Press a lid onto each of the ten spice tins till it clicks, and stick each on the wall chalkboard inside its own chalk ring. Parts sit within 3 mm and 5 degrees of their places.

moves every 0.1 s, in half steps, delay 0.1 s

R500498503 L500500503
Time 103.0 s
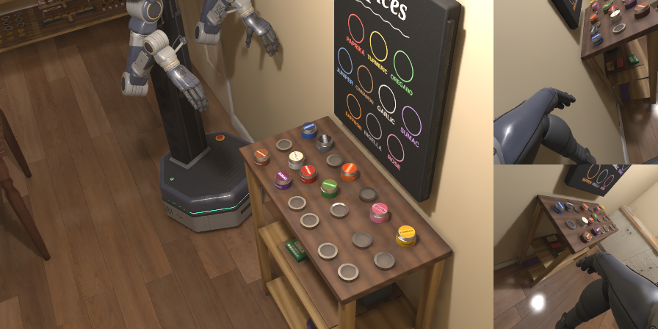C543 R421798661500600500578500437096t515488623i521606624m504606625r487607622l472604602e360806704 L481798734500600500422500563096t515512623i521394624m504394625r487393622l472396602e426806786

B500498501
B501495503
B501489505
B502483508
L496498499 B503477511
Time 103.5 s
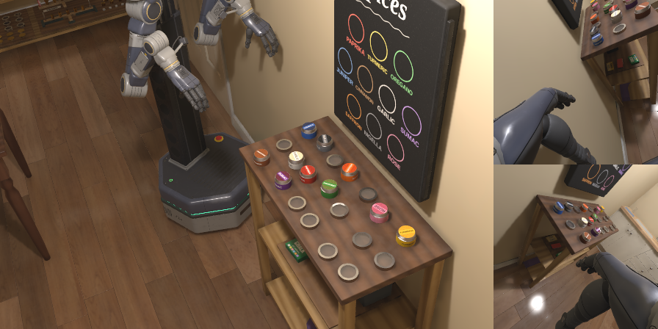C543 R421798659500600500579500438096t515488623i521606624m504606625r487607622l472604602e359806702 L480798733500600500421500562096t515512623i521394624m504394625r487393622l472396602e425806784

B504473514
B504468516
B505463519
B506458521
B507454523
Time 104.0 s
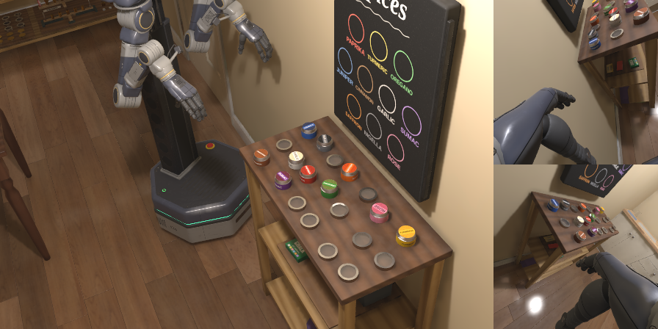C543 R419798645500600500582500443096t515488623i521606624m504606625r487607622l472604602e355806685 L474798723500600500418500557096t515512623i521394624m504394625r487393622l472396602e416806771

B507450525
B507447527
R497500500 B508444529
B509441530
B509438531
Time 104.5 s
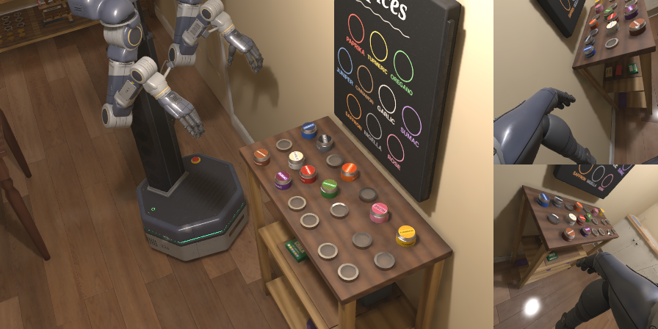C543 R418798622500600500588500452096t515488623i521606624m504606625r487607622l472604602e351806657 L464798705500600500412500548096t515512623i521394624m504394625r487393622l472396602e402806748

B509436532
B510434533
B510433534
B510433534
B510433534
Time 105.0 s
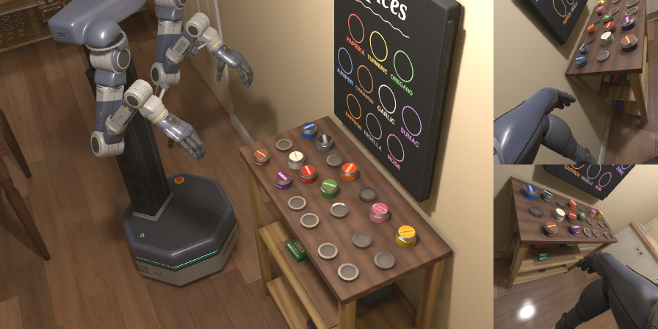C543 R420798593500600500593500464096t515488623i521606624m504606625r487607622l472604602e349806620 L455798681500600500407500537096t515512623i521394624m504394625r487393622l472396602e389806717

B511433534
B510433534
B510434533
B510435532
B509437532
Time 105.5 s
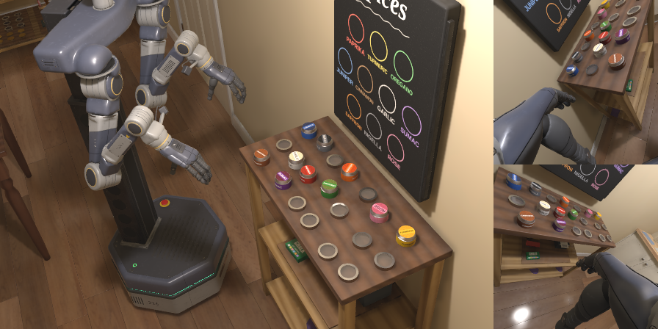C543 R426798564500600500597500476096t515488623i521606624m504606625r487607622l472604602e352806581 L449798656500600500403500524096t515512623i521394624m504394625r487393622l472396602e379806683

B508440531
B508443529
B508446527
B508450525
B507454523
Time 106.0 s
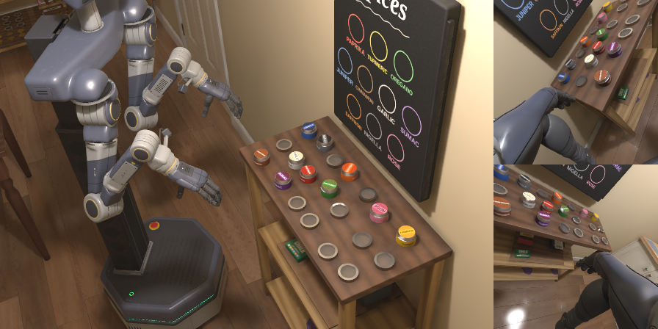C543 R435798538500600500599500488096t515488623i521606624m504606625r487607622l472604602e360806543 L447798632500600500401500512096t515512623i521394624m504394625r487393622l472396602e373806647

B506457522
B505461520
B504467517
B504472514
B503477512
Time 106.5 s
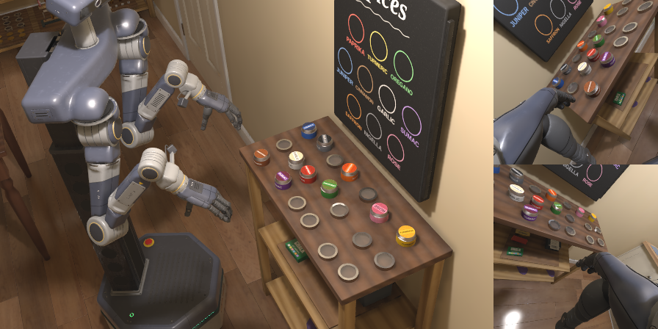C543 R441799524500600500600500495096t515488623i521606624m504606625r487607622l472604602e366806526 L447798619500600500400500506096t515512623i521394624m504394625r487393622l472396602e372806630

B502482509
B501487506
B501493503
B501496502
B502493505
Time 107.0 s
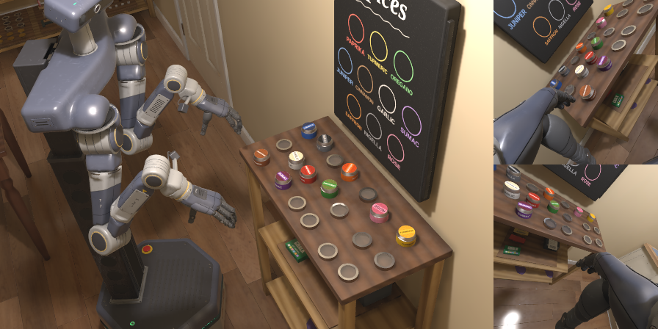C543 R444799519500600500600500497096t515488623i521606624m504606625r487607622l472604602e369806517 L447798614500600500400500503096t515512623i521394624m504394625r487393622l472396602e372806622

B504485510
B507476516
B510467521
B513459526
B515452531
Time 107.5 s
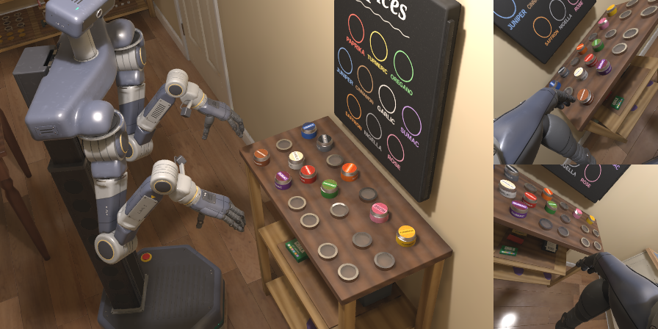C543 R451798512500600500600500503096t515488623i521606624m504606625r487607622l472604602e375806508 L449798607500600500400500498096t515512623i521394624m504394625r487393622l472396602e374806612

B516447535
B517443537
B519440539
B520439541
B520438541
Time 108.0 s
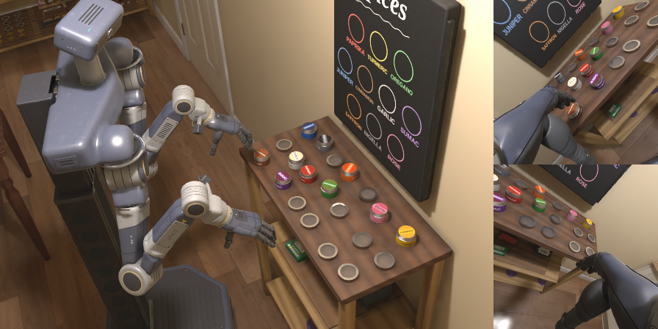C543 R472798495500600500599500517096t515488623i521606624m504606625r487607622l472604602e397806481 L457798589500600500401500483096t515512623i521394624m504394625r487393622l472396602e381806585

B520438540
B519440539
B518444537
B516448534
B514454531
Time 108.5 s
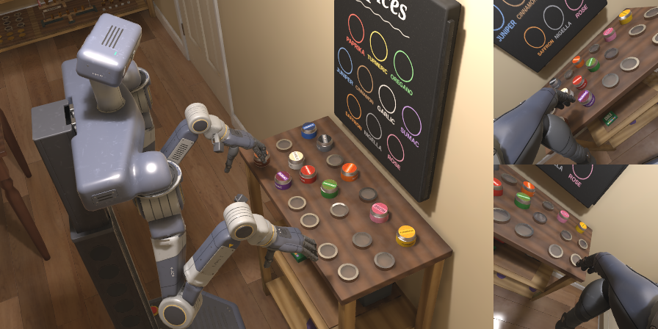C543 R498799480500600500595500531096t515488623i521606624m504606625r487607622l472604602e425806455 L468798571500600500405500469096t515512623i521394624m504394625r487393622l472396602e394806555

B512460527
B510468521
B507476515
B504485510
B502493505
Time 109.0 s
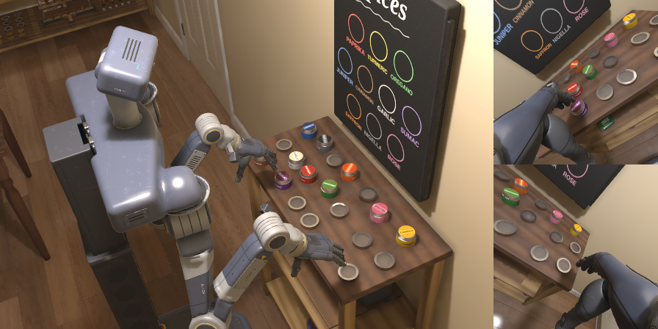C543 R513799474499600500592500539096t515488623i521606624m504606625r487607622l472604602e444806442 L476798562500600500408500461096t515512623i521394624m504394625r487393622l472396602e404806538

hold
hold
hold
hold
hold
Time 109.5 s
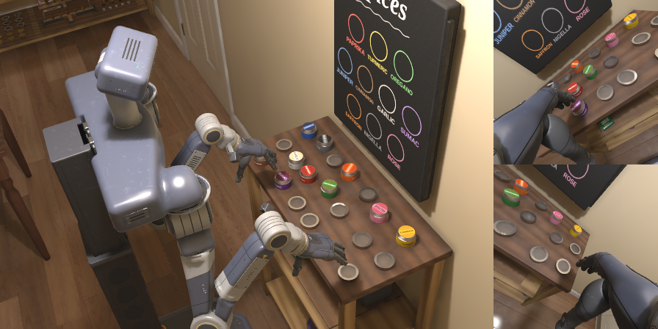C543 R513798474500600500592500540096t515488623i521606624m504606625r487607622l472604602e446806441 L476798562500600500408500461096t515512623i521394624m504394625r487393622l472396602e405806537

hold
hold
hold
hold
Li501500500r500507501l500501500
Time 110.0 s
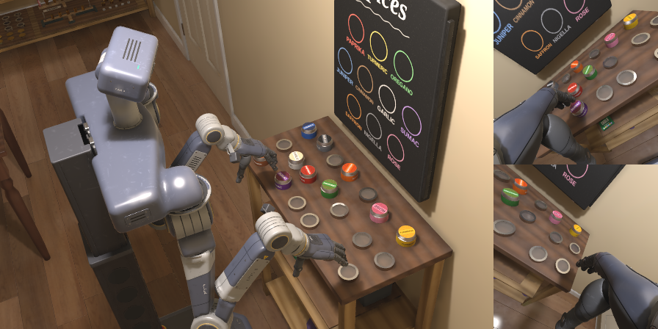C543 R513798474500600500592500540096t515488623i521606624m504606625r487607622l472604602e446806441 L476798562500600500408500461096t515512623i521394624m504394625r487393622l472396602e405806537

Li502500500m501500500r500533498l502518507
Lm502500500r502561474l505549500
Li502500500r502555453l507563475
Lr504532452l505545455
Lr502506471l503516460
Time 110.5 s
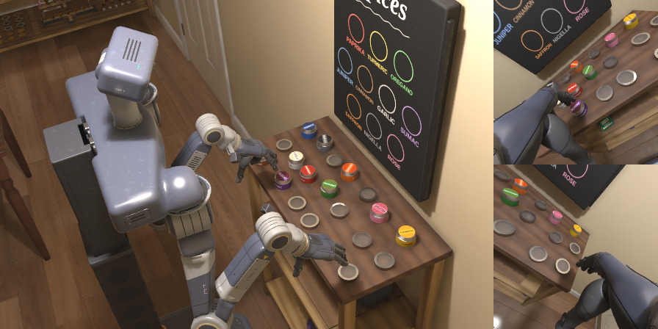C543 R513798474500600500592500540096t515488623i521606624m504606625r487607622l472604602e446806441 L476798562500600500408500461096t515512623i523395624m506394625r490457587l477455593e405806537

Lr500501491l501501481
Lr500500494l501499493
R505496496 L501494508t500493501i500510501m500508500l501500496
R522488486 L506482522500498500500t500488501i500515501m500512500
R543480472 L516468539501494498500t500488501m500512500
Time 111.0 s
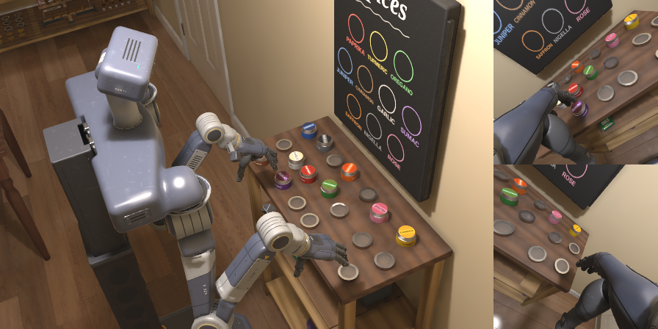C543 R514798473500600500592500540096t515488623i521606624m504606625r487607622l472604602e447805440 L476797563500600500408500461094t515509624i524401625m506398625r490460567l479461560e406805536

R564470460 L525454558500490497500t500494500i500504500m500505500
R577462452 L530444568500490497500t500496500i500501500m500505500
R580460451 L529442573501490496500t500494500i500503500m500502500r500500499l500500499
R570464457 L528442574501490496500t500498500i500501500m500502500r500499500l501500500e606432490
R552470469500498497500 L528442574502490497500m500501500r500499500l501500500e600420491
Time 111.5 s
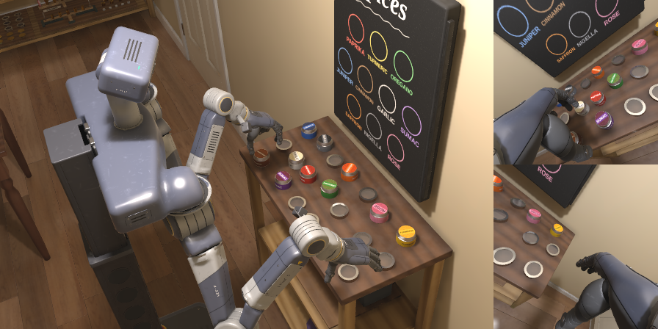C543 R534789461499600500592501540096t515488623i521606624m504606625r487607622l472604602e462794426 L484784579502600500412502453072t515496624i524410625m506408625r490460566l479461559e431793528

R531480478 L526440573502488497500r500500501l500500501e591426511
R513490489 L528438574504488495500e579438530
L531438574505486494500e568444539
L531438574506486492500e560448543
L531438574507486490500r500500499l500500499e552450545
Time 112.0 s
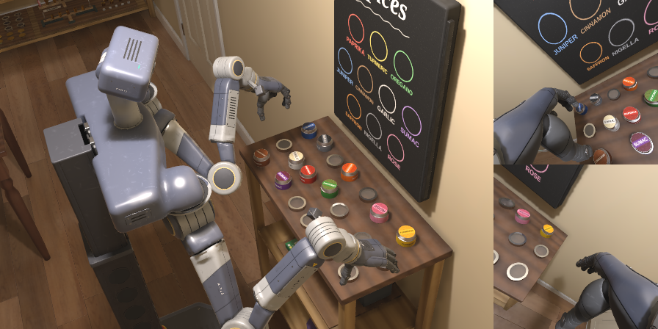C543 R541786457500600500591500541096t515488623i521606624m504606625r487607622l472604602e467788422 L493767600506600503418506443073t515497624i524410626m506409625r490460567l479461560e456773533

L529438573507486490500
L530436571508484489500
L528436570509484487500
L528436570513482485500
L530434568516480482500
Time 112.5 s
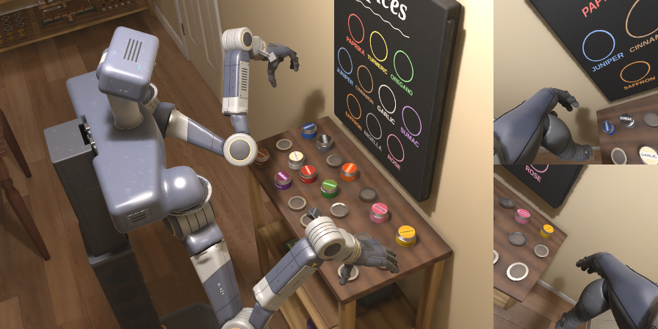C543 R540786458500600500591500541096t515488623i521606624m504606625r487607622l472604602e467789422 L504748622516598514430521432073t515497624i524410626m506409625r490460566l478461559e469759548

L529438563518480478500
L525444555521482478500e504498518
L519452546522484476500e499510509
L515458538522484476500e495520506
L511468530522486476500e490534503
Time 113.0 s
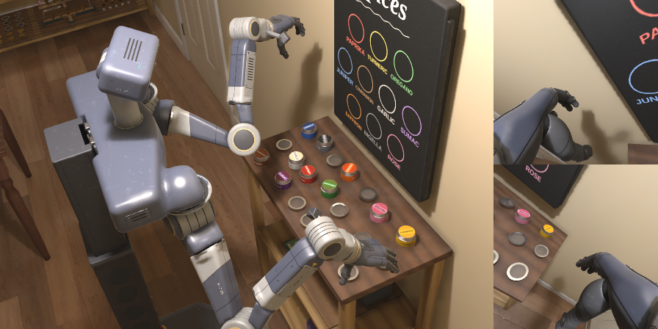C543 R540786457500600500591500541096t515488623i521606624m504606625r487607622l472604602e467788422 L511734636529590533447544427073t515497624i524410626m506409625r490460566l478461559e470757553

L508474523525488476500e486540499
L504478518526488474500
L503484512524490473500
L501488508524494473500
L500492507523496475500
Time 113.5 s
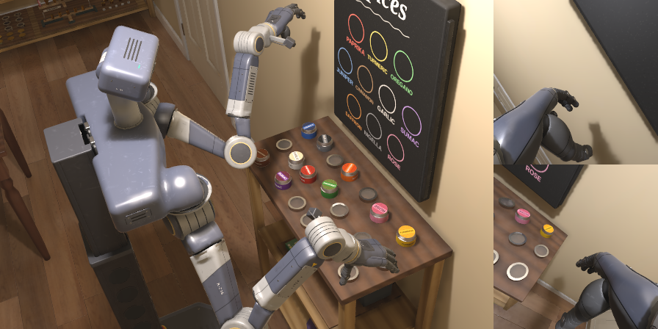C543 R540786457500600500591500541096t515488623i521606624m504606625r487607622l472604602e467788422 L514726642545568557470572438073t515497624i524410626m506409625r490460566l478461559e464771553

L496496505522498474500
L495500504523500472500
L495504504524502473500
L493506503524506473500
L492508504523510475500
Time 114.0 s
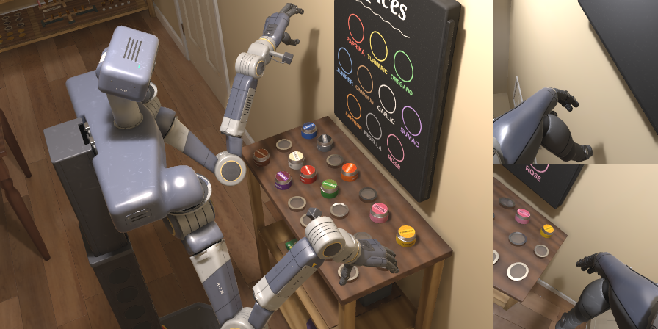C543 R540786457500600500591500541096t515488623i521606624m504606625r487607622l472604602e467788422 L515725643558544568488588454073t515497624i524410626m506409625r490460566l478461559e456784554

L493510507522514476500
L493512507521516478500
L493514507516518482500
L494512505512520487500
L495512504510520493500
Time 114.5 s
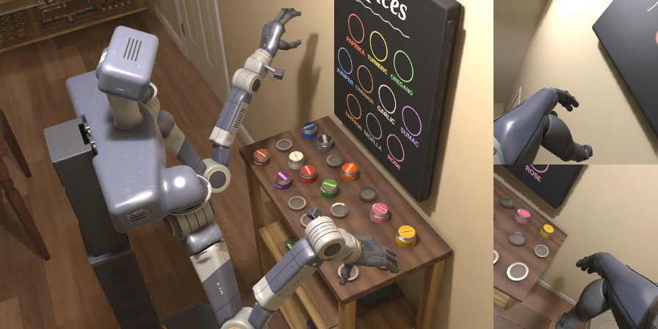C543 R540786458500600500591500541096t515488623i521606624m504606625r487607622l472604602e467788422 L514728644574518564501596471073t515497624i524410626m506409625r490460566l478461559e442798562

L495512504508518496500
L495512504507518497500
L496512502506516499500
L496512499503516500500
L497510498502516501500
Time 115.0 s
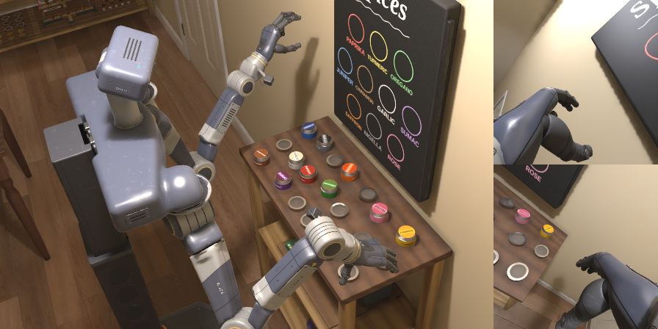C543 R540786458500600500591500541096t515488623i521606624m504606625r487607622l472604602e467788422 L514731644584512552500597477073t515497624i524410626m506409625r490460566l478461559e428805577

L497510498502514504500
L496510495502514504500
L495512494501516506500
L496514492501516508500
L495514489500516510500
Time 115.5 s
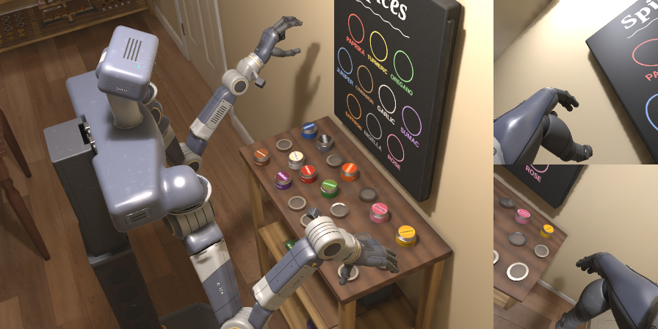C543 R540786458500600500591500541096t515488623i521606624m504606625r487607622l472604602e467788422 L514735642590515540493598479073t515497624i524410626m506409625r490460566l478461559e417806589

L495518486499516512500
L496522482499518514500
L495526476500520517500
L493530468498522523500
L493536458497522528500
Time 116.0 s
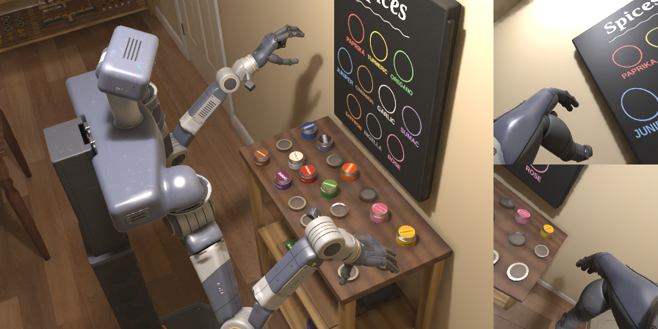C543 R540786458500600500591500541096t515488623i521606624m504606625r487607622l472604602e467788422 L513742637593528524476595481073t515497624i524410626m506409625r490460566l478461559e405803600

L492538450496520529500
L493540445496518529500
L492540443498516530500
L492542440498514533500
L491544434497512535500
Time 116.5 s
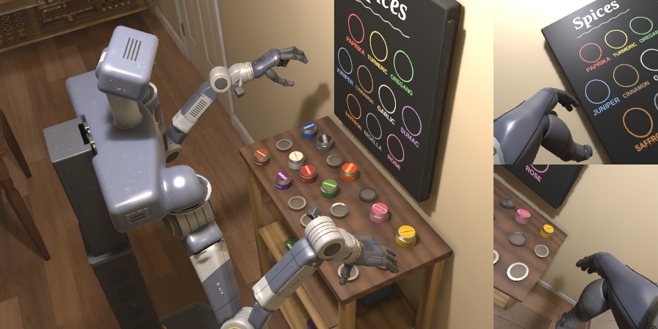C543 R540786458500600500591500541096t515488623i521606624m504606625r487607622l472604602e467788422 L511754621584554508447584485073t515497624i524410626m506409625r490460566l478461559e400802603

L490546429497512535500
L488548427497510535500
L491538441497508528500
L494518471499504514500
hold
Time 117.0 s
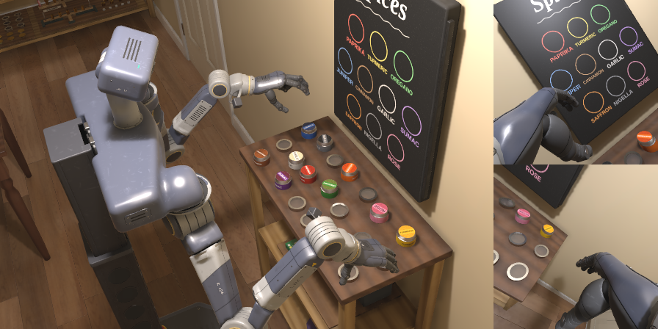C543 R540786458500600500591500541096t515488623i521606624m504606625r487607622l472604602e467788422 L509766604565576499425565489073t515497624i524410626m506409625r490460566l478461559e402802604

hold
hold
hold
R496500499
L497498500
hold
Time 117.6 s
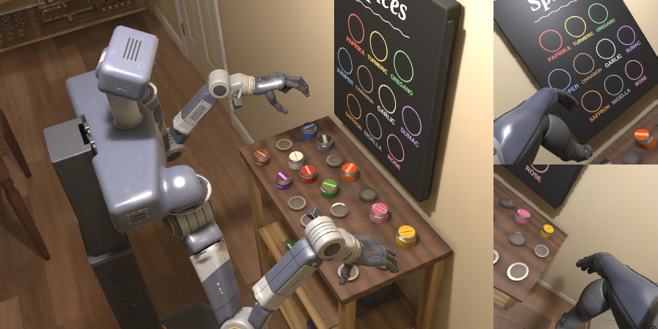C543 R540786458500600500591500541096t515488623i521606624m504606625r487607622l472604602e467789422 L509766604565576500424564490073t515497624i524410626m506409625r490460566l478461559e403801604

R497498500
hold
R497498500
L495510484500502507500
L493532448500504520500
L492548423501504530500
L489552413500504534500
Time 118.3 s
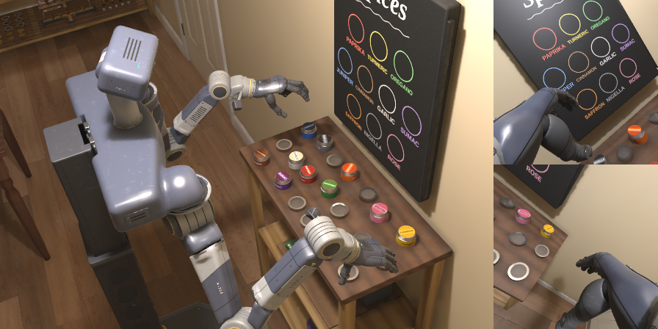C543 R540786458500600500591500541096t515488623i521606624m504606625r487607622l472604602e467789422 L508771596557582498418556491073t515497624i524410626m506409625r490460566l478461559e406801604

L488552415500504534500
L486552416500502534500e549484514
L486552416501500533500
L486552416501500533500
L486552413501502533500
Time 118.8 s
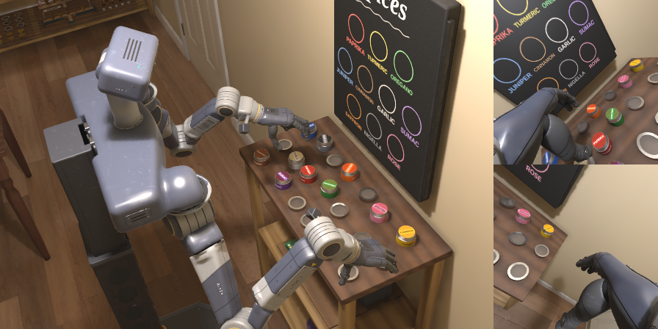C543 R540786458500600500591500540096t515488623i521606624m504606625r487607622l472604602e467789422 L504785575531595498405530493073t515497624i524410626m506409625r490460566l478461559e416798606

L486552413504502532500
L487548422503500530500
L491536441501500523500
L493522463499500514500
hold
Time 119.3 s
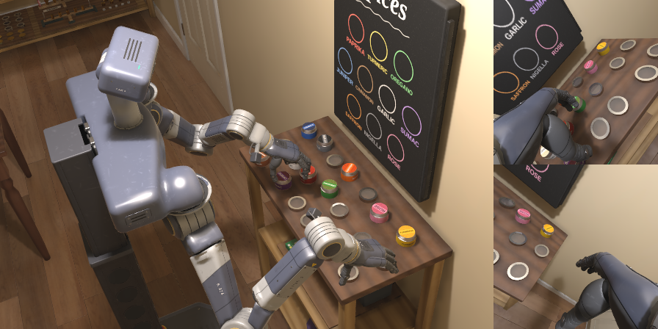C543 R540786457500600500591500541096t515488623i521606624m504606625r487607622l472604602e467789422 L500799554503600500400503493073t515497624i524410626m506409625r490460566l478461559e432795600

L497500498
hold
hold
hold
Ri501500500r500494501l500499500
Ri502500500m501500500r500467498l502482507
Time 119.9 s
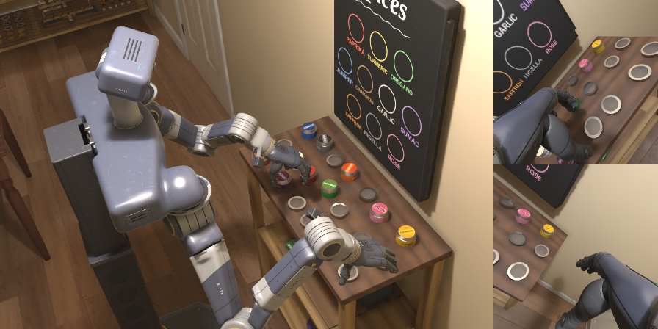C543 R540786457500600500591500541096t515488623i521606624m504606625r487607622l472604602e467789422 L500800551500600500400500493073t515497624i524410626m506409625r490460566l478461559e433795599

Rm502500500r502438474l505451500
Ri502500500m502500500r502444453l507437475
Rr503468451l505455455
Rl503483458
Rr500499490l500499479
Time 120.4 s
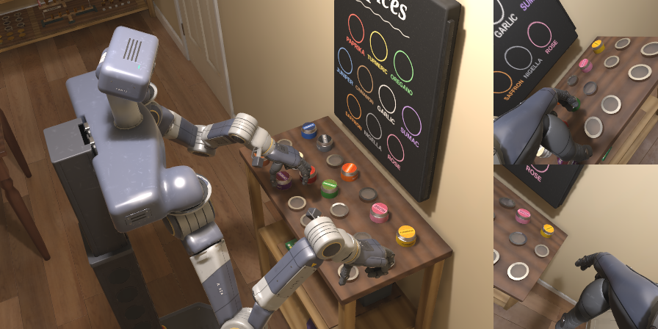C543 R540786457500600500591500540096t515488623i524605624m506606625r490540574l478538573e467789422 L500800552500600500400500493073t515497624i524410626m506409625r490460566l478461559e433795599

Rl501500496
Rr501500498l501500498 L500508503500498500500
L505526506500494500500e489506502
Rr500500498l500501498 L511548508500488500500e478514496
Rr500500498 L516572509500484500500e468524487
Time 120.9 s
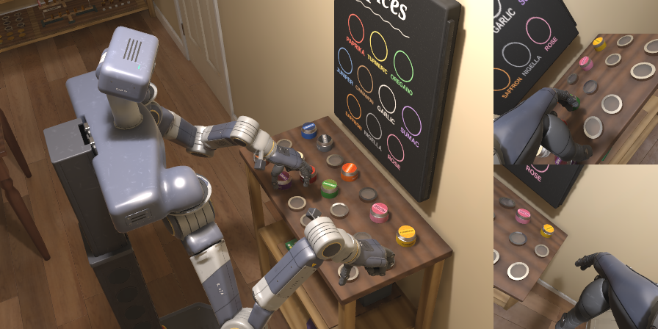C543 R540786457500600500591500541096t515488623i524605624m506606625r490539568l479538560e467789422 L502806553500600500401500488073t515497624i524410626m506409625r490460566l478461559e431797599

L514578508500484500500e466526483
Rr500501499 L510562507501484498500e473520483
L505540504501488498500e484512488
L499518502
hold
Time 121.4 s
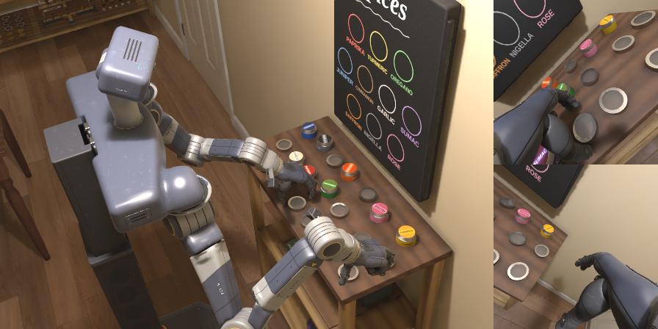C543 R540786457500600500591500541096t515488623i524605624m506606625r490540566l479539560e467789422 L504820554500600500403500477073t515497624i524410626m506409625r490460566l478461559e424801595

hold
L499514502500498500500t500496500i500503500m500503500
L499528502t500495500i500504500m500505500
L497526500t500495500i500504500
L497516500t500495500i500505500m501505500
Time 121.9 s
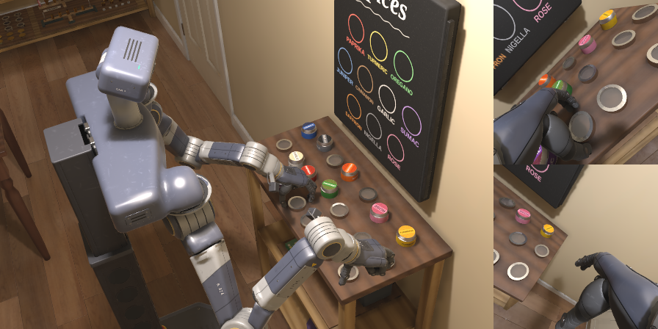C543 R540786457500600500591500541096t515488623i524605624m506606625r490540567l479539560e467789422 L505824554500600500403500476066t515494624i524413625m506413625r490460566l478461559e423802595

L498508503t500495500i500505500m501505500
Lt500495500i500505500m500505500
Lt500495500i500505500m500505500
Li500505500m500505500
Lt500496500i500505500m500505500
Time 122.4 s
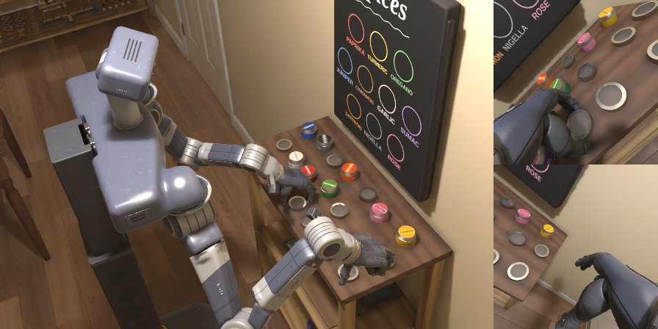C543 R540786457500600500591500541096t515488623i524605624m506606625r490540567l479539560e467789422 L505825554500600500403500476053t515488624i524420626m506419625r490460566l478461559e421803594

Lt500501500i500501500m500505500
Lm500505500
L496498499t500494500i499503500m500502500
L496478499t500487499i499505499m500503499r500500497l501499498
L495454506498498499500t501481498i499508499m500505498
L486436527498494499500t501483498m500507498r500500497l501499497
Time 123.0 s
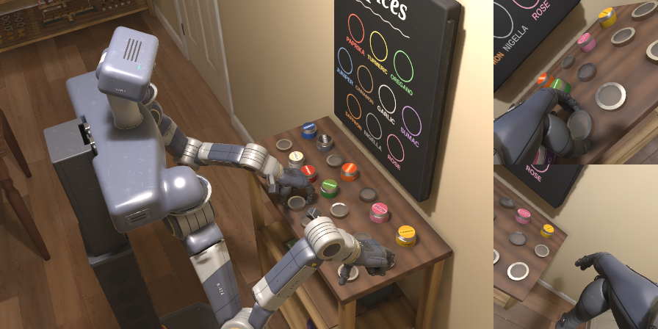C543 R540786457500600500591500541096t515488623i524605624m506606625r490540567l479539560e467789422 L504824554500600500403500476050t515487624i523422626m507422626r490460565l478461559e422803594

L475432548500492500500t501483498i500510499m499508498r500500497e507486525
L463452572500494500500l500500498e474496526
L454478588499494502500r500500497l500500498
L450494593499492502500
L450498593502492501500i499509499r500499497l500499498
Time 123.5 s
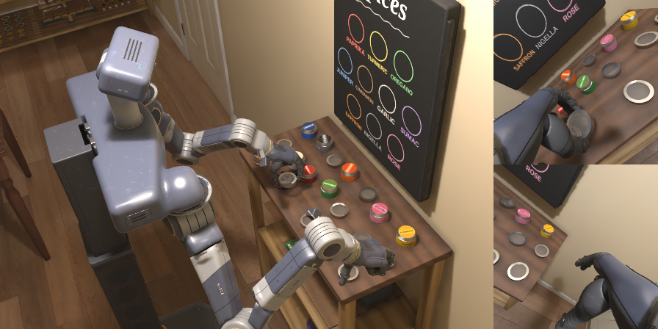C543 R540786458500600500591500541096t515488623i524605624m506606625r490540567l479539560e467789422 L497811569500600499405500470049t515486625i524422625m506423625r490460561l479460555e417802599

L452500594502492501500e429516486
L452500594500492500500r500499498l500499498e436512483
L452500594500492500500e444510479
L453500592502494501500r500499498l500499498e455508480
L461500575502494501500e471504486
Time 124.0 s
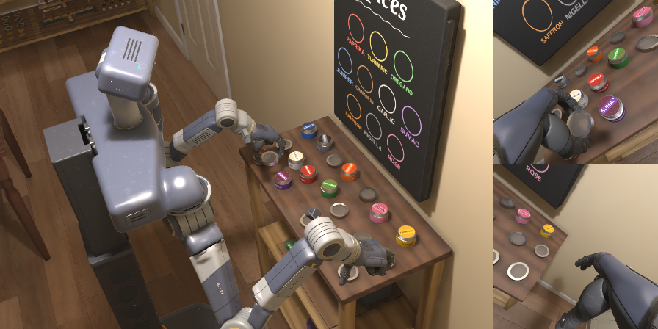C543 R540786457500600500591500541096t515488623i524605624m506606625r490540567l479539560e467789422 L484811594500600499407500463049t515486625i524422625m506423625r490459558l478459552e398807594

L473500552500494500500e481502492
L486500527m500507499r499499499e491500499
L493500510502498501500
hold
L498498499
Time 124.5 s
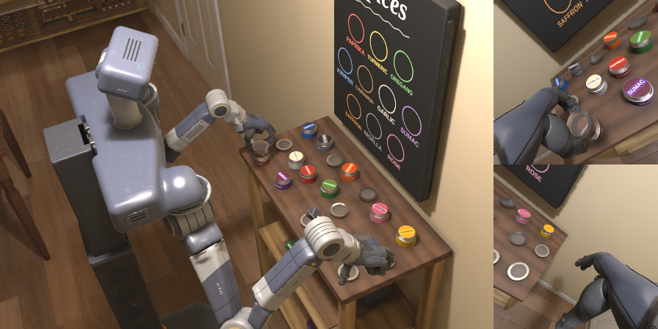C543 R540786458500600500591500541096t515488623i524605624m506606625r490540567l479539560e467789422 L478811607500600500408500460049t515486625i524422625m506423625r490458556l478458551e393807591

L498502499
L498514499
L497528500498500499500
L497530500
L497524500
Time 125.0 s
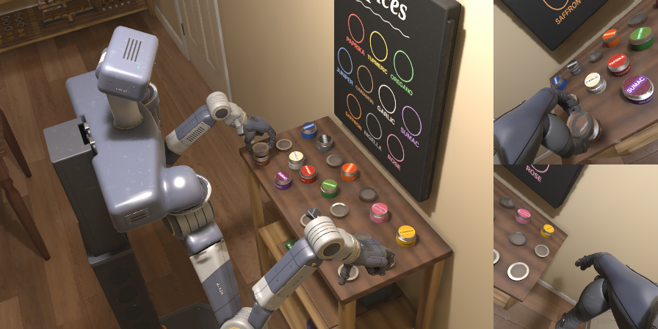C543 R540786458500600500591500541096t515488623i524605624m506606625r490540567l479539560e467789422 L478814607500600500409500460049t515486625i524422625m506423625r490458556l478458551e393809587

L497516500
L498510499
L497506500
hold
hold
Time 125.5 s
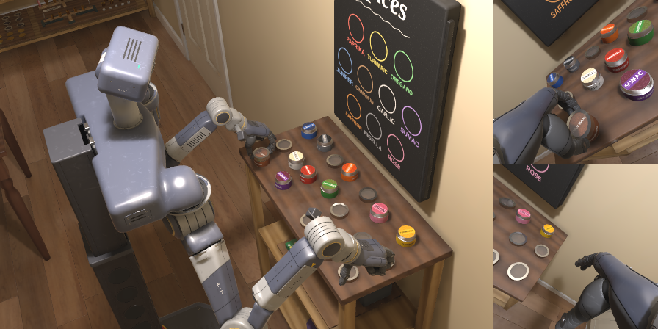C543 R540786458500600500591500541096t515488623i524605624m506606625r490540567l479539560e467789422 L478818606500600499409500460049t515486625i524422625m506423625r490458556l478458551e392810580

L497498500t501487498i499507499m500506499
Lt500496500i500502500m500502500
Lt500501500i500499500m500499500
L497498500t500502500i500498500m500498500
L497496500t500503500i500497500m500497500
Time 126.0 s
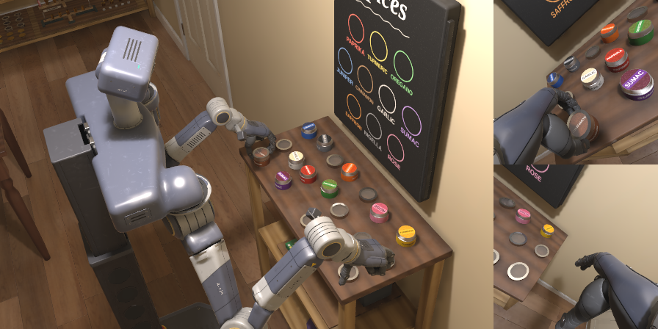C543 R540786458500600500591500541096t515488623i524605624m506606625r490540567l479539560e467789422 L478818606500600499409500460051t515488625i524421626m506421626r490458556l478458551e392810580

L498492499t500504500i500496500m500496500
L498480499t500505500i500495500m500494500r500500503l501502503
L497468498t500503500r500501503l500501503
L481472492t500501500r500502507l500501504
L463486486r500500504l500501502
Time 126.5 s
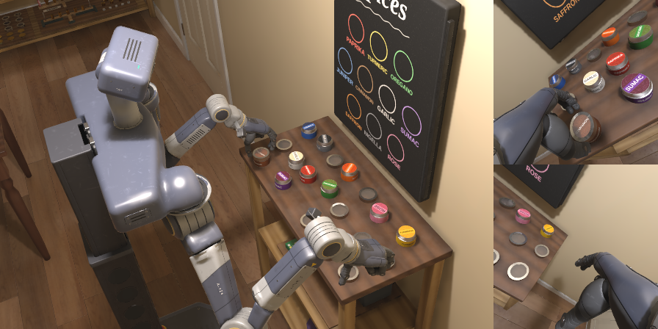C543 R540786458500600500591500541096t515488623i524605624m506606625r490540567l479539560e467789422 L478814606500600499409500460062t515492625i524415626m506415626r490458558l478459553e393809586

L457500481r500501503l501502504
L460506484r500500502l501501504
L474512488r500500502
L489518495502500501500r500500502
L494522501r500500502
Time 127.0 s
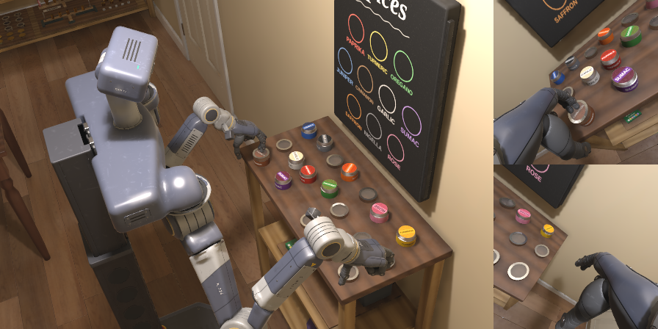C543 R540786457500600500591500540096t515488623i524605624m506606625r490540567l479539560e467789422 L469814602501600499409500459063t515492625i524415626m506414626r490459564l478461559e397811557

L496524502
L496528502
L496532502
L496534502i499500500l500500501
L498536503
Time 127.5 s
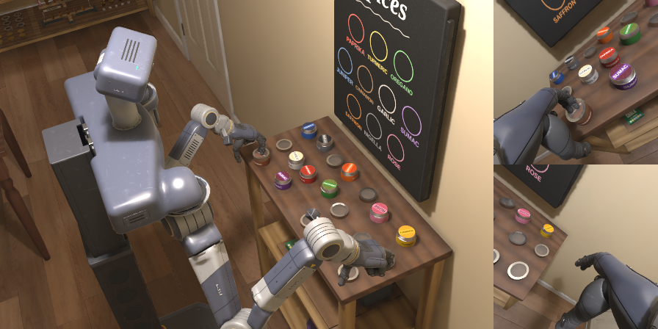C543 R540786457500600500591500540096t515488623i524605624m506606625r490540567l479539560e467789422 L469816602504600502409504460063t515492625i524415625m506415624r490459565l478461559e400809547

L498520503
L498496503495500511500
L501484506i499500501m501500502
L504480505
L517488507e455498648
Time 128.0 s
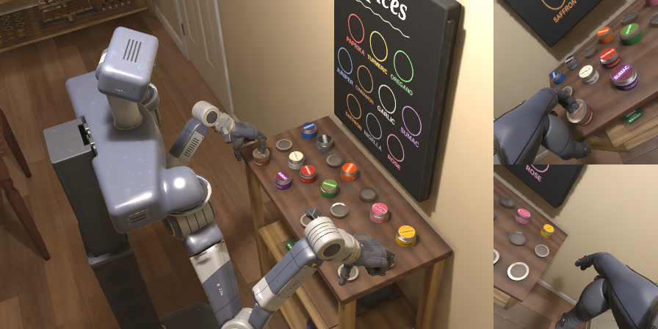C543 R540786458500600500591500541096t515488623i524605624m506606625r490540567l479539560e467789422 L470814603502600501409502460063t515492625i523414625m506414626r490459566l478461560e397811556

L540498516i501500500m500500499e473482661
L546506521e496478615
L529516514e505492531
L509520504
L498512499
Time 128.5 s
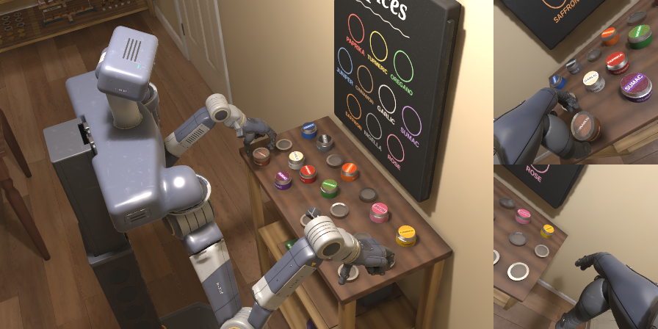C543 R540786458500600500591500541096t515488623i524605624m506606625r490540567l479539560e467789422 L478815606500600500408500460063t515492625i524414626m507414625r490459566l478461560e392809586

L496502499
hold
hold
hold
hold
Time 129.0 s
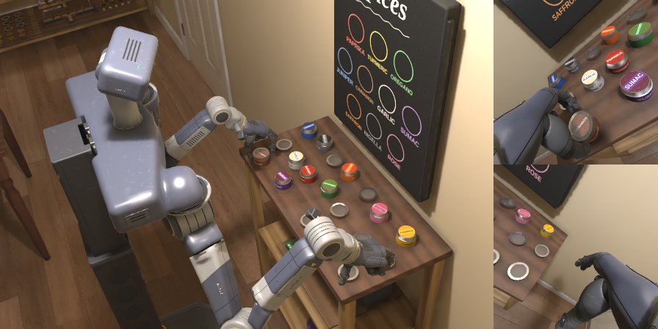C543 R540786458500600500591500540096t515488623i524605624m506606625r490540567l479539560e467789422 L478816606500600500409500460063t515492625i524414626m507414625r490459566l478461560e392810583

L497500500
L497502500
hold
hold
hold
L497506500t500496500i500504500m500505500
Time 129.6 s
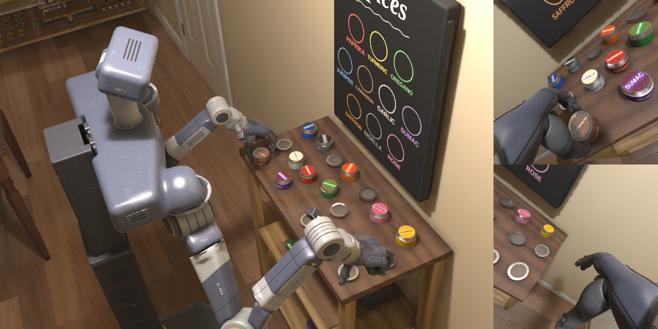C543 R540786458500600500591500541096t515488623i524605624m506606625r490540567l479539560e467789422 L478817606500600500409500460063t515492625i524414626m507414625r490459566l478461560e392810582

L497512500
L498510499i500504500m500505500
Lt500496500i500505500m500505500
Lt500496500i500505500m500505500
Li500505500m500505500
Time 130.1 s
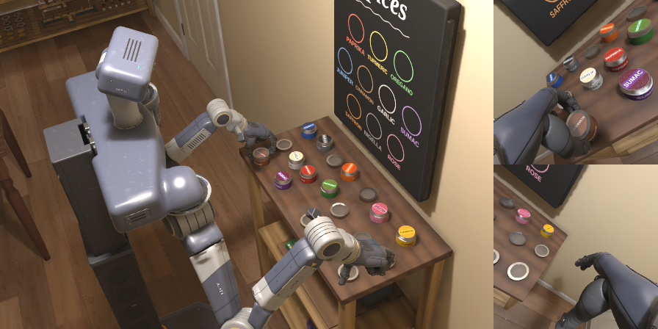C543 R540786457500600500591500541096t515488623i524605624m506606625r490540567l479539560e467789422 L478819606500600500409500460054t515488625i524419626m507420625r490459566l478461560e392810579

Lt500501500i500501500m499500500
Lt501490499i499504499m499504499r500500499l501500499
Lt501480497i499509499m499508498r500500497l501500497
L497496500t502472495i499512498m500512497
L497484500t502474495i499513498r500500497
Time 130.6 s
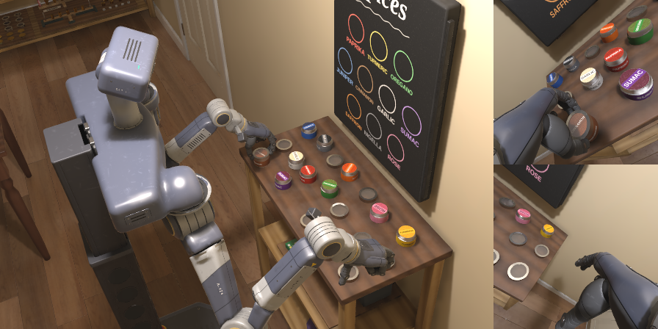C543 R540786458500600500591500541096t515488623i524605624m506606625r490540567l479539560e467789422 L478819606500600500409500460049t515486624i524422625m506422625r490459564l479461558e392810579

L497470500t502473494i499515497m500514496r500500497l501500498
L497464500l501499498
L497464500499500502500r500500497l501499498
L497476500l500500498
Lm500514497r500499497l500500498
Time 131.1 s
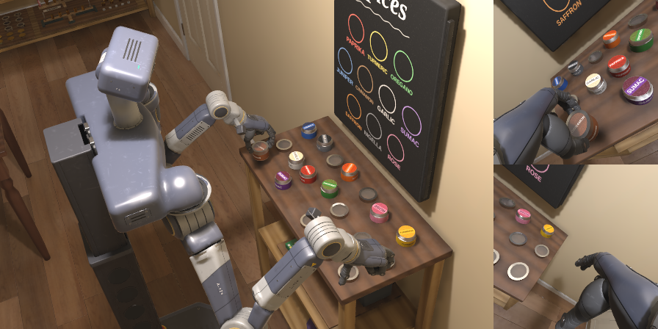C543 R540786458500600500591500541096t515488623i524605624m506606625r490540567l479539560e467789422 L478811606500600500408500460048t515486624i525423625m506423625r490459560l479460555e393808590

hold
Lr500499498l500499498
hold
L497498500501500498500t501475495m500513497r500499498l500499498
L497482500503500492500t501477496i498512498m500512497
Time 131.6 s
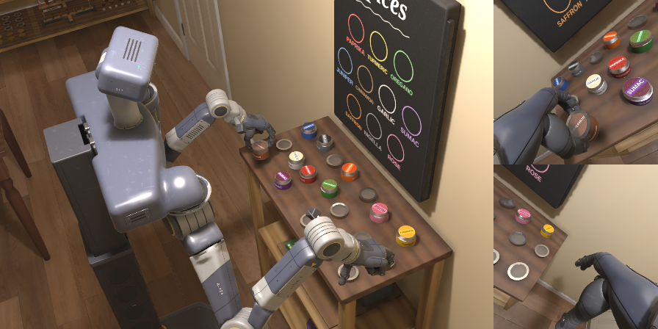C543 R540786458500600500591500541096t515488623i524605624m506606625r490540567l479539560e467789422 L478811606500600500409500460048t515486624i525423625m506423625r490458557l478459552e394807591

L498462499505498484500t501479496m500511497l500499499
L505440494506496475500t501480497i498511499r499499500e496502495
L515428486509496467500t501481497i498510499m500510498e501500498
L524426480510496465500m500509498e506500499
L532430476510496465500t501481497
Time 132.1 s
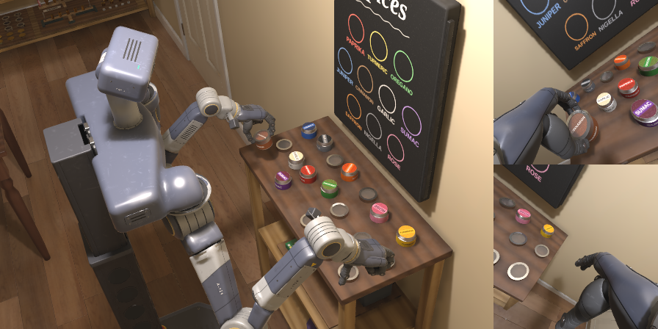C543 R540786458500600500591500541096t515488623i524605624m506606625r490540567l479539560e467789422 L482795604524597507413525458048t515486624i524423626m506423625r490457556l478458551e393808590

L539434474510494465500
L543438472510494465500
L545440471511496464500t501482498i499509499
L548444471511496464500
L549446469511494464500
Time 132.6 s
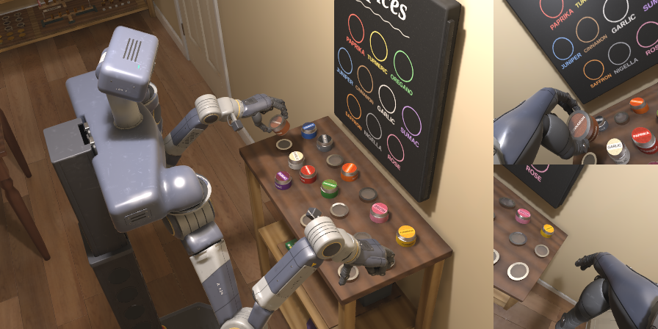C543 R540786458500600500591500541096t515488623i524605624m506606625r490540567l479539560e467789422 L495779597551584517426553458049t514487624i523423626m506423625r489457556l478458551e398808590

L549446469511494464500e527496510
L549446469509496464500e531494515
L548446471509496464500e538494513
L550446472511494464500e543492512
L551448470511494464500e549488514
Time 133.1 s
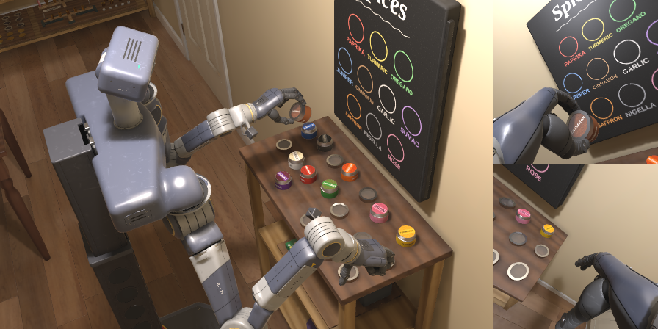C543 R540786458500600500591500541096t515488623i524605624m506606625r490540567l479539560e467789422 L510763589574561527450578461049t514487625i523423626m506423625r489457556l478458551e407807592

L551448470511496464500e554484514
L552448473511496464500e557480514
L556448477510494463500e562474513
L558452481510494463500e566470511
L564460490510496465500
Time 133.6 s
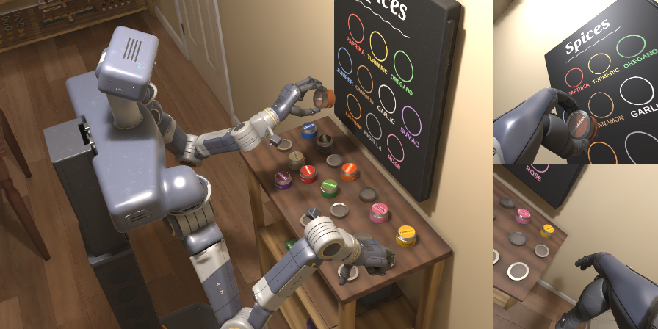C543 R540786458500600500591500541096t515488623i524605624m506606625r490540567l479539560e467789422 L527748582588530537482593468049t514487625i523423626m506423625r489457556l478458551e422802596

L566468498510496465500
L555480505509496467500
L539492511508496471500
L519498508505498484500
L502498504500500493500
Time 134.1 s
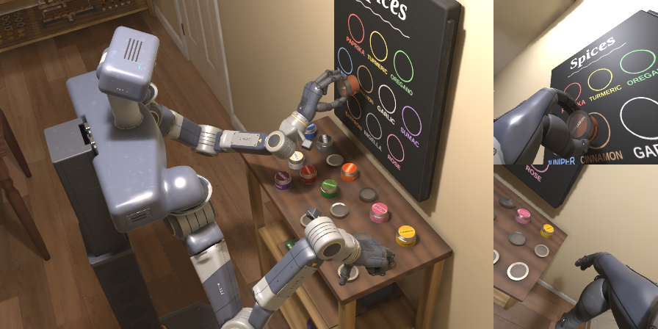C543 R540786457500600500591500541096t515488623i524605624m506606625r490540567l479539560e467789422 L542742582591501542510597477049t514487625i523423626m506423625r489457556l478458551e437794598

hold
hold
hold
hold
L513498509500502500500
L527498517499504502500
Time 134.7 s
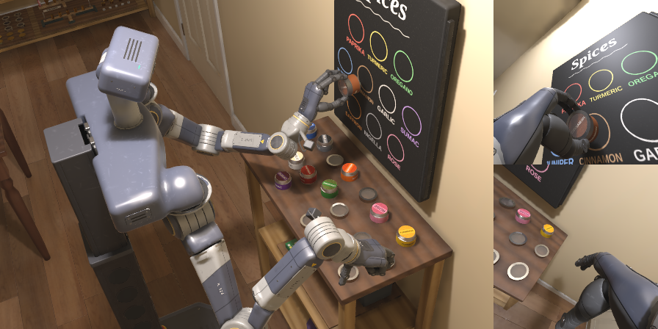C543 R540786457500600500591500541096t515488623i524605624m506606625r490540567l479539560e467789422 L542742582591499541511597477049t514487625i523423626m506423625r489457556l478458551e437793598

L525498516
L519498511
L513498507
L506498505
L502498504
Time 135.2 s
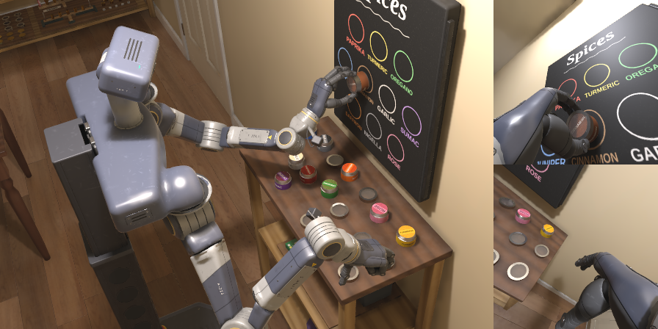C543 R540786457500600500591500541096t515488623i524605624m506606625r490540567l479539560e467789422 L549742585592500540510597476049t514487625i523423626m506423625r489457556l478458551e441790599

L498498503
hold
hold
L492498501
L488498499
L488498499
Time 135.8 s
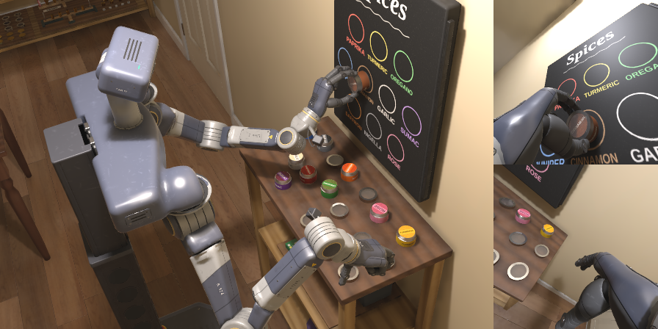C543 R540786457500600500591500541096t515488623i524605624m506606625r490540567l479539560e467789422 L549741585592500540510597476049t514487625i523423626m506423625r489457556l478458551e441790599

hold
L499498502
L502498504
L504498505
L504498505
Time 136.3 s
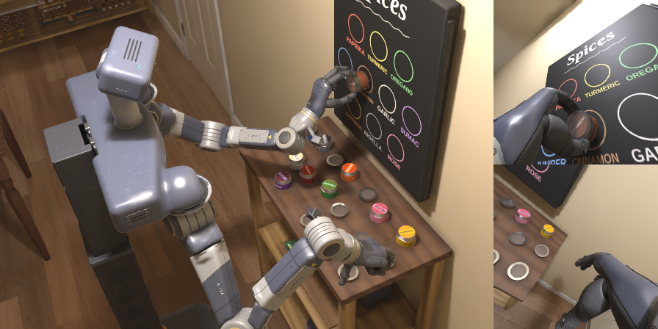C543 R540786457500600500591500541096t515488623i524605624m506606625r490540567l479539560e467789422 L549741585592500540510597476049t514487625i523423626m506423625r489457556l478458551e440790599

L500498503
L500498503
hold
hold
Lt501487498i500506499m500506498
L502500504t500495500i500502500m500502500
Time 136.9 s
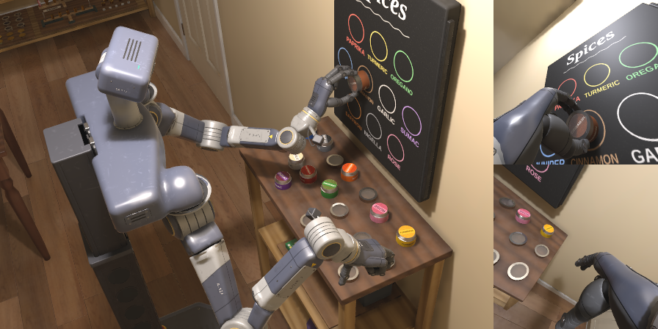C543 R540786457500600500591500541096t515488623i524605624m506606625r490540567l479539560e467789422 L549741586592500540510597476049t514487625i524423626m506423625r489457556l478458551e441790599

L500500503t500501500i500499500m500499500
L498500503t500502500i500497500m500498500
Lt500503500i500496500m500496500
Lt500504500i500496500m500496500
Lt500510500i500488500m500488500r500502503l501502502
L493498500t501507500i500490500r501503504l500501502
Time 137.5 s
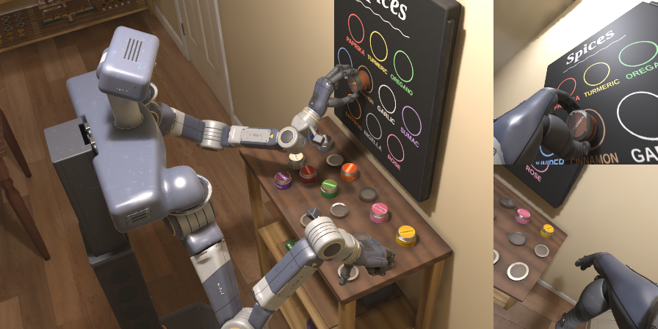C543 R540786458500600500591500541096t515488623i524605624m506606625r490540567l479539560e467789422 L550741586592500540510597476058t514492625i524418626m506419625r489457556l478458551e441790599

L479498492497500510500t501504500r500501505l501502506
L460498484495502521500r500500503l500501503
L442504471493504527500r500500502l501502504e467526494
L432518461491506533500r500500502l501501503e469526488
L435532453490504535500r500500502
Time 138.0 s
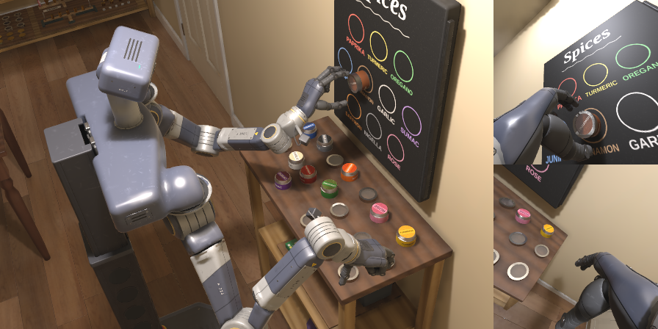C543 R540786457500600500591500541096t515488623i524605624m506606625r490540567l479539560e467789422 L541743581591517537494596472073t515497625i524409626m506409625r490459562l479461557e436794598

L445542450490504535500r500500502
L455550450490504535500r500500502l500500501
L461556452491504533500r500500502
L468560452491504533500
L471562452490504535500e507502480
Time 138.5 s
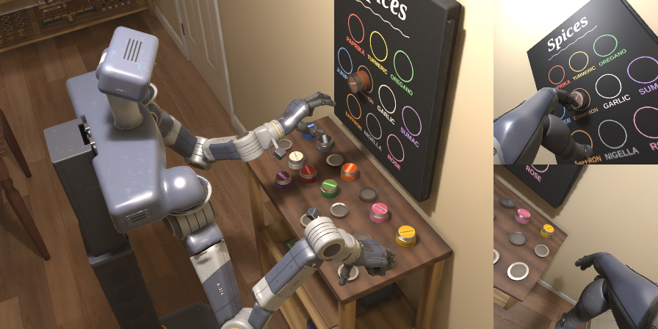C543 R540786457500600500591500540096t515488623i524605624m506606625r490540567l479539560e467789422 L527758567582549531462585464073t515497625i524409626m506409625r490459565l479461559e431800591

L472564453490504535500e511500481
L472564453490506535500e511500481
L474564451490506535500e514500478
L475562452490504535500
L475564452490504535500
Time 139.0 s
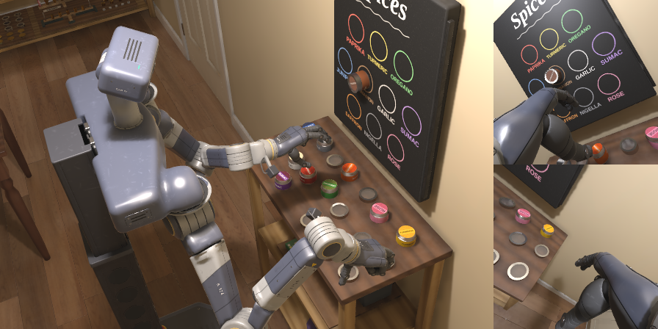C543 R540786457500600500591500541096t515488623i524605624m506606625r490540567l479539560e467789422 L520777553562575521435565459073t515497625i524409626m506409625r490459565l479461559e433801585

L477566454490504535500
L477570456490504535500
L479570460490504535500
L484574464490506535500
L488578469490506535500
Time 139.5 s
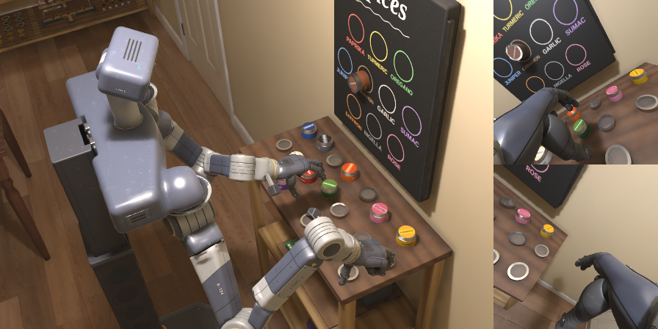C543 R540786457500600500591500541096t515488623i524605624m506606625r490540567l479539560e467789422 L513797540535593511417536457073t515497625i524409626m506409625r490459565l479461559e436801578

L494582478490504535500
L499582487490504535500e504498498
L506566495491504530500e510494503
L508546503491504526500
L503524502494502515500
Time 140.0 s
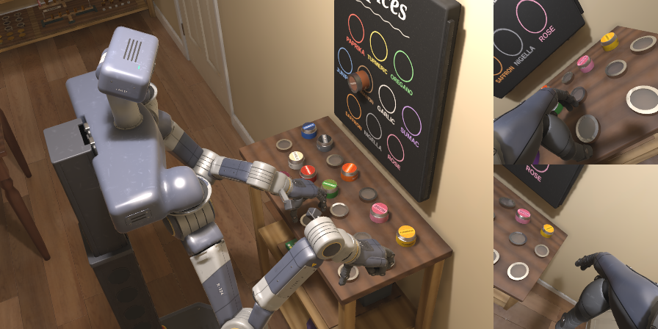C543 R540786457500600500591500541096t515488623i524605624m506606625r490540567l479539560e467789422 L512819535502600501409502460073t515497625i524409626m506409625r490459565l479461559e437801576

hold
hold
hold
L498514503t500497500i500503500m500504500
L499528504t500496500m500505500
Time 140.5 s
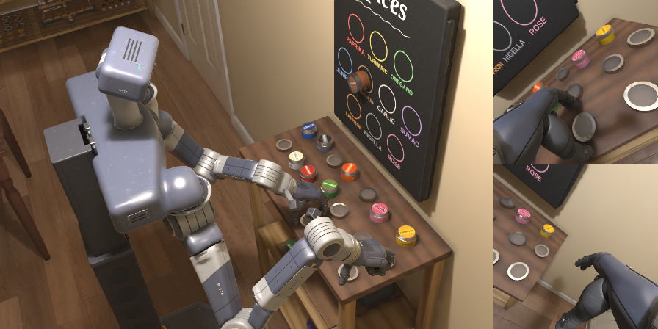C543 R540786457500600500591500541096t515488623i524605624m506606625r490540567l479539560e467789422 L512820535500600500409500460073t515497625i524409626m506409625r490459565l479461559e437801576

L498528503501500498500i500504500m500505500
L497518500t500497500i500504500m500505500
L497508500t500497500m500505500
Lt500497500i500504500m500505500
Lt500496500i500504500m500505500
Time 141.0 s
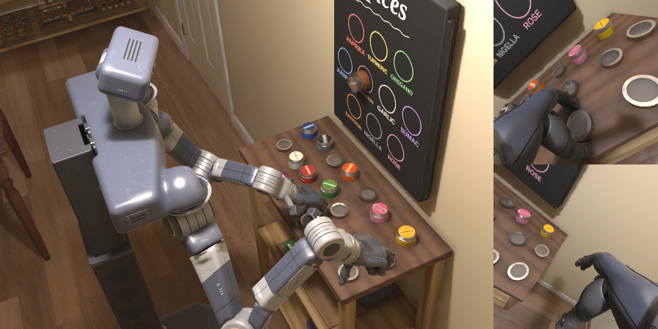C543 R540786457500600500591500541096t515488623i524605624m506606625r490540567l479539560e467789422 L513825535500600500408500460062t515493625i524415626m506417625r490459565l479461559e434802576

Lt500496500i500504500m500505500
Lt500496500i500504500m500505500
Lt500496500i500505500m500505500
Lt500496500m500505500
L496498502t500501500i500505500m500500501
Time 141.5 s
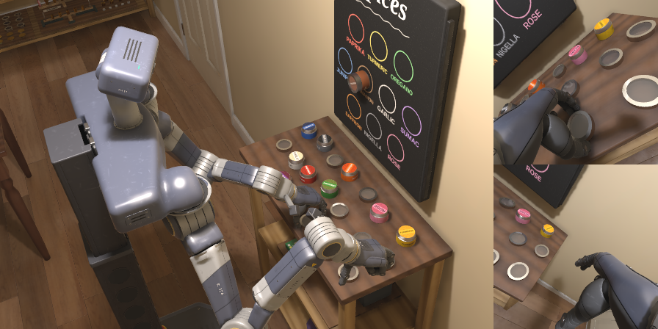C543 R540786457500600500591500541096t515488623i524605624m506606625r490540567l479539560e467789422 L513825535500600500409500460054t515491625i524419626m506424625r490459565l479461559e434802576

L496480502i500505500m500499500
L498458506i500506500
L495438524i500506500
L492432546t500498500i500501500m500501500
L493450571t500490500i499502499m500504499
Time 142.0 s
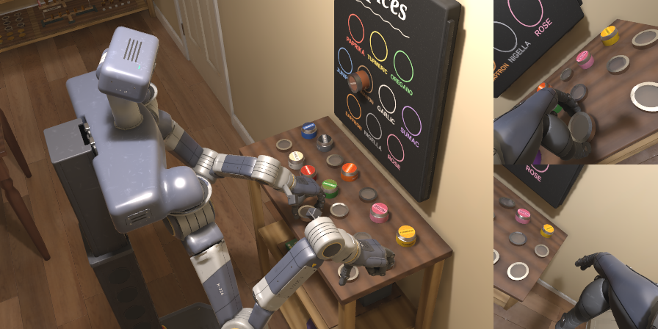C543 R540786457500600500591500541096t515488623i524605624m506606625r490540567l479539560e467789422 L512816539500600500408500460053t515493625i524426626m506423625r490459565l479461559e437801576

L490476589t501484499i499505499m500507499r500500497l501499498e476506537
L490492596t501482498i499508498m500508498
L489496598t501484498i499509498r500500497l501500497
L489500598t501483498i499511498m500509498r500500497l500500497
L490498596
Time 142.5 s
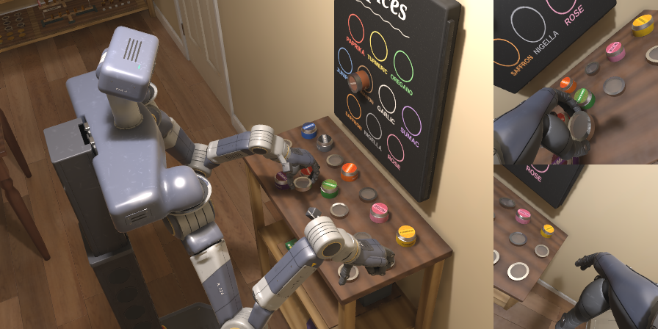C543 R540786458500600500591500541096t515488623i524605624m506606625r490540567l479539560e467789422 L510811564500600500408500460049t515489624i524425625m506425625r490459562l479461557e430803584

L490498596r500500497l500500498
L489500598r500499497l500499498
L491500597
L491500595
L491498577r500499498l500499498
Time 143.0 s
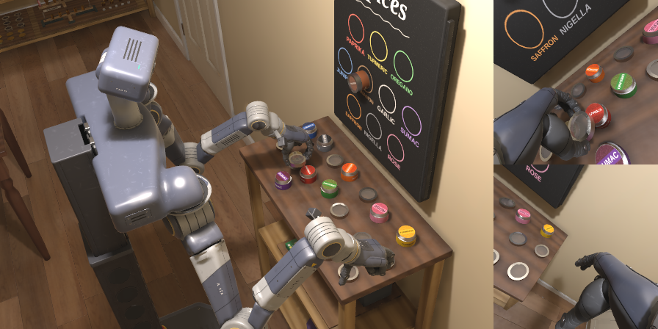C543 R540786457500600500591500541096t515488623i524605624m506606625r490540567l479539560e467789422 L508811590500600500408500460049t515489624i524426625m506426625r490459558l479460553e421805589

L493498554
L495498528e495496514
Lr499499499l500499499
hold
hold
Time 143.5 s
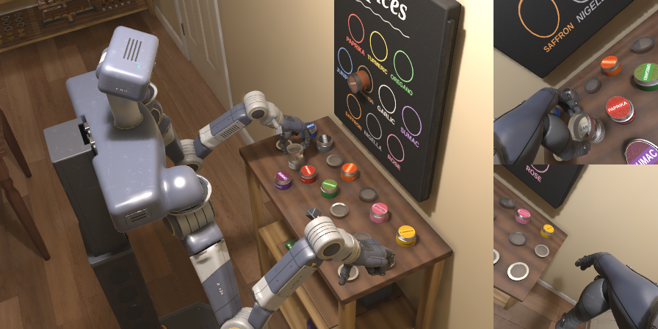C543 R540786458500600500591500541096t515488623i524605624m506606625r490540567l479539560e467789422 L507810600500600500408500460049t515489624i524426625m506426625r490457556l478458551e419804592

hold
hold
L501516498512500501500
L504530498520500502500
L502530497516500502500
R497498500 L498522499
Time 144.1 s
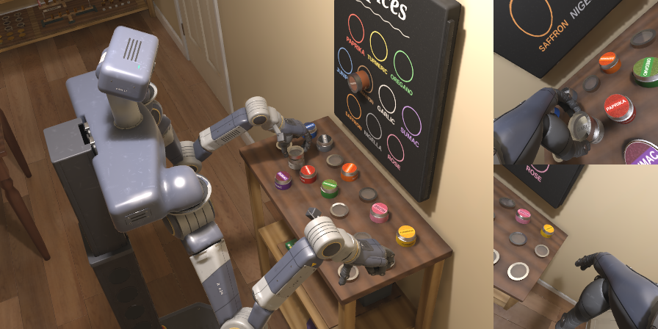C543 R540786458500600500591500541096t515488623i524605624m506606625r490540567l479539560e467789422 L508815600499600509408503460049t515489624i524426625m506426625r489457556l478458551e418806590

L497516500
L498512503
hold
L497500500
hold
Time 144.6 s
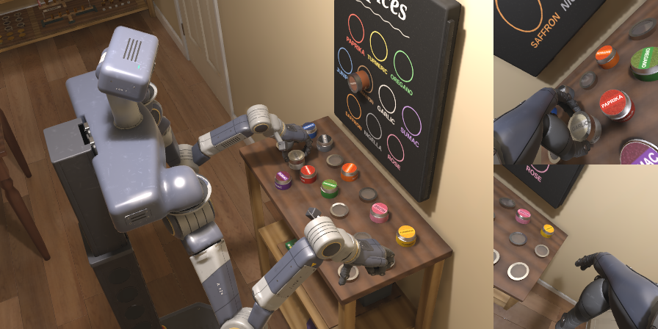C543 R540786457500600500591500541096t515488623i524605624m506606625r490540567l479539560e467789422 L508818600499599511408503460049t515489624i524426625m506426625r489457556l478458551e416806589

hold
Lt501491499i499505499m500504499
L497498500t501500500i500500501m500501500
Lt500501500i500498500m500498500
Lt500502500i500497500m500497500
L497496500t500503500i500496499m500496500
L497492500498500499500t500506500i500490500m500490500r500501502l500501501
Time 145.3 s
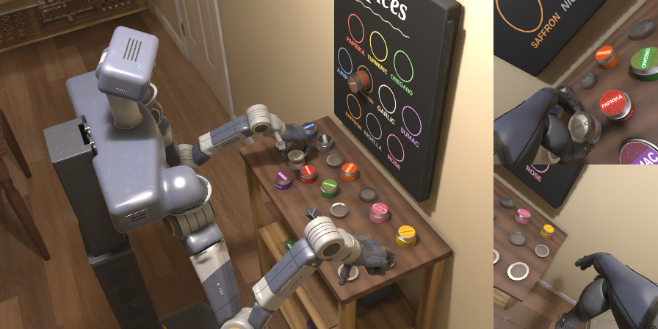C543 R540786458500600500591500541096t515488623i524605624m506606625r490540567l479539560e467789422 L508818600499599511408503460053t515492624i524424626m506424625r489457556l478458551e416806589

L496480502488502499500t500503500r500502504l500500503
L489470502478502499500t500499500m500494500r500501503l500501503
L475472494484500498500t500497500r500501506l501502506
L462482485t500497500
L455498480r500501505l501500503
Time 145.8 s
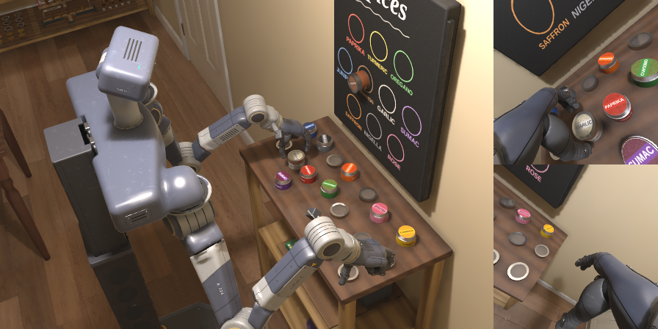C543 R540786458500600500591500541096t515488623i524605624m506606625r490540567l479539560e467789422 L505813599500600500408500460065t515494624i524414626m506414625r490459560l478460555e417806590

L458510482l500500502
L473518490
L490520497r500500501
L499522502l501500501
L499526502
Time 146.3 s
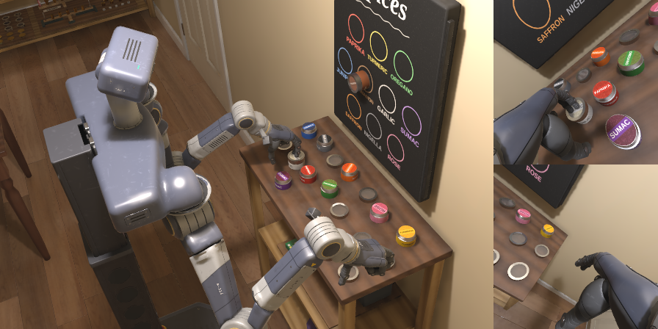C543 R540786457500600500591500541096t515488623i524605624m506606625r490540567l479539560e467789422 L498815595501600500408501460063t515493624i524414626m506415625r490460565l478461559e410809583

L496532502i499499500
L496534502m500497501
L497536500
L497532500
L496514502i499498501m500496502
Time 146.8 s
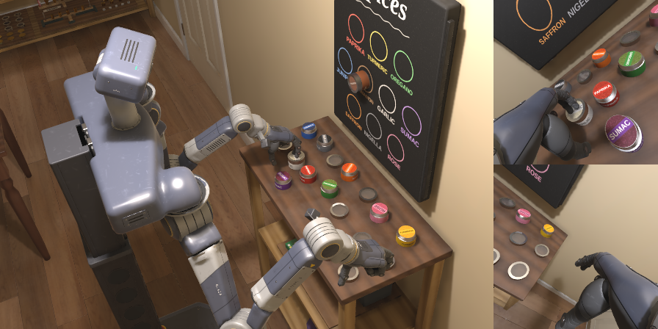C543 R539786457500600500591500540096t515488623i524605624m506606625r490540567l479539560e467789422 L498816595505600502408505460062t515493624i524415625m506416624r490460566l479460559e407810581

L498492503
L504484505m500497502
L513480507
L533488516i501501499m500501499
L550498524m500502499
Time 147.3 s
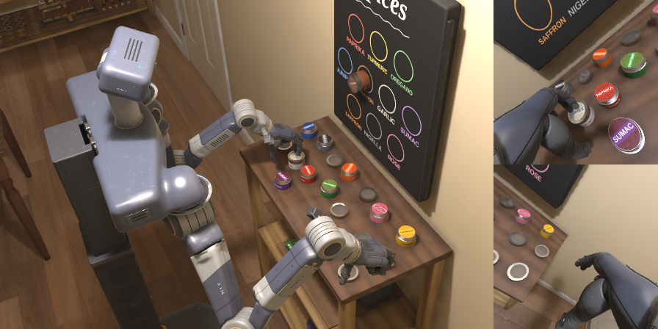C543 R540786458500600500591500541096t515488623i524605624m506606625r490540567l479539560e467789422 L499813596500600500408500460065t515493624i523413626m506412626r490460566l479460559e412808585

L539514518
L517524507
L500518503
hold
hold
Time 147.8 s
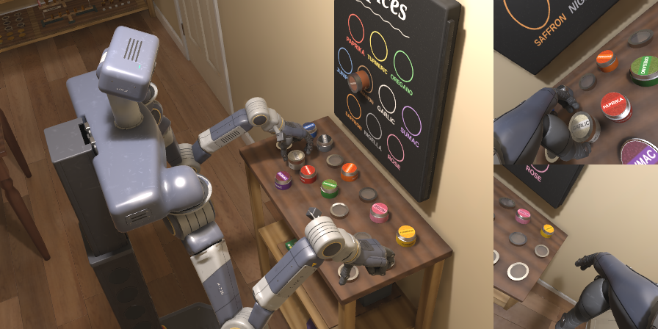C543 R540786458500600500591500541096t515488623i524605624m506606625r490540567l479539560e467789422 L507817600500600500408500460063t515492624i524414625m506414625r490460566l479460559e417806589

hold
L498508499t500496500i500506501m500504500
L498514499t500495500m500505500
L497510500t500495500m500505500
Lt500495500i500505500m500505500
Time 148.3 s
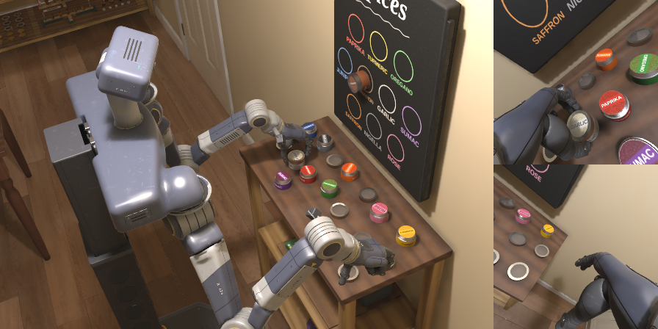C543 R540786458500600500591500541096t515488623i524605624m506606625r490540567l479539560e467789422 L507818600500600500408500460057t515490624i524419626m506417625r490460566l479460559e416807588

Lt500496500i500506500m500505500
Lt500501500i500501500m500505500
Lt500495499i499502499m500502499
Lt501484498i499506498m500505498r500500498l500500498
Lt501474496i499511498m500509497r500500497
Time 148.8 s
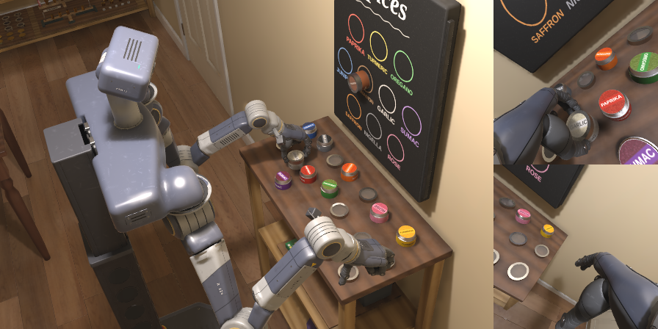C543 R540786458500600500591500541096t515488623i524605624m506606625r490540567l479539560e467789422 L507819600500600500408500460051t515488624i524422626m506422626r490460566l479460559e415807588

L497496500t502473495i499513498m500512497l501500497
L497484500t502473495i499514498m500513497r500500497e505494514
L497468500i498515498m500514497r500500497l501499498
L497462500l500500498
L497464500i498514498m500513497r500500497l500500498
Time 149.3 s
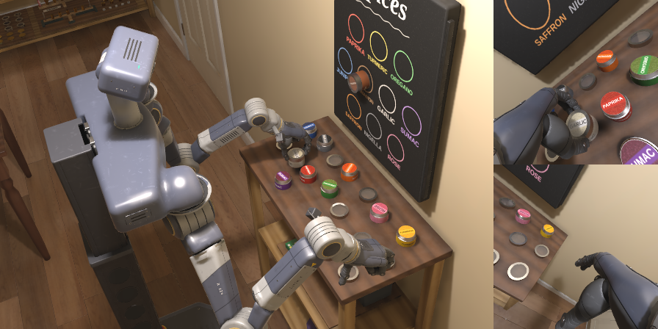C543 R540786458500600500591500541096t515488623i524605624m506606625r490540567l479539560e467789422 L507815600500600500408500460048t515485624i524423625m506422625r490460562l479460556e417806590

L499478502
L497492500t502473494r500499497l500499498
L497498500
hold
L497496500t502475495i499513498m500512497r500499498l500499498
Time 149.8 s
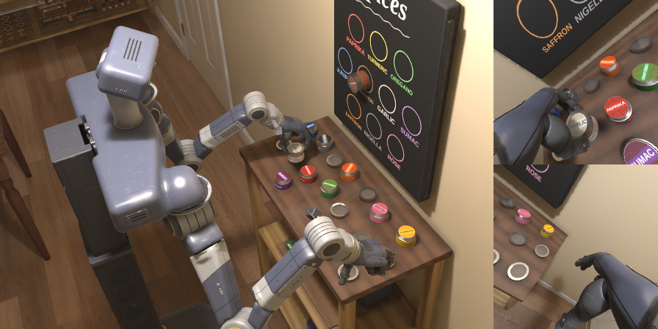C543 R540786458500600500591500541096t515488623i524605624m506606625r490540567l479539560e467789422 L507811600500600500408500460048t515485624i524423625m506422625r490459558l478459553e419804592

L497482500503500492500t502477496i499512498m500511498
L497462498506500485500t502479496i499511498m500510497
L501442488510500475500t502480497m500510498r500499499
L507428480512500469500t501481497i498510499m500509498r500498499
L514428471513500468500t501482497
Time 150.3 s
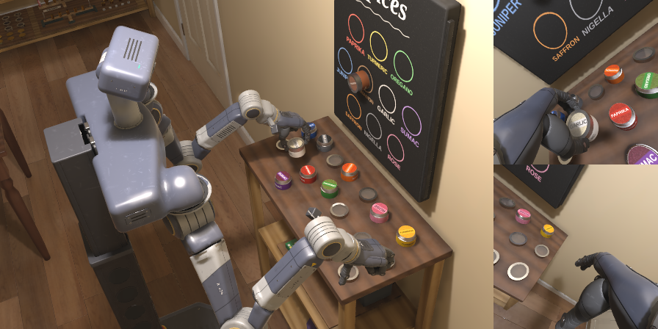C543 R540786458500600500591500541096t515488623i524605624m506606625r490540567l479539560e467789422 L508803599511599505409512460048t515485624i525423625m506422625r490458556l478458551e418805591

L519430464515500466500i498509499
L522434459515500466500t501482497m500508498
L526438457515500466500
L528442454515500466500t501483497e512498497
L530444452513500468500
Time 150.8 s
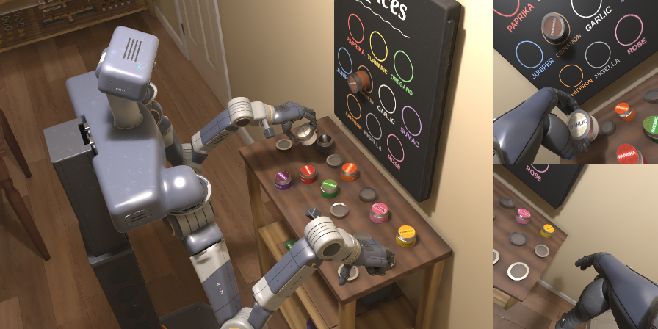C543 R540786458500600500591500541096t515488623i524605624m506606625r490540567l479539560e467789422 L515784589541589518418545464048t515486624i524423626m506422625r490457556l478458551e419806588

L530446452513500468500
L530448452515500466500
L531448451515500466500
L531448451515500466500
L531446453515500466500
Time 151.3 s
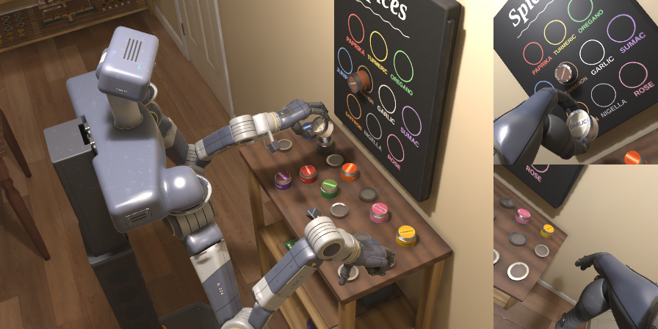C543 R540786457500600500591500541096t515488623i524605624m506606625r490540567l479539560e467789422 L526767575568567530439574473048t515486624i524423626m506422625r490457556l478458551e426804586

L531448453515500466500
L532448452515500466500
L536448454515500466500e542478500
L538448458515500466500e545474503
L543450462515500466500e547472500
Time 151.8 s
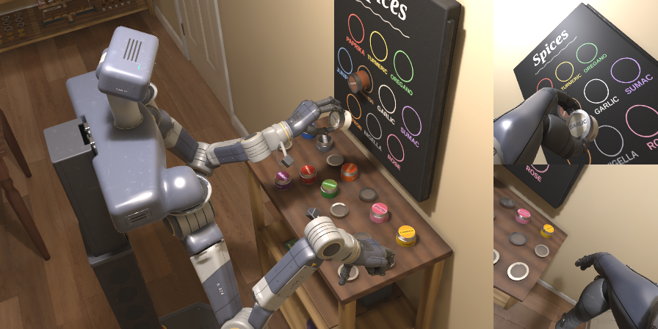C543 R540786457500600500591500541096t515488623i524605624m506606625r490540567l479539560e467789422 L536753563583541537463591484048t515486624i524423626m506422625r490457556l478458551e434801585

L551456470515500466500e549466501
L557464482515502466500
L551478497512502469500
L537492510509500474500
L517498510505500484500
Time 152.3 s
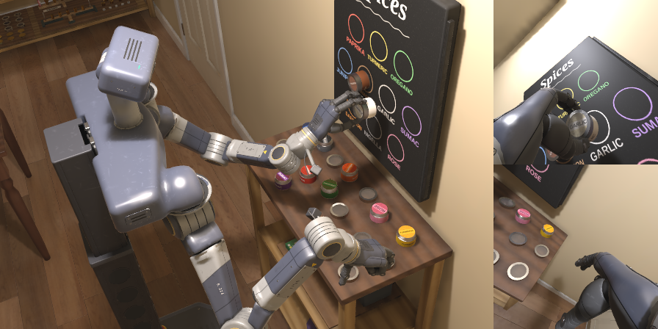C543 R540786457500600500591500541096t515488623i524605624m506606625r490540567l479539560e467789422 L551742556591508540492600497048t515486624i524423626m506422625r490457556l478458551e446792585

L502498504502500494500
hold
hold
hold
hold
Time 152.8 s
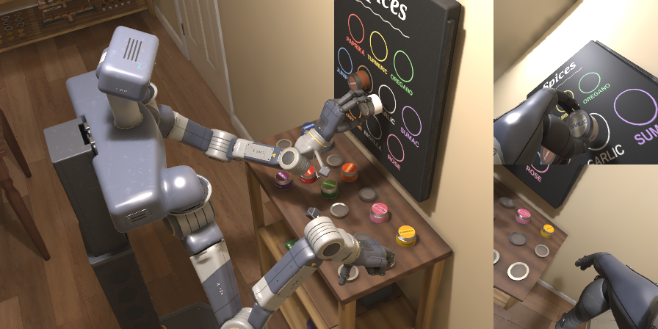C543 R540786457500600500591500541096t515488623i524605624m506606625r490540567l479539560e467789422 L553741557592501540499600500048t515486624i524423626m506422625r490457556l478458551e448790586

L513500512501502498500
L528498520
L526498519
L519498511
L513498507
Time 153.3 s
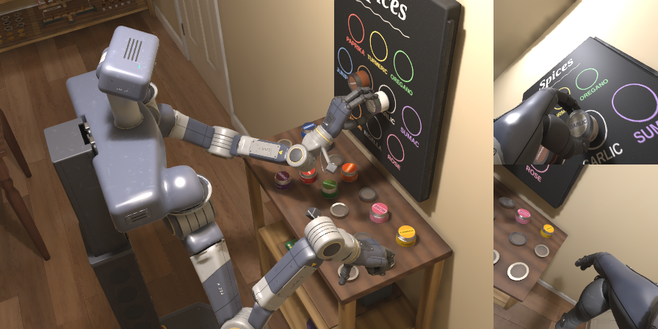C543 R540786458500600500591500541096t515488623i524605624m506606625r490540567l479539560e467789422 L559742560592500539500600500048t515486624i524423626m506422625r490457556l478458551e450788587

L506496505
L500496503
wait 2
L500500503t500487499i500506499m500505499
Lt500496500i500502500m500502500
Lt500501500i500499500m500499500
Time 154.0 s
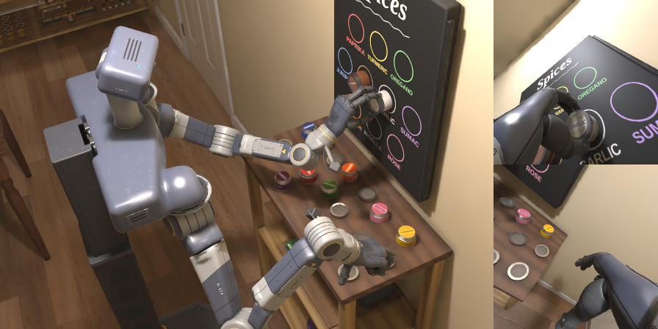C543 R540786457500600500591500541096t515488623i524605624m506606625r490540567l479539560e467789422 L561741560592500539500600500049t515487624i524423626m506422625r490457556l478458551e452786587

Lt500502500i500498500m500498500
Lt500503500i500496500m500496500
Lt500504500i500496500m500496500
L494498501t500510500i500488500m500489500r500502504l500502504
L491498499t500507500i500490500l500501503
L475498494496502509500r500502507l501502506
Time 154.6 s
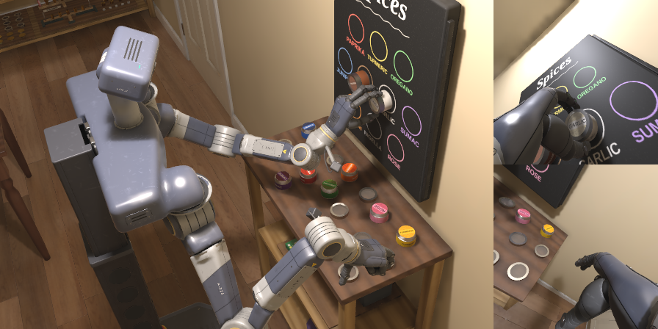C543 R540786458500600500591500541096t515488623i524605624m506606625r490540567l479539560e467789422 L561742561592500539500600500061t515493624i524416626m506416625r490457556l478459552e452786587

L452500488493502520500r500500504l501500503
L425508495491502526500r500500502l500500503
L410522509489502532500r500500502l500500502
L412538530488504533500
L422548550488504533500r500500502e424544509
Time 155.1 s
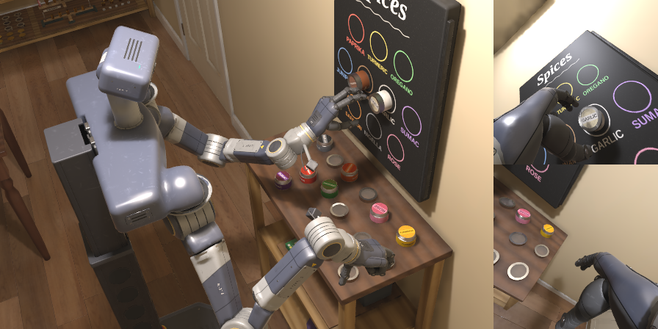C543 R540786457500600500591500541096t515488623i524605624m506606625r490540567l479539560e467789422 L546745560591521537480598493073t515497624i524409626m506409625r490459563l478460557e441796586

L434554564490502535500r500500502l501500501e427534512
L444556568490502535500e431528507
L447556570490502535500r500501501e433522504
L448558571488502533500r500501501e439518503
L448558571488504533500
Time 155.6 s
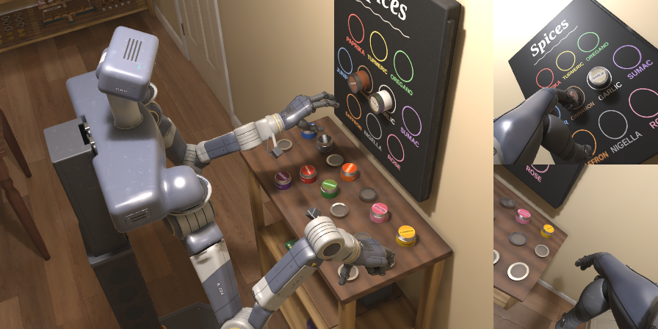C543 R540786458500600500591500541096t515488623i524605624m506606625r490540567l479539560e467789422 L529761576580552531450585485073t515497624i524409626m506409625r490459565l479460559e420806587

L448558571490504535500
L450558573490502535500
L450560573490502535500
L450560570487504535500
L451558571487504535500
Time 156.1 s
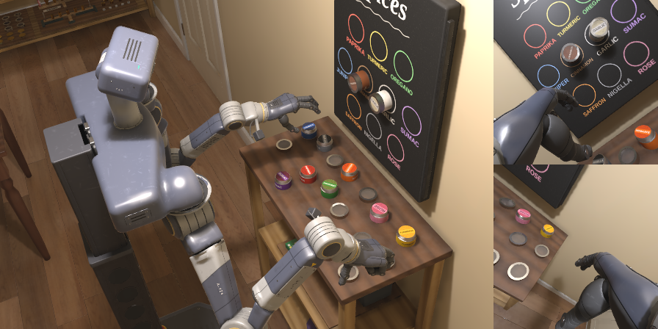C543 R540786458500600500591500541096t515488623i524605624m506606625r490540567l479539560e467789422 L514779595560577522426563479073t515497624i524409626m506409625r490460566l479460559e407809587

L453560572490504535500
L454564570490504535500e486492527
L458570566487502535500e488490531
L464578560488502533500e495490528
L477586552488502533500e500490524
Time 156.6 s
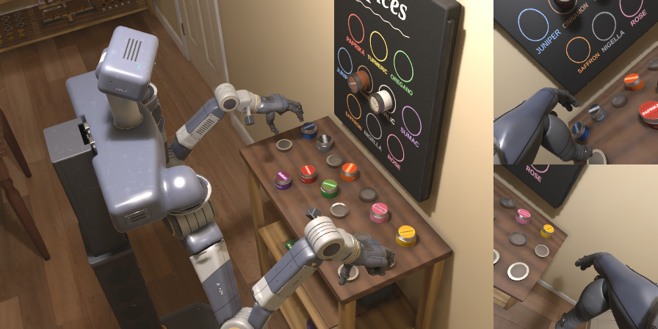C543 R540786458500600500591500541096t515488623i524605624m506606625r490540567l479539560e467789422 L501797614532594511409533476073t515497624i524409626m506409625r490460566l479460559e402807592

L488590541490502535500e507488527
L498576526489504532500
L505556511491502526500
L505528504497500515500
L500508500
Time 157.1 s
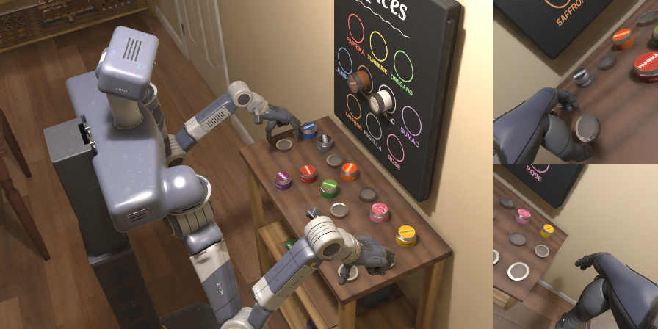C543 R540786458500600500591500541096t515488623i524605624m506606625r490540567l479539560e467789422 L498819623502600500403502477073t515497624i524409626m506409625r490460566l479460559e405804600

hold
hold
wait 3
L500498500
hold
hold
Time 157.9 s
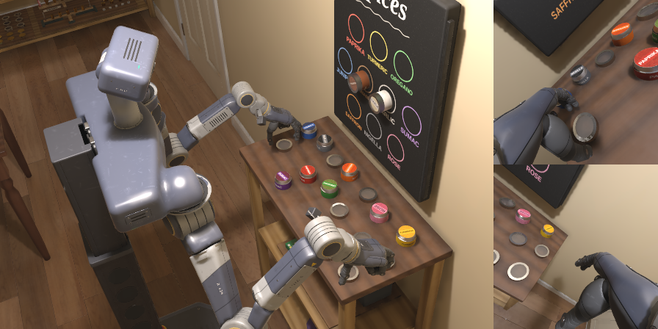C543 R540786458500600500591500541096t515488623i524605624m506606625r490540567l479539560e467789422 L498820623500600500403500476073t515497624i524409626m506409625r490460566l479460559e405803600

hold
L496516499t500494500i500504500m500505500
L497530498
L497528498i500504500m500505500
L497520500t500495500i500504500m501505500
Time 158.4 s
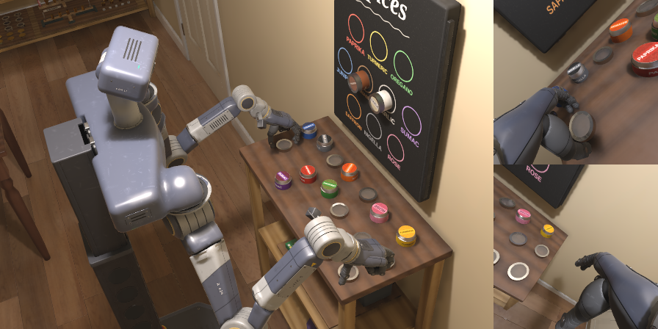C543 R540786458500600500591500541096t515488623i524605624m506606625r490540567l479539560e467789422 L498824623500600500403500476064t515492624i524413626m506413625r490460566l479460559e405804598

L497510500t500495500i500504500m501505500
Li500504500m500505500
Lt500495500i500504500m500505500
Li500505500m500505500
Lt500495500m500505500
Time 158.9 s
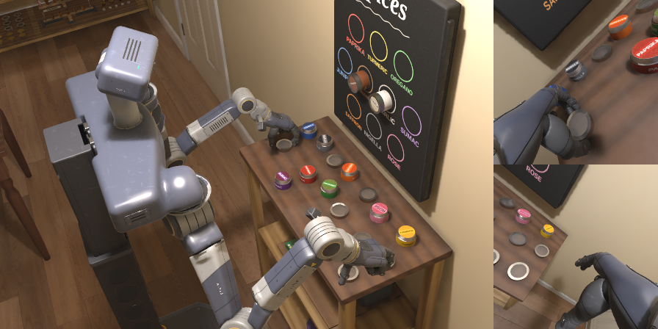C543 R540786458500600500591500541096t515488623i524605624m506606625r490540567l479539560e467789422 L498825623500600500403500476055t515488624i524418626m506420625r490460566l479460559e404805597

Li500505500m500505500
Lt500501500i500505500m500499500
L498500499i500505500m500499500
L498486499499498502500t500497500i500501500m500502500
L500466500499494502500t501489499i499503499m500505499r500499498l500500499
L511442508500486500500t501482498i499505499m500508498r500500497l500500497
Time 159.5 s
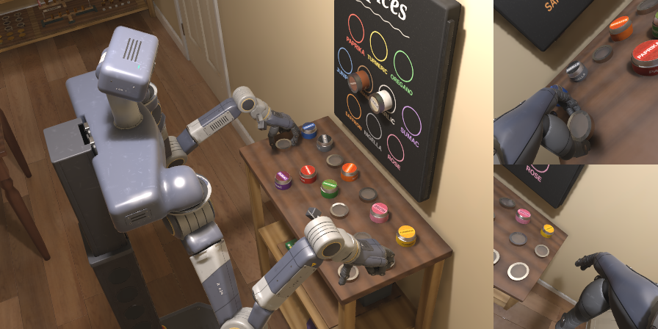C543 R540786458500600500591500541096t515488623i524605624m506606625r490540567l479539560e467789422 L498824623500600500403500475052t515489624i524422626m506422625r490460566l479460559e405805598

L524432518500480500500t501482498i499507499m500508498
L542448528500480500500i499509499m500509498r500500497
L559470538500478500500r500500497l501499498e553458546
L568486542500478500500l501499498
L566494542501478498500r500500497l500499498
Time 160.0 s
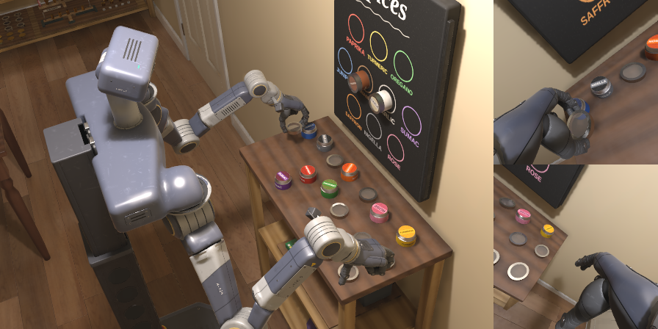C543 R540786458500600500591500541096t515488623i524605624m506606625r490540567l479539560e467789422 L509811630499600499410499457049t515486624i524422625m507423625r491460561l479460555e415797609

L553498533501480498500
L535498523501482498500r499500497l500500498
L518498513
Lr500499498l500499498
hold
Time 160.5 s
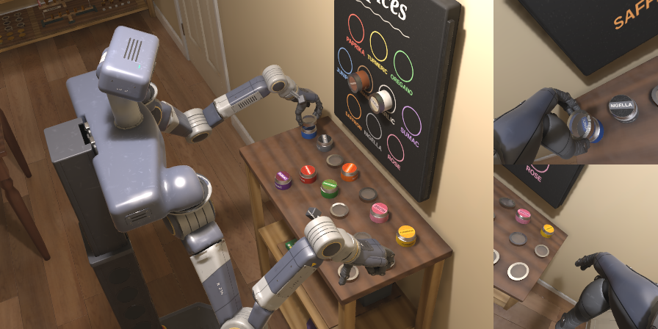C543 R540786458500600500591500541096t515488623i524605624m506606625r490540567l479539560e467789422 L520811637500600500417500445049t515486624i524422625m507423625r490460558l479459553e426789612

hold
L497500500t500483498r499499499l500500499
hold
L497500500
Lr500498499
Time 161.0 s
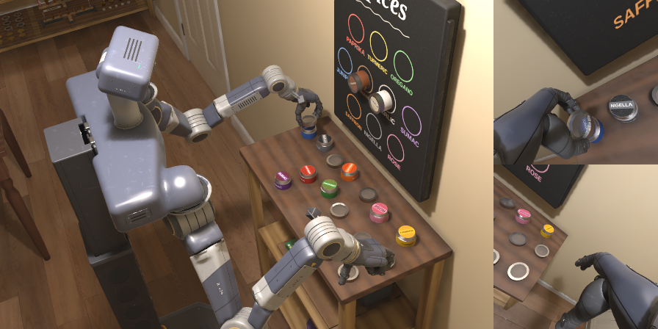C543 R540786458500600500591500541096t515488623i524605624m506606625r490540567l479539560e467789422 L520811637500600500416500445049t515486624i524423625m507423625r490459556l478458551e426790612

hold
hold
L497514500502498501500
L497528500
L498530499
L497524500
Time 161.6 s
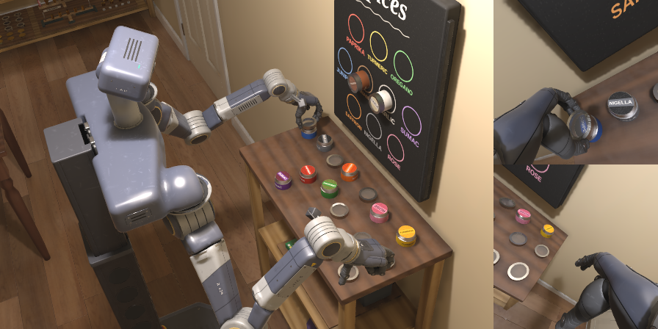C543 R540786458500600500591500541096t515488623i524605624m506606625r490540567l479539560e467789422 L520816637499600501417500444049t515486624i524423625m507423625r490457556l478458551e425791611

L497516500
L497510500
hold
hold
hold
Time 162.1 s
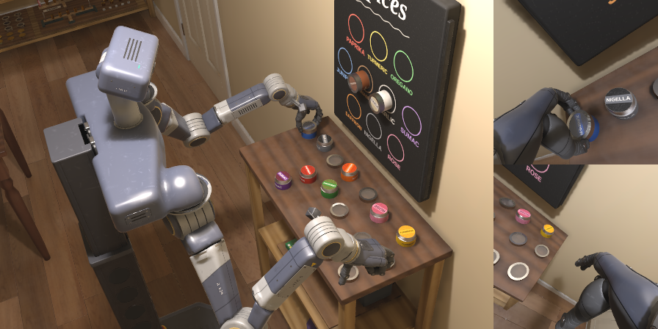C543 R540786458500600500591500541096t515488623i524605624m506606625r490540567l479539560e467789422 L520818637499600501417500444050t515487624i524422625m507423625r490457556l478458551e425792610

Lt501491499i500504499m500504499
L497498500t500499500i500500501m500501500
Lt500502500i500498500m500498500
Lt500503500i500497500m500497500
L497496500t500504500i500496500m500496500
L497492500t500505500i500494500m500494500r500501502l500501501
L497478500t500503500m500495500r500504503l501503503
L494466498498500499500t500501500r500501505l501502505
L481470489r500501504e493498507
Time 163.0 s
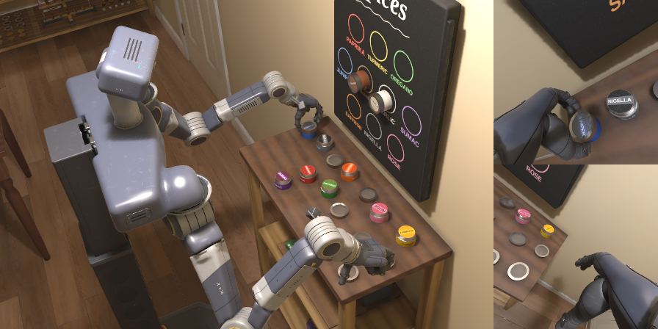C543 R540786458500600500591500541096t515488623i524605624m506606625r490540567l479539560e467789422 L520815637500600500417500444062t515493624i524415626m507416625r490459558l478461553e425791611

L466484478r500499505e478510499
L460500474r500501505l500499503
L462510475
L475516487r500500502l500500502
L491520496r500500501l500500501
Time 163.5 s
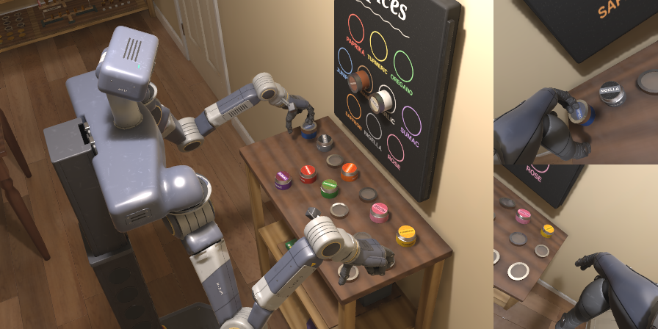C543 R540786458500600500591500541096t515488623i524605624m506606625r490540567l479539560e467789422 L512814631500600500417500444063t515492624i524415626m507415625r490460565l478460558e420795609

L499522502
L497524500l501500501
L497532500m500498501
L497536500
L497536500i500498500m500497501l500501501
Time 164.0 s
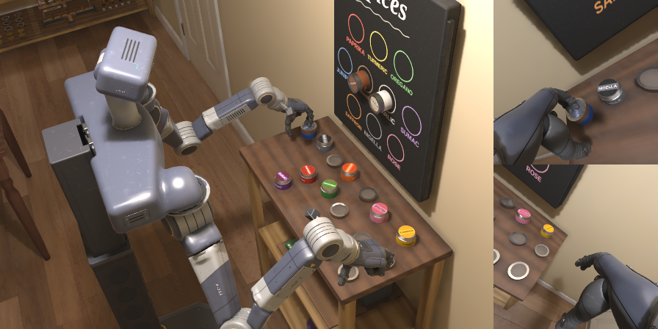C543 R540786457500600500591500540096t515488623i524605624m506606625r490540567l479539560e467789423 L512816631504600502417504444061t515492624i524416625m506417624r490460566l479460559e417797606

L497532500
L496514499m500496502
L497492500i500497501m500495502
L502484504
L510480510
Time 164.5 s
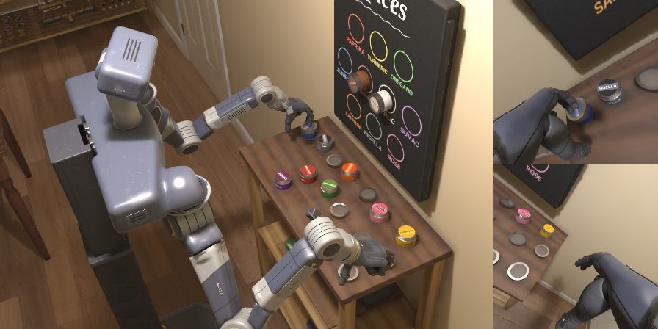C543 R540786458500600500591500541096t515488623i524605624m506606625r490540567l479539560e467789422 L512815631501600501417501444064t515492624i524413625m506413626r490460566l479461560e418797607

L529486521i500501500m500501500
L545498530m500502499
L534514525
L513522512i500501500
L502516501
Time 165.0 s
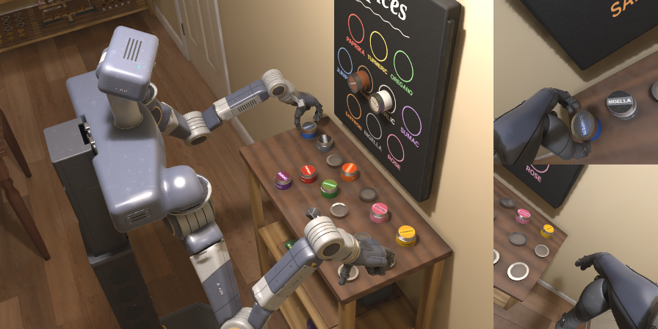C543 R540786458500600500591500540096t515488623i524605624m506606625r490540567l479539560e467789422 L520815637499600500417499444063t515492624i524414626m506414625r490460566l479461560e425791611

hold
hold
hold
L497510500t500496500i500503500m500504500
L499516502i500504500m500505500e496502502
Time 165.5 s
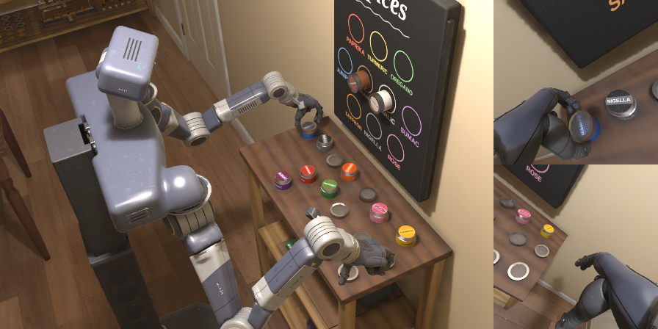C543 R540786458500600500591500541096t515488623i524605624m506606625r490540567l479539560e467789422 L520817637500600500417500444063t515492624i524415626m506414625r490460566l479461560e425792610

L497512500t500495500i500504500m500505500e496500505
L497502500t500496500i500505500m500505500
Lt500496500i500505500m500505500
Lt500496500i500505500m500505500
Lt500499500i500501500m500501500
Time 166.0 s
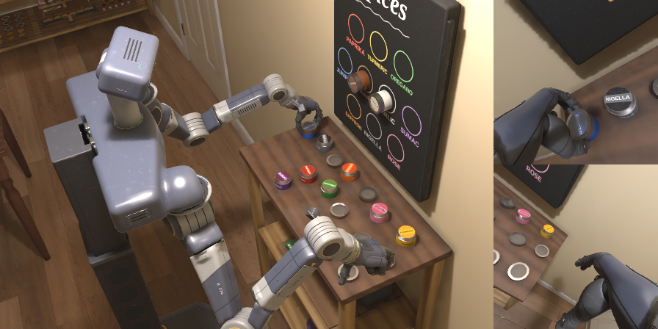C543 R540786458500600500591500541096t515488623i524605624m506606625r490540567l479539560e467789422 L520819637500600500417500444051t515488625i524421626m506422625r490460566l479461560e424792611

Lt501489499i499504499m500504499r500500499l500499498
Lt502479497i499509499m500508498r500500497l501500497
L497496500t502473495i499512498m500511497l501500497
L497482500i499513498r500500497l501499497
L497468500t501473494i499515497m500514496r500500497l501500497
L500462500l500500498
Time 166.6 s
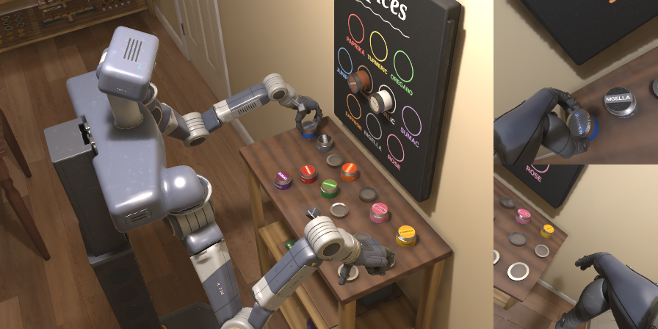C543 R540786458500600500591500541096t515488623i524605624m506606625r490540567l479539560e467789422 L520818637500600500417500444048t515485624i524421625m506422625r490460563l479461557e424792611

L498464499r500500497l500500498
L498478499t503473494l500500498
hold
L497498500i498514498m499513497r500499498l500499498
hold
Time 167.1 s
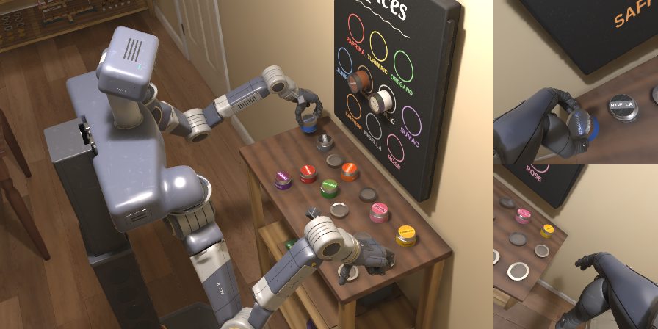C543 R540786458500600500591500541096t515488623i524605624m506606625r490540567l479539560e467789422 L520811637500600500417500444048t515485624i524422625m507423625r490460559l479461553e426790612

L497498500
Lr499499498l500499499
L494492498501498496500t501476495i499514498m500512497
L486478495501496488500t501479496i499513498m500511497l500499499
L477464491502494480500t501480496i499512498r500498499
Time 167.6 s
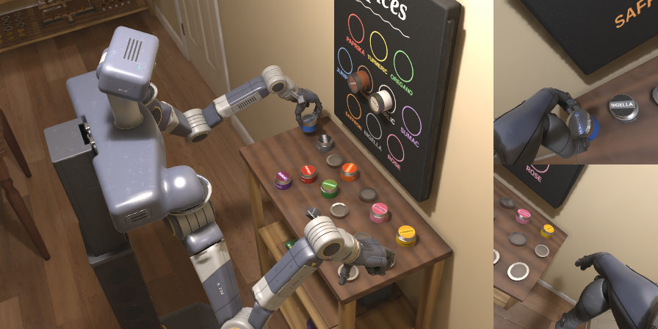C543 R540786458500600500591500541096t515488623i524605624m506606625r490540567l479539560e467789422 L519810637502600500417502444048t515485624i524422625m506423625r490459556l478459551e424791612

L470450483504492471500t501481497i499511499m500510498
L469440478504490464500t501481497m500509498
L476436475503490462500t501482497i499510499
L483438473504490464500
L488440472504488464500
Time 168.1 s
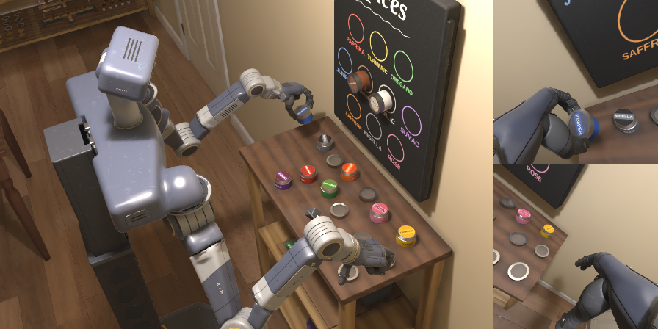C543 R540786458500600500591500541096t515488623i524605624m506606625r490540567l479539560e467789422 L514795631532595505427528437048t515486624i524422626m506423625r490457556l478458551e414801603

L492440470503488465500e482520470
L496438468503490465500t501483497
L498440469504490464500m500508498
L502442467504490464500
L503442465504490464500
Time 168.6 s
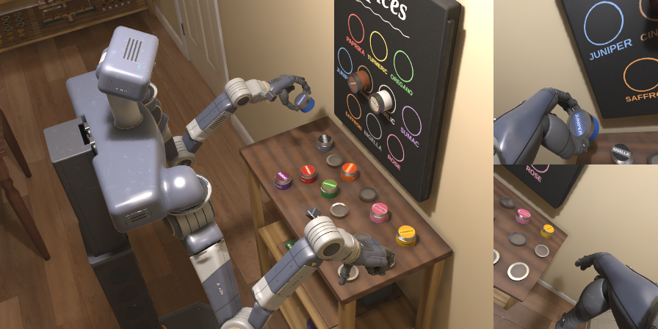C543 R540786458500600500591500541096t515488623i524605624m506606625r490540567l479539560e467789422 L514779624559580512446550433048t515486624i524422626m506423625r490457556l478458551e411805595

L505444466504490464500
L506444467504488464500
L507444466504488464500
L507444466504490464500
L511444468503490462500
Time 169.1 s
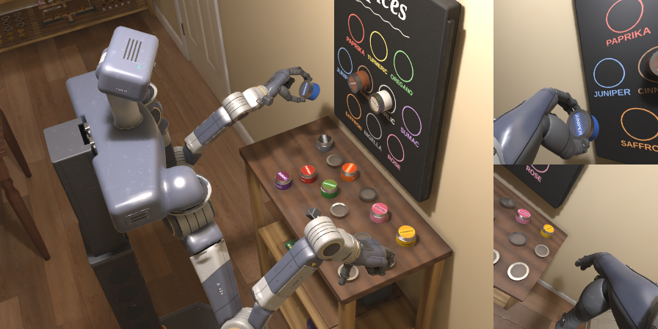C543 R540786458500600500591500541096t515488623i524605624m506606625r490540567l479539560e467789422 L517763615580555523474567431048t515486624i524422626m506423625r490457556l478458551e412808587

L514444471504488461500
L519444474505488462500e531490505
L527448480504490464500e539486514
L537454487504490464500e551480515
L540468496504488464500
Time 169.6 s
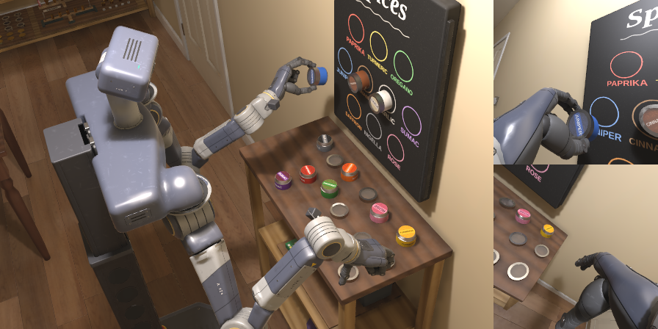C543 R540786457500600500591500541096t515488623i524605624m506606625r490540567l479539560e467789422 L523747607592523533506573432048t515486624i524422626m506423625r490457556l478458551e419806586

L535484506503490465500
L521496508503494475500
L506498505501498488500
hold
hold
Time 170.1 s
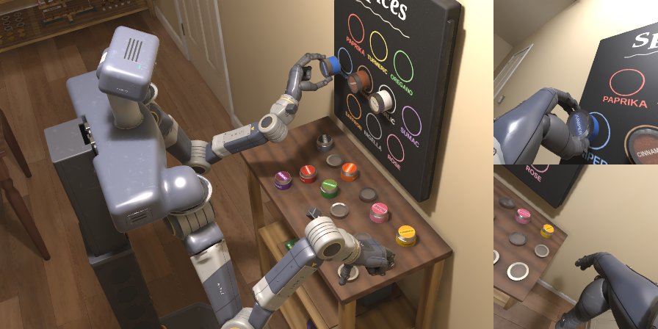C543 R540786458500600500591500541096t515488623i524605624m506606625r490540567l479539560e467789422 L531742608592500540528571436048t515486624i524422626m506423625r490457556l478458551e428803588

hold
hold
L513500509501500498500
L525500516504500495500
L527500514
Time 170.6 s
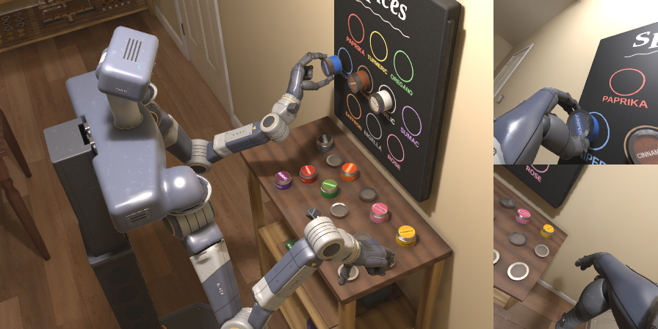C543 R540786457500600500591500541096t515488623i524605624m506606625r490540567l479539560e467789422 L534742609592498540529571436048t515486624i524422626m506423625r490457556l478458551e429802589

L519498511
L511498508
L506498505
hold
hold
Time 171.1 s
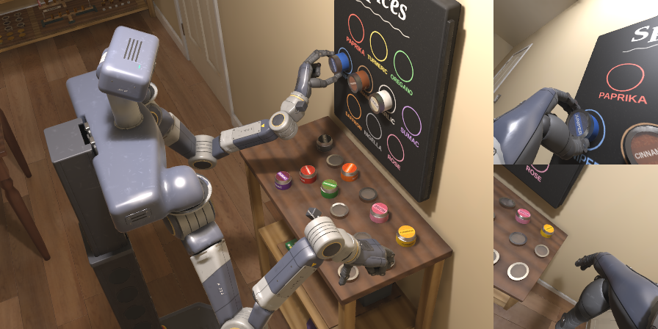C543 R540786458500600500591500541096t515488623i524605624m506606625r490540567l479539560e467789422 L539742611592497540530571437048t515486624i524422626m506423625r490457556l478458551e432799591

hold
L499500502t501487499i499507499m500506499
Lt500496500i500502500m500502500
Lt500501500i500499500m500499500
Lt500502500i500498500m500498500
Lt500503500i500497500m500497500
Lt500504500i500496500m500496500
L496498502t500510500i500489500m500489500r500502504l500502504
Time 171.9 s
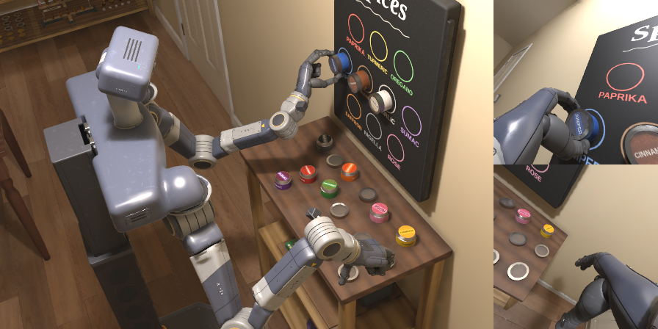C543 R540786458500600500591500541096t515488623i524605624m506606625r490540567l479539560e467789422 L539742611592497540530571437054t515489624i524419626m506420625r490457556l478458551e433799591

L493498500497500500500t500508500r500501504l500501503
L479496495493500510500i500494500r500502507l501502506
L465498487492502521500r500500504l501500503
L450512476489504529500r500500504l500500503
L444528472487502532500r500500502l500500502
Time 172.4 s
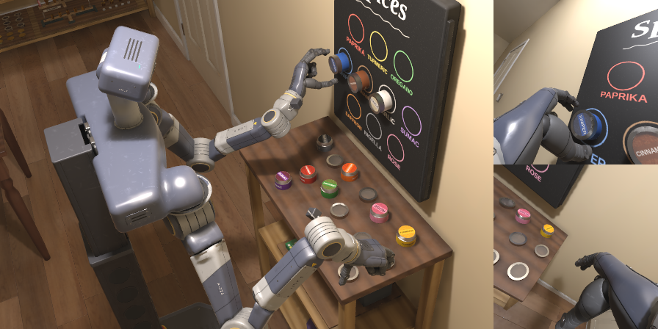C543 R540786457500600500591500541096t515488623i524605624m506606625r490540567l479539560e467789422 L534743609592509539521571433073t514497624i524409626m507410625r490459563l479460556e431801589

L457546474485502534500r500500502
L476562478486502537500
L495570484486502537500r500501501l501500501
L505572489485502534500r500501501
L511574491485502534500e509496504
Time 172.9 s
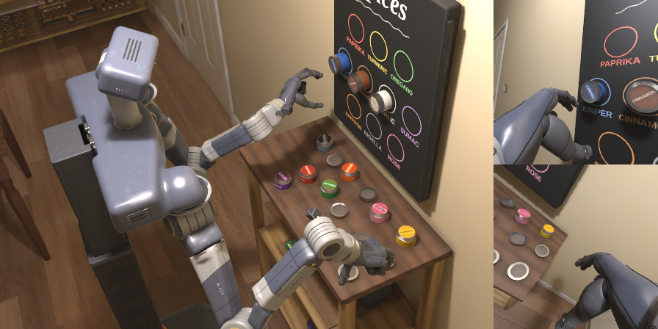C543 R540786457500600500591500541096t515488623i524605624m506606625r490540567l479539560e467789422 L527759602584544533497564423073t514498624i524409626m507409625r490459565l479460559e425805583

L513574492484502535500r500500501l500501501
L515572493484502535500
L516572495484504535500
L518572496484504535500
L518572496485502534500
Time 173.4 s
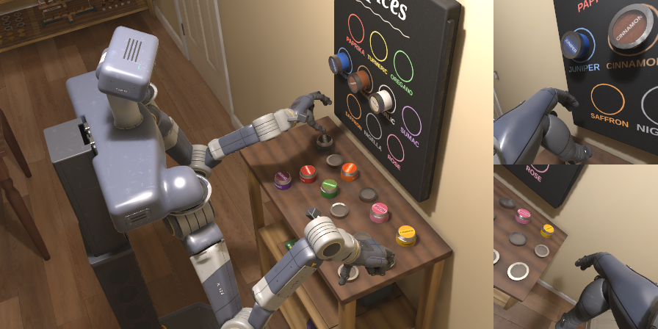C543 R540786457500600500591500541096t515488623i524605624m506606625r490540567l479539560e467789422 L531781600565573522476547415073t514498624i524409626m507409625r490460566l479461560e429804584

L516574495487502535500
L517574497485502534500
L517574500485504534500
L516574502484504535500
L516574502484502535500
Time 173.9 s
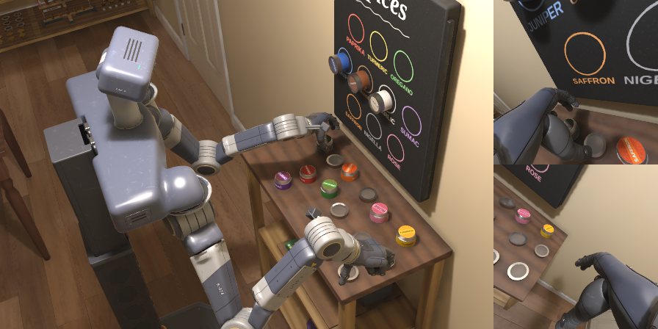C543 R540786457500600500591500541096t515488623i524605624m506606625r490540567l479539560e467789422 L535803598537592510461525411073t514498624i524409626m507409625r490460566l479461560e436800584

L515572503485502534500e537472507
L513560507488502531500
L510542507488502526500
L503520502493502517500
hold
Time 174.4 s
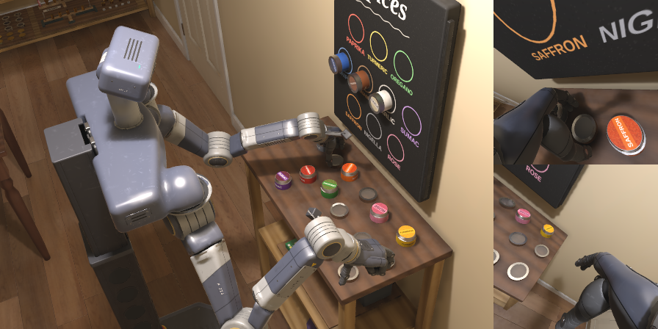C543 R540786458500600500591500541096t515488623i524605624m506606625r490540567l479539560e467789422 L538820599509600497456501410073t514498624i524409626m507409625r490460566l479461560e446793585

hold
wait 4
L499498502
hold
hold
hold
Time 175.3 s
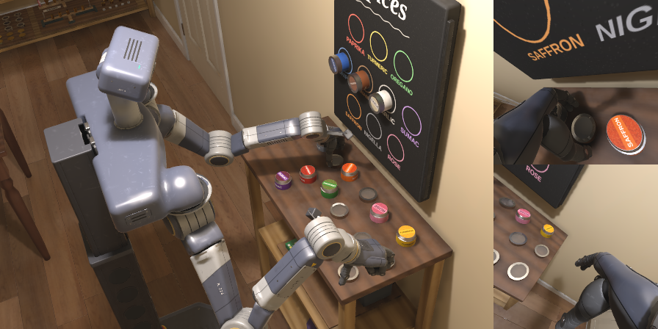C543 R540786457500600500591500541096t515488623i524605624m506606625r490540567l479539560e467789422 L538820599508600497456501410073t514498624i524409626m507409625r490460566l479461560e447792585

L496514502500500497500t501494500i500503499m500505500
L494528501
L494528501i500504500m500505500
L496518502t500495500i500506500m500505500
L497508500t500495500i500506500m500505500
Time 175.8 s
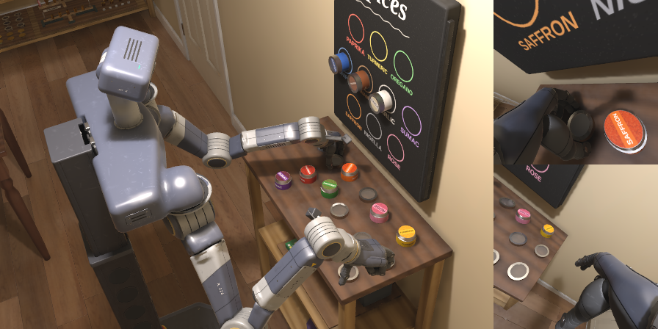C543 R540786458500600500591500541096t515488623i524605624m506606625r490540567l479539560e467789422 L538825599509600497456501410063t515492624i524413625m506415625r490460566l479461560e445793584

Lt500495500i500505500m500505500
Lt500496500i500505500m500505500
Lt500496500i500505500m500505500
Lt500496500i500501500m500505500
Lt500501500m500505500
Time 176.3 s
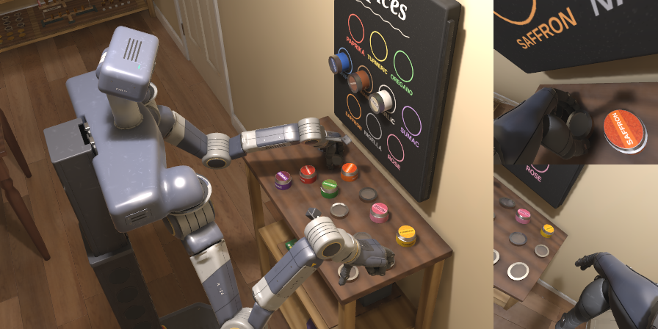C543 R540786457500600500591500541096t515488623i524605624m506606625r490540567l479539560e467789422 L538825599509600497456501410052t515487624i524420625m507420625r490460566l479461560e445794584

Lm500505500
L497500500t500495500i499504500m500502500r500500499
L497482500500496500500t501487499i499506500m500504499r500500497l501499498
L495460504500490500500t501481497i499508499m499506498
L492438521498482499500r500500497l501500497
L485430541498476499500i499510499m500508499r500500497l501500497
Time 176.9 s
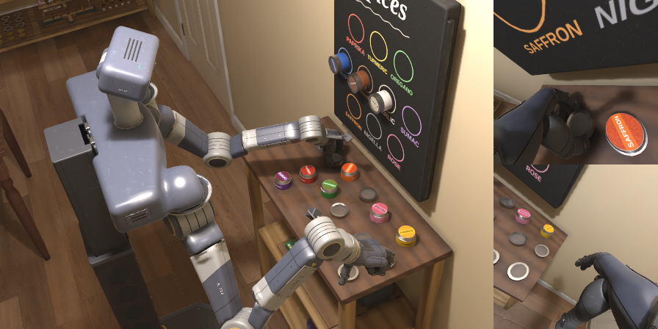C543 R540786458500600500591500541096t515488623i524605624m506606625r490540567l479539560e467789422 L538821599509600498459501409049t515486624i524421626m506422625r490460564l479461558e446792584

L478448565500472500500r500500497
L473474579499470502500r500500497l500500498
L476492571499472502500m500508498r500500497l500500498
L483498552500478500500
L488500526501486498500r500499497l500499498
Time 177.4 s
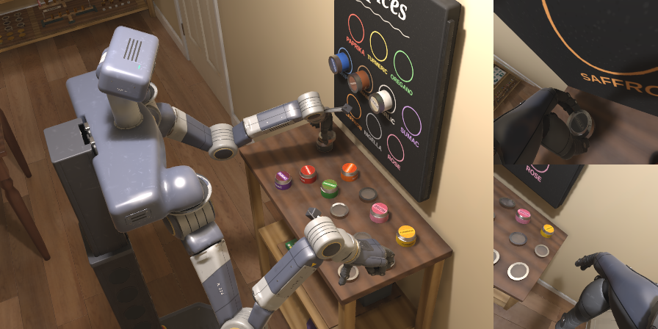C543 R540786458500600500591500541096t515488623i524605624m506606625r490540567l479539560e467789422 L533811615509600499483500401049t515485624i524421626m506422625r490460560l479461554e449788588

hold
L497498500502500501500
Li499509499r499499499l500499499
hold
L497502500
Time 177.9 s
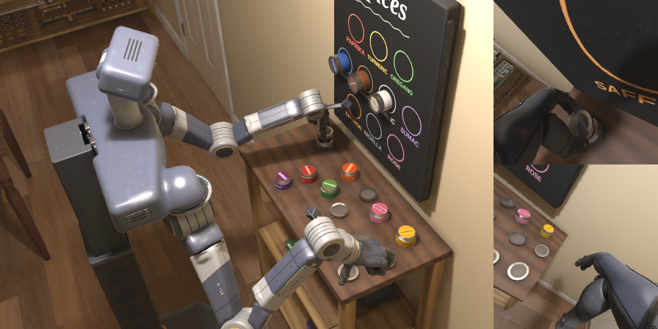C543 R540786457500600500591500541096t515488623i524605624m506606625r490540567l479539560e467789422 L532811619509600500489501401049t515485624i524422626m506422625r490459557l479460552e450787589

L497514500501500496500t500483498r500499499l500499499
L496528499502500494500
L496530499
L497524500
L499516502
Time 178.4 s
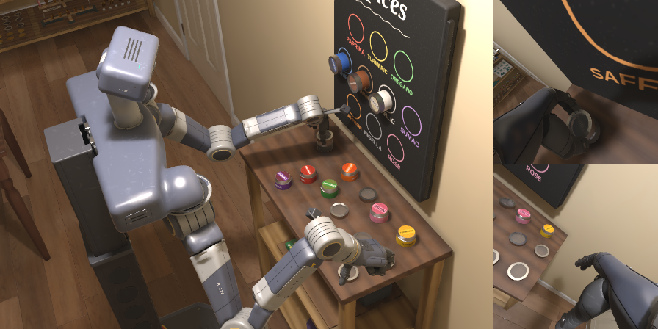C543 R540786457500600500591500541096t515488623i524605624m506606625r490540567l479539560e467789422 L532815619512599501489502401049t514486624i524422626m506422625r490458556l478458551e447790588

L497510500
L497504500
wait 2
Lt501491499i500504499m500504499
L497498500t500499500i500500501m500501500
Lt500502500i500498500m500499500
Lt500503500i500497500m500497500
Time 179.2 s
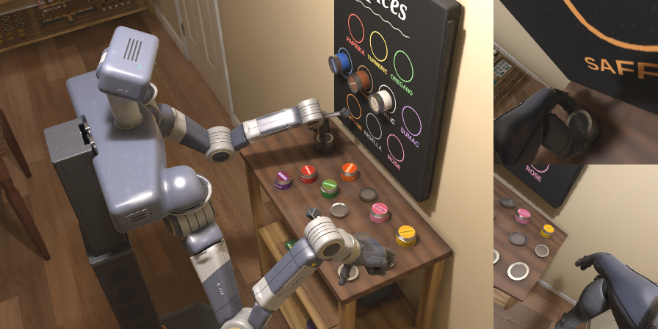C543 R540786458500600500591500541096t515488623i524605624m506606625r490540567l479539560e467789422 L532818618512599501489502401051t514487624i524420626m506421625r490458556l478458551e447790588

L497498500t500504500i500496500m500496500
L497494500t500505500i500495500m500494500r500501502l500501501
L499478502499500502500r500503503l500500503e510486510
L500466500496500505500t501502500r500501506l500501504
L497472483r500501504l501503504
L497484463r500500503l501502505
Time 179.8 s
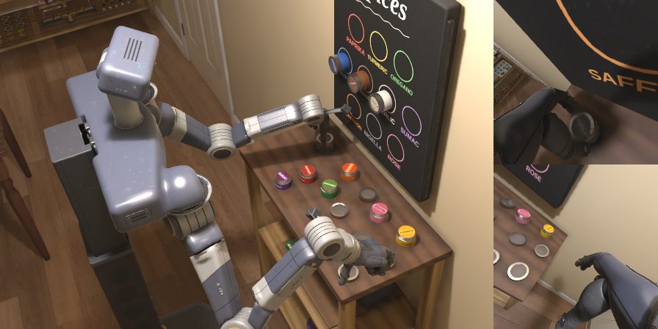C543 R540786457500600500591500541096t515488623i524605624m506606625r490540567l479539560e467789422 L532814618510600500489501401063t514492624i524415626m506415625r490460559l478459554e449788589

L496498455r500500502
L497508456r500500502
L496516475r500500502l500500502
L497520493r500500502
L499522502r500500502
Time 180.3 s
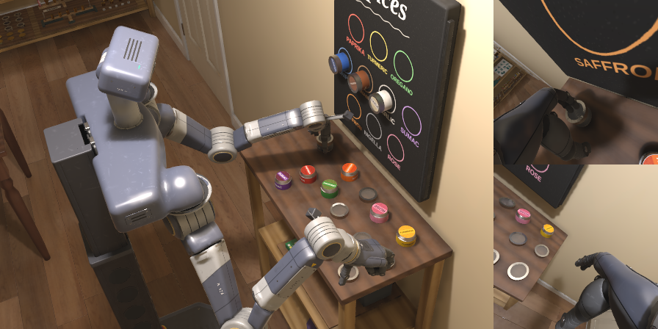C543 R540786457500600500591500541096t515488623i524605624m506606625r490540567l479539560e467789422 L532814608509600500489501401063t515492624i524415626m506414625r490460564l479461559e449789586

L497526500r500500502
L496532499
L496534499
L496536499m500499503
L496532499
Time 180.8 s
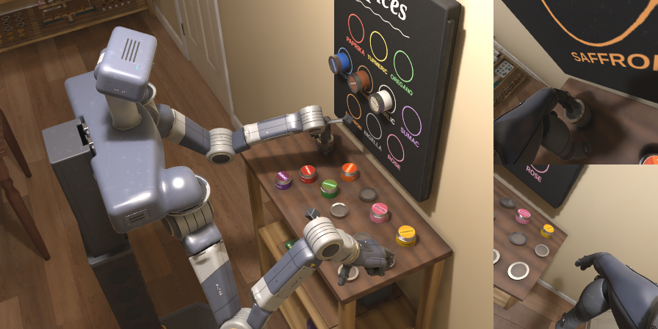C543 R540786457500600500591500541096t515488623i524605624m506606625r490540567l479539560e467789423 L532816609511599503489504401063t515492624i524415626m506415623r490460566l478461560e449790585

L494512501m500498504
L496492502i500500499
L497484508
L495482516m500498502
L495486538m500500499
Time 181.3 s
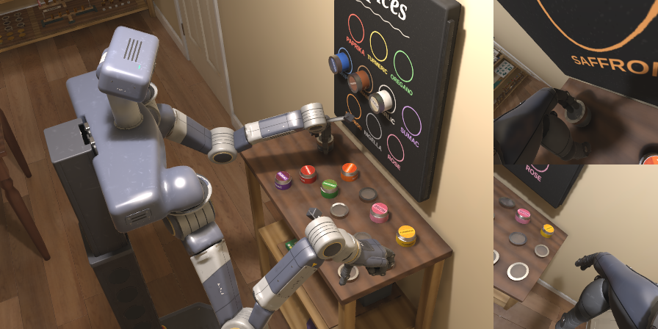C543 R540786458500600500591500541096t515488623i524605624m506606625r490540567l479539560e467789422 L532814609509600501489502401063t515492624i524415625m506413627r490460566l478461560e449789585

L497498559m500501498
L498514548i500500501
L498524520500500500500
L498518503
hold
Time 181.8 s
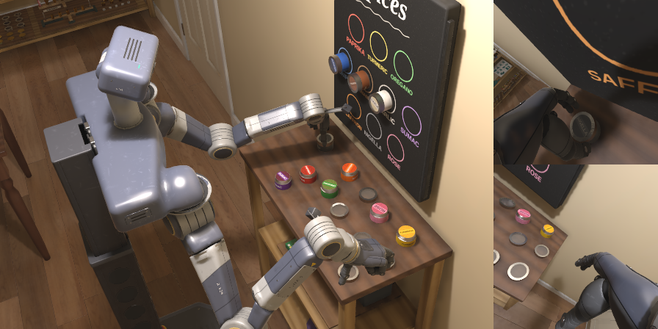C543 R540786458500600500591500541096t515488623i524605624m506606625r490540567l479539560e467789422 L532817619509600499489500401063t515492624i524414626m506414625r490460566l478461560e448789589

hold
hold
L499508502t500495500i500503500m500504500
L499514502i500504500m500505500
L497510500t500495500i500504500m500505500
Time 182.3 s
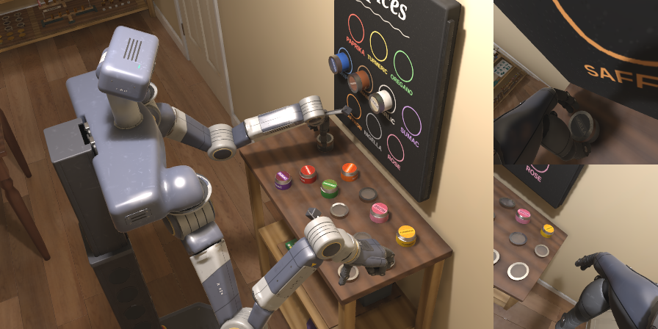C543 R540786457500600500591500541096t515488623i524605624m506606625r490540567l479539560e467789422 L532817619509600500489501401062t515492624i524415626m506415625r490460566l478461560e448789588

Lt500495500i500505500m500505500
L497500500i500505500m500505500
Lt500501500i500505500m500505500
Lt500495500i499502500m500502500
Lt501484498i499506499m500505499r500500497l501500498
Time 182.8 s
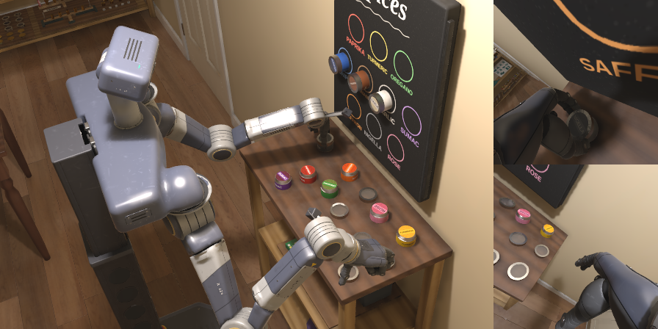C543 R540786458500600500591500541096t515488623i524605624m506606625r490540567l479539560e467789422 L532819619509600500489501401051t515488624i524422626m506422625r490460566l478461560e448789588

Lt502473495i499510498m500509497
L497498500t502473495i499512498m500511497r500500497l501500497
L496484502t502473494i499515497m500513496r500500497l501500497
L496468502r500500497
L497460500r500500497l500500498
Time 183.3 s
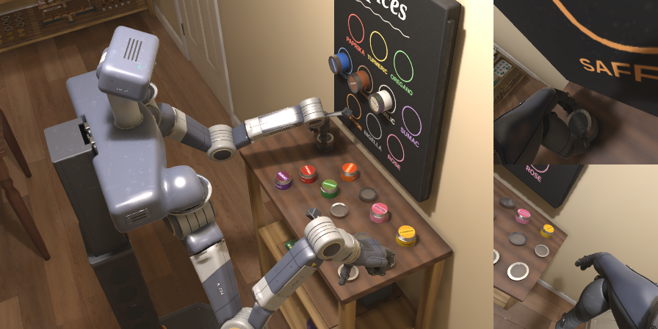C543 R540786458500600500591500541096t515488623i524605624m506606625r490540567l479539560e467789422 L532818619509600500489501401048t515485624i524421625m506422625r490460563l479461557e448789588

L499462502m499513497r500500497l500500498
L497478500
L497492500i498514498r500499497l500499498
hold
hold
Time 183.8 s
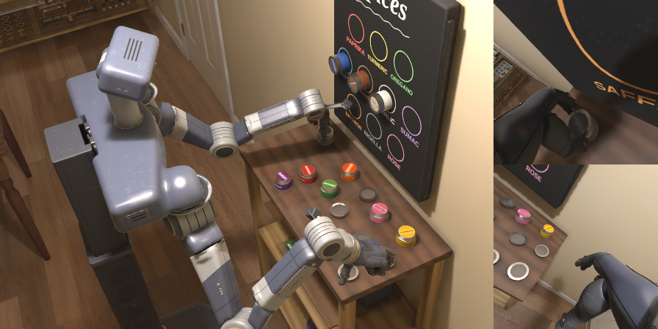C543 R540786457500600500591500541096t515488623i524605624m506606625r490540567l479539560e467789422 L532811619509600500489501401048t515485624i524422625m506423625r490460559l479460554e450787589

L488488496505502494500t501475495i499513498m500512497r499499499l500499498
L480478490511504488500t501477495i499512498m500511497
L470466483517506480500t500479496m500510498r500499499e460534504
L468456477522508474500t500480497i499511499r500498499l500499499
L470454466523510472500t500481497i499510499m500509498
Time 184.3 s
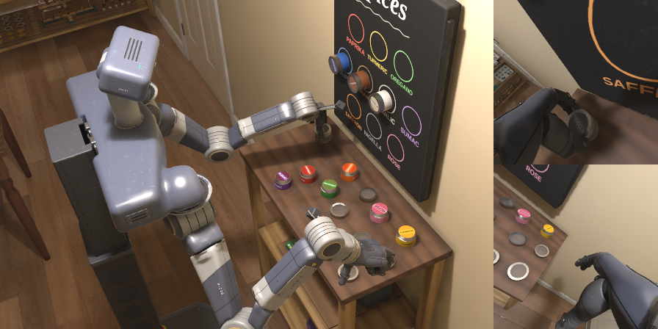C543 R540786457500600500591500541096t515488623i524605624m506606625r490540567l479539560e467789422 L528805616521597509486512402048t515485624i524422625m506422625r490458556l478459551e441794589

L478456459523510472500
L486460455523510472500t502482497
L491464451523510472500i500509499
L497468449521510471500
L500470448521508471500m500508498
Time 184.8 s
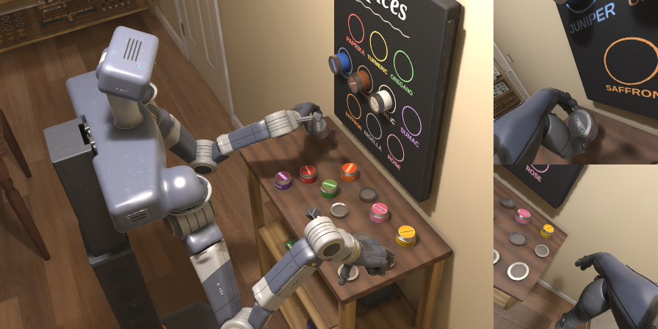C543 R540786457500600500591500541096t515488623i524605624m506606625r490540567l479539560e467789422 L525794606545586525484535408048t515485624i524422626m506422625r490457556l478458551e432801585

L504474446523508472500
L507476446523510472500
L511478447523510472500t501483497
L514480446523510472500
L513482448523510472500
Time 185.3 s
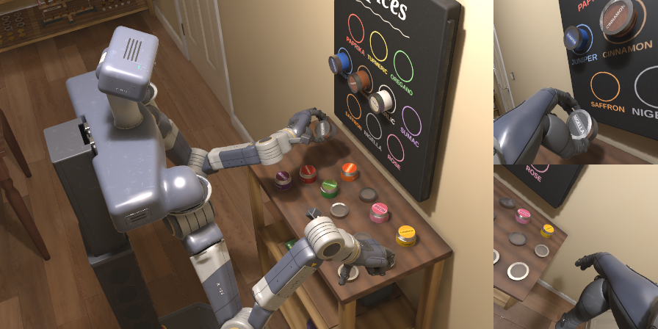C543 R540786457500600500591500541096t515488623i524605624m506606625r490540567l479539560e467789422 L529786590570561537489560421048t515485624i524422626m506422625r490457556l478458551e426805581

L513482448523510472500
L517482448521510471500e512494504
L521482451521510471500
L524480456523508472500
L529482457523510472500
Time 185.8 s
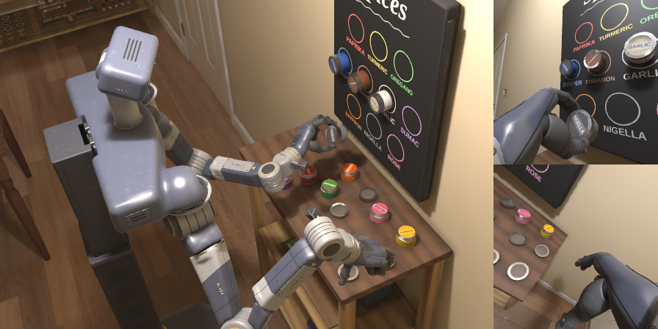C543 R540786457500600500591500541096t515488623i524605624m506606625r490540567l479539560e467789422 L534780577585535540500575434048t515486624i524422626m506422625r490457556l478458551e427805581

L539484466524510470500
L544488480523510472500
L540492496519510474500
L527498507516508477500
L511500508511504485500
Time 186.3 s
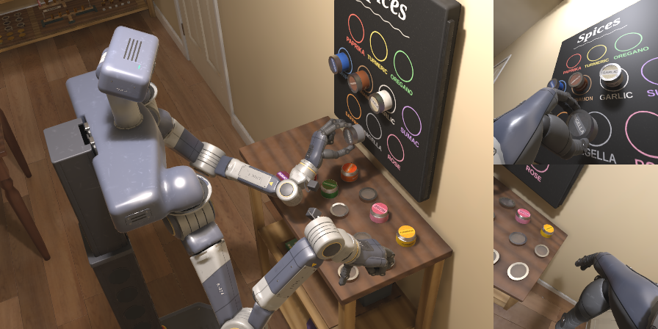C543 R540786457500600500591500541096t515488623i524605624m506606625r490540567l479539560e467789422 L546776569593503536516586451048t515486624i524422626m506422625r490457556l478458550e438799582

L501498506504502495500
L496498502
hold
hold
hold
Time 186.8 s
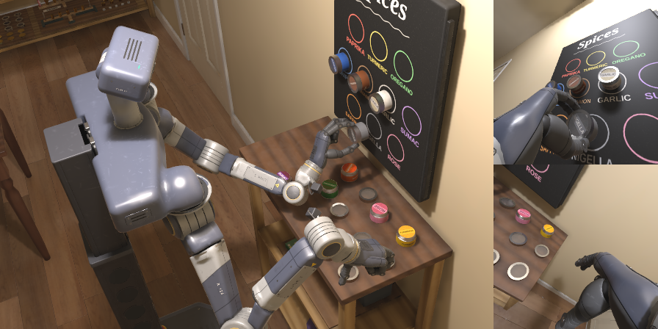C543 R540786457500600500591500541096t515488623i524605624m506606625r490540567l479539560e467789422 L547776570594496534520587455048t515486624i524422626m506422625r490457556l478458550e440798583

L516498509500502500500
L530498517
L530498517
L521498512
L511496508
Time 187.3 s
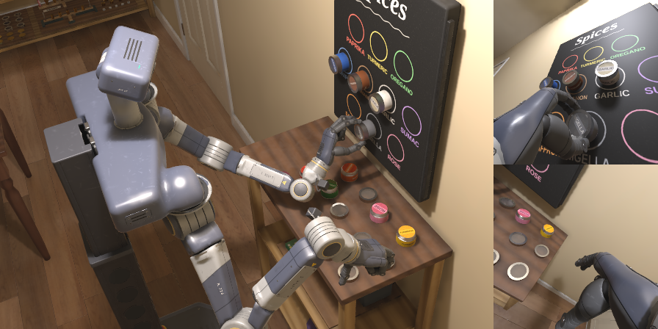C543 R540786458500600500591500541096t515488623i524605624m506606625r490540567l479539560e467789422 L553776573594496533520587455048t515486624i524422626m506422625r490457556l478458550e443795583

L506498505
Lt502483498i498509499m501508499
L500498503
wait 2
L502498504t501491499i500504499m500504499
Lt500499500i501500500m499500500
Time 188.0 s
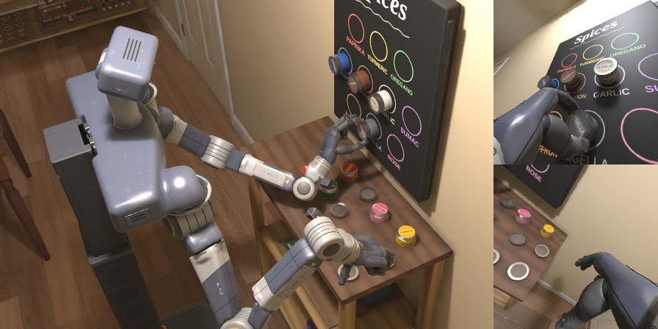C543 R540786457500600500591500541096t515488623i524605624m506606625r490540567l479539560e467789422 L555775573594495533520587455049t515487624i524422625m507423625r490457556l478458550e445794582

Lt500501500i500498500m500498500
L500500503t500502500i500497500m500497500
Lt500503500i499496500m501496500
L497498500t500507500i500492500m500492500r500501502l500501501
Lt500509500i500490500m500490500r500503503l501502505
L493498500r500502506l500501504
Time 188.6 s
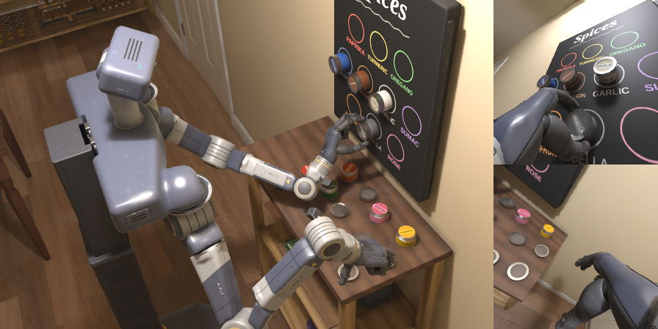C543 R540786458500600500591500541096t515488623i524605624m506606625r490540567l479539560e467789422 L556776573594496533520587455062t514492624i524415626m507416625r490458557l478459551e445794582

L485498497496500509500r500501504l501502506
L474496491490500520500
L462496485487498528500t501500500r500500502l501501504
L453498476488498531500r500500502
L454504472488500533500r500500502
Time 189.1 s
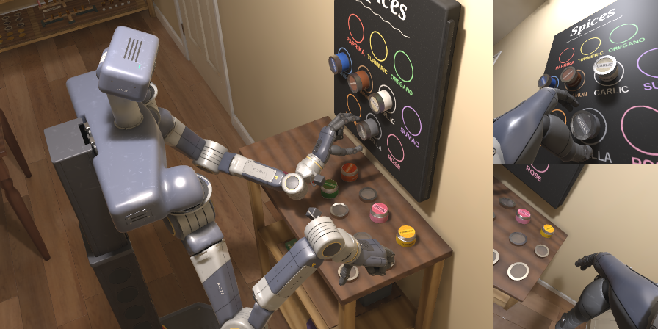C543 R540786458500600500591500541096t515488623i524605624m506606625r490540567l479539560e467789422 L549776570593514533506585448073t515498624i524409625m507410625r490460563l479461558e439798583

L458510470487500535500r500500502
L463516469487498535500r500500502
L469522468488498533500r500500502
L475526467487498532500
L479530465485498534500
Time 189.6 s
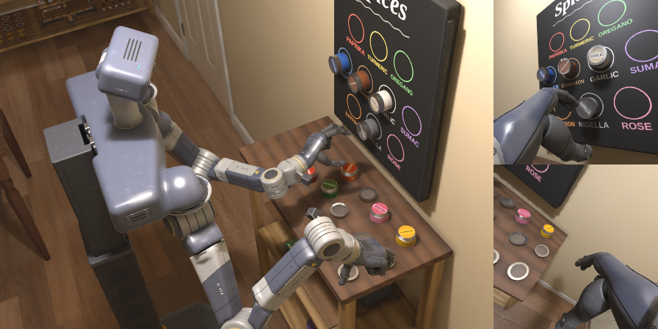C543 R540786457500600500591500541096t515488623i524605624m506606625r490540567l479539560e467789422 L539782561583547530480576438073t515497624i524409625m507410625r490460566l479461559e433803578

L483530466487498535500
L487532466487498535500
L489534467485498534500
L492538470487498532500e531482481
L495540472488498533500
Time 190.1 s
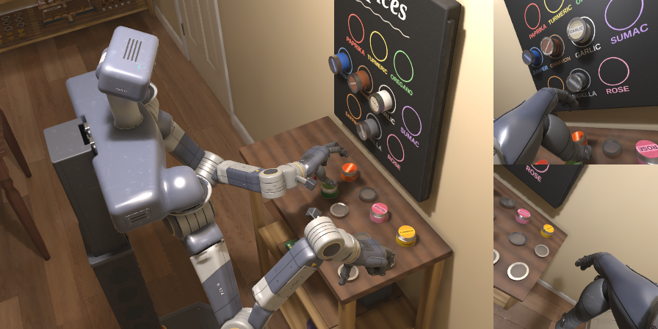C543 R540786457500600500591500541096t515488623i524605624m506606625r490540567l479539560e467789422 L535792551563574523459557429073t515497624i524409625m507410625r490460566l479461559e438800572

L496540475487500535500
L496542478485500534500
L498546482485498534500
L502548487485498534500
L504548491485498534500
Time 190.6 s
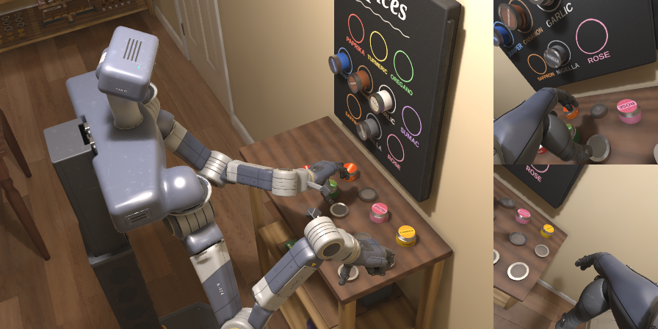C543 R540786457500600500591500541096t515488623i524605624m506606625r490540567l479539560e467789422 L534806545535593513445531422073t515497624i524409625m507410625r490460566l479461559e445796566

L507550497485498534500
L507550500487498532500
L508540503488500531500
L508528503490500527500
L503512502494500515500
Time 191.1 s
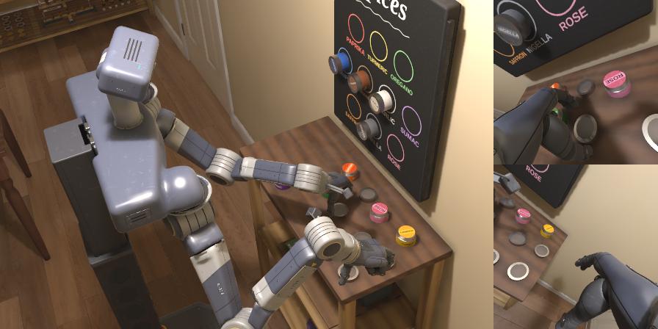C543 R540786458500600500591500541096t515488623i524605624m506606625r490540567l479539560e467789422 L536819543504600501441503419073t515497624i524409625m507410625r490460566l479461559e452790562

hold
L496498502
hold
L498502503t500495500i500504500m500504500
L495514504t500494500i500505500m500505500
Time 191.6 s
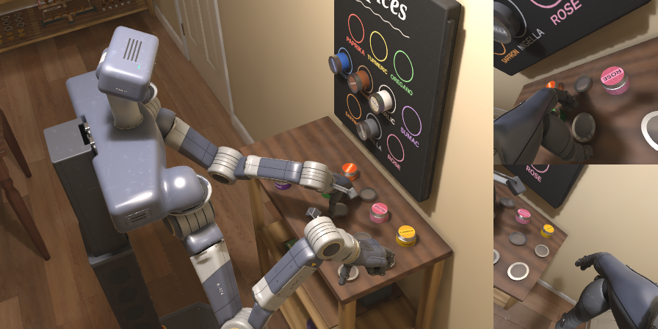C543 R540786457500600500591500541096t515488623i524605624m506606625r490540567l479539560e467789422 L536820543500600499441499419073t515497624i524409625m507410625r490460566l479461559e454788561

L493528503501500498500i500505500m500505500
L495526504t500495500i500505500m500505500
L496518502t500495500i500505500m500505500
Li500505500m500505500
L497502500t499496500i500505500m500505500
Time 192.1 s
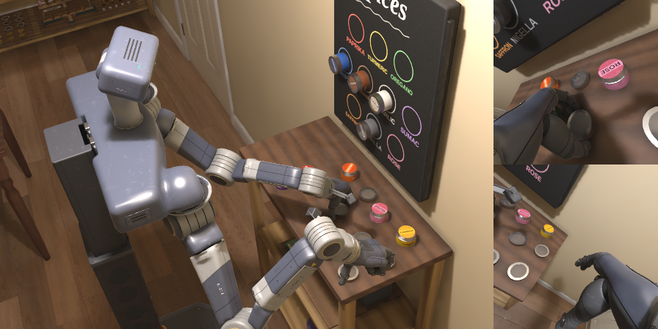C543 R540786457500600500591500541096t515488623i524605624m506606625r490540567l479539560e467789422 L535825544501600500441500419057t515490624i524418625m506417625r490460566l479461559e452790561

Lt500496500i500505500m500505500
Lt500495500i500505500m500505500
Lt500499500i500501500m500505500
Li500499500m500505500
Lt500497500i500502500m500501500
L497500500t500490499i500505499m500503499r500500498l500500499
L497482500500498500500t501483498i499508499m500505498r500500497l500500497
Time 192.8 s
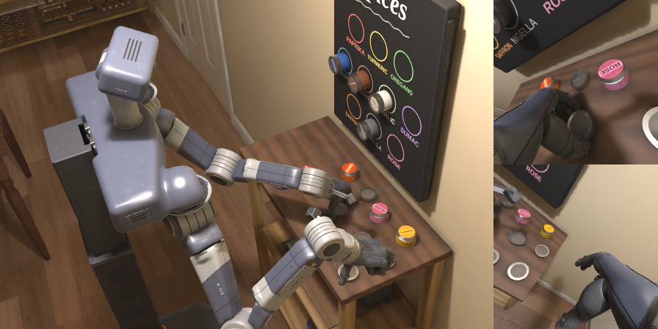C543 R540786458500600500591500541096t515488623i524605624m506606625r490540567l479539560e467789422 L535825544501600500441501419052t515489624i524422626m506423625r490460566l479461559e452790561

L496462505500494500500t501482498i499508499m500507498l501500497
L503440520500488500500t501483498i499509499m500508498r500500497
L509432539500484500500r500500497l501499498
L518446560500484500500l501500498
L524472576500482500500t501483498r500500497l500500498
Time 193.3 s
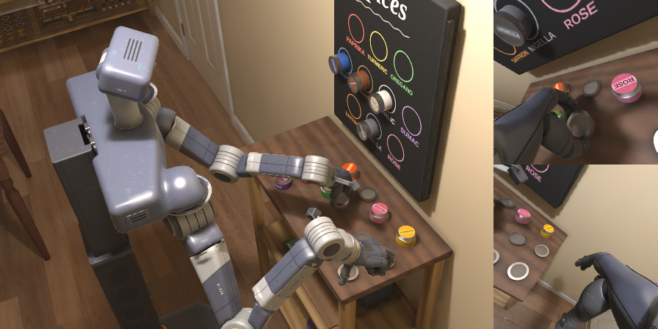C543 R540786457500600500591500541096t515488623i524605624m506606625r490540567l479539560e467789422 L537814548500600500448500415049t515487624i524423625m507424625r490460562l479461556e456786561

L525490585500482500500l500500498
L526496588500482500500
L526498588500482500500r500499497l500499498
L524498584501482498500
L518498567501484498500
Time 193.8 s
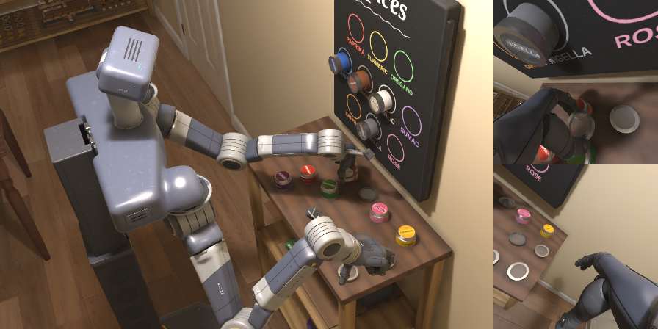C543 R540786458500600500591500541096t515488623i524605624m506606625r490540567l479539560e467789422 L544811571500600500463500407049t515487624i524423625m507424625r490460558l479460553e461780568

L513498547498486499500
L506498526r499499499l500499499
L500498507501498498500
L497498500
hold
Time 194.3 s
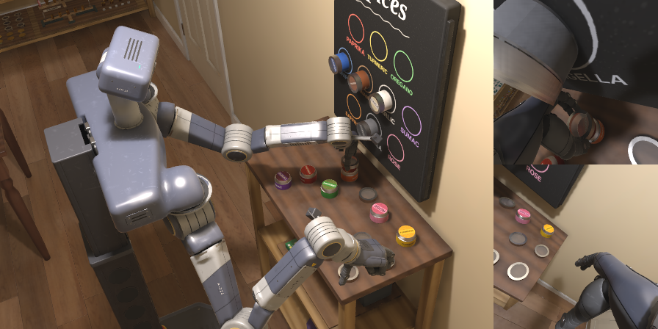C543 R540786458500600500591500541096t515488623i524605624m506606625r490540567l479539560e467789422 L548811582500600500472500404049t515487624i524423625m507424625r490458556l478459551e463775570

L497502500
L494514501499500494500
L492528501500500490500
L493530503499500492500
L496522502
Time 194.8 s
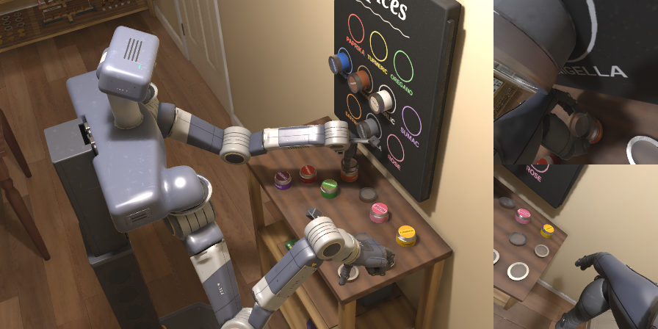C543 R540786457500600500591500541096t515488623i524605624m506606625r490540567l479539560e467789422 L547814582504600500472501404049t515487624i524423625m507424625r490458556l478459551e461779571

L497514500
L497512500
hold
hold
hold
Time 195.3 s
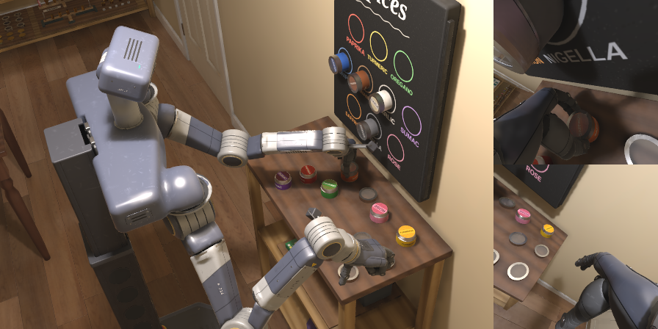C543 R540786457500600500591500541096t515488623i524605624m506606625r490540567l479539560e467789422 L547818582506600499472501404049t515487624i524422626m507423625r490458556l478459551e460781571

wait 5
Lt501491500i499505500m500504500r500499500
L497498500t500499500i500501500m500501500r500500499
Lt500502500i500498500m500499500r500501500
Lt500503500i500497500m500497500r500501500
L497496500t500503500i500496500m500496500
L497492500502500501500t500505500i500494500m500493500r500500502l500501501
L498478499501500506500t500502500r500501503l501503503
L497466493500502510500m500496500r500501507l501502505
L492468480500502507500
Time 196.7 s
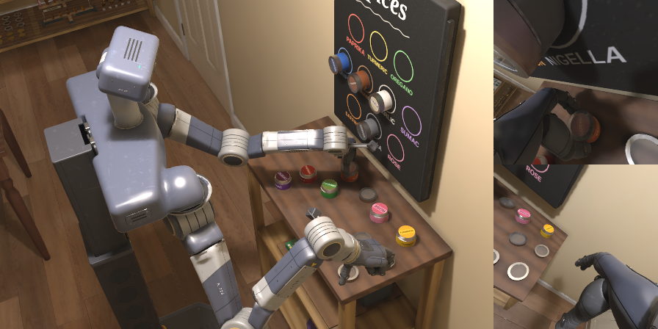C543 R540786458500600500591500541096t515488623i524605624m506606625r490540567l479539560e467789422 L547816582503600500472501404062t515493624i524416626m507416625r490459558l478460552e461779571

L489482465500500503500e507492490
L484498457r500500502l500500502e501500488
L484508461r500500502
L490516476r500500502l500500502
L495520494r500500502
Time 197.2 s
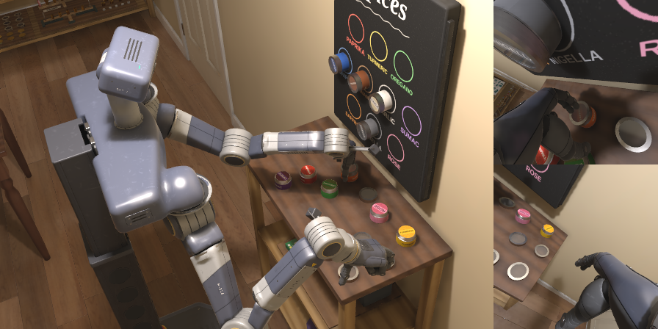C543 R540786457500600500591500541096t515488623i524605624m506606625r490540567l479539560e467789422 L545813572500600500472500404062t515492624i524415625m507415625r490460564l478461557e462778568

L496522502l501500502
L496524502
L496530502m500498501l500500501
L496534502i500499500
L496536502
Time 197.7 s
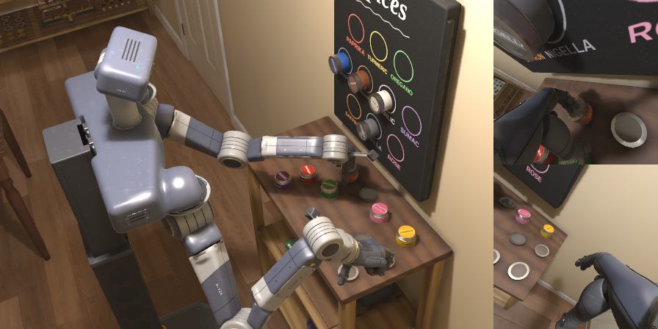C543 R539786457500600500591500540096t515488623i524605624m506606625r490540567l479539560e467789422 L545816571502600502472503404062t515492624i524415625m506416624r490460566l479461559e462778567

L496532502m500498502
L496514502
L495494504i501498501m501497503
L497484508
L500480517i500500501
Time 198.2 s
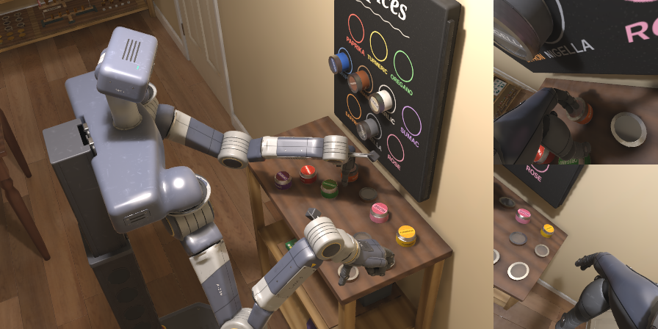C543 R540786457500600500591500540096t515488623i524605624m506606625r490540567l479539560e467789422 L545815571501600502472502404063t515492624i524414625m506415625r490460566l478461559e462778567

L506484539i500501500m500500499
L511496557m500502499
L508514543
L503524520m500501499
L499518504
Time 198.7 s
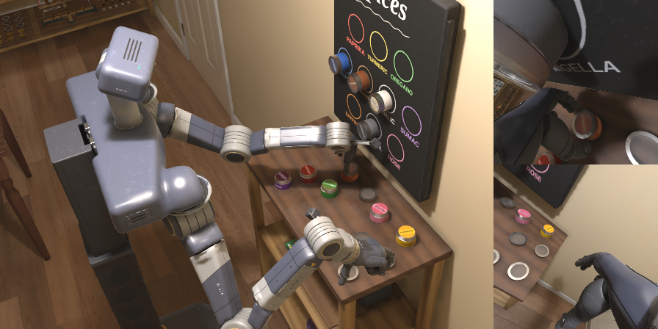C543 R540786458500600500591500541096t515488623i524605624m506606625r490540567l479539560e467789422 L547814581500600500472500404063t515492624i524414626m507414626r490460566l478461560e463776571

hold
hold
L496498499
hold
hold
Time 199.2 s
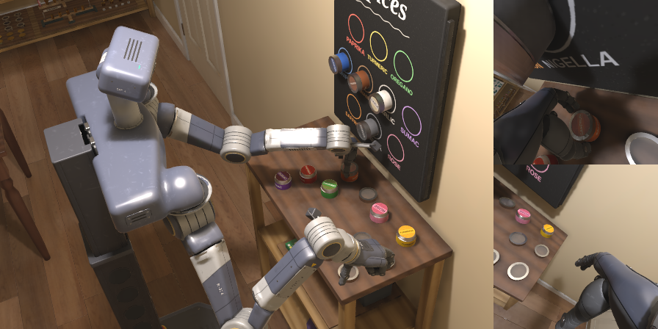C543 R540786457500600500591500540096t515488623i524605624m506606625r490540567l479539560e467789422 L547817581500600500472500404063t515492624i524414626m507415625r490460566l478461560e462777571

L499506502t500495500i500504500m500505500
L499514502
Li500504500m500505500
Lt500496500i500505500m500505500
Lt500496500i500505500m500505500
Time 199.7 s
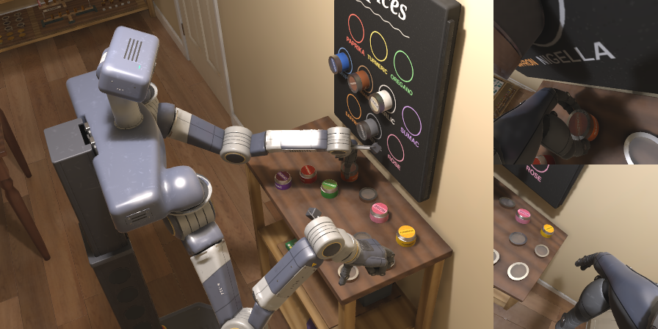C543 R540786457500600500591500541096t515488623i524605624m506606625r490540567l479539560e467789422 L548819581500600500472500404053t515487624i524419626m507420625r490460566l478461560e462777570

Lt500501500i500505500m500501500
Lt500495500i499502500m500501500
Lt501485498i499506499m500506499r500499498l501499498
Lt502474495i499510498m499511497r500500497
Lt502473495i499512498m499512497l501499497
L496484502t502473494i499515497m499514496r500500497
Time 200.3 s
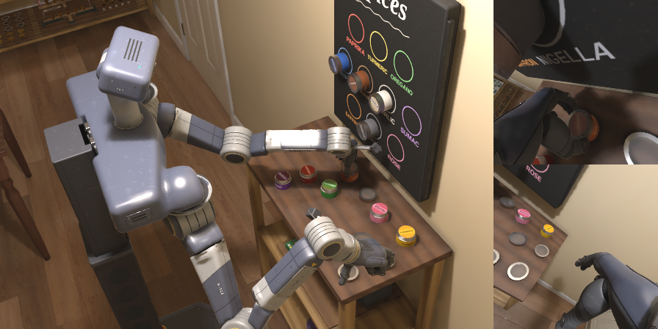C543 R540786457500600500591500541096t515488623i524605624m506606625r490540567l479539560e467789422 L548819581500600500472500404048t515485624i524421625m506422625r490460564l479460558e462777570

L496468502r500500497l500500498
L499460502r500500497l500500498
L497462500i498514498r500500497l500500498
L497476500
Lr500499497l500499498
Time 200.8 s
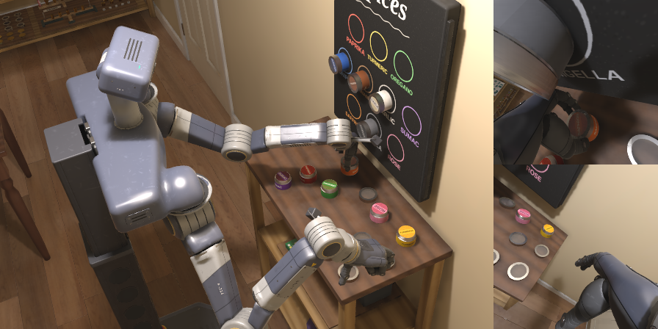C543 R540786457500600500591500541096t515488623i524605624m506606625r490540567l479539560e467789422 L548811581500600500472500404048t515485624i524422625m505423625r490460560l479460554e463775571

hold
hold
L491492499503500492500t501475495m501513497r500499498l500499498
L484482495508500486500t501478495i499513498m501512497
L475474494512500477500t500479496i499512498m501511497
L471468492514502471500t500480497i499511499m500510498r499498499
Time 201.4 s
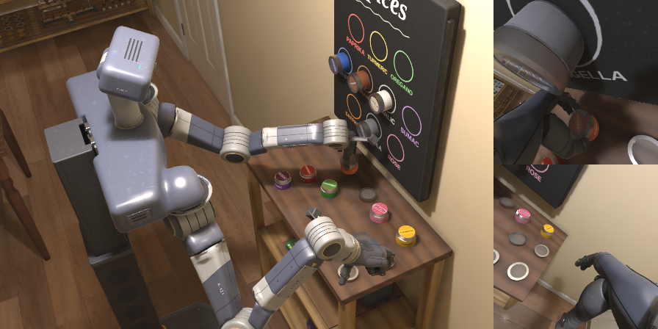C543 R540786458500600500591500541096t515488623i524605624m506606625r490540567l479539560e467789422 L547809581505600503472504404048t515485624i524422625m506422625r490458556l478458551e461779572

L467468491516502467500t501481497i498510499
L467466494516502467500t501482497m500509498
L469466495516502467500t502482497
L471466496516502467500
L472468502516500467500
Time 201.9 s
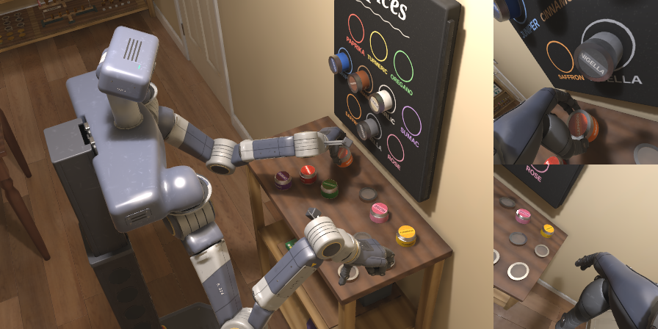C543 R540786457500600500591500541096t515488623i524605624m506606625r490540567l479539560e467789422 L540800579535592517475527407048t514486624i524422626m506422625r490457556l478458551e449792575

L472468505516500467500i499509498
L474468508516502467500
L475468511516502467500t501483498i499509499
L475468514516502467500e458522517
L475470517516502467500
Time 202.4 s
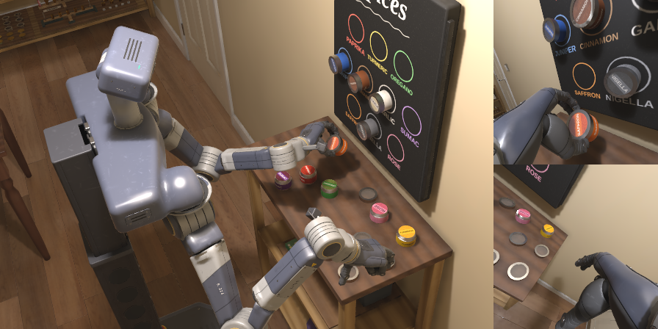C543 R540786457500600500591500541096t515488623i524605624m506606625r490540567l479539560e467789422 L534790581561573529485547413048t514486624i524422625m507423625r490457556l478458551e437801577

L478472521516500467500
L482472522516500467500
L485472524516502467500
L488472526516502467500
L497474528515502466500
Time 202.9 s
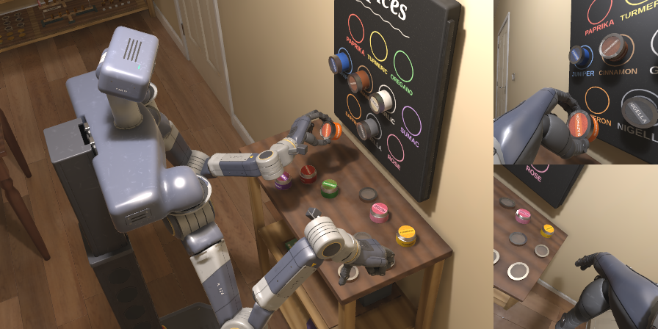C543 R540786457500600500591500541096t515488623i524605624m506606625r490540567l479539560e467789422 L530782587581546538501562422048t514486624i524422626m507423625r490457556l478458551e425806580

L506478529515502466500
L517486527516502467500
L524494525516502467500
L522498518515502469500
L516500512513500472500
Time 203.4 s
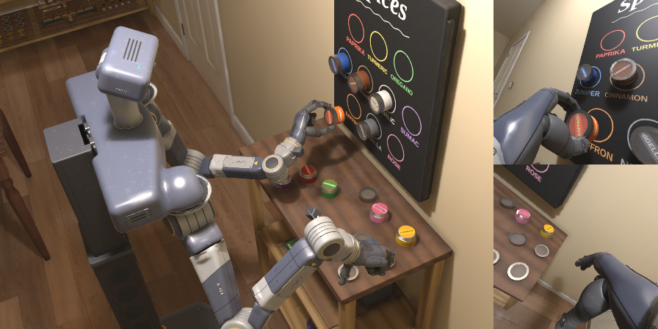C543 R540786457500600500591500541096t515488623i524605624m506606625r490540567l479539560e467789422 L534776594591513540520570432048t514486624i524422626m507423625r490457556l478458551e422806583

L508500506507500483500t502482498i499508499m500508499
hold
hold
L496498502
hold
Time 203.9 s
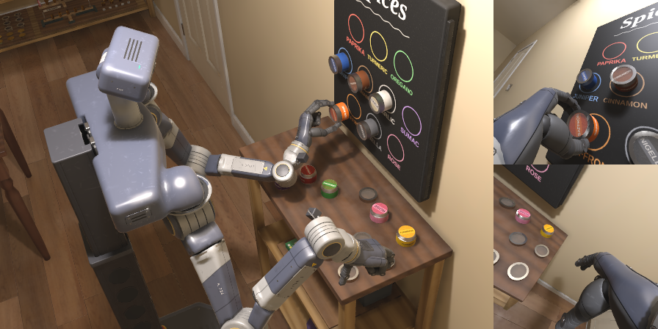C543 R540786457500600500591500541096t515488623i524605624m506606625r490540567l479539560e467789422 L537775595591498540529571436048t514486625i524422626m507423626r490457556l478458551e426804585

L500500503
L513498509
L527496517499498502500
L528498515
L519498511
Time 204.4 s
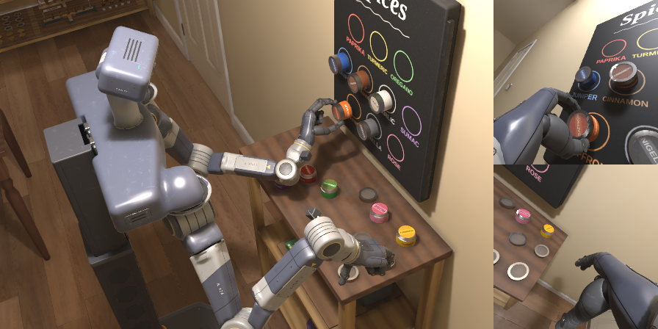C543 R540786457500600500591500541096t515488623i524605624m506606625r490540567l479539560e467789422 L540775597591499541529571436048t514486625i524422626m507423626r490457556l478458551e429803586

L511498508
L508498506
hold
hold
hold
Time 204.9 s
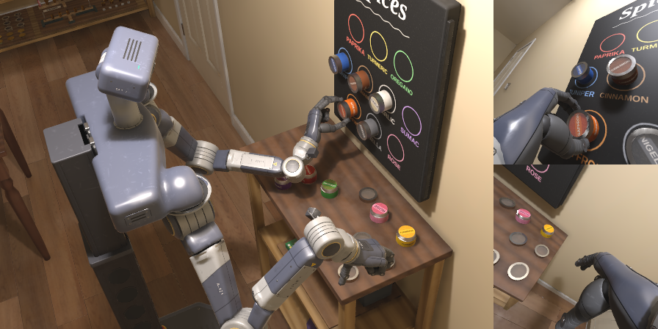C543 R540786457500600500591500541096t515488623i524605624m506606625r490540567l479539560e467789422 L544775599591500541529571436048t514486625i524422626m507423626r490457556l478458551e432801586

Rt500504501i500493501m500496500 L502500501t502487498i499506499m500506498
Rt500512501i500485501m500488500 L503500502t501496500i500502500m500502500
Rt500511501m500488500 Lt500501500i500499500m500499500
Rt500506500i500496500m500489500 L499500502t500502500i500498500m500498500
Rt500505500i500499500m500495500 Lt500503500i500497500m500497500
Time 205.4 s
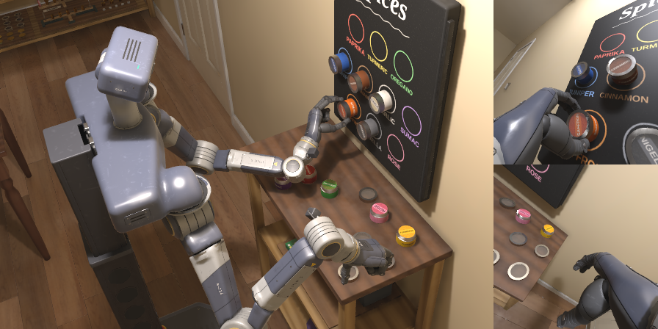C543 R540786457500600500591500541082t515498624i524592626m506596625r490540567l479539560e467789422 L544775599591499541530571436050t514487625i524421626m506422626r490457556l478458551e433801586

Ri500498500m500499500r500500499l500500499 Lt500504500i500496500m500496500
Rt500511501i499493500m500497500r500500498l500500498 L497498500t500510500i500489500m500488500r500502504l501502502
Rt500504500i500499500m500498500r500500499l500500499 L493498500m500490500l500501503
Rt500499500m500499500 L476496492497502508500t501506500i500494500r500502507l501502506
Rr500500501l500500501 L452494488493502520500r500500504l500501504
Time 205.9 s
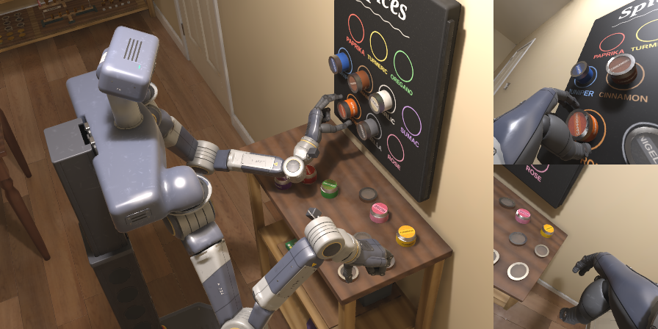C543 R540786457500600500591500541067t515507625i523587626m506590625r490540565l478539559e467789422 L544775599591500541529571436070t514496625i524411626m507411626r490459558l478460553e432801586

Rt500497500 L422490495491500526500t501500500r500500502
Ri500501500 L401484507489500529500r500500502l500500502
L397478529488502531500r500500502
L403472549488502531500
L413470563489502529500r500500502l501500501
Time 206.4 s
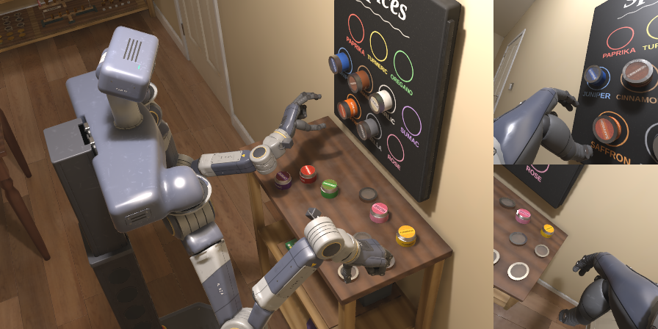C543 R540786457500600500591500541073t515503625i524590626m506590625r490540566l478539560e467789422 L523773600589526539511570429073t515497625i524409626m507409626r490459564l478461558e411810579

R498500506 L418468572491502530500l501500501
R493510520 L421468576491500530500
R486522539e492516514 L423470575489500532500r500501501l500500501
R480538565e490526525 L423472575489502532500e520492544
R477552582e485536538 L425472574489502532500
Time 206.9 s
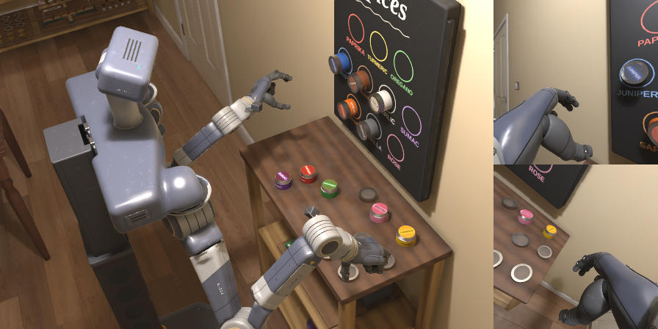C543 R539789462500600500591500541073t515503625i524591626m506591625r490540566l478539560e466791424 L501766619577554533491562422073t515497625i524410626m507409626r490459566l479461559e403811575

R478562585e479542546 L426472575488502531500
R481570578e471542551 L427472573488504531500
R488580565e460542552 L426472572488504533500
R495586548e454538550 L428474569488502533500
R500576527500502500500 L442478557489502529500
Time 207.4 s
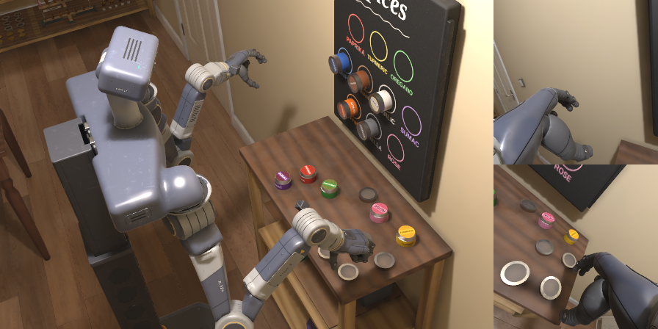C543 R534807483500600500591500540073t515503625i524591626m506591625r490540566l478539560e459802436 L480759639558577525472547416073t515497625i524410626m507409626r490460566l478461560e410804598

R503556512 L459484540491502523500
R503530502 L479490519495500514500
L492496504498500506500
hold
hold
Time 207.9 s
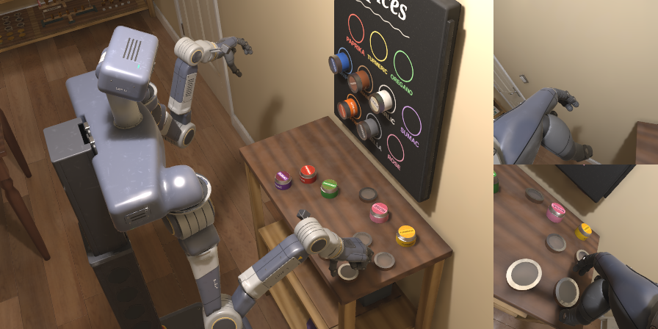C543 R535820487500600500592500540073t515503625i524591626m506591625r490540566l478539560e452806443 L470756648544588518464536414073t515497625i524410626m507409626r490460566l478461560e412794613

hold
hold
L500498497
R500500497 L501498496
hold
hold
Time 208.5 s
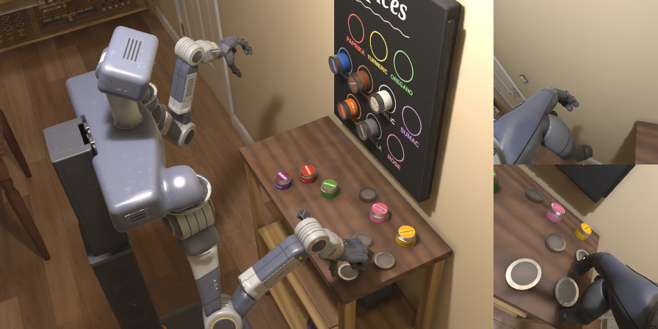C543 R535820487500600500592500540073t515503625i524591626m506591625r490540566l478539560e452806443 L470756648544588518464536414073t515497625i524410626m507409626r490460566l478461560e412794613

R498498499
hold
R498506499t500504500i500496500m500495500
R497522498500498500500
R497528498t500504500i500496500m500495500
R497522498t500504500i500496500m500495500
R497512500t500504500i500496500m500495500
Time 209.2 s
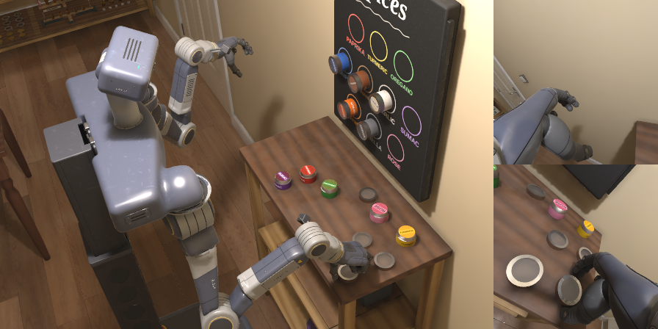C543 R535824486500600500591500541065t515506625i524587626m506586625r490540566l478539560e449807446 L470756648544588518464536414073t515497625i524410626m507409626r490460566l478461560e412794613

Rt500504500i500496500m500495500
R498502499t500504500i500495500m500495500
Rt500504500i500495500m500495500
Rt500504500i500495500m500495500
Rt500504500i500495500m500495500
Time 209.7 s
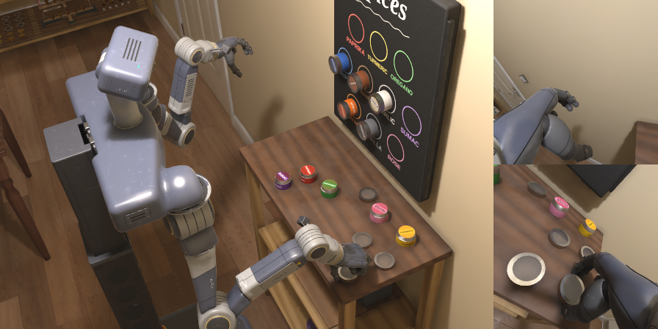C543 R535825487500600500591500541054t515511625i524581626m506579625r490540566l478539560e448808447 L470756648544588518464536414073t515497625i524410626m507409626r490460566l478461560e412794613

Rt500499500i500495500m501500500
Rt500502500i500499500m500499500
R498490499t500509499i499497499m500496499r500500498l501500499
R497468500t501516498i499494499m500493498r500500497l501500497
R498446513t501517498i499493499m500492498
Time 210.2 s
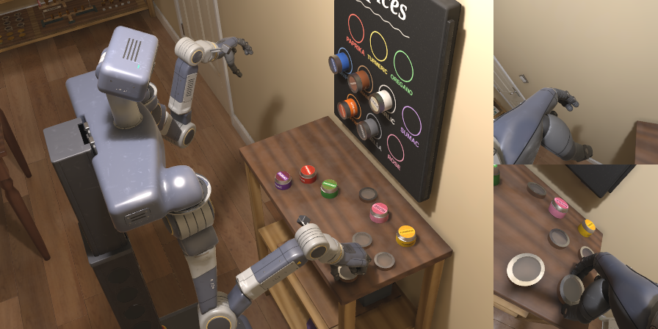C543 R535824487500600500591500540050t515512625i524578625m506577625r490540565l479539559e448808446 L470756648544588518464536414073t515497625i524410626m507409626r490460566l478461560e412794613

R497430535t501517498i499491499m500491498r500500497l501500497e566472464
R494440560r500500497l501501497e575470478
R492466583e570478502
R493486596r500500497l500500498e565484520
R493496599l500500498e563486528
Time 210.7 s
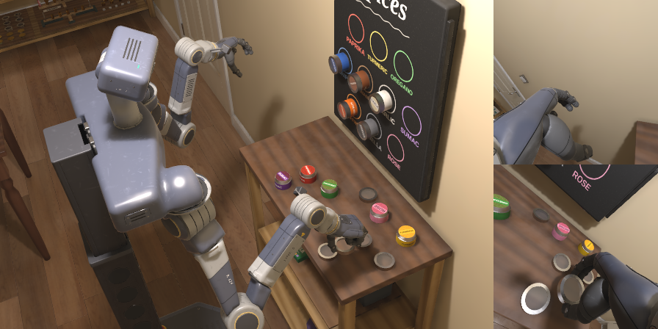C543 R534811502500600500591500540049t515513624i524577625m506577625r490540561l479540554e465802441 L470756648544588518464536414073t515497625i524410626m507409626r490460566l478461560e412794613

R495498600r500501497l500500498e562484537
R493498599e562482544
R493500599e560480551
R492500600r499501499l500501499e555478557
R492498600e552474562
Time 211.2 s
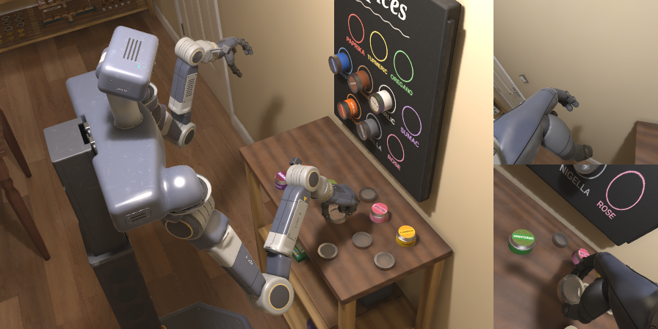C543 R532811530499600499592501540049t515513624i524577625m506577625r491541558l479540552e482797452 L470756648544588518464536414073t515497625i524410626m507409626r490460566l478461560e412794613

R491498597e545474567
R491498597r500501499l500501499e540472571
R493500599e532470575
R494498587e524472569
R495498565e516478553
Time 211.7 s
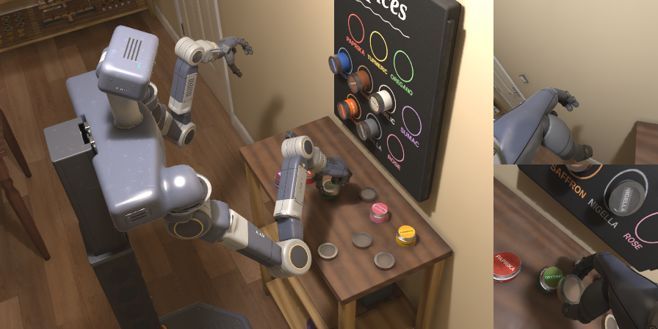C543 R531811557499600499591501540049t515513624i524577625m506577625r490542556l478542551e494789472 L470756648544588518464536414073t515497625i524410626m507409626r490460566l478461560e412794613

R495498538
R498498513
hold
hold
R498500496
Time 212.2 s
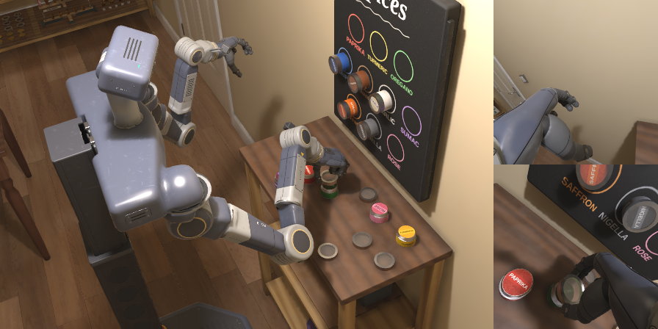C543 R530810565500600500591500540049t515513624i524577625m506577625r490542556l478542551e497786480 L470756648544588518464536414073t515497625i524410626m507409626r490460566l478461560e412794613

hold
hold
R500500497
hold
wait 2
R500514497500500497500
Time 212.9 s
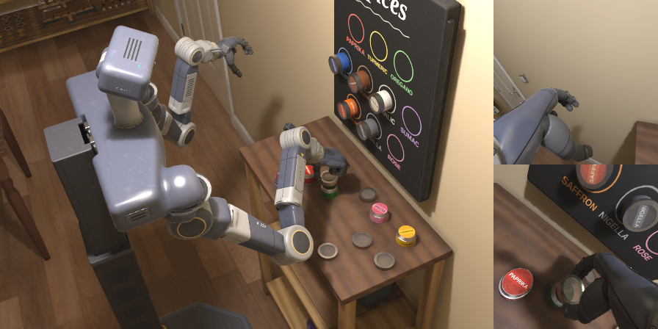C543 R530811565500600500591500540049t515513624i524577625m506577625r490542556l478542551e496786480 L470756648544588518464536414073t515497625i524410626m507409626r490460566l478461560e412794613

R500530497498500496500
R497530498
R498522499
R500516497
R500510497
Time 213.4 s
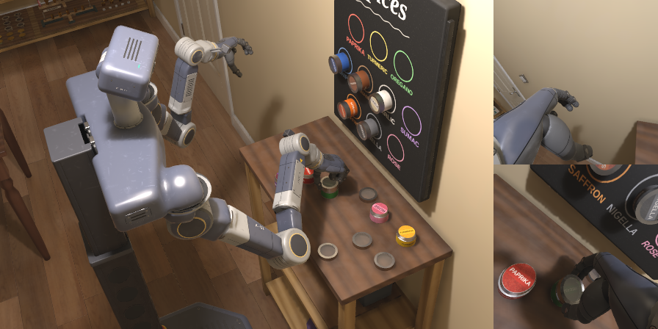C543 R530817565501600499591499540049t515513624i524577625m506577625r490542556l478542551e494788479 L470756648544588518464536414073t515497625i524410626m507409626r490460566l478461560e412794613

R498504499
hold
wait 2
R498498496t500509499i500496499m500496499
Rt501500500i500499500m500499500
R500498497t500498500i500502500m500502500
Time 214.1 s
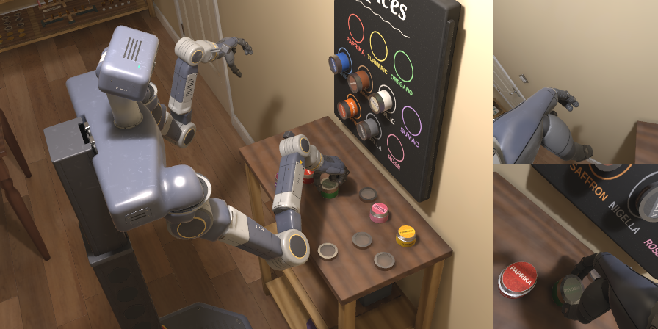C543 R530818565501600499591499540049t515513624i524577625m506577625r490542556l478542551e494789479 L470756648544588518464536414073t515497625i524410626m507409626r490460566l478461560e412794613

Rt500497500i500503500m500503500
R498496499t500497500i500504500m500504500
R498492499t500495500i500506500m500507500r500499502l500499501
R498478496502500501500t500498500r500497503l501497503
R495466494503502502500r500499506l500498505
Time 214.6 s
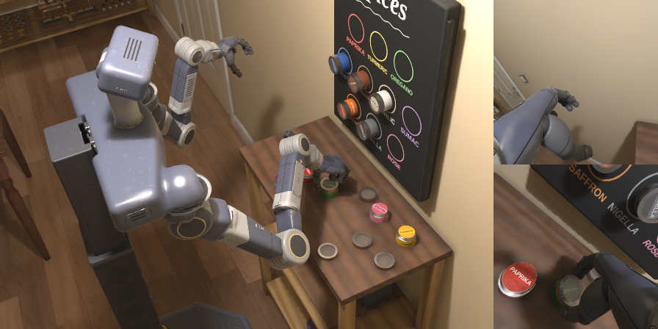C543 R530817565501600499591499540061t515508624i524583625m506583625r490541557l478541551e494788479 L470756648544588518464536414073t515497625i524410626m507409626r490460566l478461560e412794613

R479472488r500499504
R464484481i500501500r500500503l500500502e497504488
R456498478r500500502l501500502e492512484
R460508481r500500502e486518485
R474516488r500500502
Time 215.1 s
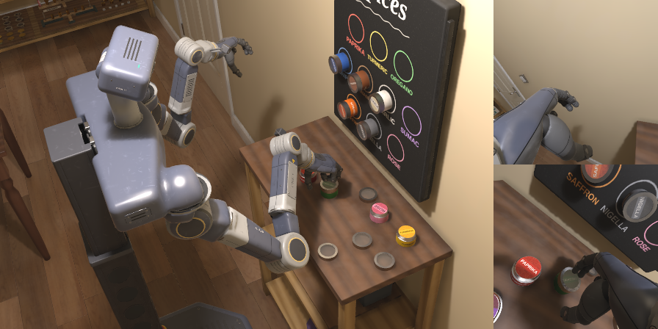C543 R523813561501600500592499540063t515508624i524585625m506585625r490540563l479539557e494789477 L470756648544588518464536414073t515497625i524410626m507409626r490460566l478461560e412794613

R491522496r500500502l500500502
R500522497r500500502
R500524497l500500502
R498530496
R498534496
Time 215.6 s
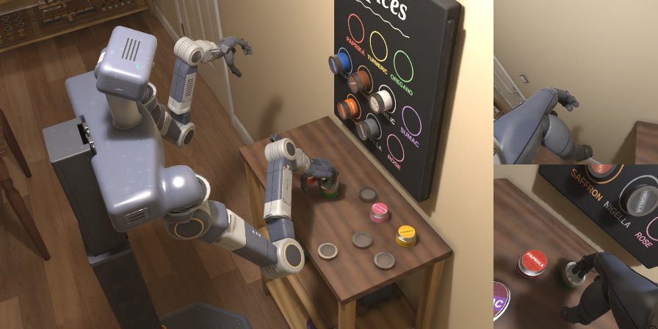C543 R521816560503600502592497540062t515508624i524584625m506584624r490540566l479539559e491792475 L469756648544588518464536414073t515497625i524410626m507409626r490460566l478461560e412794613

R500536497m501502502
R498532496i500502501m501503502
R498512496i500503501
R498492496i500503501m501504502
R506484499m501504502
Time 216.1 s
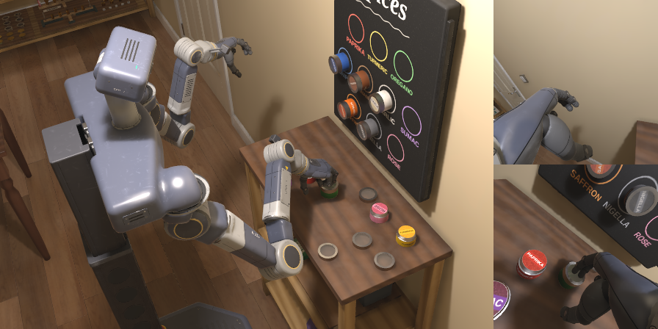C543 R521816560503600501592497540062t515508624i524585626m506585625r490540566l479539560e490793475 L470756648544588518464536414073t515497625i524410626m507409626r490460566l478461560e412794613

R512480504m500503501
R532486513i500499500m500499500e522474514
R550498519m499498499e523472516
R541512515e510486510
R515524506e499502502
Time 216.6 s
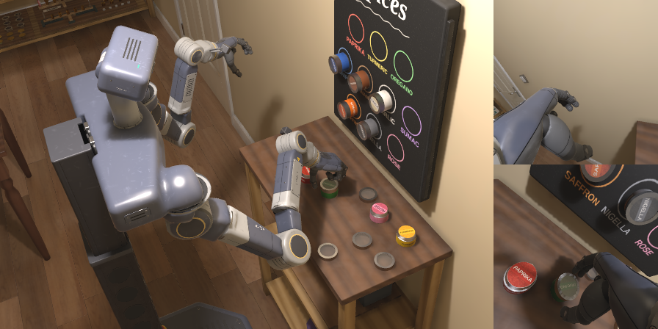C543 R529814564500600500592500540063t515508624i524586626m506586626r490540566l479539560e495788478 L470756648544588518464536414073t515497625i524410626m507409626r490460566l478461560e412794613

R501516498
R498504496
hold
hold
R498508499500498500500t500504500i500497500m500496500
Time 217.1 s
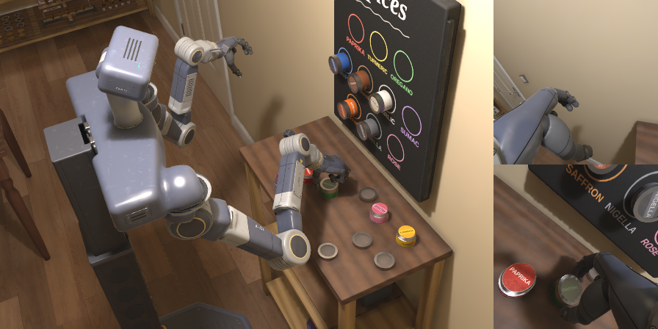C543 R530817564500600500592500540063t515508624i524586626m506586625r490540566l479539560e495788478 L470756648544588518464536414073t515497625i524410626m507409626r490460566l478461560e412794613

R500516500t500505500i500496500m500495500
Rm500495500
Rt500504500i500496500m500495500
Rt500504500i500496500m500495500
Rt500504500i500495500m500495500
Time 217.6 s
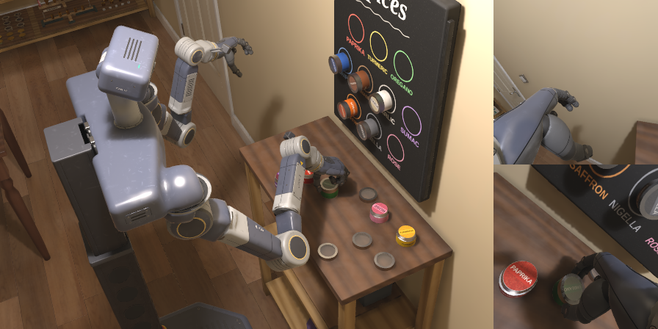C543 R530819564500600500591500540053t515513624i524581626m506580626r490540566l479539560e494789478 L470756648544588518464536414073t515497625i524410626m507409626r490460566l478461560e412794613

R500500497502500501500t500499500i500494500m500500499
Rt500506499i500497499m500497499
Rt501517498i499494499m500493498r500501498l500500498
R497496498t502527495i499490498m500488497r500500497l501500497
R498482499t502527495i498488498m500488497
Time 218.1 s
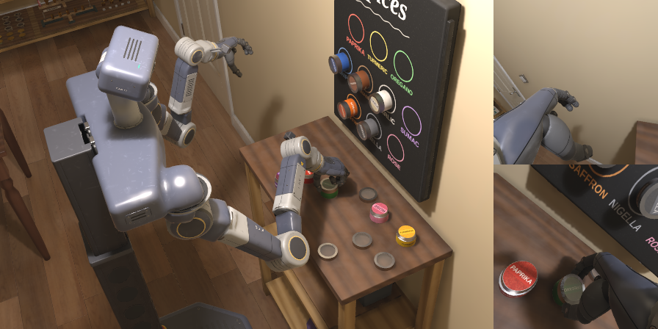C543 R530819564500600500591500540049t515514624i524578625m506578625r490540565l478539559e494789478 L470756648544588518464536414073t515497625i524410626m507409626r490460566l478461560e412794613

R498468499t502527495i498486498m500486497r500500497l501501497
R500462497r500500497
R498464499l500500498
R498476499t501527494r500500497l500500498
hold
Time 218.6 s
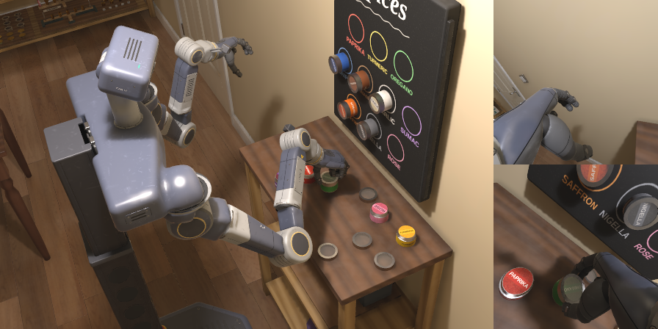C543 R530811565500600501591500540048t516515624i524578625m506577625r490540560l479540555e496787479 L470756648544588518464536414073t515497625i524410626m507409626r490460566l478461560e412794613

Rr500501497l500501498
hold
R498496496t502525495i499487498l500501498
R498480496503502492500t502523496i499488498m500488497r499501499
R499456494508502486500t502521496i499489498m500489497l500501499
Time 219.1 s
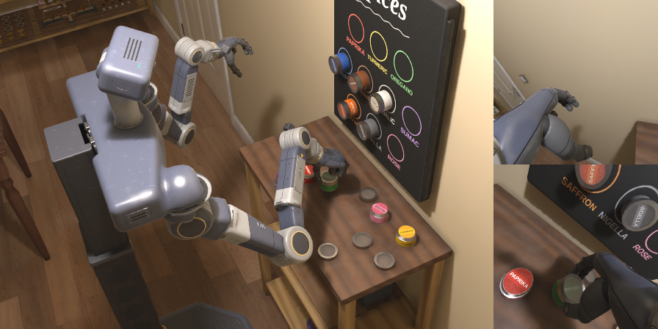C543 R530810564500600501592499540048t515515624i524578625m506577625r491541557l478541552e496786479 L470756648544588518464536414073t515497625i524410626m507409626r490460566l478461560e412794613

R499432492514502478500t501520496i499490498r499501499e508494486
R501414486518504471500t501519497m500490498r500501499e510492483
R504408481518506468500t501517498i499492499m500491498e507492483
R506408477518506468500r500501499e507492483
R509410477518506468500e508492481
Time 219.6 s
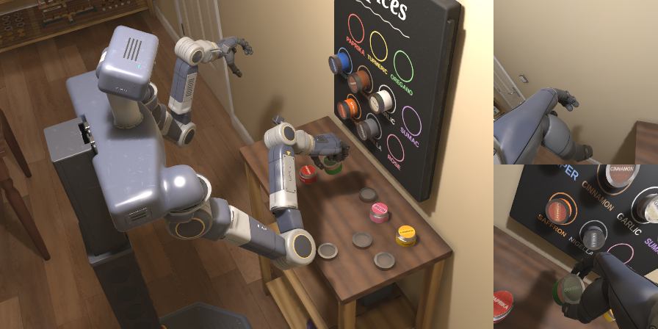C543 R532789562525596514589472535049t515514624i524578625m506577625r490542556l478542551e498785476 L470756648544588518464536414073t515497625i524410626m507409626r490460566l478461560e412794613

R510412475518506468500e508492481
R513412472518506468500e507492480
R513414472518504468500e508494479
R513414472518504468500e507492480
R513414472519506470500e507492480
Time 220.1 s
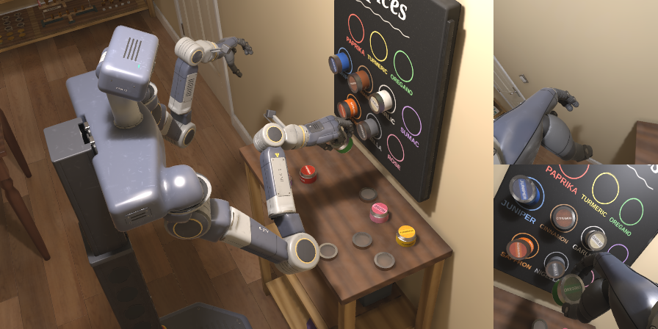C543 R537762555555578529576438521049t515514625i524578625m506577625r490543556l478542551e500782470 L470756648544588518464536414073t515497625i524410626m507409626r490460566l478461560e412794613

R513414472521506468500e507490480
R513414472519506467500
R514414473518506468500
R515414472518504468500
R514416473518504468500e507488480
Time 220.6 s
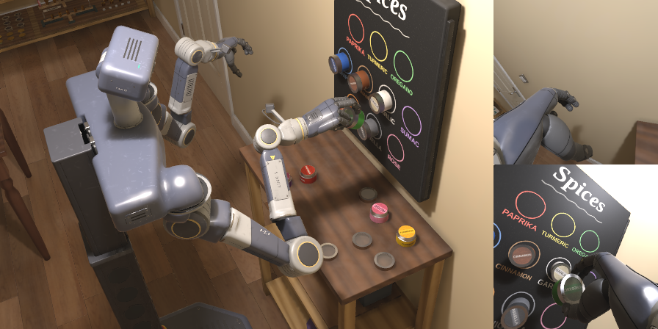C543 R541740549575555537557418506049t515514625i524578625m506577625r490543556l478542551e502780466 L470756648544588518464536414073t515497625i524410626m507409626r490460566l478461560e412794613

R516416475519506467500e509484484
R520416475519506467500e509486487
R526418477519506470500e509486491
R537424487519504470500e508486496
R545434496519504467500e507488500
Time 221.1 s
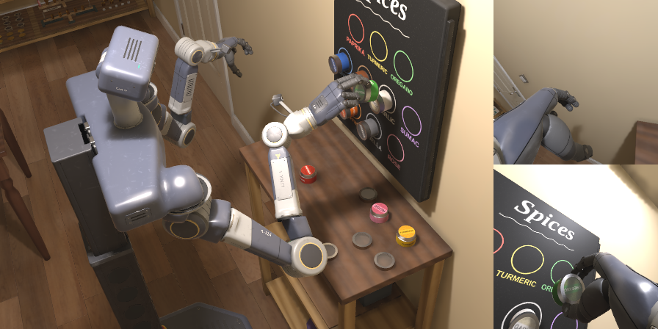C543 R549716543589524540530405488049t515514625i524578625m506577625r490543556l478542551e504776462 L470756648544588518464536414073t515497625i524410626m507409626r490460566l478461560e412794613

R548458502517506470500
R540484509516504475500
R521498508509502484500
hold
hold
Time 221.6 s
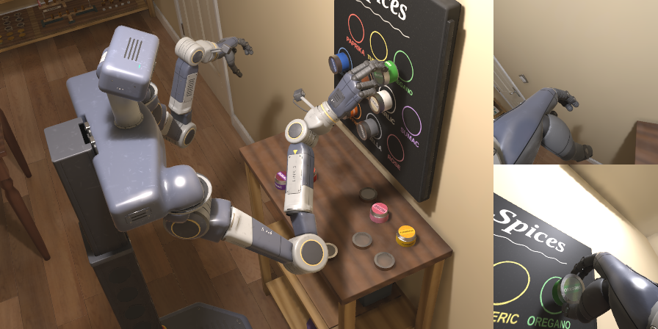C543 R559708545593499538509403476049t515514625i524578625m506577625r490543556l478542551e504776464 L470756648544588518464536414073t515497625i524410626m507409626r490460566l478461560e412794613

hold
Rt502517497i498492499
hold
R508498503
R523498509500498503500
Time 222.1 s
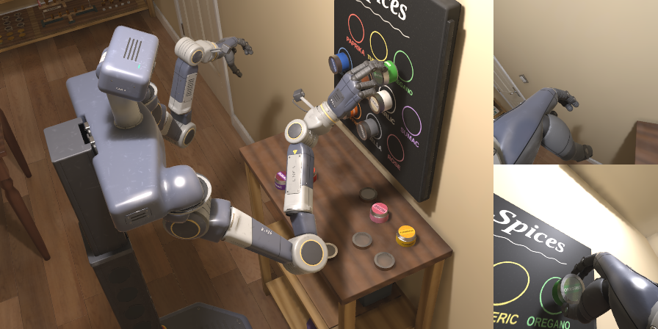C543 R559708545593500538509403476049t516514624i524578625m506577625r490543556l478542551e504776464 L470756648544588518464536414073t515497625i524410626m507409626r490460566l478461560e412794613

R529498511
R525498510
R516498505
R510498503
R506498502
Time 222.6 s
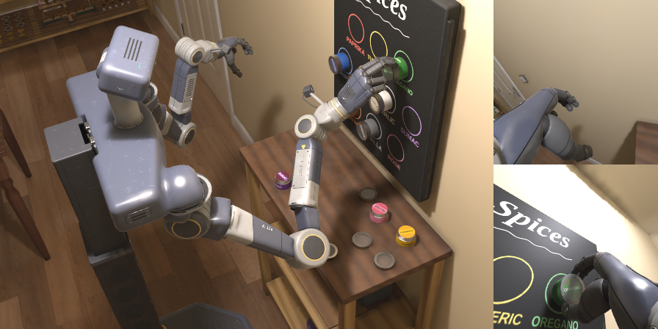C543 R566708548592501539511403476049t516514624i524578625m506577625r490543556l478542551e506774466 L470756648544588518464536414073t515497625i524410626m507409626r490460566l478461560e412794613

R500500500
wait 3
Rt500513498i499494499m500493498
R503500500t500504500i500498500m500498500
R501500498t500499500i500501500m500501500
Rt500498500i500502500m500502500
Rt500497500i500504500m500504500
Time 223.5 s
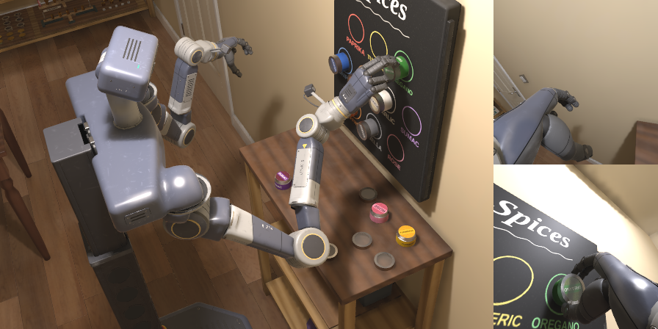C543 R566708548592500539510403476051t516513624i524579625m506578625r490543556l478542551e506773467 L470756648544588518464536414073t515497625i524410626m507409626r490460566l478461560e412794613

R498500499t500496500i500504500m500504500
Rt500491500i500511500m500512500r500500503l501498502
R494498495499500502500t499492500i500509500m500510500r500499504l501497503
R478498486493496507500i500506500r500498507l501498506e501494481
R458500477486492512500m501502500r500499504l500499505e499496464
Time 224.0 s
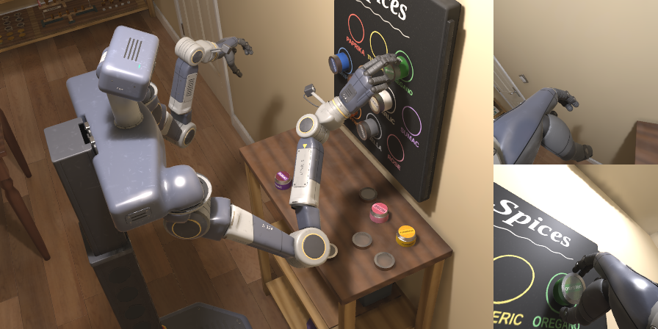C543 R566708548592502539512403477072t516504624i524590625m506590625r490542559l479539553e506773465 L470756648544588518464536414073t515497625i524410626m507409626r490460566l478461560e412794613

R440514464482490519500r500501504e492504450
R428532456476488522500r500500502l500500503e486508438
R431550452476486522500r500500502e477512429
R444566455476486522500e471514427
R456578458475486524500r500499501e464514427
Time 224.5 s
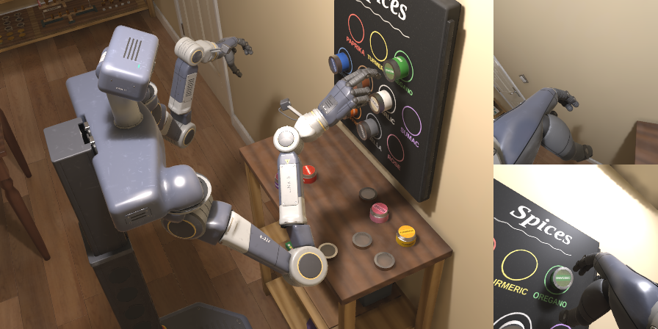C543 R550715539586524545529404496074t515502624i524591625m507591625r490541564l479539559e503775452 L470756648544588518464536414073t515497625i524410626m507409626r490460566l478461560e412794613

R464582461475486524500r500499501e459510426
R468584462475486524500e454506427
R473586463477488525500r500500501e451500428
R473586463477488525500e450492429
R471586465475486524500e449486431
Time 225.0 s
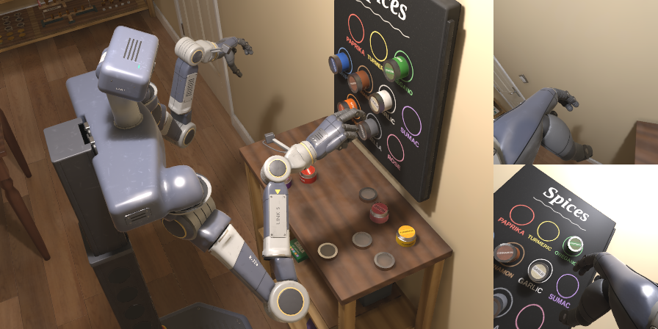C543 R540740528571552546548415522074t515502624i524591625m507591625r490540566l479539559e491778432 L470756648544588518464536414073t515497625i524410626m507409626r490460566l478461560e412794613

R473586466475486524500e450478432
R473586466475486524500e452470436
R473588466475486524500e455462440
R473588466475488524500e461456445
R473588466477488525500e467450454
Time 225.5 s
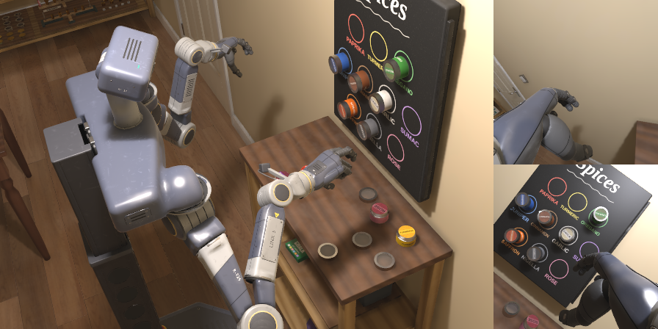C543 R531767518549578538561438549074t515502624i524591625m507591625r490541566l479539560e474770411 L470756648544588518464536414073t515497625i524410626m507409626r490460566l478461560e412794613

R473588466477486525500
R475588467475486524500
R478590469475488524500
R482592474476486522500e513448489
R487594481476486522500
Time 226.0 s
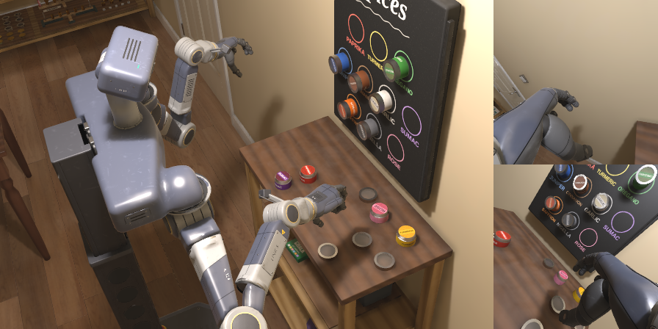C543 R524793508525594523565466568074t515502624i524591625m507591625r490541566l479539560e470756403 L470756648544588518464536414073t515497625i524410626m507409626r490460566l478461560e412794613

R492596487475488524500
R499594492476488522500
R504578498478488521500
R506556502482490519500e565466537
R503528502489494512500e541476525
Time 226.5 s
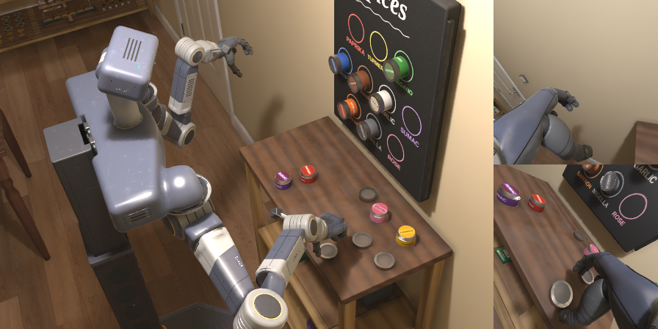C543 R523816505505600505561493579074t515502624i524591625m507591625r490541566l479539560e481750408 L470756648544588518464536414073t515497625i524410626m507409626r490460566l478461560e412794613

hold
R497496500
hold
hold
hold
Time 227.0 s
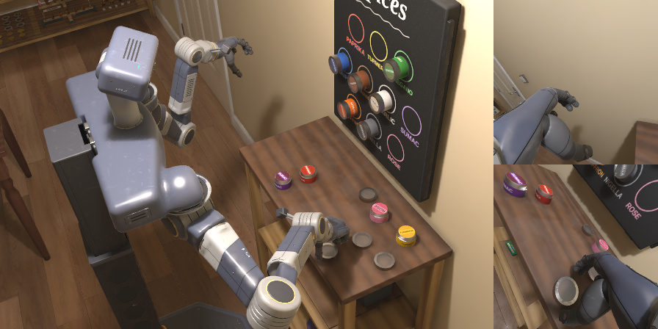C543 R523820505500600500559500581074t515502624i524591625m507591625r490541566l479539560e487747411 L470756648544588518464536414073t515497625i524410626m507409626r490460566l478461560e412794613

R499500502
R499498502
hold
hold
hold
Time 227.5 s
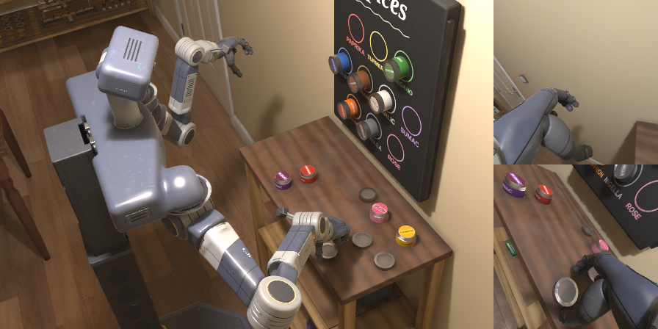C543 R523820506500600500559500581074t515502624i524591625m507591625r490541566l479539560e487747411 L470756648544588518464536414073t515497625i524410626m507409626r490460566l478461560e412794613

R497516500t500506500i500495500m500495500
R497530500
R498528499500500497500t500506500i500495500m500495500
R498518499t500505500i500495500m500495500
R498508499500500500500t500505500i500495500m500495500
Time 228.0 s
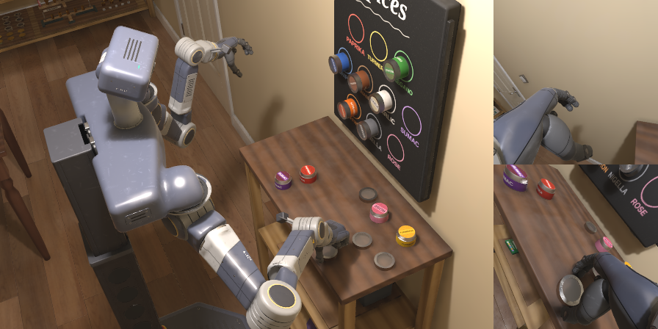C543 R523825506501600500559500581063t515508624i524586625m507586625r490541566l479539560e486751412 L470756648544588518464536414073t515497625i524410626m507409626r490460566l478461560e412794613

R498502499t500505500i500495500m500495500
Rt500504500i500495500m500495500
Rt500504500i500495500m500495500
Rt500504500i500495500m500495500
Rt500499500i500501500m500495500
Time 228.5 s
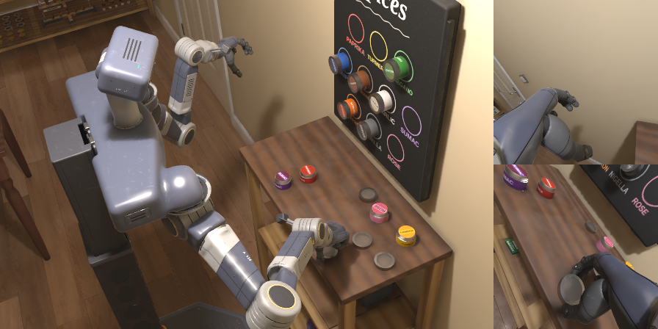C543 R523825506500600500559500581052t515512624i524579625m507580625r490541566l479539560e486752412 L470756648544588518464536414073t515497625i524410626m507409626r490460566l478461560e412794613

Ri500501500m500495500
R497498498t500503500i500498500m500499500
R497480498t500511499i499494499m500497499r500500498l500500499
R496458505t501517498i499492499m500495498r500500497l501500497
R490438525t501518498i499492499m499493498e520466507
R480432545i499491499m499492498r500500497l501501497e534470522
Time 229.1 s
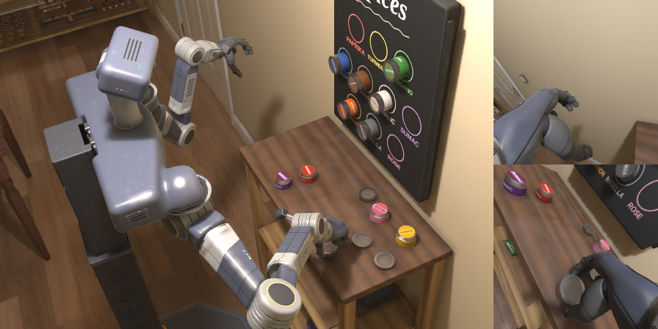C543 R523820507500600500559500581049t515514624i524578625m507577625r490541564l479539558e486750412 L470756648544588518464536414073t515497625i524410626m507409626r490460566l478461560e412794613

R471450568r500500497l501501497e548494542
R466476584e558522564
R463492592r500500497l500500498e561530579
R460498592
R460500592r500501497l500500498
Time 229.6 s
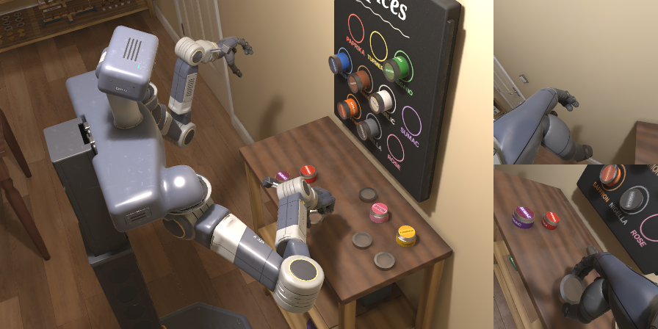C543 R515811528500600500559500581049t515514624i523578625m506577625r490540560l479540554e500750425 L470756648544588518464536414073t515497625i524410626m507409626r490460566l478461560e412794613

R462498591
R462500591e538518604
R462500591i500491499r499501498l500501499e532510607
R462498591e522510607
R462498591e513510605
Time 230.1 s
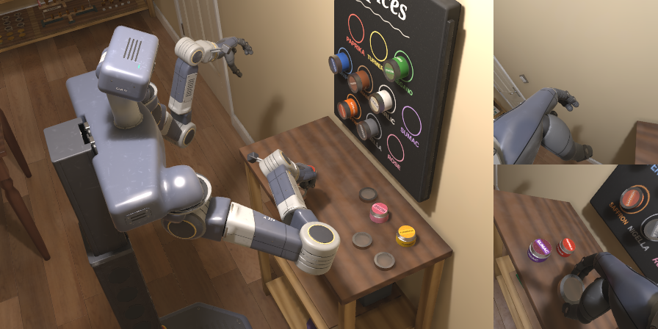C543 R504811553500600500559500581049t515514624i524578625m506577625r490542557l479540552e511756453 L470756648544588518464536414073t515497625i524410626m507409626r490460566l478461560e412794613

R462498591r500501499l500501499e504508604
R464500587e497504599
R470500569
R478498548
R488498523
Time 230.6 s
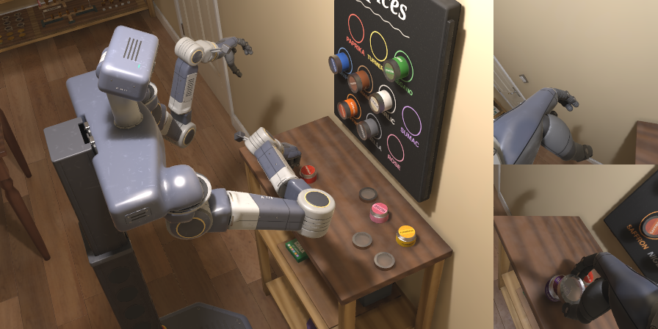C543 R495811576500600499559500581049t515514624i524578625m506577625r490543556l478542551e512758480 L470756648544588518464536414073t515497625i524410626m507409626r490460566l478461560e412794613

R496498505
hold
hold
hold
hold
R498498496
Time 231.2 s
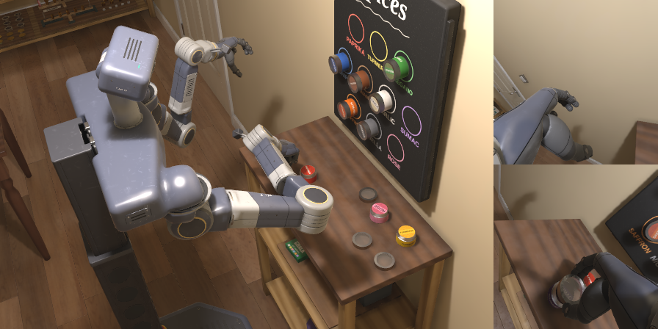C543 R494811578500600500559500581049t515514624i524578625m506577625r490543556l478542551e511758484 L470756648544588518464536414073t515497625i524410626m507409626r490460566l478461560e412794613

R499498494
hold
hold
hold
R500516497505500504500
R501530496509500504500
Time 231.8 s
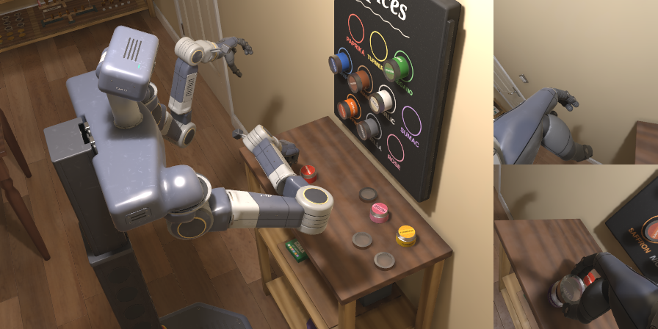C543 R494811578500600500559500581049t515514624i524578625m506577625r490543556l478542551e511758484 L470756648544588518464536414073t515497625i524410626m507409626r490460566l478461560e412794613

R502530494
R500522497e498508496
R498516499
R498510499
hold
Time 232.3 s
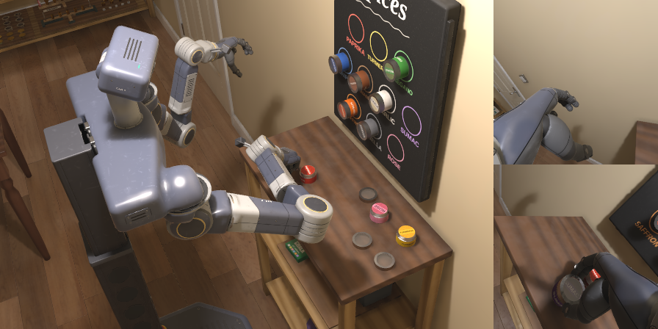C543 R495818578498600504559498581049t515514624i524578625m506577625r490543556l478542551e510763481 L470756648544588518464536414073t515497625i524410626m507409626r490460566l478461560e412794613

R500500497
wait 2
R500498497t500508499i499495499m500496499
Rt500499500i500499500m500499500
Rt500498500i500502500m500502500
Rt500498500i500503500m500503500
R497496498t500497500i500504500m500504500
R497492498t500495500i500506500m500506500r500499502l500499501
R498478499496500499500t500497500r500497503l501497503
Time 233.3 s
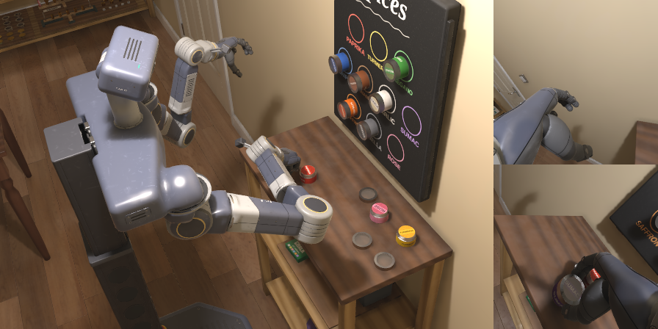C543 R495818577499600504559498581055t515511624i524581625m506580625r490543556l478542551e510763481 L470756648544588518464536414073t515497625i524410626m507409626r490460566l478461560e412794613

R498466496492500497500m500504500r500498506l501498505
R488472482r500499504
R476484468r500500503l500500502e505490486
R472498460r500500502l500500502
R474508461r500500502
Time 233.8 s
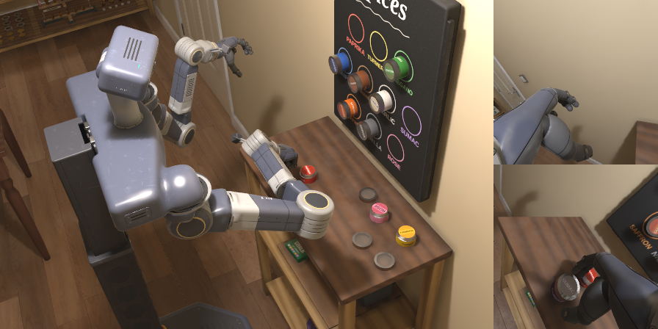C543 R492812574500600500559500581063t514508624i524585625m506585625r490540561l479539556e511759481 L470756648544588518464536414073t515497625i524410626m507409626r490460566l478461560e412794613

R482518477r500500502
R493520493r500500502l501500502
R498522499r500500502
R498524496r500500502
R498530496m501502501l500500501
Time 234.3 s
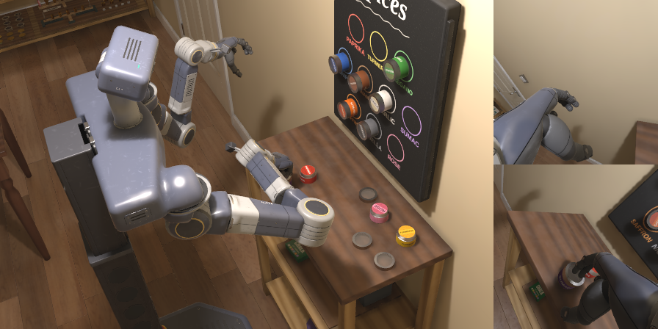C543 R489815570500600502559498581062t514508624i524585625m506584624r490540565l479539558e511762477 L470756648544588518464536414073t515497625i524410626m507409626r490460566l478461560e412794613

R498534496
R498534496i500502501m501503502
R498532496
R498512496i500503501e503490510
R498492496m502505503e506480512
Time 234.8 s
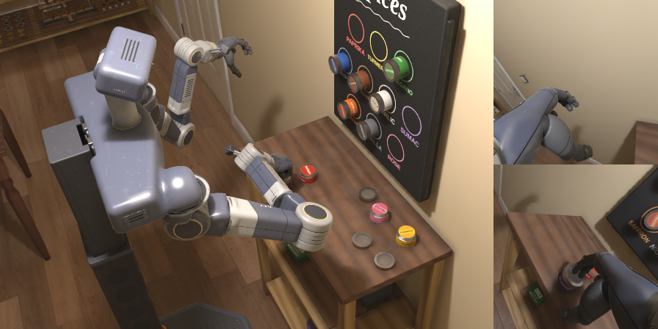C543 R489816570502600505559495580061t514508624i524584625m506583624r490540566l479539559e510764476 L470756648544588519464536414073t515497625i524410626m507409626r490460566l478461560e412794613

R502484501e505480514
R507480510
R521486530i500499500m499499499
R532498545m499498499
R525514533m499498499
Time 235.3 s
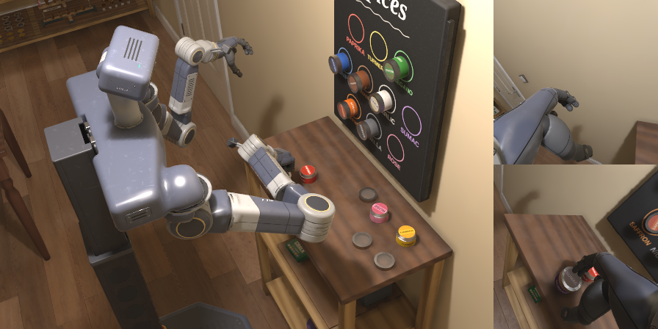C543 R491813573500600501559500581065t514508624i524587626m507588627r490540566l479539559e511760480 L470756648544588518464536414073t515497625i524410626m507409626r490460566l478461560e412794613

R511524513
R500518500
R498504496
hold
hold
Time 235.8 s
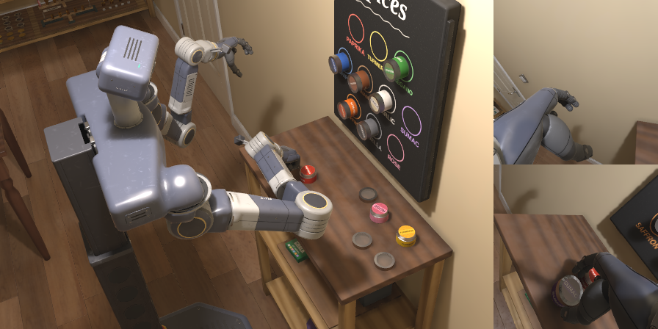C543 R495817577500600500559500581063t514508624i524586626m506586626r490540566l479539559e510762482 L470756648544588518464536414073t515497625i524410626m507409626r490460566l478461560e412794613

R500508497t501504500i500497500m500495500
R501514498t501505500i500496500
R501510498498500499500t500505500i500496500m500495500
R500504497t500505500i500495500m500494500
Rt500504500i500495500m500494500e502494501
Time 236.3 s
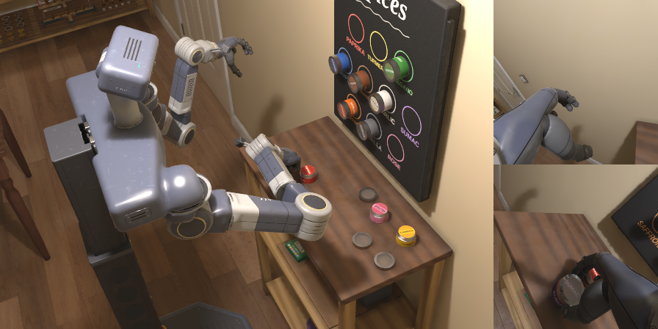C543 R495819578500600500559500581055t515512624i524582626m506581626r490540566l479539559e510763483 L470756648544588518464536414073t515497625i524410626m507409626r490460566l478461560e412794613

Rt500504500i500495500m500494500
Rt500505500i500498500m500498499
Rt501515498i499494499m500494498r500500498l500500498
Rt502525495i499490498m500490496r500500497l501500497
R500496497t502527495i499488498m499488497
R498482499t502527494i499486498m499486496r500500497l501501497
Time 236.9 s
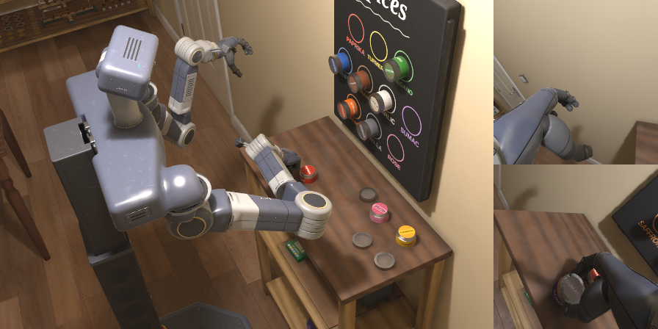C543 R495819577500600499559500581048t515515624i524579625m506577625r490540564l479539558e510762483 L470756648544588518464536414073t515497625i524410626m507409626r490460566l478461560e412794613

R498468499r500500497
R498462496l500500498
R500464497r500500497l500500498
R500476497
Rr500501497l500501498
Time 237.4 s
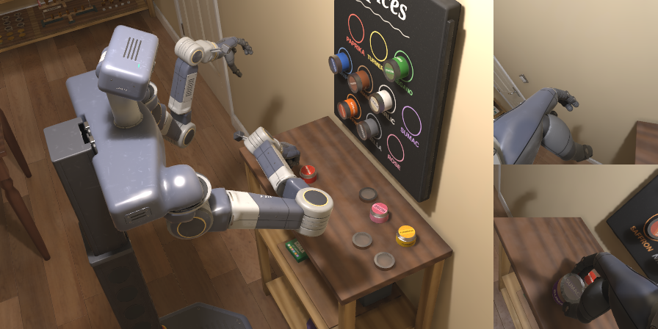C543 R495812577500600500559500581047t515516624i524579625m506577625r490540560l479540554e511759483 L470756648544588518464536414073t515497625i524410626m507409626r490460566l478461560e412794613

hold
hold
R500478497506504495500t501523495i499487498m500487497r500501499l500501499e504488498
R500456493512506487500t501521496i499488498m500488497e506482495
R508436481515506479500t501520497i499489499m500489498l500501499e510478483
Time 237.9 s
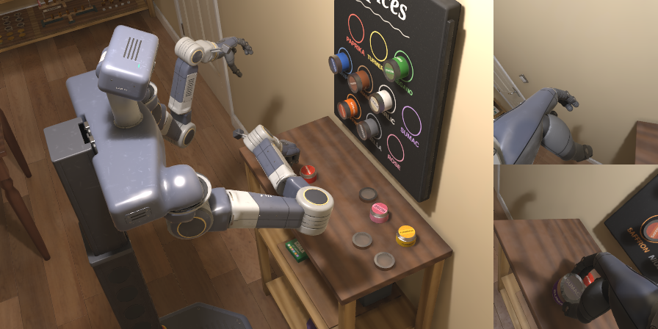C543 R495809577502600501560498580048t515515624i524579625m506577625r490541557l478541552e511757483 L470756648544588518464536414073t515497625i524410626m507409626r490460566l478461560e412794613

R520422472522508474500t501519497i499490499m500490498r499501499e510474473
R531420463523510472500
R539428456523510472500t501519497i499491499m500491498r499501499
R547436452524510470500t501518497
R550442447522510469500e502490432
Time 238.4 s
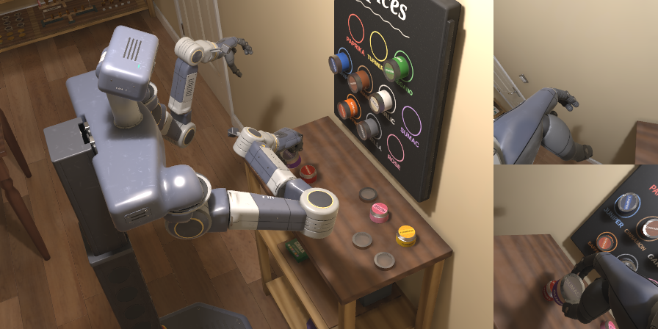C543 R503790571526595519562469572048t515515624i524578626m506577626r490542556l478542551e514752474 L470756648544588518464536414073t515497625i524410626m507409626r490460566l478461560e412794613

R551446446521510471500e498490427
R553446447523508472500e491496424
R553450447523508472500r500501500e486500423
R553450447523510472500t500517498e482504426
R553448447524510470500e477506429
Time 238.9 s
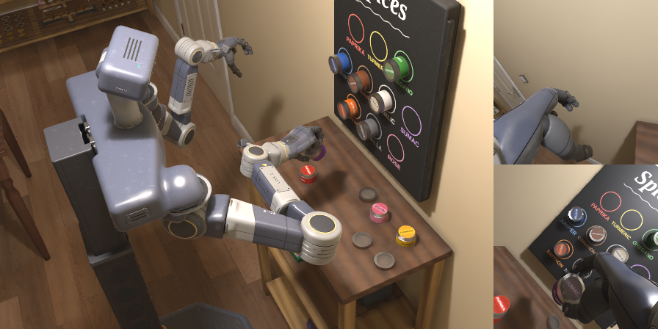C543 R520772556555576536554435554048t515515624i524578626m506577626r490543556l478542551e511751449 L470756648544588518464536414073t515497625i524410626m507409626r490460566l478461560e412794613

R553448447524510470500e473508431
R555450448523510472500e470514436
R555450448521510471500e468516442
R556450449522510469500e469516448
R558450451524510470500e470516459
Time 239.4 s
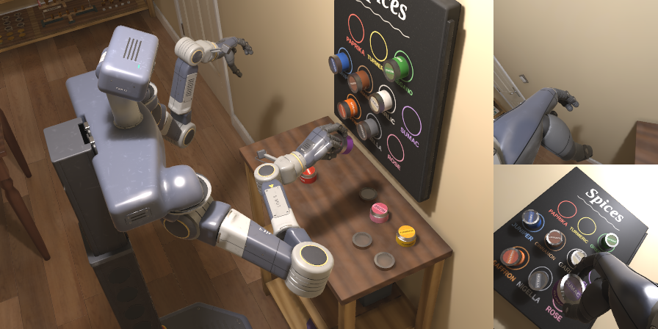C543 R535759543574552543539415535048t514514624i524578626m506577626r490543556l478542551e505753435 L470756648544588518464536414073t515497625i524410626m507409626r490460566l478461560e412794613

R561452453524510470500e473520468
R563452457524510470500e480522480
R569456466524510470500e493522500
R572464478523510472500t502518497i499492499m500492498e504524518
R562478496522510474500e515528538
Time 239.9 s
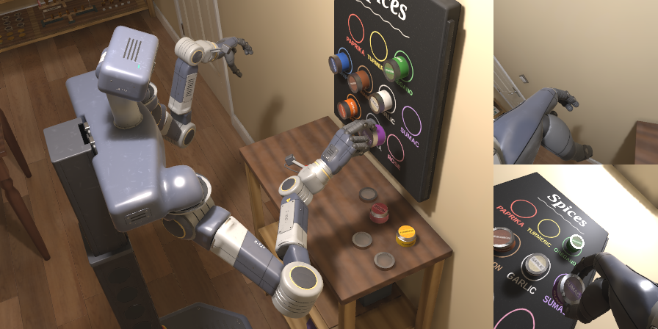C543 R554745532588519543516402512048t514514624i524578626m506577626r490543556l478542551e499758427 L470756648544588518464536414073t515497625i524410626m507409626r490460566l478461560e412794613

R546492508518508476500e519526548
R521498508511504485500
R503498502
R496498499501500498500
hold
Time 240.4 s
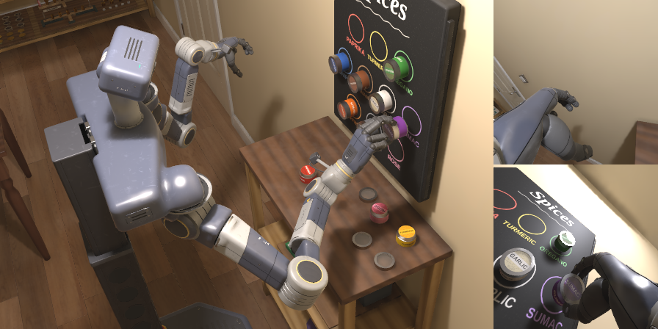C543 R565742532592499540500400499048t514514624i524578626m506577626r490543556l478542551e502763435 L470756648544588518464536414073t515497625i524410626m507409626r490460566l478461560e412794613

R498498499
hold
hold
hold
R511498505
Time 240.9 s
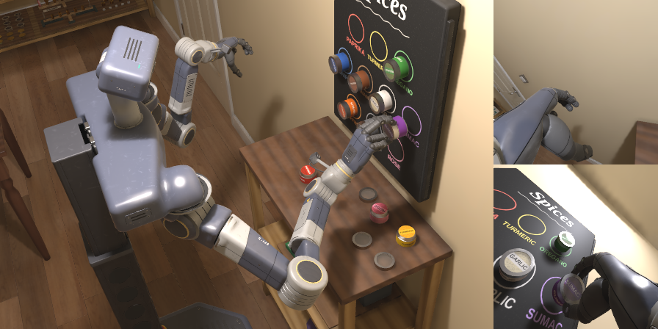C543 R565742532592499540499400499048t514514624i524578626m506577626r490543556l478542551e502763435 L470756648544588518464536414073t515497625i524410626m507409626r490460566l478461560e412794613

R525496513
R528496513499500502500
R520498510
R512498504
R506498502
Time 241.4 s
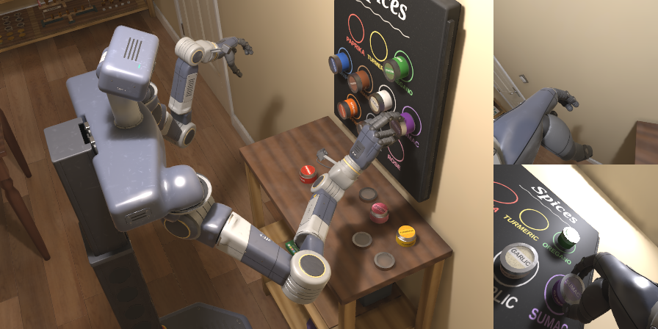C543 R570742535592500540500400499048t514514624i524578626m506577626r490543556l478542551e504762438 L470756648544588518464536414073t515497625i524410626m507409626r490460566l478461560e412794613

R502498501
hold
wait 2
R501498498
R504498501
hold
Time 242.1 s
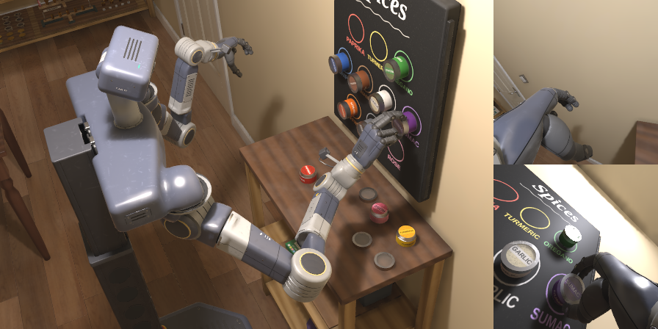C543 R572742535592500540500400499048t515514624i524578626m506577626r490543556l478542551e504762439 L470756648544588518464536414073t515497625i524410626m507409626r490460566l478461560e412794613

hold
hold
Rt501509499i499496499m500496499
R504500501t500499500i500499500m500499500
Rt500499500i500502500m500502500
R503500500t500498500i500503500m500503500
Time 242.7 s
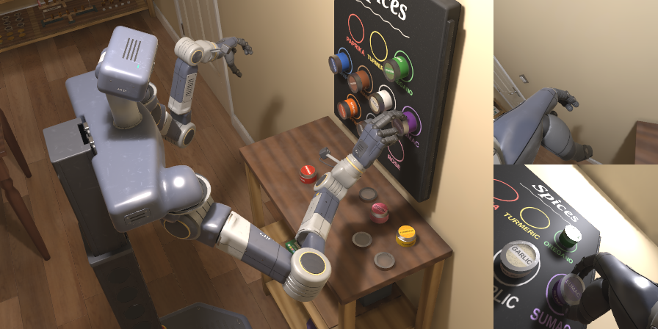C543 R572741536592500540500400499050t514512624i523578625m506577625r490543556l478542551e505762440 L470756648544588518464536414073t515497625i524410626m507409626r490460566l478461560e412794613

Rt500497500i500504500m500504500
Rt500493500i500508500m500509500r500499502l500499501
Rt500491500i500510500m500511500r500500504l500500503
R492496497r500499504l500499503
R480496490500502510500t501497500l501498506
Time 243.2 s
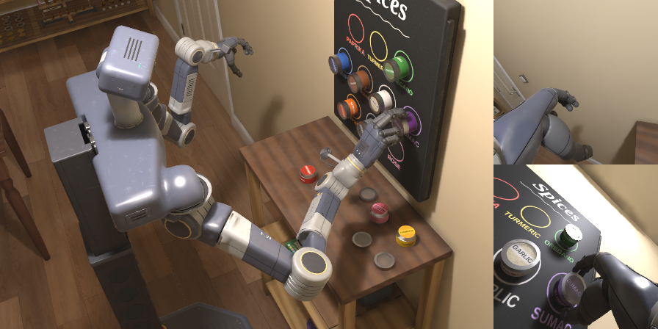C543 R572742536592500540500400499069t514505624i524589625m506588625r490543559l478541553e505762440 L470756648544588518464536414073t515497625i524410626m507409626r490460566l478461560e412794613

R466498483499506522500i500501500r500497504e488504482
R451506472499510529500r500498504l500500503e484508474
R444518462498512533500r500499504l500500502e478514472
R450534456496512536500e475516472
R462548453496512536500r500500502e476516475
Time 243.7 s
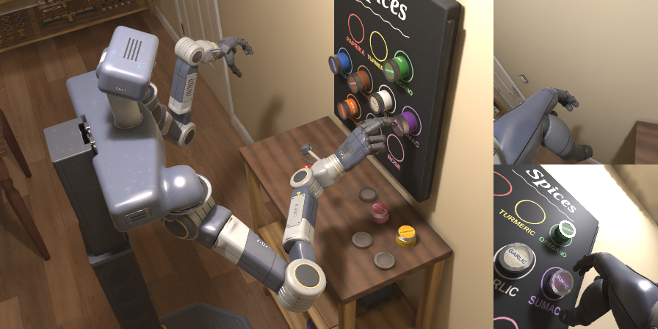C543 R561745529592523532524403500073t515503624i524591625m506590625r490540564l478540558e501764434 L470756648544588518464536414073t515497625i524410626m507409626r490460566l478461560e412794613

R477558454497512538500e478516479
R487560456499514536500l501500501e482514484
R495562459497514535500e484512488
R499564460496512536500e485510487
R502564460497512538500e487508488
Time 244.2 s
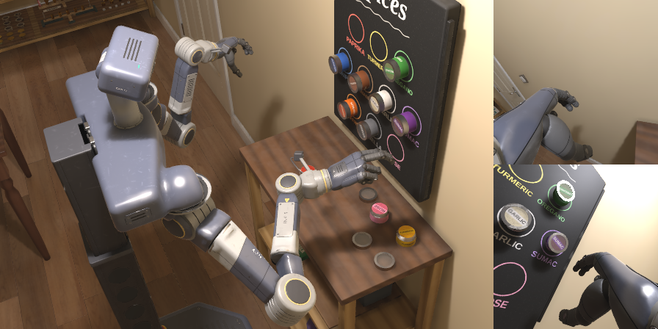C543 R557763516582554521556417497073t515503624i524591625m506590625r490540566l479539560e495768428 L470756648544588518464536414073t515497625i524410626m507409626r490460566l478461560e412794613

R503562458499512536500e487504488
R503564458499514536500e489504492
R502566460497514535500e490506493
R504566461497512535500e492506494
R505566462497512538500e494504495
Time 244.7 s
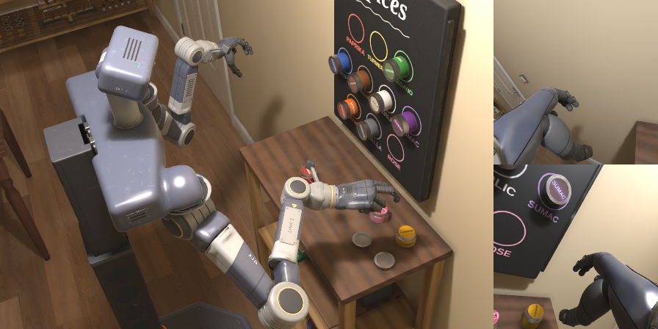C543 R557783505560579511580440491073t515503624i524591625m506590625r490540566l479539560e491770425 L470756648544588518464536414073t515497625i524410626m507409626r490460566l478461560e412794613

R507568466497512538500e497504500
R508570469497512535500e501504506
R507572473497512535500e506506509
R509572477499512536500e510506517
R512574484499512536500e515506523
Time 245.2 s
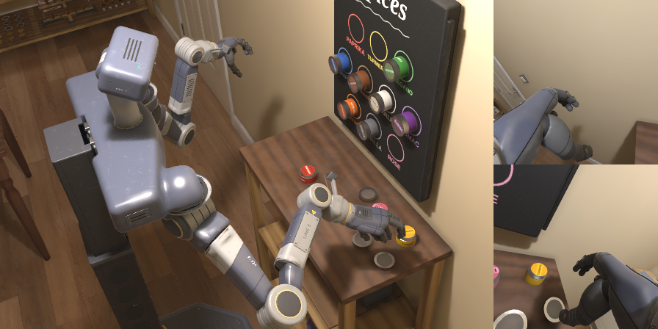C543 R559803496530595503594471482073t515503624i524591625m506590625r490540566l479539560e490772425 L470756648544588518464536414073t515497625i524410626m507409626r490460566l478461560e412794613

R513574489497512535500e521506530
R511562495497512532500e524502535
R510542500497510528500
R504520501498506516500
hold
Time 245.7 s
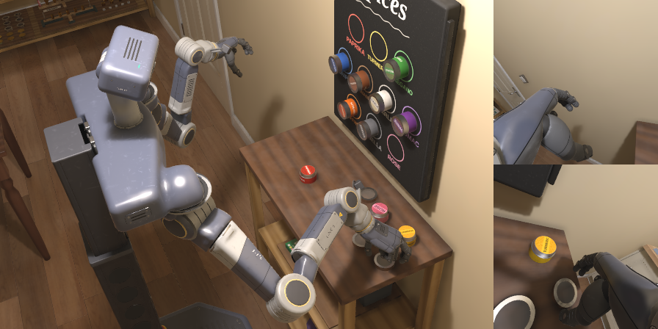C543 R561820494501600500596499472073t515503624i524591625m506590625r490540566l479539560e495773432 L470756648544588518464536414073t515497625i524410626m507409626r490460566l478461560e412794613

R496498499500500500500
hold
R498500499
hold
R498508499t500506500i500495500m500495500
R497522500
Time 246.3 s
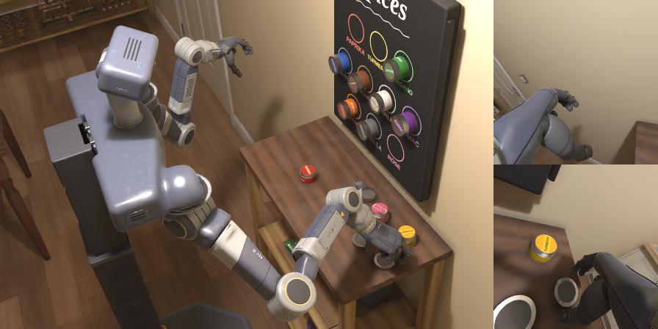C543 R561820494500600499596500472073t515503624i524591625m506590625r490540566l479539560e495773433 L470756648544588518464536414073t515497625i524410626m507409626r490460566l478461560e412794613

R496528499i500495500m500495500
R497522500t500505500i500495500m500495500
R498512499t500505500i500495500m500495500
Rt500505500i500495500m500495500
R497502500t500504500i500495500m500495500
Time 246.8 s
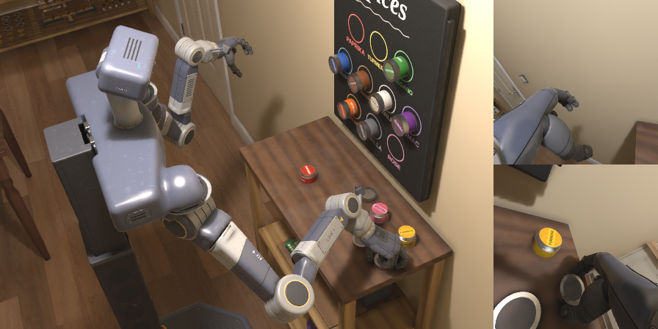C543 R561825494500600499596500472057t515511624i523583625m506583625r490540566l479539560e494775434 L470756648544588518464536414073t515497625i524410626m507409626r490460566l478461560e412794613

Rt500504500i500495500m500495500
R498502499502500501500t500499500i501500500m500495500
Rt500500501i500499500m500499500
Rt500507500i500497500m500498500r500500499l500500499
Rt501514498i499494499m500496499r500500497l500500497
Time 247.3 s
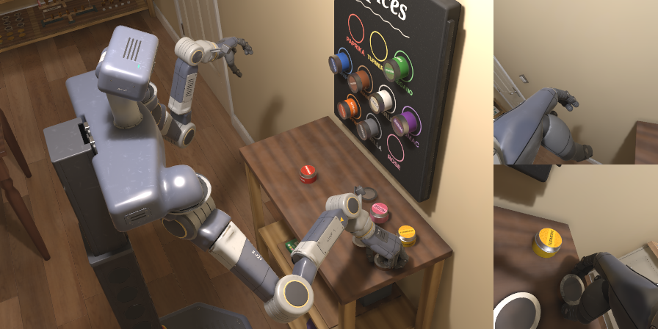C543 R561825494500600500596500472053t515511624i524580625m506579625r490540566l479539560e494775434 L470756648544588518464536414073t515497625i524410626m507409626r490460566l478461560e412794613

R497490500t501518497i499492499m500493498
R499466502r500500497
R512442511t501516498i499490499m500491498r500500497l501501498e527468507
R529428531l501501498
R551440552r500500497l501501498
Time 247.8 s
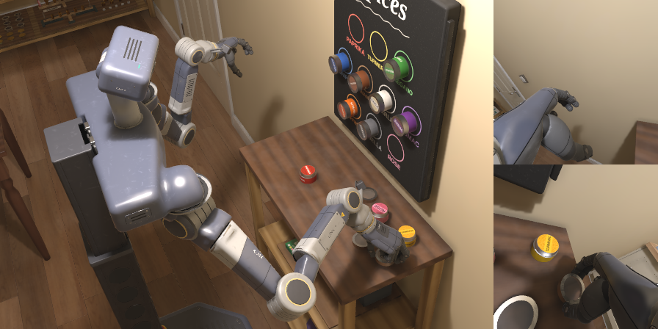C543 R562819495500600500596500472049t515515624i524579625m506579625r490540562l479540556e496772434 L470756648544588518464536414073t515497625i524410626m507409626r490460566l478461560e412794613

R567468568i499491499r500500497l500500498
R565490567e544470579
R550496554r500501497l500500498
R531496532
hold
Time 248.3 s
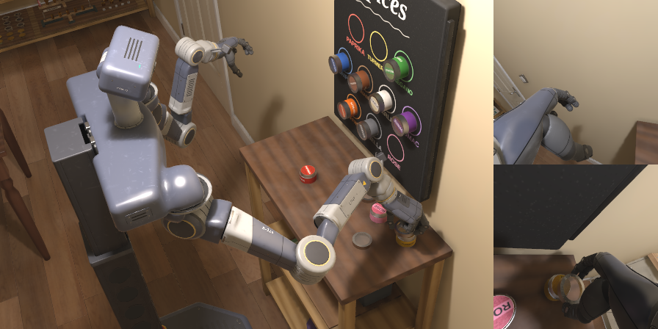C543 R577811511499600500596501472049t515514624i524578625m506578625r490540558l478540553e508764452 L470757648544588518464536414073t515497625i524410626m507409626r490460566l478461560e412794613

Rr500501499l500501498
R498500496
hold
R498510499r499501499
R498526496
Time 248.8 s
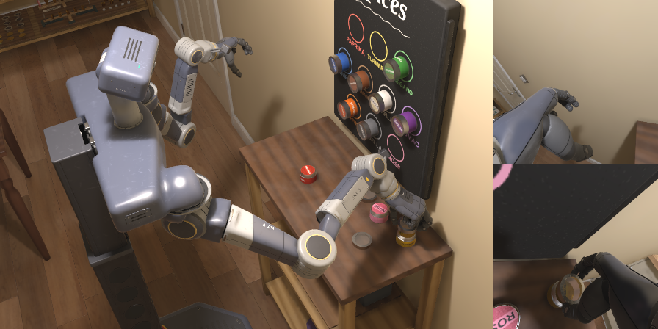C543 R579811513500600500596500472049t515514624i524578625m506578625r490542557l478541551e509764454 L470756648544588518464536414073t515497625i524410626m507409626r490460566l478461560e412794613

R496534495500500497500
R498528496
R498518499
R498512499
R498508499
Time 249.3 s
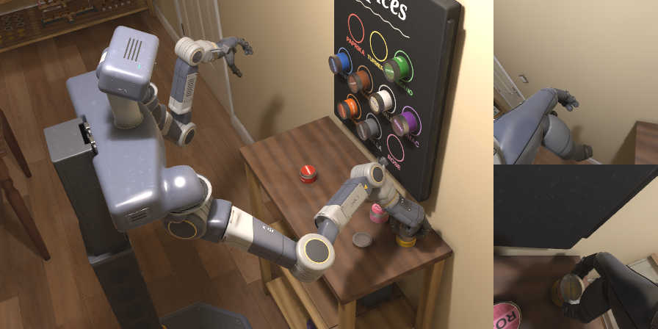C543 R579818513501600500596499472049t515514624i524578625m506578625r489542556l478542551e508767454 L470756648544588518464536414073t515497625i524410626m507409626r490460566l478461560e412794613

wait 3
R498502499t500509499i500496499m500496499
R498500499t500501500i500500501m500500501
Rt500498500i500502500m500502500
Rt500497500i500503500m500503500
R497498498t500497500i500504500m500504500
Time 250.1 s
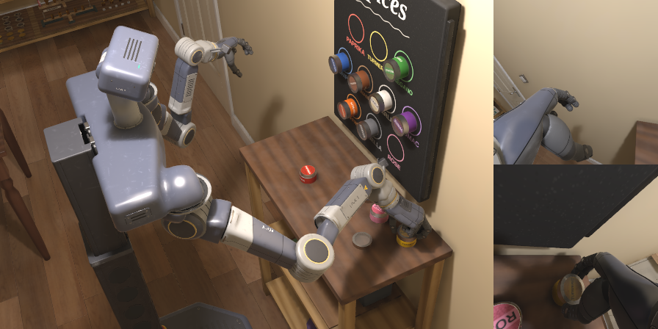C543 R579818513501600500596499472053t515512624i524580626m506580625r489542556l478542551e508767455 L470756648544588518464536414073t515497625i524410626m507409626r490460566l478461560e412794613

R497494498t500495500i500505500m500505500r500499502l500499501
R498478499t500497500m500504500r501497503l501497503
R497462500500498500500r500499506l501498505e508480499
R482466504r500499504e505484494
R464482509r500500503e499498492
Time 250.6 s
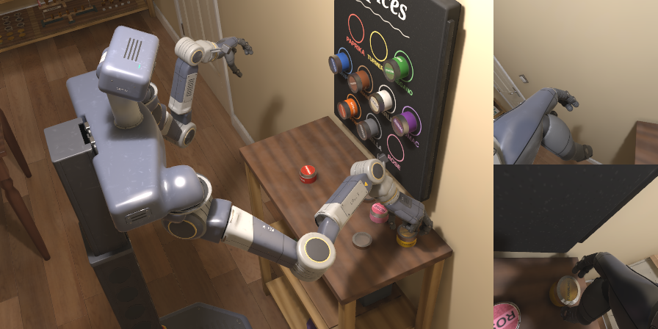C543 R578813513501600500596499472062t515508624i524585626m506585625r490540561l479539555e508765453 L470756648544588518464536414073t515497625i524410626m507409626r490460566l478461560e412794613

R453498513r500500502l500501503e495508494
R456510510r500500502
R474518506r500500502
R490520503r500500502l500500501
R497522500r500500502
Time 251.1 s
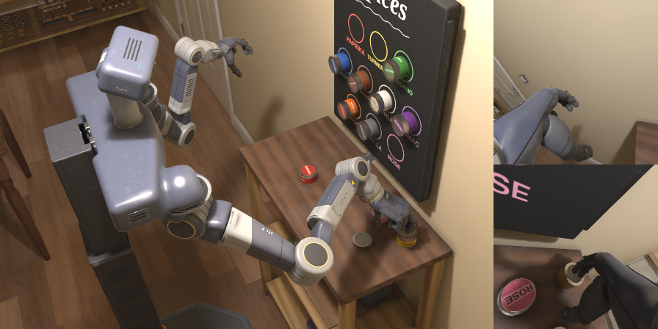C543 R569815515501600500596499472062t515508624i524585626m506585625r490540564l478540558e507767452 L470756648544588518464536414073t515497625i524410626m507409626r490460566l478461560e412794613

R498526499r500500502l500499501
R497532498m501501501
R497536498m501502501
R498536499l501500501
R498534499m501502502
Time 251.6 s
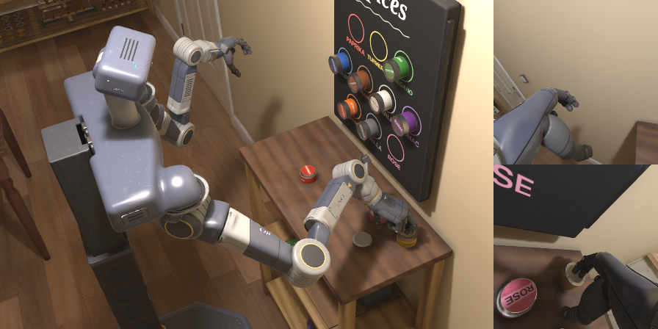C543 R570816515505600499596495472061t515508624i524584625m506584624r490540566l478539559e506769452 L469756648544588518464536414073t515497625i524410626m507409626r490460566l478461560e412794613

R497514498i500502501m501503502
R498494499e506488499
R504484498e509482501
R512480494m501502501
R532484486m500499500
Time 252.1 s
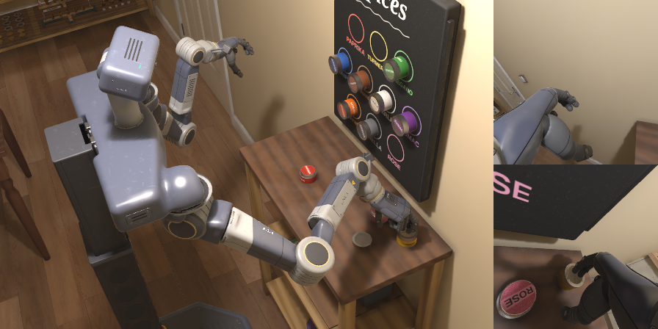C543 R571814515501600499596499472064t515508624i524586626m507587626r490540566l479539560e507767452 L471757648544588518464536414073t515497625i524410626m507409626r490460566l478461560e412794613

R551496480i500499499
R541514485m499499499
R516524495
R503518500
hold
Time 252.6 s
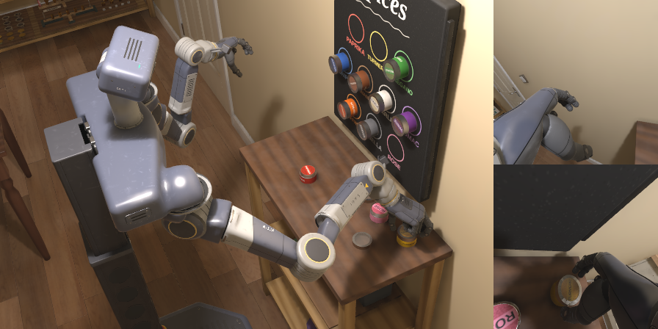C543 R579817513500600500596500472063t515508624i524585625m506586625r490540566l479539560e508766454 L470756648544588518464536414073t515497625i524410626m507409626r490460566l478461560e412794613

hold
hold
R497506498t500504500i500495500m500496500
R498512499502502501500t500505500i500494500m500495500
R498508499t500505500m500495500
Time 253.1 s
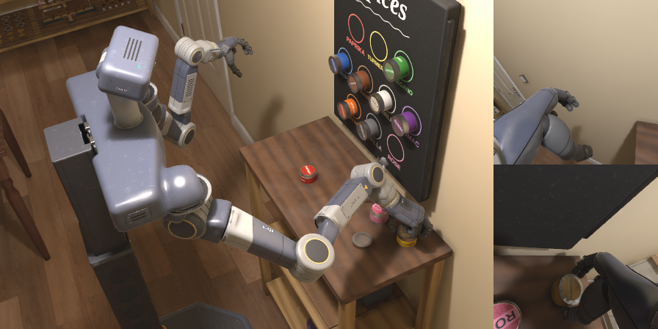C543 R579818512500600500596499472059t515510624i524583625m506584625r490540566l479539560e508767454 L470756648544588518464536414073t515497625i524410626m507409626r490460566l478461560e412794613

Rt500504500i500495500m500495500
Rt500504500i500500501m500495500
Rt500499500m500495500
Rt500501500i500499500m501500500
Rt500511499i500494499m500496499r500500499l500500499
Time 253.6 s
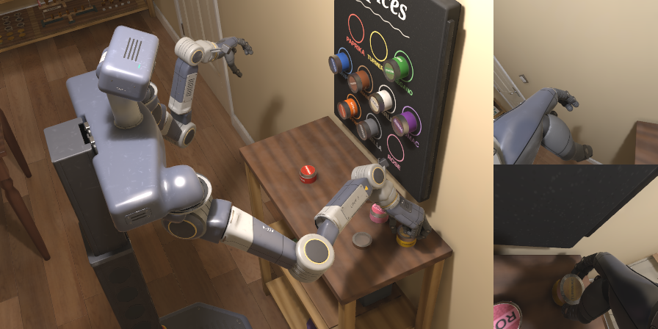C543 R579819513500600500596500472052t515512624i524580626m506578626r490540566l479539560e507767454 L470756648544588518464536414073t515497625i524410626m507409626r490460566l478461560e412794613

Rt501522497i499489499m500492498r500500497l500500497
R498496499t502527495i499487498m499488497
R498484499r500500497l501500497
R498468499t502526494i499485497m500486496r500500497l501501498
R498460499l501501498e508478499
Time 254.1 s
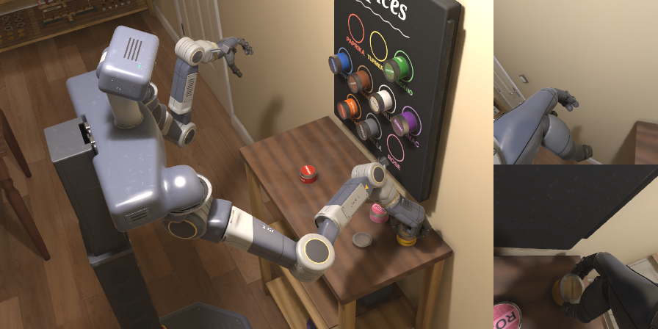C543 R579817513500600500596500472048t515515624i524578625m506578625r490540563l479539556e508767454 L470756648544588518464536414073t515497625i524410626m507409626r490460566l478461560e412794613

R498462499r500500497l500500498e508478499
R497478498i498486498r500500497l500500498
hold
Rr500501497l500501498
hold
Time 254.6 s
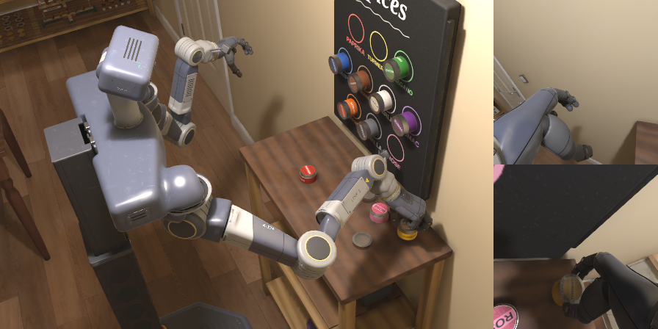C543 R579811512500600500596500472048t515515624i524578625m506577625r490540559l479540553e509763453 L470756648544588518464536414073t515497625i524410626m507409626r490460566l478461560e412794613

hold
Rr500501499l500501499
R497498500
hold
R497498500r499501499l500500499
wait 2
R483480493501498491500t502524495i499487498m500488497r500501500
R467458488503496482500t502522496i499488498m500489497
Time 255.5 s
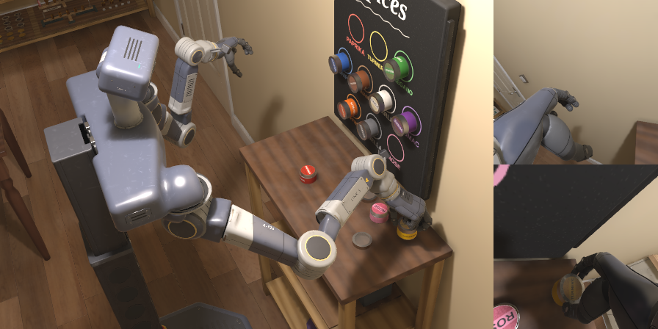C543 R579810513501600500596499472048t515515624i524578625m506577625r490542556l478542551e508764452 L470756648544588518464536414073t515497625i524410626m507409626r490460566l478461560e412794613

R451434489506494475500t502520497i499489499m500490498
R442416498508494469500t501519497e485494452
R443408513507492466500i499490499m499491498e493486468
R447406529506492465500t501519497e501484488
R454408540507492463500t501518497e508484506
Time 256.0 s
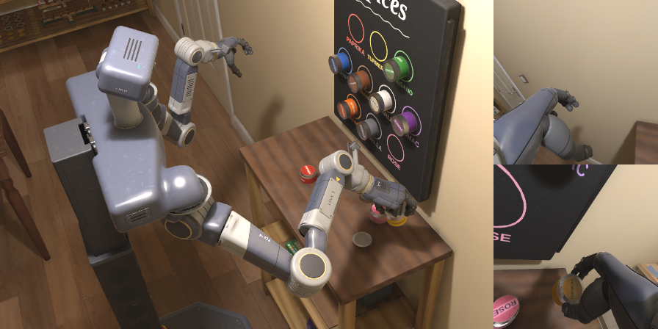C543 R566789514528596507594474477048t515514624i524578626m506577625r490543556l478542551e505762441 L470756648544588518464536414073t515497625i524410626m507409626r490460566l478461560e412794613

R460412548507492463500m500492498e514480518
R463414552506492465500e521476530
R463414555507492466500i499491498e521476535
R466414554509492464500e521476540
R466416554507492463500e520472544
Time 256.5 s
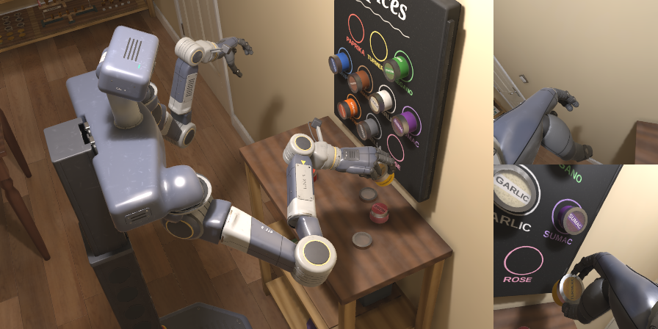C543 R558767526555582515583448481048t515514624i524578626m506577625r490543556l478542551e509757446 L470756648544588518464536414073t515497625i524410626m507409626r490460566l478461560e412794613

R466416554507492463500t501517498i499491499e519468548
R466416554509492464500e518468547
R466418554509492464500e514470552
R466416554507492463500e513466551
R467416553507492463500e509464549
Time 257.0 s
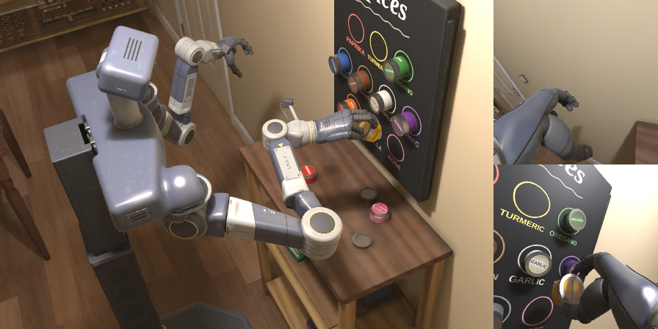C543 R549743542578557526562424481049t515514624i524578625m506577625r490543556l478542551e514749459 L470756648544588518464536414073t515497625i524410626m507409626r490460566l478461560e412794613

R469416554507492463500e506462549
R470418555507492463500e504460550
R476418557509492464500e502464546
R491420560509492464500e500468542
R507428559507492463500e496472539
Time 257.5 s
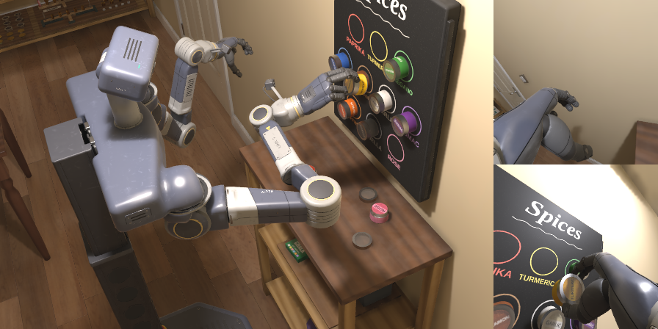C543 R542719558590525535534408479049t515514624i524578625m506577625r490543556l478542551e515738473 L470756648544588518464536414073t515497625i524410626m507409626r490460566l478461560e412794613

R523456546507492466500e499486519
R533482529505492472500e499496509
R525496510503494482500
R508498499502498494500
hold
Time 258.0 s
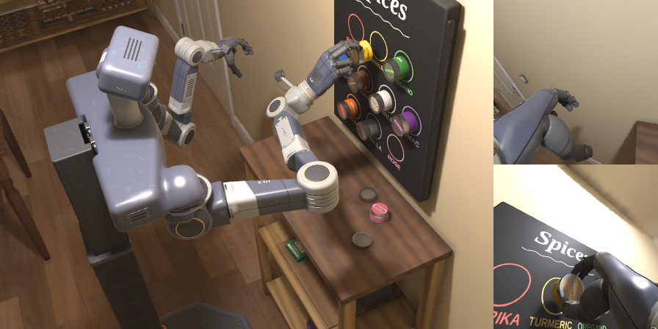C543 R548708570591498541509403476049t515514624i524578625m506577625r490543556l478542551e515734478 L470757648544588518464536414073t515497625i524410626m507409626r490460566l478461560e412794613

hold
hold
hold
hold
R499500494t500518497
hold
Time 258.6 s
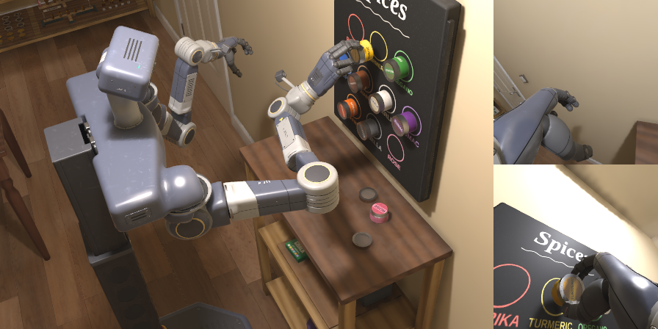C543 R548708570591498541509404475049t515514624i524578625m506577625r490543556l478542551e515734478 L470756648544588518464536414073t515497625i524410626m507409626r490460566l478461560e412794613

hold
hold
R514496505
R527496510499498502500
R527498510
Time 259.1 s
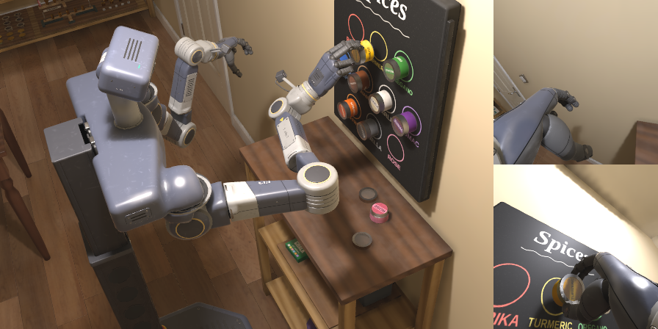C543 R549708570591498541509404475049t515514624i524578625m506577625r490543556l478542551e515735479 L470756648544588518464536414073t515497625i524410626m507409626r490460566l478461560e412794613

R521498505
R513498502
R507498500
R503498500
hold
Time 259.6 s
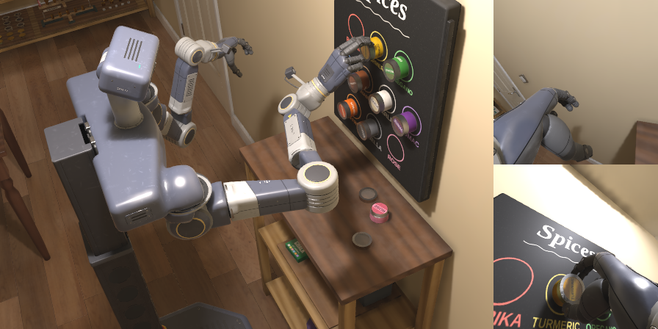C543 R555708573591499542510403476049t514514624i524578625m506577625r490543556l478542551e515735479 L470756648544588518464536414073t515497625i524410626m507409626r490460566l478461560e412794613

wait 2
Rt501509499i499496499m500496499
R501498498t500499500i500499500m500499500
Rt500499500i500502500m500502500
R500500497t500498500i500503500m500503500
R500500497t500497500i500504500m500504500
Rt500493500i500508500m500508500r500499502l500499501
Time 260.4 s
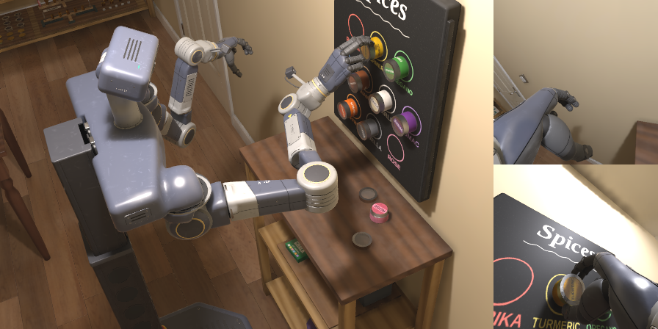C543 R555708573591499542510403476054t514511624i524580625m506579625r490543556l478542551e515735480 L470756648544588518464536414073t515497625i524410626m507409626r490460566l478461560e412794613

Rt500491500i500510500m500511500r500497503l501497503
R494498495499500502500t501494500r500498506l501498505
R477496488497502510500r500499504e501494496
R459500475496504519500r500500503e500490493
R443518459492504524500r500500502l500501503e502498480
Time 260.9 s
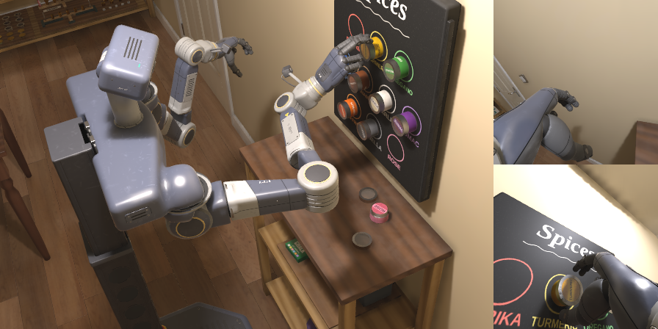C543 R552708572591505541515404477073t515503624i524590625m506591625r490540562l479539555e515735479 L470756648544588518464536414073t515497625i524410626m507409626r490460566l478461560e412794613

R440538447491504530500r500500502e502510477
R455556440491504533500r500500502l500500503e504522471
R473572441489506532500r500500502e501532471
R489580443491506530500r500500502e500538466
R500582446492506531500e499534460
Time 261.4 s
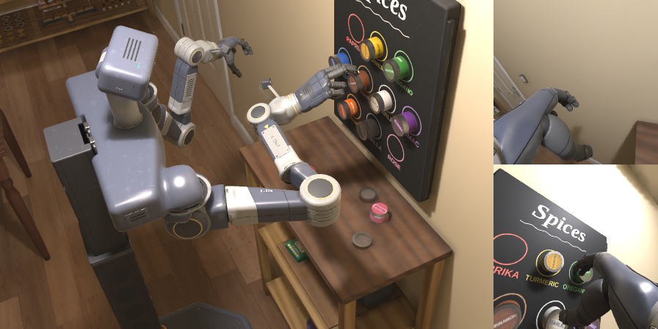C543 R540723557587533536541410485073t515503624i524591625m506591625r490540565l478539559e516738472 L470756648544588518464536414073t515497625i524410626m507409626r490460566l478461560e412794613

R503584448491504533500r500500501e496538458
R505584449489504532500e494538454
R506584447489506532500e491540454
R506584447489506532500e487542456
R507584449491504533500e484536454
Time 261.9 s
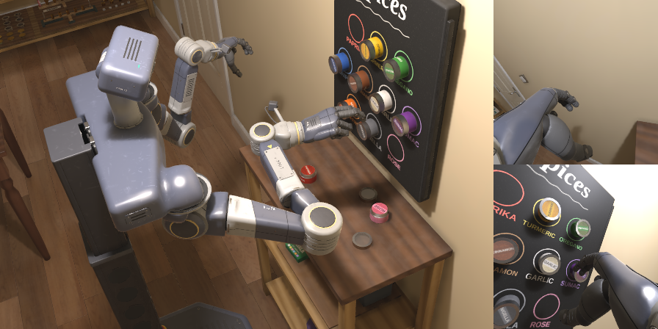C543 R542751541573563527567427490073t515503624i524591625m506591625r490540566l478539559e513751458 L470756648544588518464536414073t515497625i524410626m507409626r490460566l478461560e412794613

R509584450491504533500e482534450
R506584450491504530500e478534455
R506586450491506530500e478534452
R507586449489506532500e476530455
R509586450489504532500e473528456
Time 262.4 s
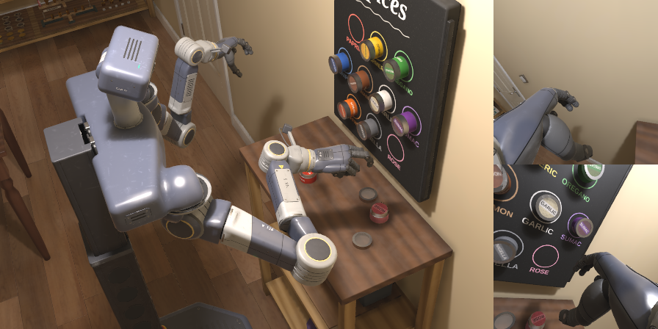C543 R543773529554582518584447492073t515503624i524591625m506591625r490540566l478539559e509758447 L470756648544588518464536414073t515497625i524410626m507409626r490460566l478461560e412794613

R508586451491504533500e472526460
R508588454491504533500e473524466
R512590459491504530500e477522474
R513594465491504530500e482520484
R513596475489506532500e490520497
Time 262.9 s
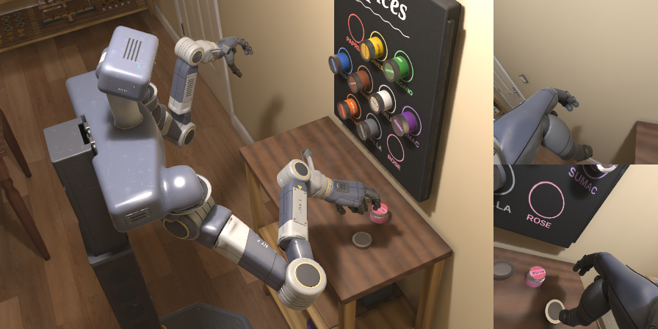C543 R545799517527596508596474492073t515503624i524591625m506591625r490540566l478539559e501766436 L470756648544588518464536414073t515497625i524410626m507409626r490460566l478461560e412794613

R515594483491506530500e496520512
R512576494492504529500e503514520
R508554499492502524500e508506523
R504526501495502514500
hold
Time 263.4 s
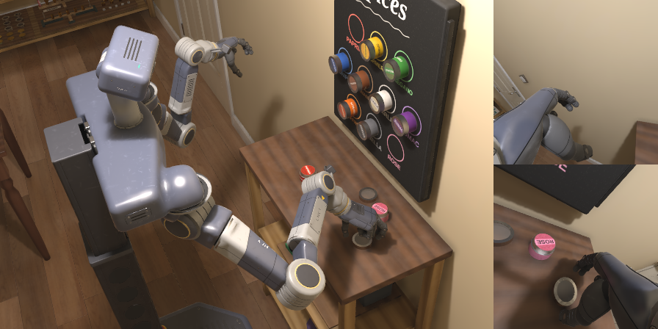C543 R548820513501600500599499490073t515503624i524591625m506591625r490540566l478539559e500770439 L470756648544588518464536414073t515497625i524410626m507409626r490460566l478461560e412794613

hold
hold
hold
R500498500
hold
hold
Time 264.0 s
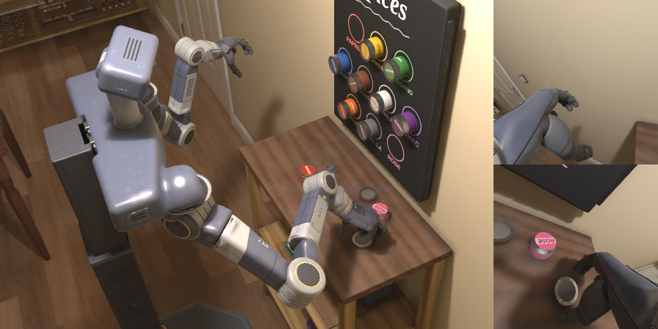C543 R548820514500600499599500489073t515503624i524591625m506591625r490540566l478539559e501770440 L470756648544588518464536414073t515497625i524410626m507409626r490460566l478461560e412794613

hold
R498514499t500506500i500494500m500495500
R498530499502500501500
R498530499t500506500i500494500m500495500
R498520499t500505500i500495500m501495500
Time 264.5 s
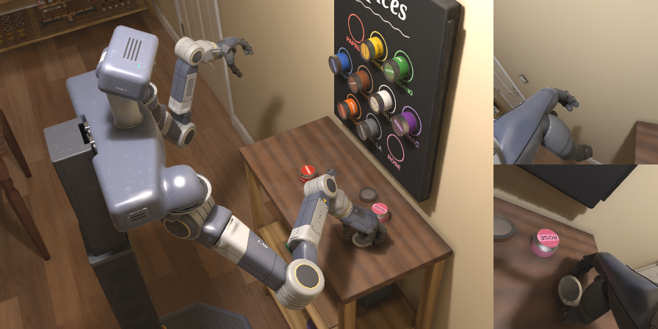C543 R548824514500600500599500489064t515508624i524585625m506587625r490540566l478539559e500771440 L470756648544588518464536414073t515497625i524410626m507409626r490460566l478461560e412794613

Rt500505500i500495500m501495500
Rt500505500i500495500m500495500
Rt500504500i500495500m500495500
Rt500504500i500495500m500495500
R498500499t500499500i500501500m500495500
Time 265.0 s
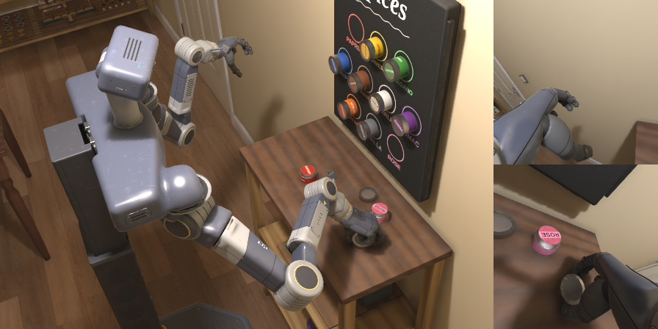C543 R548825514500600500599500489052t515513624i524579625m506579625r490540566l478539559e499773440 L470756648544588518464536414073t515497625i524410626m507409626r490460566l478461560e412794613

Rt499500500i499500500m500500501
Rt500507500i500497500m500499500r500500499
R498498499t501514499i500493500m500496499r500500497l501500498
R498482499t501518498i500492499m500494498
R502462501t501516498i499492499m500493498r500500497l501501497e512482501
R508442513t501517497i499490498m500491498r500500497e523470512
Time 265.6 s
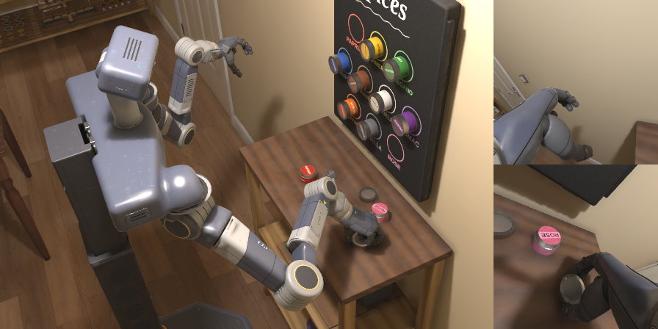C543 R548824514500600500599500489050t515514624i524579626m506579625r490540564l479539558e500772440 L470756648544588518464536414073t515497625i524410626m507409626r490460566l478461560e412794613

R517434527i499490499l501500498e531466529
R530448547r500500497l500500498e534470549
R543470560i499491499m499492499l500500498e534476566
R548488567e531480574
R546496566t502517498r500501497l500501498e523484574
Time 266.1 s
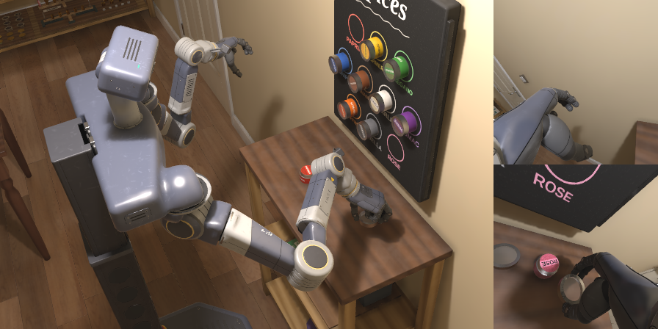C543 R555811524499600500599501489049t515514624i524578625m506578625r490540560l479540554e507764450 L470756648544588518464536414073t515497625i524410626m507409626r490460566l478461560e412794613

R536498553e514490562
R525498538e509490546
R512498518r500501499l500501498
hold
R500498497
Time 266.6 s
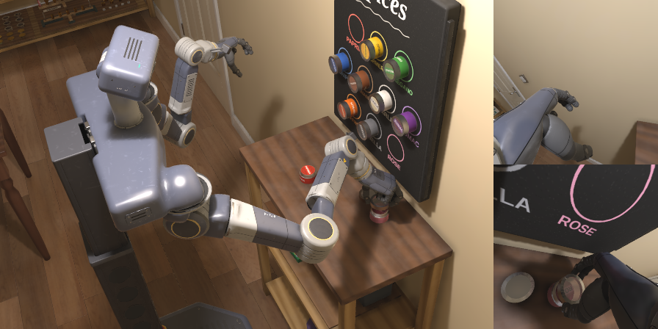C543 R564811537499600500599501489049t516514624i524578625m506578625r490541557l478541552e511761464 L470756648544588518464536414073t515497625i524410626m507409626r490460566l478461560e412794613

Rr499501499
R498502499501500498500
R497516498
R498530496501500498500
R499530494
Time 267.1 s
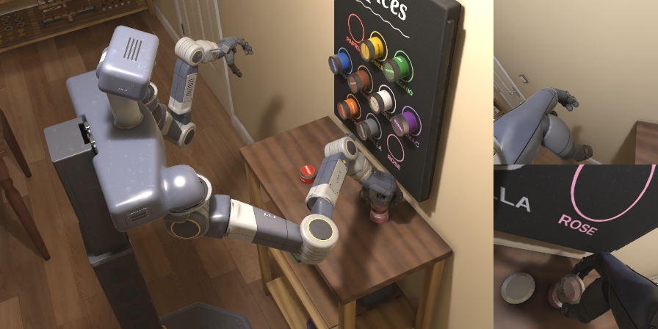C543 R564812537500600500599500489049t516514624i524578625m506578625r490542556l478542551e511762464 L470756648544588518464536414073t515497625i524410626m507409626r490460566l478461560e412794613

R498524496501500498500
R500514497
R498510499
hold
hold
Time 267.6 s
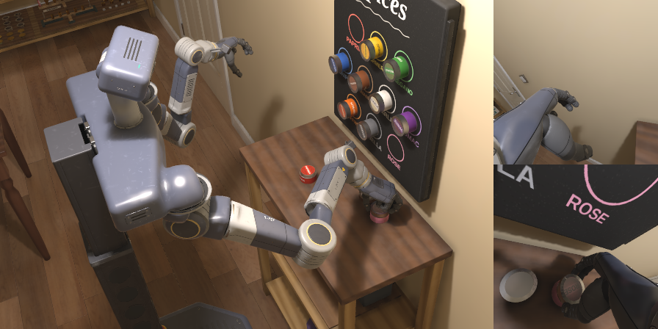C543 R564818536501600501599499489049t516514624i524578625m506578625r490542556l478542551e510765463 L470756648544588518464536414073t515497625i524410626m507409626r490460566l478461560e412794613

Rt500513498i499493499m501495498r500501500
R498498499t500504500i500498500m500498500
Rt500499500i500501500m500501500r500499500
Rt500498500i500502500m499502500r500499500
R498496499t500497500i500503500m500503500
R498492499t500496500i500504500m500504500
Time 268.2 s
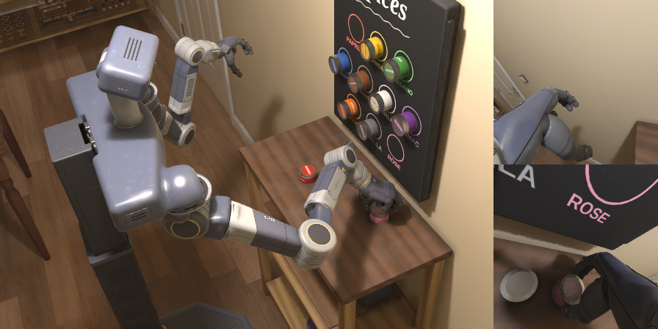C543 R564818536501600501599499489052t515512624i524580626m506579625r490542556l478542551e510765463 L470756648544588518464536414073t515497625i524410626m507409626r490460566l478461560e412794613

R500478497499500502500t500496500i500505500m500506500r500500503l500498504
R497466498m500504500r500499503l500499503
R478470499r500499507l501498506e506486499
R462482502500502500500r500500504e502494497
R453498503r500500503l500500503e498504496
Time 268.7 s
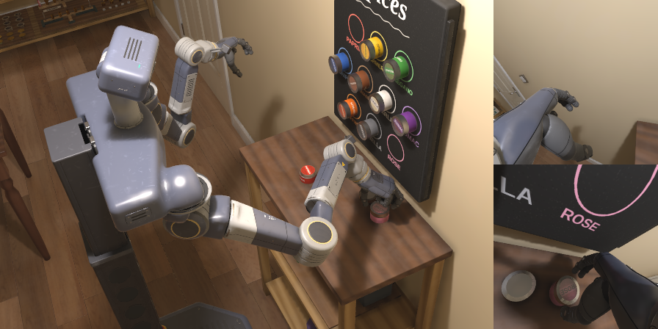C543 R562813536500600500599500489062t515508624i524585626m506585625r490541560l478540554e510763463 L470756648544588518464536414073t515497625i524410626m507409626r490460566l478461560e412794613

R456510503r500500502l500500502
R473516500r500500502l500500502
R490520500r500500502l501499502
R497522500r500500502
R498522499
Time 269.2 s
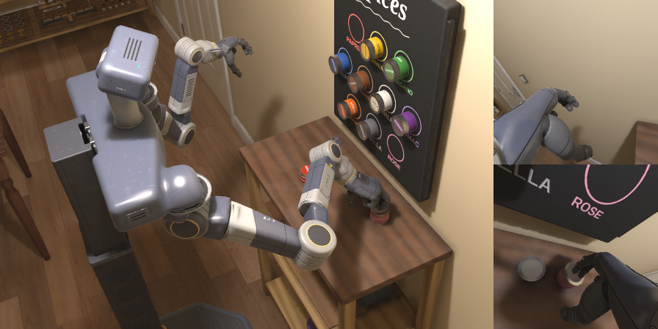C543 R554815537501600500599499488062t515508624i524585625m506585625r490541564l478539559e509765462 L470756648544588518464536414073t515497625i524410626m507409626r490460566l478461560e412794613

R497530498m501501501
R497534498
R497534498m501502501
R498530499i500502500
R496512499m502503502
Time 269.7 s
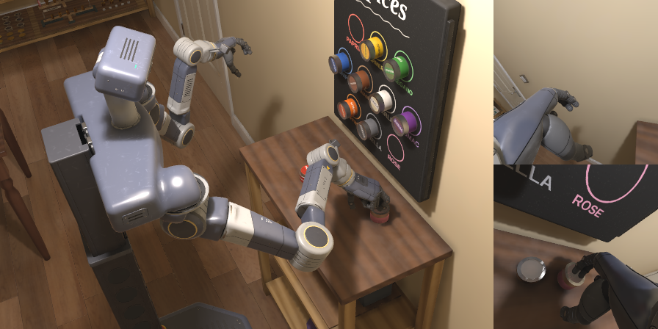C543 R554816537505600501599495488062t515508624i524584625m506584624r490541566l479539559e509767462 L469756648544588518464536414073t515497625i524410626m507409626r490460566l478461560e412794613

R498492499
R504482498i500501501m502503502e507482500
R512478497m501502501
R535484493i500499500m499499500
R554498490m499498499
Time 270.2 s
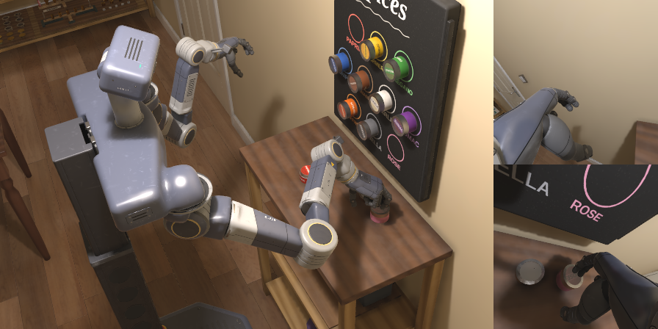C543 R556813537501600500599499488064t515508624i524587626m508587626r490541566l479539559e510764462 L471757648544588518464536414073t515497625i524410626m507409626r490460566l478461560e412794613

R542512493
R517524497
R501518498
R498504499
hold
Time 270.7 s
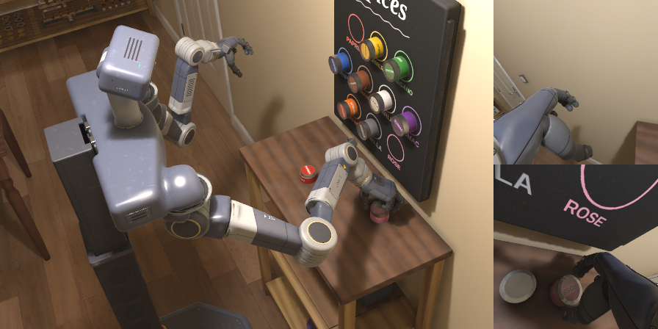C543 R564817536500600500599500488063t515508624i524585625m507585625r490541566l479539559e510764464 L470756648544588518464536414073t515497625i524410626m507409626r490460566l478461560e412794613

hold
R498508499500498500500t500504500i500496500m500496500
R498516499t500505500i500495500m500495500
R498512499i500495500m500495500
R498502499498500499500t500505500i500495500m500495500
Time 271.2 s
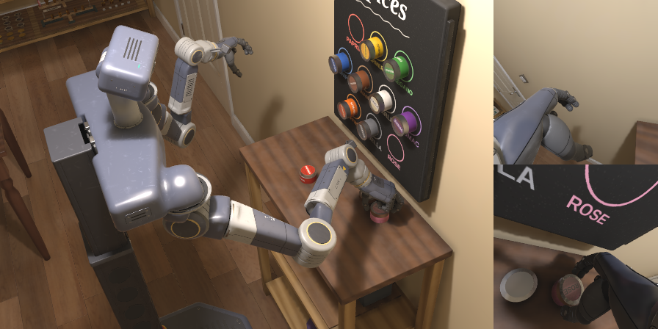C543 R564818536500600500599500489057t515510624i524582625m507582625r490541566l479539559e510765464 L470756648544588518464536414073t515497625i524410626m507409626r490460566l478461560e412794613

Ri500495500m500495500
Rt499499500i500499500m500495500
Rt500505500i500498500m500498500
Rt501516498i499494499m500495498r500500498l500501498
Rt502526495i499489498m499491497r500500497l501500497
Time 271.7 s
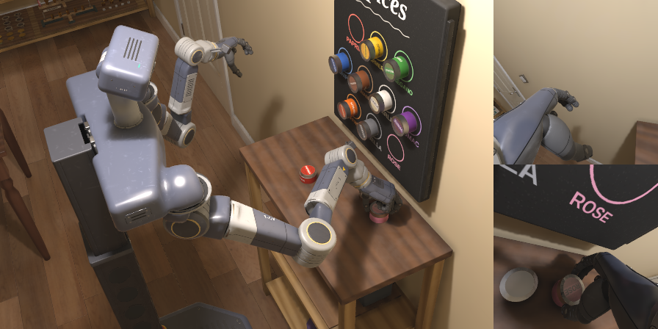C543 R564819536500600499599499489051t515512625i524579625m507578626r490541566l479539559e510765464 L470756648544588518464536414073t515497625i524410626m507409626r490460566l478461560e412794613

R498496499t502527495i499487498m499488497
R498484499t501527495i499485498m499486497r500500497l501500497
R498470499r500500497e507482497
R498462496l500500498
R498462499t502527494r500500497l500500498
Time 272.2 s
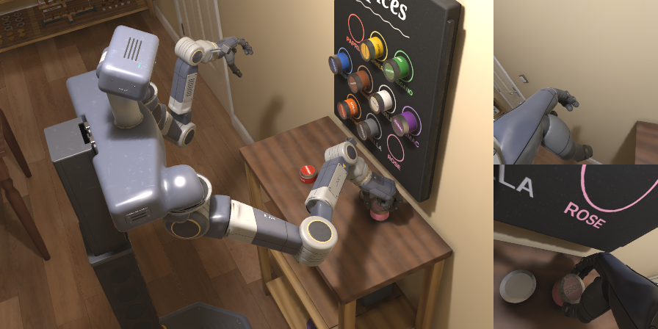C543 R564815536501600499599499489048t515515624i524578625m506577625r490541561l479539555e510764464 L470756648544588518464536414073t515497625i524410626m507409626r490460566l478461560e412794613

R498478499
R498492499r500501497l500501498
hold
hold
Rr500501499l500501499
R495494496502500497500t502524495i499487498m500489497
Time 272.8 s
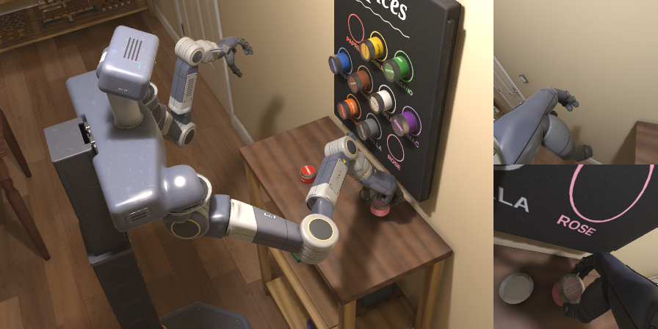C543 R564811536500600499599500489048t515515624i524578625m506577625r490541557l479540552e511761464 L470756648544588518464536414073t515497625i524410626m507409626r490460566l478461560e412794613

R491488496505500489500t501522496i499488498r499501499l500501499
R484480491510500480500t501520496i499489498m501490497r499501499l500501499
R478472489513500472500t501520497m500491498
R474468488515500469500t501519497i499490499m500491498r500501499e489510460
R474466491515500466500t501519497m500492498
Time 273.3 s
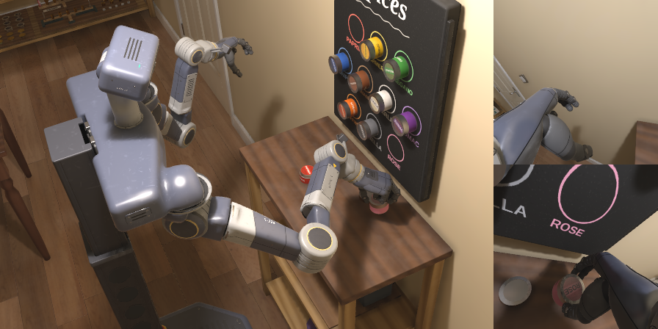C543 R562807535515599506598486489048t515514624i524577625m506577625r490543556l478542551e509764457 L470756648544588518464536414073t515497625i524410626m507409626r490460566l478461560e412794613

R476466492515500466500i499491499
R476468495515500469500t501518497
R476468495515500469500e488512482
R478468496515502466500e491512486
R478466499515502466500e490514490
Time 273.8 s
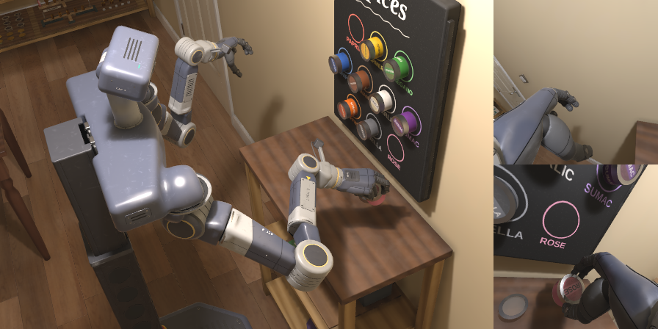C543 R557797534544588520590458485048t515514624i524578626m507577625r490543556l478542551e506767449 L470756648544588518464536414073t515497625i524410626m507409626r490460566l478461560e412794613

R479468502515500466500t502518498e491514496
R480468503515500466500e494512498
R484468505515500466500e495512504
R484468508515500466500e496512509
R485470511515500466500e499510514
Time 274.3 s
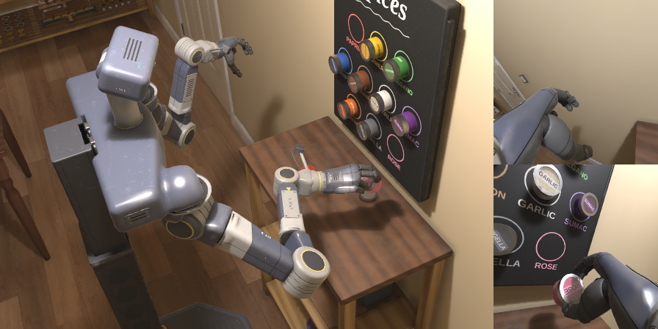C543 R552788535569565530572435476049t515514625i524578626m507577625r490543556l478542551e504771448 L470756648544588518464536414073t515497625i524410626m507409626r490460566l478461560e412794613

R488470513515500466500e502508518
R494470515515500466500e504506522
R503472517515500466500e503506527
R510476517515500466500e505506531
R517482517516500467500e505504534
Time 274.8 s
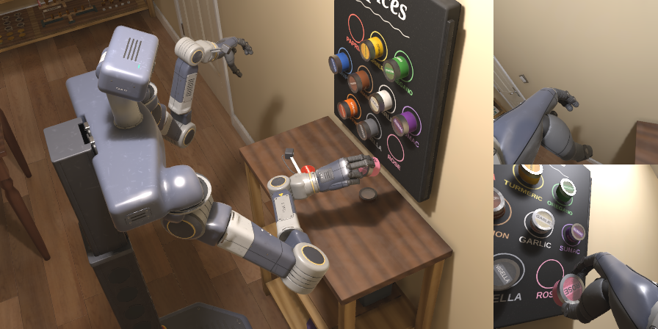C543 R551779540586535537548419466049t516514625i524578626m507577625r490543556l478542551e504773453 L470756648544588518464536414073t515497625i524410626m507409626r490460566l478461560e412794613

R524490518516500467500e505506538
R527498514513500468500e501508540
R523502509514500471500e499510539
R514500505511500478500
R503500500
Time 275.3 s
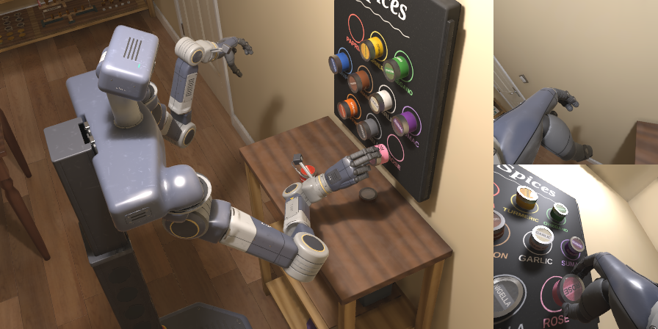C543 R558775545592502540522414454049t516514625i524578626m507577625r490543556l478542551e505775463 L470756648544588518464536414073t515497625i524410626m507409626r490460566l478461560e412794613

hold
R498498496
hold
hold
R516500505500498500500
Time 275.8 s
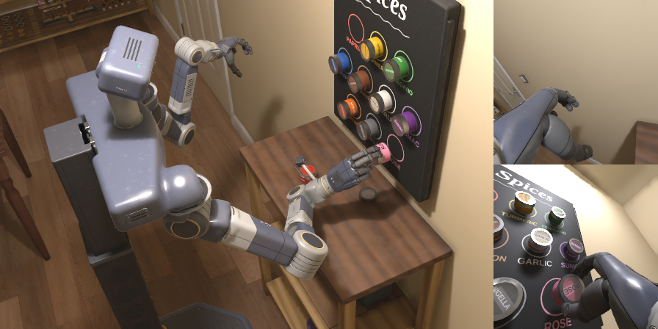C543 R559775545592498540519414453049t516514625i524578626m507577625r490543556l478542551e505775464 L470756648544588518464536414073t515497625i524410626m507409626r490460566l478461560e412794613

R530500509500496500500
R529500511
R521500508500498500500
R515498503
R509496501
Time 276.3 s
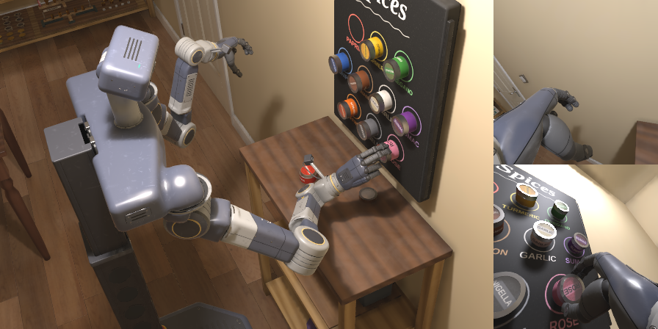C543 R565776548591498542520414453049t516514625i524578626m507577625r490543556l478542551e505775466 L470756648544588518464536414073t515497625i524410626m507409626r490460566l478461560e412794613

hold
hold
hold
R495498496
R491498496
R491498496
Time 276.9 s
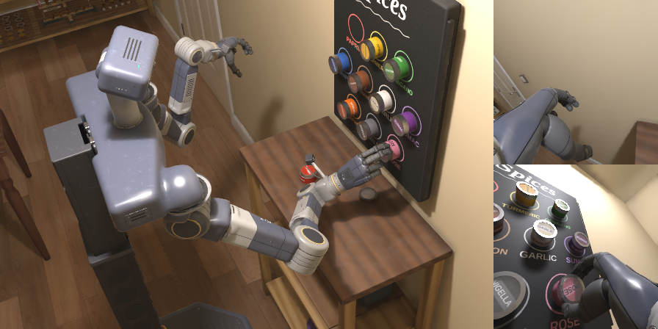C543 R566776548591498542520414453049t515513625i524577625m507577625r490543556l478542551e505774467 L470756648544588518464536414073t515497625i524410626m507409626r490460566l478461560e412794613

hold
R500496497
R503498500
R506498502
R506498502
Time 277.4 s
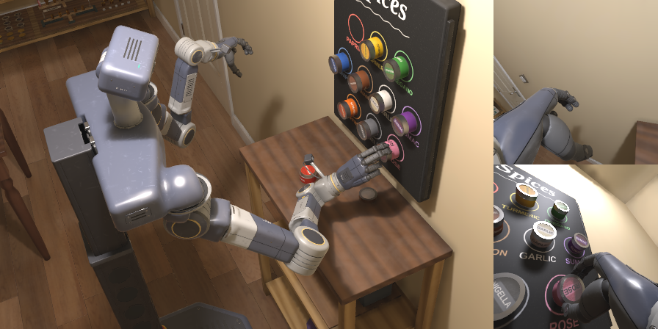C543 R565775547591498542520414453049t515513625i524577625m507577625r490543556l478542551e505774466 L470756648544588518464536414073t515497625i524410626m507409626r490460566l478461560e412794613

R503498500
hold
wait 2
Rt501509499i499496499m500497499
R504498501t500499500i500499500m500499500
R503498500t500498500i500502500m500501500
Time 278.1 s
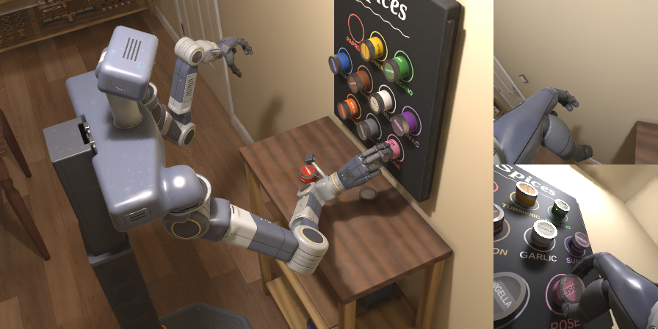C543 R566775548591498542520414453049t515513625i524577625m507577625r490543556l478542551e505774467 L470756648544588518464536414073t515497625i524410626m507409626r490460566l478461560e412794613

Rt500498500i500503500m500503500
Rt500497500i500504500m500504500
Rt500493500i500508500m500509500r500499502l500499501
Rt500492500i500510500m500511500r500497503l501497503
R495498496r500498506l500499504
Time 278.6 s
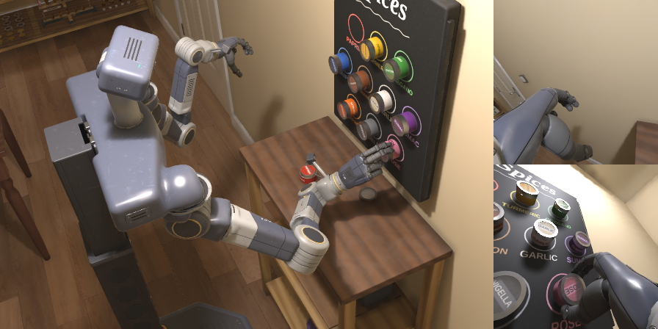C543 R567775548591498542520414453059t515508625i524582625m507582625r490543556l478542551e505774467 L470756648544588518464536414073t515497625i524410626m507409626r490460566l478461560e412794613

R486498492497502510500r500499504l500499503e502494487
R475498487494502523500r500500503l501499506
R460498484491502530500r500500502
R451502482488502533500r500500502
R449514485489502536500r500500502e493506475
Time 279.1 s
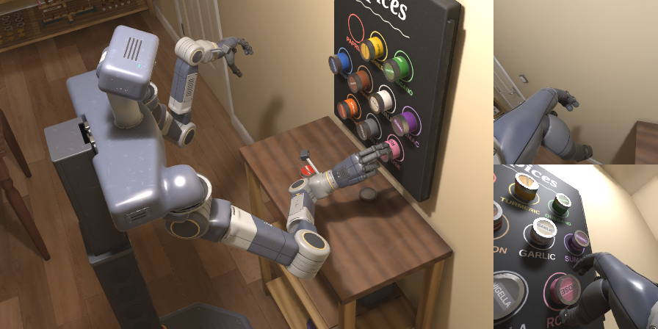C543 R562776546590513541532416457073t515502625i524590625m507590625r490540562l479539558e505774461 L470756648544588518464536414073t515497625i524410626m507409626r490460566l478461560e412794613

R455524490489502536500t500501500r500500502e493508485
R464534499489502536500r500500502e494510498
R472540505489502536500r500500502
R479544509489502536500
R485546511489504536500
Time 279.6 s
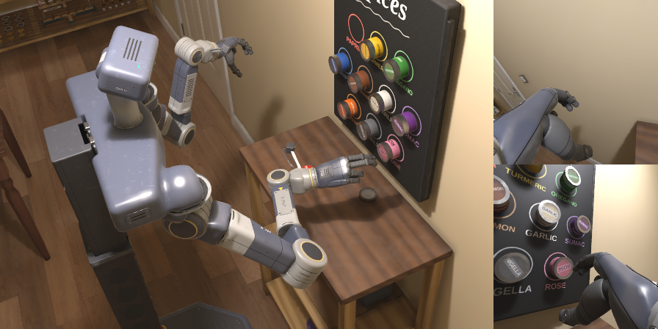C543 R550785544580548536559427465072t515503625i524590625m507590625r490540565l479539559e503776458 L470756648544588518464536414073t515497625i524410626m507409626r490460566l478461560e412794613

R489548515489504536500
R494550515489502536500e500504524
R500548517489502536500e503500527
R504548518489502536500e503500530
R509548519489502536500e504498532
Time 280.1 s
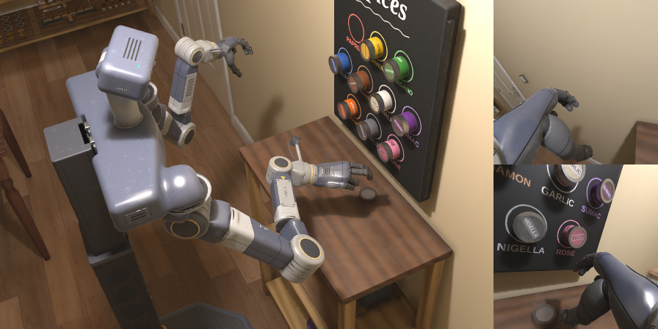C543 R547800548559576527580448470072t515503625i524590625m507590625r490540566l479539559e502779465 L470756648544588518464536414073t515497625i524410626m507409626r490460566l478461560e412794613

R516546519489502536500e505494534
R523544519489502536500e506490539
R530542519489502536500e508484543
R535538520489502536500e510478547
R539532518490502535500e510474551
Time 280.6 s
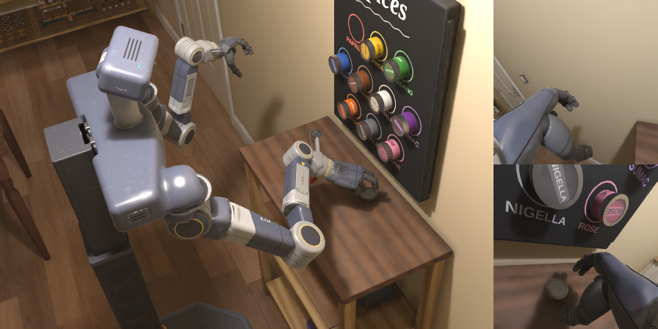C543 R553815555526595515594478473072t515503625i524590625m507590625r490540566l479539559e504776477 L470756648544588518464536414073t515497625i524410626m507409626r490460566l478461560e412794613

R535522516489502532500e507470552
R527514510490502527500e505472548
R514506505495502516500e502482528
hold
hold
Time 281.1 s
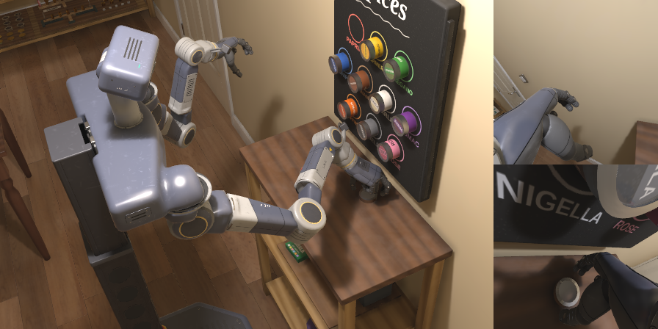C543 R559820558503600507596499472072t515503625i524590625m507590625r490540566l479539559e505770487 L470756648544588518464536414073t515497625i524410626m507409626r490460566l478461560e412794613

hold
hold
hold
R498516496t500504500i500495500m500495500
R497530493503498500500
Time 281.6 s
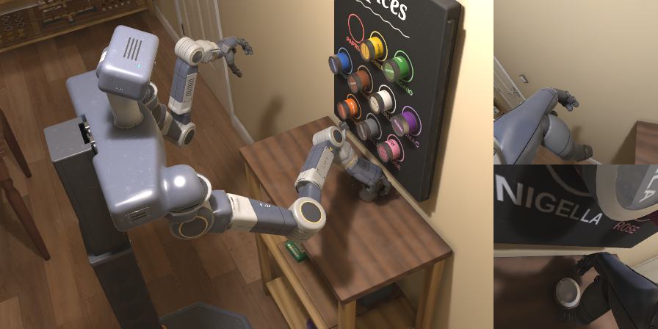C543 R559820558503600507596499472072t515503625i524590625m507590625r490540566l479539559e505770486 L470756648544588518464536414073t515497625i524410626m507409626r490460566l478461560e412794613

R499526494t500504500i500495500m500495500
R500516497t500504500i500495500m500495500
R498508499t500504500i500495500m500495500
Rt500504500i500495500m500495500
Rt500504500i500495500
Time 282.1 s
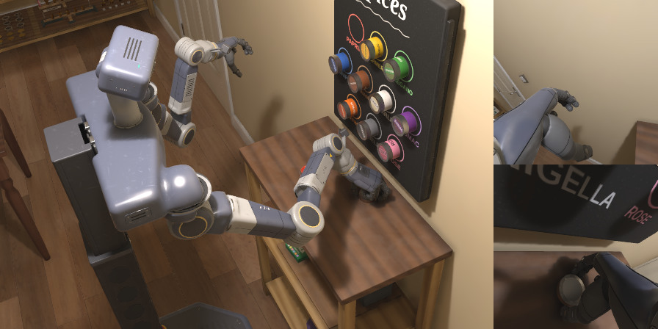C543 R559825558504600509596499472058t515509625i524582625m507583625r490540566l479539559e504773486 L470756648544588518464536414073t515497625i524410626m507409626r490460566l478461560e412794613

Rt500504500i500495500m500495500
Rt500504500i500495500
Rt499500500i500499500m500495500
Ri500501500
R498498496m500496501
R497478498500498500500m500496501
R492454501500492500500t501505500i499497500m499499500
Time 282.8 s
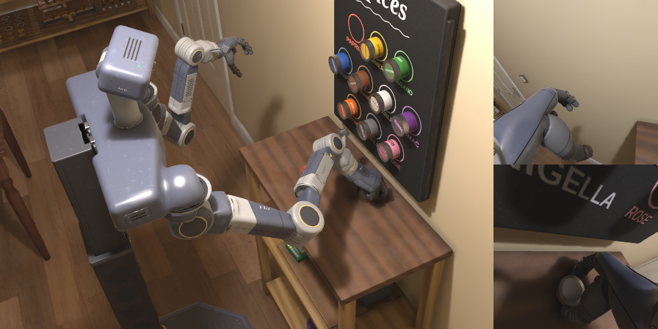C543 R559825558504600508596499473053t515510625i524578625m507577625r490540566l479539559e504773486 L470756648544588518464536414073t515497625i524410626m507409626r490460566l478461560e412794613

R471434513500484500500t501512499i499494499m499497498r500500498l500501498
R447430526500478500500t502518498i499492499m500495498r500500497l501500497e512480494
R426452538500474500500m500493498l501500497e506486505
R410480549500472500500t501517498i499490499m500492498r500500497l501500497e497500515
R404496554500472500500m500491498r500500497e491508523
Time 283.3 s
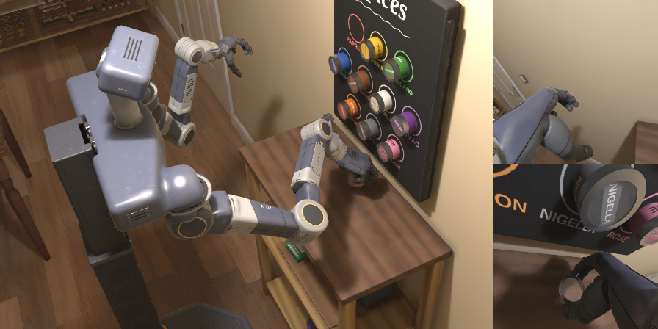C543 R548811563502600509599499488049t515513624i524577625m506577625r490540563l479539557e506770484 L470756648544588518464536414073t515497625i524410626m507409626r490460566l478461560e412794613

R404500551500474500500l500500498e489508529
R404500551500474500500r500500497l500500498e488506531
R407498551500474500500e488504533
R425498539500476500500t500517498m500492498r500501497l500501498e490502527
R447498529502478501500e494500515
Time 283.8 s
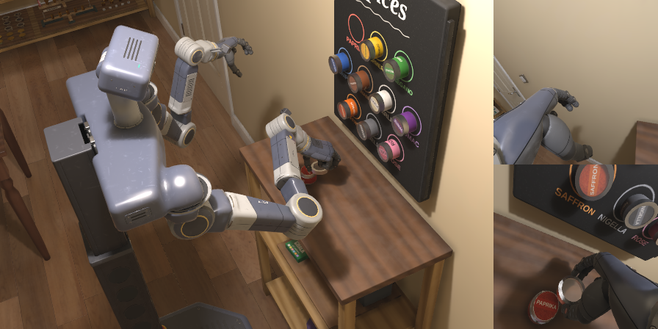C543 R522811578501600509599498514049t515512624i523576626m506576625r490540559l479539554e503771492 L470756648544588518464536414073t515497625i524410626m507409626r490460566l478461560e412794613

R473500513
R492500501500496500500r500501499l500501499
hold
R500498497
R500500497503500502500t501517498r499501499l500501499
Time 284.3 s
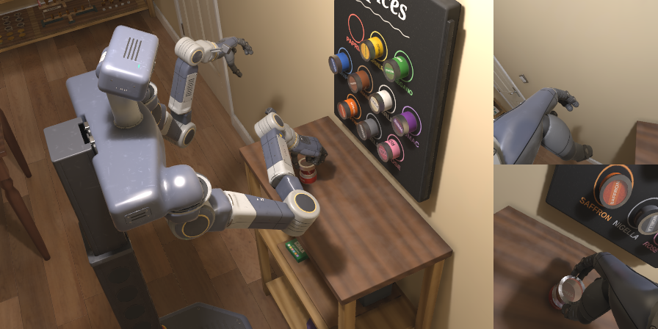C543 R515811582500600509597498524049t515512624i523576626m506576625r490542557l478541552e503771494 L470756648544588518464536414073t515497625i524410626m507409626r490460566l478461560e412794613

R501514496514500501500
R501526491526500499500
R500528493520500500500
R499522494
R498516499
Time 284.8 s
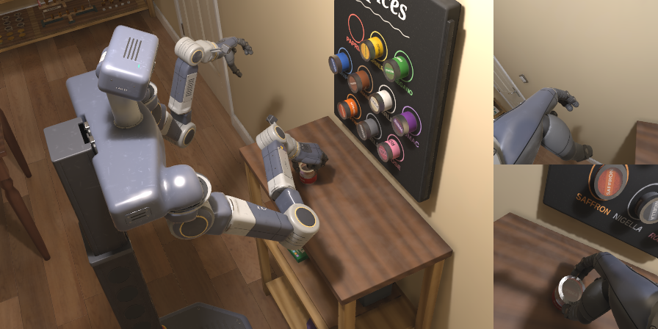C543 R515815582499598521597495524049t515512624i523576626m506576625r490542556l478542551e501778487 L470756648544588518464536414073t515497625i524410626m507409626r490460566l478461560e412794613

R498510499
R498504499
hold
hold
hold
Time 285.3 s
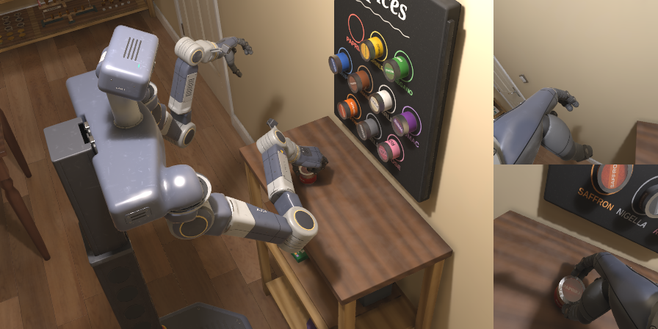C543 R515818582499598522597495524049t515512624i523576626m506576625r490542556l478542551e500779486 L470756648544588518464536414073t515497625i524410626m507409626r490460566l478461560e412794613

hold
Rt501509499i500495499m500496499
R500496497t500499500i500499500m500499500
Rt500499500i500502500m500502500
Rt500498500i500503500m500503500
R500496497t500497500i500504500m500504500
R498492499497500500500t500495500i500508500m500507500r500499502l500499501
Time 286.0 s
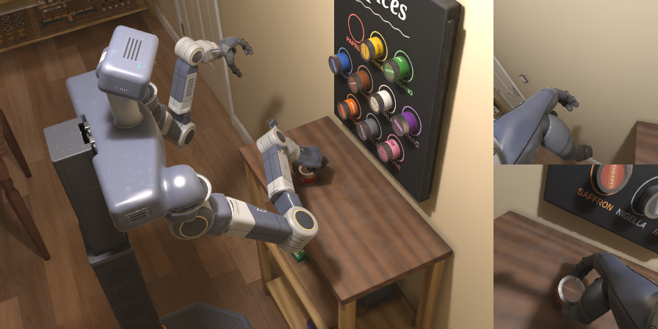C543 R515818582499598522597496524053t515510624i524578626m506578625r490542556l478542551e500779486 L470756648544588518464536414073t515497625i524410626m507409626r490460566l478461560e412794613

R497480500486500502500t500497500r501497503l501497503
R492470501476502502500t501500500i500504500m500505500r500499506l500499504
R477472498482500502500r500499504l500499503
R460482494493500500500r500500503l500501504e502488518
R453496490t500501500r500500502l501499504e497500508
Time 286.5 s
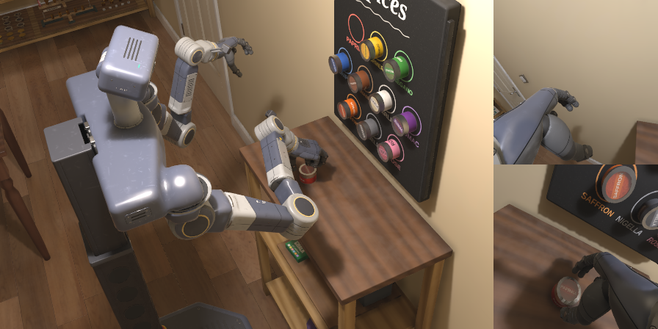C543 R513813582498600510597500523063t515507624i524585626m506585625r490540561l478540555e501774493 L470756648544588518464536414073t515497625i524410626m507409626r490460566l478461560e412794613

R455508490r500500502l501499504e492508504
R473518493r500500502
R490522497r500500502
R498522499r500500502
R498524499
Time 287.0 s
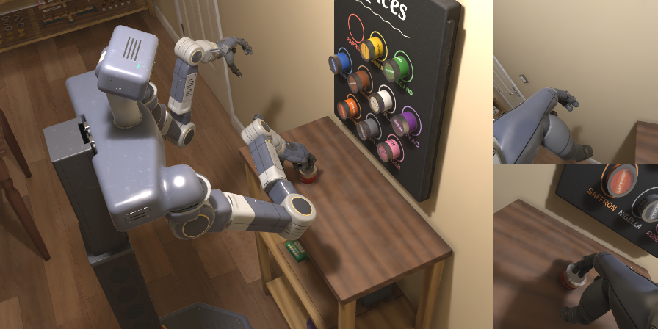C543 R505815581499600509597499523062t515508624i524585626m506585624r490540565l479539559e500775494 L470756648544588518464536414073t515497625i524410626m507409626r490460566l478461560e412794613

R497530498
R497532498m500502503
R498534496i500501500
R498530496m501503504
R495512496m501504504
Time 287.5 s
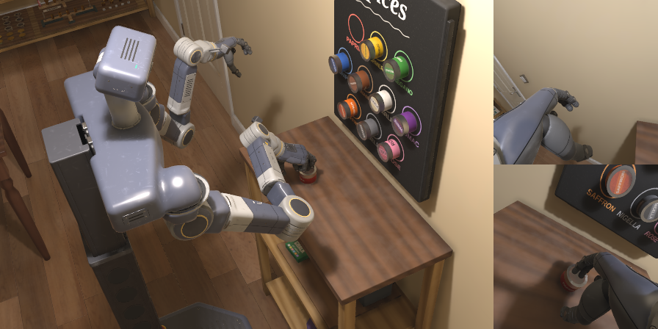C543 R505816581502599511597495523061t515508624i524584625m506583623r490540566l479539559e499776494 L469756648544588519464536414073t515497625i524410626m507409626r490460566l478461560e412794613

R497492498i500502500m501505505
R501482498m500505504
R513482499e511486498
R539488501m500499499e514482495
R556498504i500499500m500498498
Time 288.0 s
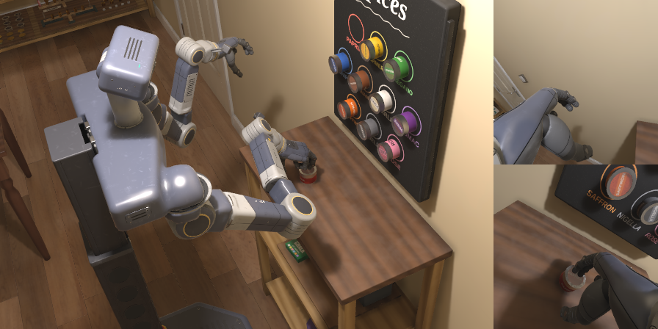C543 R507813581499600509597499523065t515508624i524586625m507588628r490540566l479539559e501773494 L470757648544588518464536414073t515497625i524410626m507409626r490460566l478461560e412794613

R542512503m500498498
R517522500
R504516498m500499499
hold
R498500496
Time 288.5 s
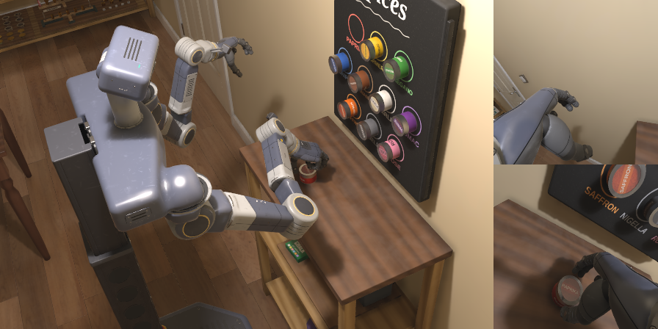C543 R515816582498600509597500523063t515508624i524585625m507586625r490540566l479539559e501774493 L470756648544588518464536414073t515497625i524410626m507409626r490460566l478461560e412794613

hold
hold
hold
R498508499t500505500i500495500m500495500
R498514499500498500500
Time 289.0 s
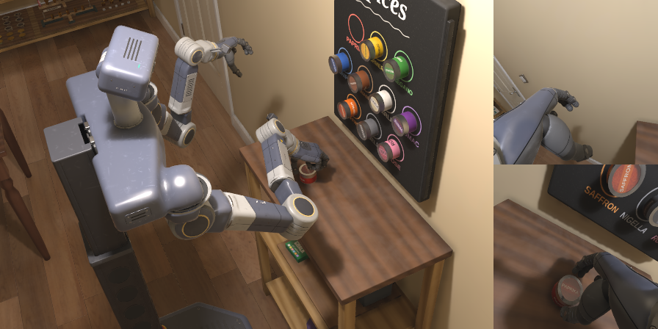C543 R515817582498600509597500523062t515508624i524585625m507585625r490540566l479539559e501774493 L470756648544588518464536414073t515497625i524410626m507409626r490460566l478461560e412794613

R498510499t500505500i500495500m500495500
Rt500504500i500495500m500495500
R500500497t500504500i500495500m500495500
Rt499500500i500499500m499500500
Rt500510499i499497499m500497499r500500499l500500499
Rt501521497i499492499m500493498r500500497l500500497
Rt502527495i499488498m500489497l501500497
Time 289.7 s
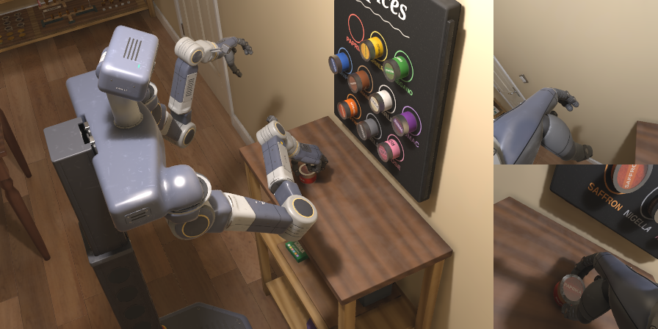C543 R515819582498600509597500524050t515514624i524579625m506579625r490540565l479539559e501775493 L470756648544588518464536414073t515497625i524410626m507409626r490460566l478461560e412794613

R500496497m500488497r500500497
R500482497t502526495i499485498m500486497r500500497l501501497
R498468499i498485498
R498462499r500500497
R498464499t502527494r500501497l500500498e508482506
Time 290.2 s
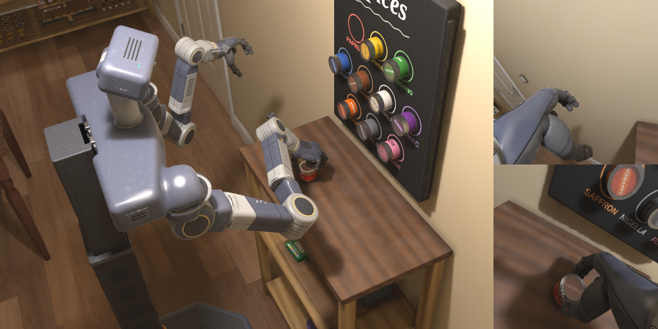C543 R515815582498600509597500524048t515515624i524578625m506578625r490540561l479540554e501774493 L470756648544588518464536414073t515497625i524410626m507409626r490460566l478461560e412794613

R500476497e508484503
hold
Rr500501498l500501498
hold
R500496497501500498500t502525495i499487498m500488497
R497478498503500492500t502523495i499488498m500489497r499501499l500501499
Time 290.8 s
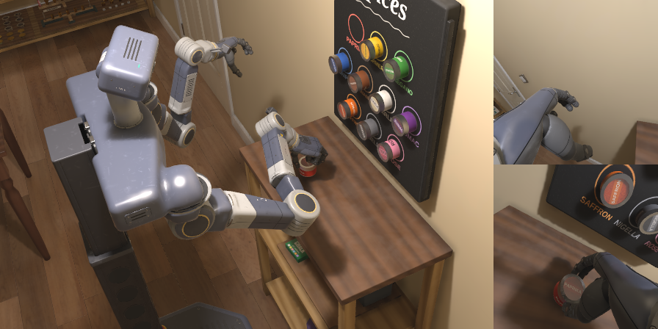C543 R515811582499600509597499524048t515515624i524578625m506578625r490541557l479541551e503771494 L470756648544588518464536414073t515497625i524410626m507409626r490460566l478461560e412794613

R497458498506502485500t502521496i499489498
R497434498512502477500t502520497m500490498r499502499
R497416498515502469500t502519497i498490499m500491498e513476499
R501410498516502467500t502518497e514468505
R502408501516502467500i498491499m500492498e513468507
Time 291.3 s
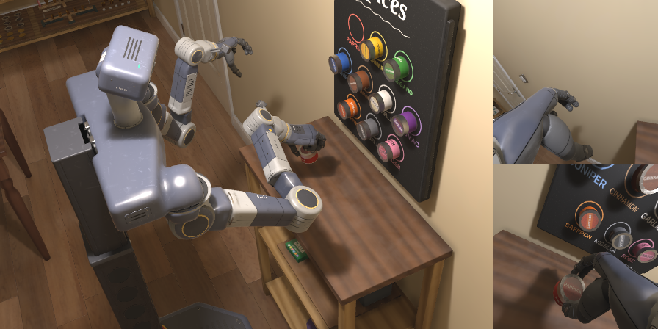C543 R515795583519596518595477522048t515515624i524578625m507578625r490543556l478542551e504768494 L470756648544588518464536414073t515497625i524410626m507409626r490460566l478461560e412794613

R503410502516502467500e510468510
R503412502516502467500e509466511
R505412504516502467500t501517498e507466510
R506412505516502467500i499491499e506464512
R506412505515502466500e507462510
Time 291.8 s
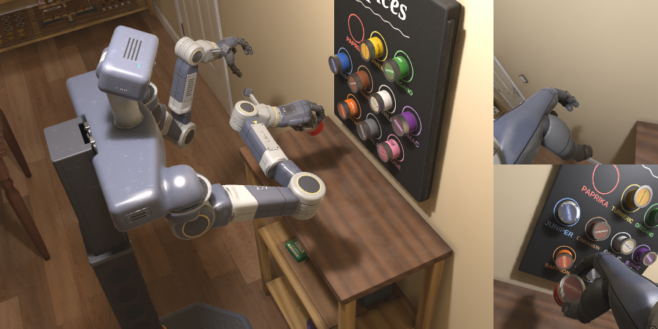C543 R518770585547582532583447514049t516514624i524578625m506578625r490543556l478542551e507759496 L470756648544588518464536414073t515497625i524410626m507409626r490460566l478461560e412794613

R506412505515502466500e506466509
R506412505516502467500e505466506
R506414505516502467500e505462506
R508414503516502467500e504464505
R508414503517502466500e503470502
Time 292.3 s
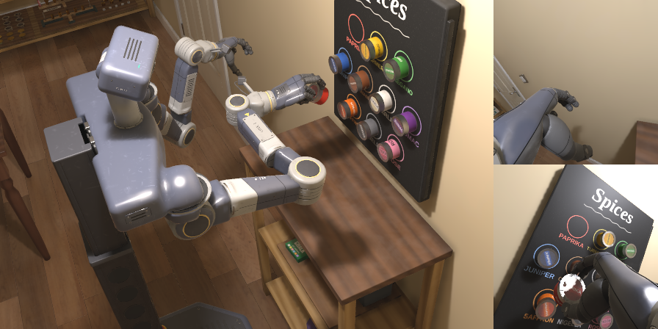C543 R521745587570558541563422503049t516514625i524578625m506578625r490543556l478542551e509748499 L470756648544588518464536414073t515497625i524410626m507409626r490460566l478461560e412794613

R509414504517502466500e502466504
R511416505516502467500e501462506
R514416508516502467500
R520418510516502467500
R532424513516502467500t500517497m500493499
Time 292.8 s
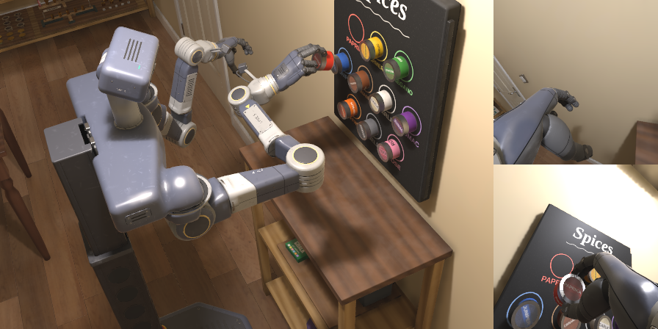C543 R525720590585526546535407488049t516514625i524578625m506578625r490543556l478542551e509739500 L470756648544588518464536414073t515497625i524410626m507409626r490460566l478461560e412794614

R542436518516502467500e499474502
R544460517515500469500
R537484514513500472500
R521498508509500484500
R506500499504500495500
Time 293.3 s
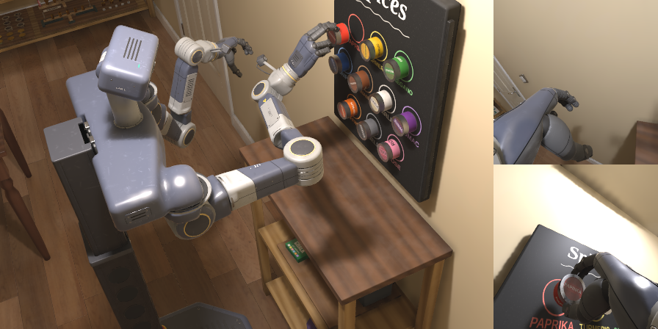C543 R536708595589496546509403475049t515514624i524578626m506578625r490543556l478542551e509735501 L470756648544588518464536414073t515497625i524410626m507409626r490460566l478461560e412794613

hold
hold
hold
hold
hold
R499498494
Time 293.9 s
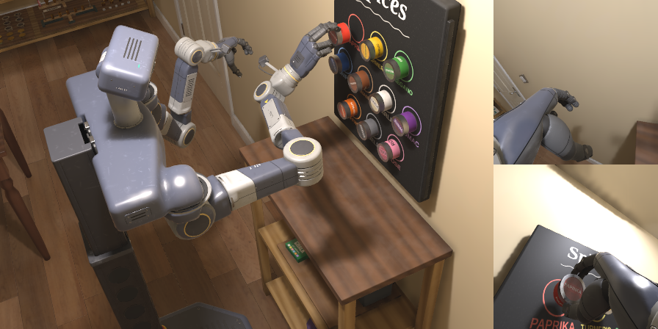C543 R537708595588495546508404475049t515514624i524578625m506578625r490543556l478542551e508735502 L470756648544588518464536414073t515497625i524410626m507409626r490460566l478461560e412794613

hold
hold
hold
R514496505
R529496511500498500500
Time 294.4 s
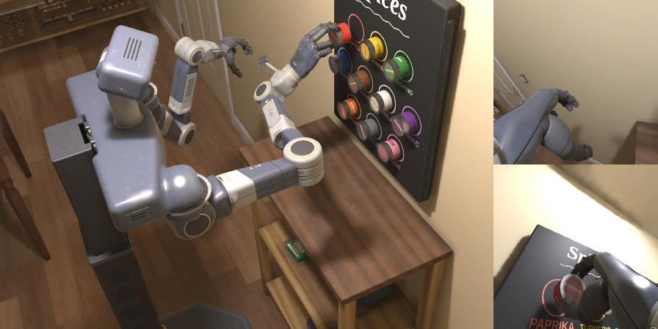C543 R538708596589495546508404475049t515514624i524578626m506578625r490543556l478542551e508735502 L470756648544588518464536414073t515497625i524410626m507409626r490460566l478461560e412794613

R529498511
R523498506
R515498503
R509498501
hold
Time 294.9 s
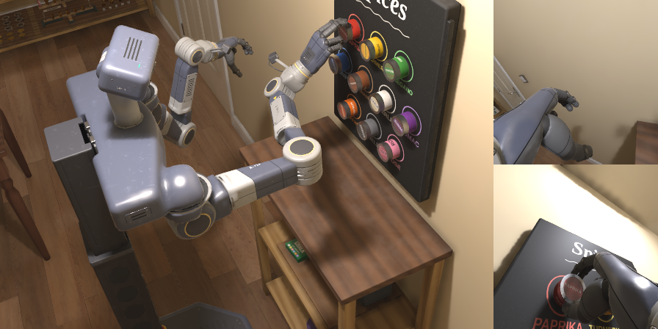C543 R544708598588495547508404475049t515514624i524578626m506578625r490543556l478542551e508736503 L470756648544588518464536414073t515497625i524410626m507409626r490460566l478461560e412794613

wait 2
Rt502513498i499494499m500494498
R504500498t501504500i500498500m500498500
Rt500499500i500501500m500501500
R501500498t500498500i500502500m500502500
Rt500497500i500503500m500504500
R500500497t500496500i500504500m500504500
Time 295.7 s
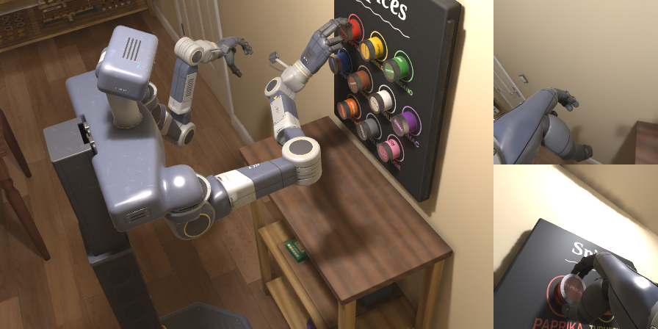C543 R544708598588495547508404475053t515512624i524580626m506580625r490543556l478542551e508736503 L470756648544588518464536414073t515497625i524410626m507409626r490460566l478461560e412794613

Rt500490500i500511500m500511500r500498504l500499504
R495498494t500492500l500499503
R479498488r500498507l501498506e502494494
R461498479i500502500m500502500r500500504l500500503e504496491
R439496471r500500504l500500503e504496491
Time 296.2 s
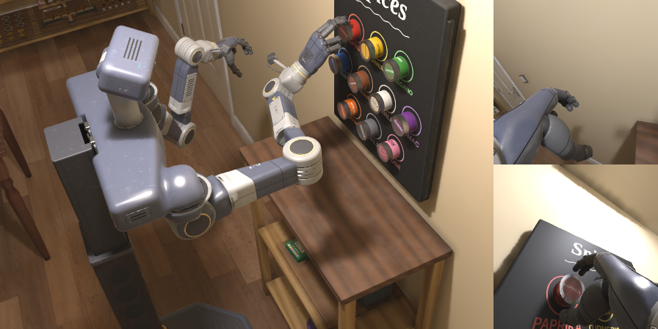C543 R541708597588495547508404475073t514503624i524591626m506591625r490541561l478540555e508735502 L470756648544588518464536414073t515497625i524410626m507409626r490460566l478461560e412794613

R424496462l500500502e504496491
R415498461r500500502e503498492
R419498461r500500502e501504498
R435500470l501500501e498504506
R453500476r500499501e498498506 Le500500497
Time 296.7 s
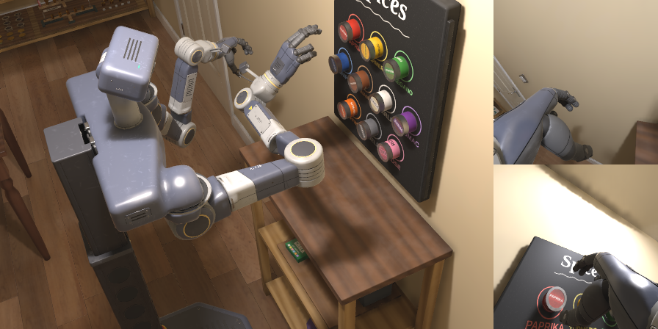C543 R521708588588496547508404475074t514502624i524591626m506591625r490541565l478540558e509735500 L470756648544588518464536414073t515497625i524410626m507409626r490460566l478461560e412794613

R473500486
Rl500499501
hold
hold
R502498477
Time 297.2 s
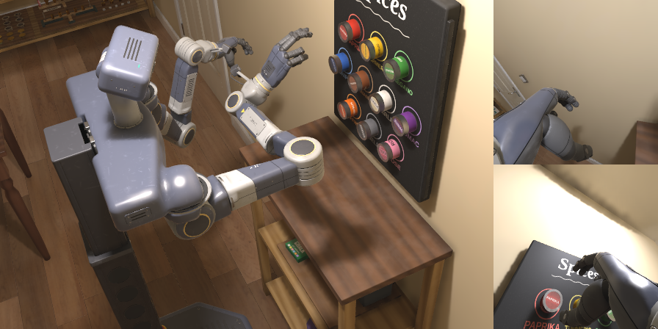C543 R517708586588495547508404475074t515502624i524591626m506591625r490540566l478539559e509734501 L470756648544588518464536414073t515497625i524410626m507409626r490460566l478461560e412794613

R504498454l501500500
R510498428e521498444
R514500412e523494423 Le500500500
R515500405e522494412
R514498409e515498415
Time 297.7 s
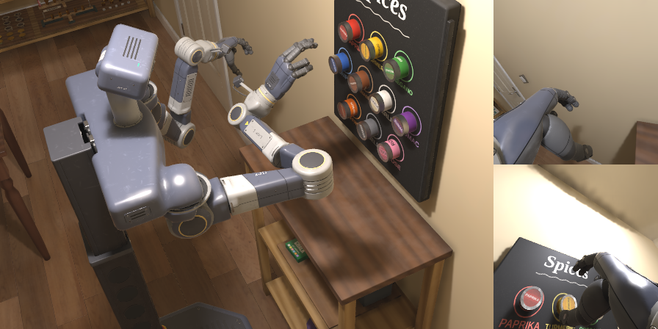C543 R519708570588495547508404475074t515502624i524591626m506591625r490540566l479539559e513734489 L470757648544588518464536414073t515497625i524410626m507409626r490460566l478461560e412794612

R511496427e509500430
R507498446e505500449 Le498500496
R501500471
hold
hold
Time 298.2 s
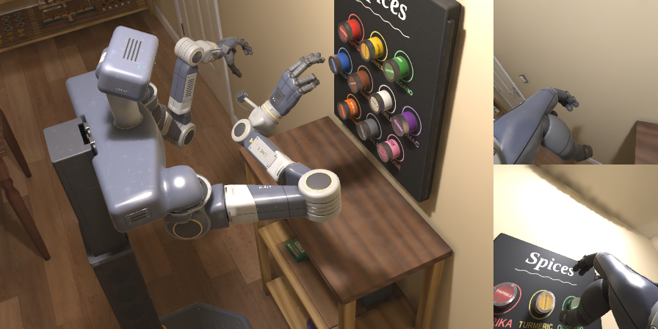C543 R522708556588495547508404475074t515502624i524591626m506591625r490540566l479539559e515733472 L470756648544588518464536414073t515497625i524410626m507409626r490460566l478461560e412794613

hold
hold
hold
hold
hold
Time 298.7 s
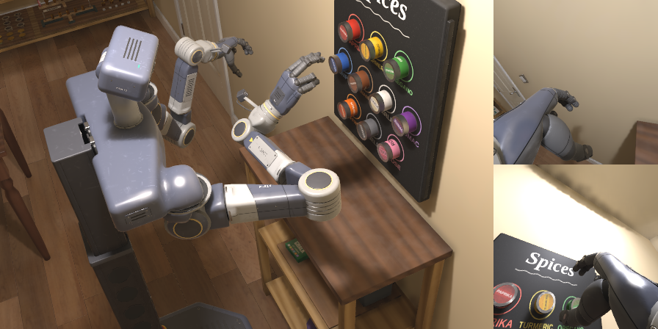C543 R522708556588495547508404475074t515502624i524591626m506591625r490540566l479539559e515733472 L470756648544588518464536414073t515497625i524410626m507409626r490460566l478461560e412794613

hold
hold
hold
hold
hold
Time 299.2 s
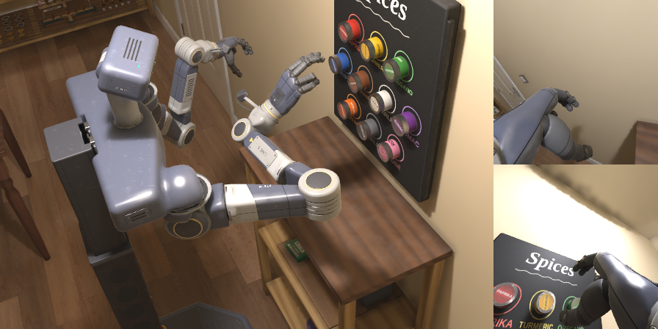C543 R522708556588495547508404475074t515502624i524591626m506591625r490540566l479539559e515733472 L470756648544588518464536414073t515497625i524410626m507409626r490460566l478461560e412794613

done
